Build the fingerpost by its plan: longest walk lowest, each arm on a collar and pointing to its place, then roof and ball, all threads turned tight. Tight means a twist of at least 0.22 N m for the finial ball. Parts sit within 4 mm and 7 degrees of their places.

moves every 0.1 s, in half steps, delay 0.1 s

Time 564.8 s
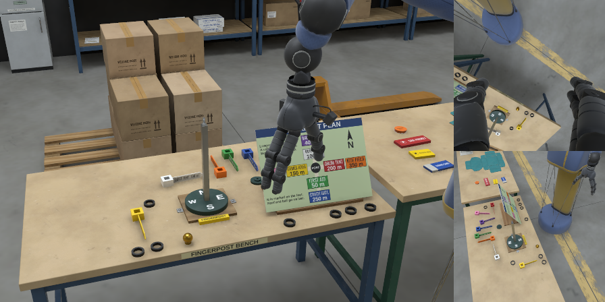C527 R539646508501600500433501426152t500408677i515590678m485590678e584543605

R502498500
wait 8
Rt500501500i500499500m500499500
R504496498t500509500i500491500m500491500e504490500
R504494498t500512500i500488500m500488500e508480498
Rt500511500i500489500m500489500e506484498
Rt500509499i500490499m500490499
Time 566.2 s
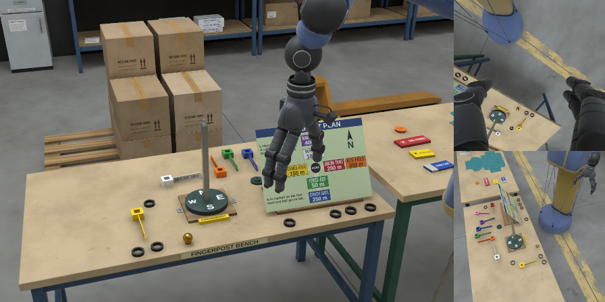C527 R540645508501600500433501426139t500418677i515580679m485580679e585541605

Rt500507500i500489500m500489500
Rt500506500i500489500m500489500
Rt500506500i500489500m500489500
Rt500507500i500489500m500489500
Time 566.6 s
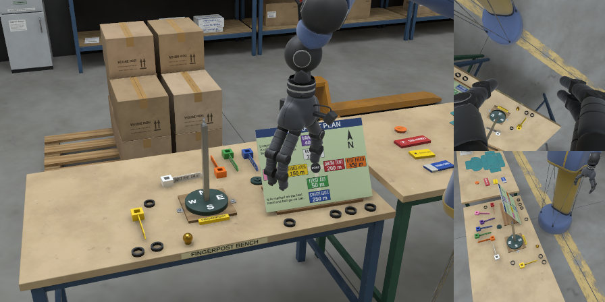C527 R540645508501600500433501426118t500427677i515567678m485567678e585540605

R504496498t500507500i500489500m500489500
R504494498t500508500i500489500m500489500
R504496498t500508500i500489500m500489500
Rt500509499i500488496m500488496
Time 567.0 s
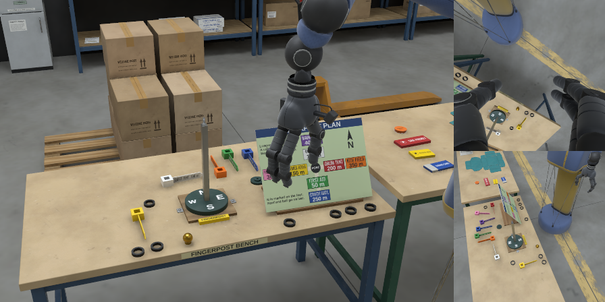C527 R540645508501600500433501426093t500437677i515553678m485553678e586540605

Rt500509499i500488491m500488491
Rt500509500i500488486m500488486
Rt500509500i500490485m500490485
Rt500512493i500496493m500496493
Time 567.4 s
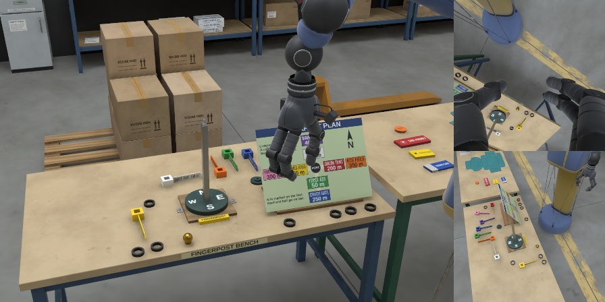C527 R540645508501600500433501426066t500448677i515536665m485536665e586540605

Rt500512489i500498495m500498495
R502496500t500512485
R502488500t500510492i500498498m500498498e500492504
R502472500t500510500i500493497m500493497e500476502
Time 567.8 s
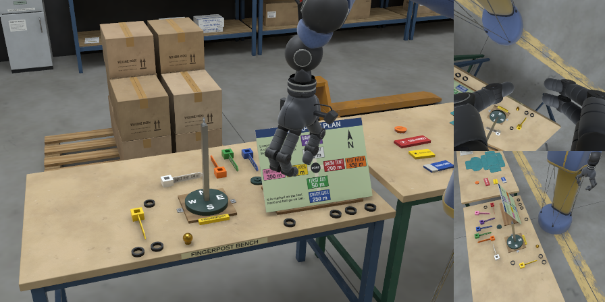C527 R540644508501600500433501426048t500463662i515534660m485534660e586539605

R504456498t500498502i500500501m500500501e500460502
R504446498t500499496i500501500m500501500e502452502
R504442498t500496496i500503501m500503501e502452502
R502448500t500499496e502456504
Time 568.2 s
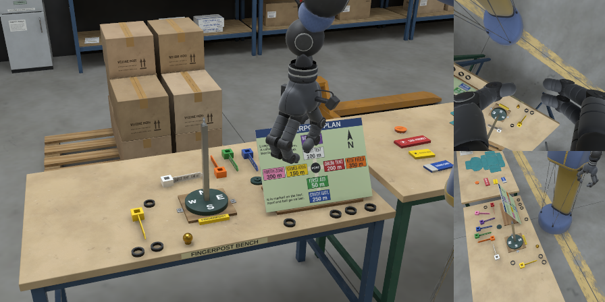C527 R540634508501600500433501426046t500465661i515533660m485533660e586529604

R502454500t500500498i500501500m500501500e500460504
R502462500e498462504
R502474498e496472502
hold
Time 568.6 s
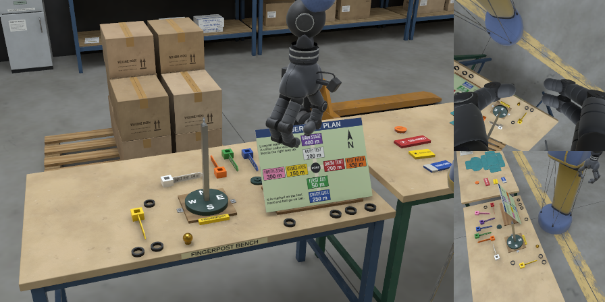C527 R540627508501600500433501426047t500464659i515534660m485534660e586523605

hold
hold
hold
hold
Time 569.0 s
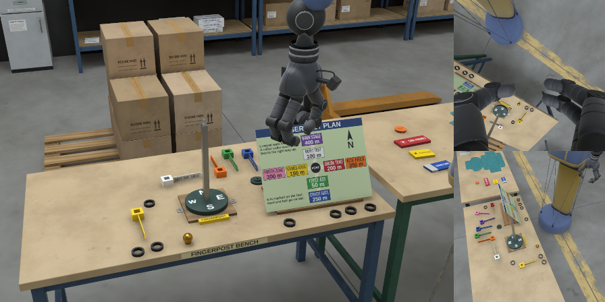C527 R540626508501600500433501426047t500465659i515534660m485534660e586521604

B501501501
B506503504
R502498500 B514506508
B522510512
B529514516
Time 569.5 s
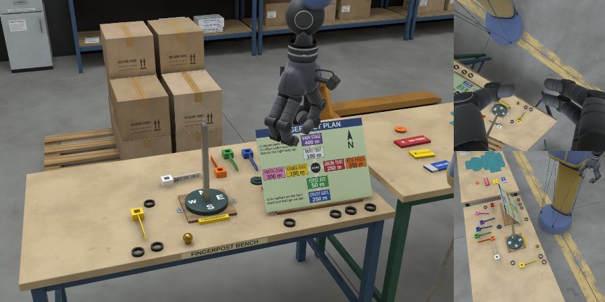C527 R537626507501600500434500425047t500465659i515534660m485534660e578521605

B535517520
B541519524
B545521527
B548523528
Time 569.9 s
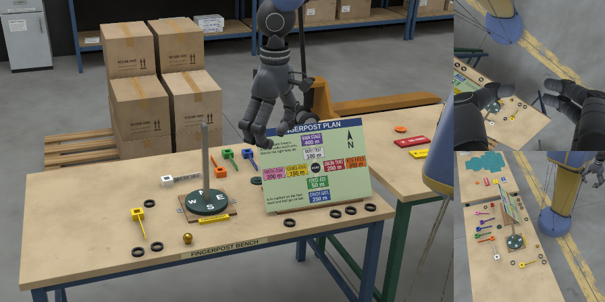C527 R520626503501600500439500421047t500465659i515534660m485534660e555521602

B549524529
B550524529
B549523528
B546522527
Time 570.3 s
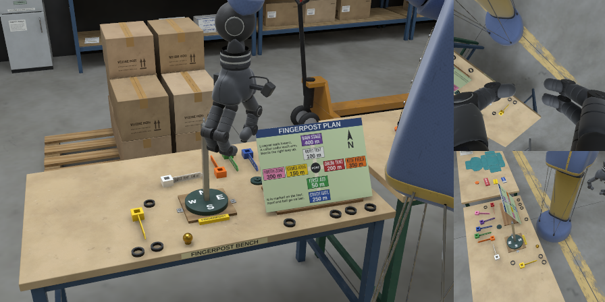C527 R500626495501600500446501416047t500465659i515534660m485534660e526521597

B542521525
B537518521
B531515518
B524511514
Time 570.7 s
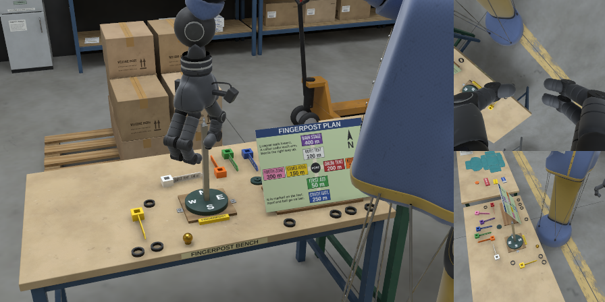C527 R485627488501600500451501413047t500465659i515534660m485534660e509521593

B517507509
B509504505
hold
hold
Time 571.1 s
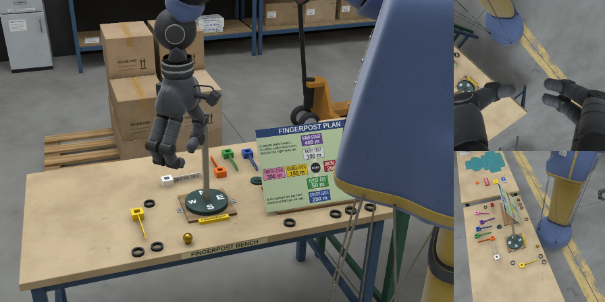C527 R478626485501600500454501411047t500465659i515534660m485534660e498521590

hold
hold
hold
R496516516500498502500e504490512
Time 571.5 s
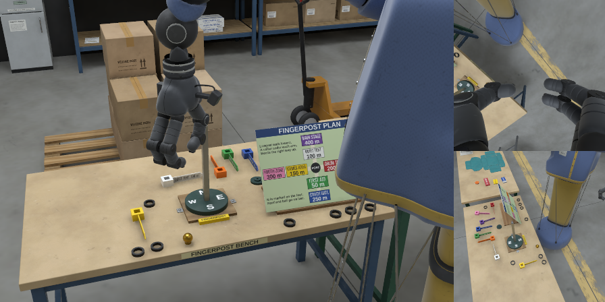C527 R478626485501600500454501411047t500465659i515534660m485534660e498521590

R493534532502496506500e505494524
R489554550502496510500e497514540
R485570562500494512500e493528552
R480580572500492514500
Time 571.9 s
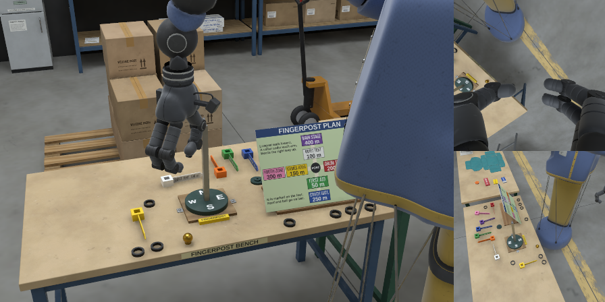C527 R476635492496600501456500410047t500465659i515534660m485534660e498523597

R480582574502492514500
R480582574502494514500
R482582570502494514500
R480580572502494514500e497538556
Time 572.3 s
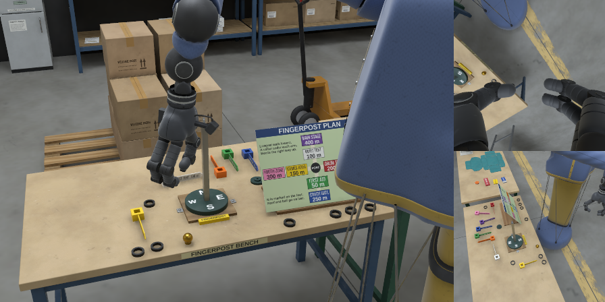C527 R471651506488599502460497408047t500465659i515534660m485534660e497528605

R480580572502494514500e499536554
R480582572502494514500
R480582570500494514500
R480582572500494512500
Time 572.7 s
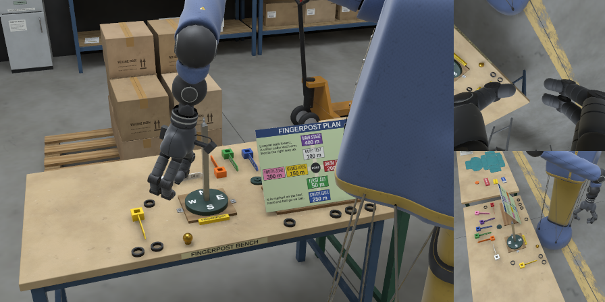C527 R465670523478597502466494406047t500465659i515534660m485534660e496539619

R480582574500494512500e503554558
R480582572502494514500e505552558
R480580572502494514500e507556558
R480582572500494512500e511560564
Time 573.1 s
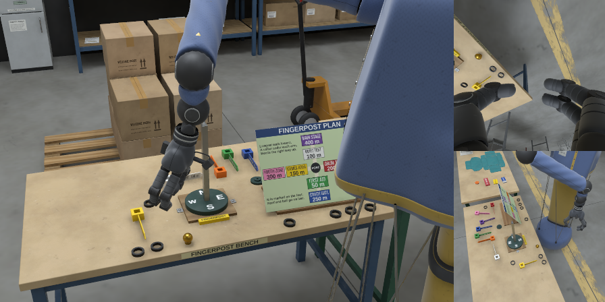C527 R461686537470596501470492405047t500465659i515534660m485534660e497547628

R478582573500494512500e515562568
R478582573500494512500e517566566
R478584573500496512500e521564566
R478582573500496512500e523564564
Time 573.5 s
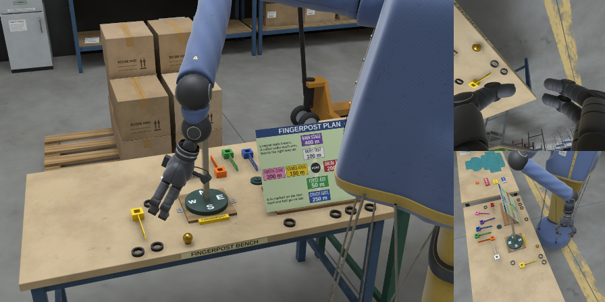C527 R455705554462592500475490404047t500465659i515534660m485534660e500563643

R480582572500494512500e527564565
R478582573500494512500e540590585
R478582573500494512500e560622605
R478584573498494514500e576634608
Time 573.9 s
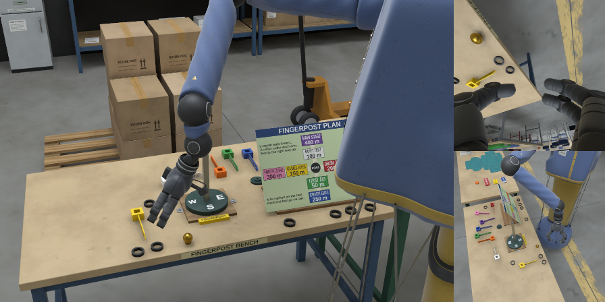C527 R450723569455589499480489403047t500465659i515534660m485534660e508580659

R480584574498494514500e580624594
R478580575500494514500e580608582
R478582571500494512500e575600566
R477584563498494512500e573596554
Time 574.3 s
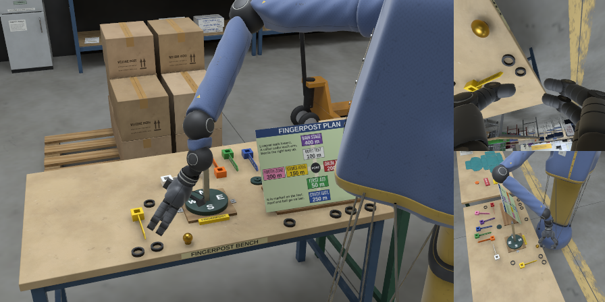C527 R445741585448585497485487402047t500465659i515534660m485534660e523603675

R481582552498496510500e567592541
R489572534498498508500e542572517
R494554514
R496526500
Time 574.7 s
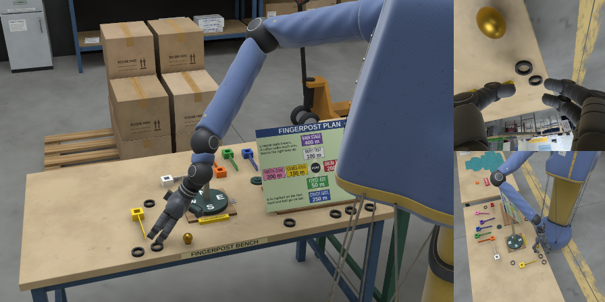C527 R442756594444583495488486402047t500465659i515534660m485534660e531616679

hold
hold
hold
R500498498
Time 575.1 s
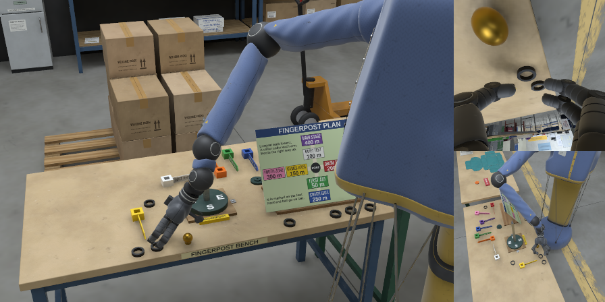C527 R442759595443582495488485402047t500465659i515534660m485534660e532619679

hold
R500498496
R498498494
hold
hold
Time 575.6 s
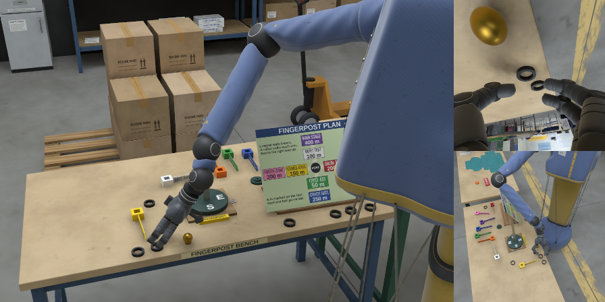C527 R441759594443582494488485402047t500465659i515534660m485534660e532619679

R500498498
hold
R498500500
R488508502500498502500
R482518504
R486530504e510538492
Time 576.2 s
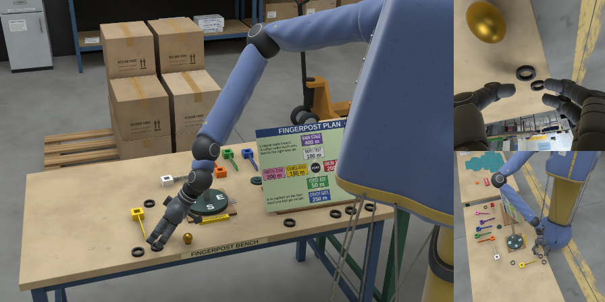C527 R440760594443582494489485402047t500465659i515534660m485534660e532619678

R494534502502500500500e522550498
R500528502t500501500i500498500m500498500e518542498
R502518500t500499500i500500501m500500501
R502508498t500501500i500499500m500499500
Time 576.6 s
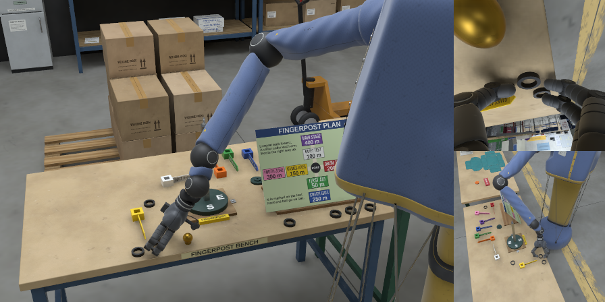C527 R438767596443582494489485402046t500465659i515533660m485533660e534627677

Rt500503499i500497499m500497499
Rt500505498i500496499m500496498
hold
Rt500502500m500498500
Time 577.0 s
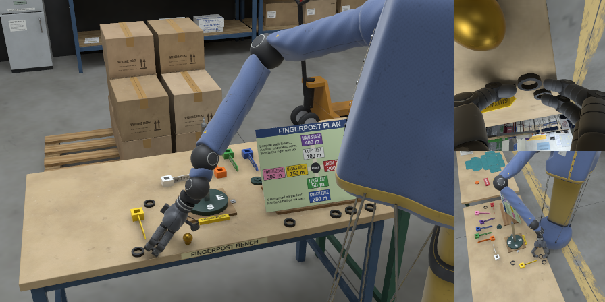C527 R438768595443582494489485402041t500468657i515532659m485531659e534628677

R504502500t500497502i500501502m500502502
R504500500t500503502i500497502m500497502
Rt500504501m500496501
R502500498i500496501m500495500
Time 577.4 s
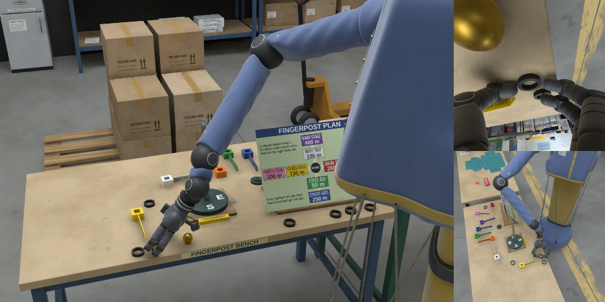C527 R438767595443582494489485402039t500469659i515532660m485530660e535628677

Rt500503500i500495500m500495500
Rt500502500i500495500
Rt500498500i500499500m500499500
Rt500500499i500498500m500499499
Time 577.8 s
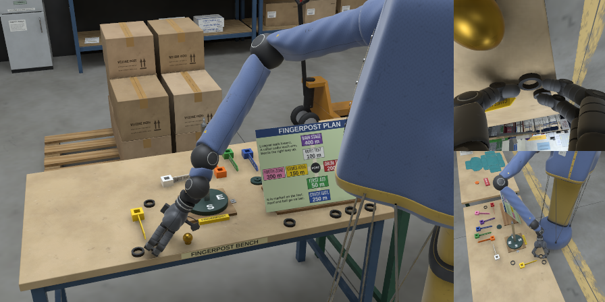C527 R438767595443582494489485402032t500473659i515530660m485524660e535628677

Rt500502498i500497499m500498498
Ri500496499
R502500498t500504499i500495499m500497499
R502494498
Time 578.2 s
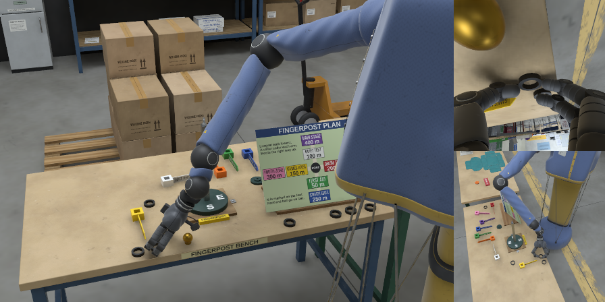C527 R438767595443582494489485402031t500473658i515530659m485523659e535628677

R502478498i500495499
R502454498
R502424500500502500500t500502500i500496500m500501501e503456524
R504402508500506500500t500501500i500497500e505444530
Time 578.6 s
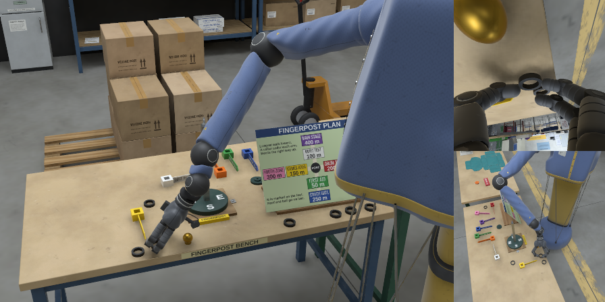C527 R438762595443582494489485402030t500473658i515530660m485521658e535623680

R513396528500518500500t500502499e517446538
R521400546500528500500i500496499e527458539
R527406559500536500500t500503498m500499499e533468539
R527408565500540500500e529470533
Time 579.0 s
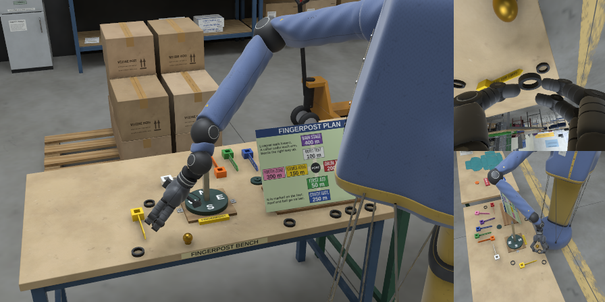C527 R441741603442581502475485404030t500473659i515529660m485522659e540613689

R529412565500542498500t500504498i500495498e521474524
R529410563502544498500m500499500e510476516
R535410557502546498500e498478504
R541406553502550498500t500505498i500494498m500498500e482472494
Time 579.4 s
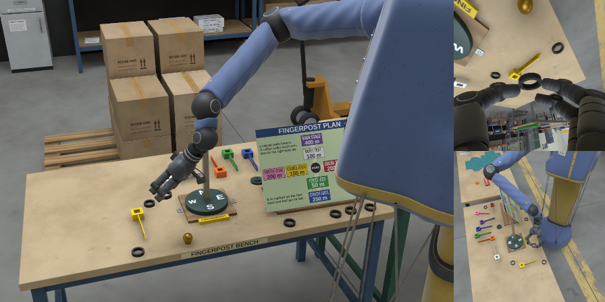C527 R448723617445582518449484416029t500473659i515529660m485521658e544607694

R545406545502550498500e466462485
R545404543504546500500e462450483
R543404545504536498500e474430495
R543406547504524498500e488400508
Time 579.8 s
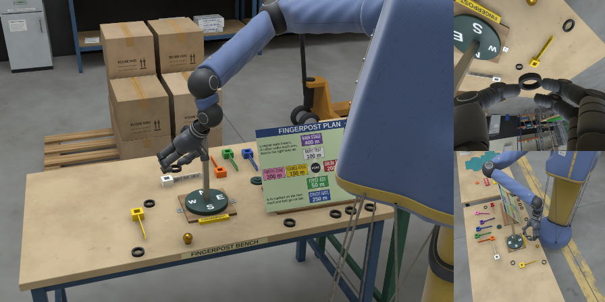C527 R456706626452582532427483434028t500473659i515529660m485519658e541601693

R541404553504514498500e510388522
R539404555e535398535
R537404559e555412543
R539410559e567418545
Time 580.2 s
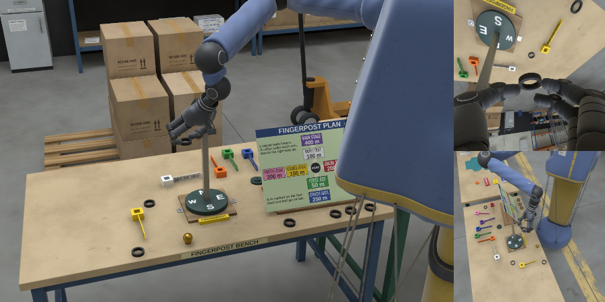C527 R465687638456581538420484442028t500473659i515529660m485519658e544580697

R543428567500504498500e573402540
R546452571e575394534
R541480561e571416528
R533494545e552446519
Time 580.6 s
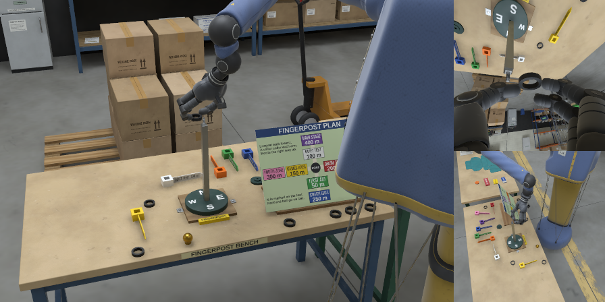C527 R474673654457582539419484443028t500473659i515529660m485519658e561556706

R519502524e534474513
Ri500495499e516494508
R502498498500500498500t500503499m500501501
R500496496t500502499i500496499m500502501
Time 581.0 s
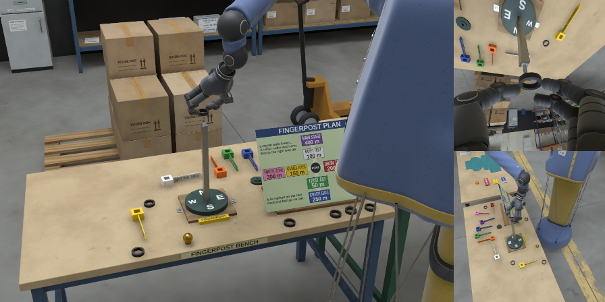C527 R477673659457582538419485443028t500473659i515529660m485519658e564552707

R502500498
R504510500500500496500
R504522504500500492500
R504532504502500490500
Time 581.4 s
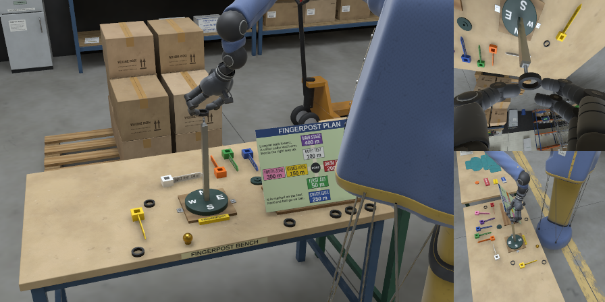C527 R478675659459583538419487443029t500473659i515529660m485520659e564554707

R502536502
R502536498
R502532498
R504528498500500500500e502518504
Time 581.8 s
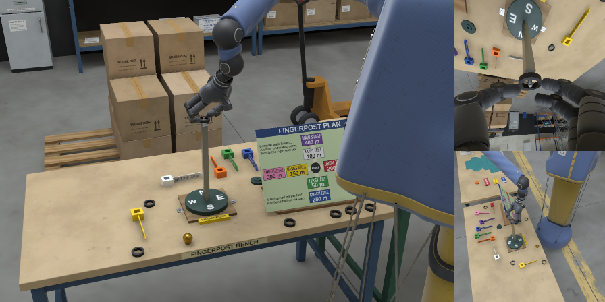C527 R478683660462584539419490443029t500473659i515529660m485521659e561559707

R502528498e502520504
R502544496e500532504
R502562496
R500578498t500503499
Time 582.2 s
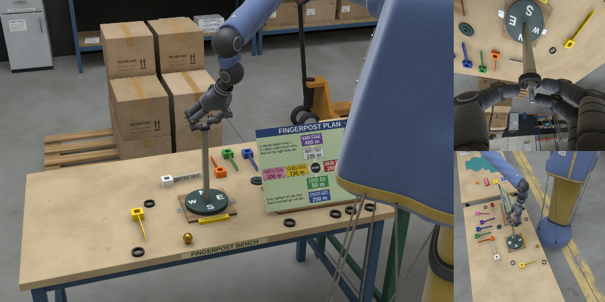C527 R478691660463584539419490443029t500473659i515529660m485521659e559564707

R502588496m500499500
R502592498t500504498i500495499e494566502
R502592498e496562498
R502592496t500505497i500494498m500499499e500568498
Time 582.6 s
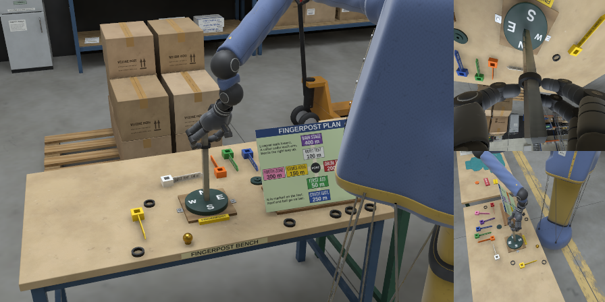C527 R478710660463584539418490443028t500474659i515529660m485520659e556578706

R502592498m500498499e502568496
R504594498t500504499i500495499m500500499e502566496
R502592498t500498502i500499501m500504501e502562496
R502592496m500505502e498562490
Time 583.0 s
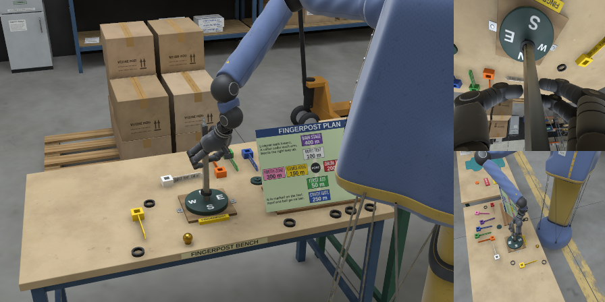C527 R478730660463584539418490443020t500478657i515524659m485519658e554591704

R502592496e498560490
R502592498i500499501e502562490
R502588498e526584497
R504574498e542588503
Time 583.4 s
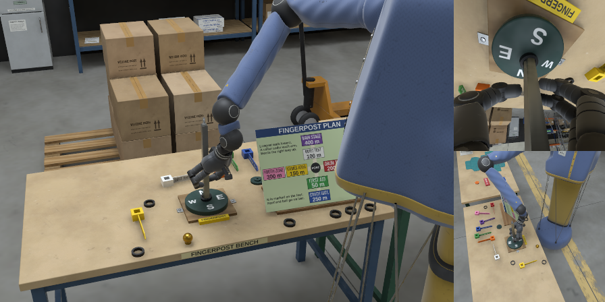C527 R478747660463584539418490443025t500476658i515524660m485523660e553601701

R504554498t500496500i500503500m500504500e544574505
R502526500t500489500i500511499m500511500e528540503
R504514498i500514501m500510500e514518502
R504512496i500515504
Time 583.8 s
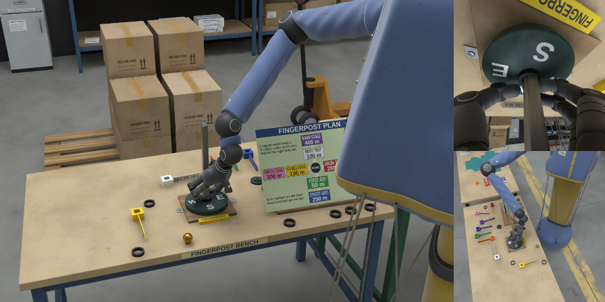C527 R478758660462584539418489443036t500469659i515526656m485529660e561614702

Ri500515505
Ri500514507
Ri500514507
Ri500498501
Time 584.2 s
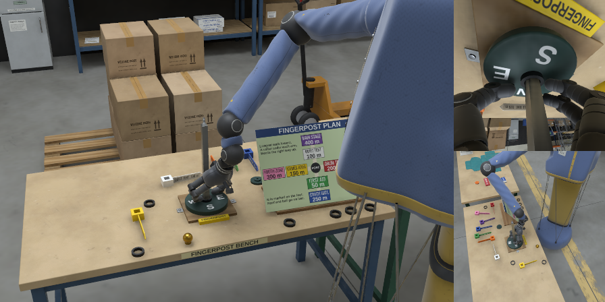C527 R478760660462584538419489443049t500464658i515539660m485534660e561615702

Ri500496501
Ri500494500
Ri500494500
R504494496i500495500
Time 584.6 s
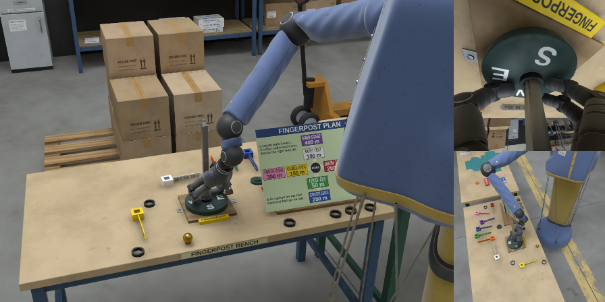C527 R478760660462584538419489443048t500464659i515537661m485534660e561615702

R514482484i500496500
R525468467
R537452453i500501500e502494502
R545440447e500490502
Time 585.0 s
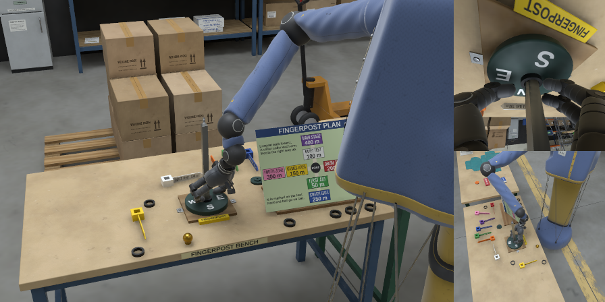C527 R482756656462584538419489443046t500464658i515532660m485534660e562615703

R545424457e504482506
R543412473e510472512
R536398493e516454522
R532390509e523442526
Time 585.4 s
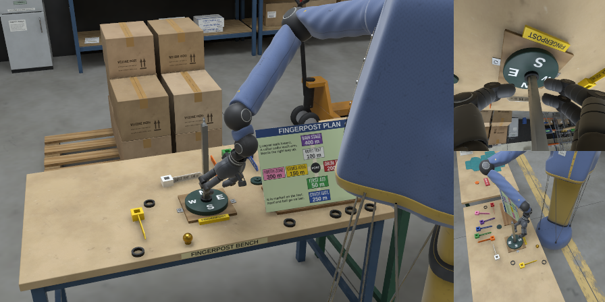C527 R491740649462584538419489442047t500464658i515534660m485534660e564608706

R528386521e527432527
R527386523e531430527
R527386525e535426527
R529388529502502498500e541424527
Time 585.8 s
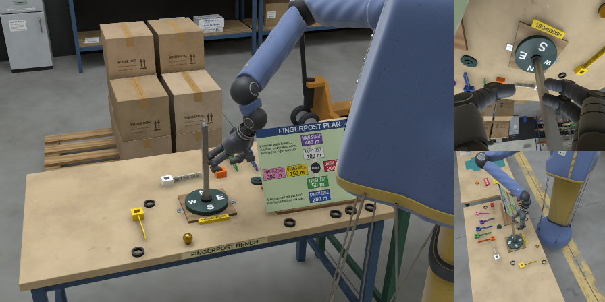C527 R497718653461584538419489442047t500464658i515534661m485534660e571594712

R533394539e559426531
R537404553502504496500
R542424573502506496500
R544446587502508496500e617460537
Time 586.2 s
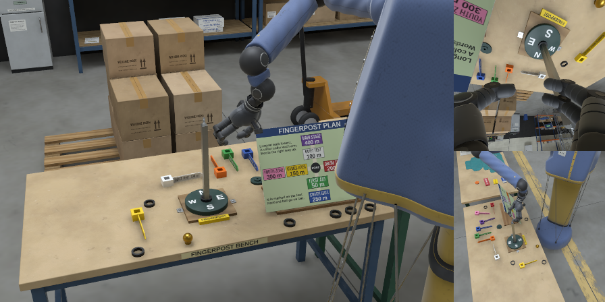C527 R504697663463584539418490443047t500464658i515534661m485534660e586581719

R546474599502510496500e615456530
R542494601502510496500e610466522
R538518601504508496500e610502518
R536530601502508494500e612530516
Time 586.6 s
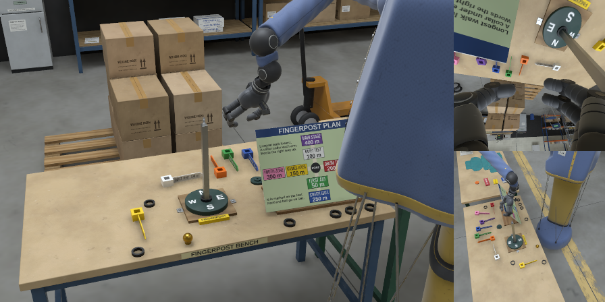C527 R513694684468585542415493448047t500464659i515534661m485534660e608575723

R536538601502510494500e600536510
R536540599502510496500e588526506
R536544595502508498500e580518500
R536544595502508498500e574518500
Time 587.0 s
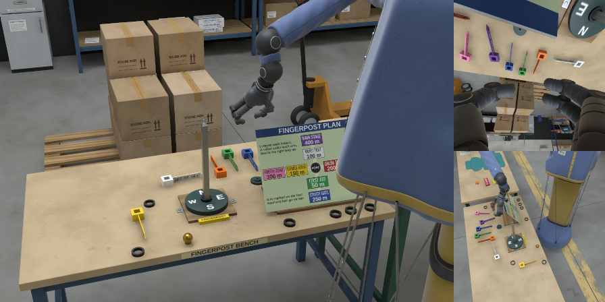C527 R520703706474586545411497454047t500464659i515534661m485534660e625580725

R538550591502506498500e566516499
R538560587502506498500
R536568579502504498500
R536576573502504498500
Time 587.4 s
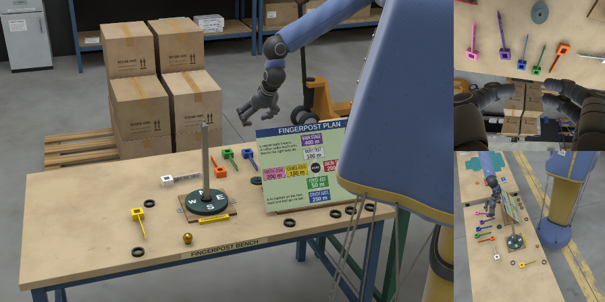C527 R528715725478586547409500458047t500464659i515534661m485534660e635584725

R535582565
R535588559e518526498
R535592555500500502500e510526498
R531592551e502530498
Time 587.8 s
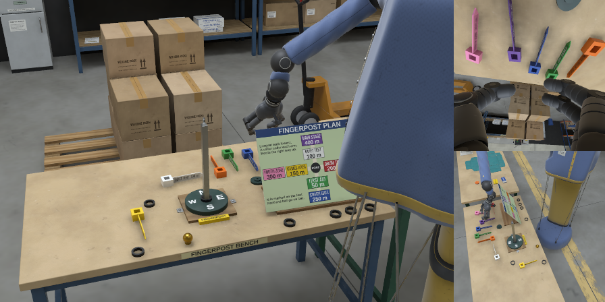C527 R535733740480586547408501460047t500464659i515534661m485534660e637590724

R531594543e488536496
R525590535e482540496
R514576520e482546494
R506556508
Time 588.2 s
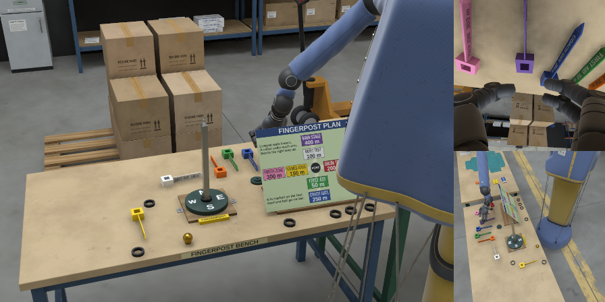C527 R540753749480586547408501460047t500464659i515534661m485534660e634597723

R502528498
hold
hold
hold
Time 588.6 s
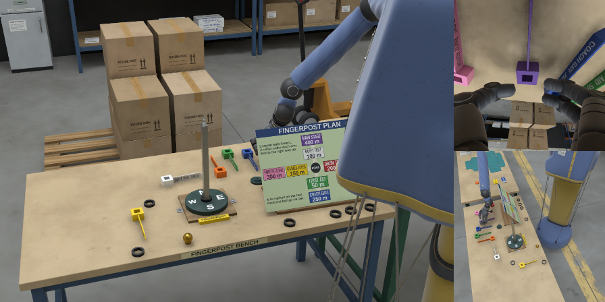C527 R541758750479586547408500460047t500464659i515534661m485534660e634599723

hold
hold
R504510500
R508524504
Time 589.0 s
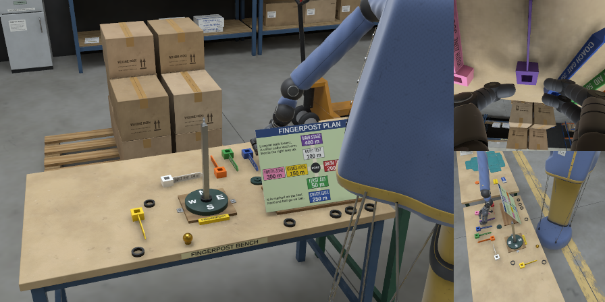C527 R540758750479586547408500460047t500464659i515534661m485534660e634600723

R508532504
R502530500t500503500i500497500m500497500
R502526498t500504500i500496500m500496500
R502516498i500495500m500495500
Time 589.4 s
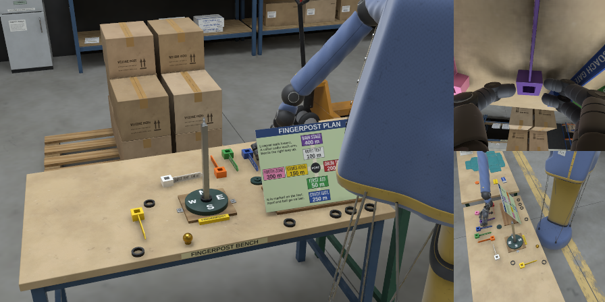C527 R542766750479586547408500460043t500466659i515532660m485532660e631604722

R500506498i500499500m500499500
Rt500503499i500499499m500499499
Rt500507498i500496499m500496498
Rt500510497i500493498m500493497
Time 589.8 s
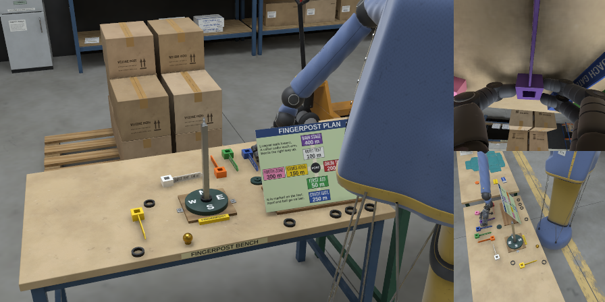C527 R541767750479586547408500460039t500469658i515530659m485530660e630604722

hold
Rt500508497i500493498m500493497
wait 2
R504496498
R504482498
R502460496t500506498i500494499m500494499e510480504
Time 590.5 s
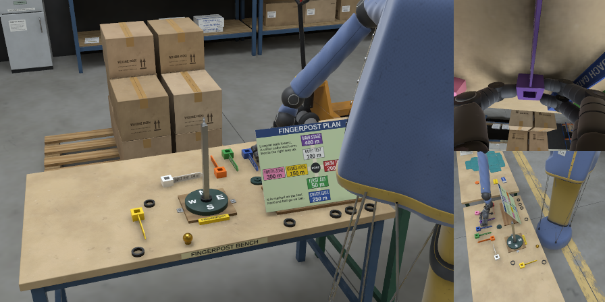C527 R541767750479586547408500460037t500471658i515530659m485530659e630604722

R498428494502498500500t500505498i500495499m500495499e526464505
R494404488500492500500e542454505
R485400470500472500500t500506497i500493498m500493498
R475410451500452498500t500507497
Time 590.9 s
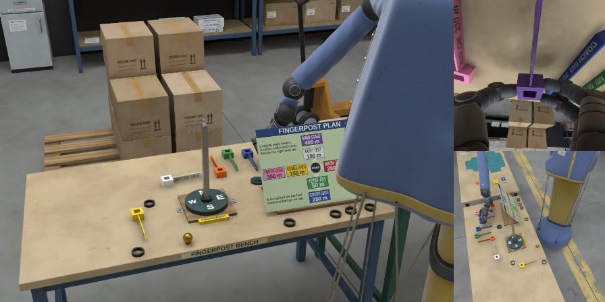C527 R541752749477586546410500456037t500470658i515530660m485530660e641595723

R467420439500436498500t500508497e576478492
R459426435500428500500
R459430433500426500500
R454428431498426502500
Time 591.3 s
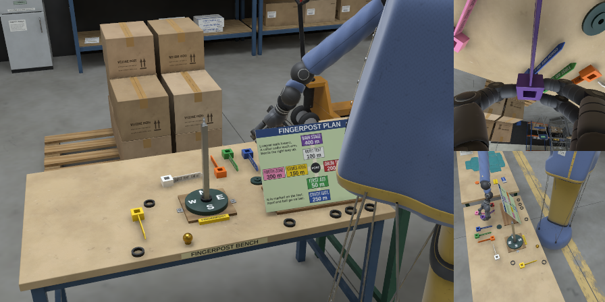C527 R533737736460586532439501421037t500470658i515530660m485530660e654590722

R454428429498426502500
R456428429498424500500
R456430429498424500500e498476502
R454428431498426500500
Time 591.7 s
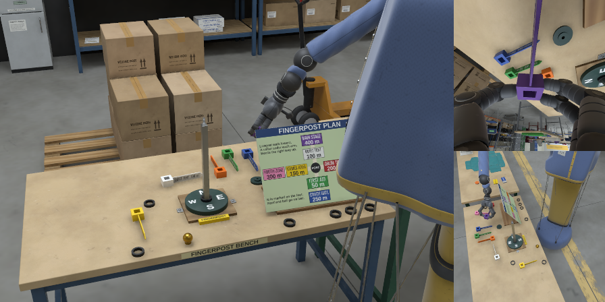C527 R525724724450586511481501402037t500470658i515530660m485530660e659587721

R452428431498426500500
R452428431498424500500
R452428429498424500500
R452428429498424498500e418470514
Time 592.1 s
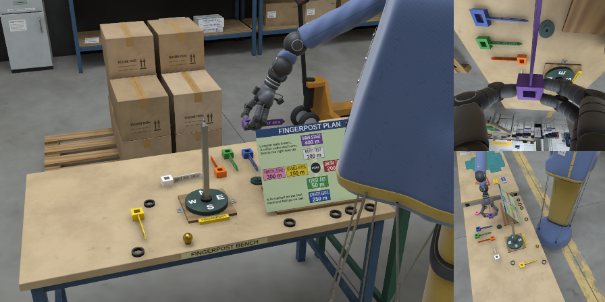C527 R515709707452586480539501408037t500470658i515530660m485530660e652581723

R452430429500426498500e404464514
R448428429500426498500e390464510
R450428427500424498500e376460505
R450428427498424498500e362450499
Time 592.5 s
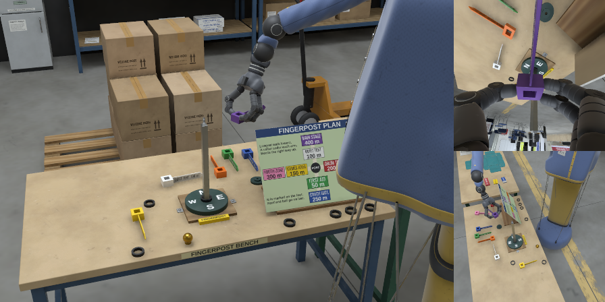C527 R506695693468586459580501440037t500470658i515530660m485530660e631573725

R450428427498424498500
R450428425500426498500
R448428423502426498500
R448434421502430498500e339450461
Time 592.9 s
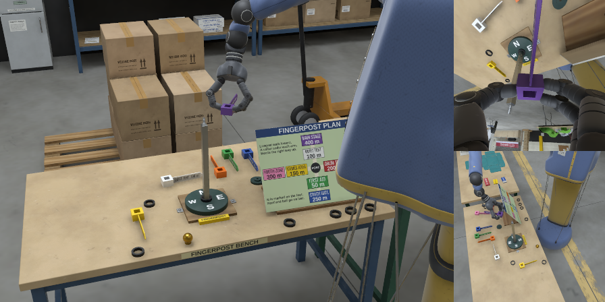C527 R497680678493586449599501488037t500470658i515530660m485530660e603561722

R446452415500442496500e351470459
R448472415500456498500e369482457
R456490429500472498500
R471500449
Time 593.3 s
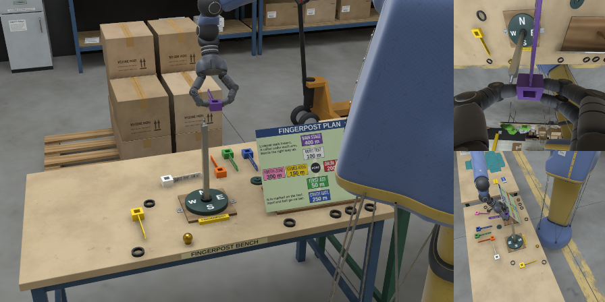C527 R486673662513586451597500526037t500470658i515530660m485530660e578556714

R485502470
hold
hold
hold
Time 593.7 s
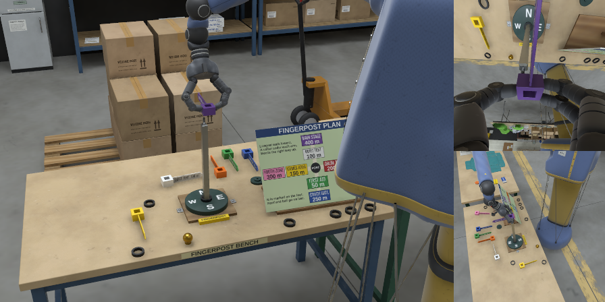C527 R483673657515586451596500528037t500470658i515530660m485530660e575556713

hold
hold
R490498490502500500500
R480500486504502498500
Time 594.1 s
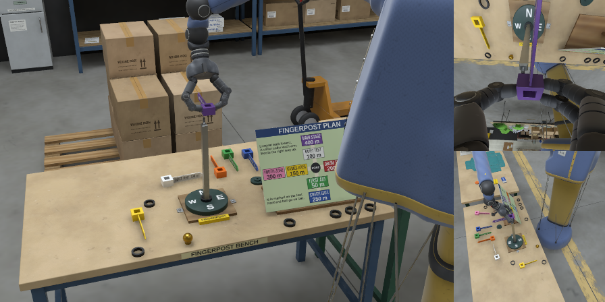C527 R483673657515586451596500528037t500470658i515530660m485530660e574556713

R480510488504502498500
R488520492504502500500i500492497
R496530496
R502534496
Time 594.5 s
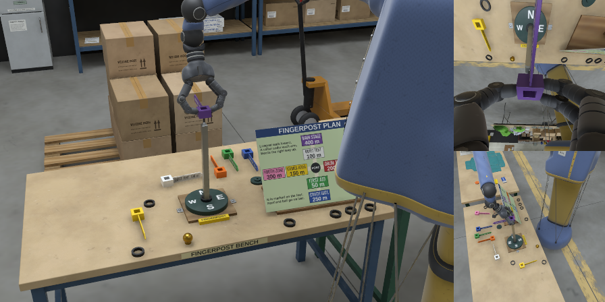C527 R479677656515587453596498527037t500470658i515530660m485530660e570558711

R502534498
R502532498
R502532496
R500536496
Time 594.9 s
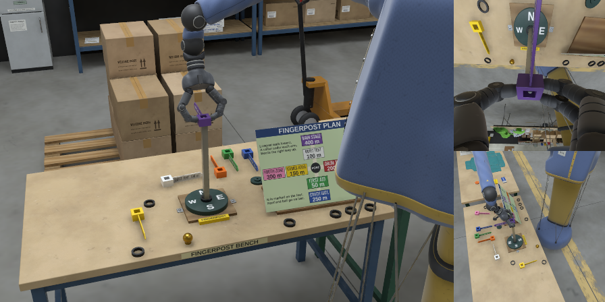C527 R480685656515587453596498527037t500470658i515529660m485530660e568563711

R500556498e482530494
R502578498
R500594496
R500598498
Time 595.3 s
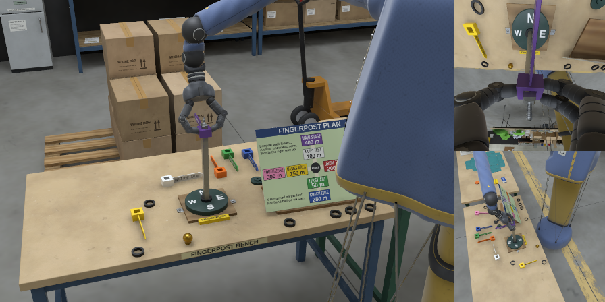C527 R480698656515587453596498527037t500470658i515529660m485530660e564571710

R502598498
R502596498
R500598498
R502598498e470558481
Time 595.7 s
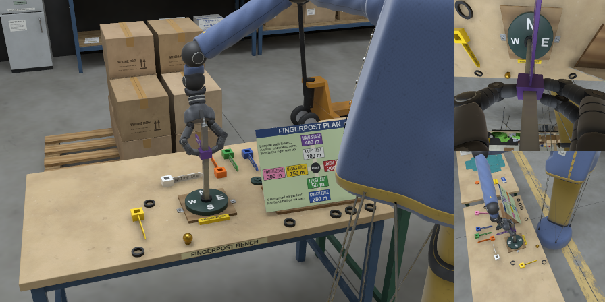C527 R480719656515587452596498528037t500470658i515530660m485530660e560584707

R502598498e470558479
R500596498e469562477
R502598498e473572477
R500592498
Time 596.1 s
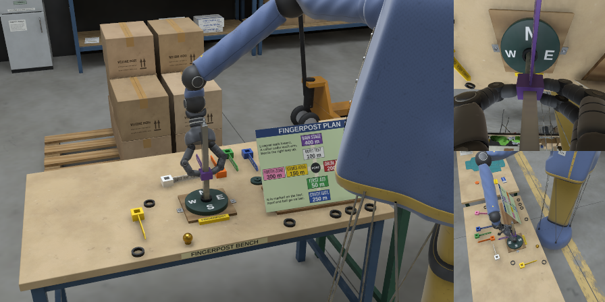C527 R479741656516586452596498528037t500470658i515530660m485530660e554596703

R502578498
R502558498t500506498i500494498m500495499
R502530498502500500500t500502499i500498499m500498499
R502508498t500499500i500501500m500501500
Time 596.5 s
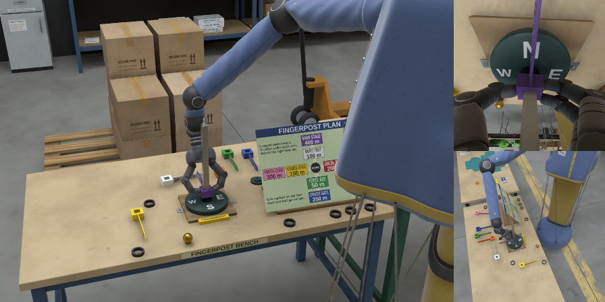C527 R480756656515586452596498527037t500470658i515530660m485530660e551605699

R500498498t500498500i500502500m500502500
Rt500497500i500503500m500503500
Rt500497500i500503500m500503500
hold
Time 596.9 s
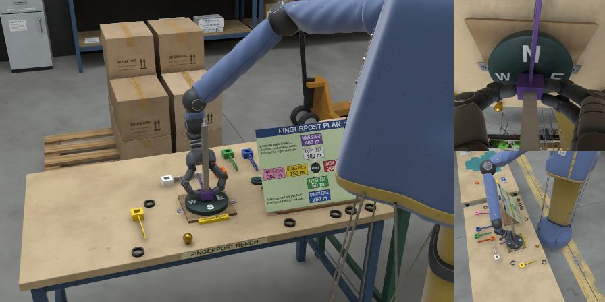C527 R480757656515587453596498528042t500468658i515532660m485533660e551605699

Rt500498500m500501500
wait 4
Rt500499500
hold
R502496498
hold
hold
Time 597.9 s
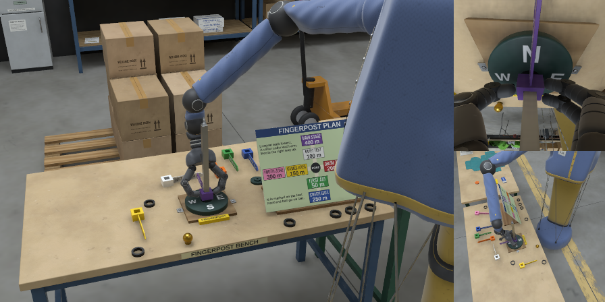C527 R480757656515587453596498528047t500465658i515534660m485534660e551605699

R502496498
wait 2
R496484514
R491470532
R483458552
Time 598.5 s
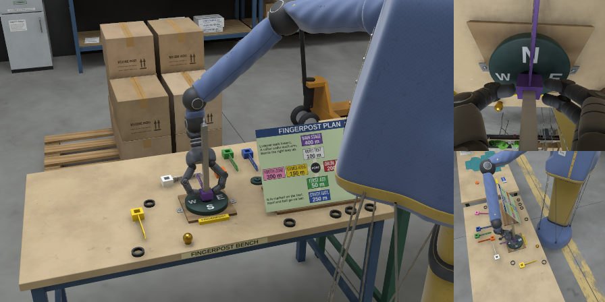C527 R479754659515587453596498527047t500465658i515534660m485534660e551603699

R481452558
R473452553500502500500
R467460539
R448478515500508498500
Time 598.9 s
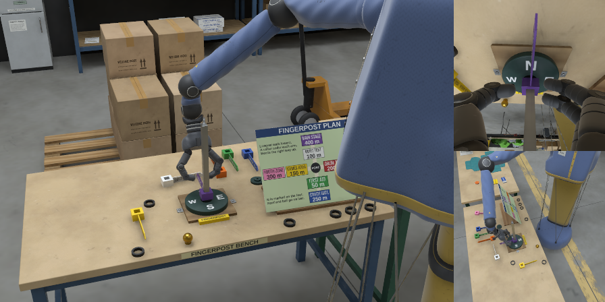C527 R473745670515587452596498526047t500465658i515534660m485534660e549598699

R428494492500516496500
R411510478500532494500
R401514476498546494500
R403518474496558494500
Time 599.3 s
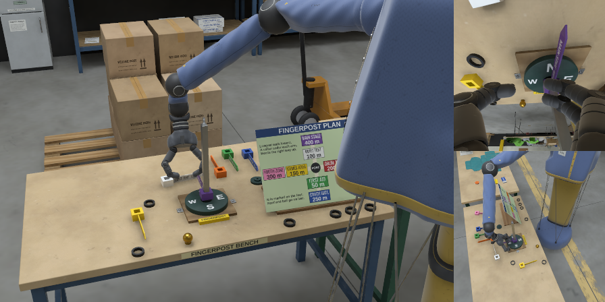C527 R458746668510586450599495511047t500464658i515534660m485534660e542602693

R403516472496564494500
R403514470494568494500
R403514468494566494500
R415522472494560496500
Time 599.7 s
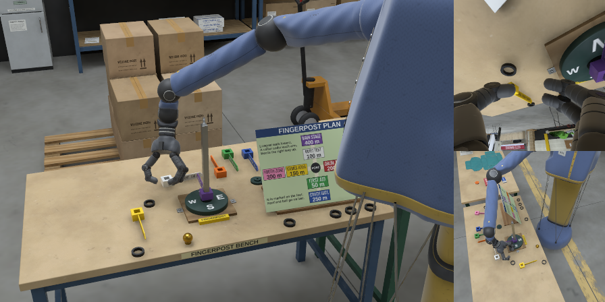C527 R434750662489583446592487462047t500464658i515534660m485534660e539618686

R431530477494548500500
R458538485496532502500
R480538490498516502500
R494524496
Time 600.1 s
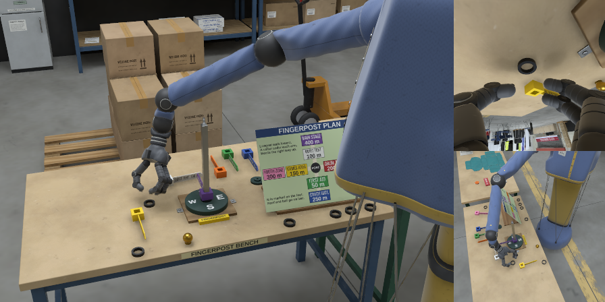C527 R424758659478582447580484442047t500464658i515534660m485534660e538628680

R500508496502502502500
R502496498502502502500
R502496498
R502498498
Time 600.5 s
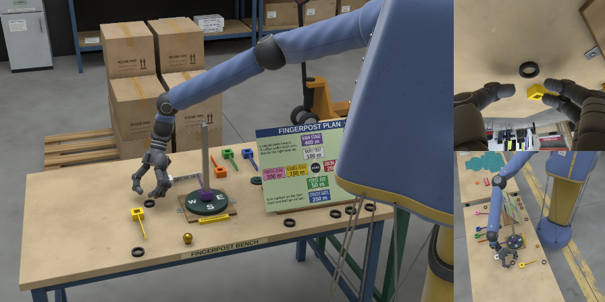C527 R424759659476582448579485441047t500464658i515534660m485534660e539629680

R504508494
R508520494
R508528494
R504530496t500499501
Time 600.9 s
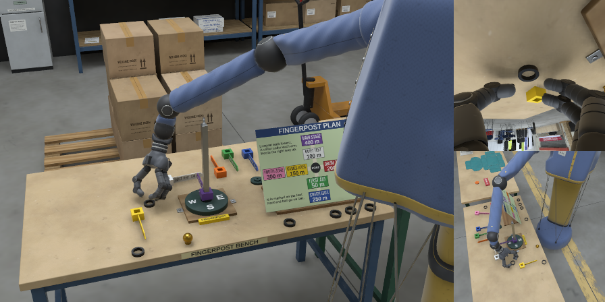C527 R424763658476582448579485441047t500464658i515534660m485534660e539632679

R502524496t500501500i500498499m500498499
R502516498t500502500i500499500m500499500
Rt500502500i500499500m500498500
Rt500503499i500498499m500497499
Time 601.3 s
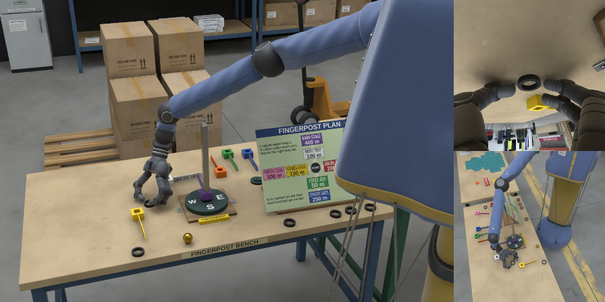C527 R424767658476582448579485441045t500466658i515533660m485533660e537634676

Rt500500501i500499500m500499500
hold
Rt500505501i500497501m500497501
Rt500506500i500496500m500495500
Ri500495500m500495500
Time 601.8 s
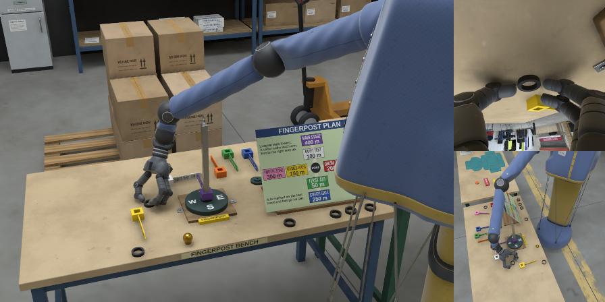C527 R424767658476582448579485441040t500468659i515531660m485530660e537634676

Rt500504499i500495500m500495500
Rt500499499i500499500m500500499
Rt500500498i500499499m500500499
Rt500501499i500498499m500500499
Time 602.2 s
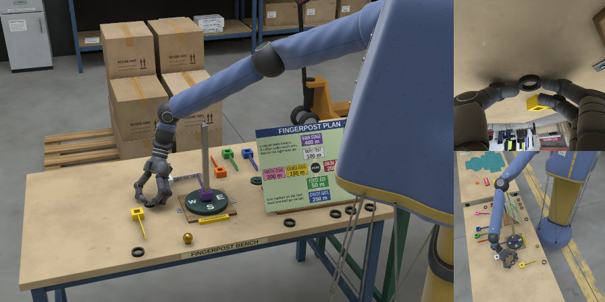C527 R424767658476582448579485441034t500471659i515529660m485526660e537634676

Rt500503499i500497499m500498500
hold
hold
R502492498
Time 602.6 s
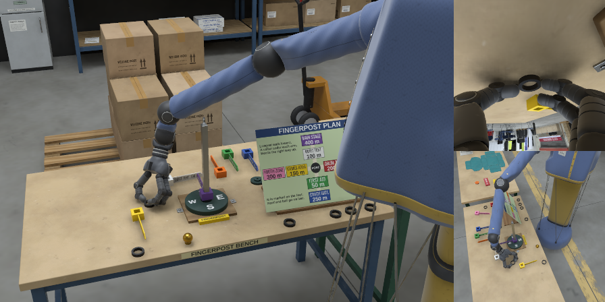C527 R424767658476582448579485441033t500471658i515529660m485525659e537634676

R502476498t500502500
R502452496t500501500
R504422496
R510398494t500502499
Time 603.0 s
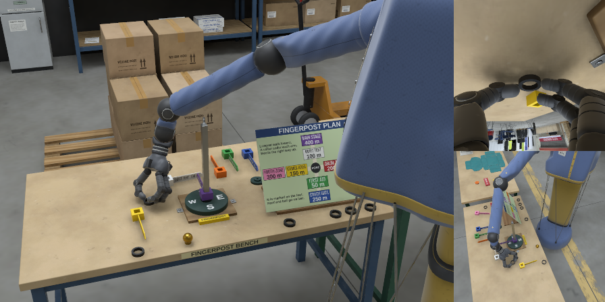C527 R424761658476582448579486441032t500472658i515528660m485525659e541629682

R522388488
R532384479i500497499m500499500
R539388475t500503499
R543388473i500496499m500498500
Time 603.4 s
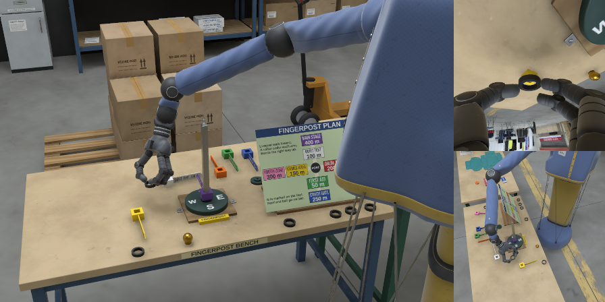C527 R429738656475582449579486440032t500472658i515528660m485524659e553618697

R545388473t500504499e551450547
R547388475i500495499e547448543
R550390477e549450539
R552390477t500505498i500494498m500498499e551450537
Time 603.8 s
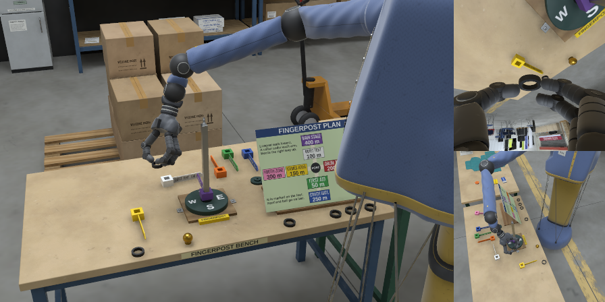C527 R437719652475582449579486440031t500472659i515528660m485523659e563610705

R552390479
R554392483
R556394489m500499500
R560396499i500493498
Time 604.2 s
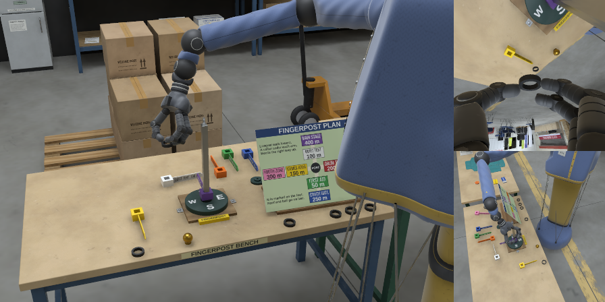C527 R450694648475582449579486440029t500473659i515528660m485521658e578597715

R564402517
R571412532
R583436536
R587460528e583476522
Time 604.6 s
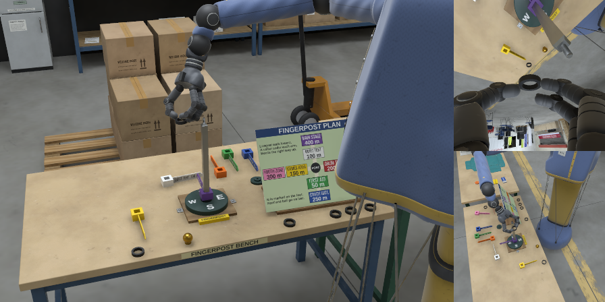C527 R461677652476582449579486440029t500473659i515528660m485521658e589591719

R578484514e574486514
R560500505
R532504499i500494498
R512506496t500503499i500495499m500501501
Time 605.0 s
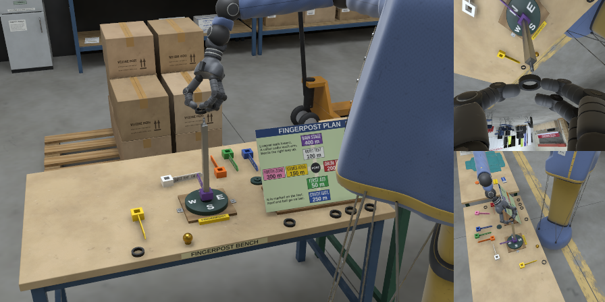C527 R477672656476582448579486441029t500473659i515528660m485521658e605587723

Rm500502501
hold
R502498496i500496499
R502510496502500504500
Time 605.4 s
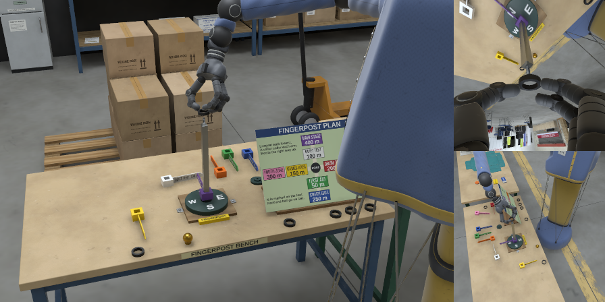C527 R478673656477582448579485441030t500472659i515528660m485522659e606588723

R502526496506500508500
R502536498506500508500
R500536498
R500534498
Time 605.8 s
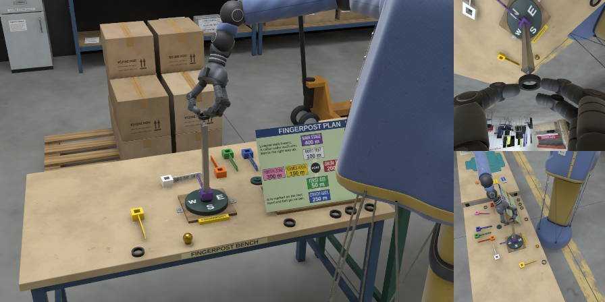C527 R478679656473582450580490441030t500472659i515528660m485522659e607591723

R500530496
R502528496
R502530496500500502500
R502546498
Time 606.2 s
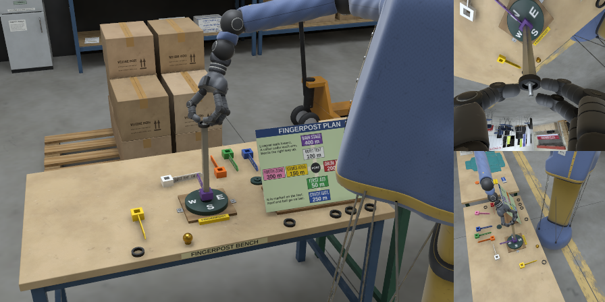C527 R478686656473582450580490441030t500472659i515528660m485522659e607594722

R502566498e492528496
R502582498e488534494
R500588498e486540492
R502592496i500495498m500499500e486542490
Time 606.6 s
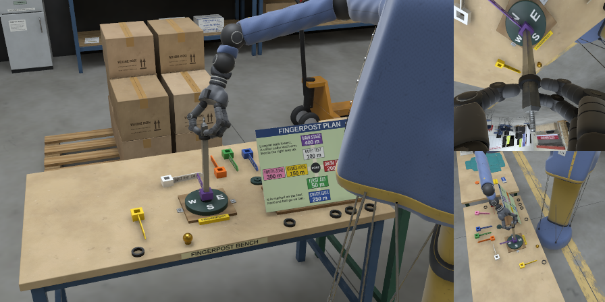C527 R478701656473582450580490441030t500473659i515528660m485522659e605600721

R502592496t500504498e488542490
R502590498i500494498
R502592498m500499499
R502590498t500505497i500494498m500498499
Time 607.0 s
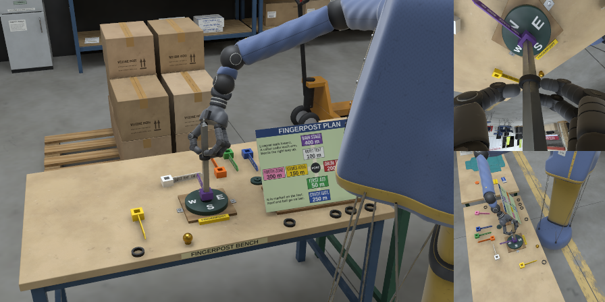C527 R478720656473582450580490441029t500473659i515528660m485522659e602609719

R502592498
R502590498
R502588496t500505498i500493498e478540482
R502572498502502500500
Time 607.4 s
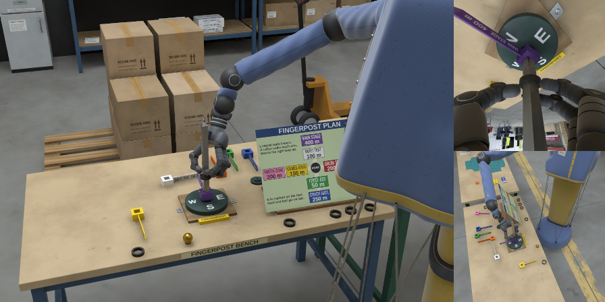C527 R478740656473582449580490441028t500473659i515528660m485520658e598618715

R500552498t500504498i500495498
R502528498t500501499i500498499
Rt500499500i500501500m500501500
Rt500497500i500502500m500503500
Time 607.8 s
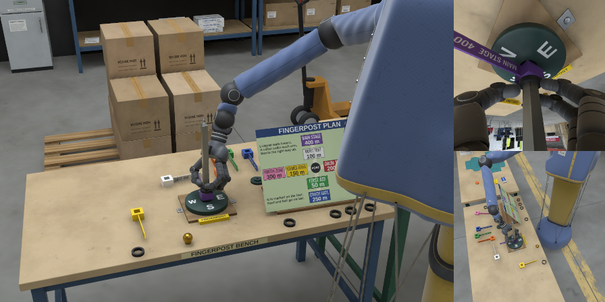C527 R478750656473582450580490441028t500473659i515528660m485520658e596622714

Rt500496500i500504500m500504500
Rt500495500i500505500m500505500
Rt500493500i500506501m500511501
Rt500495500i500503500
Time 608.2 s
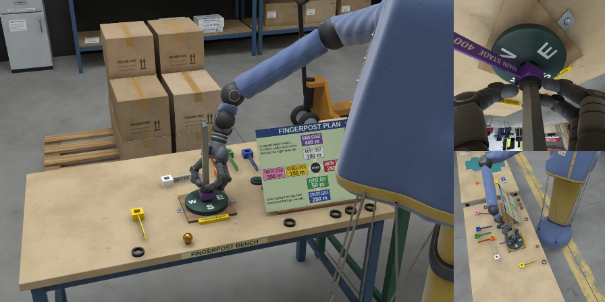C527 R478750656472582450580491440037t500469659i515532660m485524658e596622714

Rm500508501
hold
hold
hold
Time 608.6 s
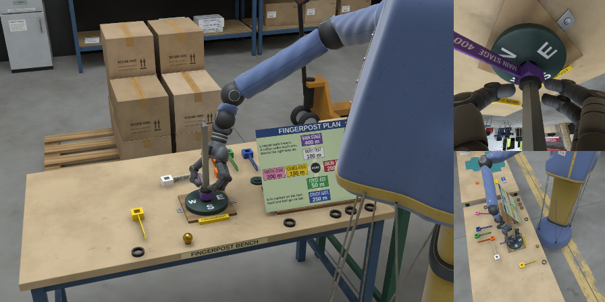C527 R478750656472582450580491440047t500464659i515534660m485534660e596622714

R510486512
R521472528
R531458543
R535450549
R539446557
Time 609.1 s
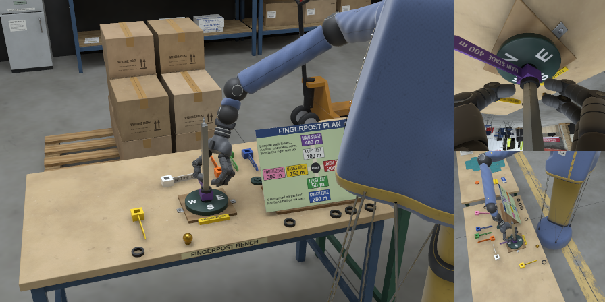C527 R482745661472582450580491440047t500464659i515534660m485534660e601618716

R541444559
R541442561
R541442559
R535454547
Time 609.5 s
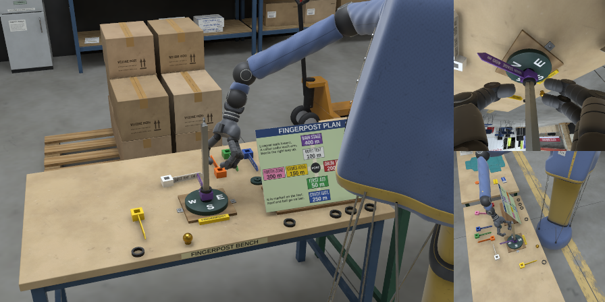C527 R491733676472582451580491440047t500464659i515534660m485534660e615608721

R525466533
R512482516
hold
hold
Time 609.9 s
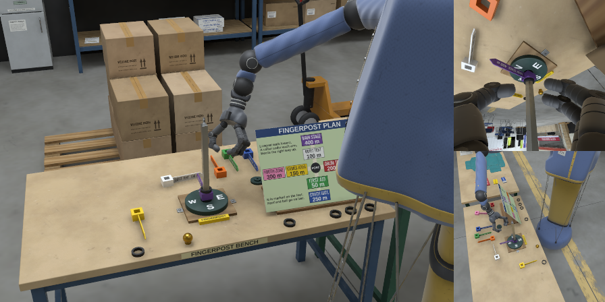C527 R495727682472582450580491440047t500464659i515534660m485534660e619606722

hold
hold
R502496494e496498500 B501499500
R502496488e496498500 B503497500
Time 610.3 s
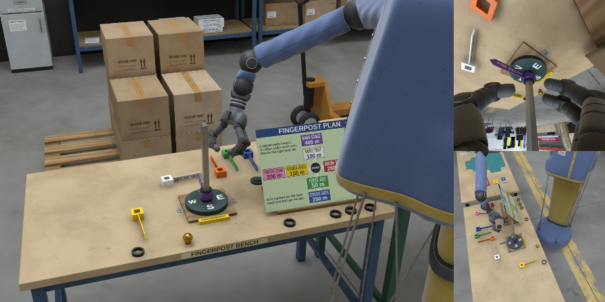C527 R496727682472582450580491440047t500464659i515534660m485534660e619605722

R502498482e496500500 B505495500
R502498478 B507493499
R503498474 B508491499
R505496470 B509489499
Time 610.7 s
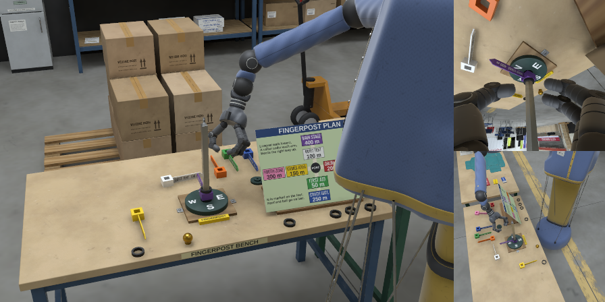C527 R495728682472582450580491440047t500464659i515534660m485534660e618605726

R505496466 B510488499
R505496466500498500500 B510488499
R503496466 B509489499
R503496468 B509490499
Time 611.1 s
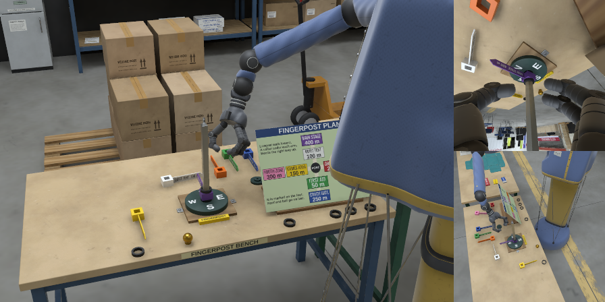C527 R495728682473582450580491441047t500464659i515534660m485534660e618606732

R505496472 B508491499
R504498478 B507492499
R504498484 B505494500
hold
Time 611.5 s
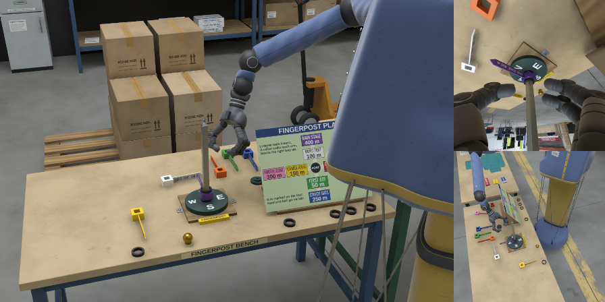C527 R495728683473582450580491441047t500464659i515534660m485534660e618607736

R502496494
hold
hold
R500498498
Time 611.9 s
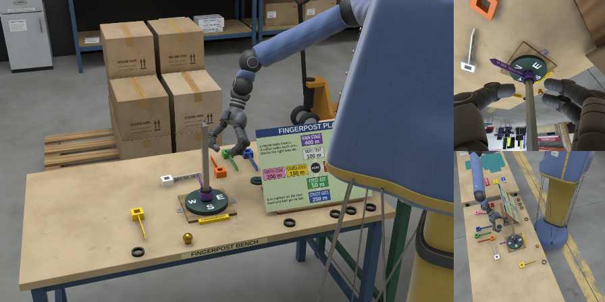C527 R495727682473582450580491441047t500464659i515534660m485534660e618607736

hold
hold
hold
hold
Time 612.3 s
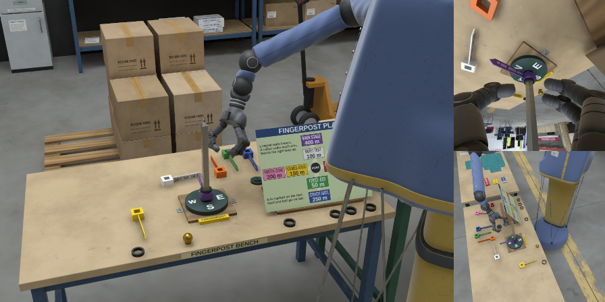C527 R495728682473582450580491441047t500464659i515534660m485534660e617607736

hold
Re500506500
R500496498e502510502
Re504516502
Re506520502
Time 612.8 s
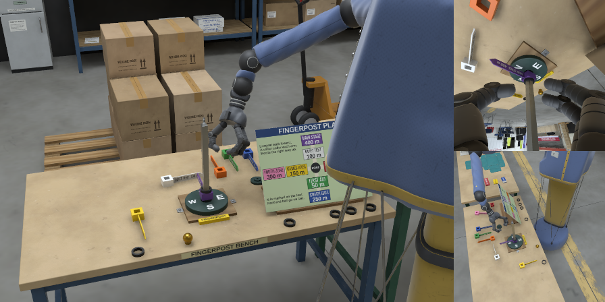C527 R495728682473582450580491441047t500464659i515534660m485534660e618608736

Re508520502
R502496496e506522504
Re508524504
Re508528504
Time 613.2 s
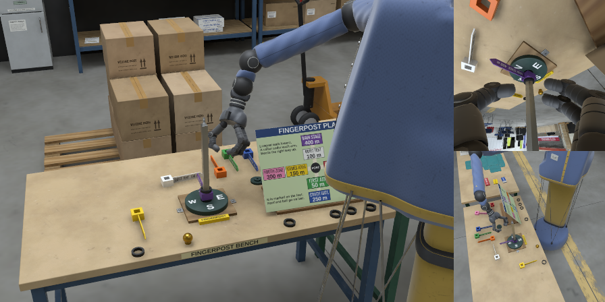C527 R495727682472582450580491441047t500464659i515534660m485534660e620613737

R500498498e506526502
Re504522502
Re502516502
hold
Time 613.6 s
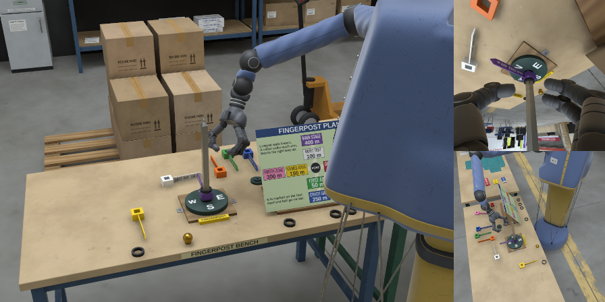C527 R495728682472582450580491441047t500464659i515534660m485534660e622617737

hold
hold
hold
hold
R500508512500516500500
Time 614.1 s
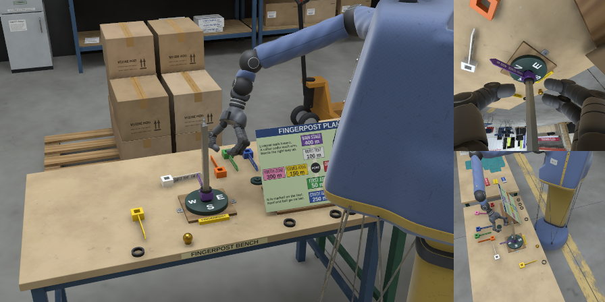C527 R495727682473582450580491441047t500464659i515534660m485534660e621617737

R499520528502532500500
R499534546504552502500
R497540554504564502500
R497542556504572502500
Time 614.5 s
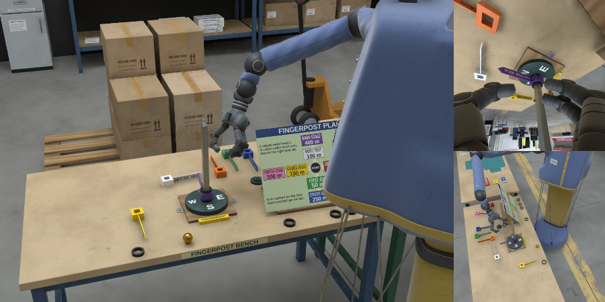C527 R494733690461583460562492422047t500464659i515534660m485534660e630620737

R495538554504576502500
R497536548504578500500
R497532542506578500500
R497530536506576500500e492526496
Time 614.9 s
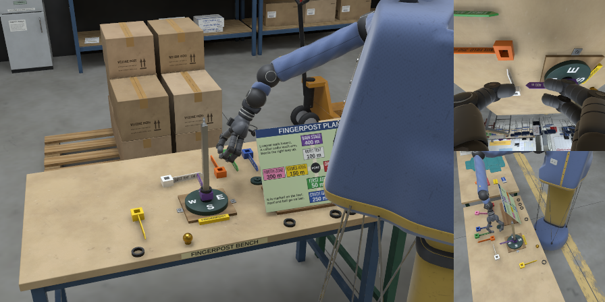C527 R492741701448584487513493401047t500464659i515534660m485534660e636625735

R495528530506576500500e474528497
R495524528504576500500e460532495
R495520524504576498500
R494516520504574498500
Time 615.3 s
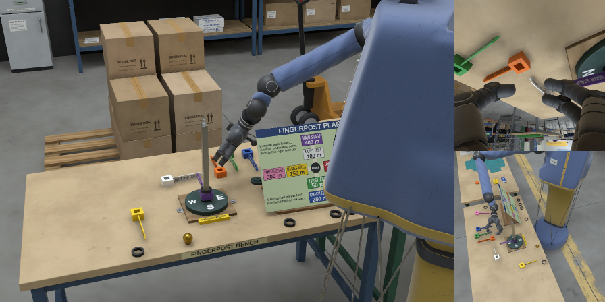C527 R491748709450585517461495408047t500464659i515534660m485534660e628631735

R492510514504572496500e420554486
R494506510504566496500
R494502506504562496500
R496502504504558496500
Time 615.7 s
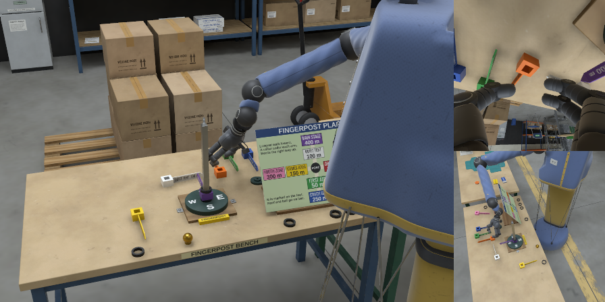C527 R491750713465585538423497437047t500464659i515534660m485534660e612641731

R496508502502554496500e395538470
R496518500502546496500e401522474
R498532500502530496500e427516478
R500536500502516496500e460520483
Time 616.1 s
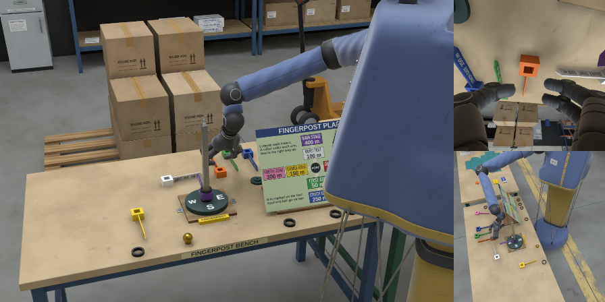C527 R490754714481586548406498467047t500464659i515534660m485534660e595646727

R502522498
hold
hold
hold
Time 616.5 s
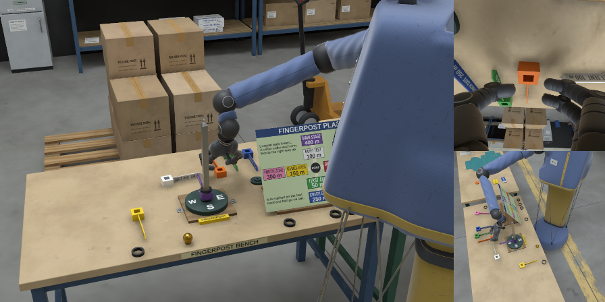C527 R490758714485586549404500471047t500464659i515534660m485534660e593648725

R502510500
R504524502502500498500
R506534502
R502532500t500503500i500496500m500496500
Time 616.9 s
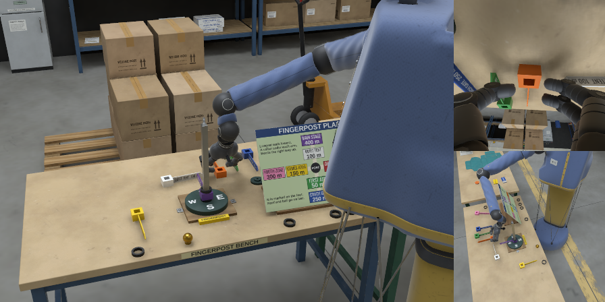C527 R490762715486586549404501471047t500464659i515534660m485534660e593650725

R502526498t500504500i500495500
R502516496i500495500m500496500
R500506496i500499500m500500501
Rt500503499i500499499m500499500
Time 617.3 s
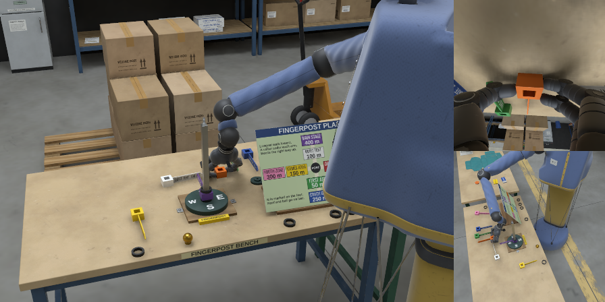C527 R491767715486586550404501471040t500468659i515530660m485530660e593652724

Rt500507498i500497499m500496499
Rt500510496i500494497m500493497
Ri500494498
Ri500493498m500493498
Rm500493498
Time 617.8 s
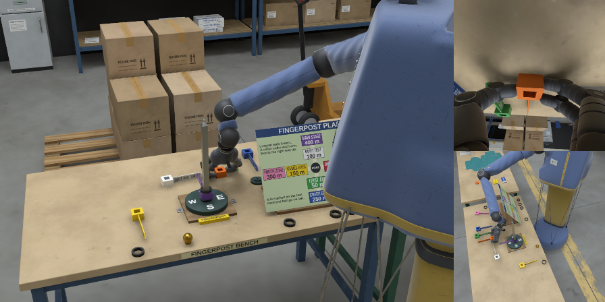C527 R491767715485586549404501471037t500470658i515530659m485530660e593652724

hold
R502494496
R502478496
R500456498
R498426496500498500500e502468514
R498406492500490500500e506456518
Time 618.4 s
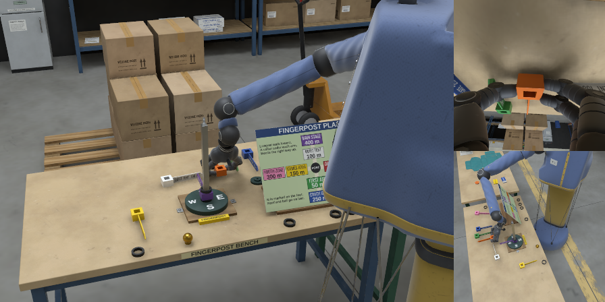C527 R491762715485586549404500470037t500470658i515530659m485530660e594649725

R494402482502472500500
R487410472502452498500
R483420464500438498500
R479424462500428500500
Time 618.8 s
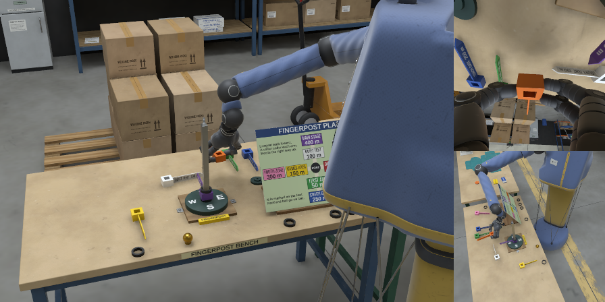C527 R488743711474585545415501448037t500470658i515530659m485530660e603639731

R479426460500424500500
R481424458498424500500e583446522
R481420456498424500500e574444520
R485416456498424502500
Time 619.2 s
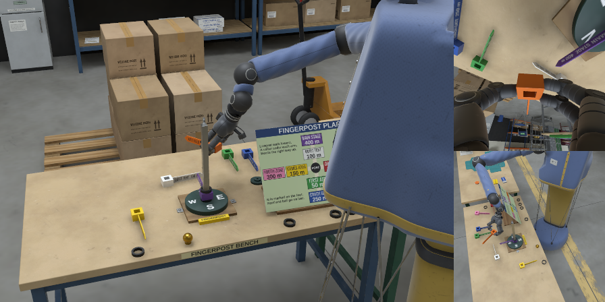C527 R484729702456586526452502412037t500470658i515530659m485530660e617628735

R487410456498424502500
R491406454498424500500
R491400454498424500500
R495396452498424500500
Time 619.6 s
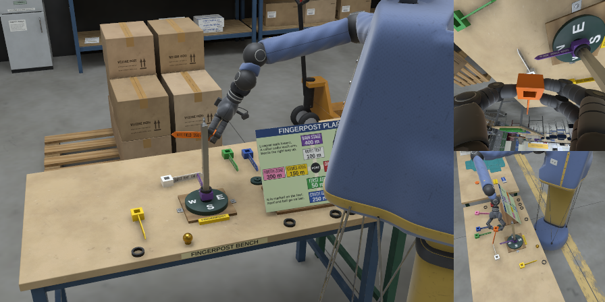C527 R481710693449586499504501400037t500470658i515530659m485530660e625620737

R497396452498424500500e494454506
R497396450498424500500e480452506
R497400452498424498500
R497408456498424498500
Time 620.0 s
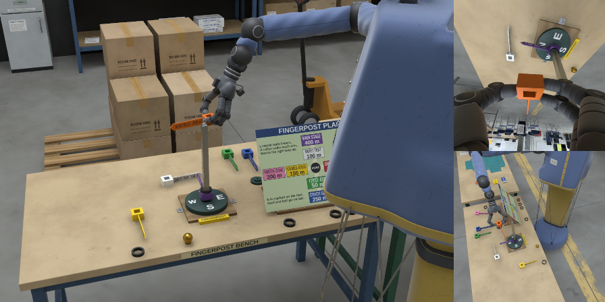C527 R481690683456586473554501416037t500470658i515530659m485530660e621610738

R497420462498424498500
R495432466498424498500
R495442470500424498500
R497450474500424498500e396458488
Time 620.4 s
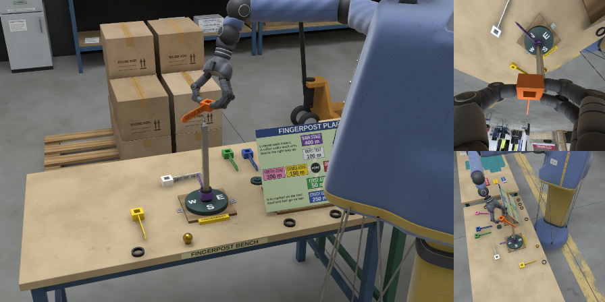C527 R481675675476585454590501456037t500470658i515530659m485530660e606604738

R498464478500430498500e398458484
R498474482500436498500e402452480
R498484486502438498500e403432476
R498490490502440498500e403406468
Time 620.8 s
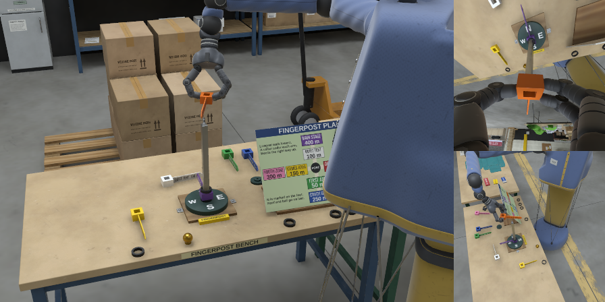C527 R481668672500585448600501503037t500470658i515530659m485530660e587593734

R498494492502442498500e407396462
R498492492502440498500e397386448
R500496492502434498500e386380432
R500498492502428498500e380382417
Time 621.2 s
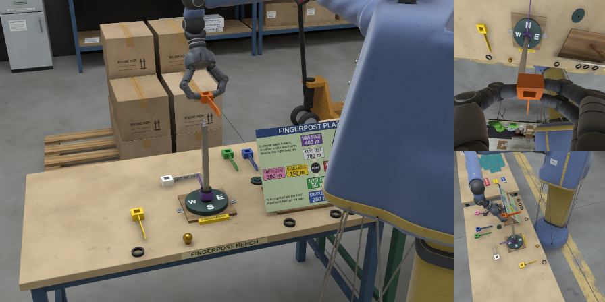C527 R481668671523585453590501545037t500470658i515530659m485530660e567570724

R500498494502426500500e380390405
R500498492502426500500e384402397
R502498492502424500500e394416394
R502498490504426500500e402418388
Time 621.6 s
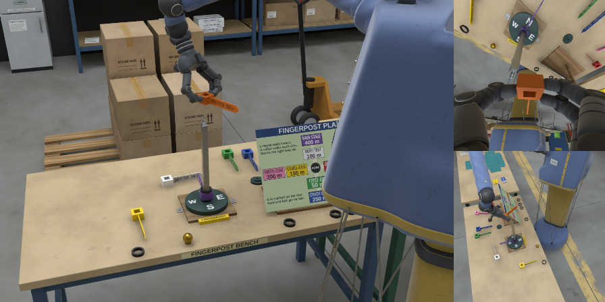C527 R482668670543585470555501583037t500470658i515530659m485530660e546549705

R502500490504426500500e409408374
R502498488502428500500e423414376
R504498484502428500500e440440395
R501504474502436500500t500507498m500492497
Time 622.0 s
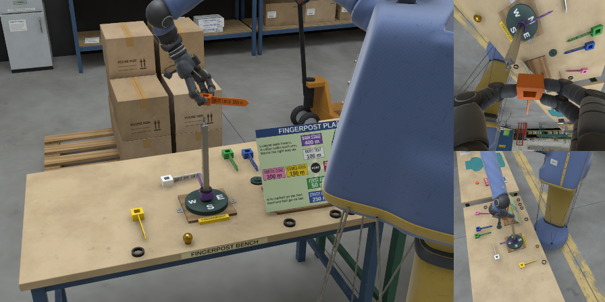C527 R482669670551586493512501599037t500470658i515530659m485530660e534535687

R497510458502448502500
R493514446502466502500
R493512444502482500500
R495510458
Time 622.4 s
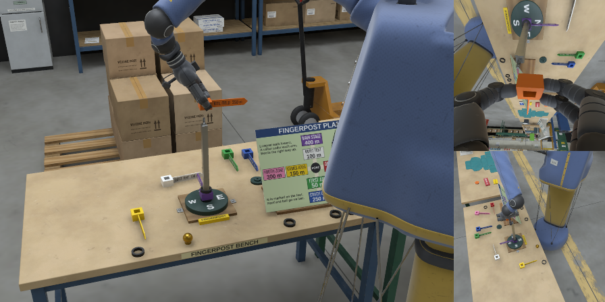C527 R481671662550586514473500596037t500470658i515530659m485530660e525529672

R498504478500498500500
hold
hold
hold
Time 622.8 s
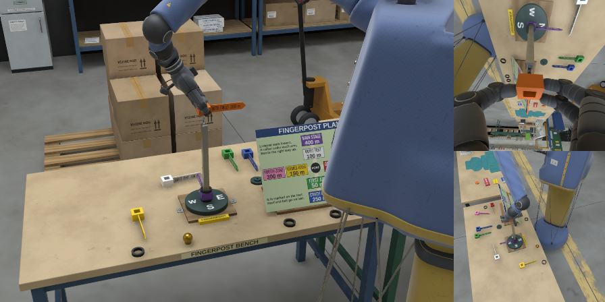C527 R481673658550585515471500596037t500470658i515530659m485530660e524530671

R502496496
hold
R502496496
R502496496
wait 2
R502512496
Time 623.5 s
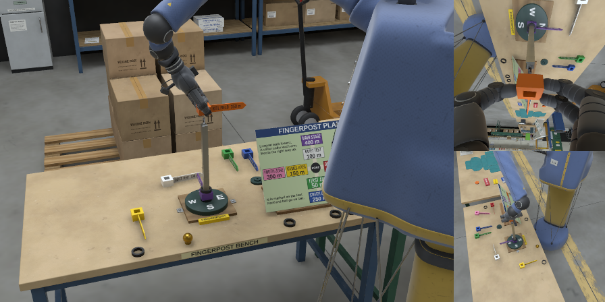C527 R481673658550586515472500596037t500470658i515530659m485530660e524530671

R502528494500500498500
R500540496
R500540496
R502536496
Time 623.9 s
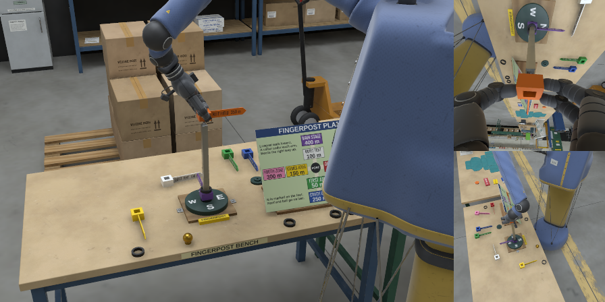C527 R481680658551585514472501596037t500470658i515530659m485530660e521536672

R502532496
R502530498
R502538498
R502560498
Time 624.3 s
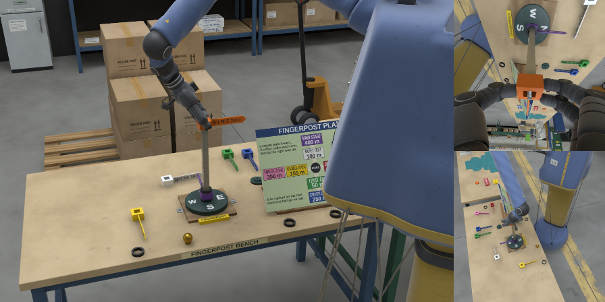C527 R481688658551585514472501596037t500470658i515530659m485530660e518541673

R500582498
R502596498
R502598498e468576499
R502598496
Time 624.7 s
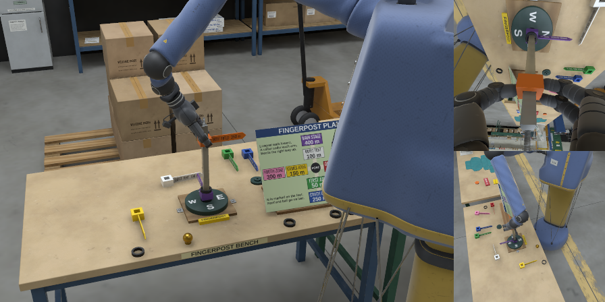C527 R481707658551585514472501596037t500470658i515530659m485530660e512555673

R502598496
R500598498e484606518
R500598498e488606518
R502598500e484598502
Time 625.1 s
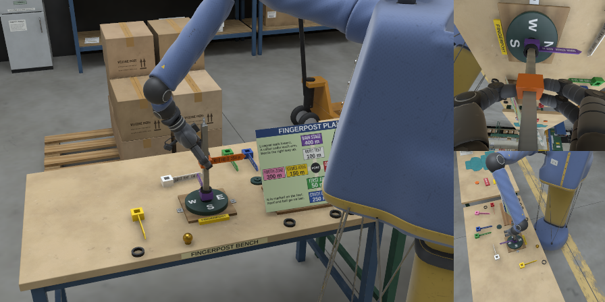C527 R481728658551585514472501596037t500470658i515530659m485530660e508574675

R502594498
R502578496
R502560496t500506497i500496499m500494497
R502532498t500502499i500498500m500498499
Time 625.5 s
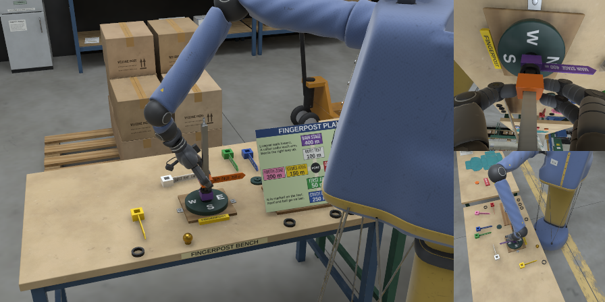C527 R481746658551585514472501596037t500470658i515529659m485530660e505589673

Rt500499500i500501500m500501500
Rt500498500i500502500m500502500
Rt500497500i500504500m500503500
Rt500497500m500503500
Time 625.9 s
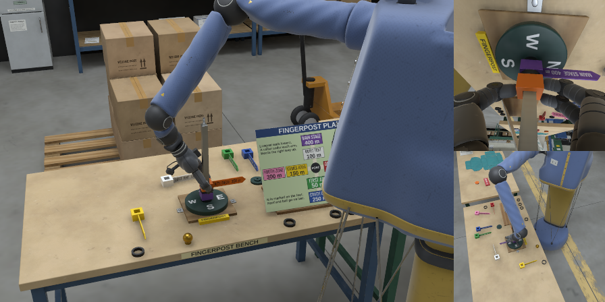C527 R481747658550585514471501596041t500468658i515532660m485532660e505590673

Ri500502500
R500498498t500498500
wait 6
R502498500
hold
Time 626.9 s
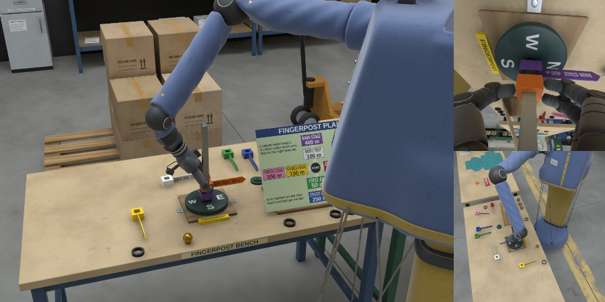C527 R481747658550585514471501596046t500465658i515533660m485534660e505590673

hold
R500496498
R498494496
R482482492
R464470487
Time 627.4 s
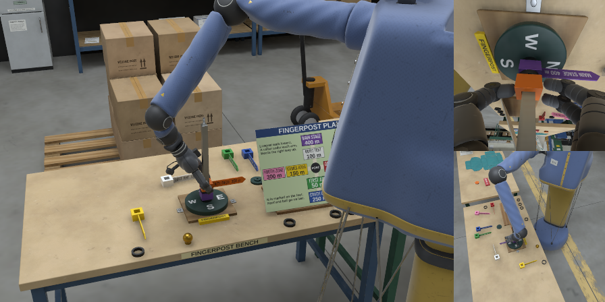C527 R481747658550585514472501596046t500465658i515533660m485534660e505589673

R444456479500502500500
R431452471502506500500
R425460454502520500500
R427476438504534500500
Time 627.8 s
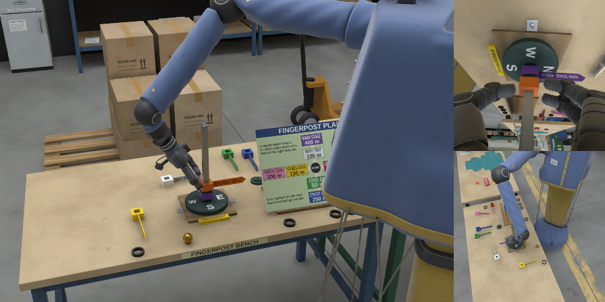C527 R468739653551585513475500597046t500465658i515533660m485534660e500587664

R434496421506552500500
R440512411506564498500
R446522405506570498500
R448524403506570498500
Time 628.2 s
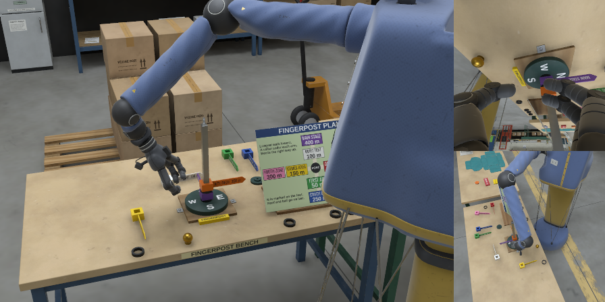C527 R454739636553585496513497599046t500465658i515533660m485534660e496599657

R450524403506572496500e493568474
R450524403504572496500e498564484
R448522403504572496500
R448524403502572496500
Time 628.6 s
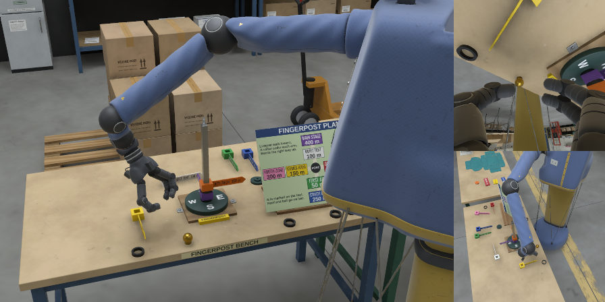C527 R445743618550584476554491583046t500465658i515533660m485534660e496609654

R448524401502572496500
R450526405500572496500
R456530413500566498500
R462538427500556498500
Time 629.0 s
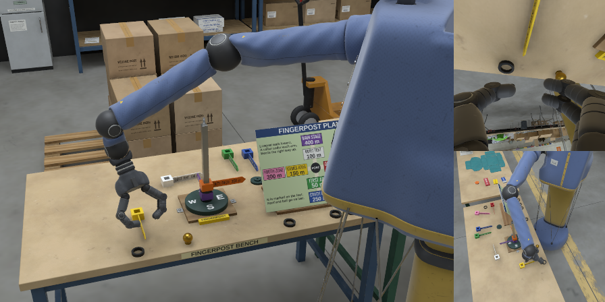C527 R433748598536582456587486547046t500465658i515533660m485534660e499624657

R477544450500538500500
R489544472498520502500
R498528490
hold
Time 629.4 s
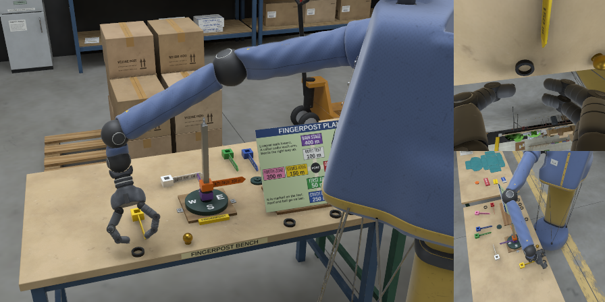C527 R427757587524582448597484520046t500465658i515533660m485534660e504636658

hold
R502500498
hold
hold
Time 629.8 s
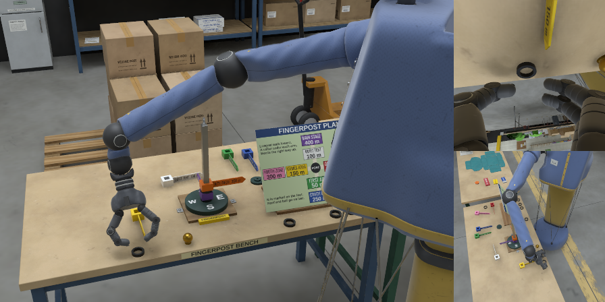C527 R427759587523582447597485520046t500465658i515533660m485534660e504638659

R500510496
R500524492502500500500
R500532492
R500530494t500499501
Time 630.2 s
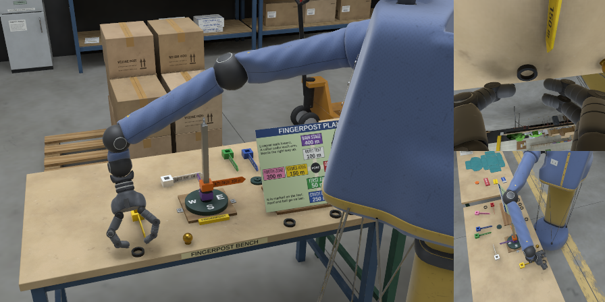C527 R427762586523582448597485520046t500465658i515533660m485534660e503640655

R500526500t500501501i500499500m500499500
R502518498
R502508498
Rt500502499i500498499m500498499
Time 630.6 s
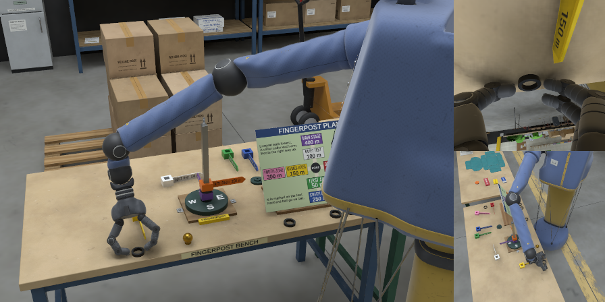C527 R427767586523582448597485520045t500465659i515533660m485533660e503642653

Rt500501500i500500501m500499500
hold
Rt500500501
Rt500499501
R504502498t500505501i500496501m500496501
Ri500495500
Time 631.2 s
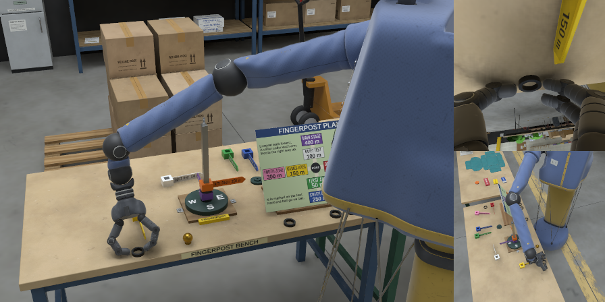C527 R426767586523582448597485520042t500467659i515532660m485532660e503642653

Rt500505500m500495500
R502504496t500504500i500495500m500495500
Ri500495500m500495500
Rt500498500i500499500m500499500
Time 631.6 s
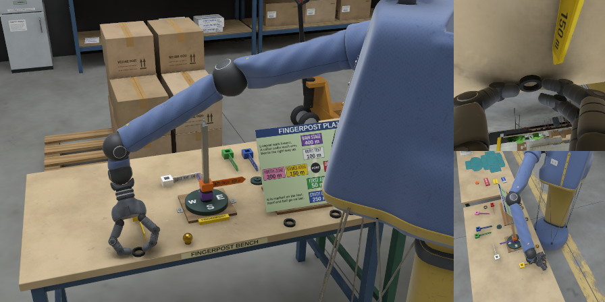C527 R427767586523582448597485519033t500472659i515530660m485526660e503642652

Rt500499499i500498500m500500499
Rt500501498i500497499m500499498
Rt500503498i500496499
R502500498
R502496498i500495500m500498500
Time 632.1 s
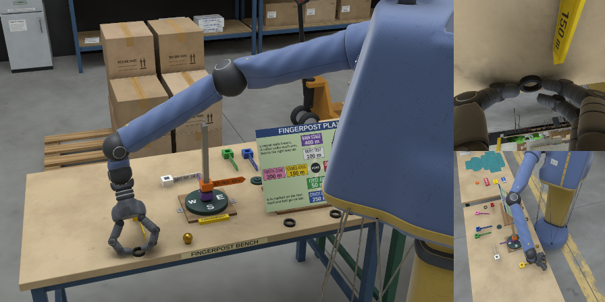C527 R427767586523582448597485519032t500473657i515530659m485524658e503642652

R502480498
R502458496m500498500
R504428500t500502500m500499500
R508408506t500501501i500497500m500501501
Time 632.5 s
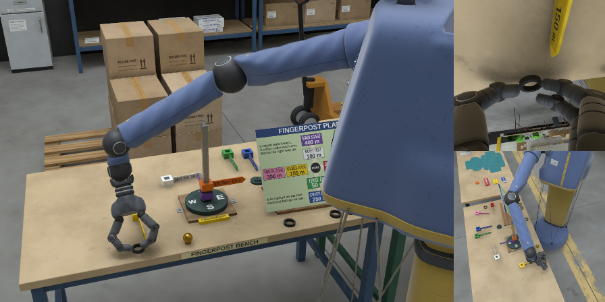C527 R427762586523582448597485520031t500472658i515530660m485523659e503640655

R519398524t500501500i500497499
R533402539t500502499
R541408553t500503499i500497499m500499500
R545414557498500498500i500496499
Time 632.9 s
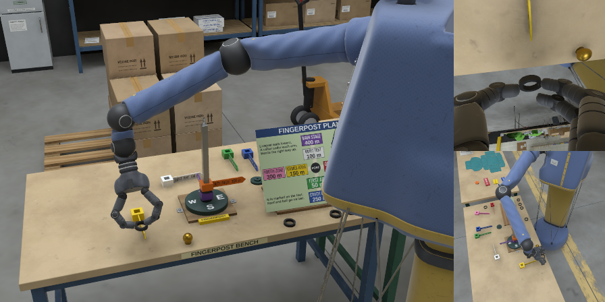C527 R432740594522583448597486519031t500472658i515529660m485523659e510627675

R549416561t500504499
R547416561t500504498m500499499
R547416561i500495498
R547414559t500505498i500494498m500498499e539426559
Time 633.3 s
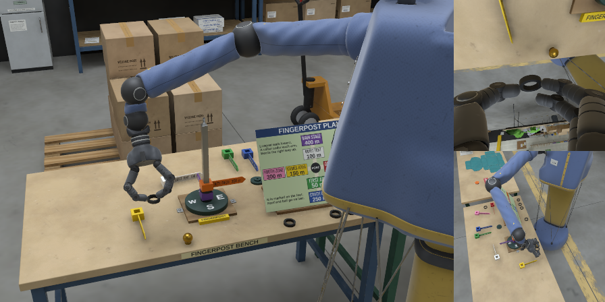C527 R442723607522583448597486519030t500473658i515529660m485522659e521618692

R547414559e539418555
R547412559
R549414557m500499500e545430549
R547412557e545420545
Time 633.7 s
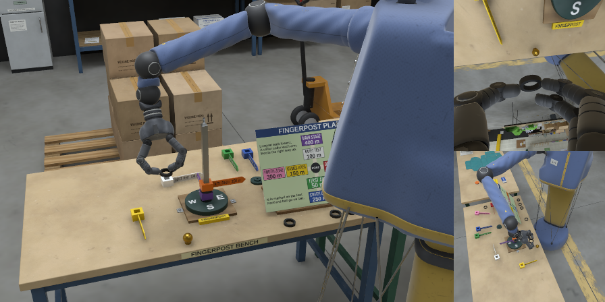C527 R451708618522582448597486519029t500473659i515529660m485521658e529606702

R547410557e549426541
R547412557e551432539
R547414559e553418535
R549414559e553418529
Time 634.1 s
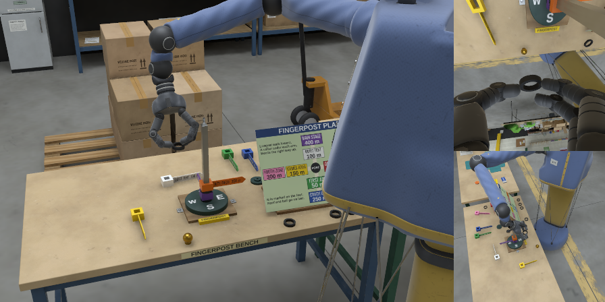C527 R461688632522582448597486519029t500473659i515529660m485520658e544586714

R551416559e557432529
R553424561e557436525
R555444567e559436523
R556466569e556450521
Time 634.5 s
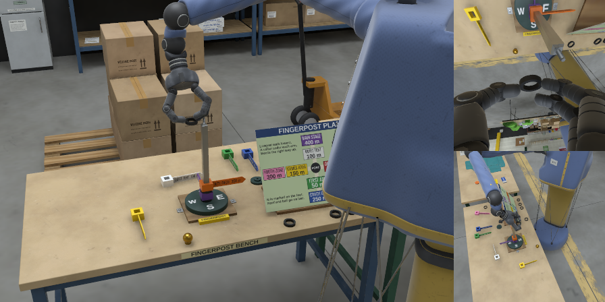C527 R472673646522582448597486519029t500473659i515529660m485520658e558571720

R549488559
R537500541
R518502522t500504499
Rt500502499i500495499m500501501
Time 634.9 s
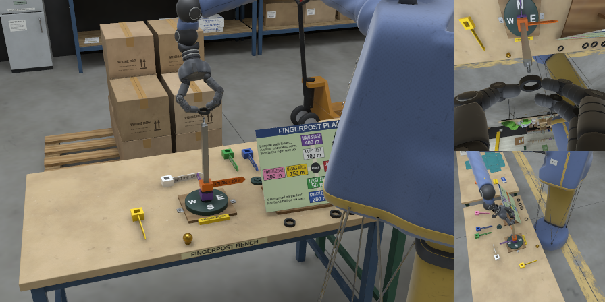C527 R480672655523582448597486519029t500473659i515529660m485520658e566569723

Rm500502501
hold
R502500496i500496499
R500512496500500498500
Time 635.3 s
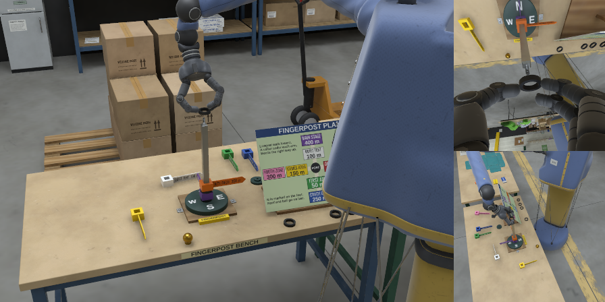C527 R480673656523582448597485519030t500472659i515529660m485522659e566569723

R496526498500500496500
R494536496
R496538496500500498500
R500536496
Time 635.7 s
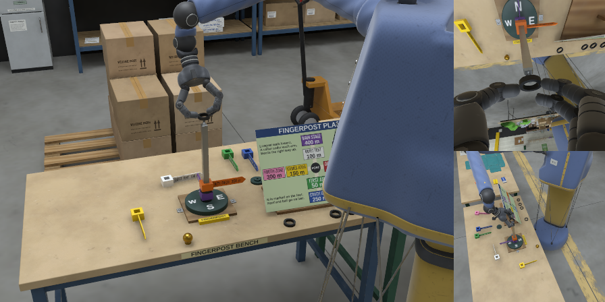C527 R479680655525581447597483520030t500472659i515529660m485522659e562572722

R502532498
R502528498
R502530496
R502544496
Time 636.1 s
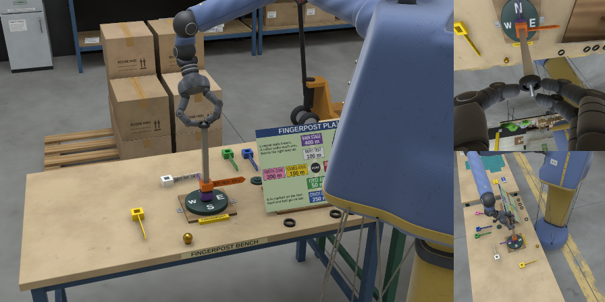C527 R479687656525581447597483520030t500472659i515529660m485522659e561576723

R502564496e484534496
R500582498e478542492
R500590498
R502594498i500495498m500498499
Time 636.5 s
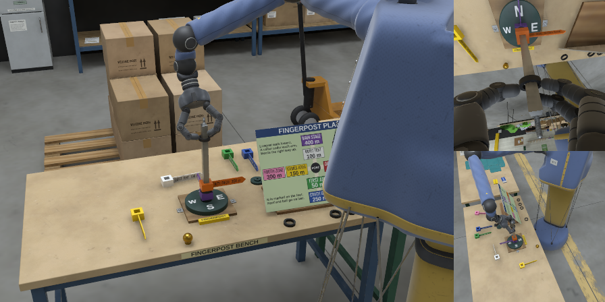C527 R479703655526581447596482520031t500473659i515529660m485523660e557584722

R502594500t500504498m500497499
R502594498
R500594498
R500594496t500504499
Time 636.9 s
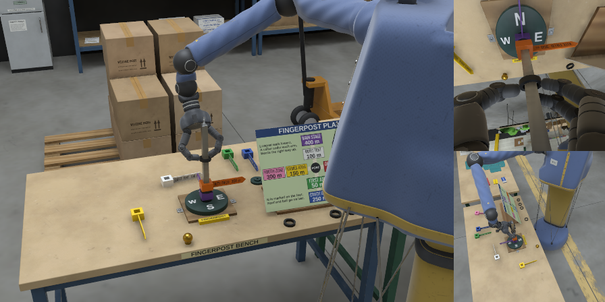C527 R479721655526581447596482520031t500472659i515529660m485523659e555593721

R500590498e476550485
R500574498e482540484
R500554498t500503499i500496499
R500530500t500501500i500499500m500499500
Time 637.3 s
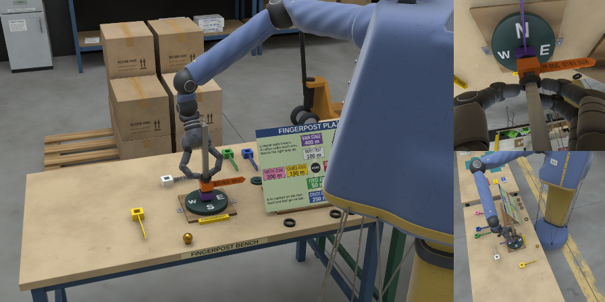C527 R479739655525581447596483520030t500473659i515529660m485523660e550605717

Rt500499500i500501500m500501500
Rt500497500i500502500m500502500
R502498498t500496500i500503500m500503500
Rt500495500i500504500m500504500
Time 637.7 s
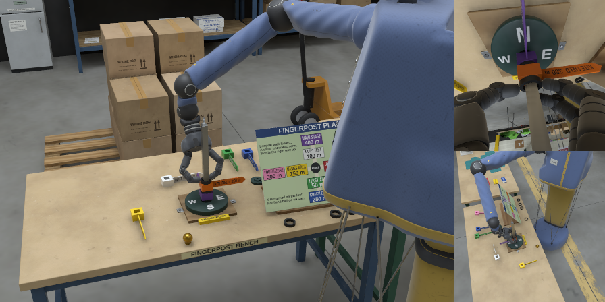C527 R479741656525581447597483519035t500470659i515531660m485525660e550606717

Rt500494500i500506503m500510500
Ri500502500m500508500
hold
Ri500499498
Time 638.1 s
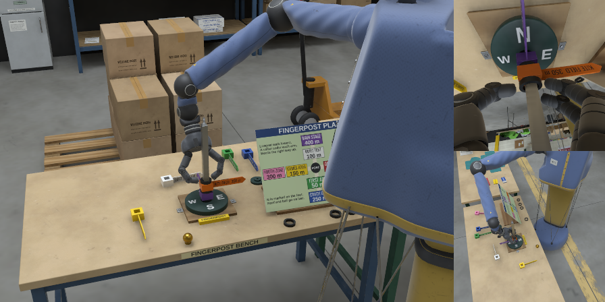C527 R479741655525581447597483519046t500465659i515534661m485533660e550606717

hold
hold
R494484516
R487468536
R481454556
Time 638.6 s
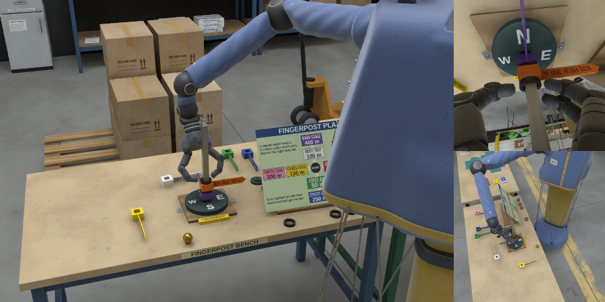C527 R478738659525581447597483519047t500464659i515534660m485534660e550604718

R485452566
R510462574500502500500
R538480573500504502500
R570504569502506504500
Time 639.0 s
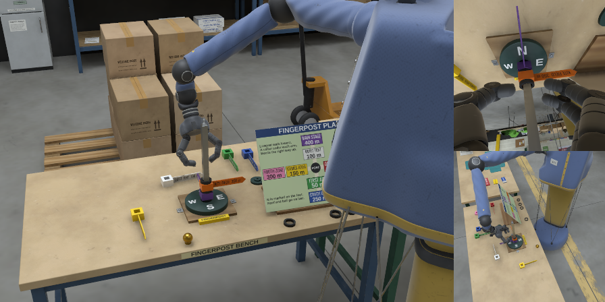C527 R479731674523581447597484518047t500464659i515534660m485534660e555598721

R587516564502506504500
R593524566502506504500
R590522570502506504500
R584520574500504504500e571500528
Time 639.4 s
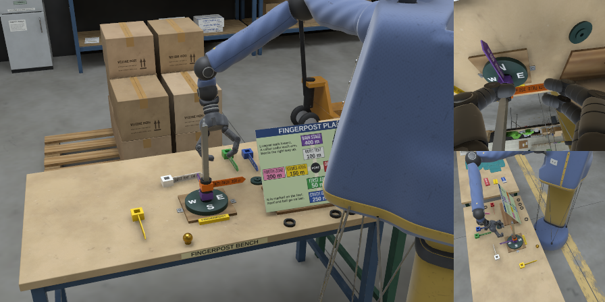C527 R497736689518583447598487513047t500464659i515534660m485534660e575599730

R582518578500504502500e569512525
R580518580502504502500e573524522
R584520582502504502500
R584518580502504502500
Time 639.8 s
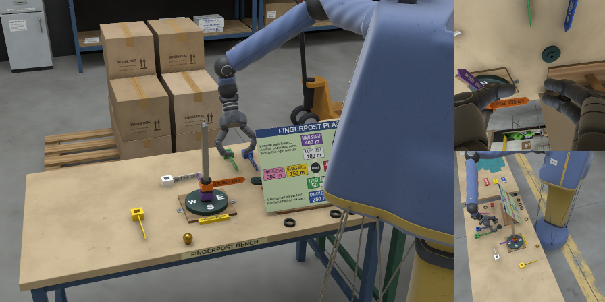C527 R514740706515583447599489510047t500464659i515534660m485534660e591601735

R584516580502504502500e564518513
R582514580502504504500e568526513
R584514580502504504500e562520511
R584514578502506502500e554510505
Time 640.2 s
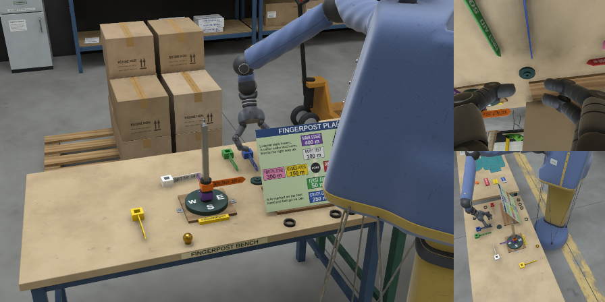C527 R531744724511584447599492507047t500464659i515534660m485534660e607604738

R586512578502506502500e548504505
R586510580502506504500e554512503
R586508578502506504500e556522501
R588508578502506504500
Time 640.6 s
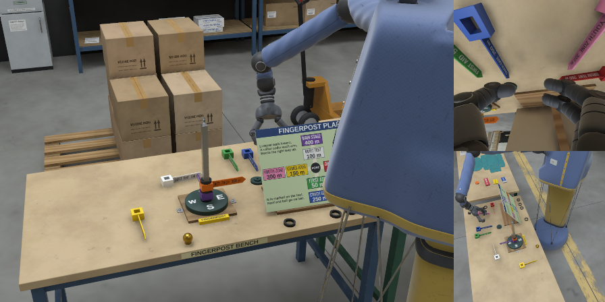C527 R548747741506585447600495502047t500464659i515534660m485534660e621606739

R586506576502506504500
R586504578502508504500
R586506576502508504500
R578514568502506504500
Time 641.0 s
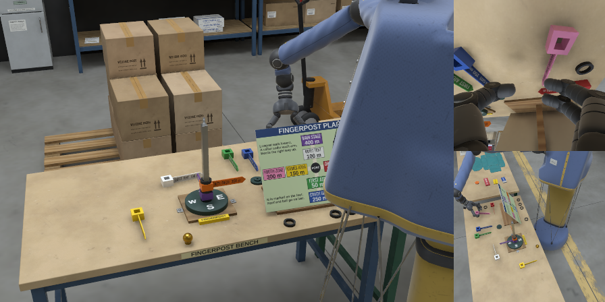C527 R566749758500585447600498497047t500464659i515534660m485534660e630607739

R565524555504504504500
R543534535
R522538516502502500500e478540496
R506524502e478532496
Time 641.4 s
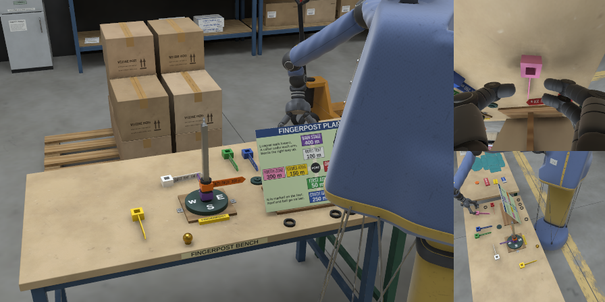C527 R575756766497585448600500495047t500464659i515534660m485534660e631611738

R504508498e486520498
hold
hold
hold
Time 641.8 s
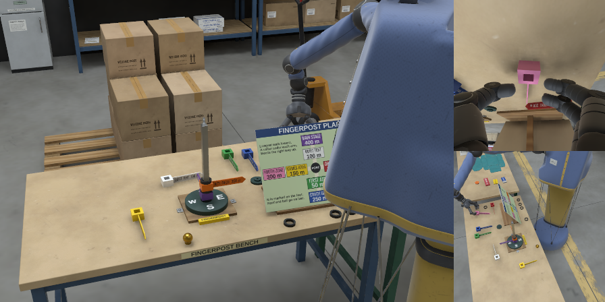C527 R576758766497586448600500494047t500464659i515534660m485534660e631613738

hold
R498496496
hold
hold
hold
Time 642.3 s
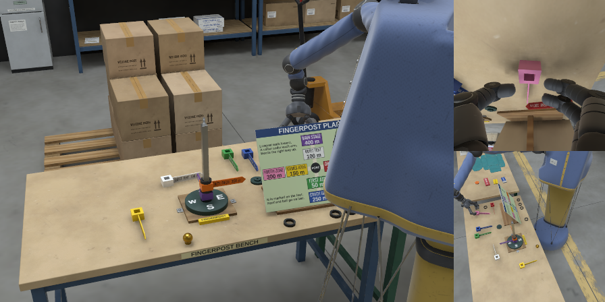C527 R575758766497586448600500494047t500464659i515534660m485534660e631613738

R500510500500500502500
R500522502
R500530502
R500530498t500503500i500496500m500496500
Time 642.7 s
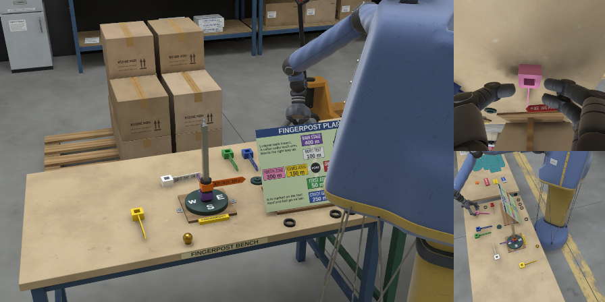C527 R575762767497585448600500494047t500464659i515534660m485534660e629615738

R502526498t500504500i500495500m500495500
R500516496i500495500m500495500
R500506496i500499500m500499500
Rt500503498i500499499m500499499
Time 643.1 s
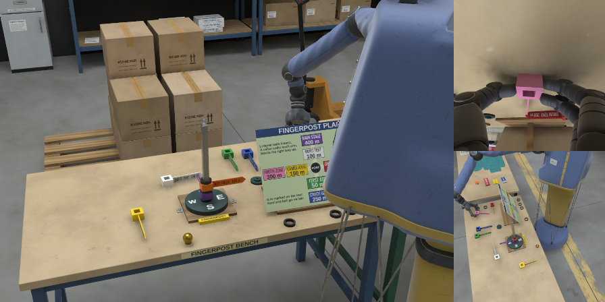C527 R575766767497585448600500494040t500468659i515530660m485530660e627618737

Rt500507497i500496498m500496498
Rt500510496i500493497m500493497
R502496498
Ri500493498m500492498
hold
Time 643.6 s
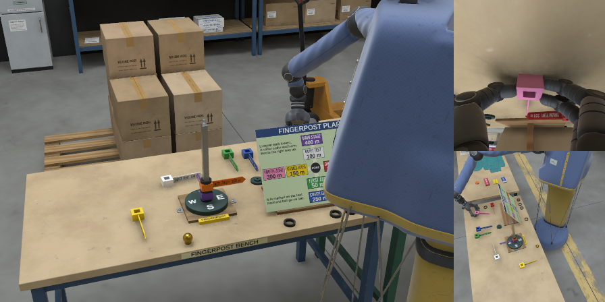C527 R575767767497586448600500494037t500470658i515529659m485529659e627618737

hold
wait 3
R502478496
R502456496
R500428494
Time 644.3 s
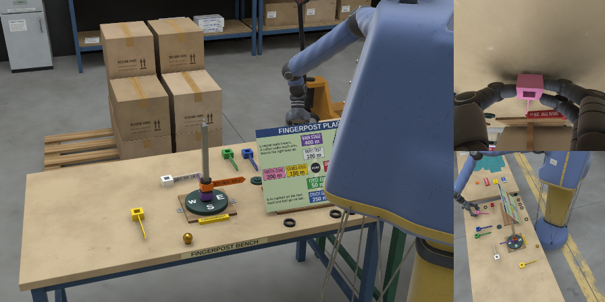C527 R575763767497586448600500494037t500470658i515529659m485529660e629616738

R494412488500504500500
R477412468500510500500
R459428449498516500500
R443442433498522500500
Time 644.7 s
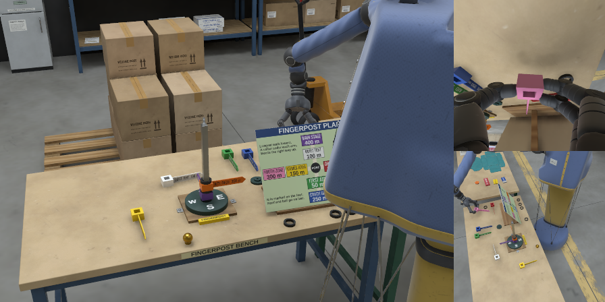C527 R572748763494586450599501489037t500470658i515529659m485529660e638609738

R432450425498526500500
R430450422498528500500
R432448419498530500500
R436442421498532502500e546488491
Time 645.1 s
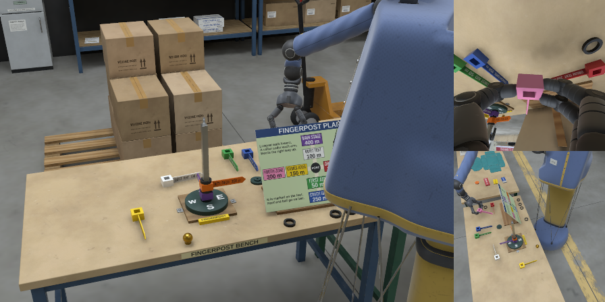C527 R556737746485586452595500469037t500470658i515529659m485529660e652605736

R436438421498532502500e542486489
R436434423498534502500e540486489
R438434423498534502500
R440434425498532502500
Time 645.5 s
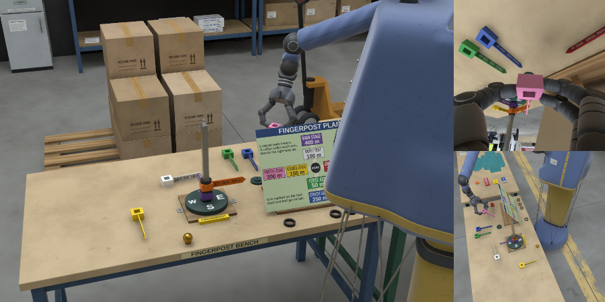C527 R543724731473586457585500448037t500470658i515529659m485529660e661602734

R440432425498532502500
R440434423498530502500
R440434423500528502500
R438434423500524502500
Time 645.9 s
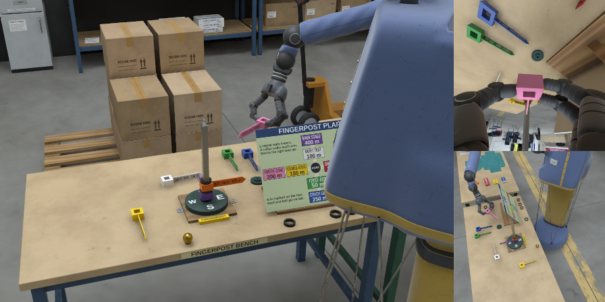C527 R532713718465586462573500432037t500470658i515529659m485529660e665601733

R438434423498524502500
R438436423498522502500
R436436423498520502500e464490511
R436436423498520500500e452486513
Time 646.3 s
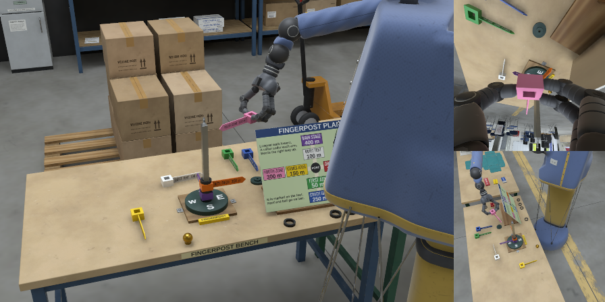C527 R519700703459586469561500421037t500470658i515529659m485529660e661600734

R436434423500520502500
R438436423500518502500
R438434423498518502500
R438434423498520500500
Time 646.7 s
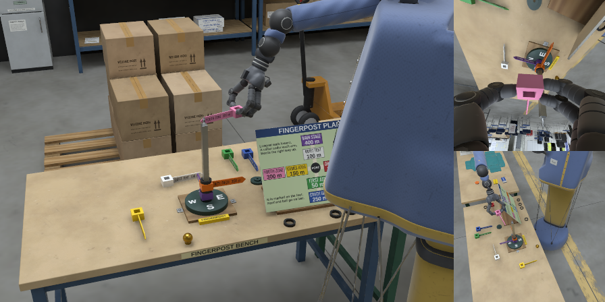C527 R506687687455586475549500413037t500470658i515529659m485529660e650598737

R438436423500520500500
R436440421500518500500e406472506
R434444421500518502500
R436460421500514500500
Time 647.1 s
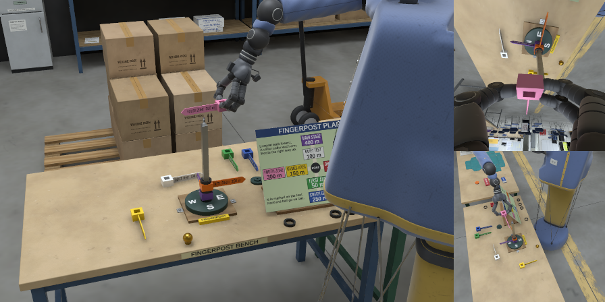C527 R492675672452586481536500407037t500470658i515529659m485529660e631594739

R438476425500510500500
R449492439500506500500
R463502455
R483502474
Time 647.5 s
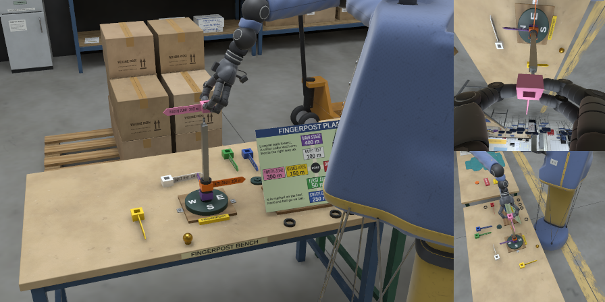C527 R480672658451586485529500404037t500470658i515529659m485529660e606591738

R496498488
R502496496
hold
hold
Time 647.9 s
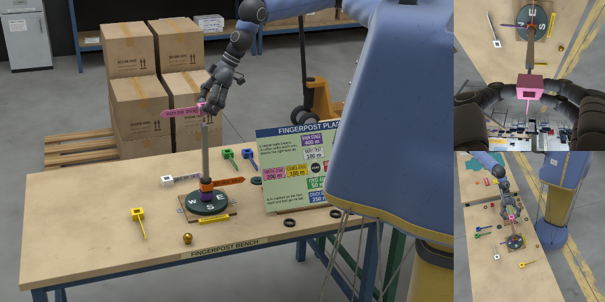C527 R479672657451586485530500404037t500470658i515529659m485529660e605591738

hold
R500498496e504496500
hold
R500498496t500507498m500492496
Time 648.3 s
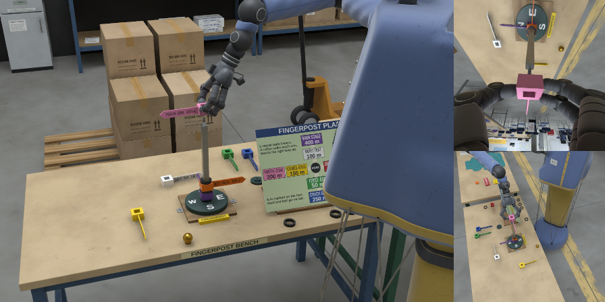C527 R479672657451586485530500404037t500470658i515529659m485529660e605590738

hold
hold
hold
R500510498
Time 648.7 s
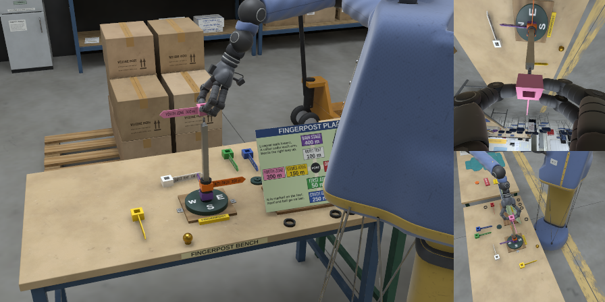C527 R479673657451586484530500404037t500470659i515529659m485529659e605590738

R500524498502500500500
R500534498
R502536498
R502534498
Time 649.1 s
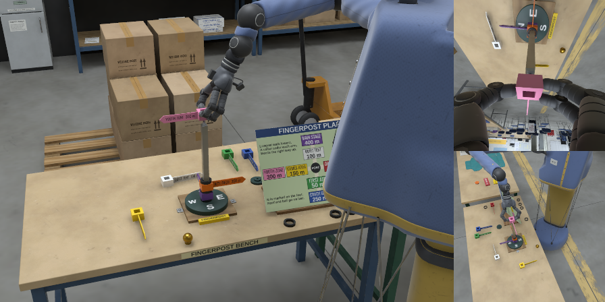C527 R478679657451586485530500405037t500470659i515529659m485529659e604594738

R502530498500500500500
R502528496
R502528498
R502542498e506518500
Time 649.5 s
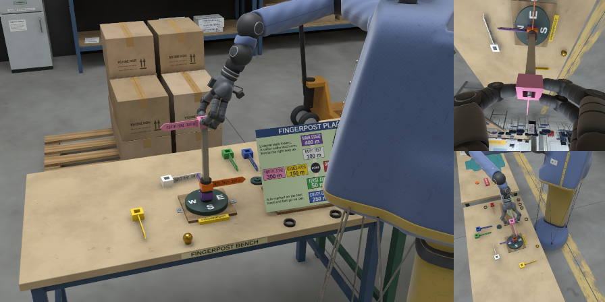C527 R478686657451586485530500405037t500470659i515529659m485529659e604598738

R502558498
R502576498
R502584498
R502590498
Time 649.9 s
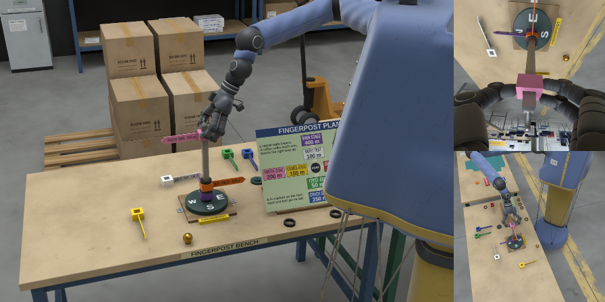C527 R478701657451586485530500405037t500470659i515529659m485529659e603605737

R502590498e504548496
R502590498e498544492
R502590498
R504592498
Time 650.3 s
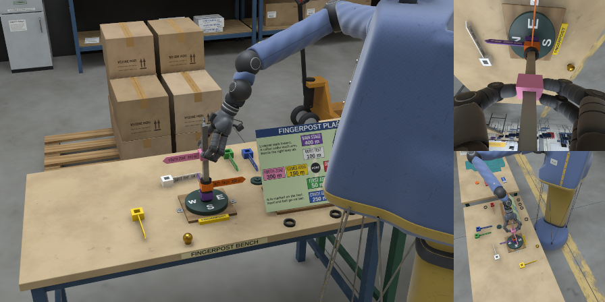C527 R478721657452586485530500405037t500470659i515529659m485529659e602614736

R502586498
R502570500m500493498
R502552498t500506498i500495499m500495498e498526494
R502526498t500502499i500498499m500498499
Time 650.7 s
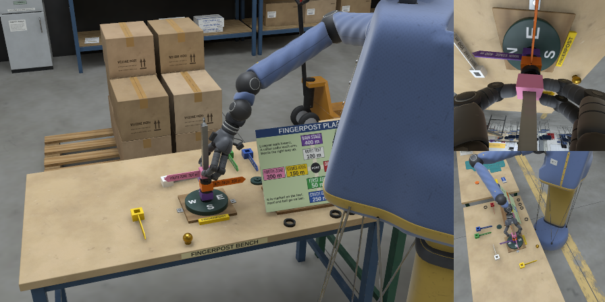C527 R478736657451586485530500405037t500470659i515529660m485529659e601623735

R502508498500500500500t500499500i500501500m500501500
Rt500498500i500502500m500502500
Rt500497500i500503500m500503500
Rt500497500i500503500
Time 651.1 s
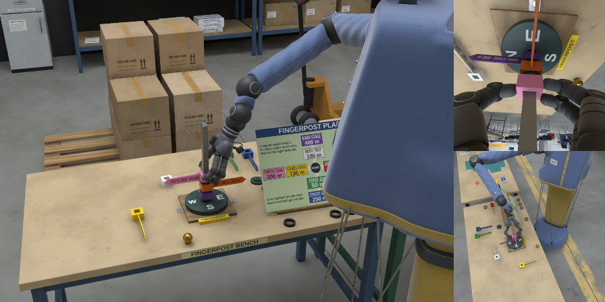C527 R479738657451586485530500405041t500467659i515531660m485531660e601623735

Rt500497500
Rm500501500
Rm500501500
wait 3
R516486502
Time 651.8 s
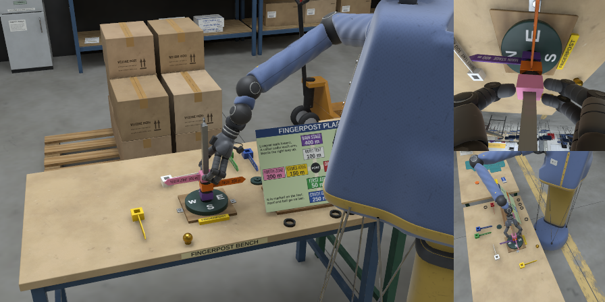C527 R479738657451586485530500405046t500465659i515534660m485533660e601623735

R534472507
R552458515
R562452517
R570446518
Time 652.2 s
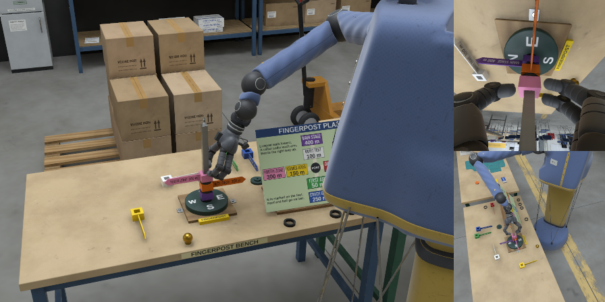C527 R486732660451586485530500404046t500465659i515534660m485533660e612619737

R572444518
R572444518
R570446518
R558454515e574464500
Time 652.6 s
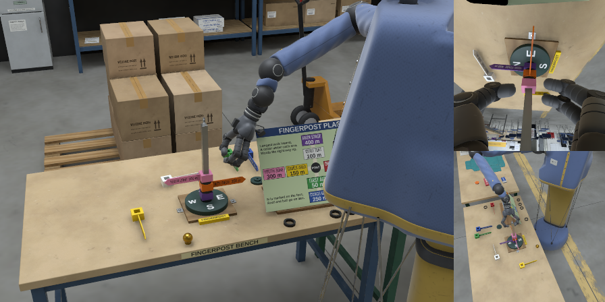C527 R501721664451586485530500404046t500465659i515534660m485533660e630612738

R542466509e556474499
R520482502
R506494500
hold
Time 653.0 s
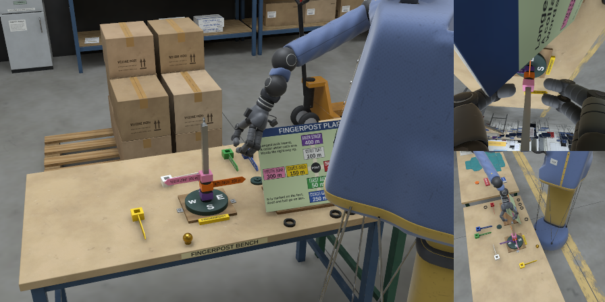C527 R509715666451586485530500405046t500465659i515534660m485533660e637609738

hold
hold
hold
R502496498
R502496498
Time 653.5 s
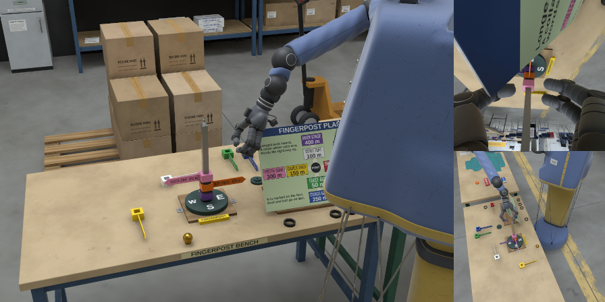C527 R509715666451586485530500405046t500465659i515534660m485533660e637609738

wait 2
R502498498
Re506498498
Re504492498
R500498496e500484498
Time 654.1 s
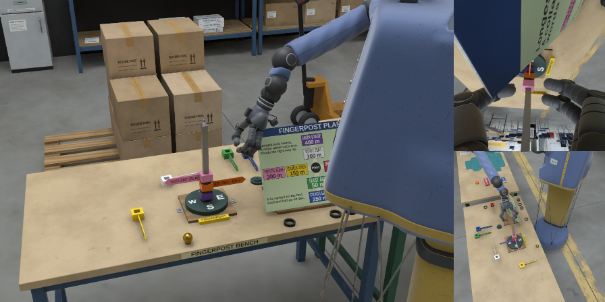C527 R509715666451586485530500405046t500465659i515534660m485533660e637608738

Re498480498
Re500478498
Re500478498
Re500476498
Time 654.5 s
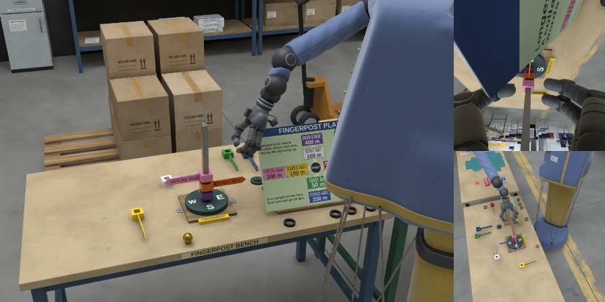C527 R509715666451586485530500405046t500465659i515534660m485533660e636605738

Re500478498
Re500478498
R502496498e500480498
Re502484498
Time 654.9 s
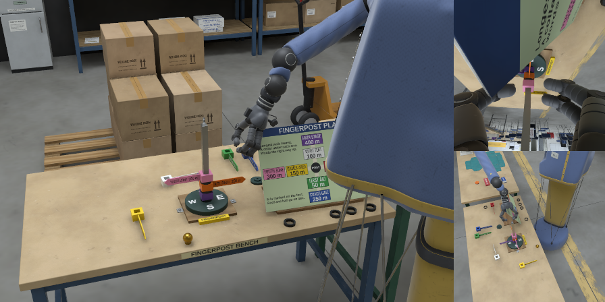C527 R509715666451586485530500405046t500465659i515534660m485533660e634599737

hold
Re504494498
hold
hold
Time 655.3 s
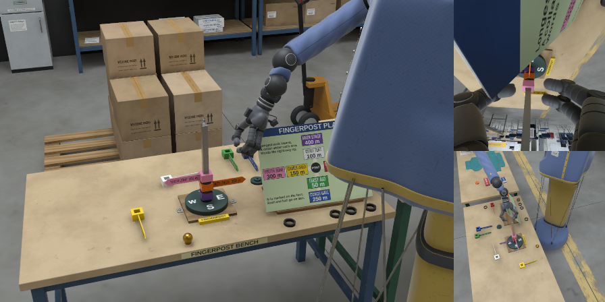C527 R509715666451586485530500405046t500465659i515534660m485533660e634597737

hold
hold
hold
R512478508
R524456519
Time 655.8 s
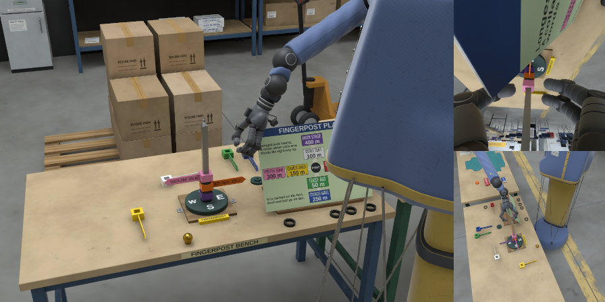C527 R509715666451586485530500405046t500465659i515534660m485533660e636597737

R539432533
R547418541500498500500
R557416551500492500500
R563426557498484498500
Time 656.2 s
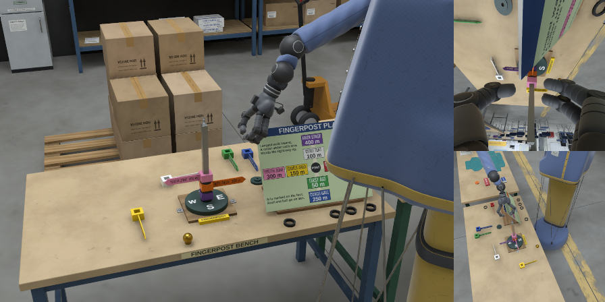C527 R517701674451586484531500405046t500465659i515534660m485533660e653588736

R573448564496468498500
R580472572494452498500
R584502576492438496500
R582524574492432496500
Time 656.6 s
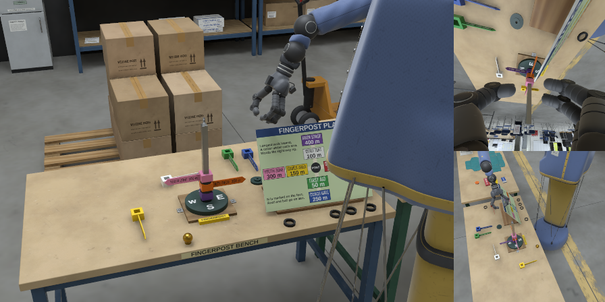C527 R533692688457585470554498416046t500464659i515534660m485534660e672582731

R580540570492434496500
R580548568492440494500
R577552566494450494500
R575558562496458494500e460506513
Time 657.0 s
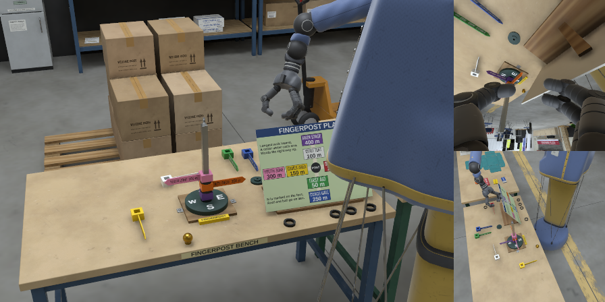C527 R550701703477584450585492448046t500464659i515534660m485534660e670584731

R575564560498466494500
R571566560500474496500
R571570560500478496500
R569570561500480496500
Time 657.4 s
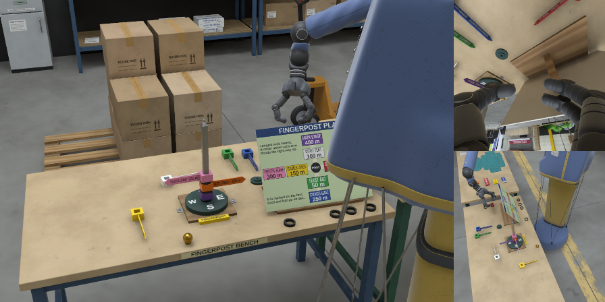C527 R565714716490583445594490467046t500464659i515534660m485534660e664585733

R567570559502482496500
R569570559502482496500
R571570558502482496500
R569568559500480498500e446524509
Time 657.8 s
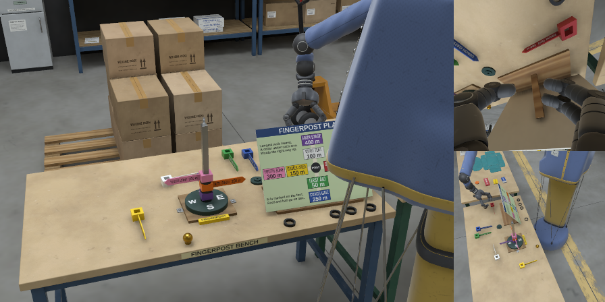C527 R579729729498582443597488480046t500464659i515534660m485534660e657590735

R569568559500480498500e440528509
R565568559502482496500e434536509
R561572553502484496500e432542505
R553576543502484498500e428546504
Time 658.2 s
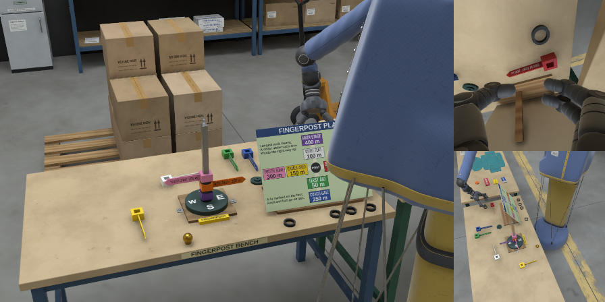C527 R593744741507582443599486493046t500464659i515534660m485534660e646596736

R535566527
R516552512504494498500
R506530502
hold
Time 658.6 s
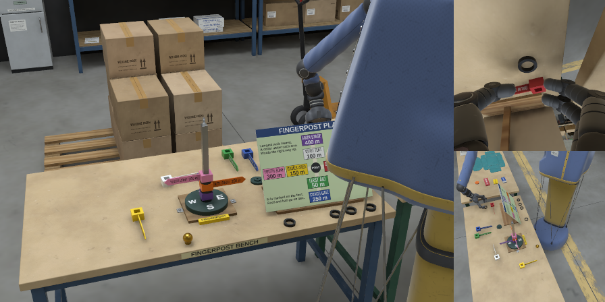C527 R599758747511581443599486499046t500464659i515534660m485534660e638602736

hold
R502496496
R502498496
R500510496
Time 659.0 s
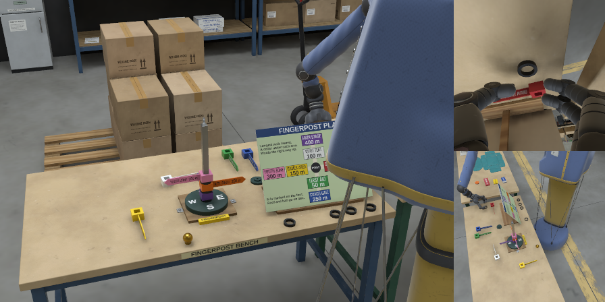C527 R600758747511582444599486499046t500464659i515534660m485534660e638602736

R498524498
R500534498
R500532498t500499500
R502526496t500501500i500498500m500499500
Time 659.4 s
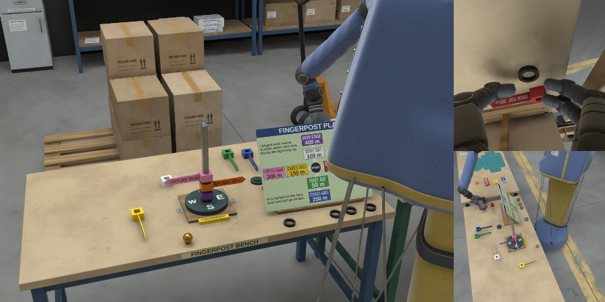C527 R599764747512582444599485499046t500464659i515534660m485534660e634607735

R500516496i500499500
R502508498i500499500
Rt500503499i500498500m500498500
Rt500506498i500496499m500495499
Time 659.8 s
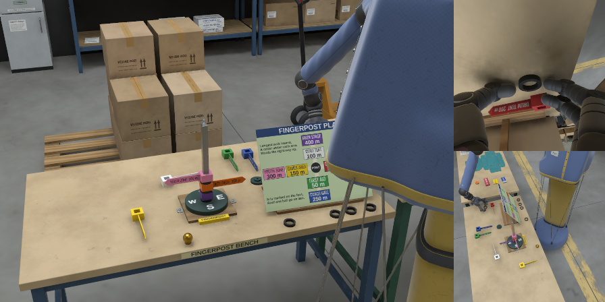C527 R599767747511582444599486499045t500466658i515533660m485533660e633609735

Rt500501500i500500501m500500501
Rt500504501i500496501m500497501
Rt500504501i500496501m500496501
hold
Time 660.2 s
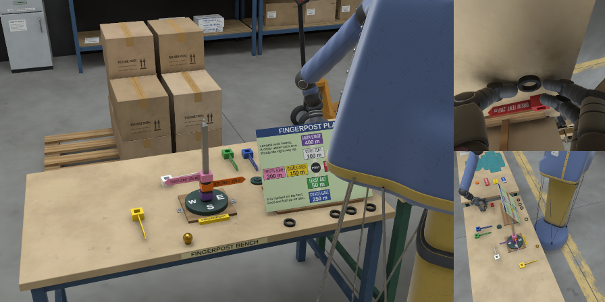C527 R599767747512582444599485499039t500469658i515531660m485530660e633609735

R500498496500500500500t500503500i500495500m500495500
Rt500498500i500499500m500499500
Rt500500499i500498499m500499499
Ri500498499
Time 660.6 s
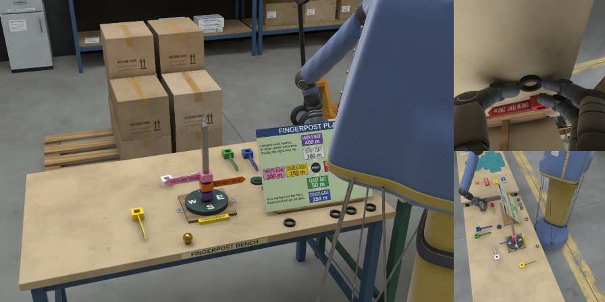C527 R599767747512582444599485499034t500471659i515530660m485526660e633609735

Rt500503499i500496499m500498499
hold
R502496498
R502492498
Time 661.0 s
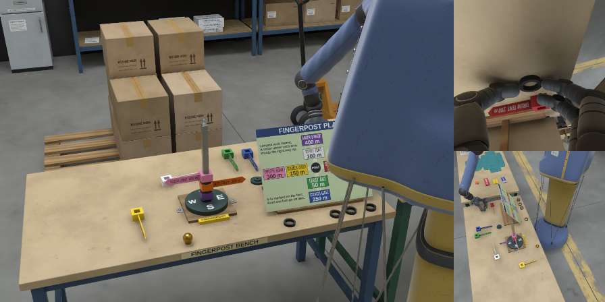C527 R599768747512582444599485499032t500472658i515530659m485524659e633609735

R502476496
R500456496t500502499m500499500
R498428494500502500500t500501500i500498500
R490408488
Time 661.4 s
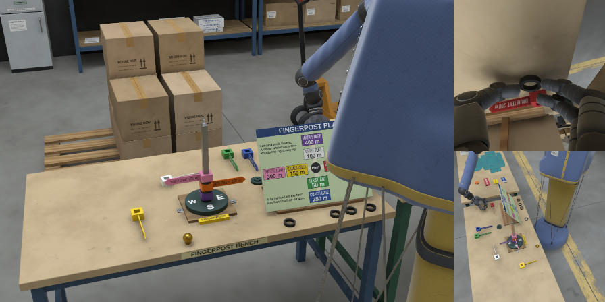C527 R599762747512582444599485499031t500473658i515528660m485524659e638603736

R469408475498506500500
R445420459498508500500t500502499i500497499
R427434448498512500500
R417440442498512500500t500503499m500499500
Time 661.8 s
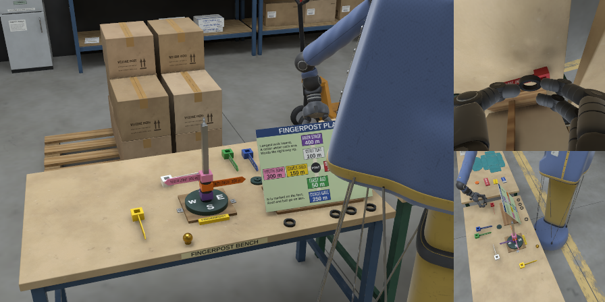C527 R591744741509583444599486494030t500473658i515528660m485523659e647595736

R417442438498514500500t500503498i500496499
R417442438498514500500e496484502
R419442438498516500500
R419440440498516500500t500503499
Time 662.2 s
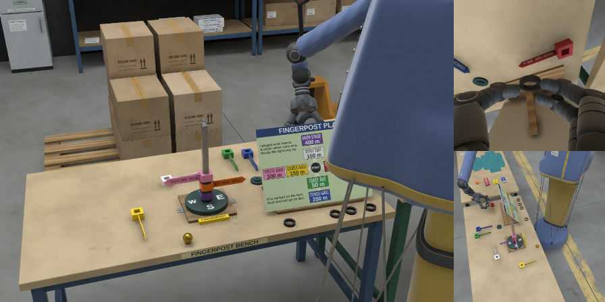C527 R574733729504582443598485485030t500473658i515528660m485522659e648591736

R421438440498518502500
R421440438498520502500t500505499i500494499m500498500
R421440438498522502500
R421438438498524502500t500505498
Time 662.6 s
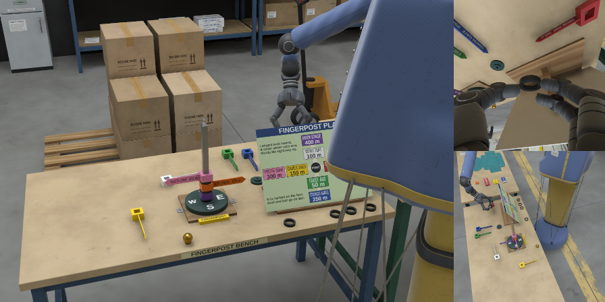C527 R557721716496582443595485472029t500473659i515528660m485521659e650589736

R423438438500526502500i500493498m500498500
R423438436500528502500t500505498e506492500
R423436438498530502500e504488500
R423436438498532502500
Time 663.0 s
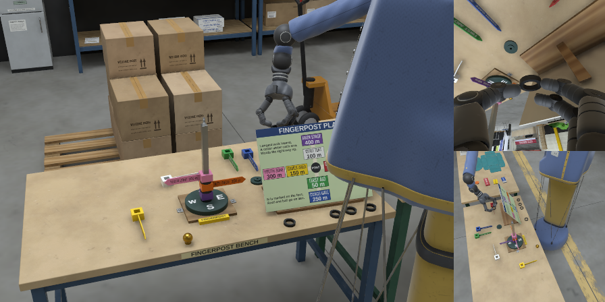C527 R540709704486583445588485455027t500474659i515528661m485519659e652587736

R423438438498534502500
R425438436498538502500t500504498i500494498m500501500
R425438436500540502500
R423436438500542502500t500503498
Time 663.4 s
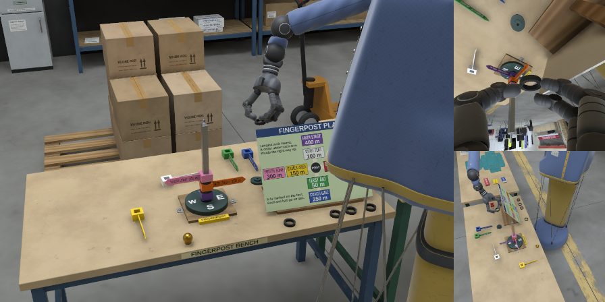C527 R524696691473582450574485434027t500474659i515528661m485519659e651586736

R421436436500544502500
R421438436498546502500e478496504
R423440434498548502500e466494507
R421438436500548502500
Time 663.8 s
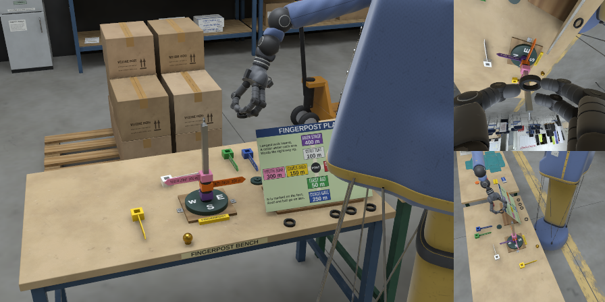C527 R507684679458582461549485414028t500473659i515528661m485520659e645586737

R421440436500548502500
R421444436500546502500
R421462436500536502500
R423480436500526502500
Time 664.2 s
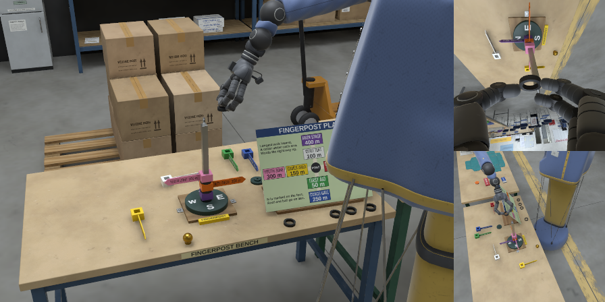C527 R490673667448582477519485403028t500473659i515528661m485520659e626586739

R435496447500516502500e408506494
R453502461
R478502478502502500500
Rt500503499i500495498m500501500
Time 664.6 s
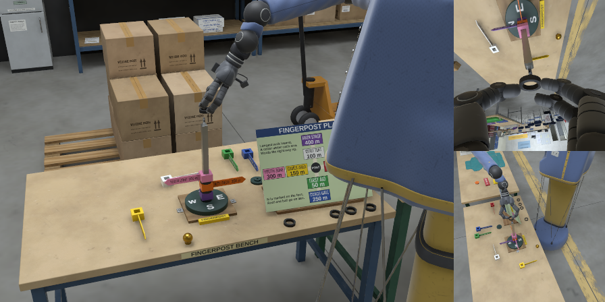C527 R478672658446582482509485402028t500473659i515528661m485520659e612587738

Rt500502499i500496498
hold
hold
Ri500496499
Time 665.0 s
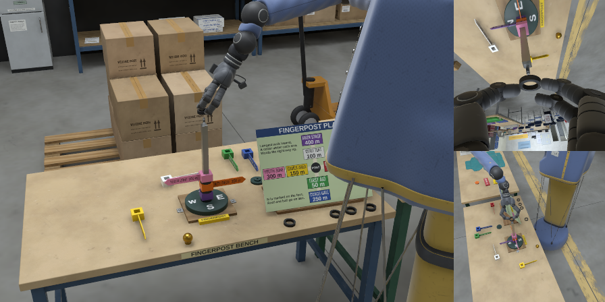C527 R478672657446582483509486401029t500473659i515528660m485521659e610587738

R498498496
R498498496t500503499
hold
hold
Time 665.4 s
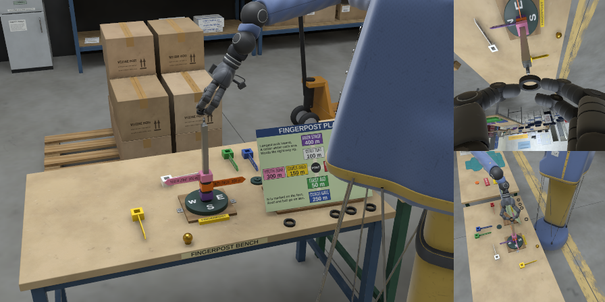C527 R477673657446582483509486401029t500473659i515528660m485521659e609587738

R506510498506500500500
R508526498512500500500
R506536498512500500500
R504536498508500500500
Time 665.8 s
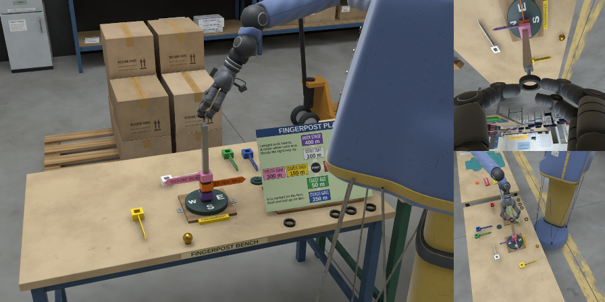C527 R478677657446583488509491401029t500473659i515528660m485521659e607589737

R504534498
R504532498
R502528496
R502530496
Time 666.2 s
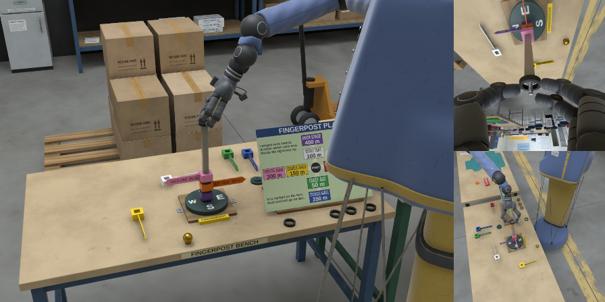C527 R479684658446583489509493401029t500473659i515528660m485521659e607592737

R500548496e504522498
R500566498e506532496
R502584498t500504498e506542494
R502592498i500495498m500498499e508548494
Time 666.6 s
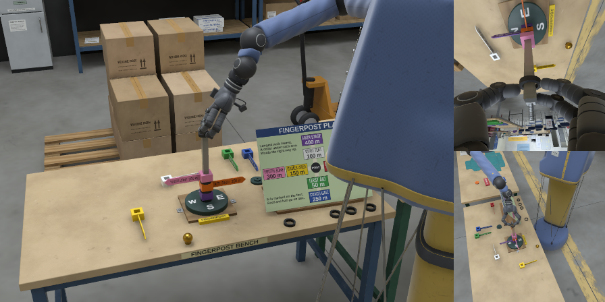C527 R478698657446583489509493401029t500473659i515528661m485522659e606599736

R502596498t500505498m500497499e506552492
R504594498i500494498e506552490
R502594500t500506497m500496499e504548490
R502590500
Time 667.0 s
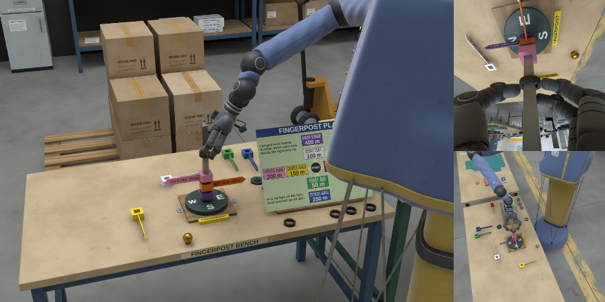C527 R478715657446583489509493401029t500473659i515528661m485522659e606607735

R504576498
R504558498t500504498i500495498m500497499
R502532500t500501500i500498500m500499500
Rt500499500i500501500m500501500
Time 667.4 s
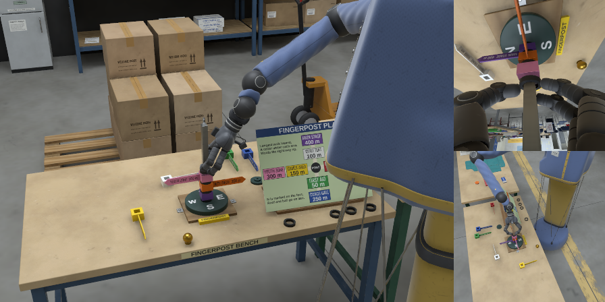C527 R478731657446583489509493401029t500473659i515528661m485522659e605616732

Rt500497500i500502500m500502500
Rt500496500i500504500m500503500
Rt500495500i500505500m500504500
Rt500493500i500506500m500511500
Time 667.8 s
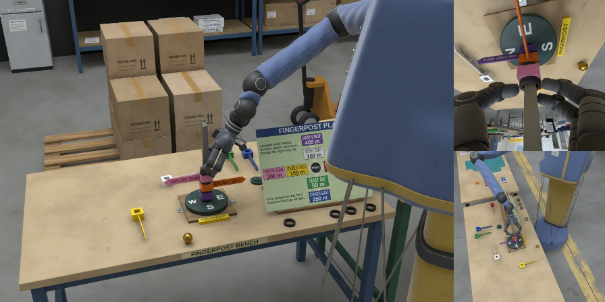C527 R479731657446583489509493401035t500470659i515530661m485525660e605616732

Ri500503499m500509500
Rm500506500
hold
hold
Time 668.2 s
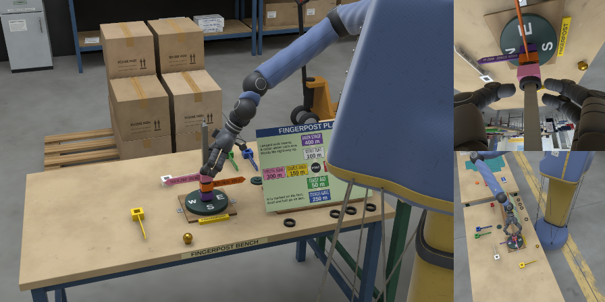C527 R479731658446583489509493401047t500464659i515534660m485534660e605616732

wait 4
R502496498
hold
hold
hold
R520484500
R542468503
R562452511502504500500
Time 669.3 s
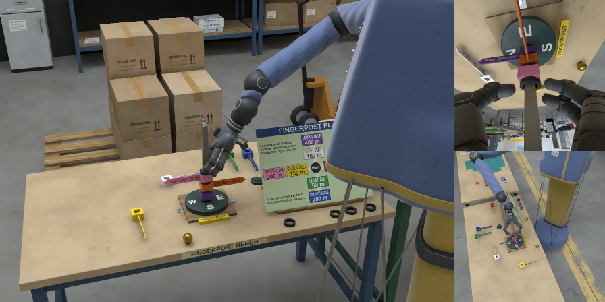C527 R483728658446583489509493401047t500464659i515534660m485534660e610614733

R568444517502508498500e568460517
R559444539502526496500e552456513
R539448561502544492500t500503499i500496500m500496500e530466509
R516460576500556488500t500511499i500488500m500488500e496482502
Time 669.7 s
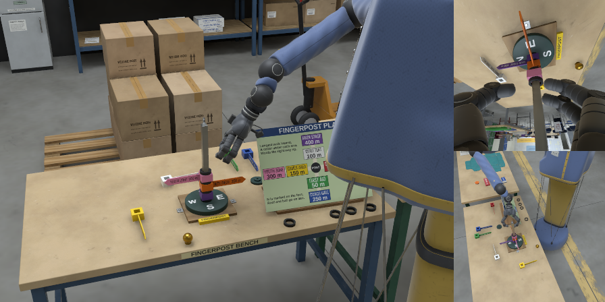C527 R495717666447585499492494401046t500464659i515534660m485533660e620606736

R498468584500564486500i500488500
R492476590500568484500t500512500i500488500m500488500
R494480598500572484500t500501499i500499499m500499499
R500490604498572484500t500499500i500497500m500497500
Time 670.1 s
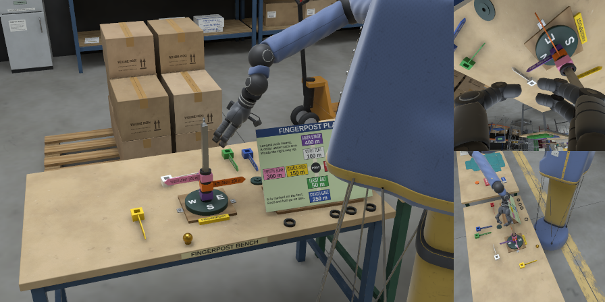C527 R495713686460589519447495415022t500477658i515521660m485521660e612604736

R510504608496570484500t500500501i500498500m500498500e448486497
R522520610496562486500t500503501e472492499
R530534605496554490500t500505500i500498500e492500498
R540548599498546492500t500505498i500496499m500496499
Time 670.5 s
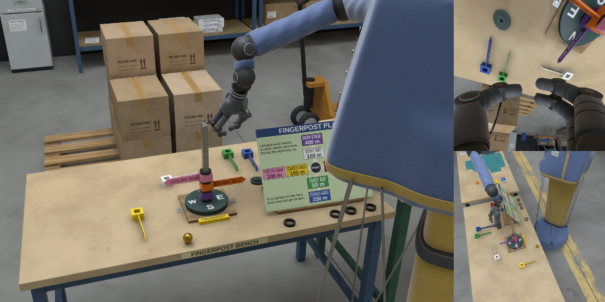C527 R499717709479593529416497446019t500477659i515519660m485519660e608602736

R544556591498536494500t500510495i500492497m500492497
R550564581498526494500t500501499i500498499m500499499
R554572573498518496500t500499502i500502501m500502501
R556574569500514498500t500496503e542520499
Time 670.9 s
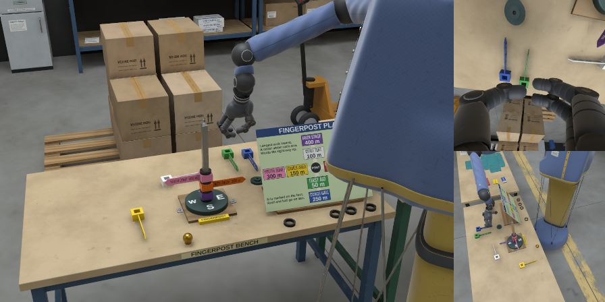C527 R509731727489595530407500464011t500482657i515516659m485516658e613606736

R557576565500512500500e540516499
R553578561500510500500
R549582555500508500500
R537574539500506500500
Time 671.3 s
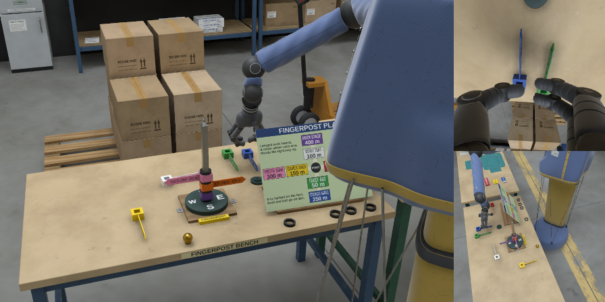C527 R520748740492595530404501472015t500480659i515518660m485518660e620610735

R520562520
R506538504
R502516498
hold
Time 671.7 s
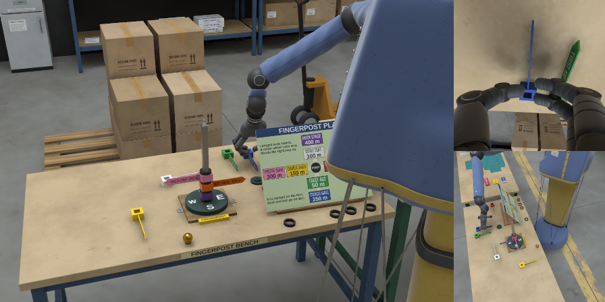C527 R522758743493595530404501473015t500480659i515518660m485518660e620614734

hold
R502498498
R502512498500502502500
R504526498
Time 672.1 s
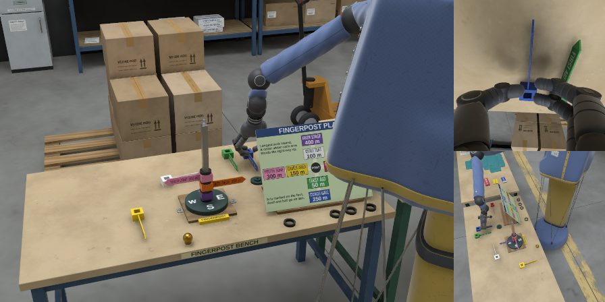C527 R522759743492595530404500474015t500480659i515518660m485518660e620615734

R504534498
R502534498t500506500i500496500m500496500
R500528498i500495500m500495500
R500520496t500506500
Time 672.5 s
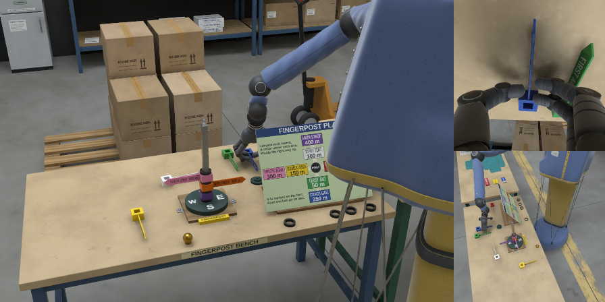C527 R523766743492595530403500474009t500484659i515516660m485516660e618618733

Rt500504500i500495500m500495500
R502500498t500503500i500495500m500495500
Rt500503500i500495500m500495500
Rt500501500i500495500m500495500
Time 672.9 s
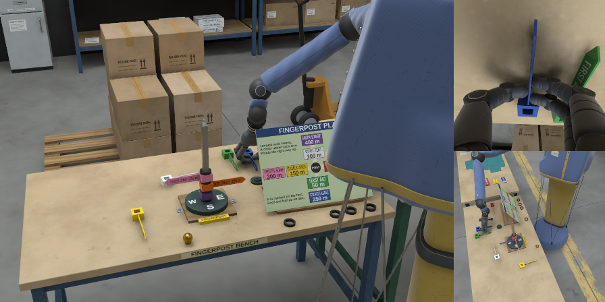C527 R523768743492595530403500474001t500488659i515511660m485511660e618619732

Rt500503498i500498499m500498499
Rt500509493i500493495m500493495
R502494498t500516489i500489492m500489492
R500478498t500516488i500488492m500487492
R500458496t500516490i500487493
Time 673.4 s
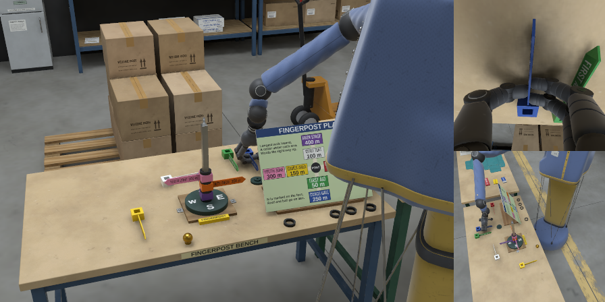C527 R523768743492595530403500474000t500489658i515509659m485509659e619619733

R498428494m500487493
R496408486t500516490
R483400470
R471406447e482472506
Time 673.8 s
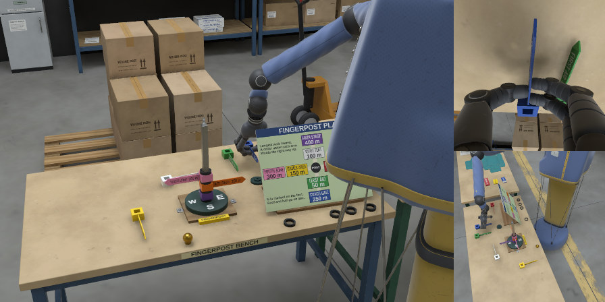C527 R522753742491595530403499474000t500490658i515509659m485509659e623612735

R458416431
R454422423
R454426419
R456424421
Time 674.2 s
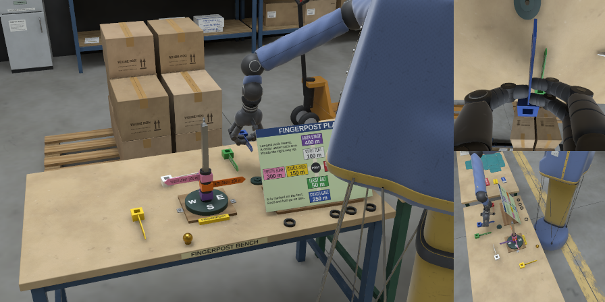C527 R514736728491595530404499474000t500490658i515509659m485509659e615609735

R454420423e440484499
R454420423e432480497
R452418425500500498500e430480496
R452420427e430480494
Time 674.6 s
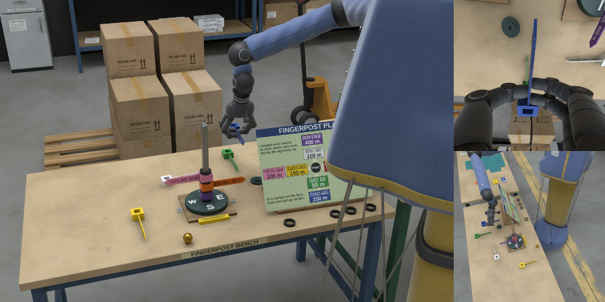C527 R505721713491595530404499474000t500490658i515509659m485509659e603605735

R456424431e428466494
R461430437500500498500m500486492e424440494
R463428437500498498500e420418492
R463424433e418410488
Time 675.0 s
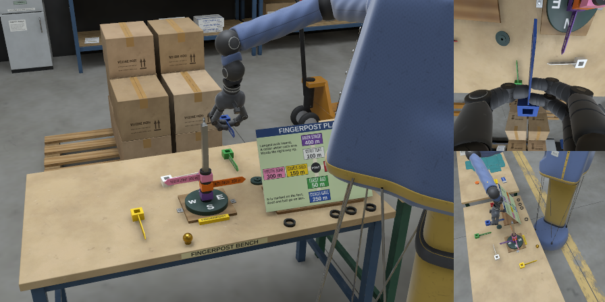C527 R497706700491595530404499473000t500490658i515509659m485509659e587594733

R462420427e416404482
R462420423e413402476
R464418419500498498500
R468420417e421406464
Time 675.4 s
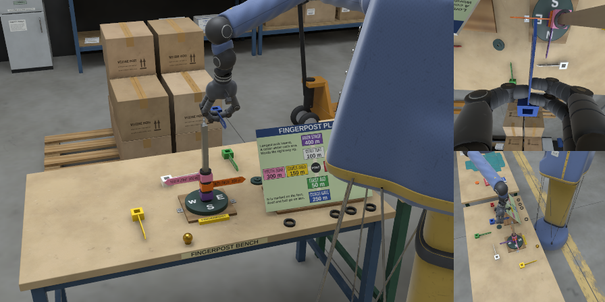C527 R489691685491595530404500472000t500490658i515509659m485509659e570575728

R470424415e421392456
R468424413e417374442
R468434409500498498500e416368430
R464452407e414372416
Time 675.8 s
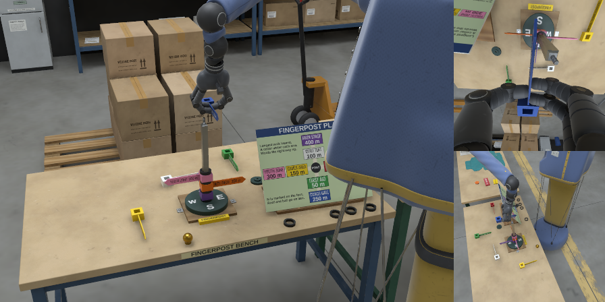C527 R483676669491595530404500471000t500490658i515509659m485509659e552549716

R464476415e422406420
R471494433e439444435
R481502456e463472461
R492502480498500500500e486490484
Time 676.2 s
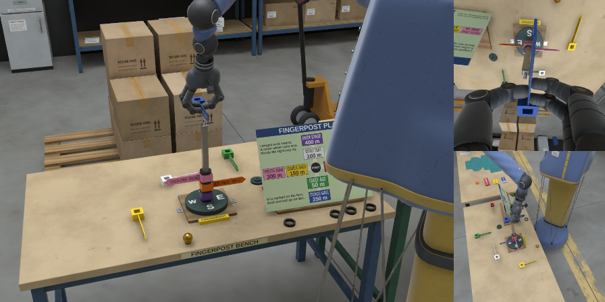C527 R476672653492595530404501471000t500490658i515509659m485509659e538535701

hold
R502494498
hold
hold
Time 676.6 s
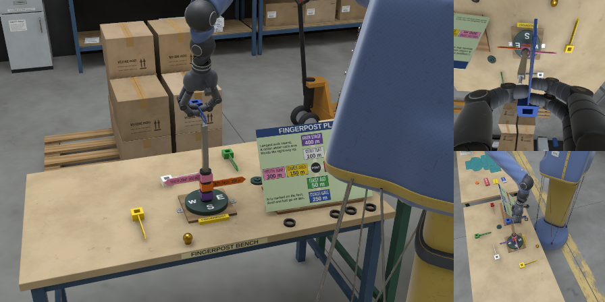C527 R476672652491595529404500471000t500490658i515509659m485509659e538534701

hold
R500498494
hold
R500496496
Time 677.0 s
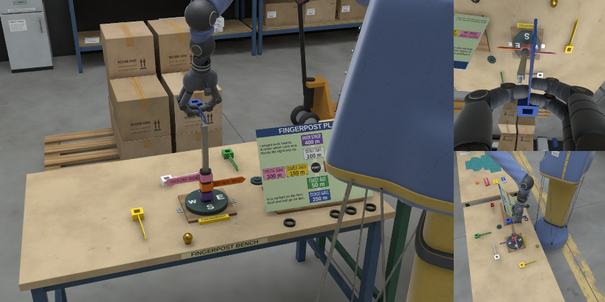C527 R476672652491595529404501471000t500490658i515509659m485509659e537534700

hold
hold
R512498488502500502500
R524502479502500504500
R531504473502500504500
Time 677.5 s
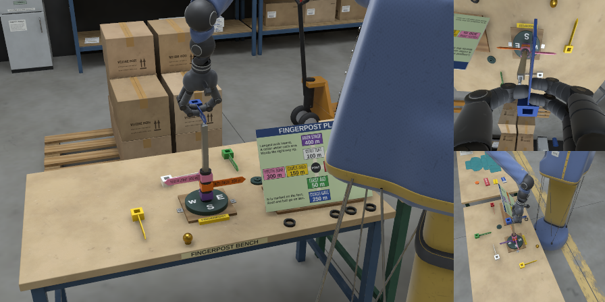C527 R477673651491595530404500471000t500490658i515509659m485509659e537534700

R531504475502500504500
R526508477t500515490m500486491
R518512484502500502500
R510510490
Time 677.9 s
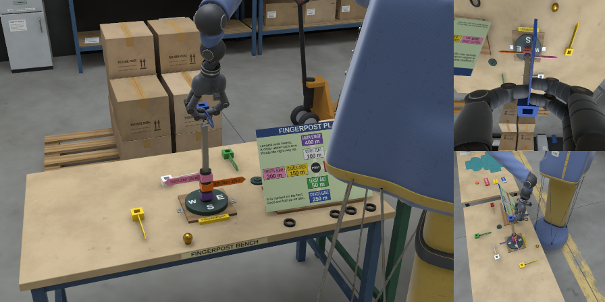C527 R482675647488594531404498471000t500490658i515509659m485509659e535536699

R504502494500500500500e502502504
Re506498506
R502496498
hold
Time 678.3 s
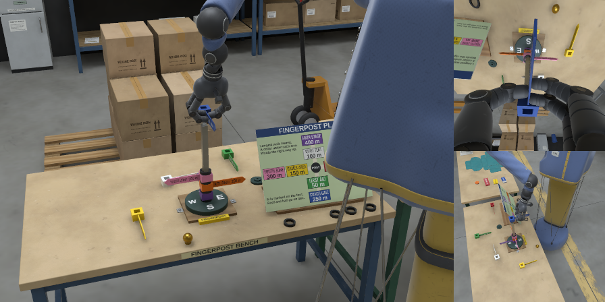C527 R483676646488594531404497471000t500490658i515509659m485509659e535536699

hold
hold
R502498498
hold
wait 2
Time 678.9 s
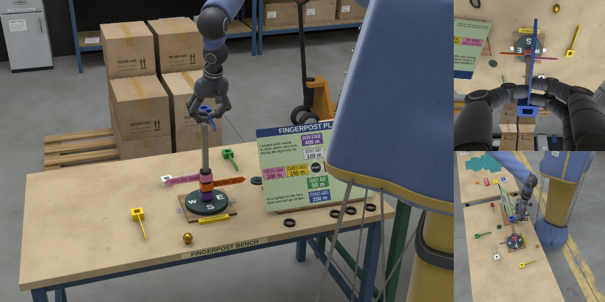C527 R483676646488594531404498471000t500490658i515509659m485509659e535536699

R500506496
R498518496
R498528496
R500530496
R502528496
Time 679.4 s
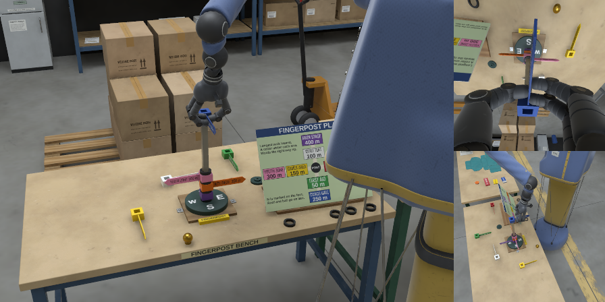C527 R483680646488594531404498471000t500490658i515509659m485509659e534539699

R502524496
R502518498e498514504
R502512498
hold
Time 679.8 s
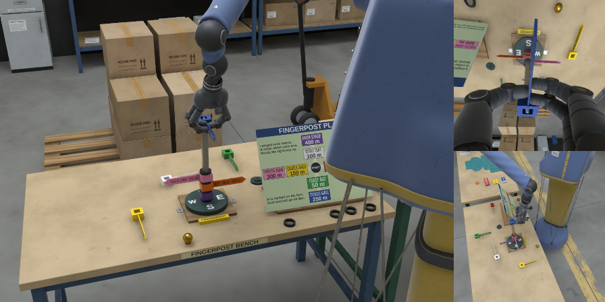C527 R483686646488594531404498471000t500490658i515509659m485509659e532543699

R500500496
hold
hold
R502518496
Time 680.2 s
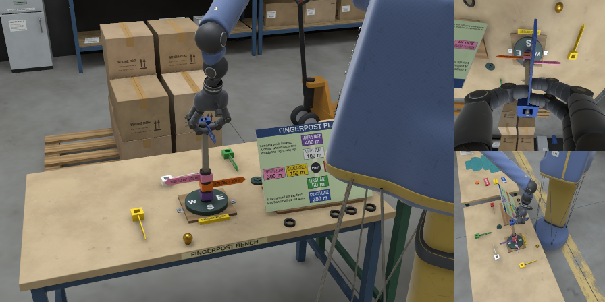C527 R483687646488594531404498471000t500490658i515509659m485509659e532544699

R502542496
R500562496e484552500
R500568498e484554498
R502574498e486558500
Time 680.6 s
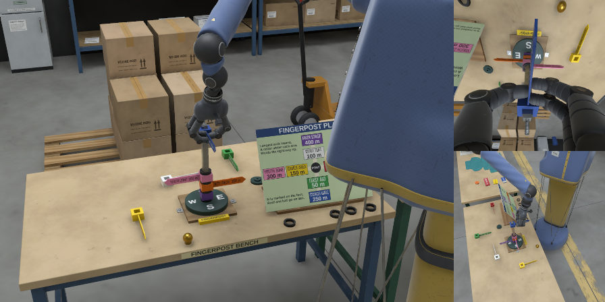C527 R483698646488594531404498471000t500490658i515509659m485509659e528552698

R502574498e488562500
R502572498e488562498
R502572498e490560498
R502572496e498572506
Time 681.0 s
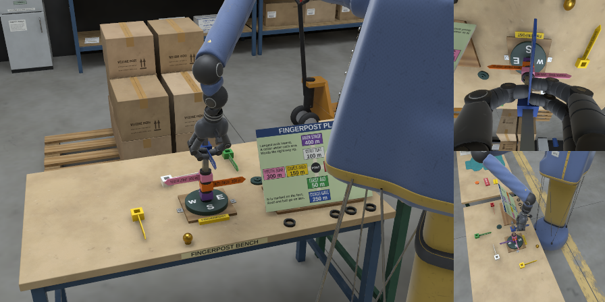C527 R483715646489594531404498471000t500490658i515509659m485509659e525565697

R500570498e514594520
R502564498e514586520
R502552498t500511493i500490495m500489493
R500526498t500504498i500496499m500496498
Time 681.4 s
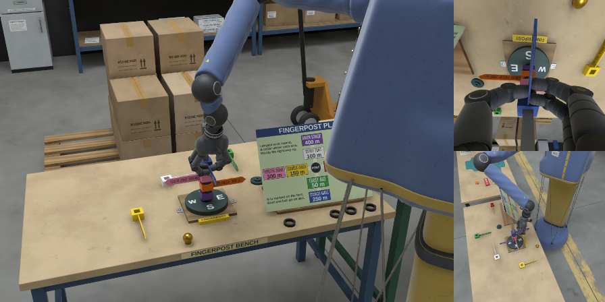C527 R483728646488594531404498471000t500490658i515509659m485509659e526580699

R502506498t500499500i500501500m500501500
Rt500498500i500502500m500502500
R502498498t500497500i500503500m500503500
Rt500496500i500504500m500504500
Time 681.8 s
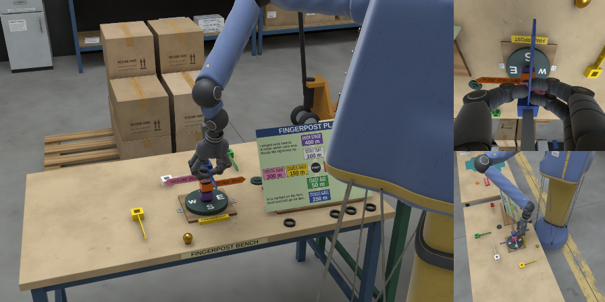C527 R483729646488594531404497471002t500487658i515511660m485511660e526581699

Rt500492500i500508500m500508500
Rt500494500m500506500
Ri500504500
hold
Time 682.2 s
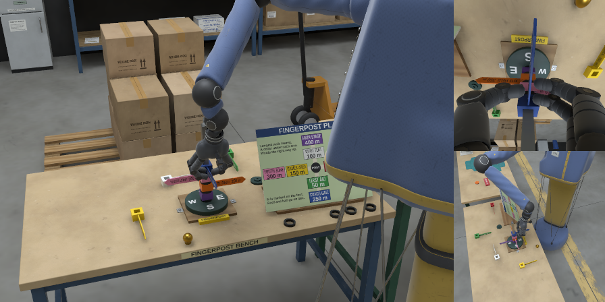C527 R483730646488594531404497471015t500480658i515518660m485518660e526581699

hold
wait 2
R504474490t500496500i500504500m500505500
R506450480t500488500i500513500m500513500
R509430472500494500500t500485502i500515501m500515501
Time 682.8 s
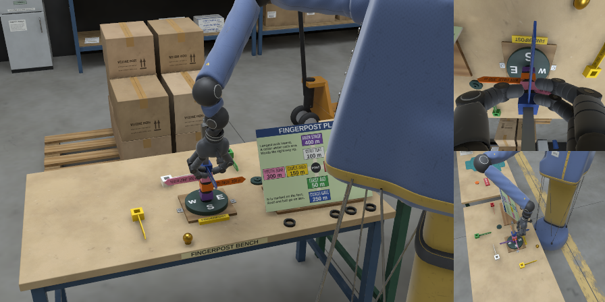C527 R483725645488594531405497470024t500476658i515522660m485522660e526578699

R517428468502484500500i500512500e498450498
R525446469502468502500m500506500e506460506
R531472471502452502500t500498500e520480520
R538498477502436502500t500500499e543506541
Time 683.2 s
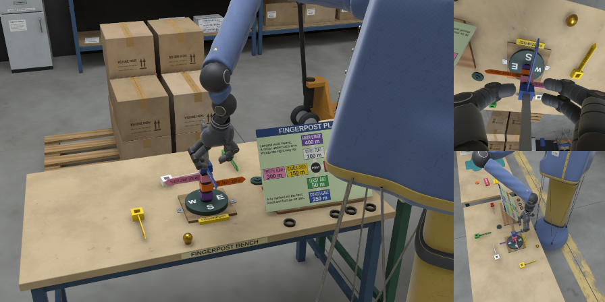C527 R488714639480594528413497451047t500464660i515534660m485534660e527570700

R538508483502428504500e561512557
R540516485502432504500t500500499e571522562
R536514485500436504500e584522568
R532514483500438504500
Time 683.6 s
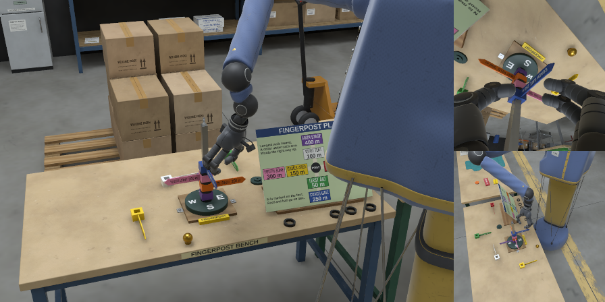C527 R495717635467593517446496416047t500464659i515534660m485534660e539573710

R530514485500440504500
R530510485498444504500
R530514487498444502500e609528564
R530514487496442502500e609522558
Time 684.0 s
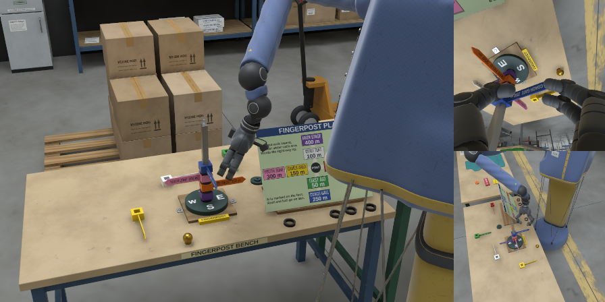C527 R501720632462592502485496401047t500464659i515534660m485534660e557578722

R528514487496438504500e605516552
R532516487496434504500e603520544
R532514487496432504500e603528540
R532518487494428502500e611550538
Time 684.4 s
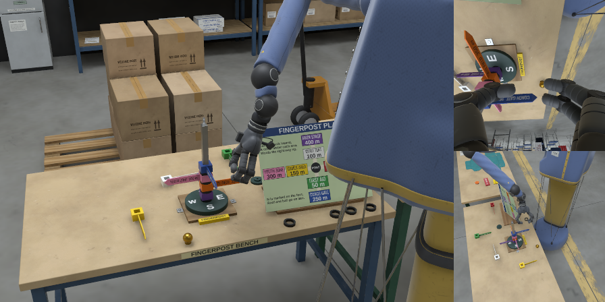C527 R507723630463591483531494405047t500464659i515534660m485534660e574582730

R532520489494424502500e613568532
R532520491494422502500e597570522
R530520491494424502500e554548509
R526518489494424500500e506518500
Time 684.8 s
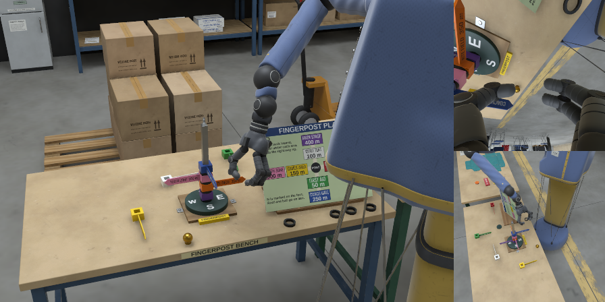C527 R514727627477590463576493435047t500464659i515534660m485534660e591594734

R524518487496424498500e466496493
R524518489496424498500e438486483
R526518489496424498500e430488480
R528518491496422496500e429506476
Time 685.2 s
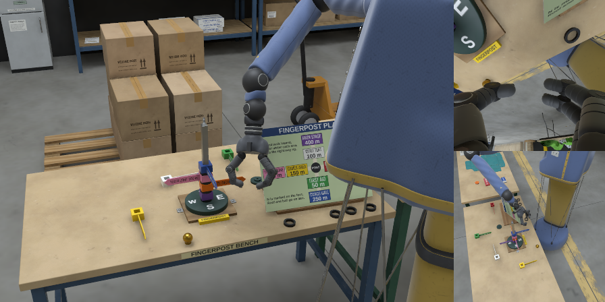C527 R520731625500588453598491485047t500464659i515534660m485534660e580592731

R528518493496422496500e423514470
R530520493498424496500e403498460
R532520495500424496500e391496450
R532520495500422496500e401512448
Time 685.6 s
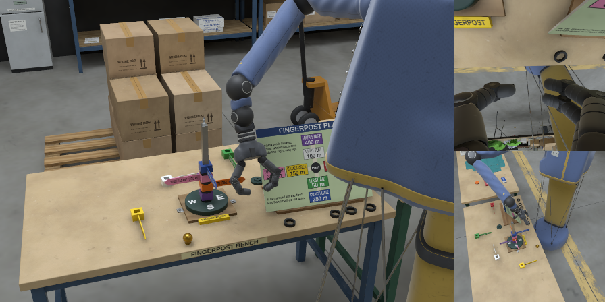C527 R526735625523587457594491532047t500464659i515534660m485534660e568594726

R536522497500422494500e405522444
R538522499500424494500e413534442
R540522499502422494500e411530436
R544522501502422494500e400514426
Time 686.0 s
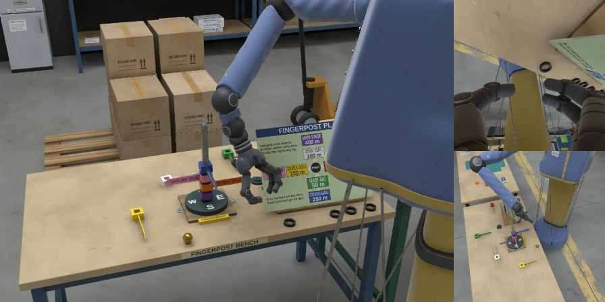C527 R535740625547585478558490581047t500464659i515534660m485534660e546599713

R546522501504422494500
R546522503504422496500
R548522503504422496500
R550522505506422496500
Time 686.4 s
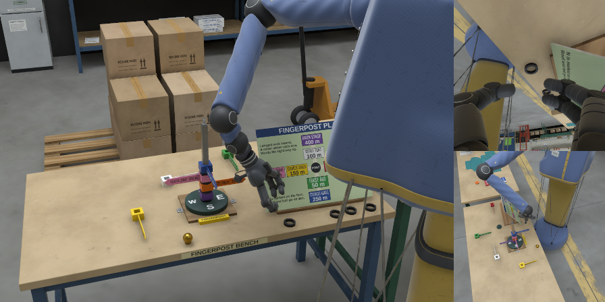C527 R545745627554584507506488599047t500464659i515534660m485534660e526600696

R550524505506424496500
R544530505506432498500
R536534503504444498500
R526542501502464500500
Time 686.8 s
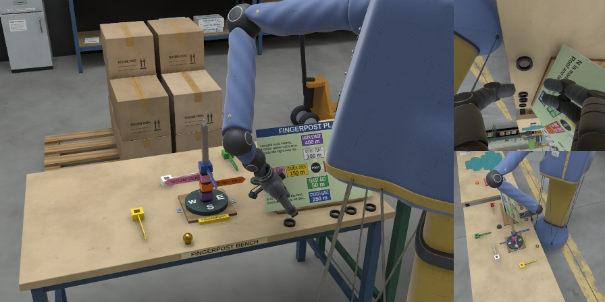C527 R553752629546582533459487590047t500464659i515534660m485534660e513607679

R514544500502480500500e483536460
R504530500e492522478
hold
hold
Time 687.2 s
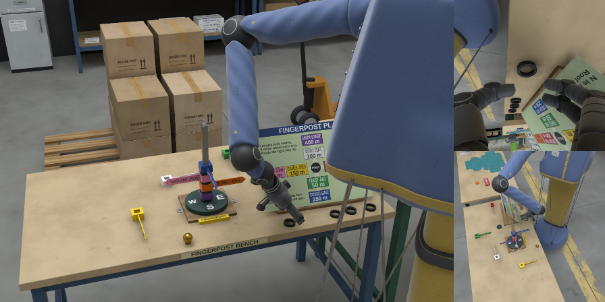C527 R555758630543582538451486586047t500464659i515534660m485534660e511612673

hold
R502510496502500502500
R504524494
R504534494
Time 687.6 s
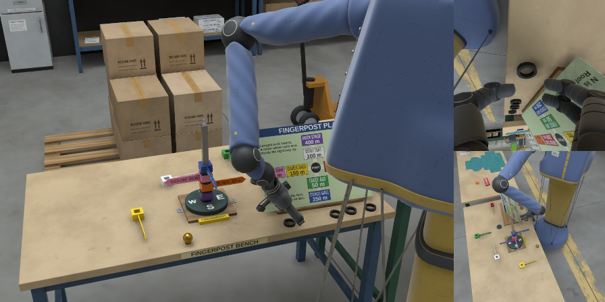C527 R555761629543582538452485586047t500464659i515534660m485534660e511614672

R502532498t500500501
R500526498t500502500i500499500m500498500
R500518498
Rt500501500
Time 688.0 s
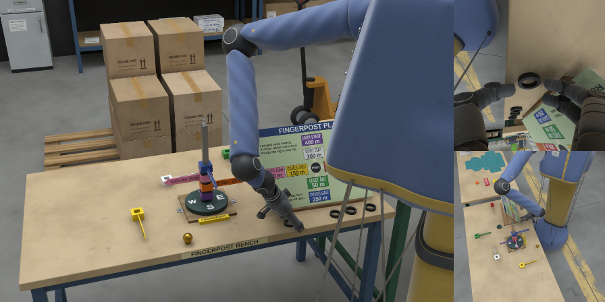C527 R555767629543582538452485586045t500465659i515533660m485533660e511619671

R502502498t500502498i500497499m500498499
Rt500500501i500499500m500501500
Rt500500501m500501500
Rt500505501i500497501m500496501
Ri500496500
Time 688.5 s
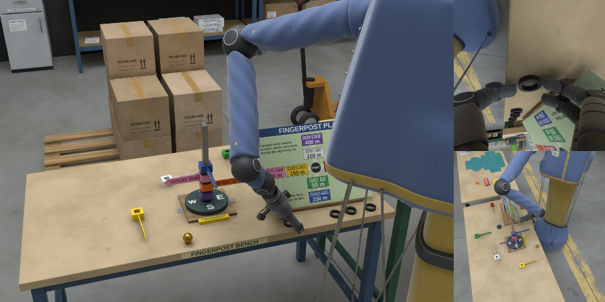C527 R555767629543582538451485586042t500467658i515532660m485532660e511619671

Rt500505500i500495500m500495500
Rt500503500i500495500m500495500
Rt500498500i500500501m500499500
Rt500500499i500499500m500499499
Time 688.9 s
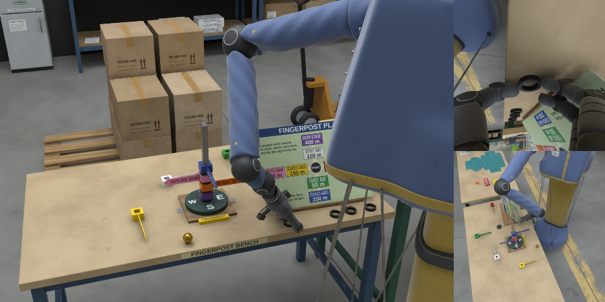C527 R555767629542582538452485586034t500471659i515529660m485526660e511619671

Rt500502498i500498499m500499499
Rt500504498i500496498m500497498
Ri500496499
Rt500504499i500495499m500497499
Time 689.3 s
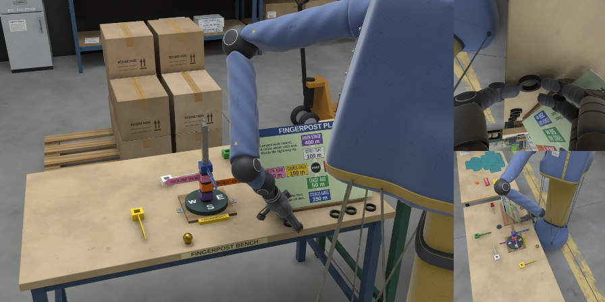C527 R555767629542582538452485586033t500472658i515529659m485525659e511619671

Rt500503499
R502496498
R502492498t500503499
R500476498m500499501
R498456498t500502499i500497499m500501501
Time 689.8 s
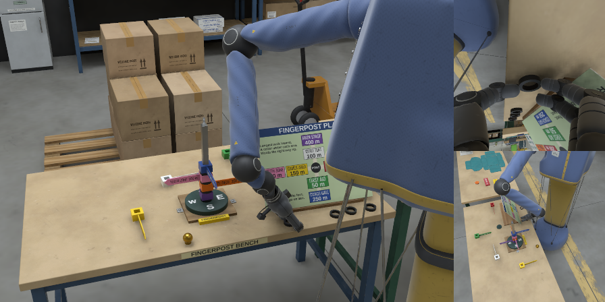C527 R555765629542582538452485586031t500472658i515529660m485523658e511618671

R496426498502504500500i500497500
R490402502502512500500
R470394513500532500500
R449398525500554498500i500496499e550394599
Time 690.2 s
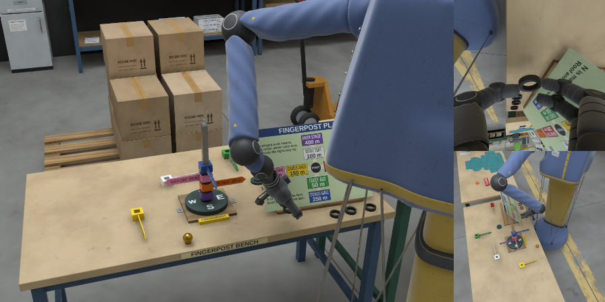C527 R553748630545582534461484591032t500472658i515529660m485524659e513603680

R435404533498570498500t500503499i500495498m500499500e570398608
R429406536498576498500t500504499e586412610
R427408536498578498500i500495498m500498500
R427408534500580498500
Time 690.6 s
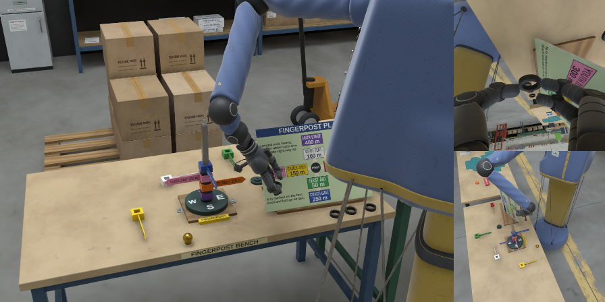C527 R539729637556582507510485598031t500472658i515528660m485523659e529584701

R429406532500580498500t500505498i500494498m500498499
R431404530498578500500
R433402525498576500500
R436400521498572500500e603464562
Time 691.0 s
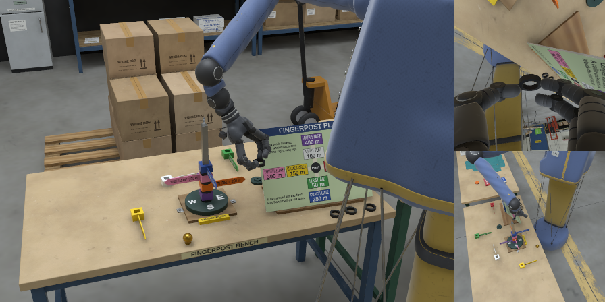C527 R524709642551582476560485579029t500473659i515528660m485521658e551575718

R436400517498566500500
R434400515498560500500
R432404515498548498500
R428406518498536500500
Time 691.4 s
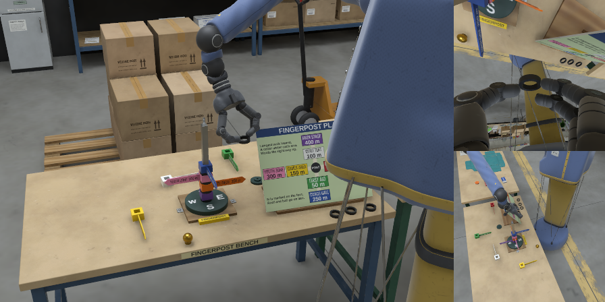C527 R512691645539582458585486551029t500473659i515528660m485521658e565569726

R420412522500520500500
R417420526500508500500e468456481
R411442526e443454467
R409464526i500495499m500500501e429446456
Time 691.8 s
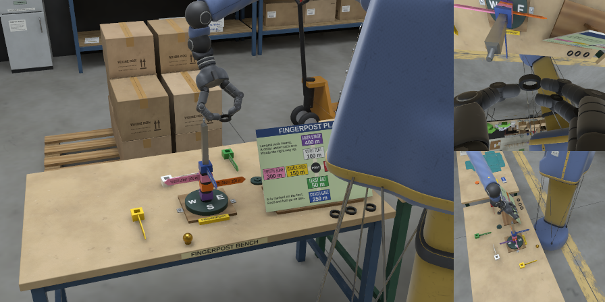C527 R495674651533582454591486539029t500473659i515528660m485521658e566562726

R422486524i500494499e433458457
R444498517t500503499i500495500m500501501e447484467
R472504509t500504498i500495499e472504485
Rt500502499i500496499e490502494
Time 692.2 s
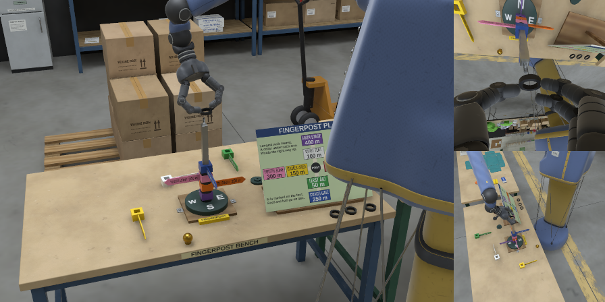C527 R480672655534582453591485540029t500473659i515528661m485521659e553554717

Rm500501500
hold
hold
hold
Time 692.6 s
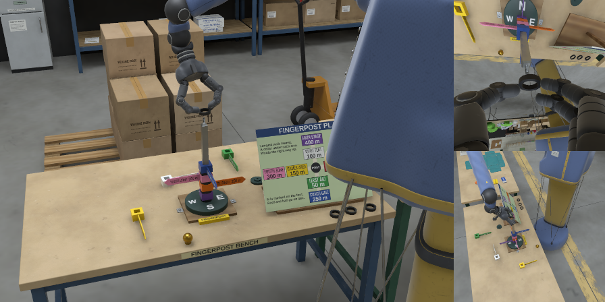C527 R480672656533582453591486540030t500472659i515528661m485522659e553554717

hold
R500498496
hold
hold
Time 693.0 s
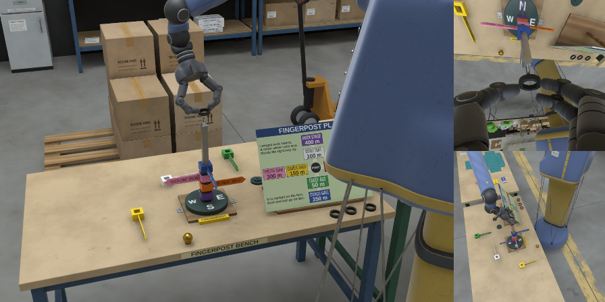C527 R480673655533582454591486540030t500472659i515528661m485522659e552554717

hold
R500512498498502506500
R500526500496502510500
R504538502496500510500
R502538500
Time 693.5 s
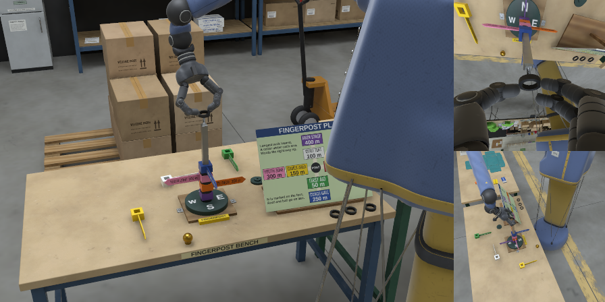C527 R480676656529583452591490539030t500472659i515528661m485522659e555558719

R500534498
R500530496
R500528496
R502532496
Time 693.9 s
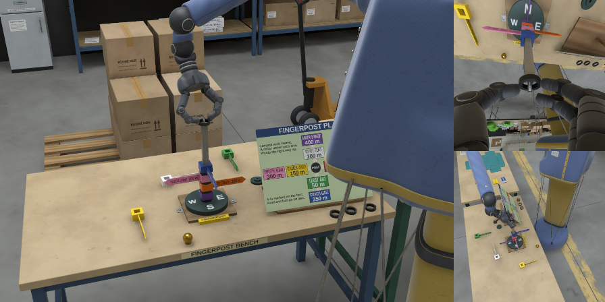C527 R480684656528583452591492540030t500472659i515528661m485522659e554562720

R502550498
R502570498
R500584498
R502590496t500503498e476552491
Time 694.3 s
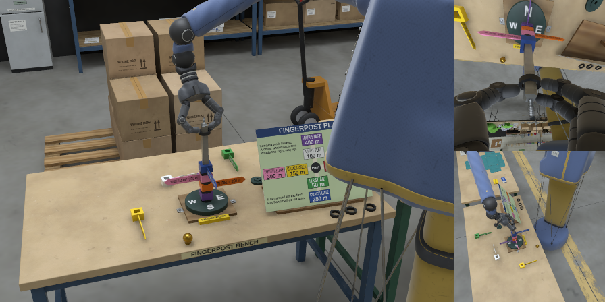C527 R480696656529583451591492540030t500472659i515528661m485522659e551571718

R502592496t500504498i500496498m500499500
R502588498i500495498
R502576498t500505498
R502556498t500504499i500496499
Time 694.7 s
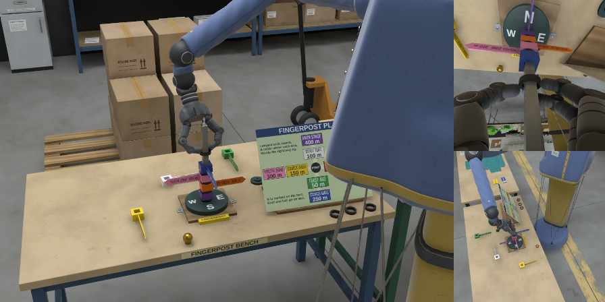C527 R480715656529582451591492540030t500472659i515528660m485522659e547581716

R502528498t500501500i500499500
R502508498t500499500i500501500m500501500
Rt500497500i500502500m500503500
Rt500496500i500504500m500505500
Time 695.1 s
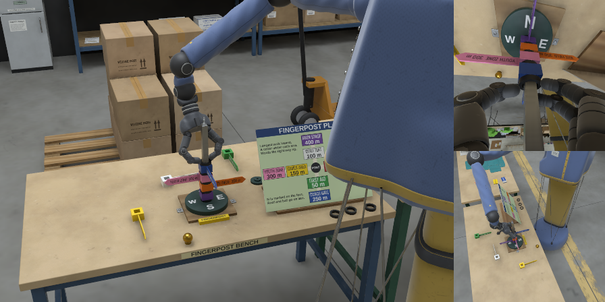C527 R480721656528583451591492540031t500472659i515529660m485522659e547584715

Rt500495500i500505500m500506500
Rt500494500i500505501m500510501
Ri500503500
hold
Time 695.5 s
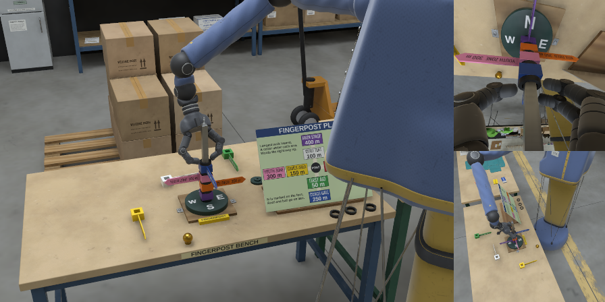C527 R480721656528583451592492540043t500466659i515534661m485530660e547584715

Ri500500499
hold
Rm500501500
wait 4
R502496498
hold
hold
hold
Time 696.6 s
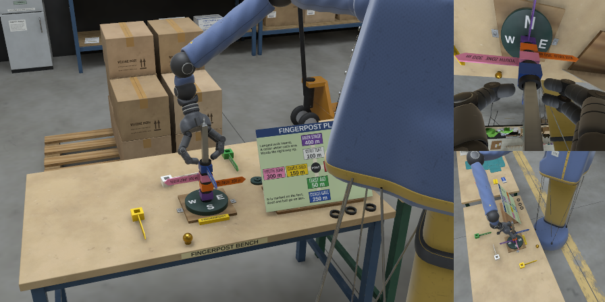C527 R480721656528583451592492540047t500464659i515534660m485534660e547584716

R492484514
R485468534
R477454553
R481454562
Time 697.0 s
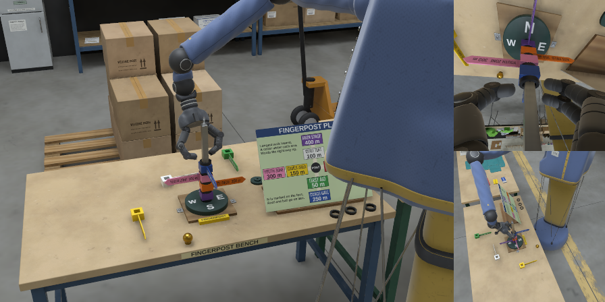C527 R477716663528583451592492539047t500464659i515534660m485534660e547580716

R499464566
R525484565
R559510561
R579528554
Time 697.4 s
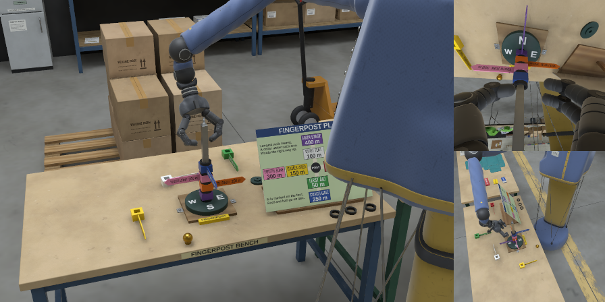C527 R481713677528583451592492539047t500464659i515534660m485534660e552576719

R593538550e567534537
R595538548502502500500e575536538
R597538548502506500500
R597534548500510500500
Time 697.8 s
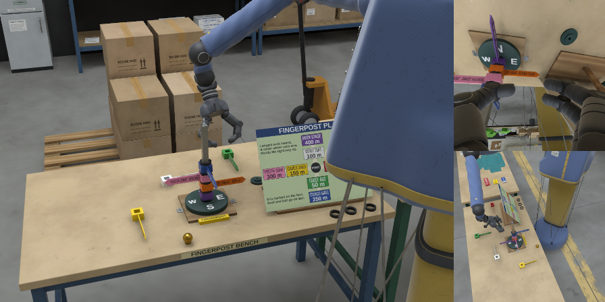C527 R501721688527583451592492538047t500464659i515534660m485534660e568581727

R599532546500514500500
R599532546500518500500e607532534
R599530544500524502500e627542533
R601526544502528502500
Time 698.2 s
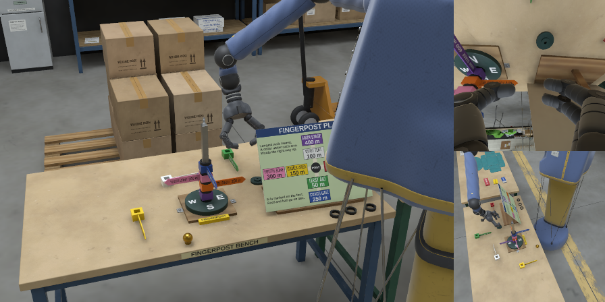C527 R518728696521583449596493528047t500464659i515534660m485534660e585585733

R603522544502532502500
R603524544500536502500
R605522544500540502500
R607522544502540502500
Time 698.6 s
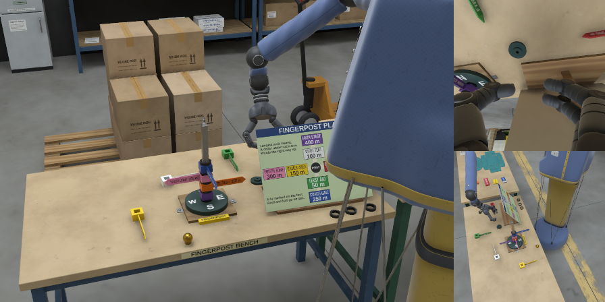C527 R542734707505584445600494500047t500464659i515534660m485534660e622590738

R607522542502540502500
R605522544502542504500
R607522544502548504500
R605522544502550502500
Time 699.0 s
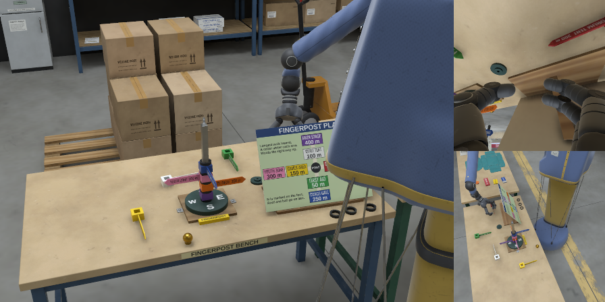C527 R563740717488584448595495470047t500464659i515534660m485534660e653590736

R605520546502554502500
R605520544504558504500
R607518546504564504500
R605518546504566504500
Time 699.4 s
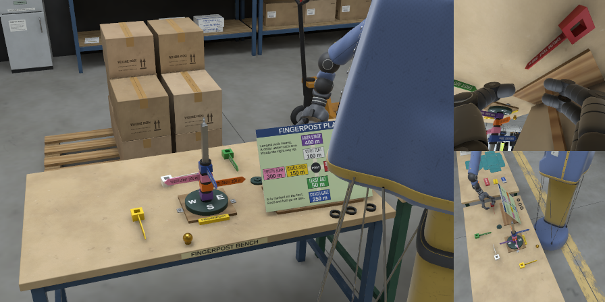C527 R584744727468585459575497434047t500464659i515534660m485534660e679586728

R601520542504566502500
R597524534506566502500
R576532510506556502500e545488473
R554538485504544502500
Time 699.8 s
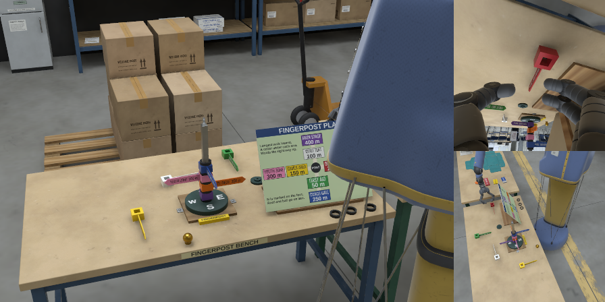C527 R603750735453586479540499408047t500464659i515534660m485534660e694580720

R523538467502526502500
R509532462502512500500
R495518470502504500500
hold
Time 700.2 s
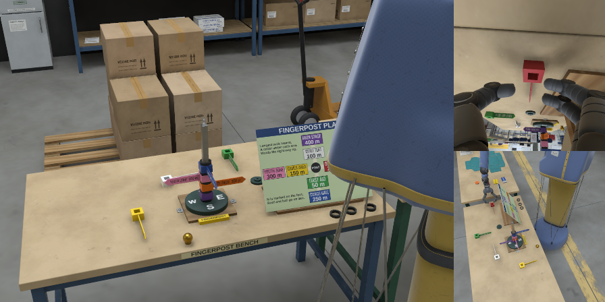C527 R606757729451586485529500404047t500464659i515534660m485534660e694582721

hold
hold
R502512498
R502526498500498500500
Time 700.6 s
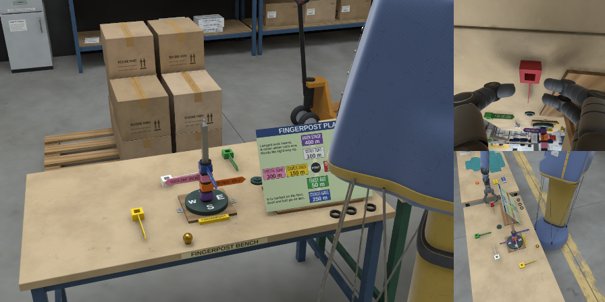C527 R606757729451586486528500404047t500464659i515534660m485534660e693582721

R500534498
R500532496t500504499i500496500m500496500
R502528496500500500500i500495500m500495500
R502518496i500495500m500495500
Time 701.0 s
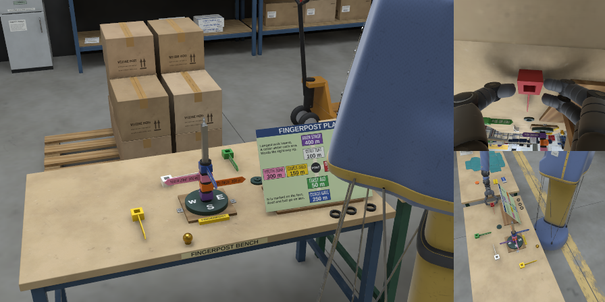C527 R606765728451586485529500404042t500467659i515531660m485531660e686587724

R502508498i500499500m500499500
Rt500504499i500499499m500499499
Rt500507498i500496498m500496498
Rt500510497i500494498m500494498
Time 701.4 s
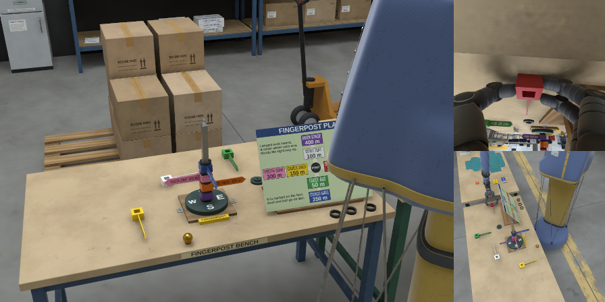C527 R606767728451586485529500404038t500469658i515530659m485530660e685588725

Rm500494498
Ri500493498m500493498
Rt500508497
hold
R500494498
R500478498
R502460500
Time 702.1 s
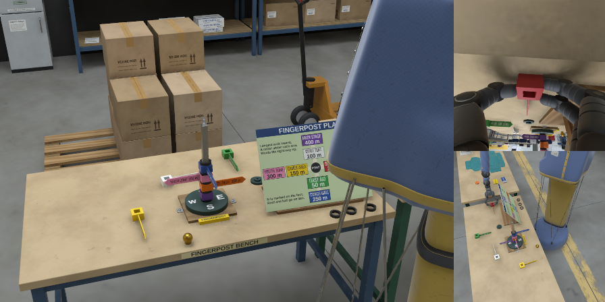C527 R606766728451586485529500404037t500470658i515530659m485530660e686587724

R510440510
R514430522
R517424538500496502500e544462481
R511424542500490502500
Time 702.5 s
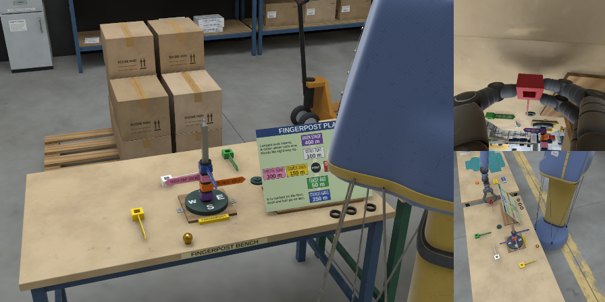C527 R609753733451586485530500404037t500470658i515530659m485530660e696579719

R485422530500480500500
R450418513498472500500
R428414498498464500500
R420414494500460498500
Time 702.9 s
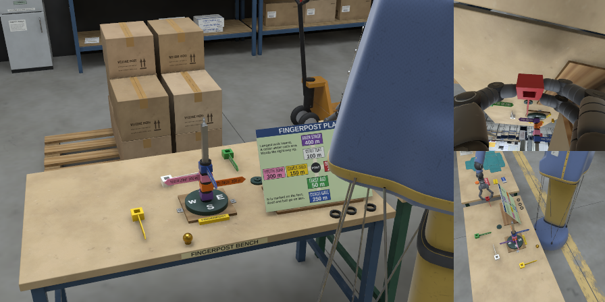C527 R601737737454585476546500411037t500470658i515530659m485530660e700575717

R416414492500458498500
R416412492498458500500
R416412492498458500500
R416412490498456500500
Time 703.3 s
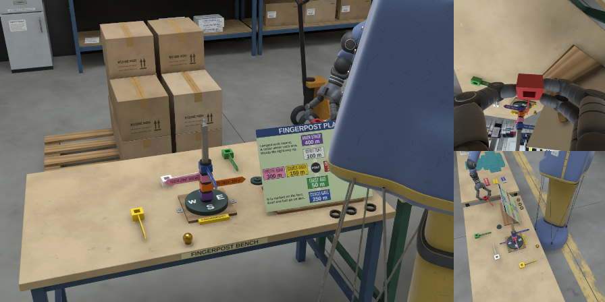C527 R585719736463586464570501428037t500470658i515529659m485529660e695576720

R414416484500454498500
R412418480500452498500
R411422470498448498500
R411426458498444498500e385528549
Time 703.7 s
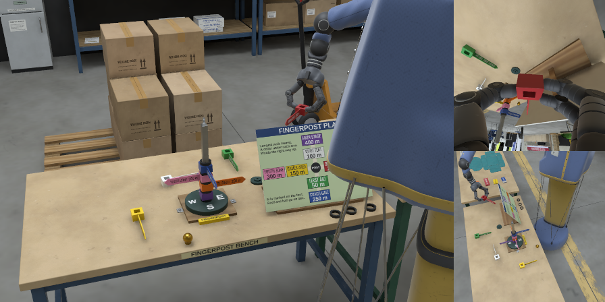C527 R568703732476586454589501455037t500470658i515529659m485529660e680582728

R413434444498438498500
R415436434500432500500
R429452440500444498500
R455474453500460498500
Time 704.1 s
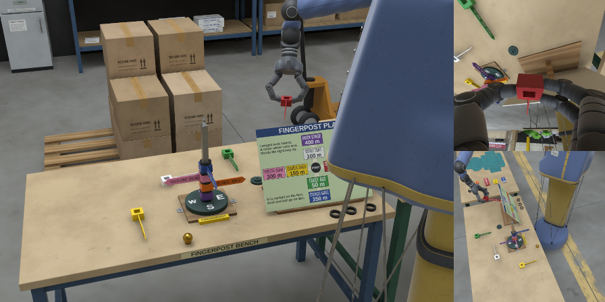C527 R553691721497586449600501495037t500470658i515529659m485529660e658585735

R467480459498468498500
R471482459498470498500e428496512
R467482459500470500500e420478516
R463482457500466500500e414466512
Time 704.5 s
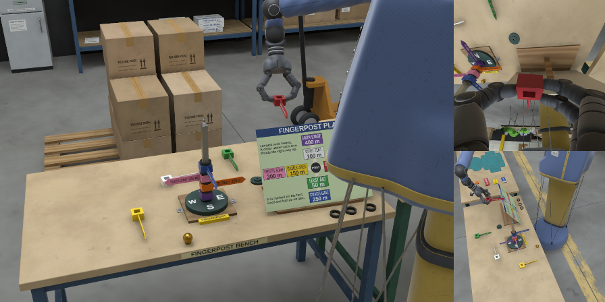C527 R547688713508586449599501517037t500470658i515529659m485529660e643584738

R461480453500464500500e408458510
R461482451500464498500e402460508
R459478447500460498500e390454500
R449476437500450500500e368446495
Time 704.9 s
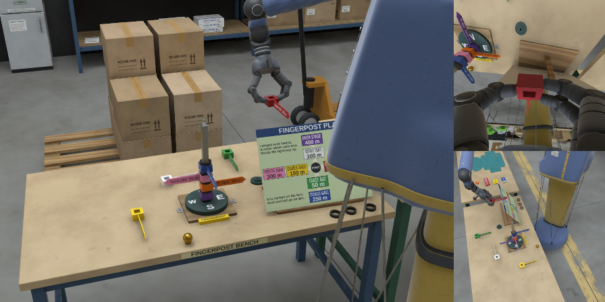C527 R539685704522586453590500543037t500470658i515529659m485529660e623575739

R436472431500444500500e346434485
R432472429500442500500e337432474
R430470431500442500500e339436463
R433472435502442500500e341440451
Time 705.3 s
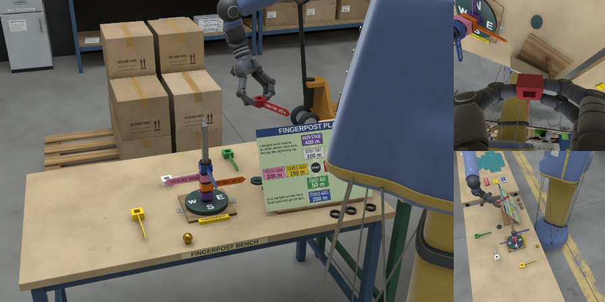C527 R527681692537586464570501572037t500470658i515529659m485529660e600564736

R433472437500442500500e345440441
R435476439500442500500e353446433
R431474441500442500500e356446423
R429474442502442500500e364444415
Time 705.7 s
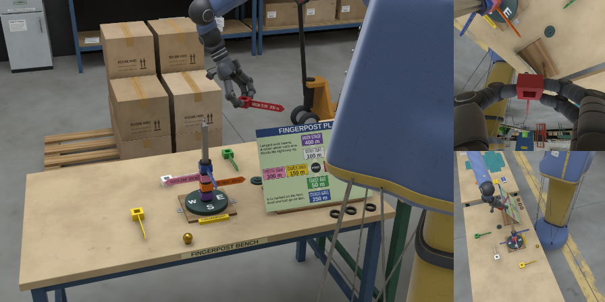C527 R512675679549586484529501596037t500470658i515529659m485529660e561548721

R425474440502442500500e370450407
R423474438502442500500e376454399
R421478436500444500500e386462396
R421486440500454500500e400478404
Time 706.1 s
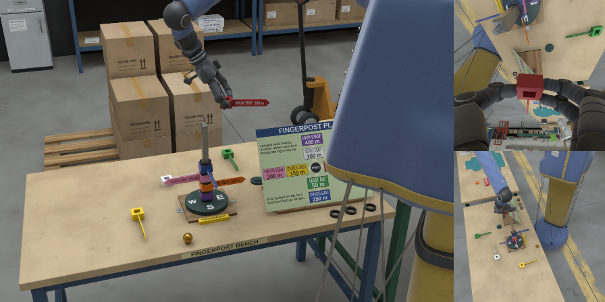C527 R495671667552586506488501599037t500470658i515529659m485529660e536538700

R425496446500466500500e412484408
R437506455500480500500e428478414
R451508467500490502500e446474425
R474504481e471484457
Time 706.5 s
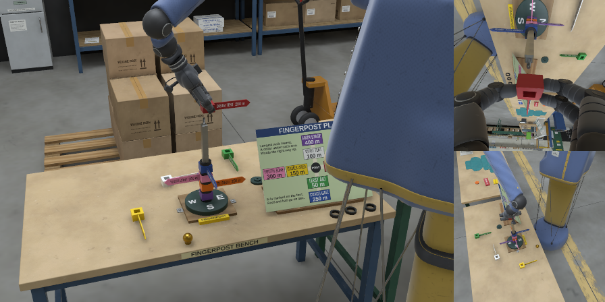C527 R482672659550585514471501596037t500470658i515529659m485529660e521533682

R492498492
hold
R502496498
R502498496
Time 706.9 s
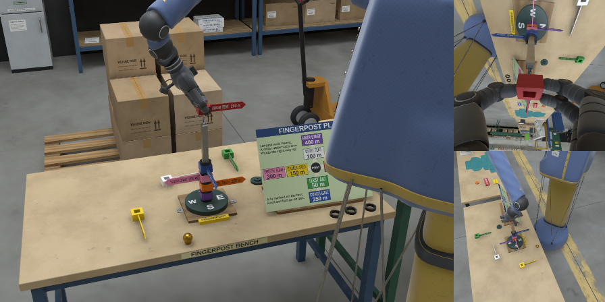C527 R481672658549586514471501596037t500470658i515529659m485529660e520531681

R500510494e488502486
R502524494502500500500e481498474
R502532496e480510478
R502534496e486522492
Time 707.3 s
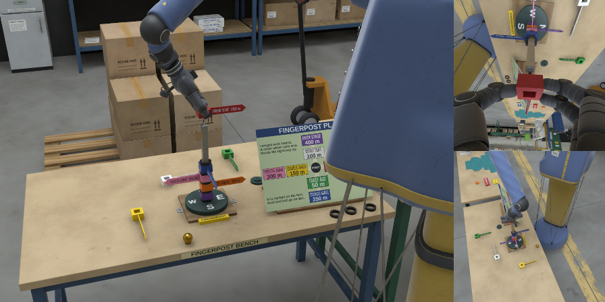C527 R481677657550586515471500596037t500470658i515529659m485529660e517531677

R502534500
R502532500
R502528498
R502526496
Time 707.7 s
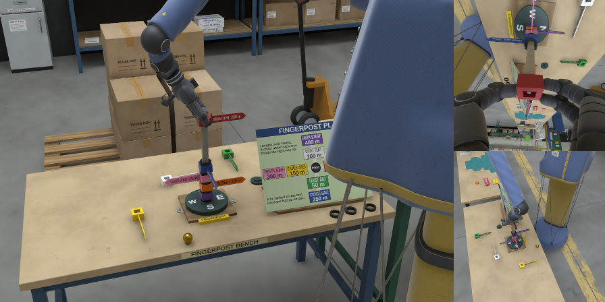C527 R481684658550586515471500596037t500470658i515529659m485529660e515536677

R502540496
R500558496
R500576498
R500586498e478580498
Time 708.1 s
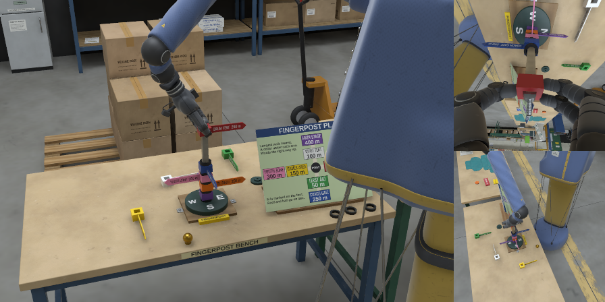C527 R481696658550585515471500596037t500470658i515529659m485529660e512546677

R502590496e482588502
R502588498
R502572498
R502554498t500507497i500495499m500494498
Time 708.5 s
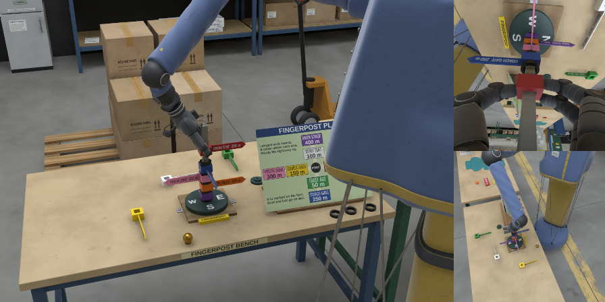C527 R481715658550585515471501596037t500470658i515529659m485529660e509561677

R500528496t500503499i500498500m500498499
R502510496t500499500i500501500m500501500
Rt500498500i500502500m500502500
Rt500497500i500503500m500503500
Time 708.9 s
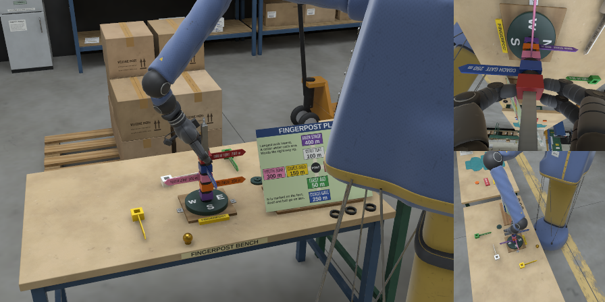C527 R481719658550586515471500596039t500469658i515531660m485531660e508564677

Rt500497500m500503500
hold
Rt500498500i500501500
Ri500501500
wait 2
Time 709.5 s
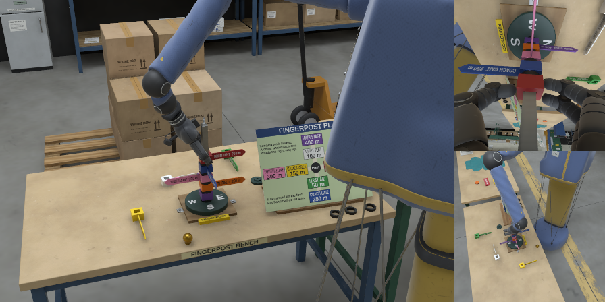C527 R481719658549586515471500596046t500465658i515534660m485534660e508564677

hold
R482484492
R462468485
R442450479500502500500
R435442477500508500500
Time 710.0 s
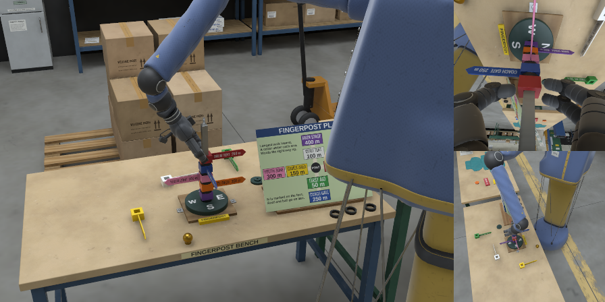C527 R476715656549586515471500596046t500465658i515534660m485534660e507563674

R440434479500524502500
R452432485500540504500
R470432495500558506500
R484438500500570508500
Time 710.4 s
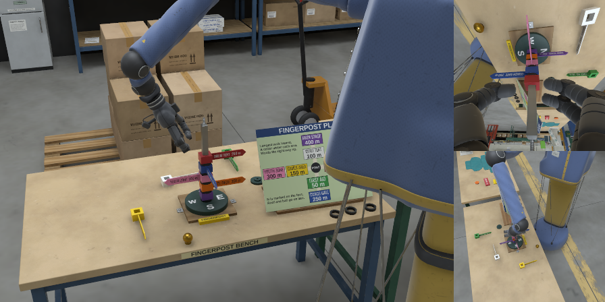C527 R464701652549587505491500600046t500465658i515534660m485534660e506558672

R492440502500576508500
R494442498500576506500
R494444496500578506500
R492446494502578506500
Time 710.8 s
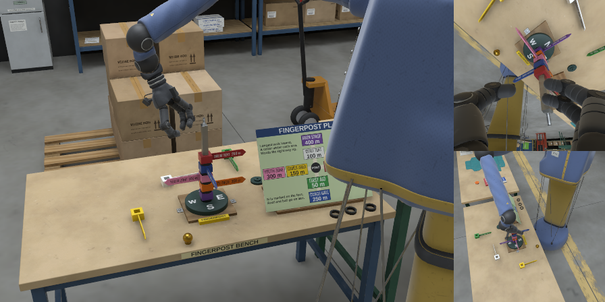C527 R461688652539590478550500587046t500465658i515534660m485534660e524558695

R490448492504576506500
R490452490504576506500
R490454488504576506500
R490458488504576506500
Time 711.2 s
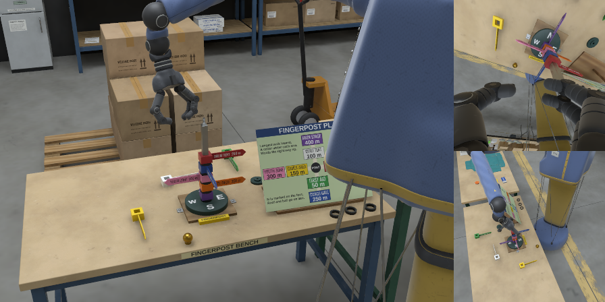C527 R458678651519592466588499548046t500465658i515534660m485534660e542562711

R490460488506576504500e571520550
R490462488506578502500e565518545
R490464488506576502500e555516535
R490468490506576502500
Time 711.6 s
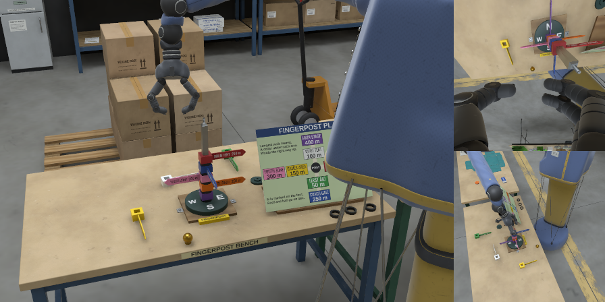C527 R455671649498594466600500495046t500465658i515534660m485534660e555565720

R492472492506576500500
R492472494506576498500
R492476494506574498500
R494480494506570498500e498498498
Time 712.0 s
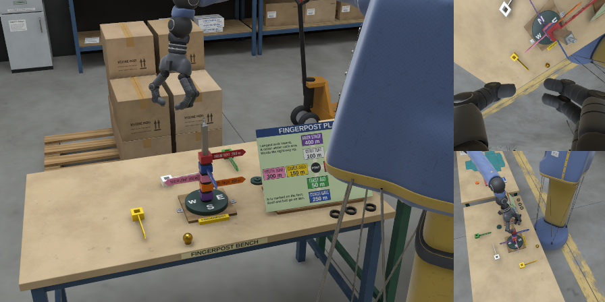C527 R453666649485596475586500450046t500465658i515534660m485534660e559567723

R494482494504558496500e492496496
R496486494502542496500e492496496
R500494496502522498500
R502496498
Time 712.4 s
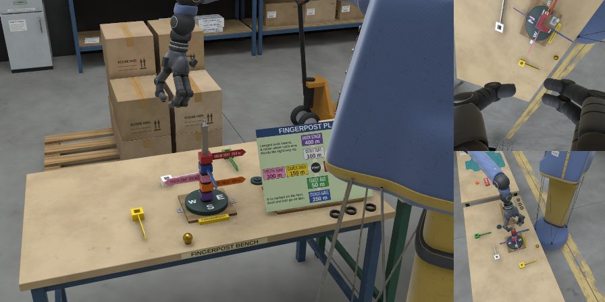C527 R451664648479597484561500421046t500465658i515534660m485534660e558565722

hold
hold
hold
B495506500
B486516500
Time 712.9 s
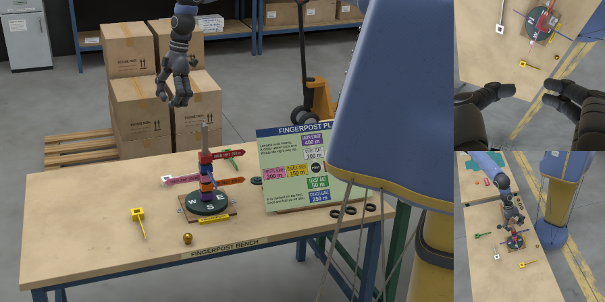C527 R452664649479597484561500421046t500465658i515534660m485534660e558565721

B476526500
B468535500
B462541500
B459545499
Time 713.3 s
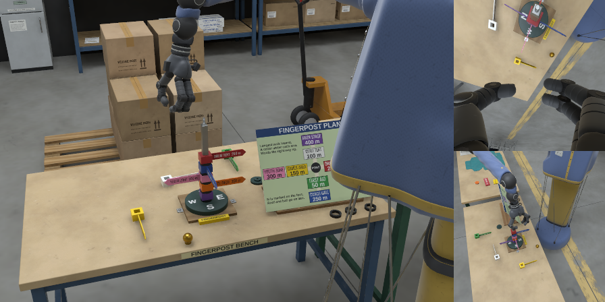C527 R456663633479597484561500421046t500465658i515534660m485534660e562565703

B459545499
B462541500
B468535500
B476526500
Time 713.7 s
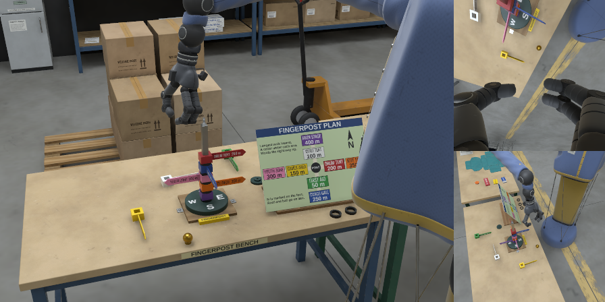C527 R462663609479597485561501421046t500465658i515534660m485534660e569565681

B486515500
hold
hold
hold
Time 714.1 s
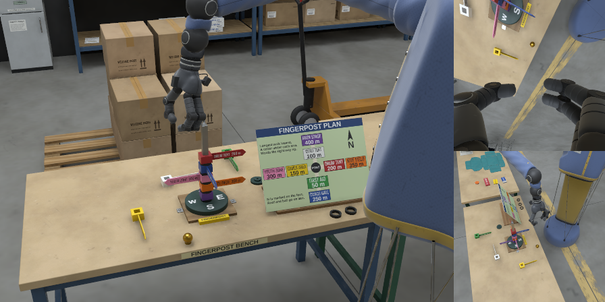C527 R463664603479597485561500421046t500465658i515534660m485534660e570566676

hold
hold
hold
hold
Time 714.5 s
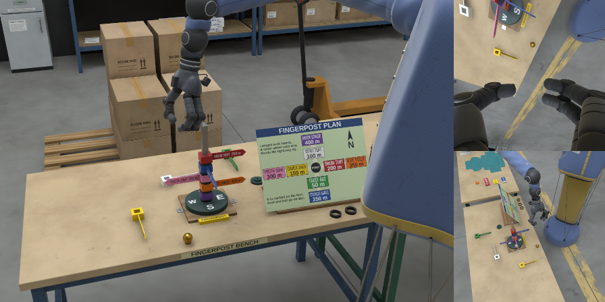C527 R463664603479597484561500421046t500465658i515534660m485534660e570565676

hold
hold
R522510504
R548522509
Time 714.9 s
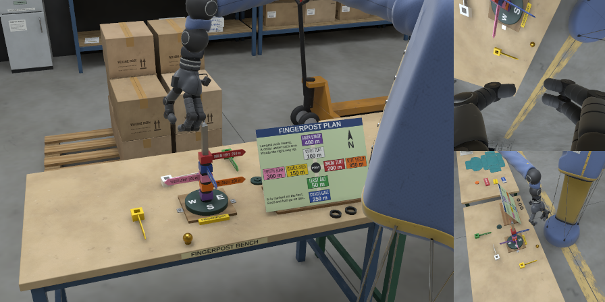C527 R463664603479597485561500421046t500465658i515534660m485534660e571566677

R574536518
R593546524
R603554526
R603554528e595530538
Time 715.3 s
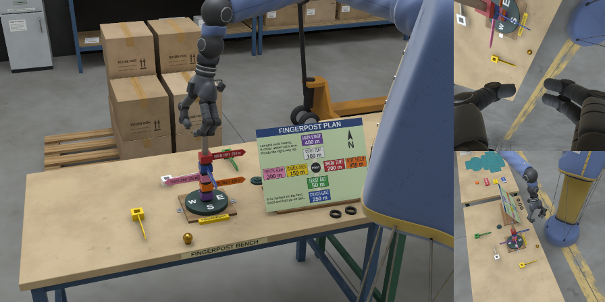C527 R480672608479597485561501421046t500465658i515534660m485534660e586572684

R601554528
R601552528
R605558526
R603554528500502500500
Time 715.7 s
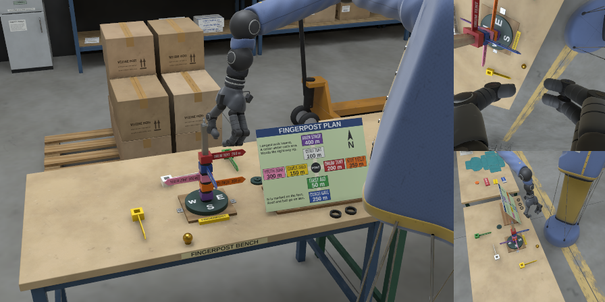C527 R498683614479597485561501421046t500465658i515534660m485534660e601576689

R603554528500504500500
R603554528498506500500
R603552528496510500500
R605552530496514500500e626516505
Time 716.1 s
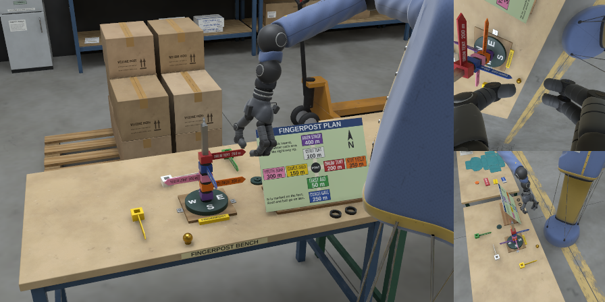C527 R522696621478596485558500419046t500465658i515534660m485534660e629584693

R605554530496518502500
R603552528496520504500
R605552528496524504500
R605554530494528504500
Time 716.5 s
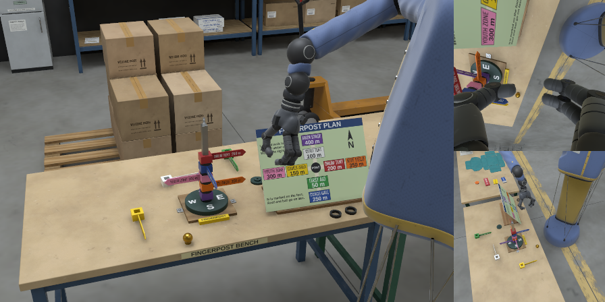C527 R543707627475596485547499412046t500465658i515534660m485534660e656587692

R605554528494532506500
R605554528494534506500
R605552528494538508500
R605552530494542510500
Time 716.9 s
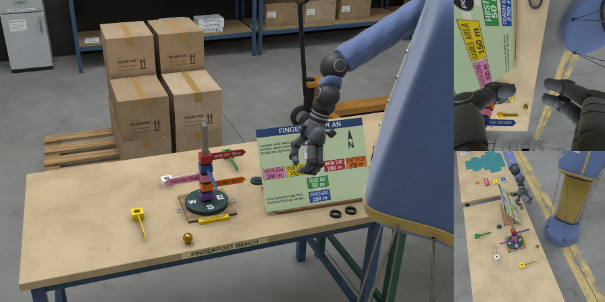C527 R564719634468594488525496403046t500465658i515534660m485534660e683587685

R607552530494542510500
R605552530494542512500
R605554528494544512500
R605554528496544512500
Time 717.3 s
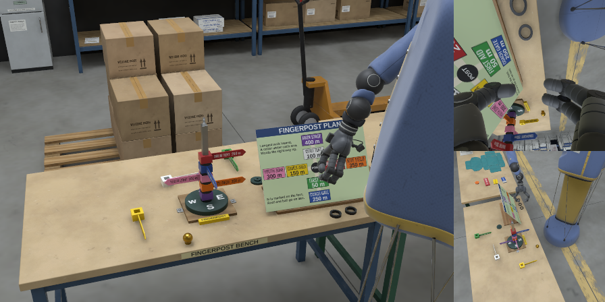C527 R586731641459591495495492400046t500465658i515534660m485534660e702582677

R605552528498546514500
R607550528500548514500
R609548528500552514500
R605548528502554516500
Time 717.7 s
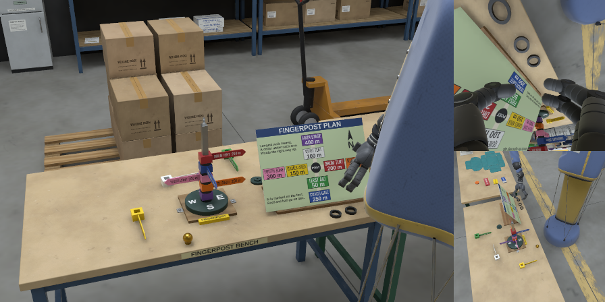C527 R604740646453588506468489406046t500465658i515534660m485534660e708579673

R597552524504550516500
R584556520504544512500
R554556513504530508500
R524550505504516506500
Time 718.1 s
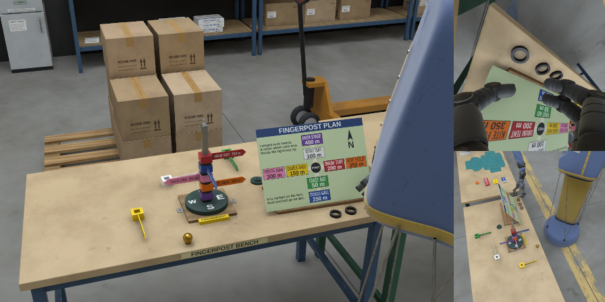C527 R625751653450583524438485423046t500465658i515534660m485534660e704584676

R504532498
hold
hold
R500498496
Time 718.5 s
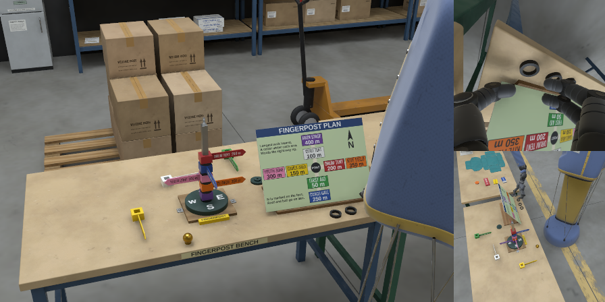C527 R628758654450582529433485427046t500465658i515534660m485534660e697592678

hold
hold
R498498498
R498498498
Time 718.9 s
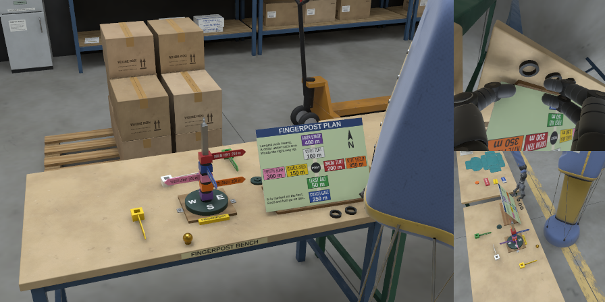C527 R628758654450582529433485427046t500465658i515534660m485534660e697592678

hold
R500498498
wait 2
R500510494
R500524492500500498500
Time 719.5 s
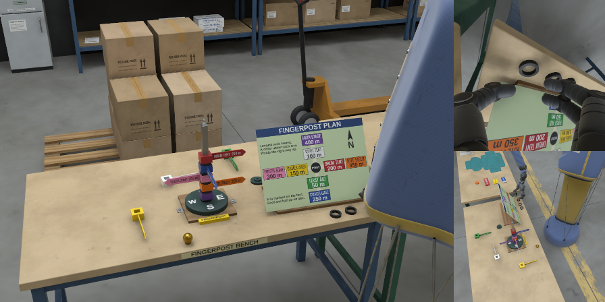C527 R628759654450582529433485427046t500465658i515534660m485534660e696593679

R500534494e476536505
R500534496t500499501e484536500
R500528496t500501501i500498500m500498500e492530498
R502518498t500501500i500499500m500499500e496520498
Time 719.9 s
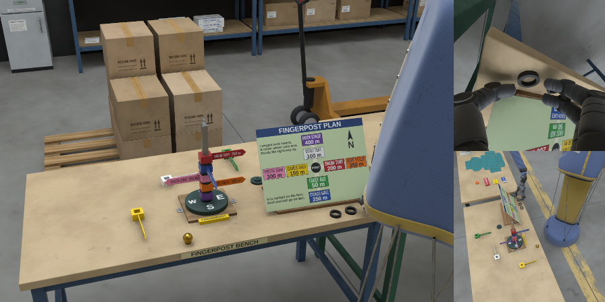C527 R627767653451582529433485427046t500465659i515534660m485534660e693600679

R500506498t500501500i500499500m500499500
Rt500504499i500497499m500496499
Rt500501500i500500501m500499500
hold
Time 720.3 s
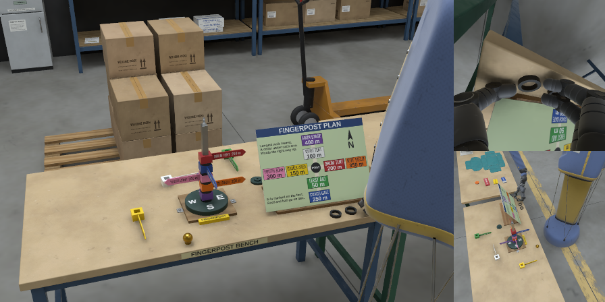C527 R627768653451582528433485427041t500468658i515532659m485531660e693601679

Rt500504501i500497501m500497501
Rt500505500i500496500m500495500
R500500498502500500500i500495500
Rt500503500i500495500m500495500
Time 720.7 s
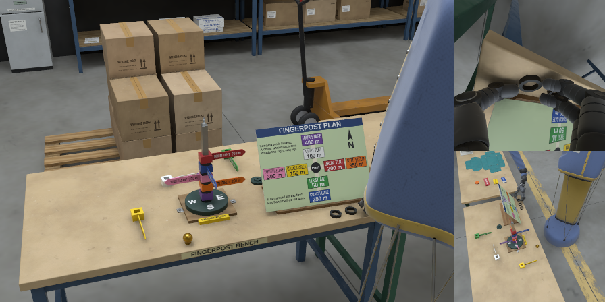C527 R627768653451582528433485427036t500471659i515531660m485528660e693601679

Rt500499500i500499501m500496500
Rt500499499i500499500m500500499
R502500500t500501499i500498500m500499499
Rt500503498i500497499m500499499
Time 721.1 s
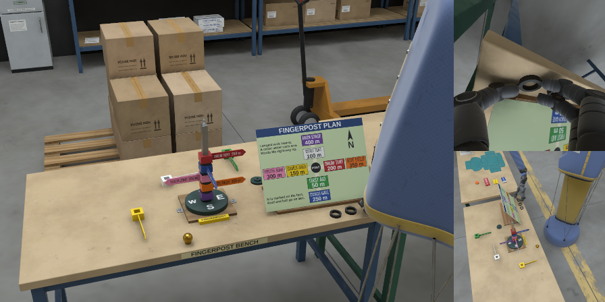C527 R627768653451582528433485427034t500471658i515530659m485525659e693601679

Rt500504498i500495499m500497499
Rt500504499
hold
R502498500
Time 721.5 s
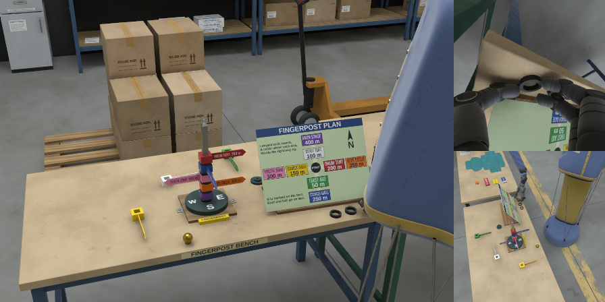C527 R627768653451582529433485427031t500473658i515530659m485523658e693601679

R502494500i500494499m500499500
R502478498e516484496
R500458498i500495499e532466491
R498430496t500501500i500496500m500501501e542440489
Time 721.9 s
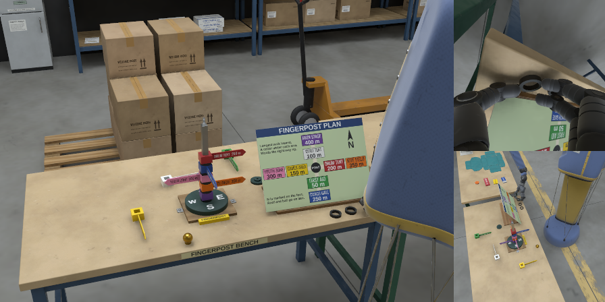C527 R627764653451582529433485427030t500473658i515529659m485522658e696598678

R488410496i500497500
R462410499
R434424497t500502499
R412438500500498502500i500496499
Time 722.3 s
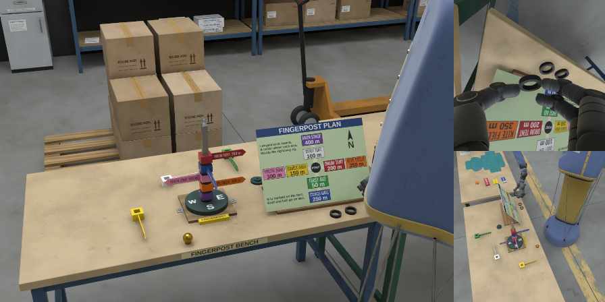C527 R620747653451582529433486427031t500473659i515529660m485523659e703584676

R402444500500492500500t500501499i500497499
R398444500500482500500t500502499i500496499
R400442500500470500500m500499500
R402440498498456500500t500503499
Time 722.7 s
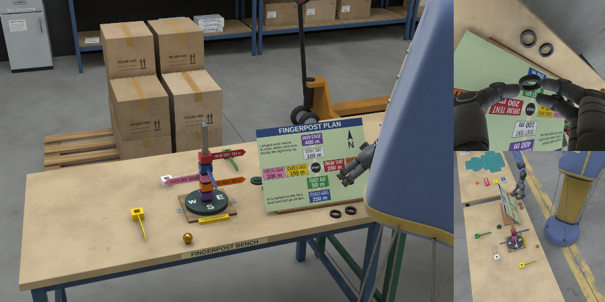C527 R602737653449582525439486422031t500472659i515529660m485523659e703581676

R404438500498446500500t500504499i500496499
R404436502498438500500t500504498i500495498m500499499
R404436504498434500500t500505498m500498499
R404436504498434500500i500494498
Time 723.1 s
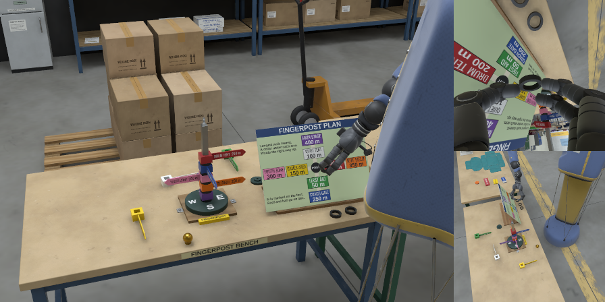C527 R579723653443582500480486403030t500473659i515529660m485521659e705576675

R402436502498434500500
R402436502498436498500
R400436502498438498500t500505498
R398436502498440498500
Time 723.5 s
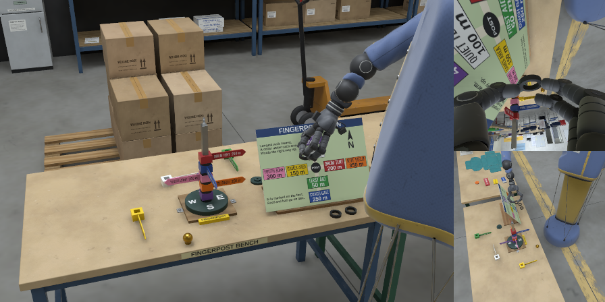C527 R562712653447582478519486403029t500473659i515529660m485520658e700579678

R398438502498442498500e403542540
R398438502500444498500
R388430502500438500500
R374424503500434500500
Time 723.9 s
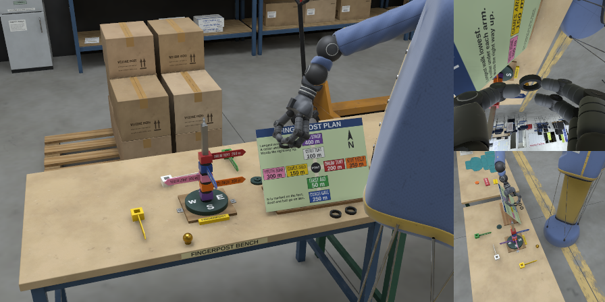C527 R540699654461582457558486420029t500473659i515529660m485520658e676589687

R382434501500440498500
R398442500500446498500
R402440498500448498500
R412444498500452498500e332488508
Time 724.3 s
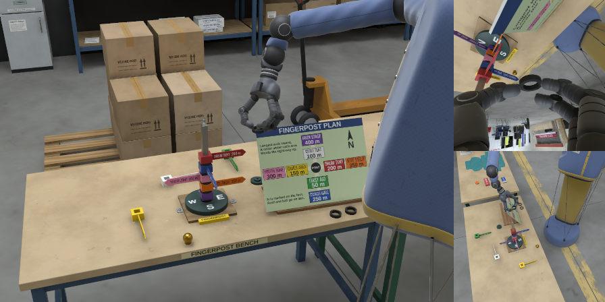C527 R519686655481581445585486449029t500473659i515529660m485520658e643593692

R420452496502458498500e346470499
R428456498502462498500e354462493
R430460498502464498500
R430464498502466498500
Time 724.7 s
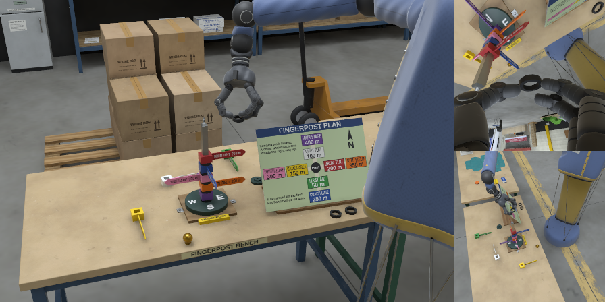C527 R504677655497582442596485474029t500473659i515529660m485520658e614586691

R430468496500468500500e361454473
R424476496500470500500e355440461
R414482498502474500500e347430451
R420492496502482500500e365444447
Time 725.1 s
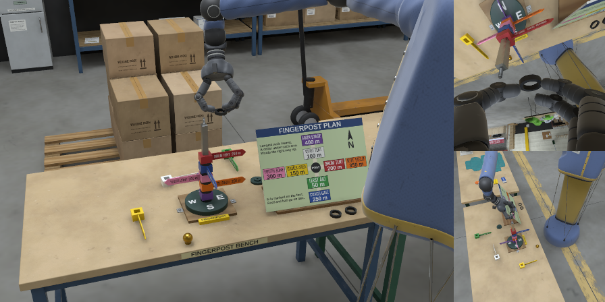C527 R490673655508581442599485493029t500473659i515529660m485520658e594578687

R436500495e397462450
R464504497502498500500e439482471
Ri500493498
R502500498t500504498i500494498
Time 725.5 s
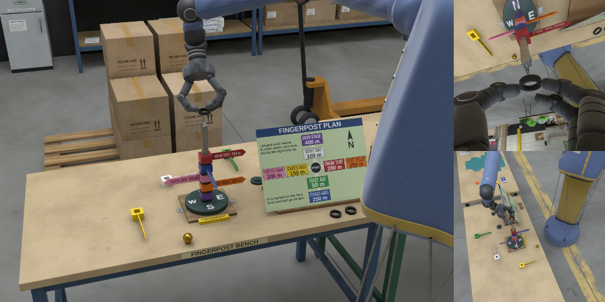C527 R479673655512582443599485499029t500473659i515529660m485520658e574568678

Rt500503499i500495499m500501501
Rt500502499
hold
hold
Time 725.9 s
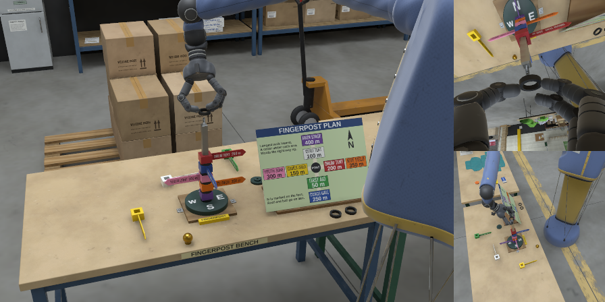C527 R479673655511582443599485499029t500473659i515529661m485521659e574569679

R502496494
hold
hold
R502498496
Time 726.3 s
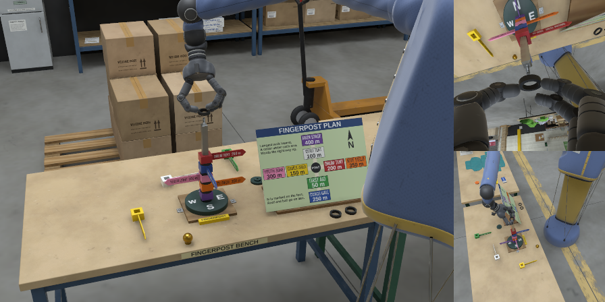C527 R479673655511582444599485499029t500473659i515529661m485521659e574569679

hold
R500502496
R498514498500498498500e470496485
R498528498502500496500e459490475
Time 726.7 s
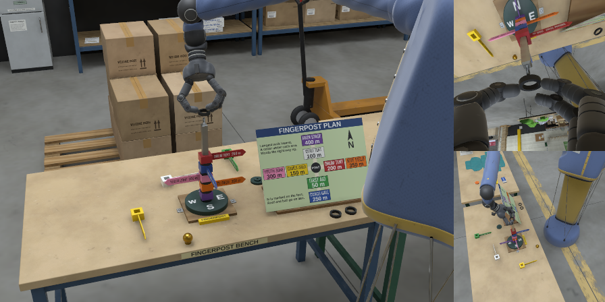C527 R479675655512582443599485499029t500473659i515529661m485521659e572568678

R498534498502500496500e464494481
R500536498e470496481
R502534498e478500486
R502530496t500503498e480500486
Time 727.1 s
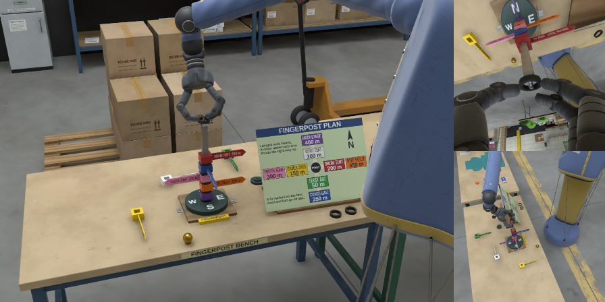C527 R478683655514582444598483499029t500473659i515529661m485521659e568566675

R502528496e484514490
R502534496t500503499e484526490
R502554498
R502574498
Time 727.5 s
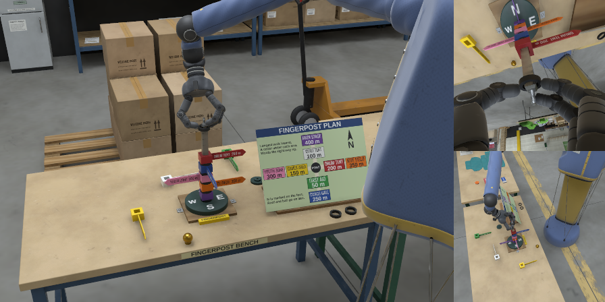C527 R478691655514582444599483499029t500473659i515529661m485521659e566570674

R502590498e476570485
R502586498i500495498e476572485
R502572498t500504498m500499499e478560484
R502548498t500503499i500497499m500499500e482540488
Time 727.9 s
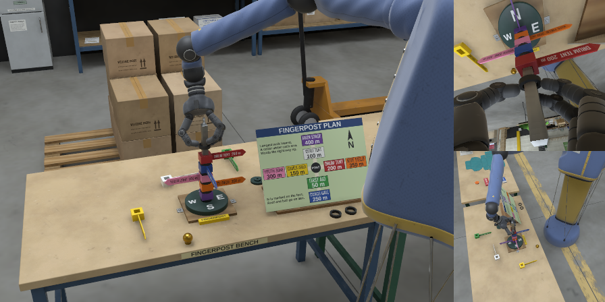C527 R478709655514581444598483499030t500473659i515528660m485522660e562582672

R502524496t500501500i500499500m500499500
Rt500499500i500501500m500501500
Rt500497500i500502500m500503500
Rt500496500i500504500m500504500
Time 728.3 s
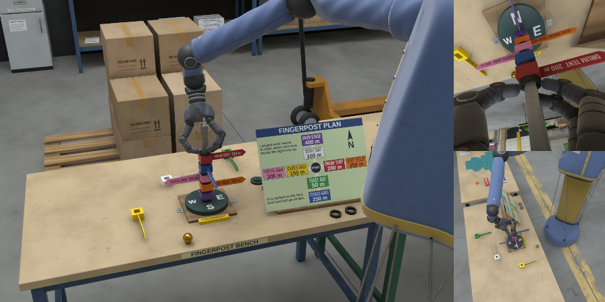C527 R478712655513582444599483499032t500472659i515530661m485522660e562584672

Rt500494501i500506500m500508500
Rt500494500i500506502m500510500
Ri500502499
hold
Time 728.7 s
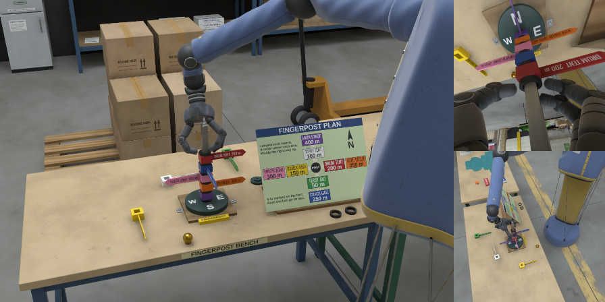C527 R478712655513582444599483499046t500465659i515536662m485532660e562584672

hold
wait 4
R504496498
hold
hold
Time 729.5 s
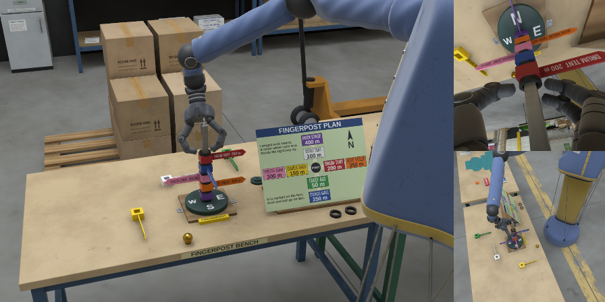C527 R479712655513582444599483499047t500464659i515535660m485534660e562584672

hold
R498482516
R493468538
R487454558502500500500
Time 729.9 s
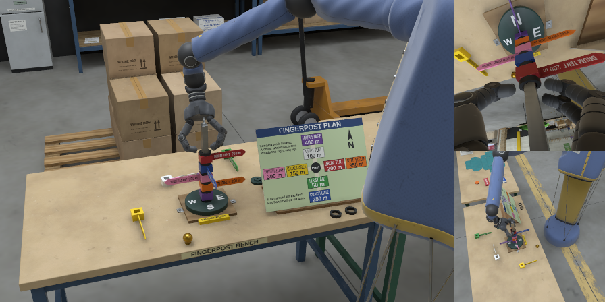C527 R478709660513582444599483499047t500464659i515535660m485534660e561582671

R479454560506498500500
R461468545514494500500
R442492521524488501500t500503499i500496500m500496500
R422522490534484505500t500511499i500488500m500488500
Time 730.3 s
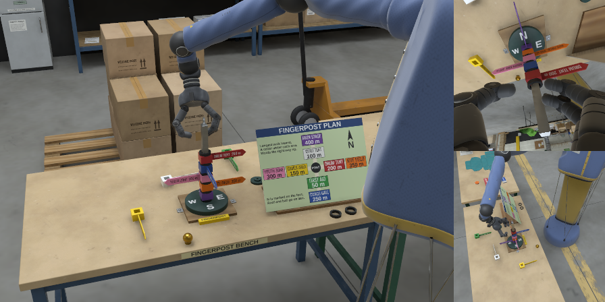C527 R470704670514586452599484501046t500465659i515534660m485533660e550578664

R411542468540482507500
R407552448542482509500t500512500i500488500m500488500e431528439
R411552438542482509500t500501499i500500499m500500499e439538437
R420548422536486511500t500505497i500496498m500496498e447530447
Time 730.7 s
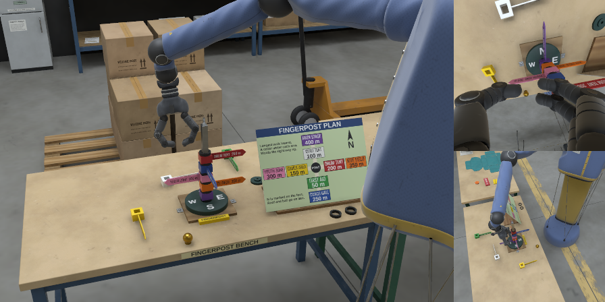C527 R451714663514597478599488510022t500477658i515522660m485521660e537581653

R430544408530488511500t500499500i500497500m500498500e451522449
R442546401528488511500t500502501
R448556399528488511500t500502502
R452564405528488511500t500506498i500496498m500496498
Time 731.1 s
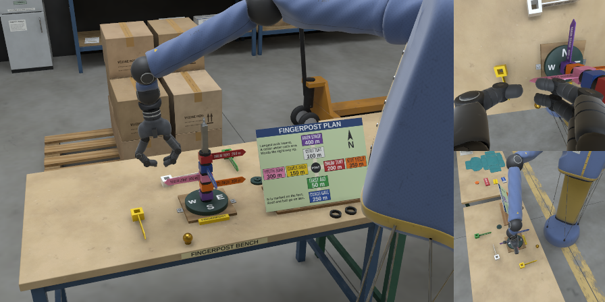C527 R438724645509600499598492517019t500478658i515519660m485519660e528584643

R454574409530486513500t500502500i500499500m500499500
R458580413532484515500t500503498i500497499m500497499
R462584415532484517500t500499502i500501502m500501502e460568429
R464586423530486517500i500501501m500501501e477596436
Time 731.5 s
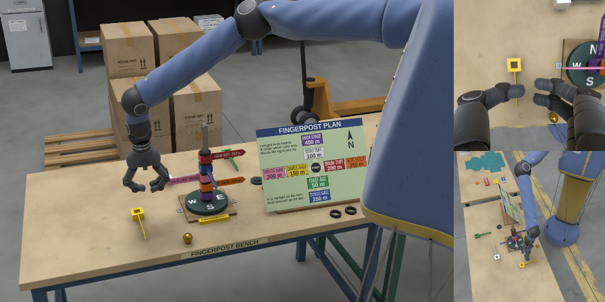C527 R429741628499598520597496526013t500482657i515517659m485517659e519593629

R473588435526488515500e491616446
R483576456518490512500e501604460
R493560476e501574468
R500532490504498504500e502540480
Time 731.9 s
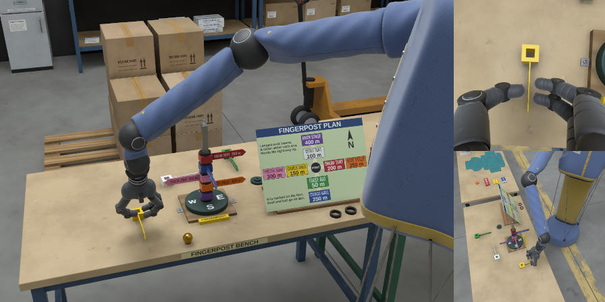C527 R424756620490594532595499532015t500480659i515518660m485518660e518612621

hold
hold
hold
R504512498
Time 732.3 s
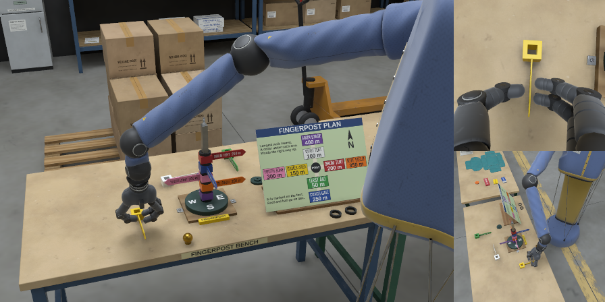C527 R424758619489594532595500532015t500480659i515518660m485518660e518613620

R506526500500498502500
R506536500
R504532502t500505500i500496500m500496500
R502528498i500495500m500495500
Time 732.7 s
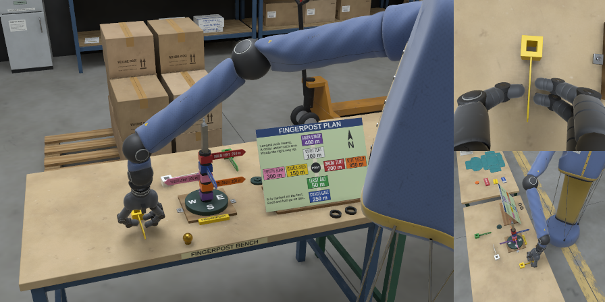C527 R425765619488594532594500533014t500481659i515518660m485518660e519618619

R502518498t500505500i500495500
Rt500504500i500495500m500495500
R502500496t500503500i500495500m500495500
Rt500504500i500495500m500495500
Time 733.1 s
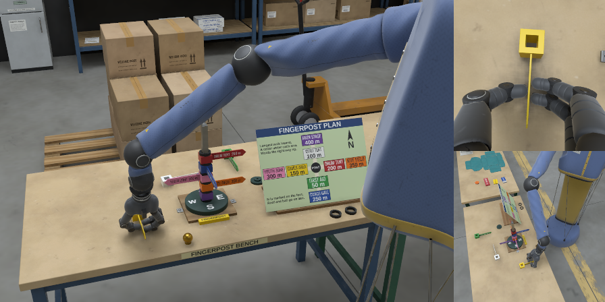C527 R425767620488594532594501533003t500486659i515512660m485512660e519620617

Rt500504500i500495500m500495500
Rt500503497i500498498m500498498
Rt500509493i500493495m500493495
R502496498t500515488i500488491m500488491
R502480498t500516489i500487492m500487492
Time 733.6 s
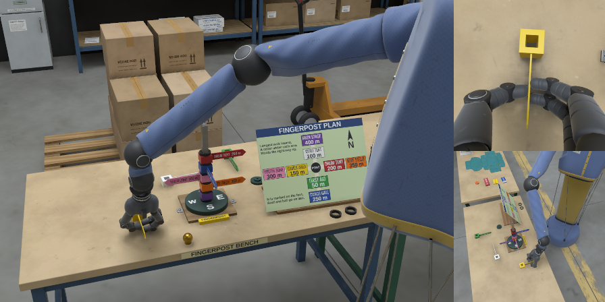C527 R425768619488594532594501533000t500489657i515509659m485509659e519620617

R500456498i500487493m500487493
R500426500502502500500
R504402500502506500500
R510390500500520500500i500487492
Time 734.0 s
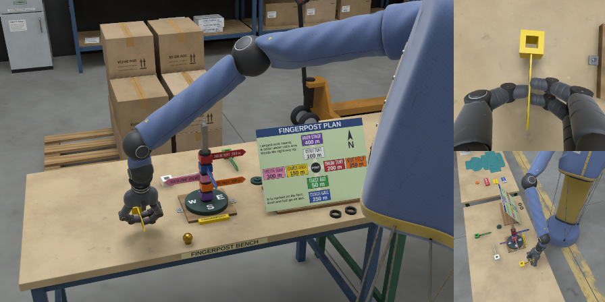C527 R425755620488594533595501531000t500490657i515509659m485509659e519611623

R516386506500536498500
R524386511500550498500
R532390515500556498500
R544396521500556498500e496446512
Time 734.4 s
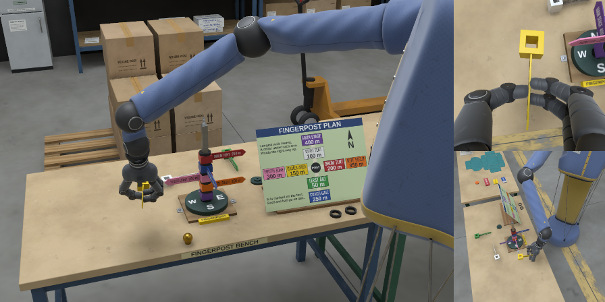C527 R430732622498594534600501501000t500489657i515509659m485509659e521600630

R555400525500554498500e494418512
R559402527500554498500e492400508
R559402529500554496500
R553400527500556496500e496396496
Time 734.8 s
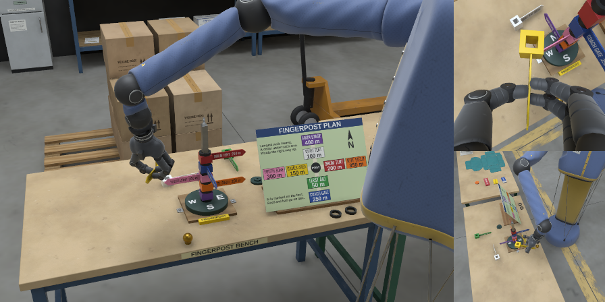C527 R441712628511594532593502464000t500490657i515509659m485509659e522581635

R545396525498560496500e492384484
R530384521500566498500e489382472
R522386516500568498500e489406468
R516384516500568496500e495418470
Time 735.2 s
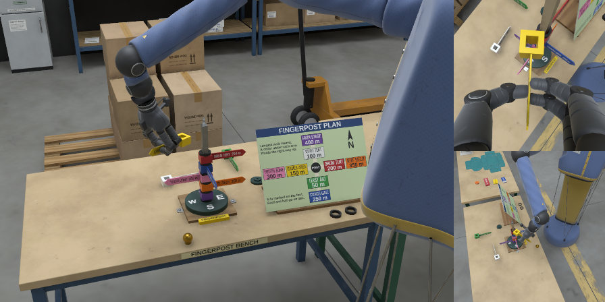C527 R449691633523594524569501427000t500490657i515509659m485509659e523556633

R516386518498568496500e499428476
R529410523498558498500e512444498
R543440529500544498500e522454512
R551472531500526498500e524474521
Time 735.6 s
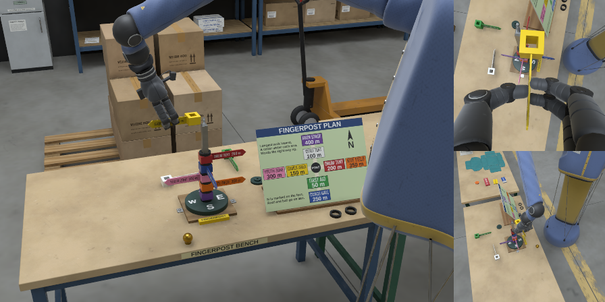C527 R455673638531594512535501406000t500490657i515509659m485509659e527541635

R545490523500514498500e520492522
R528500511
hold
hold
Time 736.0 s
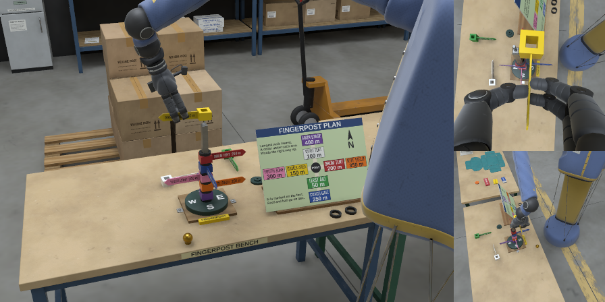C527 R461673641532594510529500404000t500490657i515509659m485509659e531539639

hold
R502498512500500496500
R501498528498500494500
R499500538498500494500
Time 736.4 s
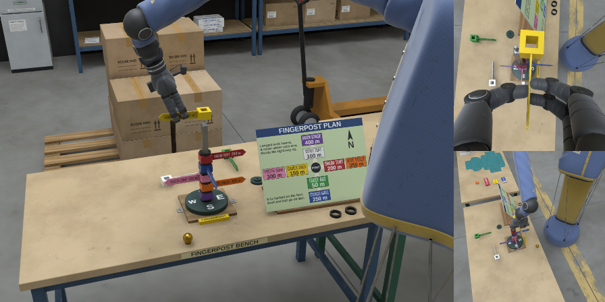C527 R461673644534593509529499404000t500490657i515509659m485509659e530540638

R497502536500500494500
R501508528i500486492
R500510518502500496500
R502506510
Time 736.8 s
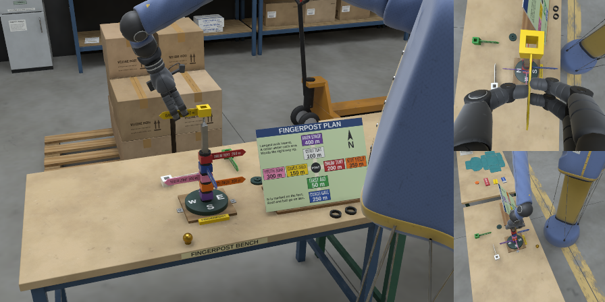C527 R460675651537592509529497404000t500489657i515509659m485509659e528544636

hold
hold
hold
R502508496
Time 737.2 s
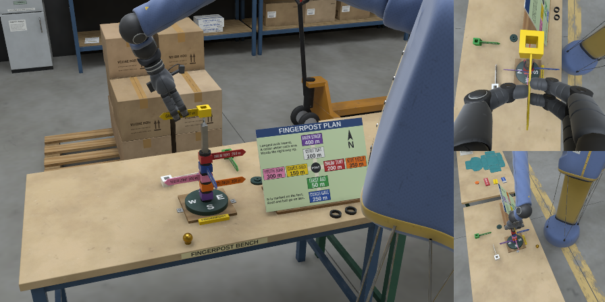C527 R460675651538592509529498404000t500489657i515509659m485509659e527545636

R502520494
R502528494
R500528496
R500526498
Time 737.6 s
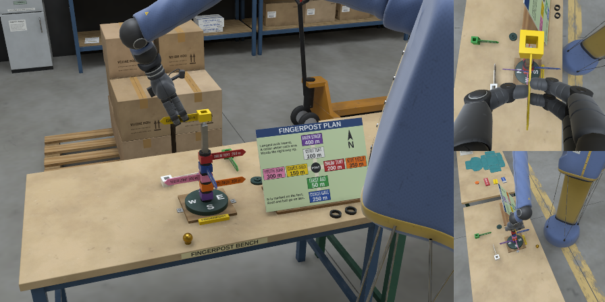C527 R460681651538592509529497404000t500489657i515509659m485509659e526549636

R502524498
R502518496
R502512496
R502504496t500515491i500486491m500488494
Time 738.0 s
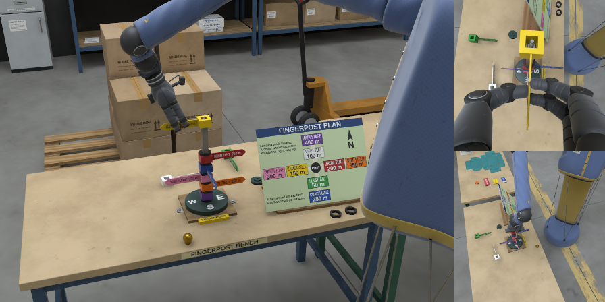C527 R460686651538592509529498404000t500489657i515509659m485509659e525552636

hold
hold
R502516496
R502536496
R502556498e482548486
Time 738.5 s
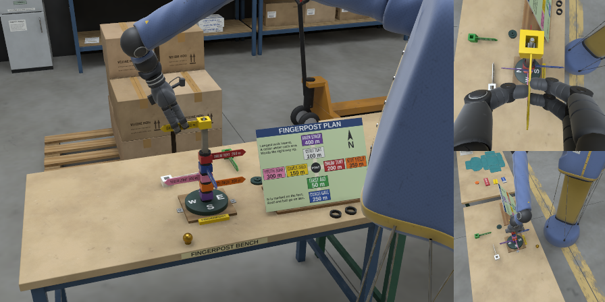C527 R460689651538592509529498404000t500490658i515509659m485509659e525555636

R500560500
R502566496
R504564496
R504554498
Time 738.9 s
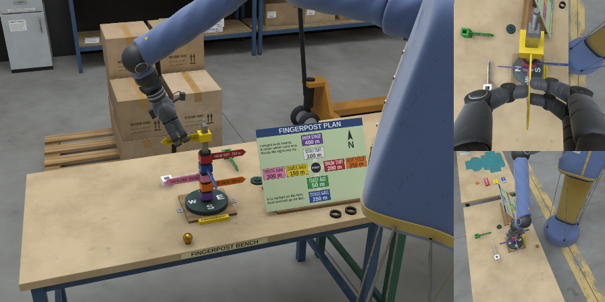C527 R460702651538592509528497404000t500489658i515509659m485509659e522565634

R502540498t500511493i500489493m500491495
R502522498t500504498i500496498m500497499
R502506496t500499500i500501500m500501500
Rt500498500i500502500m500502500
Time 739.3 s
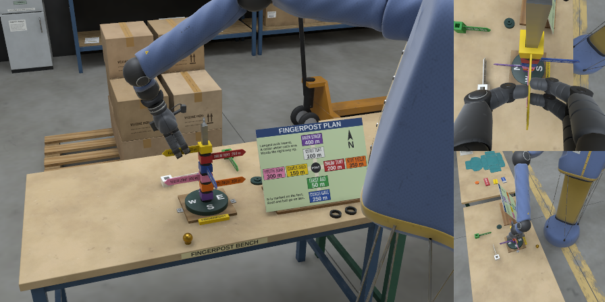C527 R460710651538592509529497404000t500489658i515509660m485509659e521570634

Rt500497500i500503500m500503500
Rt500496500i500504500m500504500
Rt500492500i500507500m500508500
Rt500494500m500506500
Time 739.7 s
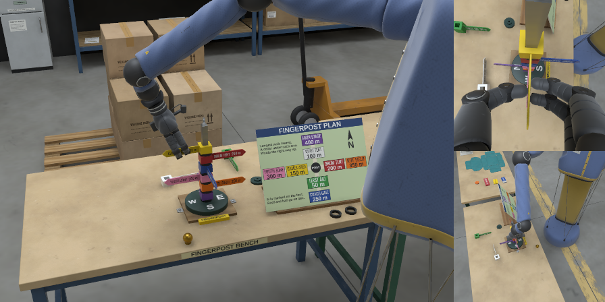C527 R460710651538592509529498404005t500485658i515513660m485513659e521570634

hold
Rm500502501
hold
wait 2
R494474496t500492500i500509500m500508500
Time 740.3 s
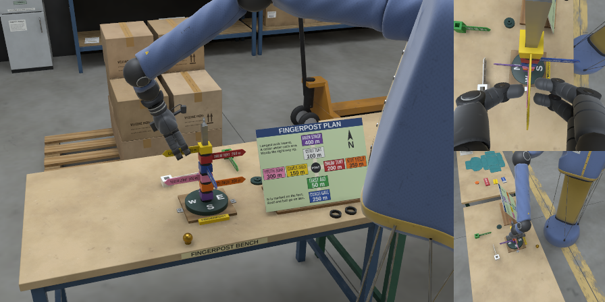C527 R460710651538592509529498404016t500480658i515518660m485519660e521570634

R488450492t500485501i500516500m500515500
R484430484m500514500
R489432474498502502500
R511452458498504504500t500497500e512464512
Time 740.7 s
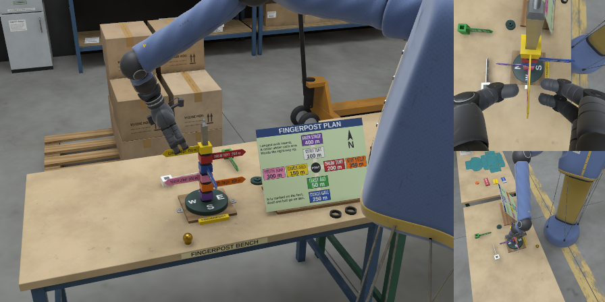C527 R457700649537592509529498404043t500466659i515532660m485532660e522562633

R535480447498508504500
R559510433496510506500
R570526426494512508500
R580536426494514510500
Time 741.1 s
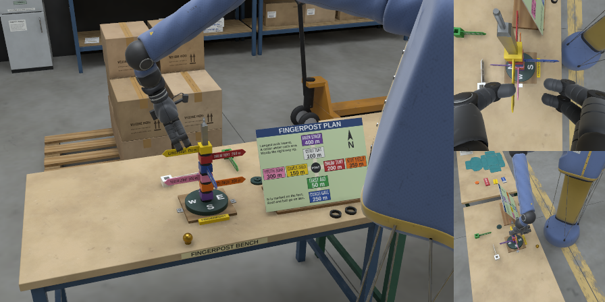C527 R465698638534594506524497403047t500465659i515534660m485534660e531557644

R586538430494516510500e564520571
R595538442494518512500e576522576
R601534458494520514500e594524586
R610534482492524516500e610530592
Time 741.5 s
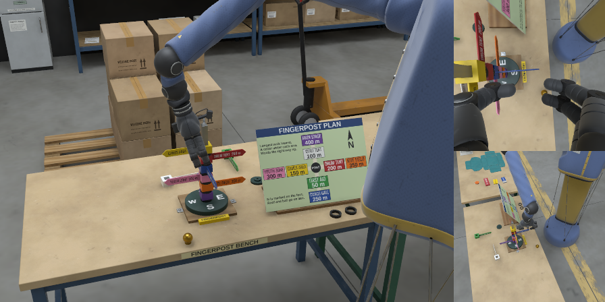C527 R481705626528596501514497401047t500465659i515534660m485534660e542559656

R612532500492526518500
R612530518494526518500
R613530530496526518500
R611526536496528520500
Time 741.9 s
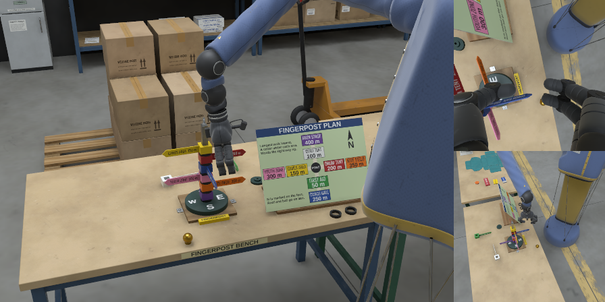C527 R506713626514599494496494400047t500465659i515534660m485534660e575565679

R609526534498528520500e663530566
R609528532500528520500e659528553
R609530528500526520500e663534542
R611532526502528522500e673540534
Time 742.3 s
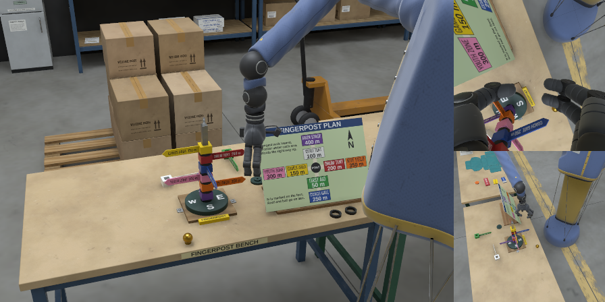C527 R528720634498600492477492403047t500465659i515534660m485534660e608571690

R612536522504528522500e675544524
R610536520504530522500e674542510
R610538518506530522500e674542500
R610540514508530522500e674542490
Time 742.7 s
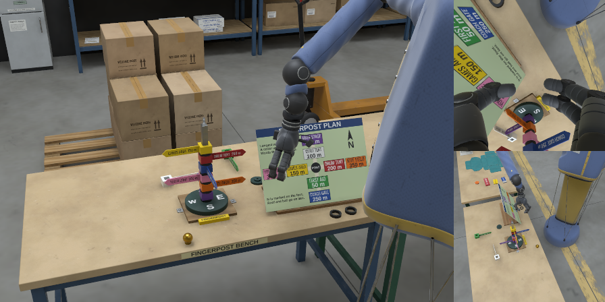C527 R547726639484599496461490408047t500465659i515534660m485534660e634577693

R610540512508530522500e674540478
R610540512510530522500e665532470
R610542512510530522500e647526463
R604538512512528520500
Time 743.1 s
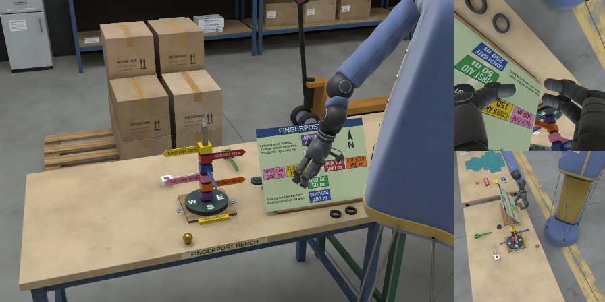C527 R572736643468594509442488420047t500465659i515534660m485534660e674586688

R598538512512526518500
R592536510512524516500
R586534510512524516500
R582532510514522516500
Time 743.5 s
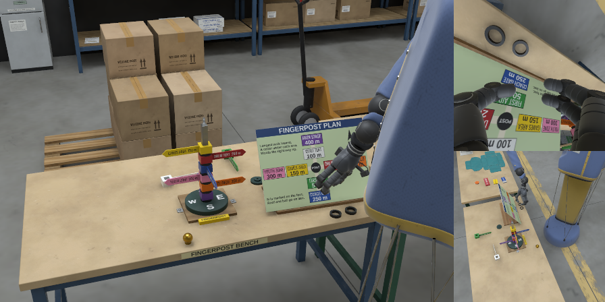C527 R589743645462590521430487430047t500465659i515534660m485534660e686589684

R572536508514518514500
R562540507512516510500
R550542505510514508500
R532546503508508506500e462558503
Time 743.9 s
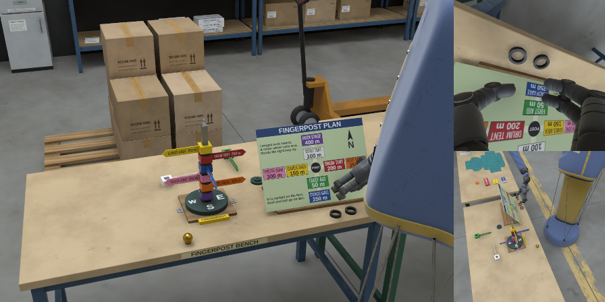C527 R606752648458584535421486441047t500465659i515534660m485534660e682597684

R514542498504504504500e474550499
R504524496
hold
hold
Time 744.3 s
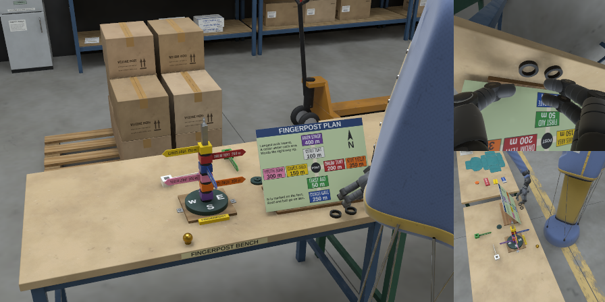C527 R609758649458582538419485443047t500465659i515534660m485534660e679604684

hold
R500498496
hold
R498500498
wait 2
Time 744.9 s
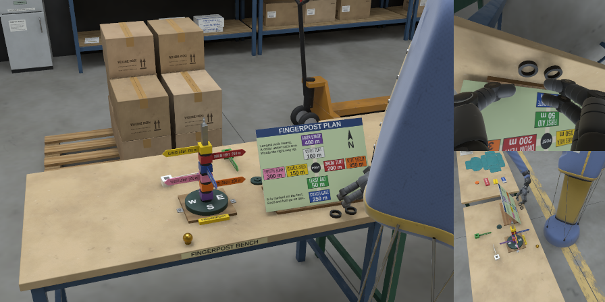C527 R609759649458582538419485443047t500465659i515534660m485534660e678604684

hold
R502510496502500500500e498514498
R502524494e496528494
R500532494502500502500e498536492
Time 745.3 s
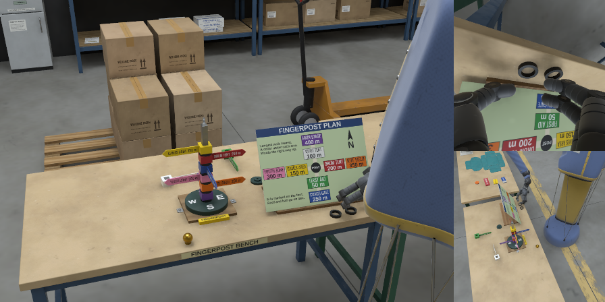C527 R609760648458582539419485443047t500465659i515534660m485534660e678605684

R502532498t500499501e502530492
R500526498t500501500i500498500m500498499e502522494
R500516498i500499500m500499500e504512496
R500506498i500499500m500498500
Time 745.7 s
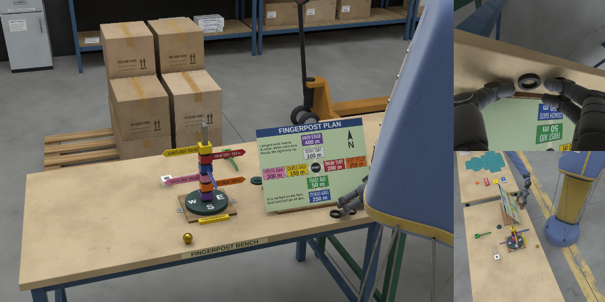C527 R609767648457581539419485443046t500465659i515533660m485533660e677612682

R502502498t500503498i500498499m500497499
Rt500506498i500495499m500496499
Rt500504499i500496499m500497499
Rt500504501i500497501m500497501
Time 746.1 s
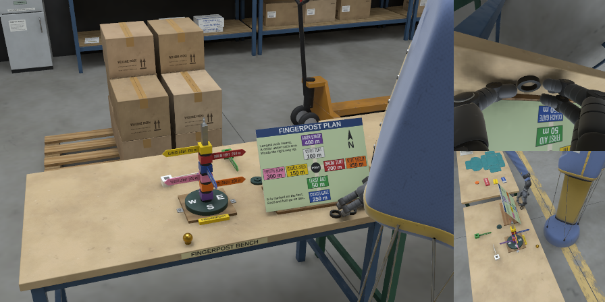C527 R609768648457582539419485443038t500470657i515531659m485530659e678613682

Rt500503501i500496501m500496501
Rt500503501m500496501
Rt500503500i500496501m500496500
Rt500498500i500500501m500500499
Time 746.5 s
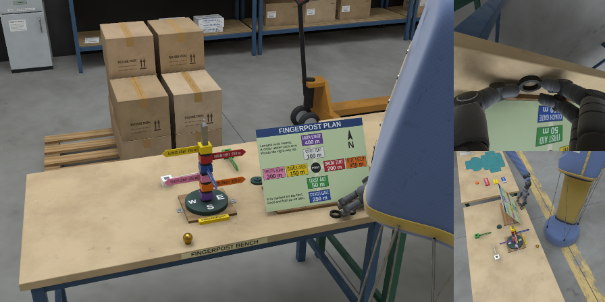C527 R609768648457582539419485443033t500472659i515530660m485526660e678613682

Rt500500499i500498500m500499499
hold
Rt500503499i500497500m500498500
hold
R502498500i500497500
R502492500m500499500e514494498
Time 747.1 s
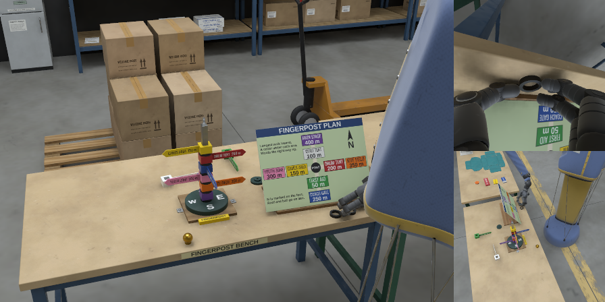C527 R609768648457582539419485443031t500473658i515530660m485524659e678613682

R500476500e532484493
R500456496t500502499i500496499m500499500e548470491
R496426496e558444493
R484406498
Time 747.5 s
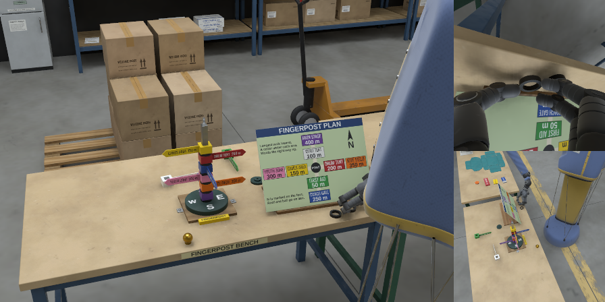C527 R609762648457582539419485443031t500473658i515529660m485523659e686607681

R454410501500498500500t500501500i500497499
R424424504500496500500t500502499
R402436506500494500500i500497499
R396440506500488500500t500501499i500498499
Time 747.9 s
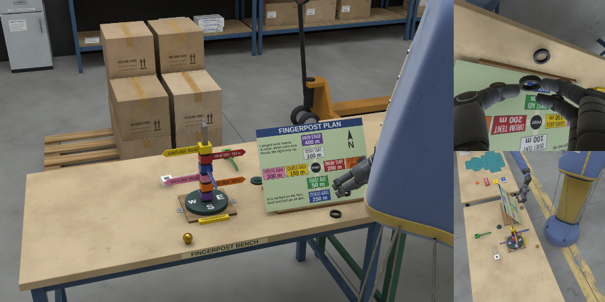C527 R598745649457582539420486441030t500473658i515528660m485523659e690597681

R396438508500478500500t500502499
R400432508498470500500i500497499
R402430506498464500500t500503499m500499500
R402428506498462500500i500496499
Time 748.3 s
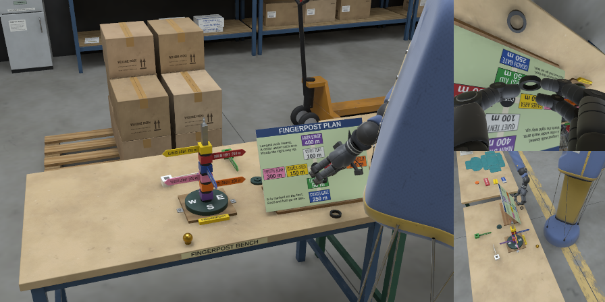C527 R576732651451582531431486429030t500473658i515528660m485523659e691591681

R402428508498460500500t500504499m500498500
R402428508498460500500
R402428506498462500500t500505498i500494498m500498499
R400428506498462500500
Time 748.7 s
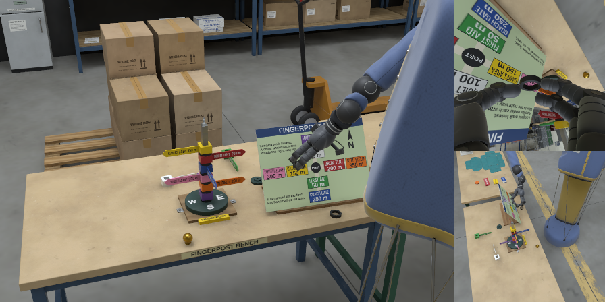C527 R556718652444582516453485413028t500474658i515528660m485521659e689588683

R400426506500464500500e458492517
R400426506500464500500m500499500
R392418506500462500500t500504499
R392418504498464498500
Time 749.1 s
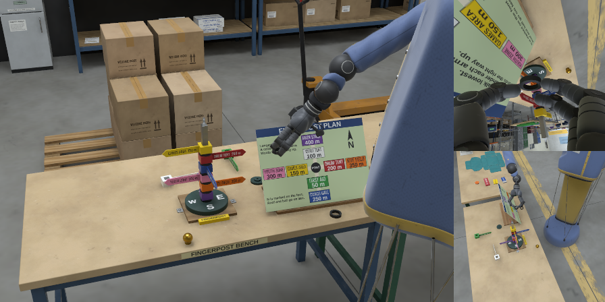C527 R535703653442581501477485404028t500474658i515528660m485520658e679587686

R402426502500468498500
R402424504500468500500t500504498
R402424504500468500500
R402426504500468500500t500505498i500493498e414488518
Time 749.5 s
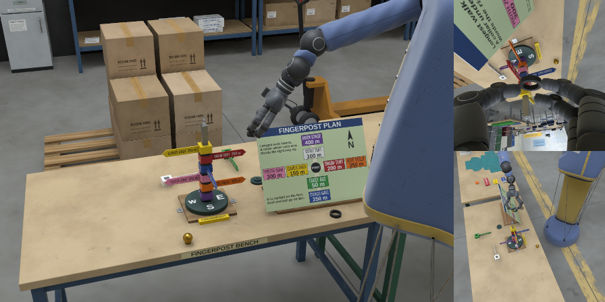C527 R515688655444582487500485401027t500474659i515528660m485519658e663587690

R402428502500468500500
R400430504500468500500
R398446504500474498500
R400468502502480498500t500504498i500494498
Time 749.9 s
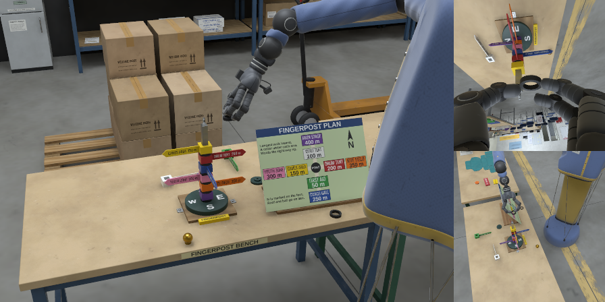C527 R494674656448582475523485404027t500474659i515529660m485519658e643585693

R414488502502490500500
R438500501t500502499i500495499m500501501
R470504499500500502500m500502501
R492498496
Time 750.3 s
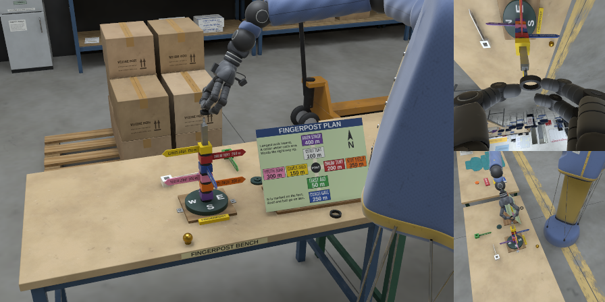C527 R478673656451582471529485406028t500474659i515528661m485520659e629585693

hold
hold
R502510500508500504500
R504522502514500506500
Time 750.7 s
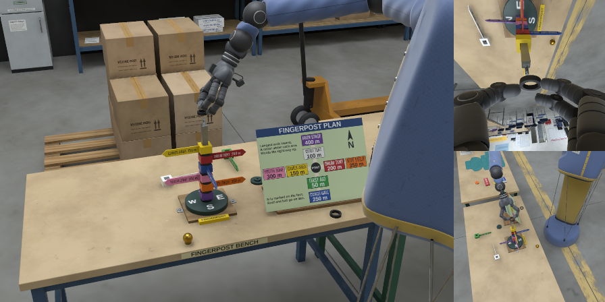C527 R478672656450582471530485406028t500474659i515528661m485521659e629586693

R508532502514500506500
R506536500510500504500
R504538500
R502532498
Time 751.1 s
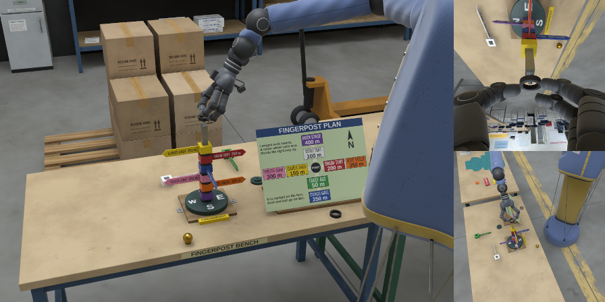C527 R479680657447582478530494405028t500474659i515528661m485521659e630589693

R500528498
R502532496
R502552496
R502570498e490528496
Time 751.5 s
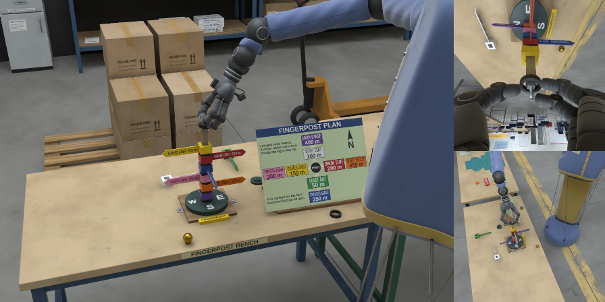C527 R479688658447582478530494405028t500474659i515528661m485521659e629592692

R502572498e490526496
R500554498t500502499i500497499
R502530498t500501500i500499500
R502508498t500499500i500501500m500500499
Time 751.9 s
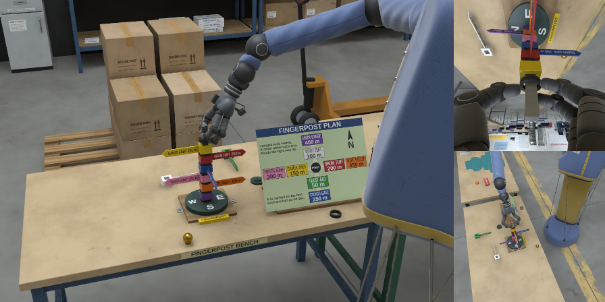C527 R479700657447582478530494405029t500474659i515528661m485523660e628596692

Rt500498500i500502500m500502500
Rt500496500i500504500m500503500
Rt500495500i500505500m500504500
Rt500492500i500506501m500509500
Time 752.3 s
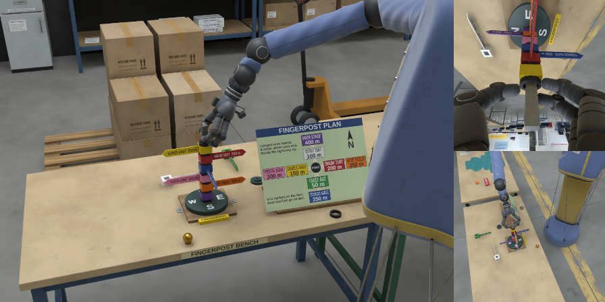C527 R479702658447582478530494405034t500471659i515531661m485525660e628597692

Ri500503499m500508500
hold
Rt500499500
Rm500502500
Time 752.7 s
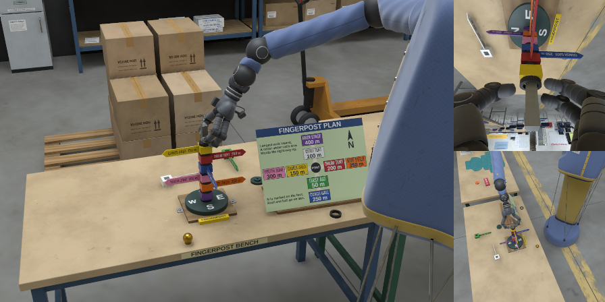C527 R479702658447582478530494405046t500464659i515534661m485532660e628597692

hold
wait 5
R520482504
R540466511
R560452521
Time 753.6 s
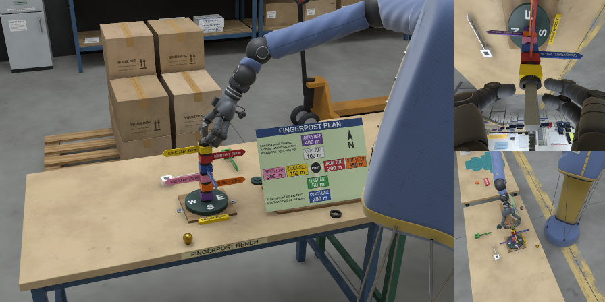C527 R481700659447582479530494405047t500464659i515534660m485534660e632595692

R563452527
R541468543502498500500
R511494558502498498500
R478522573504496496500e466504501
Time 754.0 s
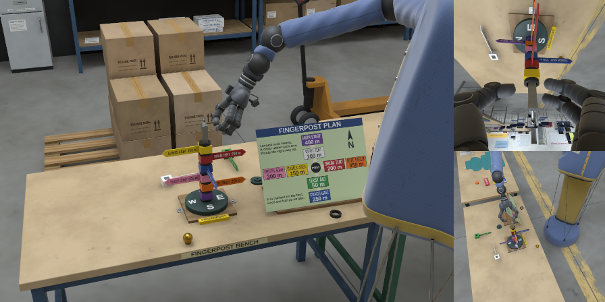C527 R491693664447582479530495405047t500464659i515534660m485534660e642592693

R452542579504496496500e438512499
R436556573504496496500e418522496
R431564564506496498500e410528492
R427572544506498498500e398532488
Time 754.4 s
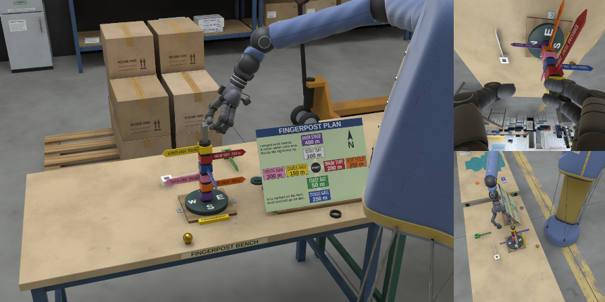C527 R483701680449584479533496406047t500464659i515534660m485534660e631594692

R425578530506498498500
R420580518506500498500
R420582516506500500500
R418584514506500500500
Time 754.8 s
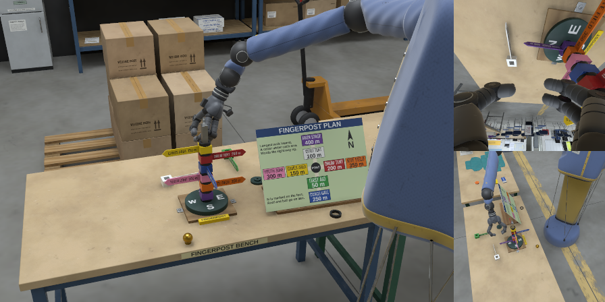C527 R465720689452585480535498407047t500464659i515534660m485534660e605603687

R420584518
R420582518
R424584520
R430584518
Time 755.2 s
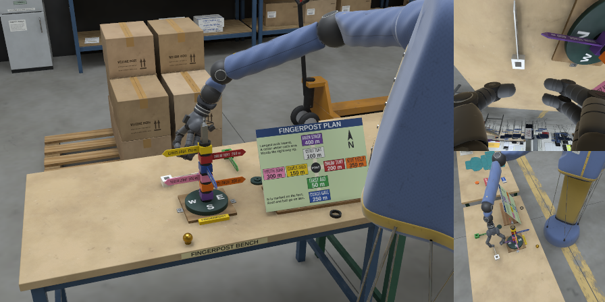C527 R450736693452586480536498407047t500464659i515534660m485534660e588612680

R440584515
R462574509
R482558500
R496530498
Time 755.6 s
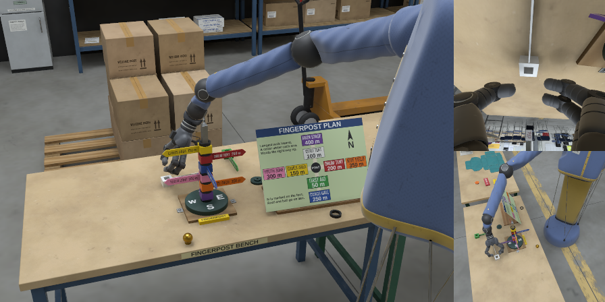C527 R437755697452586480536499407047t500464659i515534660m485534660e565626664

hold
R502496498502500500500
hold
hold
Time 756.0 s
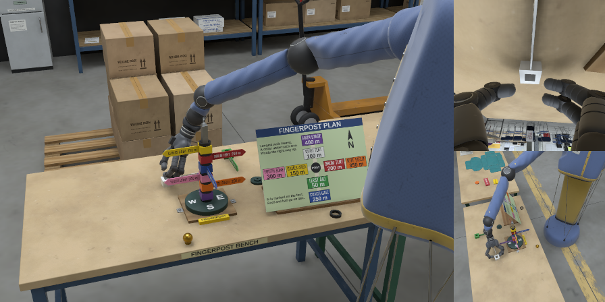C527 R437757697452586481536500407047t500464659i515534660m485534660e564628663

R500512494502500500500
R502524494
R504534494
R504530498t500503499i500496500m500496500
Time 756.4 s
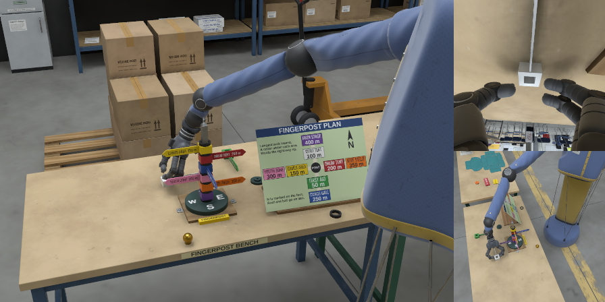C527 R437761696452586481536500407047t500464659i515534660m485534660e561631660

R504526494t500504499i500495500m500495500
R504516496t500504500i500495500
R502506496t500502500i500499500m500500501
Rt500504499i500498499m500499499
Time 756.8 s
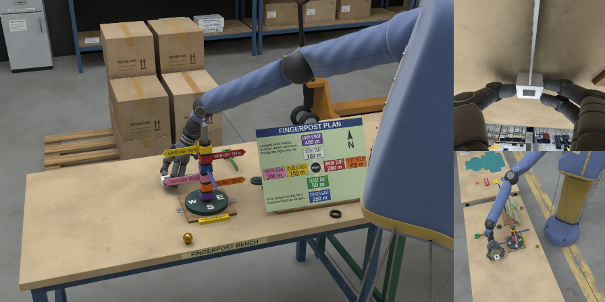C527 R437767696452586481536500407040t500468659i515530660m485530660e559634656

Rt500507497i500496498m500496498
R504498496t500510496i500493497m500493497
Ri500493498
Rt500506498i500495499m500496499
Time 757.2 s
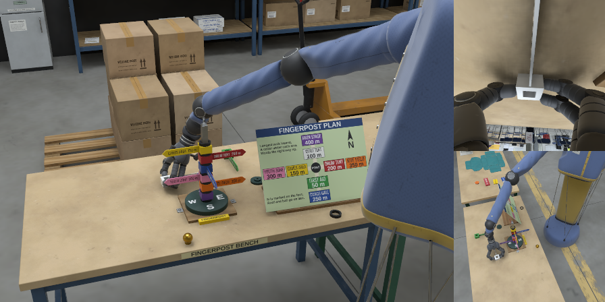C527 R437767696452586481536500407037t500470658i515530659m485530659e558634656

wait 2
R504494496
R504478496
R504454496
R504422494500496500500m500495499
R510398490500488500500t500507497i500494498m500494498
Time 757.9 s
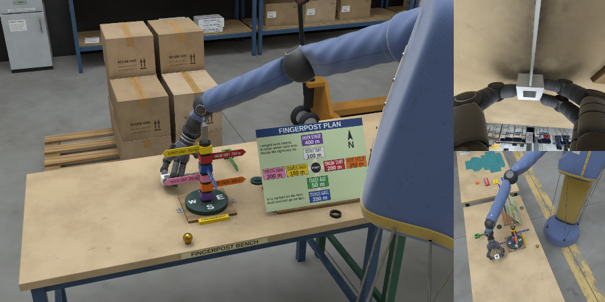C527 R437763696452586482536500407037t500470658i515530660m485530659e562631660

R521390476500470500500t500508497i500493498e517422542
R533392463500452498500m500493498
R539394455498440498500t500509497i500492498
R541396451498438498500
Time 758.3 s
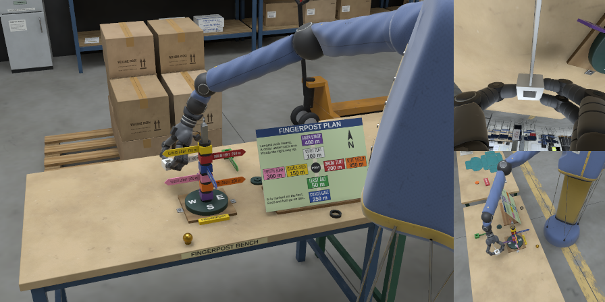C527 R442740691457586472557502418037t500470658i515530660m485530659e570610672

R541396453498440498500
R539394453498442498500
R539392455498444496500
R537392455498444496500
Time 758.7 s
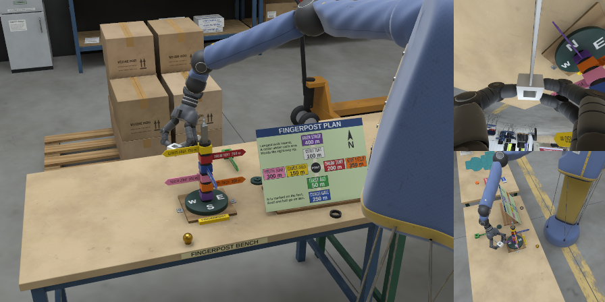C527 R451720682472586457585502448037t500471658i515530660m485530660e569591676

R535390455498444496500
R533390455498446496500
R531388455498448496500
R531390455498448496500e441424463
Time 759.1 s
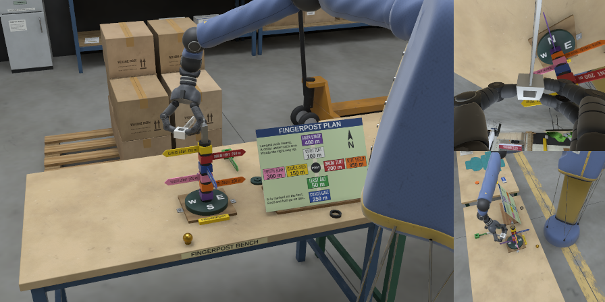C527 R457701674488586450598501478037t500471658i515530660m485530660e566576674

R531390455500448498500e445440459
R533394451500450496500e445442457
R541412443498458496500e463438467
R547440433498466496500
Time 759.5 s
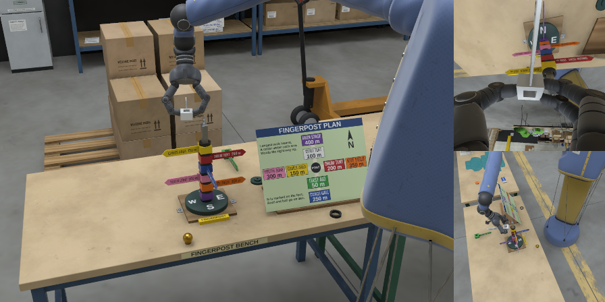C527 R465677664507586450599501516037t500471658i515530660m485530660e561557670

R549472441498478496500
R539492453500488498500
R523500471
hold
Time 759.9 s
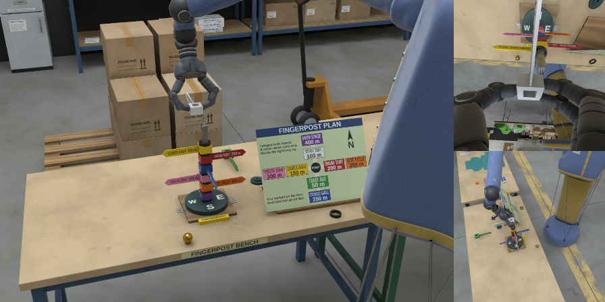C527 R474672654514586451596501529037t500471658i515530660m485530660e565552671

R500496496498500498500
hold
hold
hold
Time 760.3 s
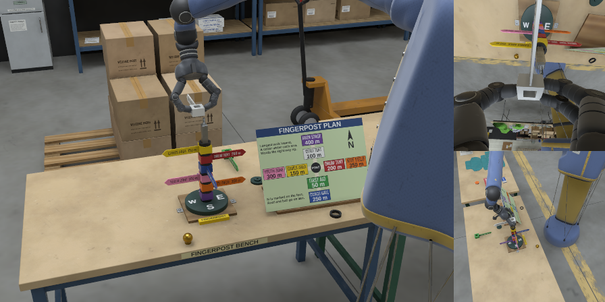C527 R474672654515586451596500530037t500471658i515530660m485530660e564552671

hold
R504496496
R504498496
hold
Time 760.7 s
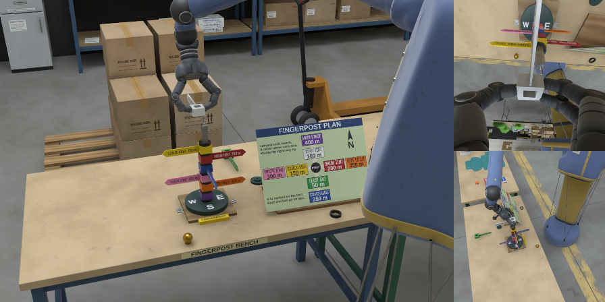C527 R474672654515586450596500530037t500471658i515530660m485530660e565552671

hold
hold
R512498500504500502500
R524500505506500502500
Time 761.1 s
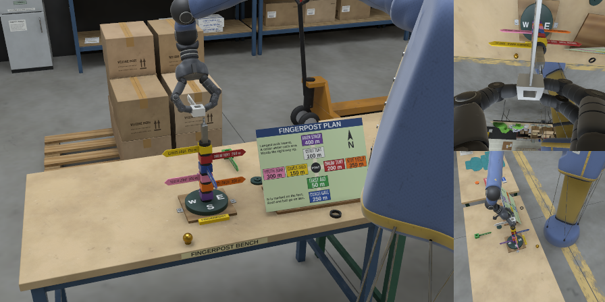C527 R475673653515586451596500530037t500471658i515530660m485530660e565552671

R528504507506500502500
R522508506506500502500
R512514502
R504520498
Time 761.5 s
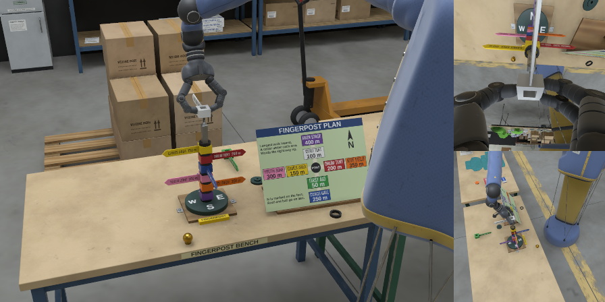C527 R479675656514588454596500530037t500471658i515530660m485530660e570552674

R500528496
R500532498
R502530498
R504526498
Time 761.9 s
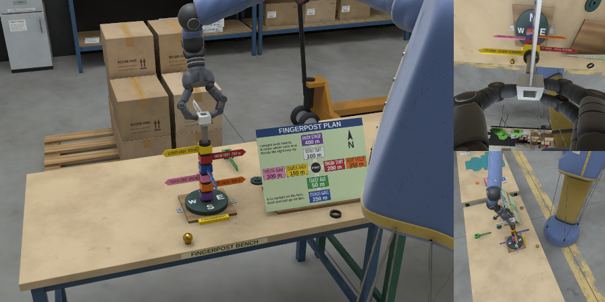C527 R479681656514588454595500530037t500471658i515530660m485530660e569555674

R504524496
R502528496
R500544496t500508497i500492496e484548498
R500558496e484564498
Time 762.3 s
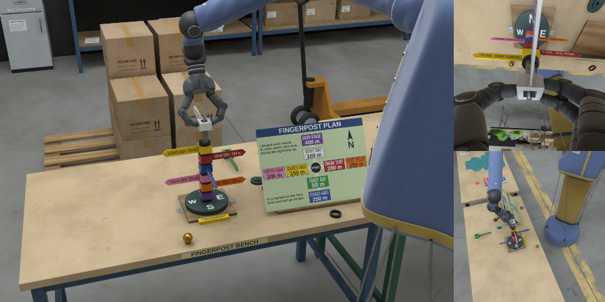C527 R479689656514588454595500530037t500471658i515530660m485530660e568562675

R502560496
R504548496t500506498i500494498m500495499
R502524496t500502500i500498500m500498500
Rt500499500i500501500m500501500
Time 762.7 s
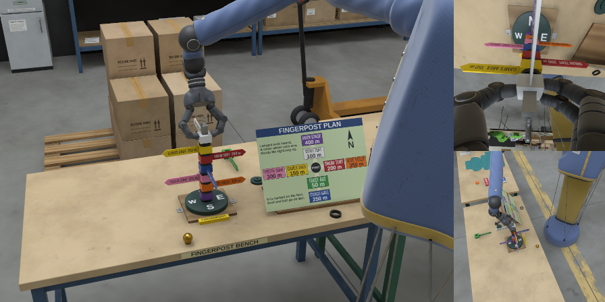C527 R480700656514588454596500530037t500470658i515530660m485530660e566570675

R502498496t500498500i500502500m500502500
Rt500497500i500503500m500504500
Rt500497500i500503500
Rm500502500
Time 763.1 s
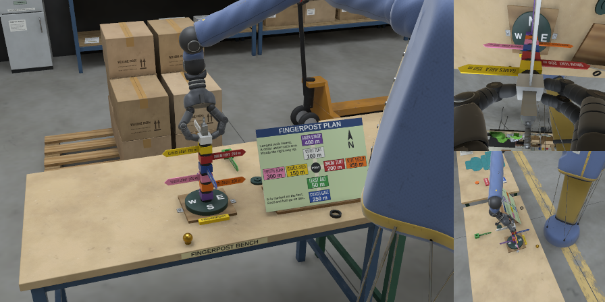C527 R480700656514588454596500530043t500467658i515533660m485533660e567570675

Rt500498500
hold
hold
Rt500499500
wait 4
R500496496
hold
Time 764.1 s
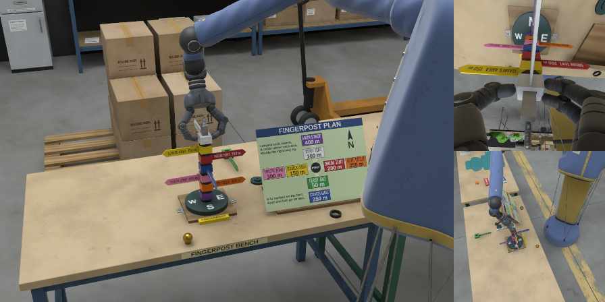C527 R480700656514588454596500530047t500465658i515534660m485534660e567570675

hold
hold
R494482518
R489466538
R487452556500502500500
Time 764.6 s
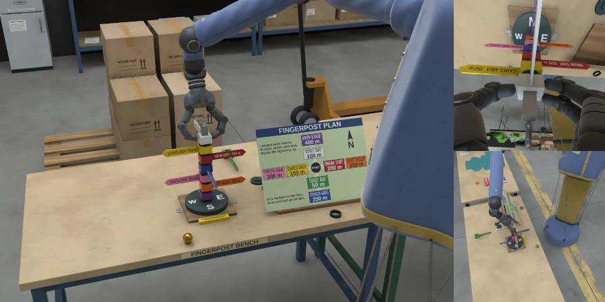C527 R478698658514588454596500530047t500465658i515534660m485534660e565568674

R497450560500508498500
R521458546500520498500
R549470523500534498500
R572490500500542498500e625514561
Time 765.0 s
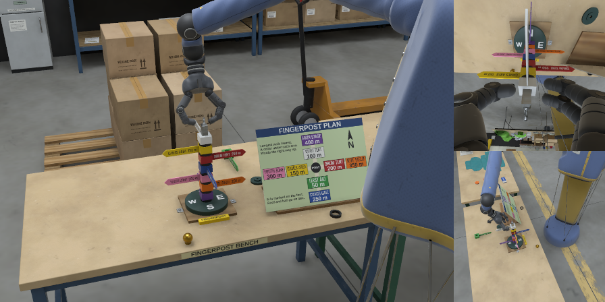C527 R478690669511588453597500523047t500465658i515534660m485534660e568565675

R578498486498544498500e633520557
R578504476498544498500
R577506474498544498500
R579508472498546498500
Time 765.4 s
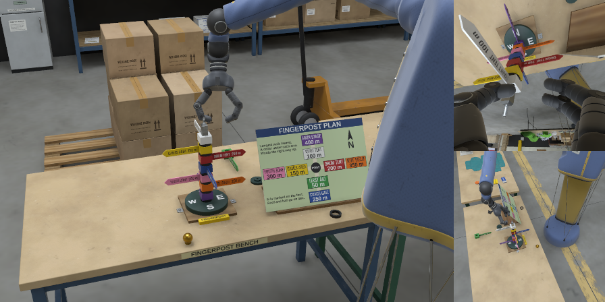C527 R495690667497588452599498489047t500465658i515534660m485534660e604570689

R581504472496548500500
R589506472496550500500
R593508472496552500500e656528509
R595512470494554500500
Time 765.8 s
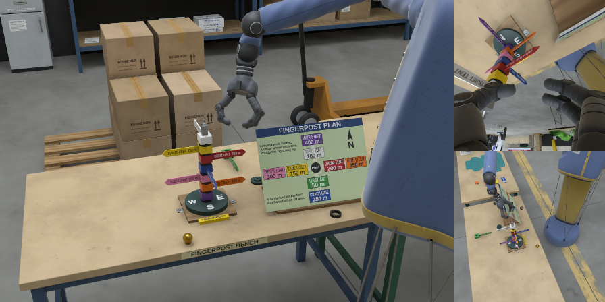C527 R509691663483587454591496460047t500465658i515534660m485534660e628575693

R595514470494558500500
R599522470494562500500
R603530470494566500500
R609540470494572500500
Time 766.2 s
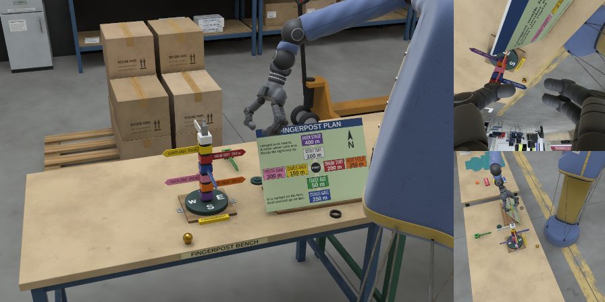C527 R529695658466586462567494426047t500465658i515534660m485534660e661580691

R609550470494576502500
R607558470496576504500
R601564472496574504500
R599572474496572504500
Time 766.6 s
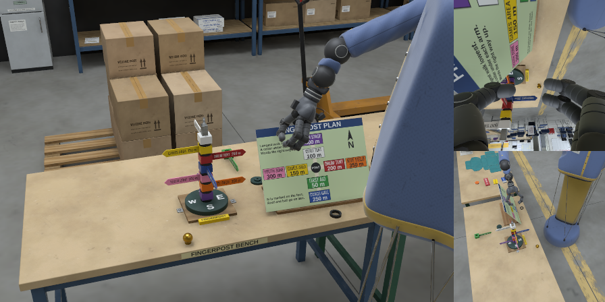C527 R553707652449585485514491401047t500465658i515534660m485534660e695583680

R593578476496568504500
R587582476498566504500
R582586476498562504500
R580592478498560504500
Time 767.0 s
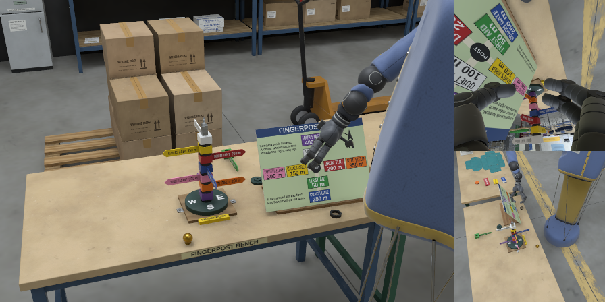C527 R571723648446584509466488407047t500465658i515534660m485534660e699585678

R580594478500558504500e435546527
R578594478502558504500e411566532
R570596482502554504500
R564598483502546502500
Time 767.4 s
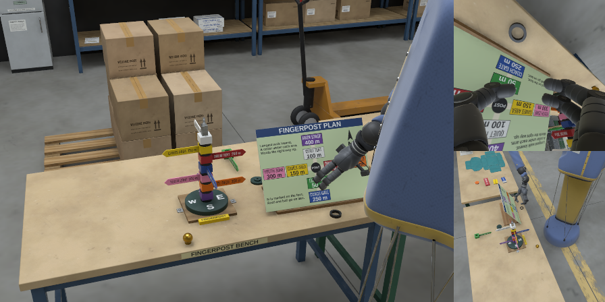C527 R587742645452583529431485429047t500465658i515534660m485534660e684597684

R540582487504528502500
R520562490504512500500e458566499
R506534494502504500500e486536494
R502512496
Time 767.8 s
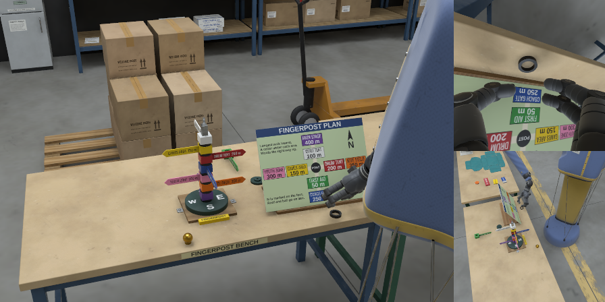C527 R595758643457582538419485443047t500465658i515534660m485534660e674610684

hold
hold
hold
hold
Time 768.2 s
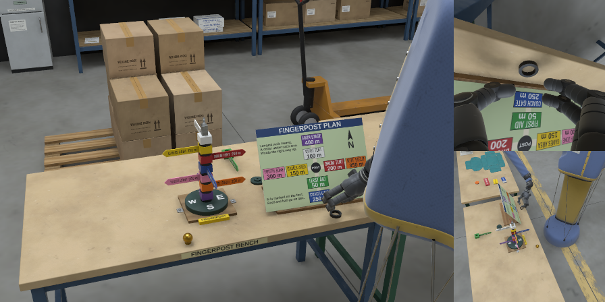C527 R595758643457582538419485443047t500465658i515534660m485534660e673611684

R500498498
R500498498
R500498498
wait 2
R500512496502500500500e502514496
R498526494e502528492
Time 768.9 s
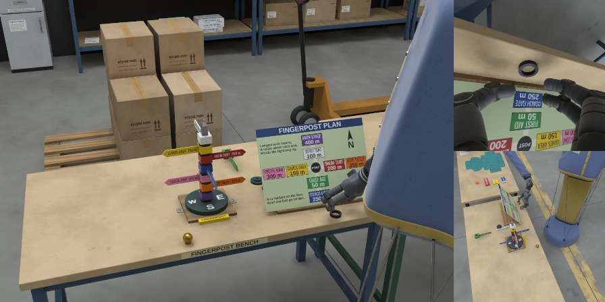C527 R594759643457582538419485443047t500465658i515534660m485534660e673611684

R498534494e502534490
R498532496t500499501e506528490
R500526498t500501500i500498499m500498499e508520492
R502518498i500499500m500499500e508512494
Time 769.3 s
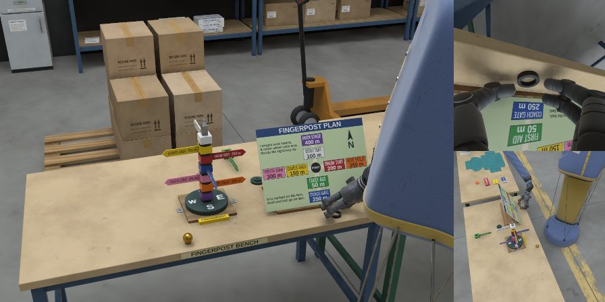C527 R594767643458582539419485443047t500464659i515534660m485534660e673618682

Rt500501500i500498500m500499500
R502500498t500503500i500497500m500498500
Rt500504499i500496499m500496499
Rt500505499
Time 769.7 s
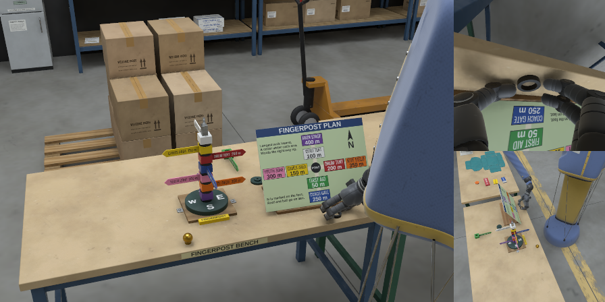C527 R594768643457582539419485443042t500467658i515532660m485532660e674619682

Ri500496499m500496499
Rt500503500i500496500m500497500
Rt500502500i500496500m500497500
Rt500502499i500496500
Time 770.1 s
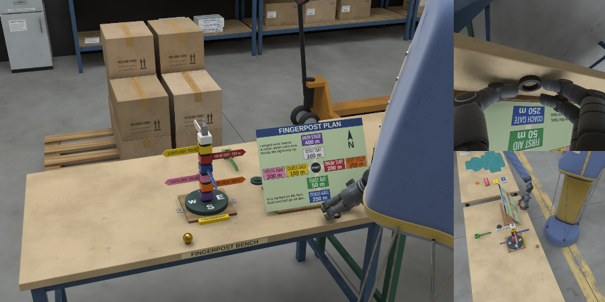C527 R594768643457582538419485443035t500471658i515529659m485528659e674619682

Rt500503499i500496500m500498500
Ri500496500m500498500
Ri500495500m500498500
R502498498m500498500
R502494498t500503499i500494499
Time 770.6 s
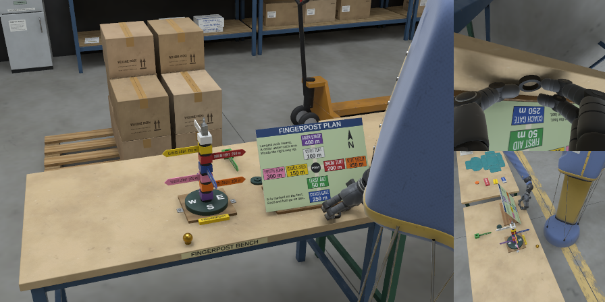C527 R594768643457582538419485443032t500472658i515529659m485525659e674619682

R502478498t500504499m500498500
R500454498i500495499m500499500
R494424498t500502500i500496500m500501501
R484404498
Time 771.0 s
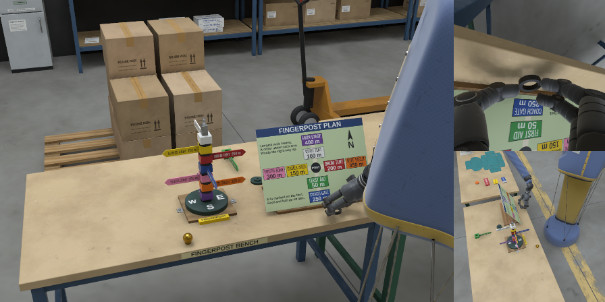C527 R594759643458582539419485443031t500472658i515528660m485524659e678613682

R456404501502502500500i500496499
R428416506500504500500t500502499
R406426508500506500500t500503498i500496498e484468512
R402430510500506500500t500502499
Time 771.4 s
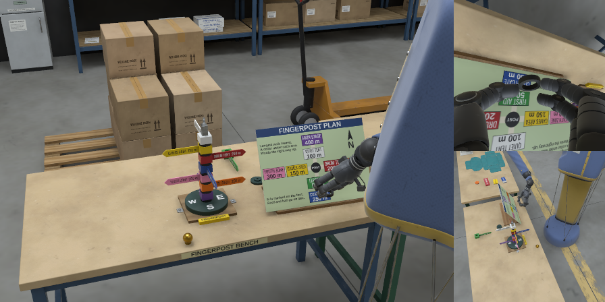C527 R581742644459582540418486445032t500471659i515528660m485525660e680605683

R410438506500506500500t500503499
R428444506500506500500m500499499
R436448503500506500500
R440450505500506500500t500502499m500500499
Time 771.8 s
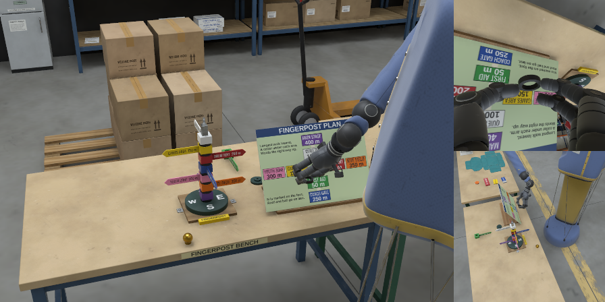C527 R566731646460582542416486448032t500471659i515528660m485524659e675603685

R440452505498506500500t500503499e440496515
R442454505498506500500m500499500e428496516
R438450505500506498500t500504498i500495498
R436448505500506498500
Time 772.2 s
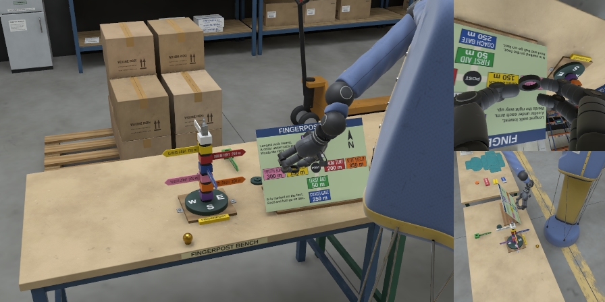C527 R552720648461582543414484451031t500471659i515528660m485524659e659602689

R430444508500506498500
R422438508500506498500t500505498i500494498m500499500
R412428508500508498500e378484509
R406424510m500499500e380472503
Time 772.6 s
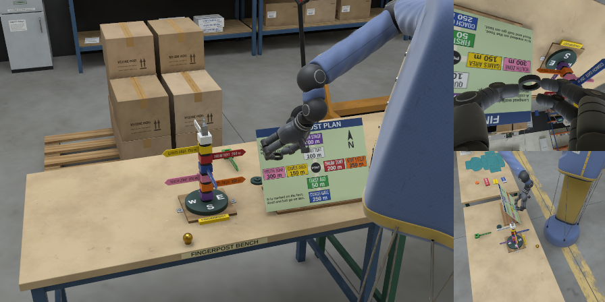C527 R539710650462582543413484454031t500472659i515528660m485523659e645602691

R404420510502506498500
R406422510502506498500
R408422510
R406420510500504498500e418448494
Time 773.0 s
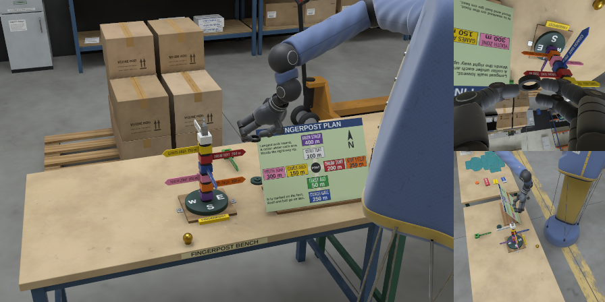C527 R517692653464582545411484457031t500472659i515528660m485522659e619595691

R406420508500504498500e416424494
R406420510502504500500e420422488
R406426510502504500500t500503499i500495499m500502501e428430486
R404442510500504500500e428424482
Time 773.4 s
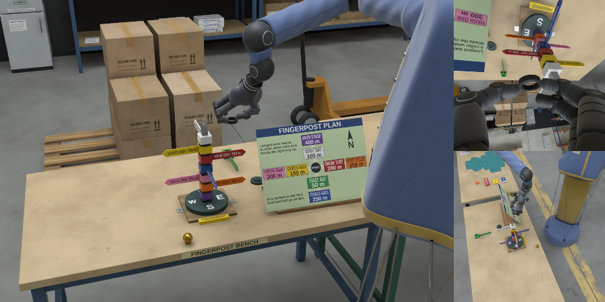C527 R497676656466582546410485459031t500472659i515528660m485522659e601579689

R400460510m500501501e425414476
R416484508e431428473
R436496505500500500500e452452479
R468502501t500504498i500494498m500499499e476476489
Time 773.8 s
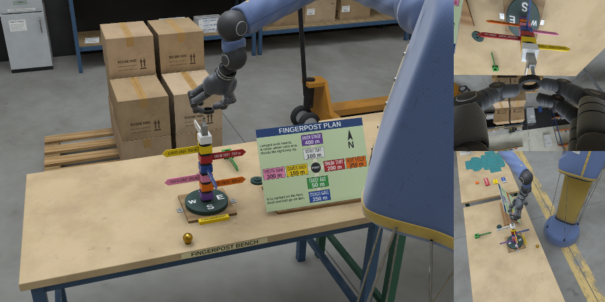C527 R481672658467582547409486461031t500472659i515528660m485524660e589566685

R490500498t500505498e496496498
Rt500504498
Rt500503499i500495498m500501500
hold
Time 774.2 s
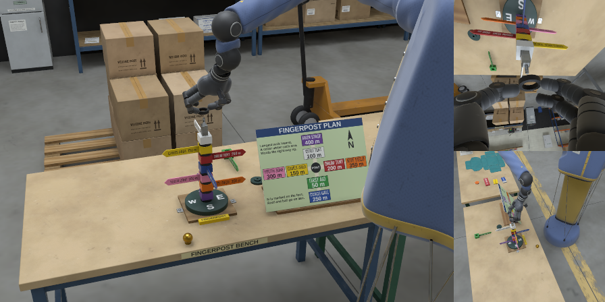C527 R478673659466582546409485460031t500472659i515528660m485523659e585562683

hold
hold
R500496494
hold
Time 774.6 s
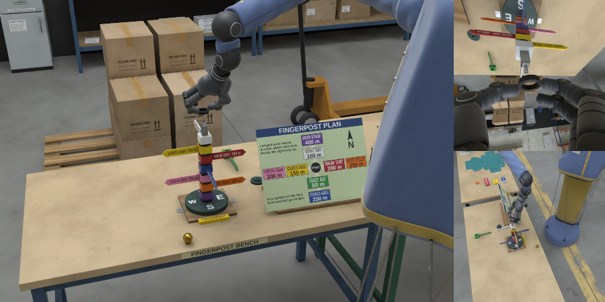C527 R478673659466582546409485460031t500472659i515527660m485524659e585562683

hold
hold
R504512496e496498498
R508528498502500502500e490488494
R508536498e490502496
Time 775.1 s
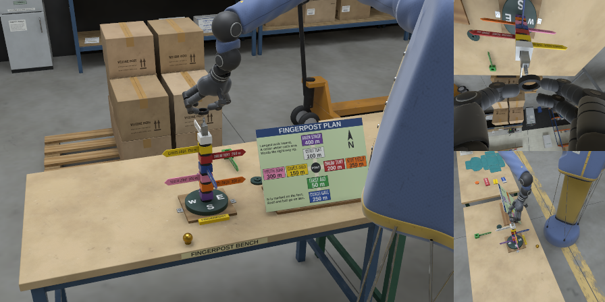C527 R478674659466582546409485461031t500472659i515527660m485524659e584562683

R506538498502500502500e494518500
R504536498
R504534498
R502528496
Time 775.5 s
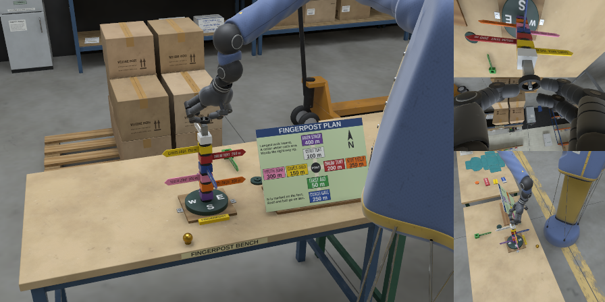C527 R479683659466581548409485461031t500472659i515527660m485524659e582564682

R502530496
R502536496e504544506
R502540496t500502499i500496499
R502528498t500501500i500499500
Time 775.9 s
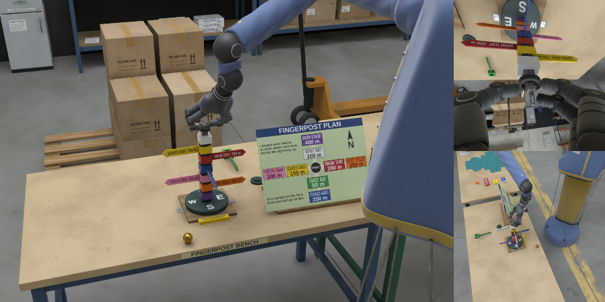C527 R479690659466581548409485460031t500472659i515528660m485524659e581571682

Rt500499500i500501500m500501500
R502498496t500497500i500502500m500502500
Rt500496500i500503500m500504500
Rt500495500i500504500m500505500
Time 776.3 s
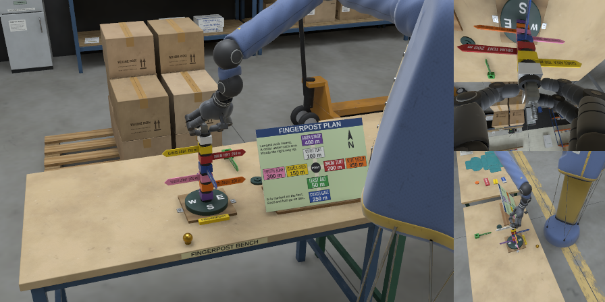C527 R479693659466581548409485460034t500470659i515529661m485525659e581572682

Rt500495500i500505500m500508501
hold
hold
hold
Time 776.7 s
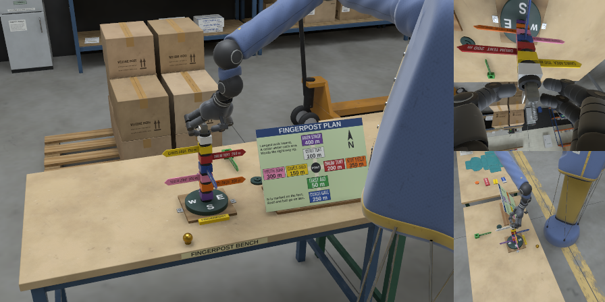C527 R479693659465581547409485460046t500465659i515534661m485532660e582572682

Rm500501500
Rm500501500
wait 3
R502496498
hold
hold
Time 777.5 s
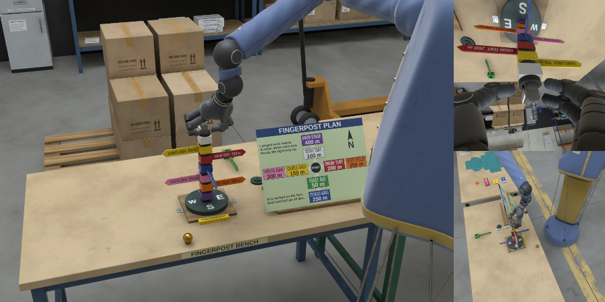C527 R479693659465581547409485460047t500464659i515534661m485534660e582572682

hold
R512482480
R523468461
R535452447
R543444447e496466496
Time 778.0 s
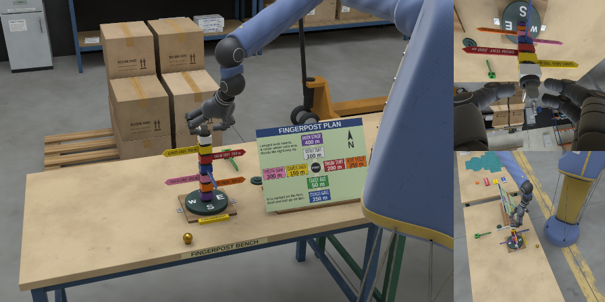C527 R481690656465581547410484460047t500464659i515534661m485534660e582570682

R547442473500502498500e510434498
R552448509e536436507
R553458553500502496500e579460524
R552472585500504494500
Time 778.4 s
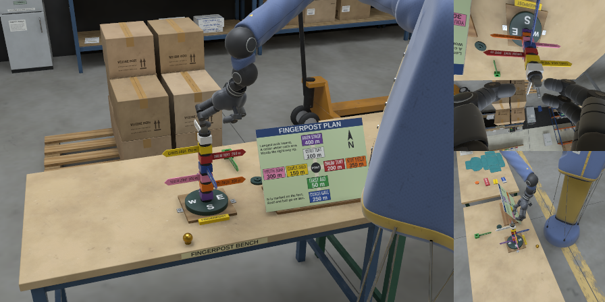C527 R492679652466581548409485461047t500464659i515534661m485534660e589558684

R546496603500504494500
R534518603500504494500
R520542600500504492500
R508558592500506492500
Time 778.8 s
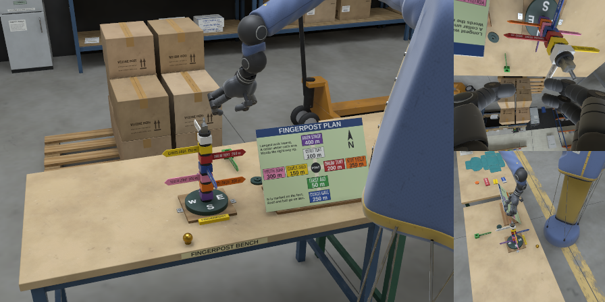C527 R501680673470583548408489463047t500464659i515534661m485534660e606562689

R504568588500506492500
R502570586500504494500
R502572586500502496500
R502572586502502496500e504542504
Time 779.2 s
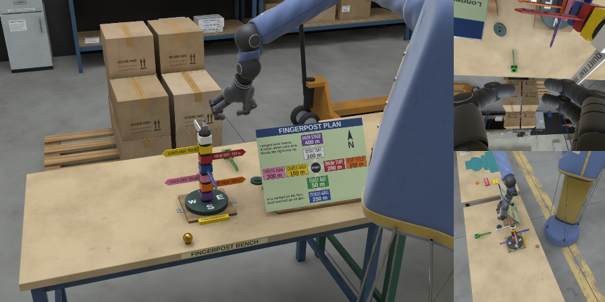C527 R501695693477585548406494466047t500464659i515534661m485534660e610571691

R498572586502502498500e498538500
R494574584e494536500
R494574584500500500500
R494572584500500498500
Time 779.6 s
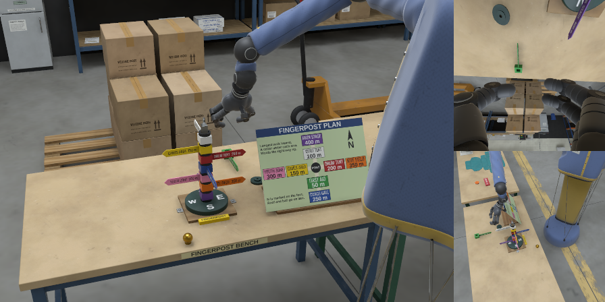C527 R501709709480585549405496468047t500464659i515534661m485534660e608576691

R494572584
R494574582500502500500e468544491
R494572584502502500500
R492572582
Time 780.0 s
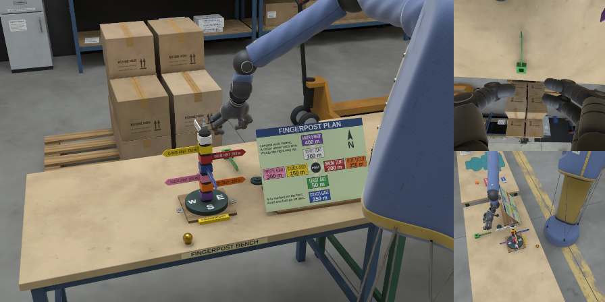C527 R499727730483586548405498469047t500464659i515534661m485534660e602586689

R496576584502500500500
R494574582500502500500e447566477
R494576574500502498500e441572471
R493576562e441578467
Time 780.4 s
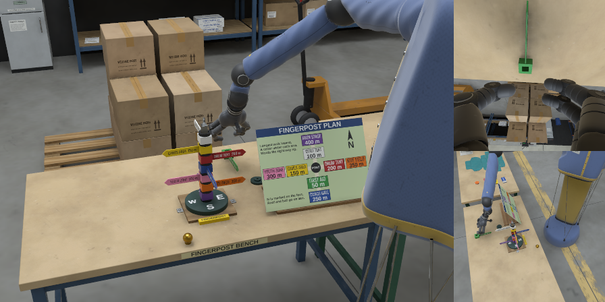C527 R498743748484586549405499470047t500464659i515534661m485534660e592598685

R497568538e459578471
R498550516
R500528500
R498506496
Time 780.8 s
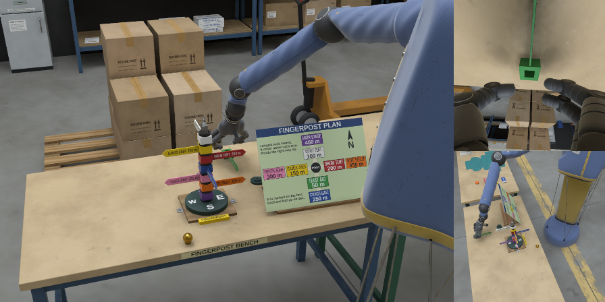C527 R498757756485586549404500470047t500464659i515534661m485534660e587609681

hold
hold
hold
hold
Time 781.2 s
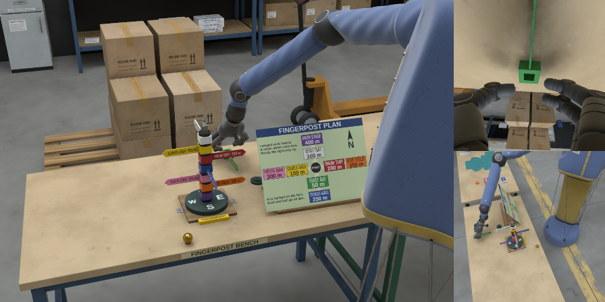C527 R497758755485586549405500470047t500464659i515534661m485534660e587609681

R502510498
R502524498502500500500
R502534496
R500532498t500503499i500496499m500496500
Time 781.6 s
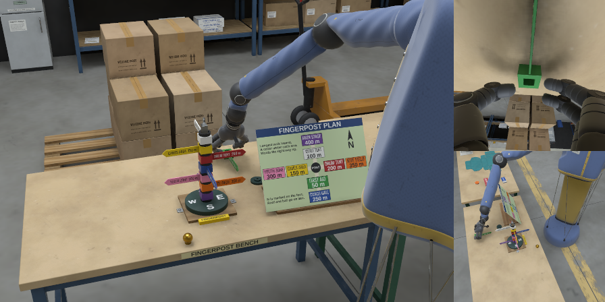C527 R497763755485586549405500470047t500464659i515534661m485534660e586613679

R502526498t500504499m500495500
R502518496
Ri500499500m500501500
Rt500503499i500499499m500499499
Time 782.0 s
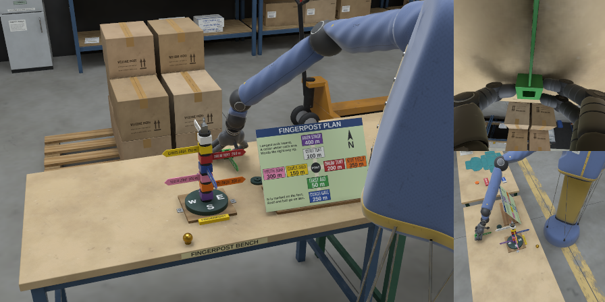C527 R497767756485586549405500470040t500467658i515531660m485530660e584617678

Rt500507498i500496499m500496498
Rt500510497i500493498m500493498
Rt500508497
Rt500508497i500493498m500493498
Rt500505498i500495499m500495499
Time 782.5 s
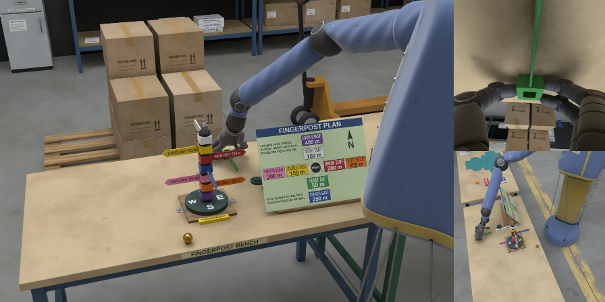C527 R497767755485586549405500470037t500470658i515530659m485530660e584617678

hold
R502494498
R502478498
R502456496
R500422494t500506498e512452518
R498400486e519438524
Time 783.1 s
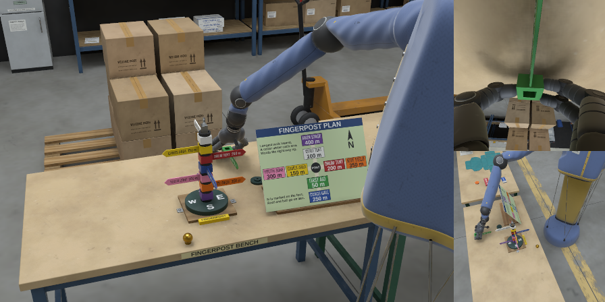C527 R497762755484585550405500470037t500470658i515530660m485530660e586614679

R495392464t500507498i500494498m500494498e523428524
R495398440t500508497m500493497
R490402424i500493498
R490410420t500509497m500492498
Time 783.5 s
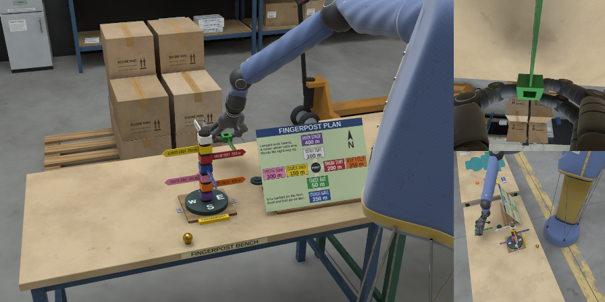C527 R496739745484585550405500470037t500470658i515530660m485530659e596595686

R488412416i500492497e510456508
R488412416e506456506
R488412414e502456504
R490414412e498460502
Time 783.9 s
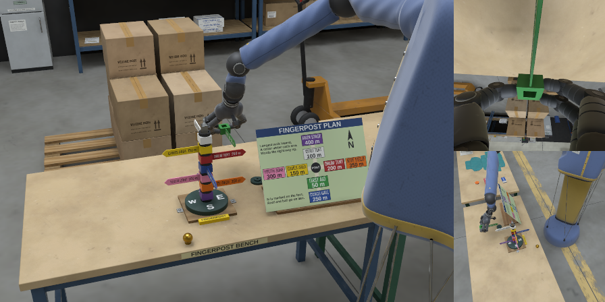C527 R494722728484585550405500470037t500470658i515530660m485530660e600585688

R490416410e494464502
R490420408e488468498
R488420408e482470496
R486420406e474466493
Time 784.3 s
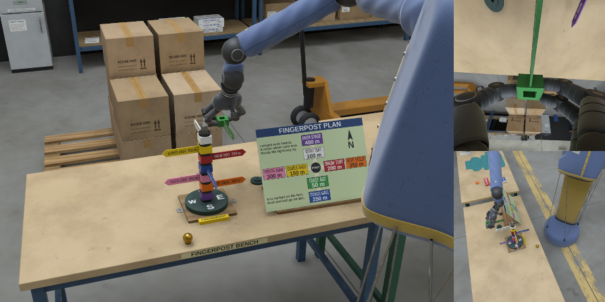C527 R493705710484585550405500470037t500470658i515530660m485530660e600576689

R486422406e470470491
R484422406e466470489
R482418410498502498500e464466487
R476414413e456458483
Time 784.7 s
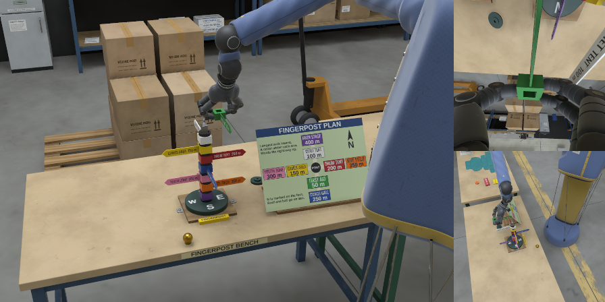C527 R490692694484585550405500470037t500470658i515530660m485530660e596571687

R472412417e456456481
R468414419e443440473
R470434411t500508497i500493497e427416460
R470454407e421412452
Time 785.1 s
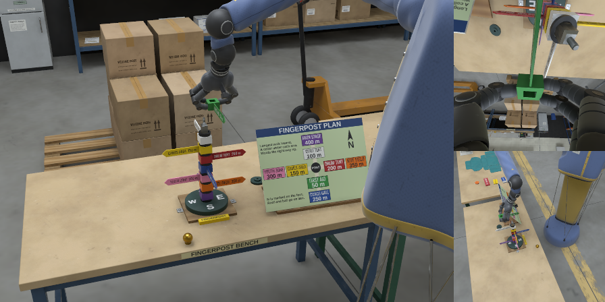C527 R484674675484586549405499470037t500470658i515530660m485530660e583555681

R478478416e429432454
R487494438e445458463
R495500468e472478481
R500500488498500500500e492496494
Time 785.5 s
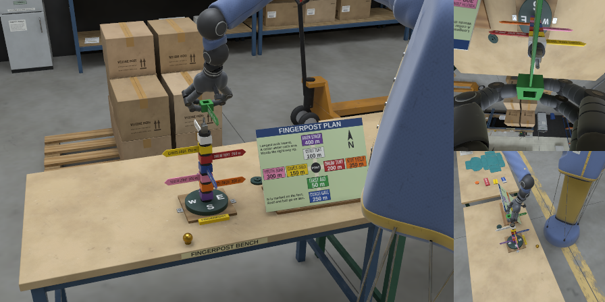C527 R481672663485585550404500471037t500470658i515530660m485530660e573545674

hold
hold
hold
hold
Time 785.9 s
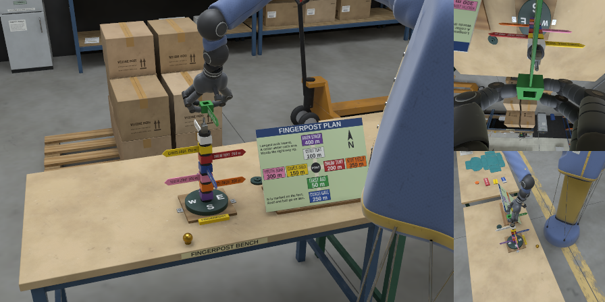C527 R481672663485586549404500470037t500470658i515530660m485530660e571544673

hold
R500494494
hold
R500496496
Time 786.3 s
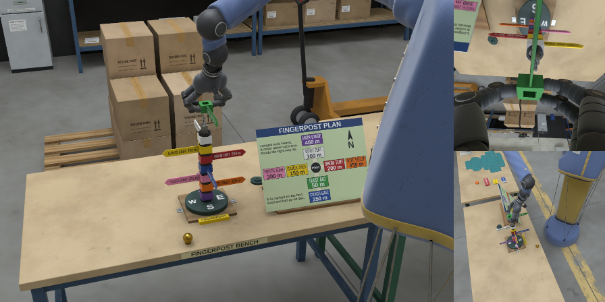C527 R481672662485586549405500470037t500470658i515530660m485530660e571544673

hold
hold
R498500486
R493506476500500502500
R493514474
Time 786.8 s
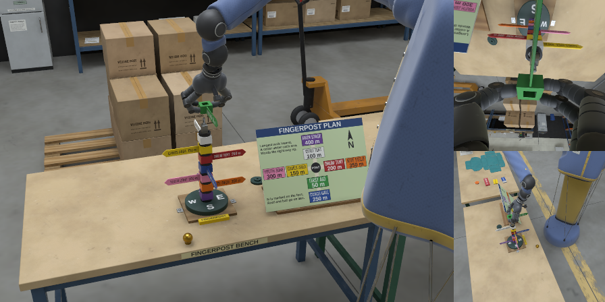C527 R480673660484586549405499470037t500470658i515530660m485530660e570545672

R496520482500502502500
R500526490
R502530494
R502532498e494520502
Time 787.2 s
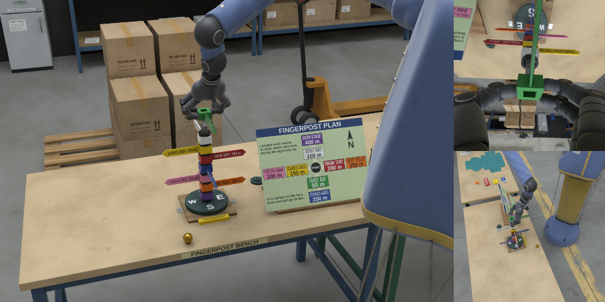C527 R479679658484586549404499471037t500470658i515530660m485530660e567549672

R502532498
R502528496
R502526494
R502528496
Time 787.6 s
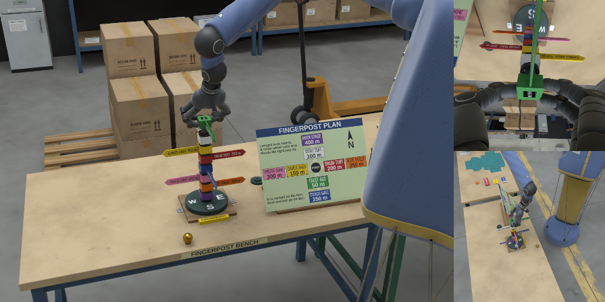C527 R479686658484586549404499471037t500470658i515530660m485530660e565552671

R502532498t500506498i500495498m500494498
R502522498t500502499i500498499m500498499
Rt500499500i500501500m500501500
Rt500498500i500502500m500502500
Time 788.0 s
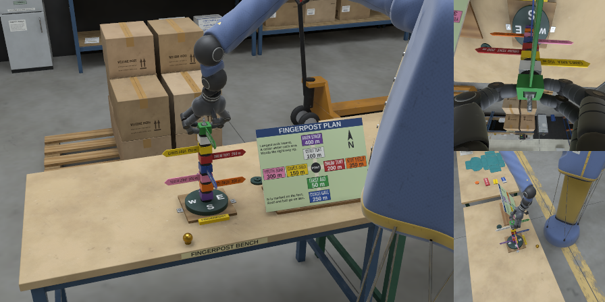C527 R479690659484586549404499471038t500470658i515530660m485530660e564556671

Rt500497500i500503500m500503500
Rt500497500i500503500m500503500
hold
Rt500498500
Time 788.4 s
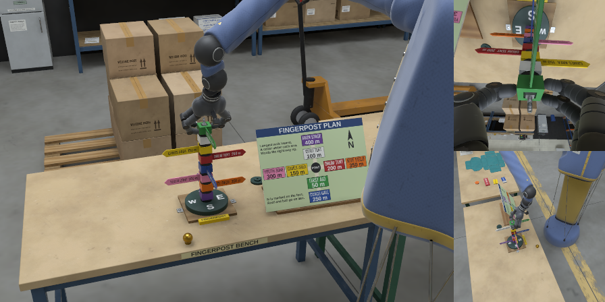C527 R479691659484586549404499471045t500466658i515534660m485534660e564556671

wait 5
Rt500499500
R502498498
hold
R502498498
hold
hold
R508484480
R513468460
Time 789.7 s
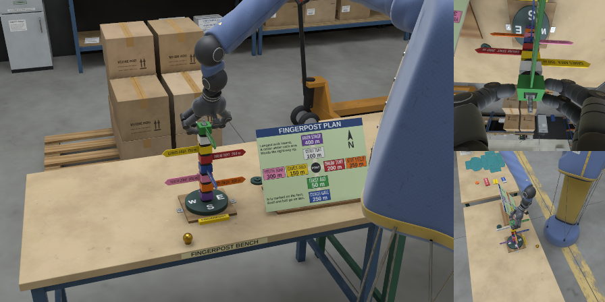C527 R479691659484586549404499471047t500465658i515534660m485534660e564555671

R519452444500500500500e492468488
R519444442498502498500
R513442464492504496500
R504446500484508494500t500503500i500496500m500496500
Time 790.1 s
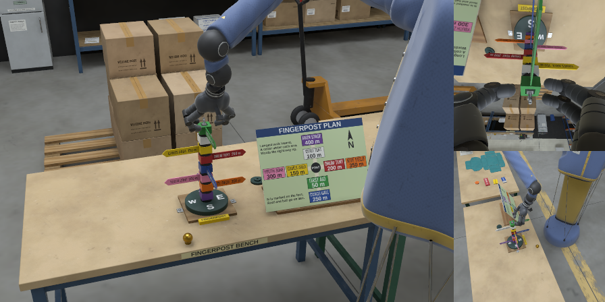C527 R483681648484586548404498471047t500464658i515534660m485534660e564548670

R493452548476514493500t500504500i500495500m500495500
R486460584470518491500m500495500
R486474604464520493500t500505500i500495500m500495500e569512539
R492494610462520493500t500502500i500499500m500499500e561524535
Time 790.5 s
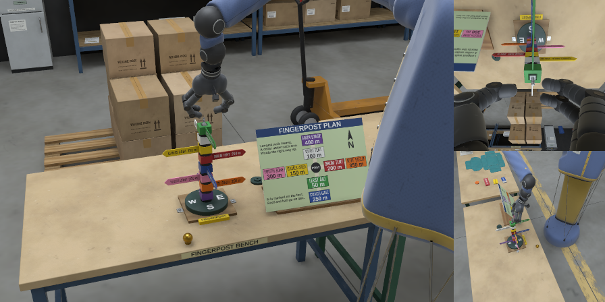C527 R481673659493594533402499482039t500468658i515530660m485529660e577547677

R504518606464520495500t500502500i500498500m500498500e551538531
R518542598466520497500m500498500e543556529
R530562585472516499500t500504499i500496499m500495499e541560527
R538576571480512500500t500501500i500499500m500499500e535562523
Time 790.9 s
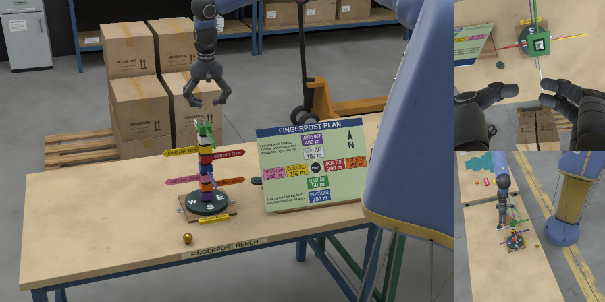C527 R483679681500600508400501496034t500471658i515527660m485527660e586556682

R545586553488506502500t500503499i500497499m500497499e530558519
R549590539t500500501i500501501m500502501
R551592531
R551592529t500499501
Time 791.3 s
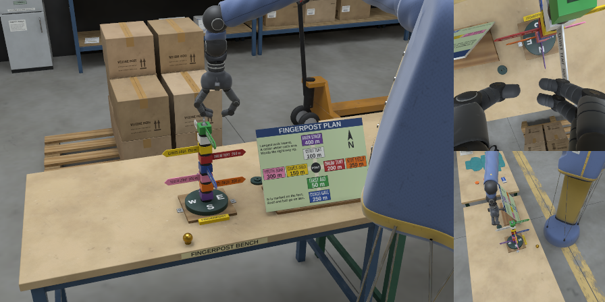C527 R492698692500600500400500500030t500473658i515526660m485525660e593567686

R551594529500502500500m500501500e518550510
R551594529
R551592529
R553594527
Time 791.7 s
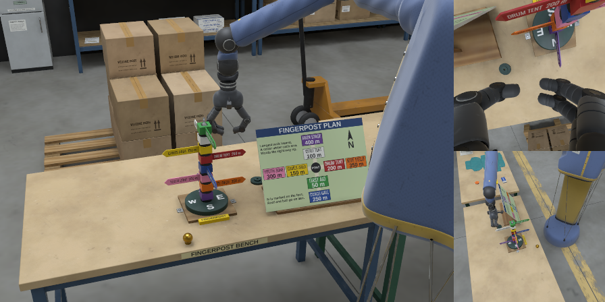C527 R502718699501600499400501501032t500472659i515526660m485527660e597577688

R551592527e514552502
R553592529e512550500
R553590523e510552500
R556590517e514556500
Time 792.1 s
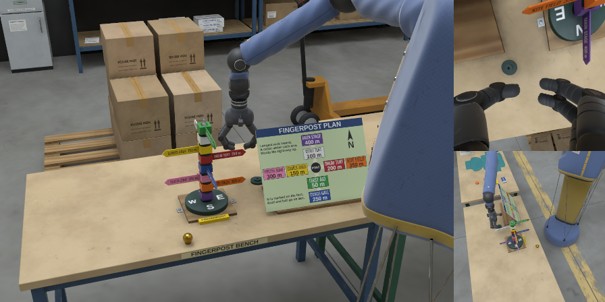C527 R513738705501600499400501501032t500472659i515526660m485527660e600587688

R558582499e520556502
R558570485e538562503
R549552473e538554503
R539534475e526536501
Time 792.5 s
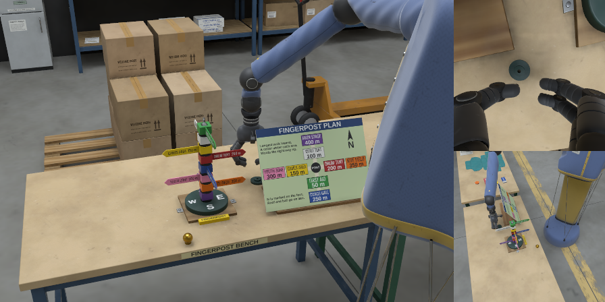C527 R524755704501600499400501501032t500472659i515527660m485527660e607597689

R518514482e508512498
Re498510498
hold
R502498498
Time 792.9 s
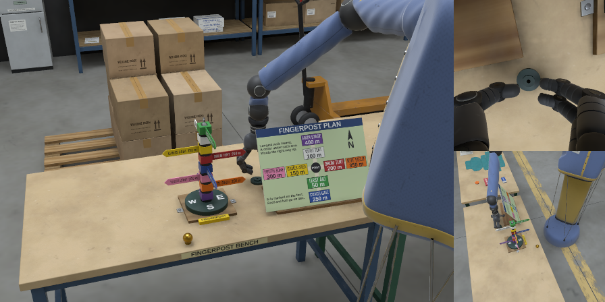C527 R528759702500600500400500501032t500472659i515527660m485527660e609598689

hold
hold
R502508496502498500500
R504522496
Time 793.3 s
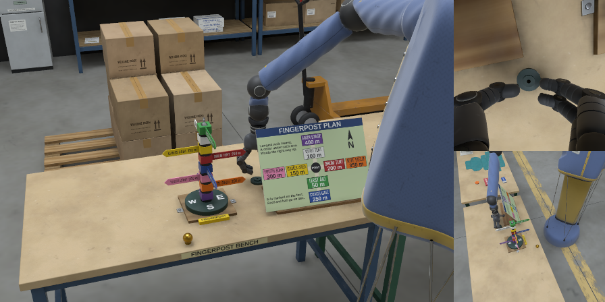C527 R528759702500600500400500501032t500472659i515527660m485527660e609599689

R504532496
R502532498t500505500i500495500m500496500
R500524496t500512500i500488500m500488500
R502516496t500502499i500498499m500498499
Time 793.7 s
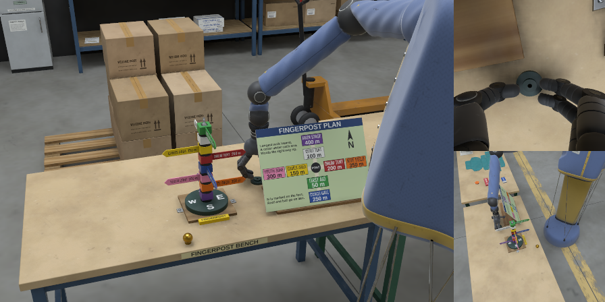C527 R528765702500600500400500500031t500473659i515526660m485526660e607603688

R502506498t500501500i500498500m500498500
Rt500496500i500499500m500498500
R500498498t500501499i500496499m500496499
Rt500504498i500494498m500494498
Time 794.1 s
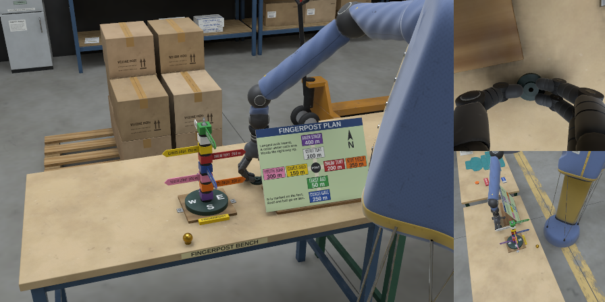C527 R528768701500600500400500500020t500477658i515520660m485520660e607604688

Rt500507497i500493498m500494498
Rm500495498
Ri500494498m500494498
Rt500507497
Ri500494498
R502494498
R502490498
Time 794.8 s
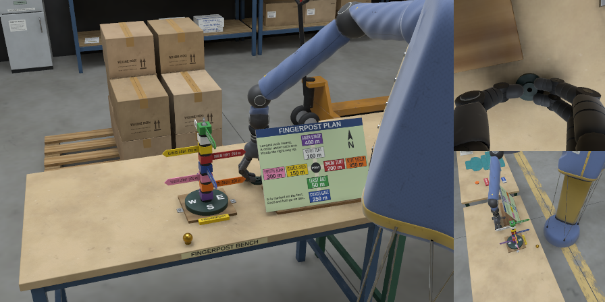C527 R528768701500600500400500500016t500479658i515517659m485517660e607604688

R500474498e496488502
R498456498e500478504
R488440506e500472504
R478432516e492472502
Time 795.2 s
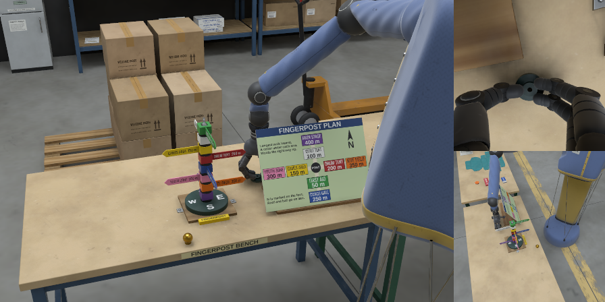C527 R528763702500600500400500500016t500479658i515517660m485517660e608601689

R457424527e474472499
R439416529e460472495
R428414510e450474493
R426414488e448472491
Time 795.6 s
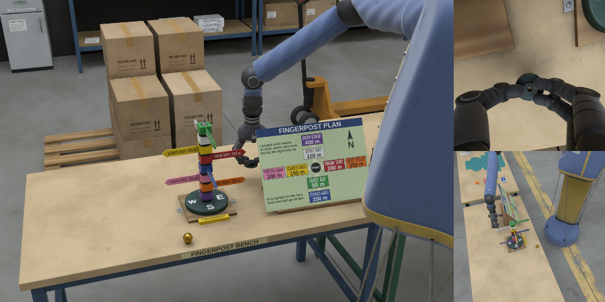C527 R518746707499600500400499500016t500479658i515517660m485517660e603592689

R433410467e456468493
R441406457e464462493
R455404451e476458495
R461400449e482460496
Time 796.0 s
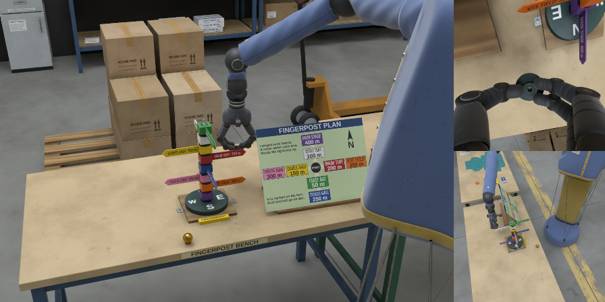C527 R504728701500600501400500500016t500479658i515517660m485517660e598583688

R467402445
R467402443i500493496m500493497e484460496
R467400445e478456492
R469398447e480452492
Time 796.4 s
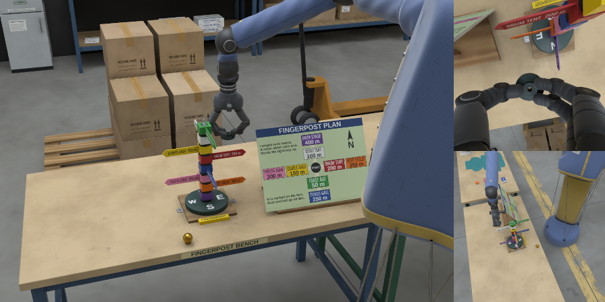C527 R497708690499600501400499500016t500479658i515517660m485517660e597573688

R471394449e482454492
R475394451e484458492
R477394452e482458490
R477398452e482450488
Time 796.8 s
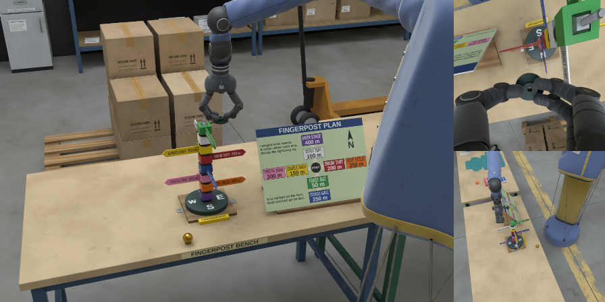C527 R492687680499600501400499500015t500479658i515517660m485517660e595563686

R465418449e462442479
R453442447498502498500e445450473
R449472451e443476475
R457494465e452498481
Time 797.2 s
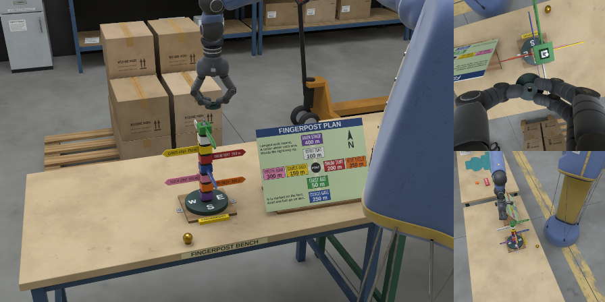C527 R484672670500600500400500501015t500479658i515517660m485517660e586553682

R478504480
hold
hold
hold
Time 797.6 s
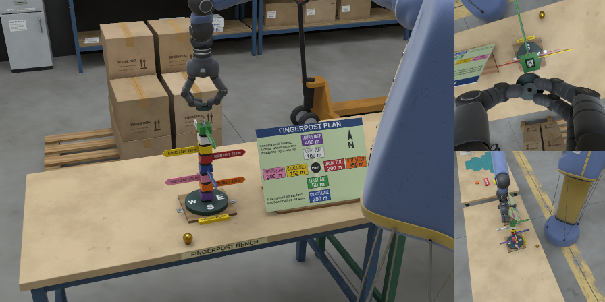C527 R479673667501600500400501501015t500479658i515517660m485517660e583553681

hold
hold
R498496496
R498496496
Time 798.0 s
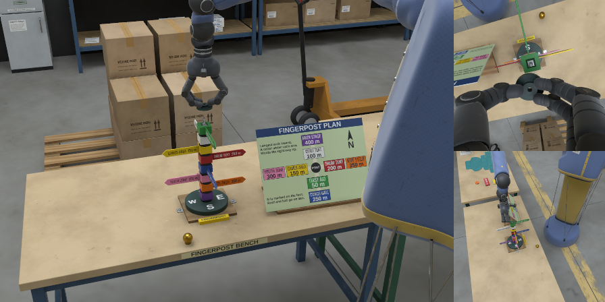C527 R479673667500600500400500501015t500479658i515517660m485517660e582553680

hold
hold
R504498482
R503500466t500506498m500493496
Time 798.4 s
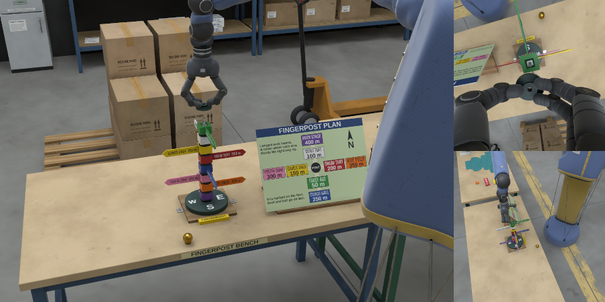C527 R479673667500600500400500501015t500479658i515517660m485517660e582553680

R503502456
R501504456
R501510464
R501514476
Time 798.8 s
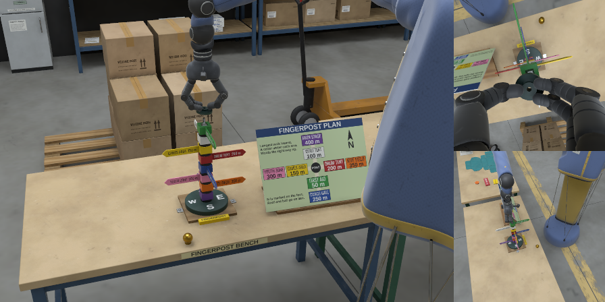C527 R480674660500600500400500501015t500479659i515516660m485517660e581554680

R502510488
hold
R500496498500500502500
hold
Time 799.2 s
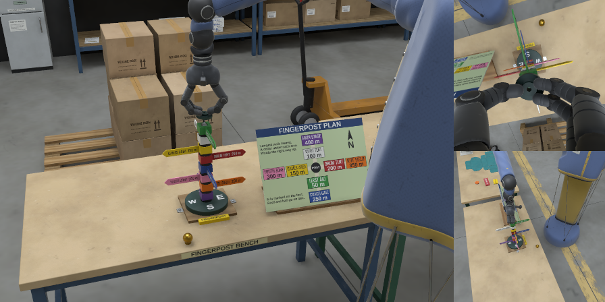C527 R480676657500600500400500501015t500478659i515516659m485517660e581555680

hold
hold
hold
R502496498
hold
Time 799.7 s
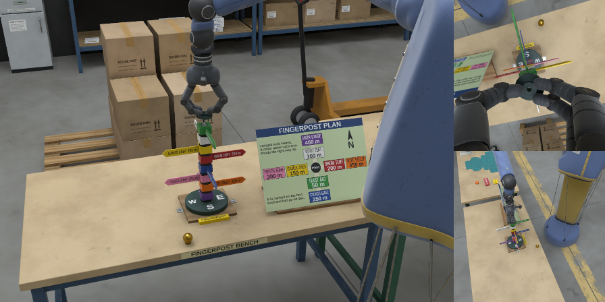C527 R479676657500600500400500501015t500478659i515516659m485517660e581555680

hold
hold
R500500496
R500502496
R500504496
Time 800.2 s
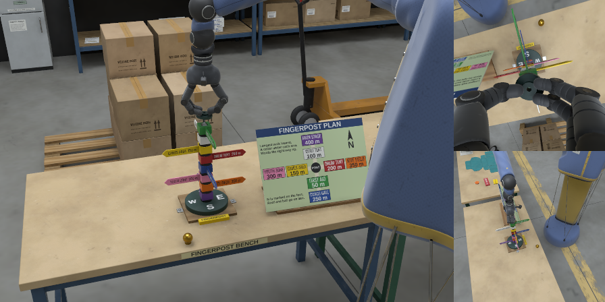C527 R480676657500600500400500501015t500478659i515516659m485517660e581556680

R500504496
R500504496
R502502496
R502500496
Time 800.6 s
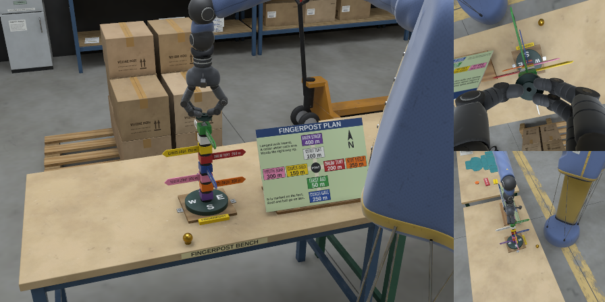C527 R479678657500600500400500501015t500478659i515516659m485517660e581557680

hold
hold
R502506498e490506496
R502516498e494506498
R500522496e492512498
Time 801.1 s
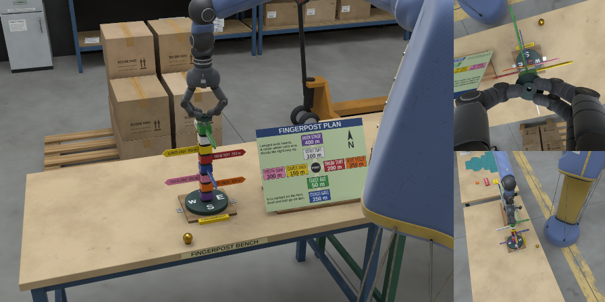C527 R479679657500600500400500501015t500478659i515516659m485517660e580557680

R502520496t500505497i500496498m500496498e494518500
R502512496t500502499i500499499m500499499
Rt500499500i500501500m500501500
Rt500497501i500502500m500502500
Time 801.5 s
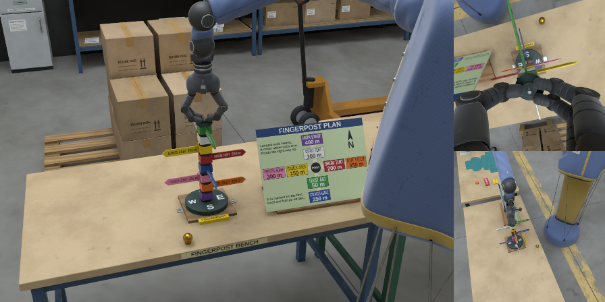C527 R479683657500600500400500501015t500479658i515517659m485517660e579558680

Rt500496500i500504500m500504500
Rt500495500i500505500m500505500
Rt500495500i500508500m500508500
hold
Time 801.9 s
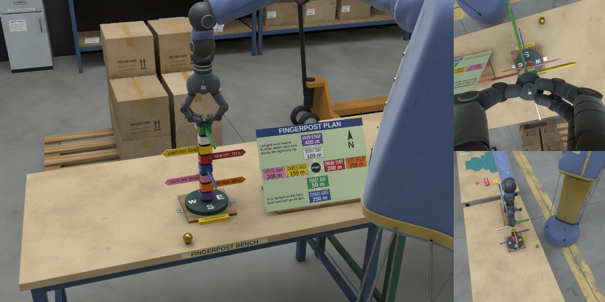C527 R479683657500600500400500501024t500474658i515521659m485521660e579558680

hold
hold
hold
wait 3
R502474496t500498500i500503500m500503500
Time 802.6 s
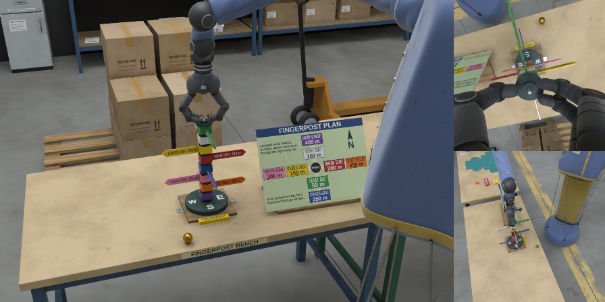C527 R479683657500600500400500501032t500471659i515526660m485526660e579558680

R500450494500498500500
R488438486500494500500m500502500
R475446473500488498500
R455472453500480498500e445484471
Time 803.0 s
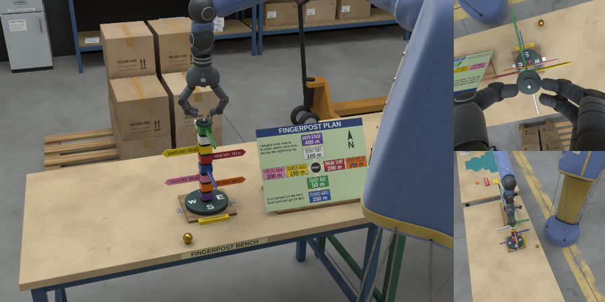C527 R478674656499600500400499498036t500470659i515529660m485529660e578554679

R441506439502472500500e427498464
R434538429502462500500e417514458
R440556427500454500500e419526458
R454570429500446500500
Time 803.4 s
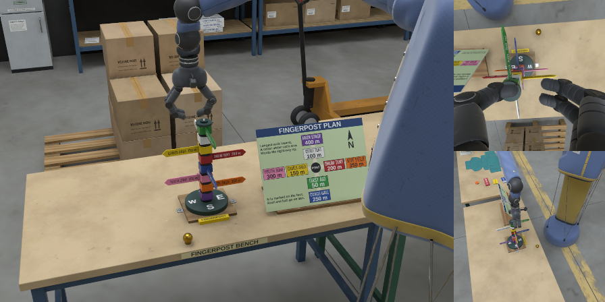C527 R466678643500600500403500475037t500470659i515529660m485529660e562555670

R469580435500440502500
R481590438500436502500
R489594440500432502500e447542467
R497596442500430502500e451538467
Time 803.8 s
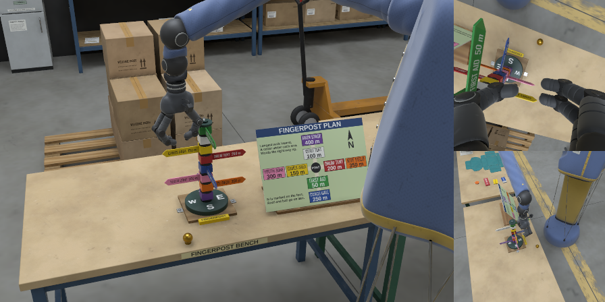C527 R459695630501600500423500436037t500470659i515529660m485529660e550562663

R503598444500428502500
R509598446500426502500
R515596448500426502500
R519594450500428502500e471556477
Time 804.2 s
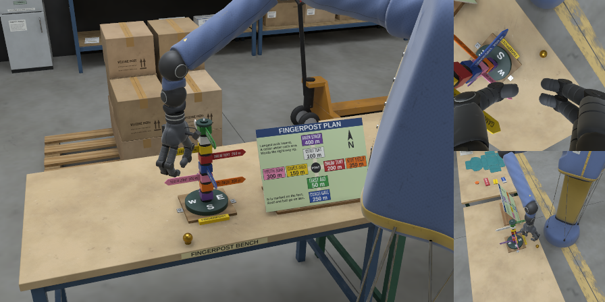C527 R459714620501600500460500409037t500470659i515529660m485529660e544568658

R519596450500428502500e474570481
R519596452502426500500e480582478
R517596452500428502500e490602486
R515598456500436502500e498602488
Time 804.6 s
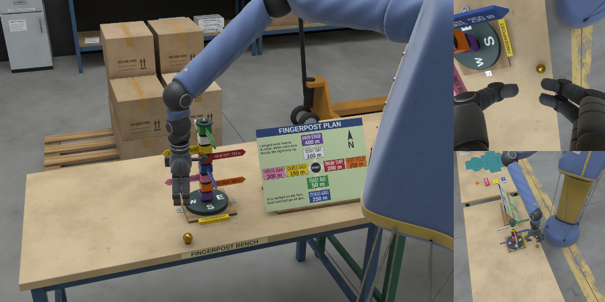C527 R463734610501600500512500401037t500470659i515529660m485529660e538581654

R515596464500446502500e496598484
R508570478502466502500e504578488
R508556488500484500500
R502530494
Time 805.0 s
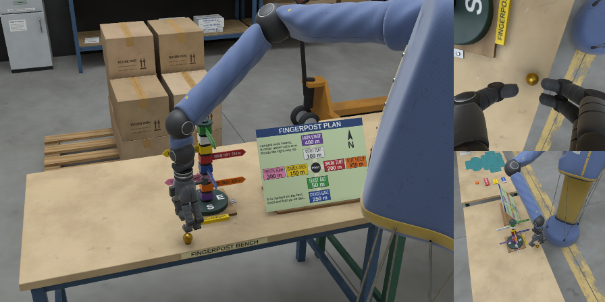C527 R466755603501600500549500413037t500470659i515529660m485529660e538602650

R500508496
hold
hold
hold
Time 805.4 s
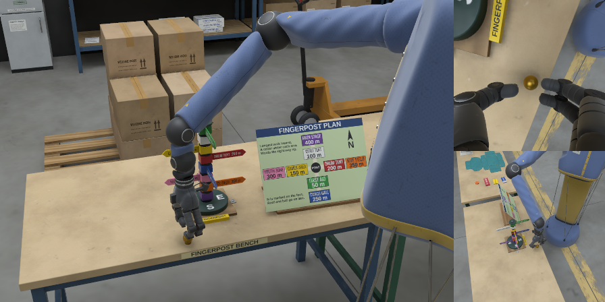C527 R466757603500600499550499413037t500470659i515529660m485529660e538603650

hold
R502498500
hold
hold
hold
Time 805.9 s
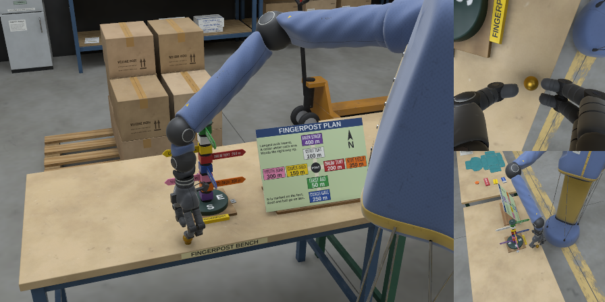C527 R466758603500600499550499413037t500470659i515529660m485529660e538603650

R500510494502500502500
R500524492
R500534494
R498532498t500506500i500496500m500496500
R500526498t500513500i500489500m500488500
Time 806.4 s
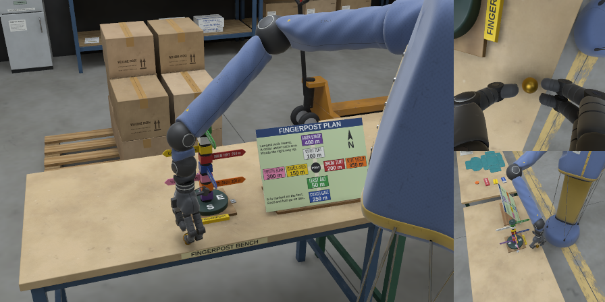C527 R465763602500600500550500413037t500470659i515529660m485529660e537608648

R502518498i500489500
Rt500498500i500501500m500501500
R502502496t500498498i500500499m500501499
Rt500503496i500498497m500498497
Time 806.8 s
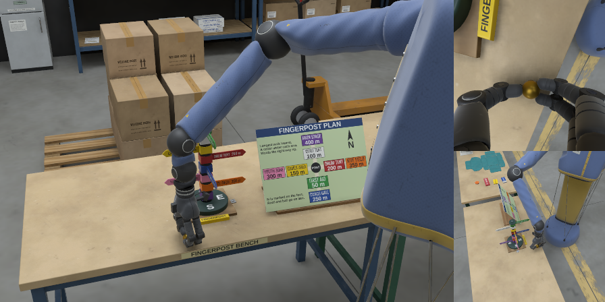C527 R465766602500600500550500413023t500477659i515523660m485522661e537609647

Rt500506496i500495497m500495497
hold
Rt500507498i500494499m500494498
hold
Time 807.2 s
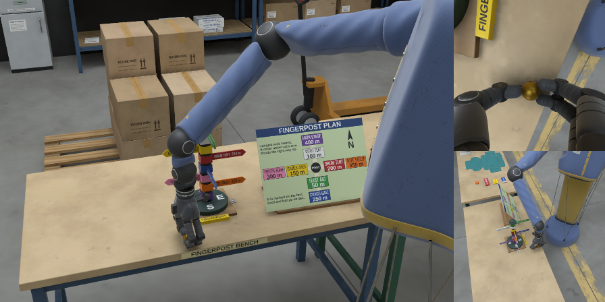C527 R466767602500600500550500413023t500477657i515523658m485523659e537610647

hold
Ri500493498m500494498
Rm500493498
R500496498
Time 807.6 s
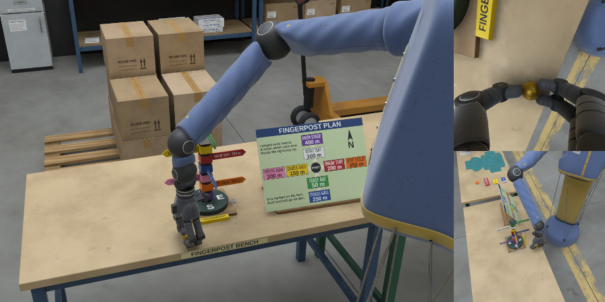C527 R466767602500600500550500413022t500477657i515523659m485522659e537610647

R500490498
R500474498
R500452498502498500500
R500422500500494500500e500448516
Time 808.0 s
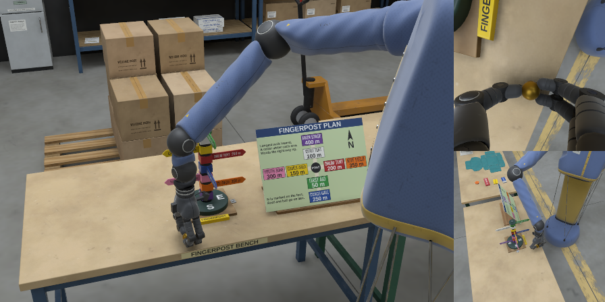C527 R465765602500600500550500413022t500477658i515522660m485522660e537609648

R500400506500488500500e507430524
R496388520500468498500e507414524
R493388530500446498500e502408518
R491390542500432498500e504400516
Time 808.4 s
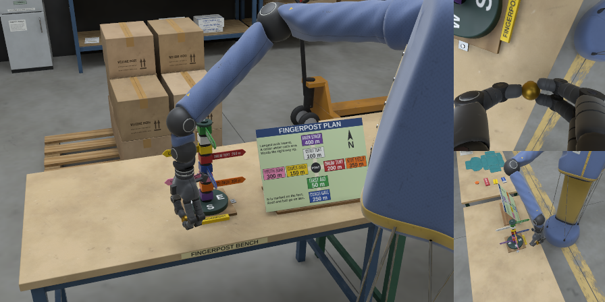C527 R465744605499600500563501423022t500477658i515522660m485522660e539589654

R489392546500426498500
R489396546500422498500
R489396546502422498500e520430516
R489396546502422498500e524440517
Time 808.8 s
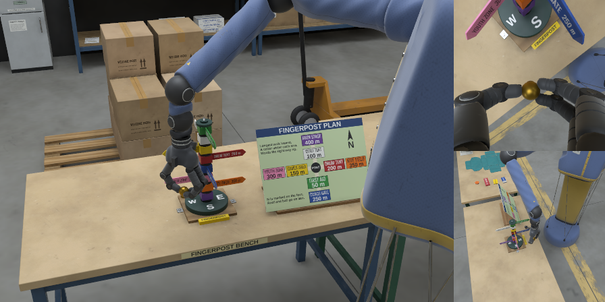C527 R463725614499600500591501459022t500477658i515522660m485522660e541573656

R491396546500422498500
R489394546500422498500e524438511
R493398544502424498500e526444511
R507404536502430498500e536454519
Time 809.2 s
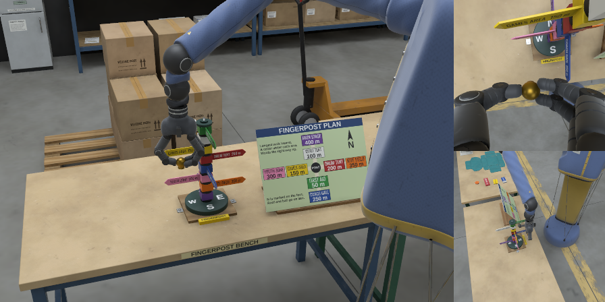C527 R460701625499600500598501522022t500477658i515522660m485522660e549556661

R529410529500436498500e547458527
R559422525500438498500e561456533
R577422526500436500500e575446536
R581426536502432498500e585466544
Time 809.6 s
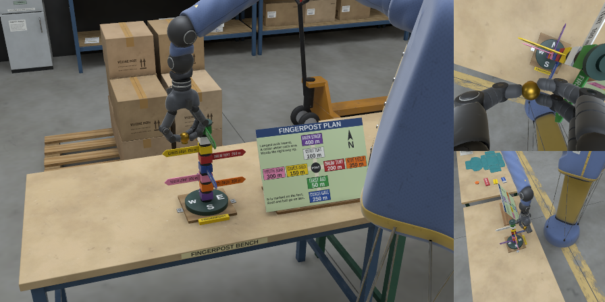C527 R466686631500600500581501559022t500477658i515522660m485522660e558548666

R573430552502430498500e581476540
R564450569500438498500e577478534
R558470577500452498500e571494532
R545488567500470498500e559522533
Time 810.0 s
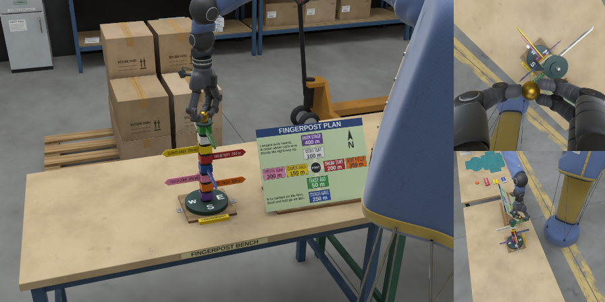C527 R483671644499600500540501592022t500477658i515522660m485522660e580540676

R531502551e539530525
R515504528500496498500e514520512
hold
R502496494502500500500
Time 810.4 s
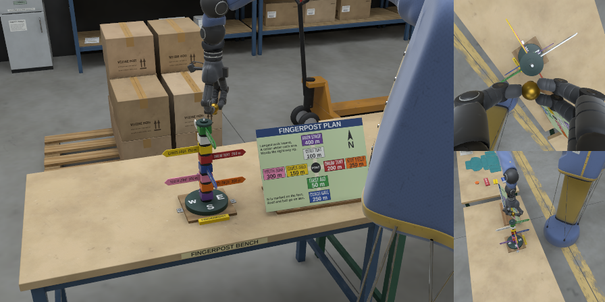C527 R488672654500600499531501595022t500477658i515522660m485522660e586543680

R502494494
hold
hold
hold
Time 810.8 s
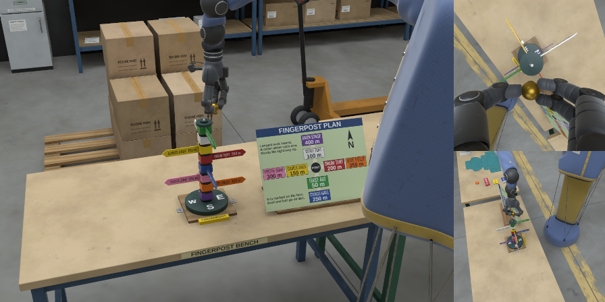C527 R488671654500600500531500595022t500477658i515522660m485522660e586543680

R488500502
R472502507
R462504509
R460506511502500500500
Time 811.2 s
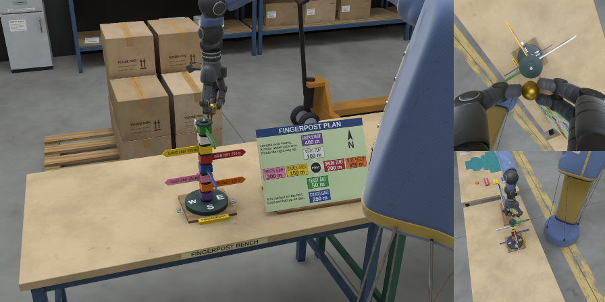C527 R484672655500600500531500595022t500477658i515522660m485522660e582544678

R472512509
R484516502
R496510500
hold
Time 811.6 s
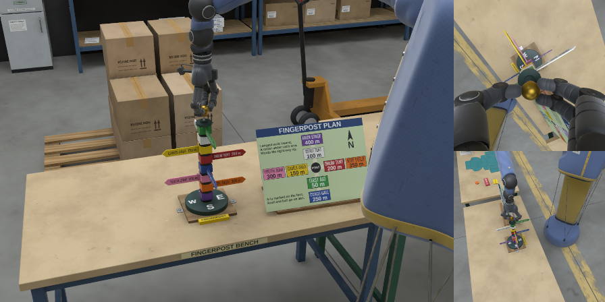C527 R479676657500600500531500595022t500477658i515522660m485522660e578546677

hold
hold
hold
hold
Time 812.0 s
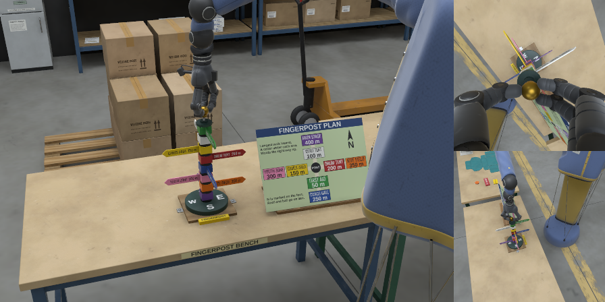C527 R479676657500600500531500595022t500477658i515522660m485522660e578546677

R500496496
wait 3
R502500496
R502502494
R502506496
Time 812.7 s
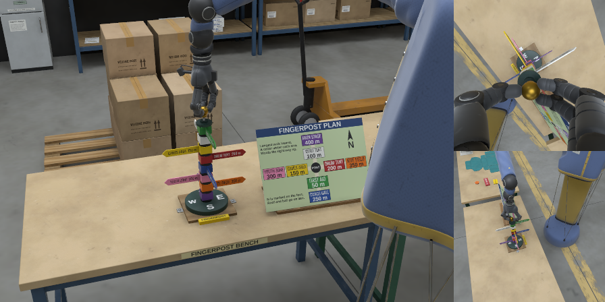C527 R479676657500600500531500595022t500477658i515522660m485522660e578546677

R502508496
R502506498
R502502496
hold
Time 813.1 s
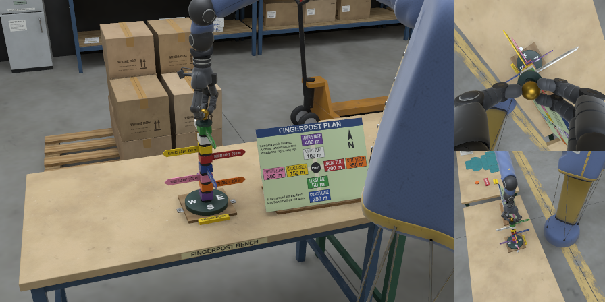C527 R479678657500600500531500595022t500477658i515522660m485522660e578547677

hold
R500500498500542500500
R500498498500582500500t500506498i500493496
R500498498500600500500e500528506
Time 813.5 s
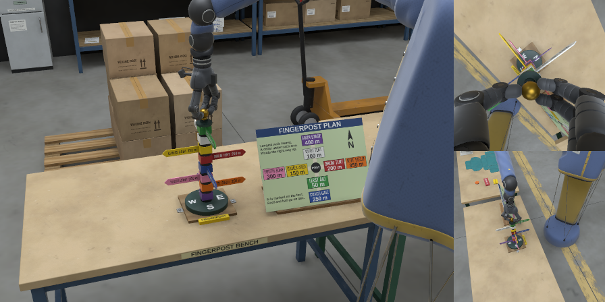C527 R479678657500600500556500583022t500477658i515522660m485522660e578550678

R500500500500602500500
R500498498500602500500
R502498500500602500500
R502500500500602500500e502528506
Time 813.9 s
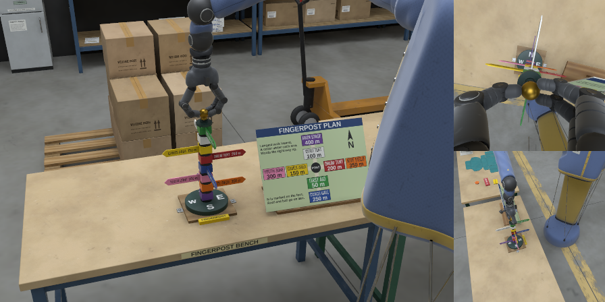C527 R479678657500600500594500533022t500477658i515522659m485522660e579553679

R502498500500602500500
R504498500500602500500
R504498500500602500500
R504498500500602500500e500528504
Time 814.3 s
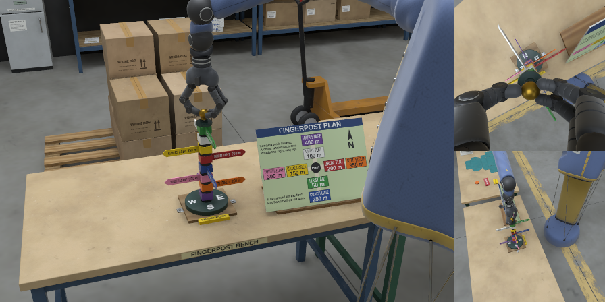C527 R479678657500600500588500452022t500477658i515522659m485521660e581560681

R504498498500602500500
R506498498500602500500e504520504
R506498498500602500500
R506498498500602500500
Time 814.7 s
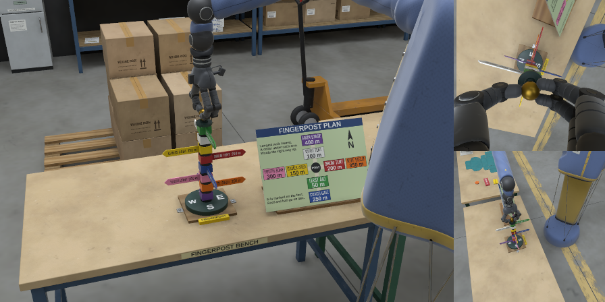C527 R479678658500600500533500406022t500477658i515521659m485521660e582564682

R506498498500602500500
R506498496500602500500e504522504
R506498496500602500500
R506498496500602502500
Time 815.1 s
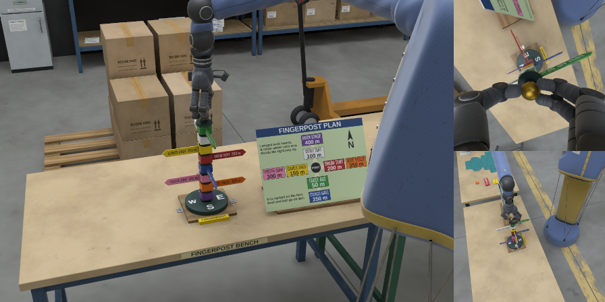C527 R479678658500600500470500405022t500477658i515522659m485521660e582568682

R506498494500600502500e506520504
R506498494498602500500
R504498494498600500500
R504498494500596500500
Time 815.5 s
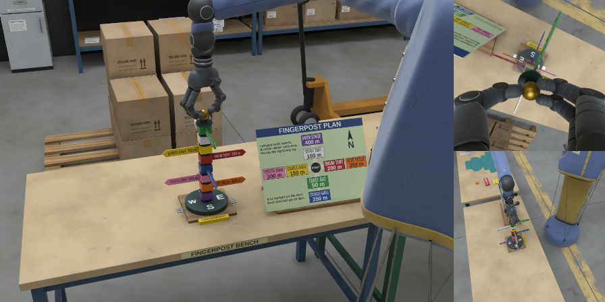C527 R480678657500600499410500457022t500477658i515522659m485522660e584572683

R504498494500592502500e498498498
R502498494500594502500e498484498
R502498494500598502500
R502498494500600500500t500504499i500496499m500496498e498518500
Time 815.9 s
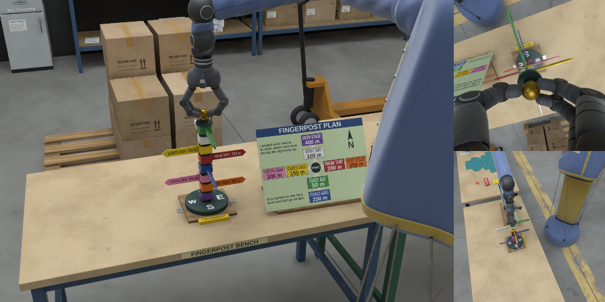C527 R480678657499600500403499524022t500478658i515522659m485522660e584572683

R500498494498602500500t500501500i500499500m500499500
R500498494500598500500t500499500i500501500m500501500
R500498496500564502500t500497500i500503500m500503500
R500498496500526502500t500496500i500503500m500503500
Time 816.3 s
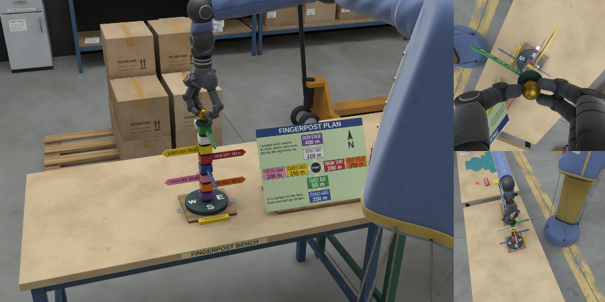C527 R480678657500600500436500577025t500476658i515524659m485524660e583575683

Ri500503500e496496500
Rm500502500
R500496496t500499500
R500496496500494500500t500499500
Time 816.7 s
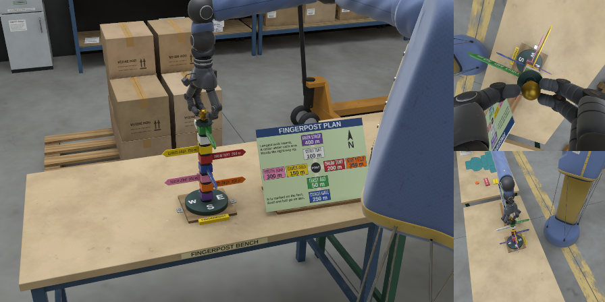C527 R480678657500600500438500579031t500473658i515527659m485526660e583575683

R502496498502462500500i500500501
R502496498502426500500e498486498
R502496498500404500500t500499501
R502496498500398498500
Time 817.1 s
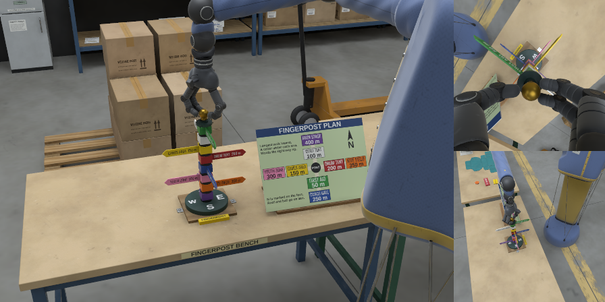C527 R480679657499600500415499552032t500472658i515527660m485527660e583573683

R502496498500398498500
R502496498500398500500e496486498
R502496498500400500500
R502496500502400500500e494478496
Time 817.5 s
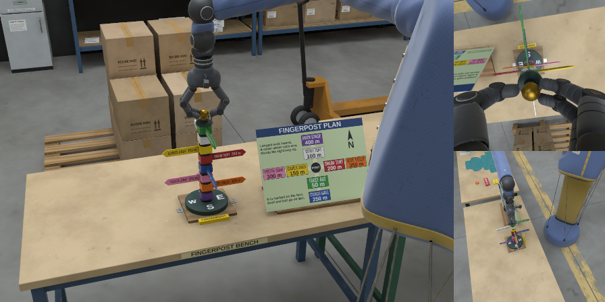C527 R480678657500600499404500473033t500472659i515527660m485527660e583569683

R502500498502398500500
R500496498500398500500
R500496498500398500500
R500498500500398500500e490484494
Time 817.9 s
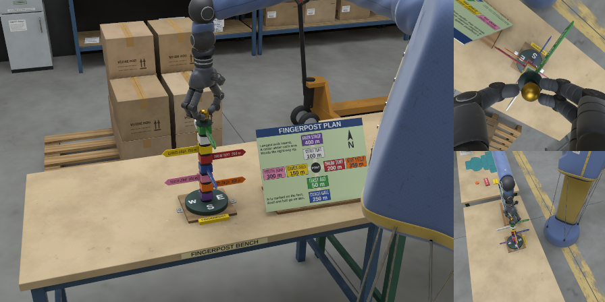C527 R480678657500600499447499415033t500471659i515527660m485527660e583565682

R500496498502400500500
R500496498502400500500
R500496496502398500500e488482492
R498496498500398500500
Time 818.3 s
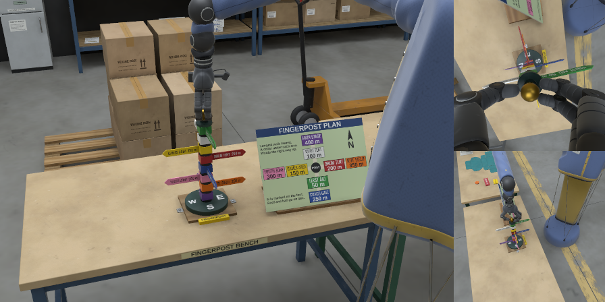C527 R480679658500600500517500402033t500471659i515527660m485527660e581561681

R498496498500400500500e490478492
R500498496500400500500
R500494496502398500500
R500496494502398500500e486480490
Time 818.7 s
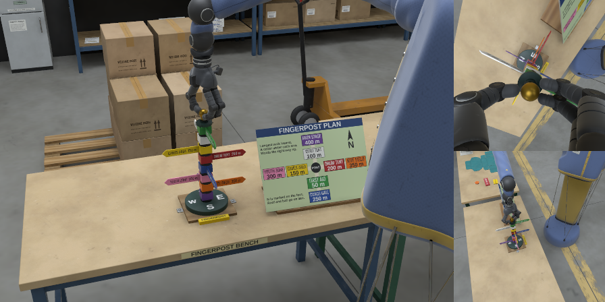C527 R479678658500600500579500438033t500471659i515527660m485527660e580556680

R498496494502398500500
R500496494500400500500
R502498496500400500500e490478490
R500496496500398500500
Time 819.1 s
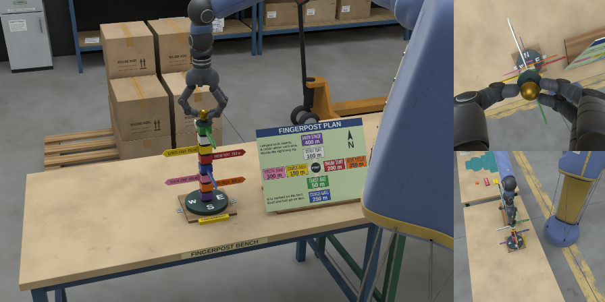C527 R479679657500600500600500506033t500471659i515527660m485527660e578550678

R500496494500398500500
R500496494500398500500
R502496496502396500500e490472488
R502496494500394500500
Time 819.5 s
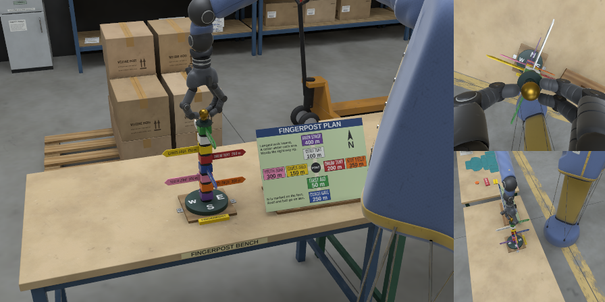C527 R479679657500600500569500572033t500471659i515527660m485527660e576544676

R502494494500394500500
R504498496500396500500t500505500i500495500m500495500e488474486
R504496496500394500500
R504496496500400500500t500505500i500495500m500495500
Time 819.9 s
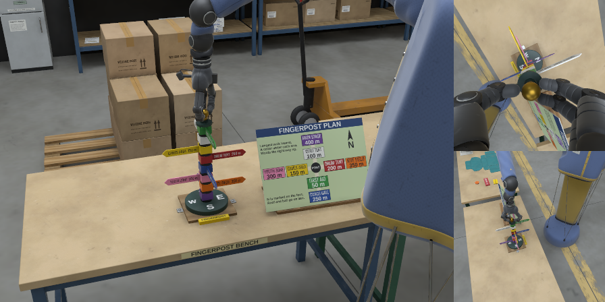C527 R479678657500600500509500600029t500474659i515525660m485525660e575539673

R502496496500436500500t500503500i500500499m500501500
Rt500501498i500497498m500497498
Rt500508495i500491496m500491496
Rt500514491i500485493m500485493
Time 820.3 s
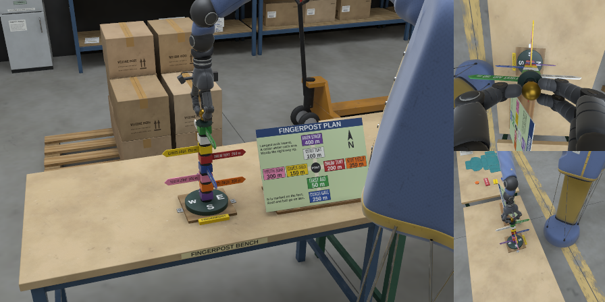C527 R480679657500600500472501596024t500476658i515523660m485523660e573535671

R500496496502508500500t500515491i500485493m500485493
R500494496502542500500t500516492i500486494m500485494
R498494496500582502500t500514493i500487495m500487495e506528512
R498494496500604502500t500513494i500488495
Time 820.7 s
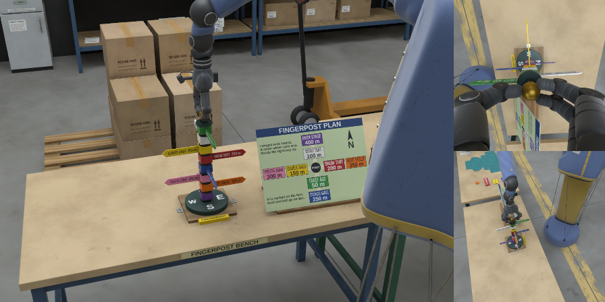C527 R479679657500600500500500600022t500477658i515521660m485521660e574537673

R498494496500608500500t500512494i500489495m500488495
R498496498500608500500t500511494i500489495m500489495
R498496498500608500500t500510495i500490496m500490496
R500496498500606500500t500509496i500491496m500491496e506532512
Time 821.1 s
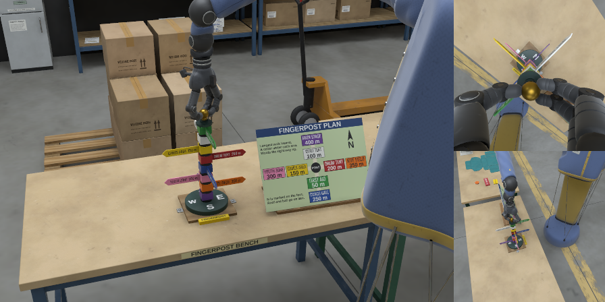C527 R479679657500600500569500572022t500477658i515521660m485522660e577545676

R500496500500604500500i500492496
R500496500500602500500t500508496m500492496
R502496500500602500500i500492497
R502496500500602500500e504528508
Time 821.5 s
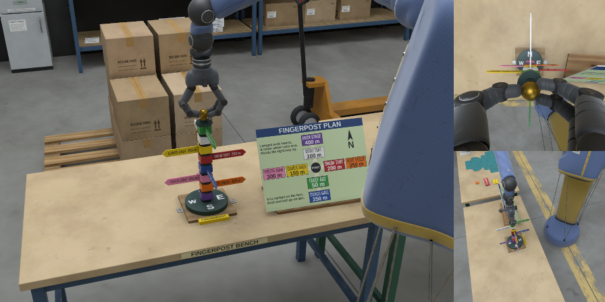C527 R479679657500600499600500506022t500477658i515521660m485522660e578551678

R504496500500602500500
R504496500500602500500
R504496500500602500500
R504496498500602500500e504524506
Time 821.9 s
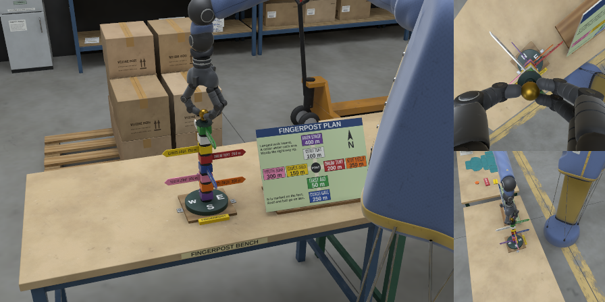C527 R479679657500600500584500445022t500476658i515521660m485521660e580555680

R506496498500602500500
R506496498500600500500
R506496498500600500500
R506496496500602500500e502524504
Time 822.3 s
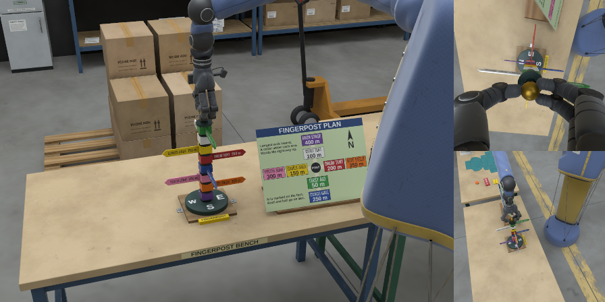C527 R479679658500600500517500401022t500476658i515521660m485521660e581561681

R506496496500602500500
R506496496500602500500
R506496496500602500500e502526504
R506496494500602502500
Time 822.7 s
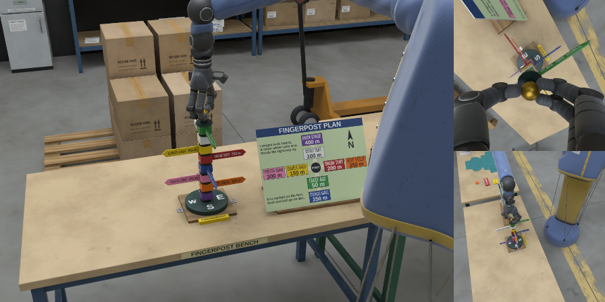C527 R479679658500600500446500416022t500476658i515521660m485522660e582565682

R506496494500600502500e506518504
R506496494498602502500
R504496494498602500500
R504496492500600500500e496524500
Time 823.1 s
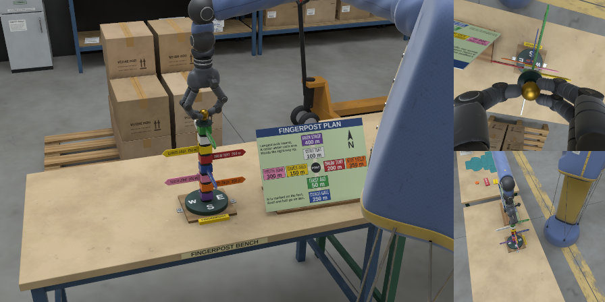C527 R480679657500600500406500465022t500477658i515521660m485522660e583568683

R502496492500600500500e500518502
R502496492500602500500e500518502
R502496494500602500500t500504498i500496498m500495498e500524502
R500496494500600502500t500501500i500499500m500499500
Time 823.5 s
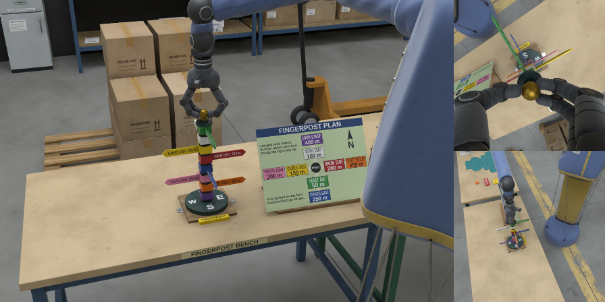C527 R480679657500600500411500545023t500477658i515522660m485522660e583573683

R500496494500592502500t500499500i500501500m500501500
R502496494500558500500t500497500i500502500m500503500e498508500
Rt500496500i500504500m500504500
R500498496t500496500
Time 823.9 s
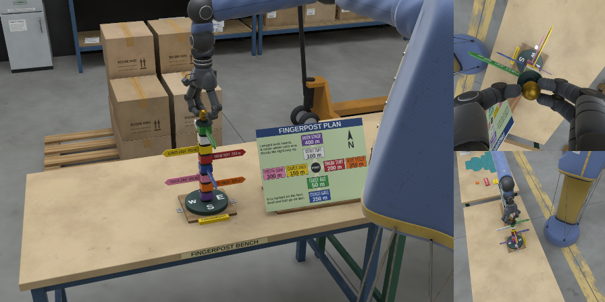C527 R480679657500600500438500579028t500474658i515524661m485525661e583575683

Ri500503499m500503499
R502496498502490500500m500501499
R502496498502456500500
R502496498500420500500
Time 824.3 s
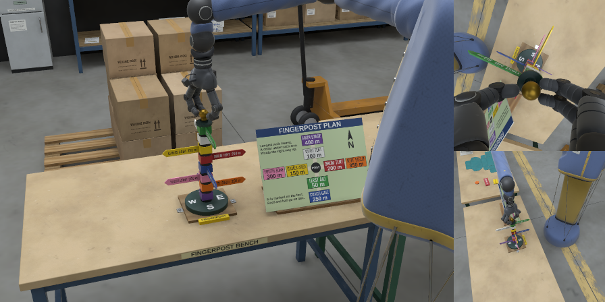C527 R480679657500600500429500570033t500471658i515527660m485527660e583574683

R502496498500400500500e498484498
R502496498500398500500
R502496498500398500500
R502496498500400500500
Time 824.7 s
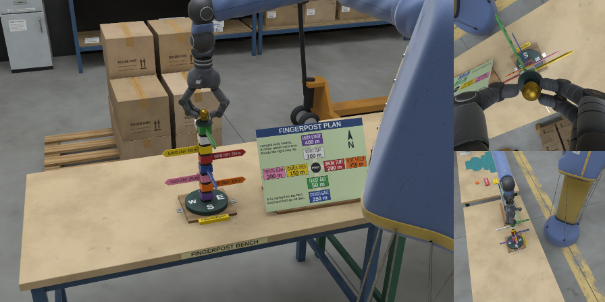C527 R480679657500600500400500505034t500471658i515527660m485527660e583571683

R502496498502400500500e496486498
R502498498502398500500
R500496498500398500500e494480496
R500500500500398498500
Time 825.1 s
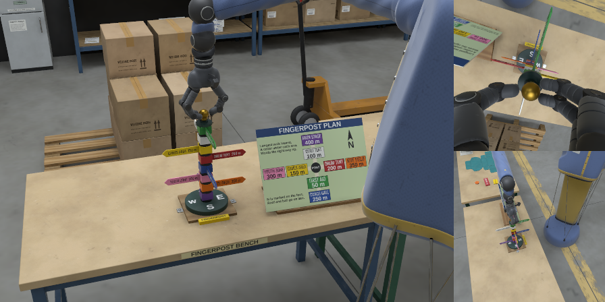C527 R480679657500600500422500437034t500471658i515527660m485527660e583567683

R500494500502398500500
R500496498502400500500e494484496
R500496498500400500500
R500496498500398500500e492480494
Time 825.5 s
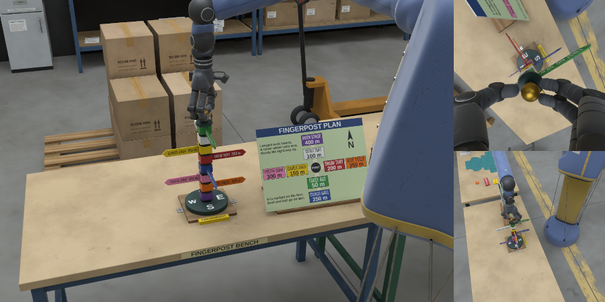C527 R480679658500600500484500401034t500471658i515527660m485527660e582563682

R500498498500398500500
R498496498502398500500
R498496496502400500500e490478492
R500496494500400500500
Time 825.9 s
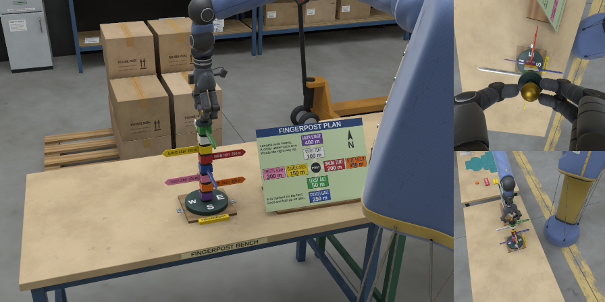C527 R479679658500600500554500416034t500471658i515527660m485527660e581558680

R500494494500400500500
R500496496502398500500
R500496496502398500500e488476490
R500496496500398500500
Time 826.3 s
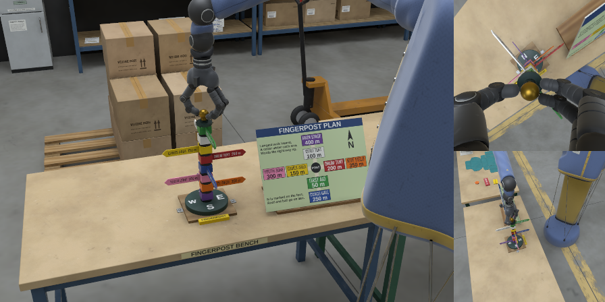C527 R479679658500600500597500474034t500471658i515527660m485527660e579553679

R500496494500398500500
R500498494502400500500e486478488
R500496494502400500500
R502496494500398500500
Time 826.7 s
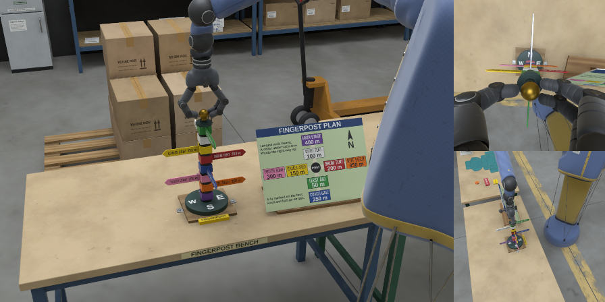C527 R479679657500600500589500545034t500471658i515527660m485527660e577547677

R502496496500396500500
R502498496500394500500e486474486
R502496496502394500500
R502496494502394500500t500506500i500495500m500495500
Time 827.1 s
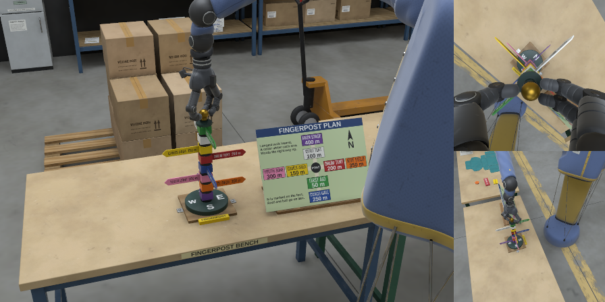C527 R479679657500600500533500594034t500471658i515527660m485527660e575541674

R504496494500394500500e488472484
R504496496500406500500i500495500
R502496498500444500500t500503500i500501500m500501500
Rt500502498i500496498m500497498
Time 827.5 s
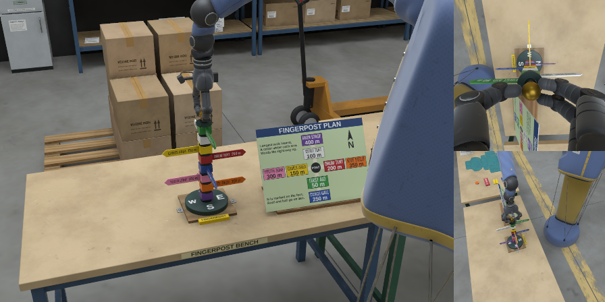C527 R480679657500600500472500596026t500476659i515524661m485524660e574535671

R500496496t500509494i500490495m500491496
Rt500515491i500485493m500485493
Rt500515491
Rt500516492i500486494m500486494
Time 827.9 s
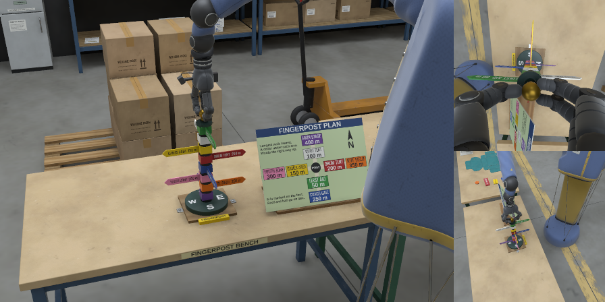C527 R480679657500600500472500596022t500477657i515522659m485522659e574535671

R500494496500530500500
R498494496500572500500t500514493i500487495m500487495
R498494498500600500500i500488495
R498496498500608500500t500513493m500488495e504536514
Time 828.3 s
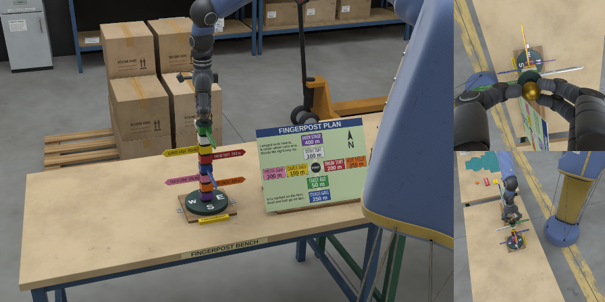C527 R479679657500600499513500599022t500477658i515522660m485522659e575540674

R500496498500608500500t500512494i500490496m500489496
R500496498500606500500t500511495m500490496
R500496500500606500500t500510495i500491496
R502496500500604500500e504532510
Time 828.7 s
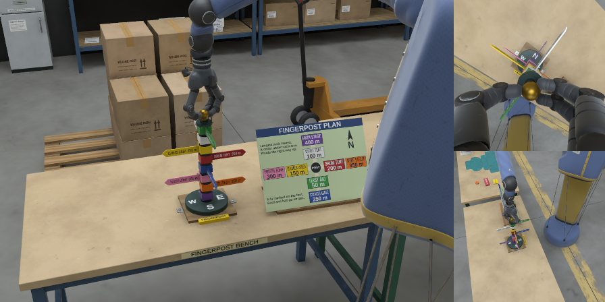C527 R479679657500600499572500569022t500477658i515522660m485522660e577545676

R502496500500602500500t500509495m500491496
R502496500500602500500i500492496
R502496500500602500500
R504496498500602500500e502526506
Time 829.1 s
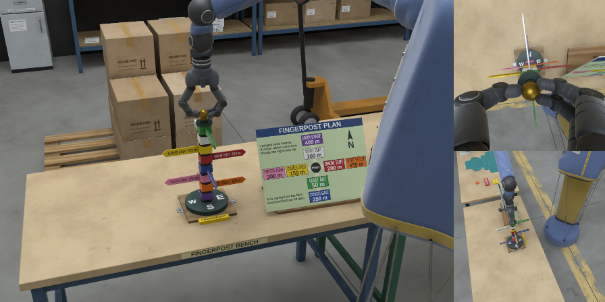C527 R479679657500600500600500493023t500477658i515522660m485522660e579552679

R504496498500600500500
R504496498500600500500
R506496498500602500500
R506496498500602500500e504526506
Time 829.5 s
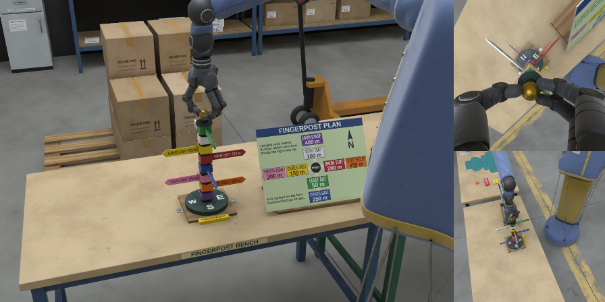C527 R479679658500600500569500428023t500476658i515521660m485522660e580558680

R506496498500602500500
R506496496500602500500
R506496496500602500500e502524504
R506496496500600500500
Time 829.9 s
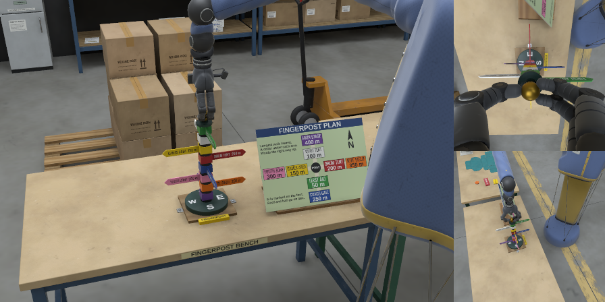C527 R479679658500600500503500400023t500476658i515521659m485522660e581562681

R506496496500600500500
R506496494500602500500
R506496494500602502500e504522504
R504496494500602502500
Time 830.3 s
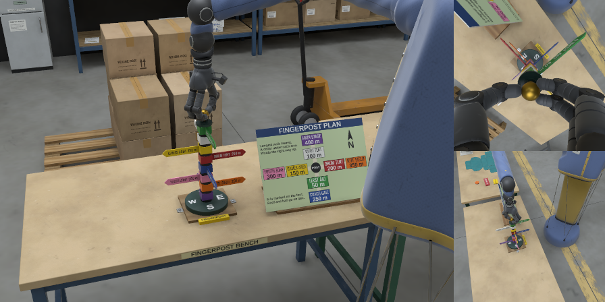C527 R480679658500600500436500424022t500477658i515521660m485522660e582566682

R504496494500600502500
R504496494498600500500e498522500
R504496494498602500500
R502496492500602502500
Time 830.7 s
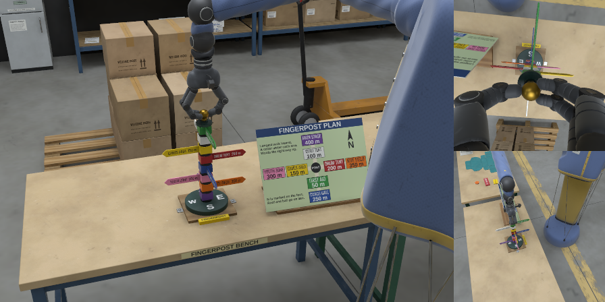C527 R480679657500600500401500486022t500477658i515522660m485522660e583570683

R502496494500602502500e502518502
R502496494500600500500t500507497i500494498m500493497
R500496494500600500500t500502499i500498499m500498499
R500496494500598502500t500499500i500501500m500501500
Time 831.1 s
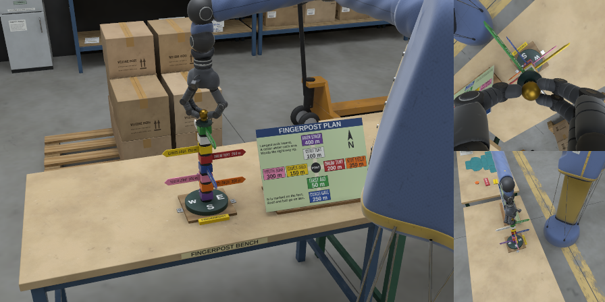C527 R480679657500600500412500548023t500477658i515522660m485522660e583573683

R500496496500568502500t500498500i500502500m500502500
R500496496500530500500t500497500i500503500m500503500
Rt500497500i500503500m500503500
Rt500497500
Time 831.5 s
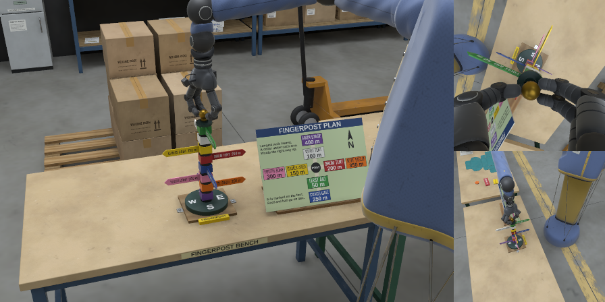C527 R480679657500600500438500578029t500474658i515525660m485526660e583576683

R502498496500496500500
R502498498500468500500t500499500e500494502
R502496498500428500500
R502496498500404500500
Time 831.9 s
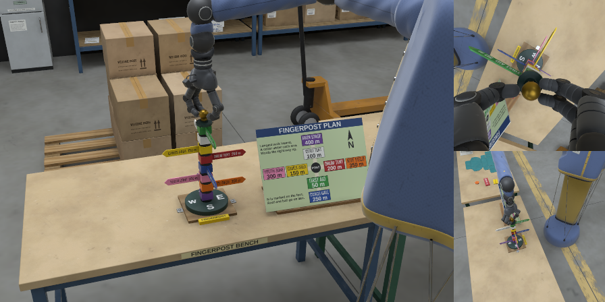C527 R480679657500600500421500561032t500472658i515526660m485527660e583574683

R502498496502398500500e500486500
R502496498502400500500
R502494498500398500500
R502496498500398500500e498482498
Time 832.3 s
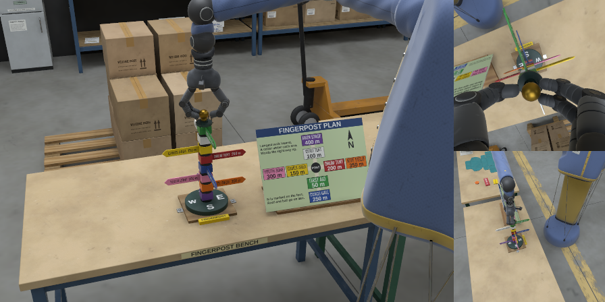C527 R480679657500600500400500502032t500472658i515526660m485527660e583572683

R502496500500398500500
R500496500500400500500
R500498498500400498500e492488496
R500496498502400500500
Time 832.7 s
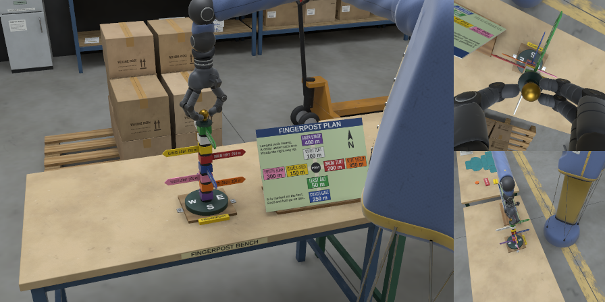C527 R480679657500600499431500428032t500472658i515526660m485527660e582567682

R500494498502398500500e494482496
R500498498500398500500
R498496498500398500500e492480494
R500496498500400500500
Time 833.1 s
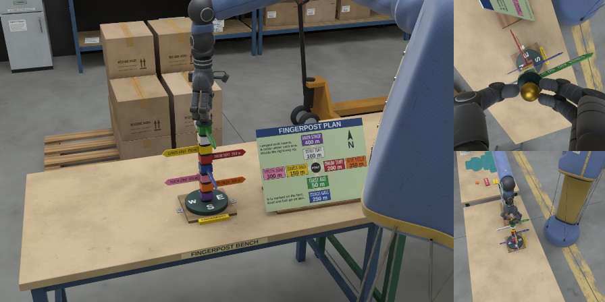C527 R480679658500600499497499400032t500472658i515526660m485527660e582563682

R500496498502400500500
R500496498502400500500e488482492
R498496496500398500500
R498496494500398500500
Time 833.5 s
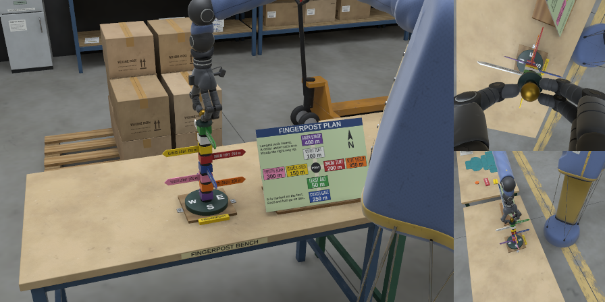C527 R479679658500600500557500418032t500472658i515526660m485527660e581559681

R500496496502398500500e490480492
R500498496502398500500
R500496496500400500500e488478490
R500496494500400500500
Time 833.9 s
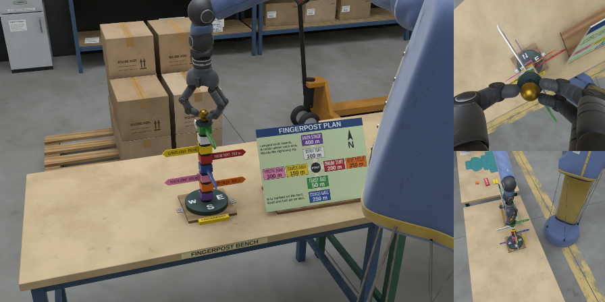C527 R479679657500600500599500487032t500472658i515526660m485527660e579553679

R502496494500398500500
R502496494500398500500e488474488
R502496494500398500500
R500496494502396500500
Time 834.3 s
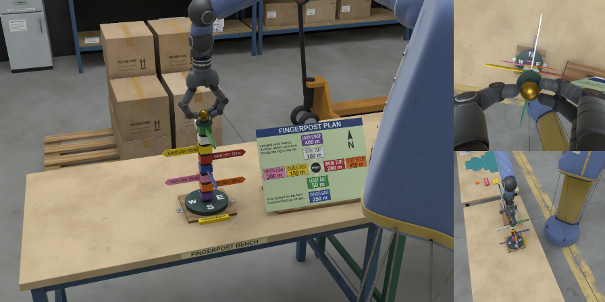C527 R479679657500600500582500557032t500472658i515526660m485527660e577547676

R502496494500396500500
R502496496500394500500e488472486
R502496496500394500500t500505501i500495500m500495500
R502496496502394500500
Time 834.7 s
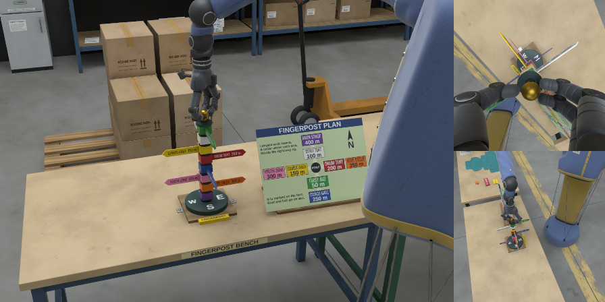C527 R479679657500600500520500598031t500472658i515526660m485526660e575540674

R504496496500398500500t500505500i500495500m500495500
R502496496500432500500t500500499i500500499m500501500
R502496496500472500500t500504497i500495497m500495497
Rt500511494i500489495m500489495
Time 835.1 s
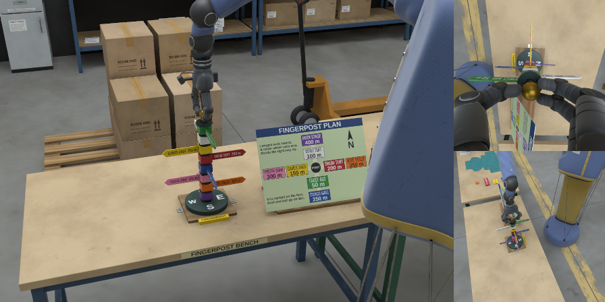C527 R479679657500600500472500596026t500475659i515524660m485524661e574536672

Rt500517491i500484492m500484492
R502496496500506500500t500515492i500485493m500486493
R500496496500540500500i500486494m500486494e496512502
R500496496500578500500t500513493m500487494
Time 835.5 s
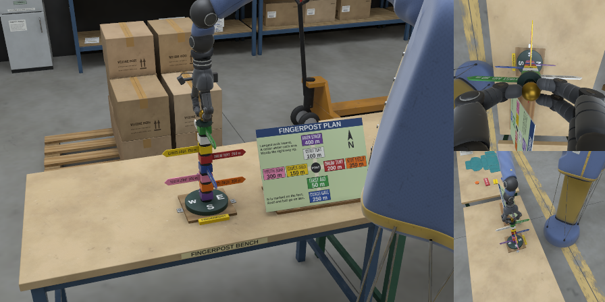C527 R479679657500600500475501597021t500478657i515522659m485522659e574537672

R500496496500600500500t500513494i500488495m500487495
R500496498500606500500t500512494m500488495
R500496498502608500500t500511494i500489495
R500496498502608500500t500510495m500489495e506532512
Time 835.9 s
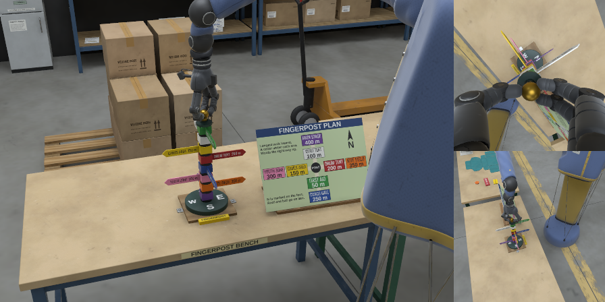C527 R479679657500600500553500585022t500477658i515522660m485522660e576544675

R502496498500606502500i500490496m500490496
R502496498500604502500t500509496
R502496498500602500500
R502496498500602500500i500491496e502532508
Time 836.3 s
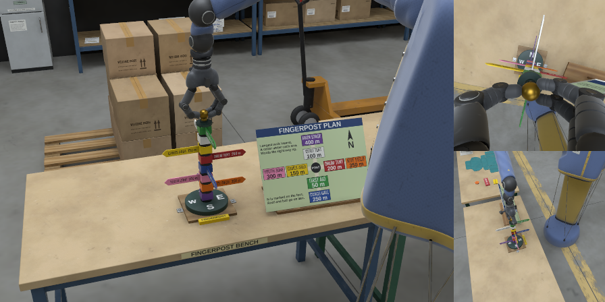C527 R479679657500600500597500526022t500477658i515521660m485522660e578550678

R502496498500602500500m500491496
R504496498500602500500t500509496
R504496498500602500500e502528506
R504496498500600500500i500492497m500492496
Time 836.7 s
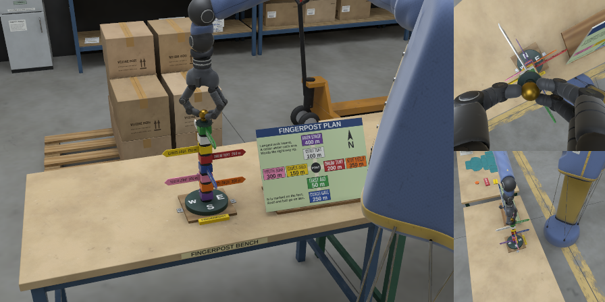C527 R479679658500600500589500454022t500476658i515521660m485521660e580555680

R504496498500600500500
R504496498500602500500e504526506
R504498498500602500500
R504496496500602500500
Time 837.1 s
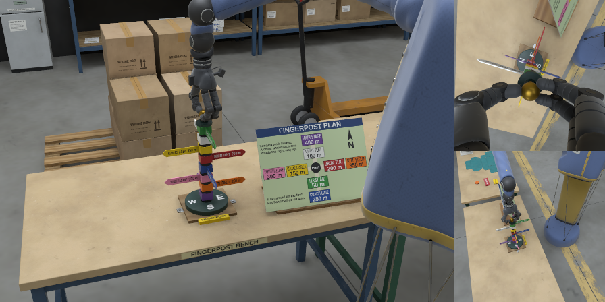C527 R479679658500600500536500407022t500476658i515521660m485521660e581560681

R504496496500602500500
R506498496500602500500e502524504
R504496496500602500500
R504496496500602500500
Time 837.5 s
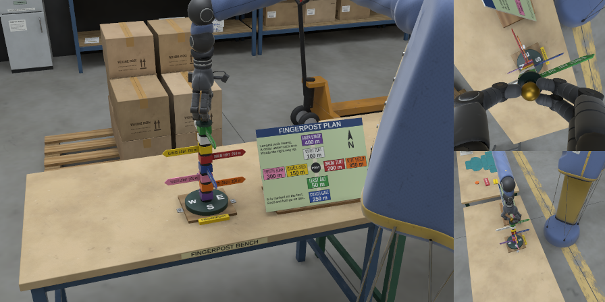C527 R480679658500600500464500407022t500476658i515521660m485521660e582565682

R504496496500602502500e508524506
R504496496500600502500
R504496494500600502500
R504496494500602500500e504522504
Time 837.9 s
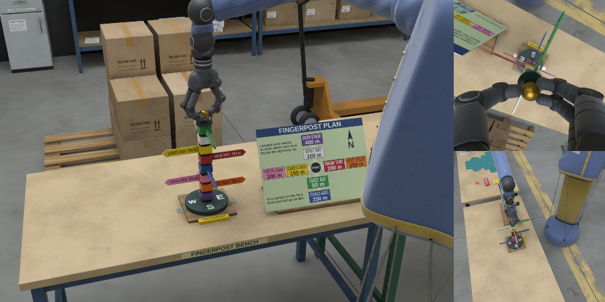C527 R480679657500600500411500454022t500477658i515521660m485522660e583569683

R502498494500602502500
R502496494500602502500t500507496i500492496
R502496494500602502500e502520502
R502498496498602500500t500505498i500495498m500495498
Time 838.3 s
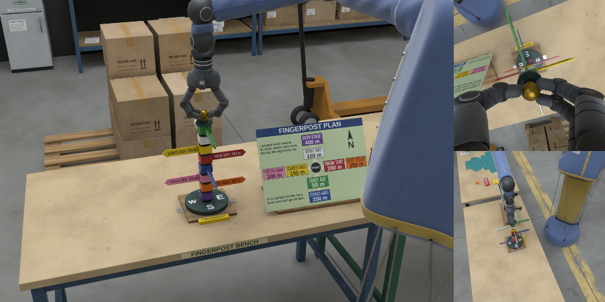C527 R480679657500600500403500526022t500477658i515522660m485522660e583573683

R500496496500600500500t500501500i500499500m500499500
R500496496500594500500t500499500i500501500m500501500
R502498496500562502500t500497500i500502500m500502500
Rt500496500i500503500m500503500e498500500
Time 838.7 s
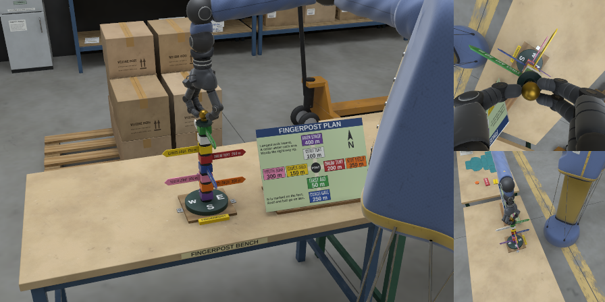C527 R480679657500600500437500577026t500475658i515524661m485524661e583577683

Ri500503500m500503500
R500496496t500498500
R500496496500492500500
R500496496500460500500i500501500
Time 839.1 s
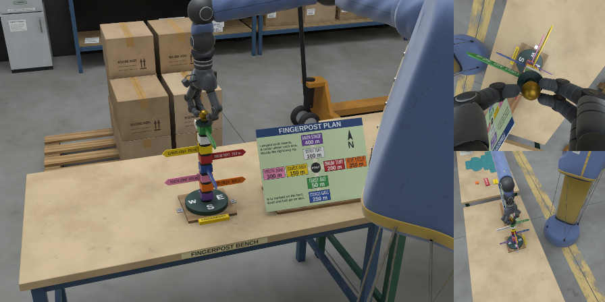C527 R480679657500600500438500578031t500472658i515526661m485526661e583576683

R502496498502422500500i500501499e498486500
R502496498502402500500
R502496498500398500500m500500499
R504500498500398498500e494488496
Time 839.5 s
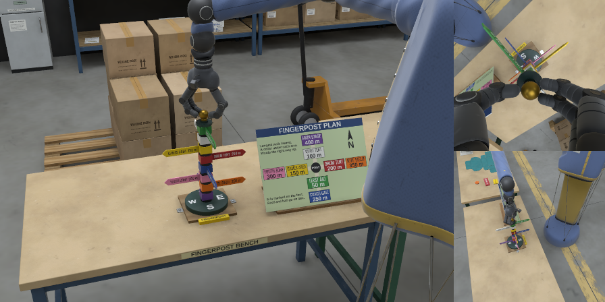C527 R480679657500600500406500534032t500472658i515527660m485527661e583573683

R502496500500398500500
R500494498500400500500
R502494500502400500500e494482496
R502498498502398500500
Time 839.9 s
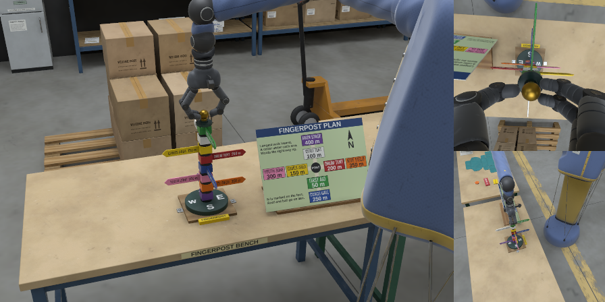C527 R480679657500600500411500454032t500472658i515527660m485527660e583569683

R500496498500398500500
R500496498500400500500e494482496
R500496498502400500500
R498496498502398500500
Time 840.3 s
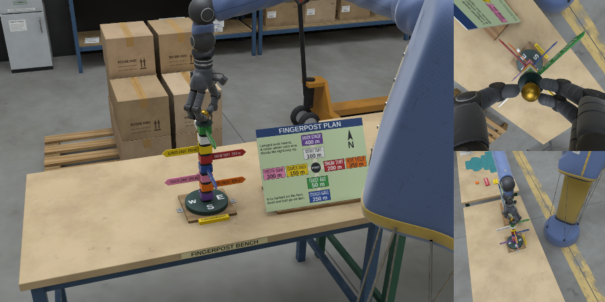C527 R480679658500600500465500406032t500472658i515527660m485527660e582565682

R500496498500398498500
R498496498500400500500e492480494
R500498498500400500500
R500496496502398500500
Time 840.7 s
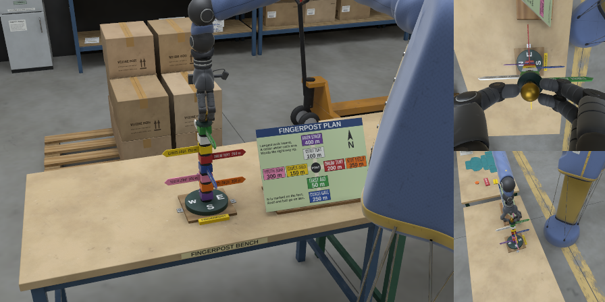C527 R479679658500600500536500407032t500472658i515527660m485527660e581560681

R500496494502398500500
R498496496500398500500e490478492
R498496496500400500500
R500496496500400500500
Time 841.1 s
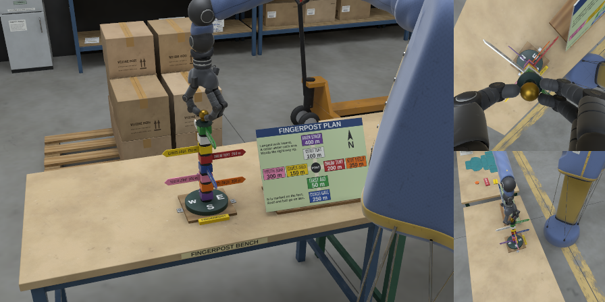C527 R479679658500600500589500455032t500472658i515527660m485527660e579555680

R502498494502398500500e492478492
R500496496502398500500
R500496494500398500500
R500496494500400500500e490478490
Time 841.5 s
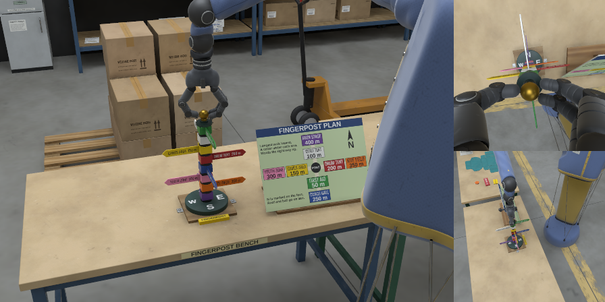C527 R479679657500600500598500518032t500472658i515527660m485527660e578551678

R502496494500398500500
R502496494500396500500
R502496496500394500500e486474486
R502496496502394500500
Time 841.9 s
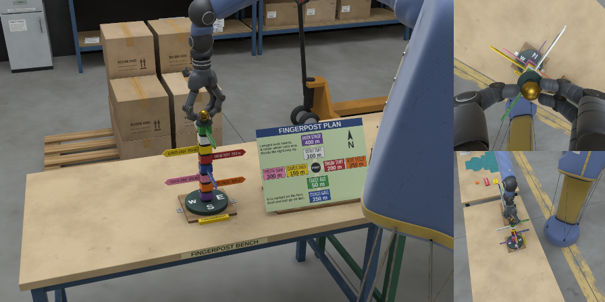C527 R479679657500600500560500580032t500472658i515527660m485527660e577546676

R502494496502394500500t500507500i500494500m500494500
R504498496500394500500t500505500i500495500m500495500
R502496496500404500500t500506498i500495498m500495498e488476486
R502496496500440500500t500510495i500492496m500492496
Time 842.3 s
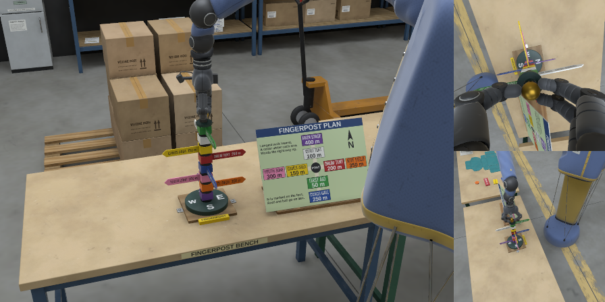C527 R479679657500600500481500598025t500476658i515524660m485523660e574537672

Rt500515491i500488493m500487493
hold
Rt500512494i500489496m500488495
Rt500510496i500491498m500490497
hold
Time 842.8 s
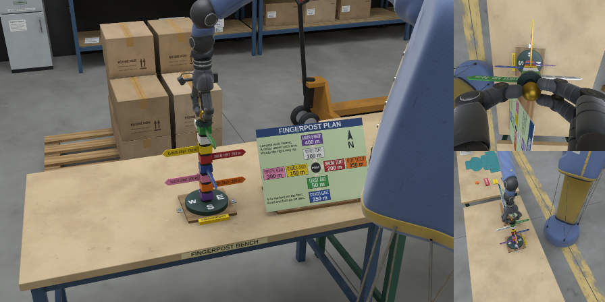C527 R479679657500600500472500596021t500478657i515522658m485522659e574536672

Ri500491497m500490496
hold
R500498496500526500500
R500498496500566500500
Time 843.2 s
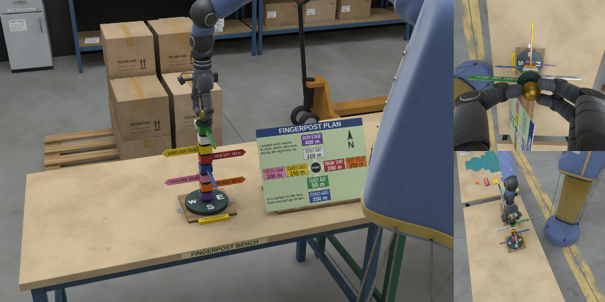C527 R479679657500600500478500598022t500478658i515522659m485522660e574537672

R500498498500594500500t500512494i500490496m500489495
R500498498500602500500t500514493i500489495m500487494e504534512
R500498498500602500500t500516491i500487494m500485493
R500498498500602500500
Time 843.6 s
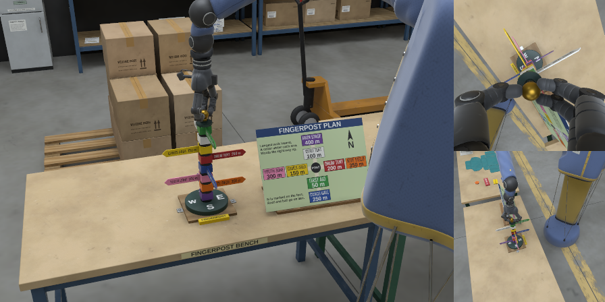C527 R479679657500600500546500589021t500478658i515522659m485522660e576543675

R500498500500604500500
R502498500500602502500m500486493e506534512
R502498500500602502500
R504498500500602500500
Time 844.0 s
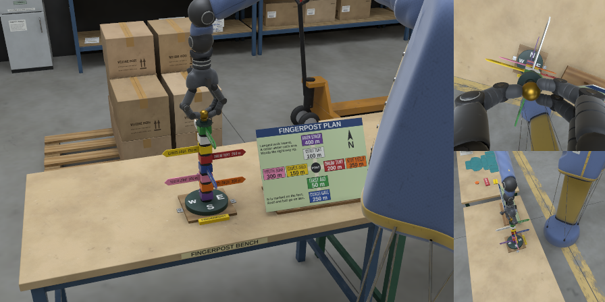C527 R479679657500600500594500535021t500478658i515521659m485522659e578549678

R504496498500604500500
R504496498500604500500e504532508
R504498498500602500500
R506496498500602500500e504524506
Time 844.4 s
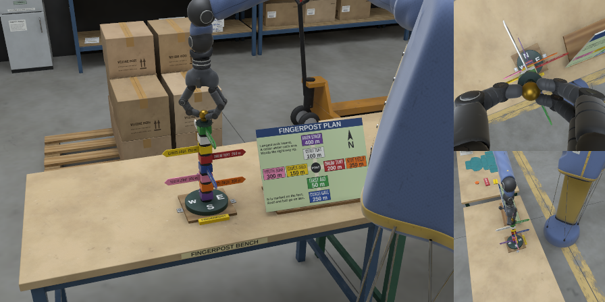C527 R479679658500600500593500462021t500478658i515521659m485522659e579555679

R506496498500602502500
R506498498500602502500
R506498496500604500500e504528506
R506496496500604500500
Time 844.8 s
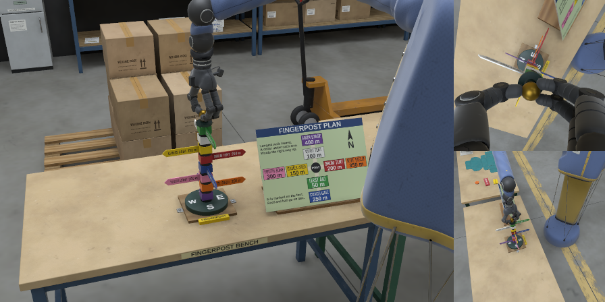C527 R479679658500600500543500410021t500478658i515521659m485522659e581560681

R506498496500602500500
R506498496500602502500e506528506
R506496494500602502500
R506496494500602500500
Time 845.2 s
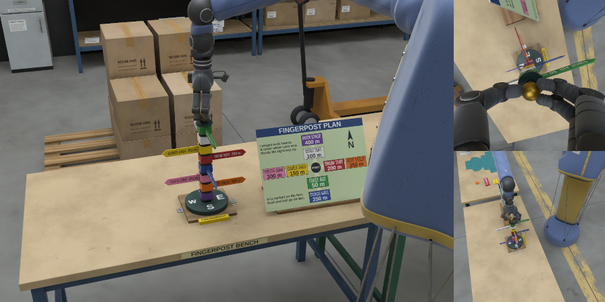C527 R479679658500600500471500404021t500478658i515521659m485522659e582565682

R504498494500600500500e500522502
R504498494500600502500
R504496494500578502500
R504496494500540500500
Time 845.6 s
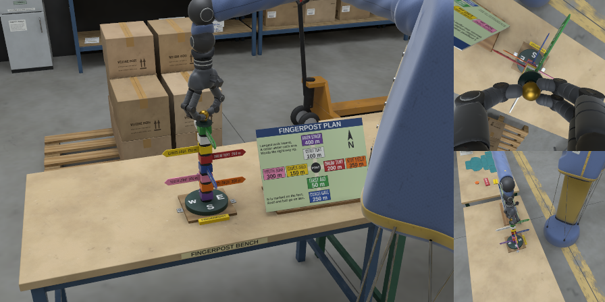C527 R480680658500600500421500439021t500478657i515521659m485523660e583568682

hold
hold
R502498494500542500500
R502498494500582500500e498514500
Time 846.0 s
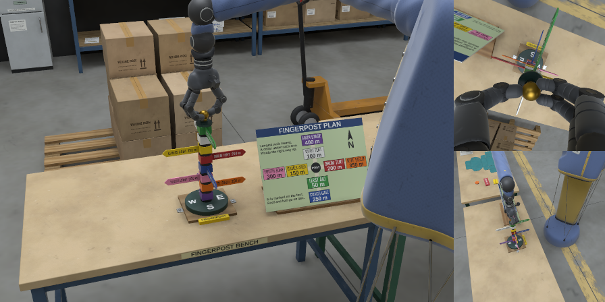C527 R480679657500600500411500455021t500478658i515521659m485523660e583570683

R502496494500600502500
R500496494500602502500
R500498500500578500500i500492496m500482492
R500498502500540500500
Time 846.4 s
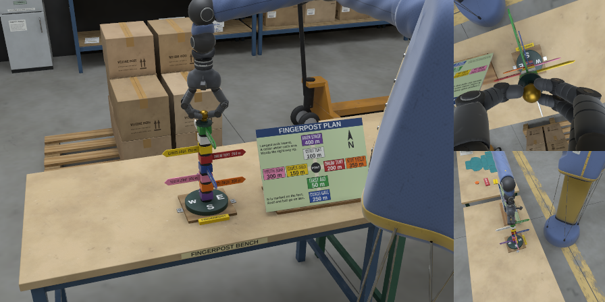C527 R480679656500600500401500517018t500480656i515515658m485526660e583573683

Rt500515493i500495497m500478490
R502498506
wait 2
Rm500480491
Rt500507497i500498499m500489496
Rt500499500i500501500m500499500
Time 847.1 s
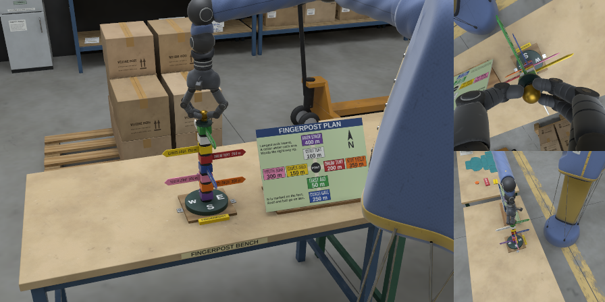C527 R480679655500600500402500521019t500479657i515515658m485527660e583573683

Rt500498500i500502500m500501500
Rt500497500i500503500m500502500
Rt500497500i500505500m500503500
Rt500491502i500516501m500508501
Rt500489502i500520502m500510503
Ri500522502m500506501
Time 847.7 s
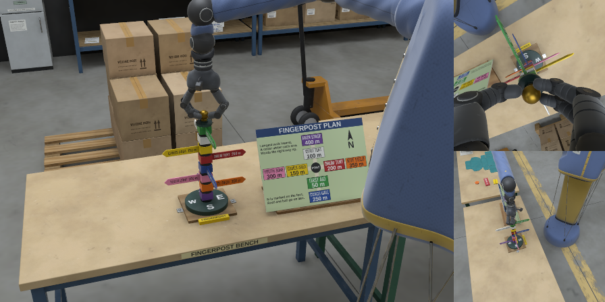C527 R480680656500600500403500522032t500473657i515522658m485532661e583574683

Rt500496501i500511501m500500499
Rt500499500i500501501m500496498
hold
Ri500496500
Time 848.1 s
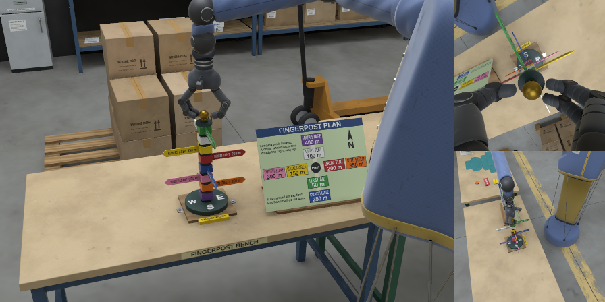C527 R480680657500600500403500523046t500466658i515536660m485534661e583573683

hold
hold
R502484498i500499500e494482496
R500464496e496456496
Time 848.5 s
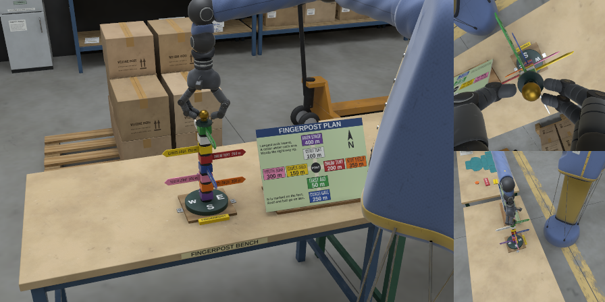C527 R480680657500600500403500523044t500466658i515533660m485533660e583572683

R504442490500496500500e498432494
R514432480500490500500e506418494
R529432463500478500500e514404492
R545442445500462500500e520394488
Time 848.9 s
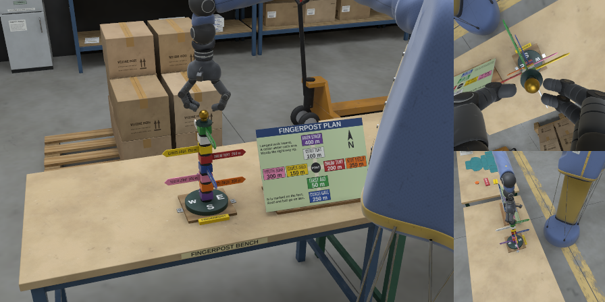C527 R482668655500600500402500518044t500466658i515532660m485533660e585555682

R559456431500452500500e524400485
R564464425500448498500e526430491
R559472433500454498500e524466499
R543480449498464498500e516486502
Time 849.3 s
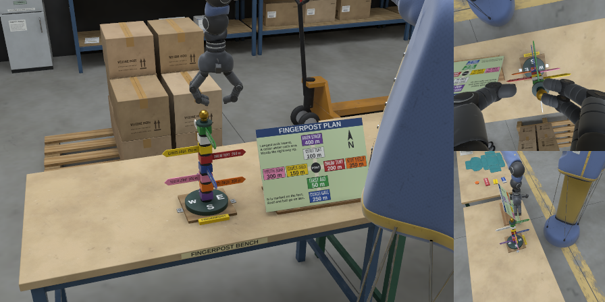C527 R494660641499600501401500484044t500466658i515532660m485533660e590539680

R525490467498478498500
hold
hold
R500496496
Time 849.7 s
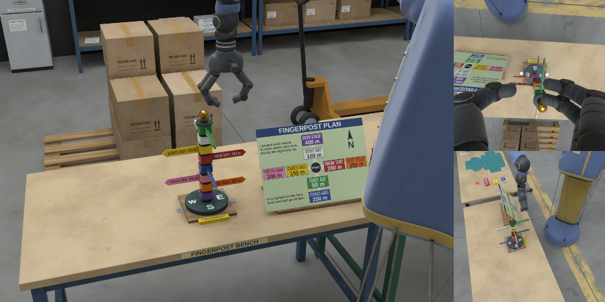C527 R498658636500600500404500471044t500466658i515532660m485533660e591538680

hold
hold
hold
R502496496
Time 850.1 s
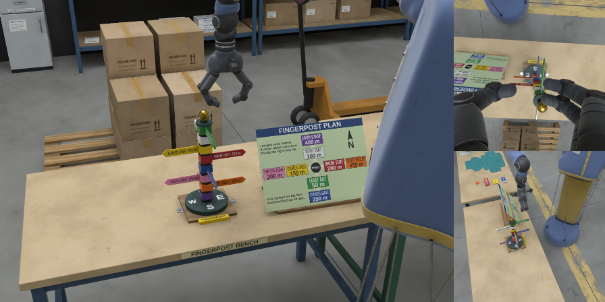C527 R498658636500600500404500471044t500466658i515532660m485533660e592537680

hold
hold
hold
hold
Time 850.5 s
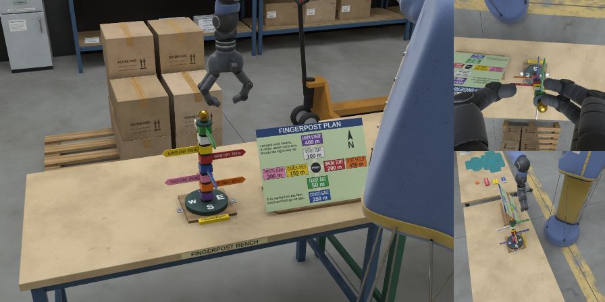C527 R498658636500600500404500471044t500466658i515532660m485533660e592537680

done
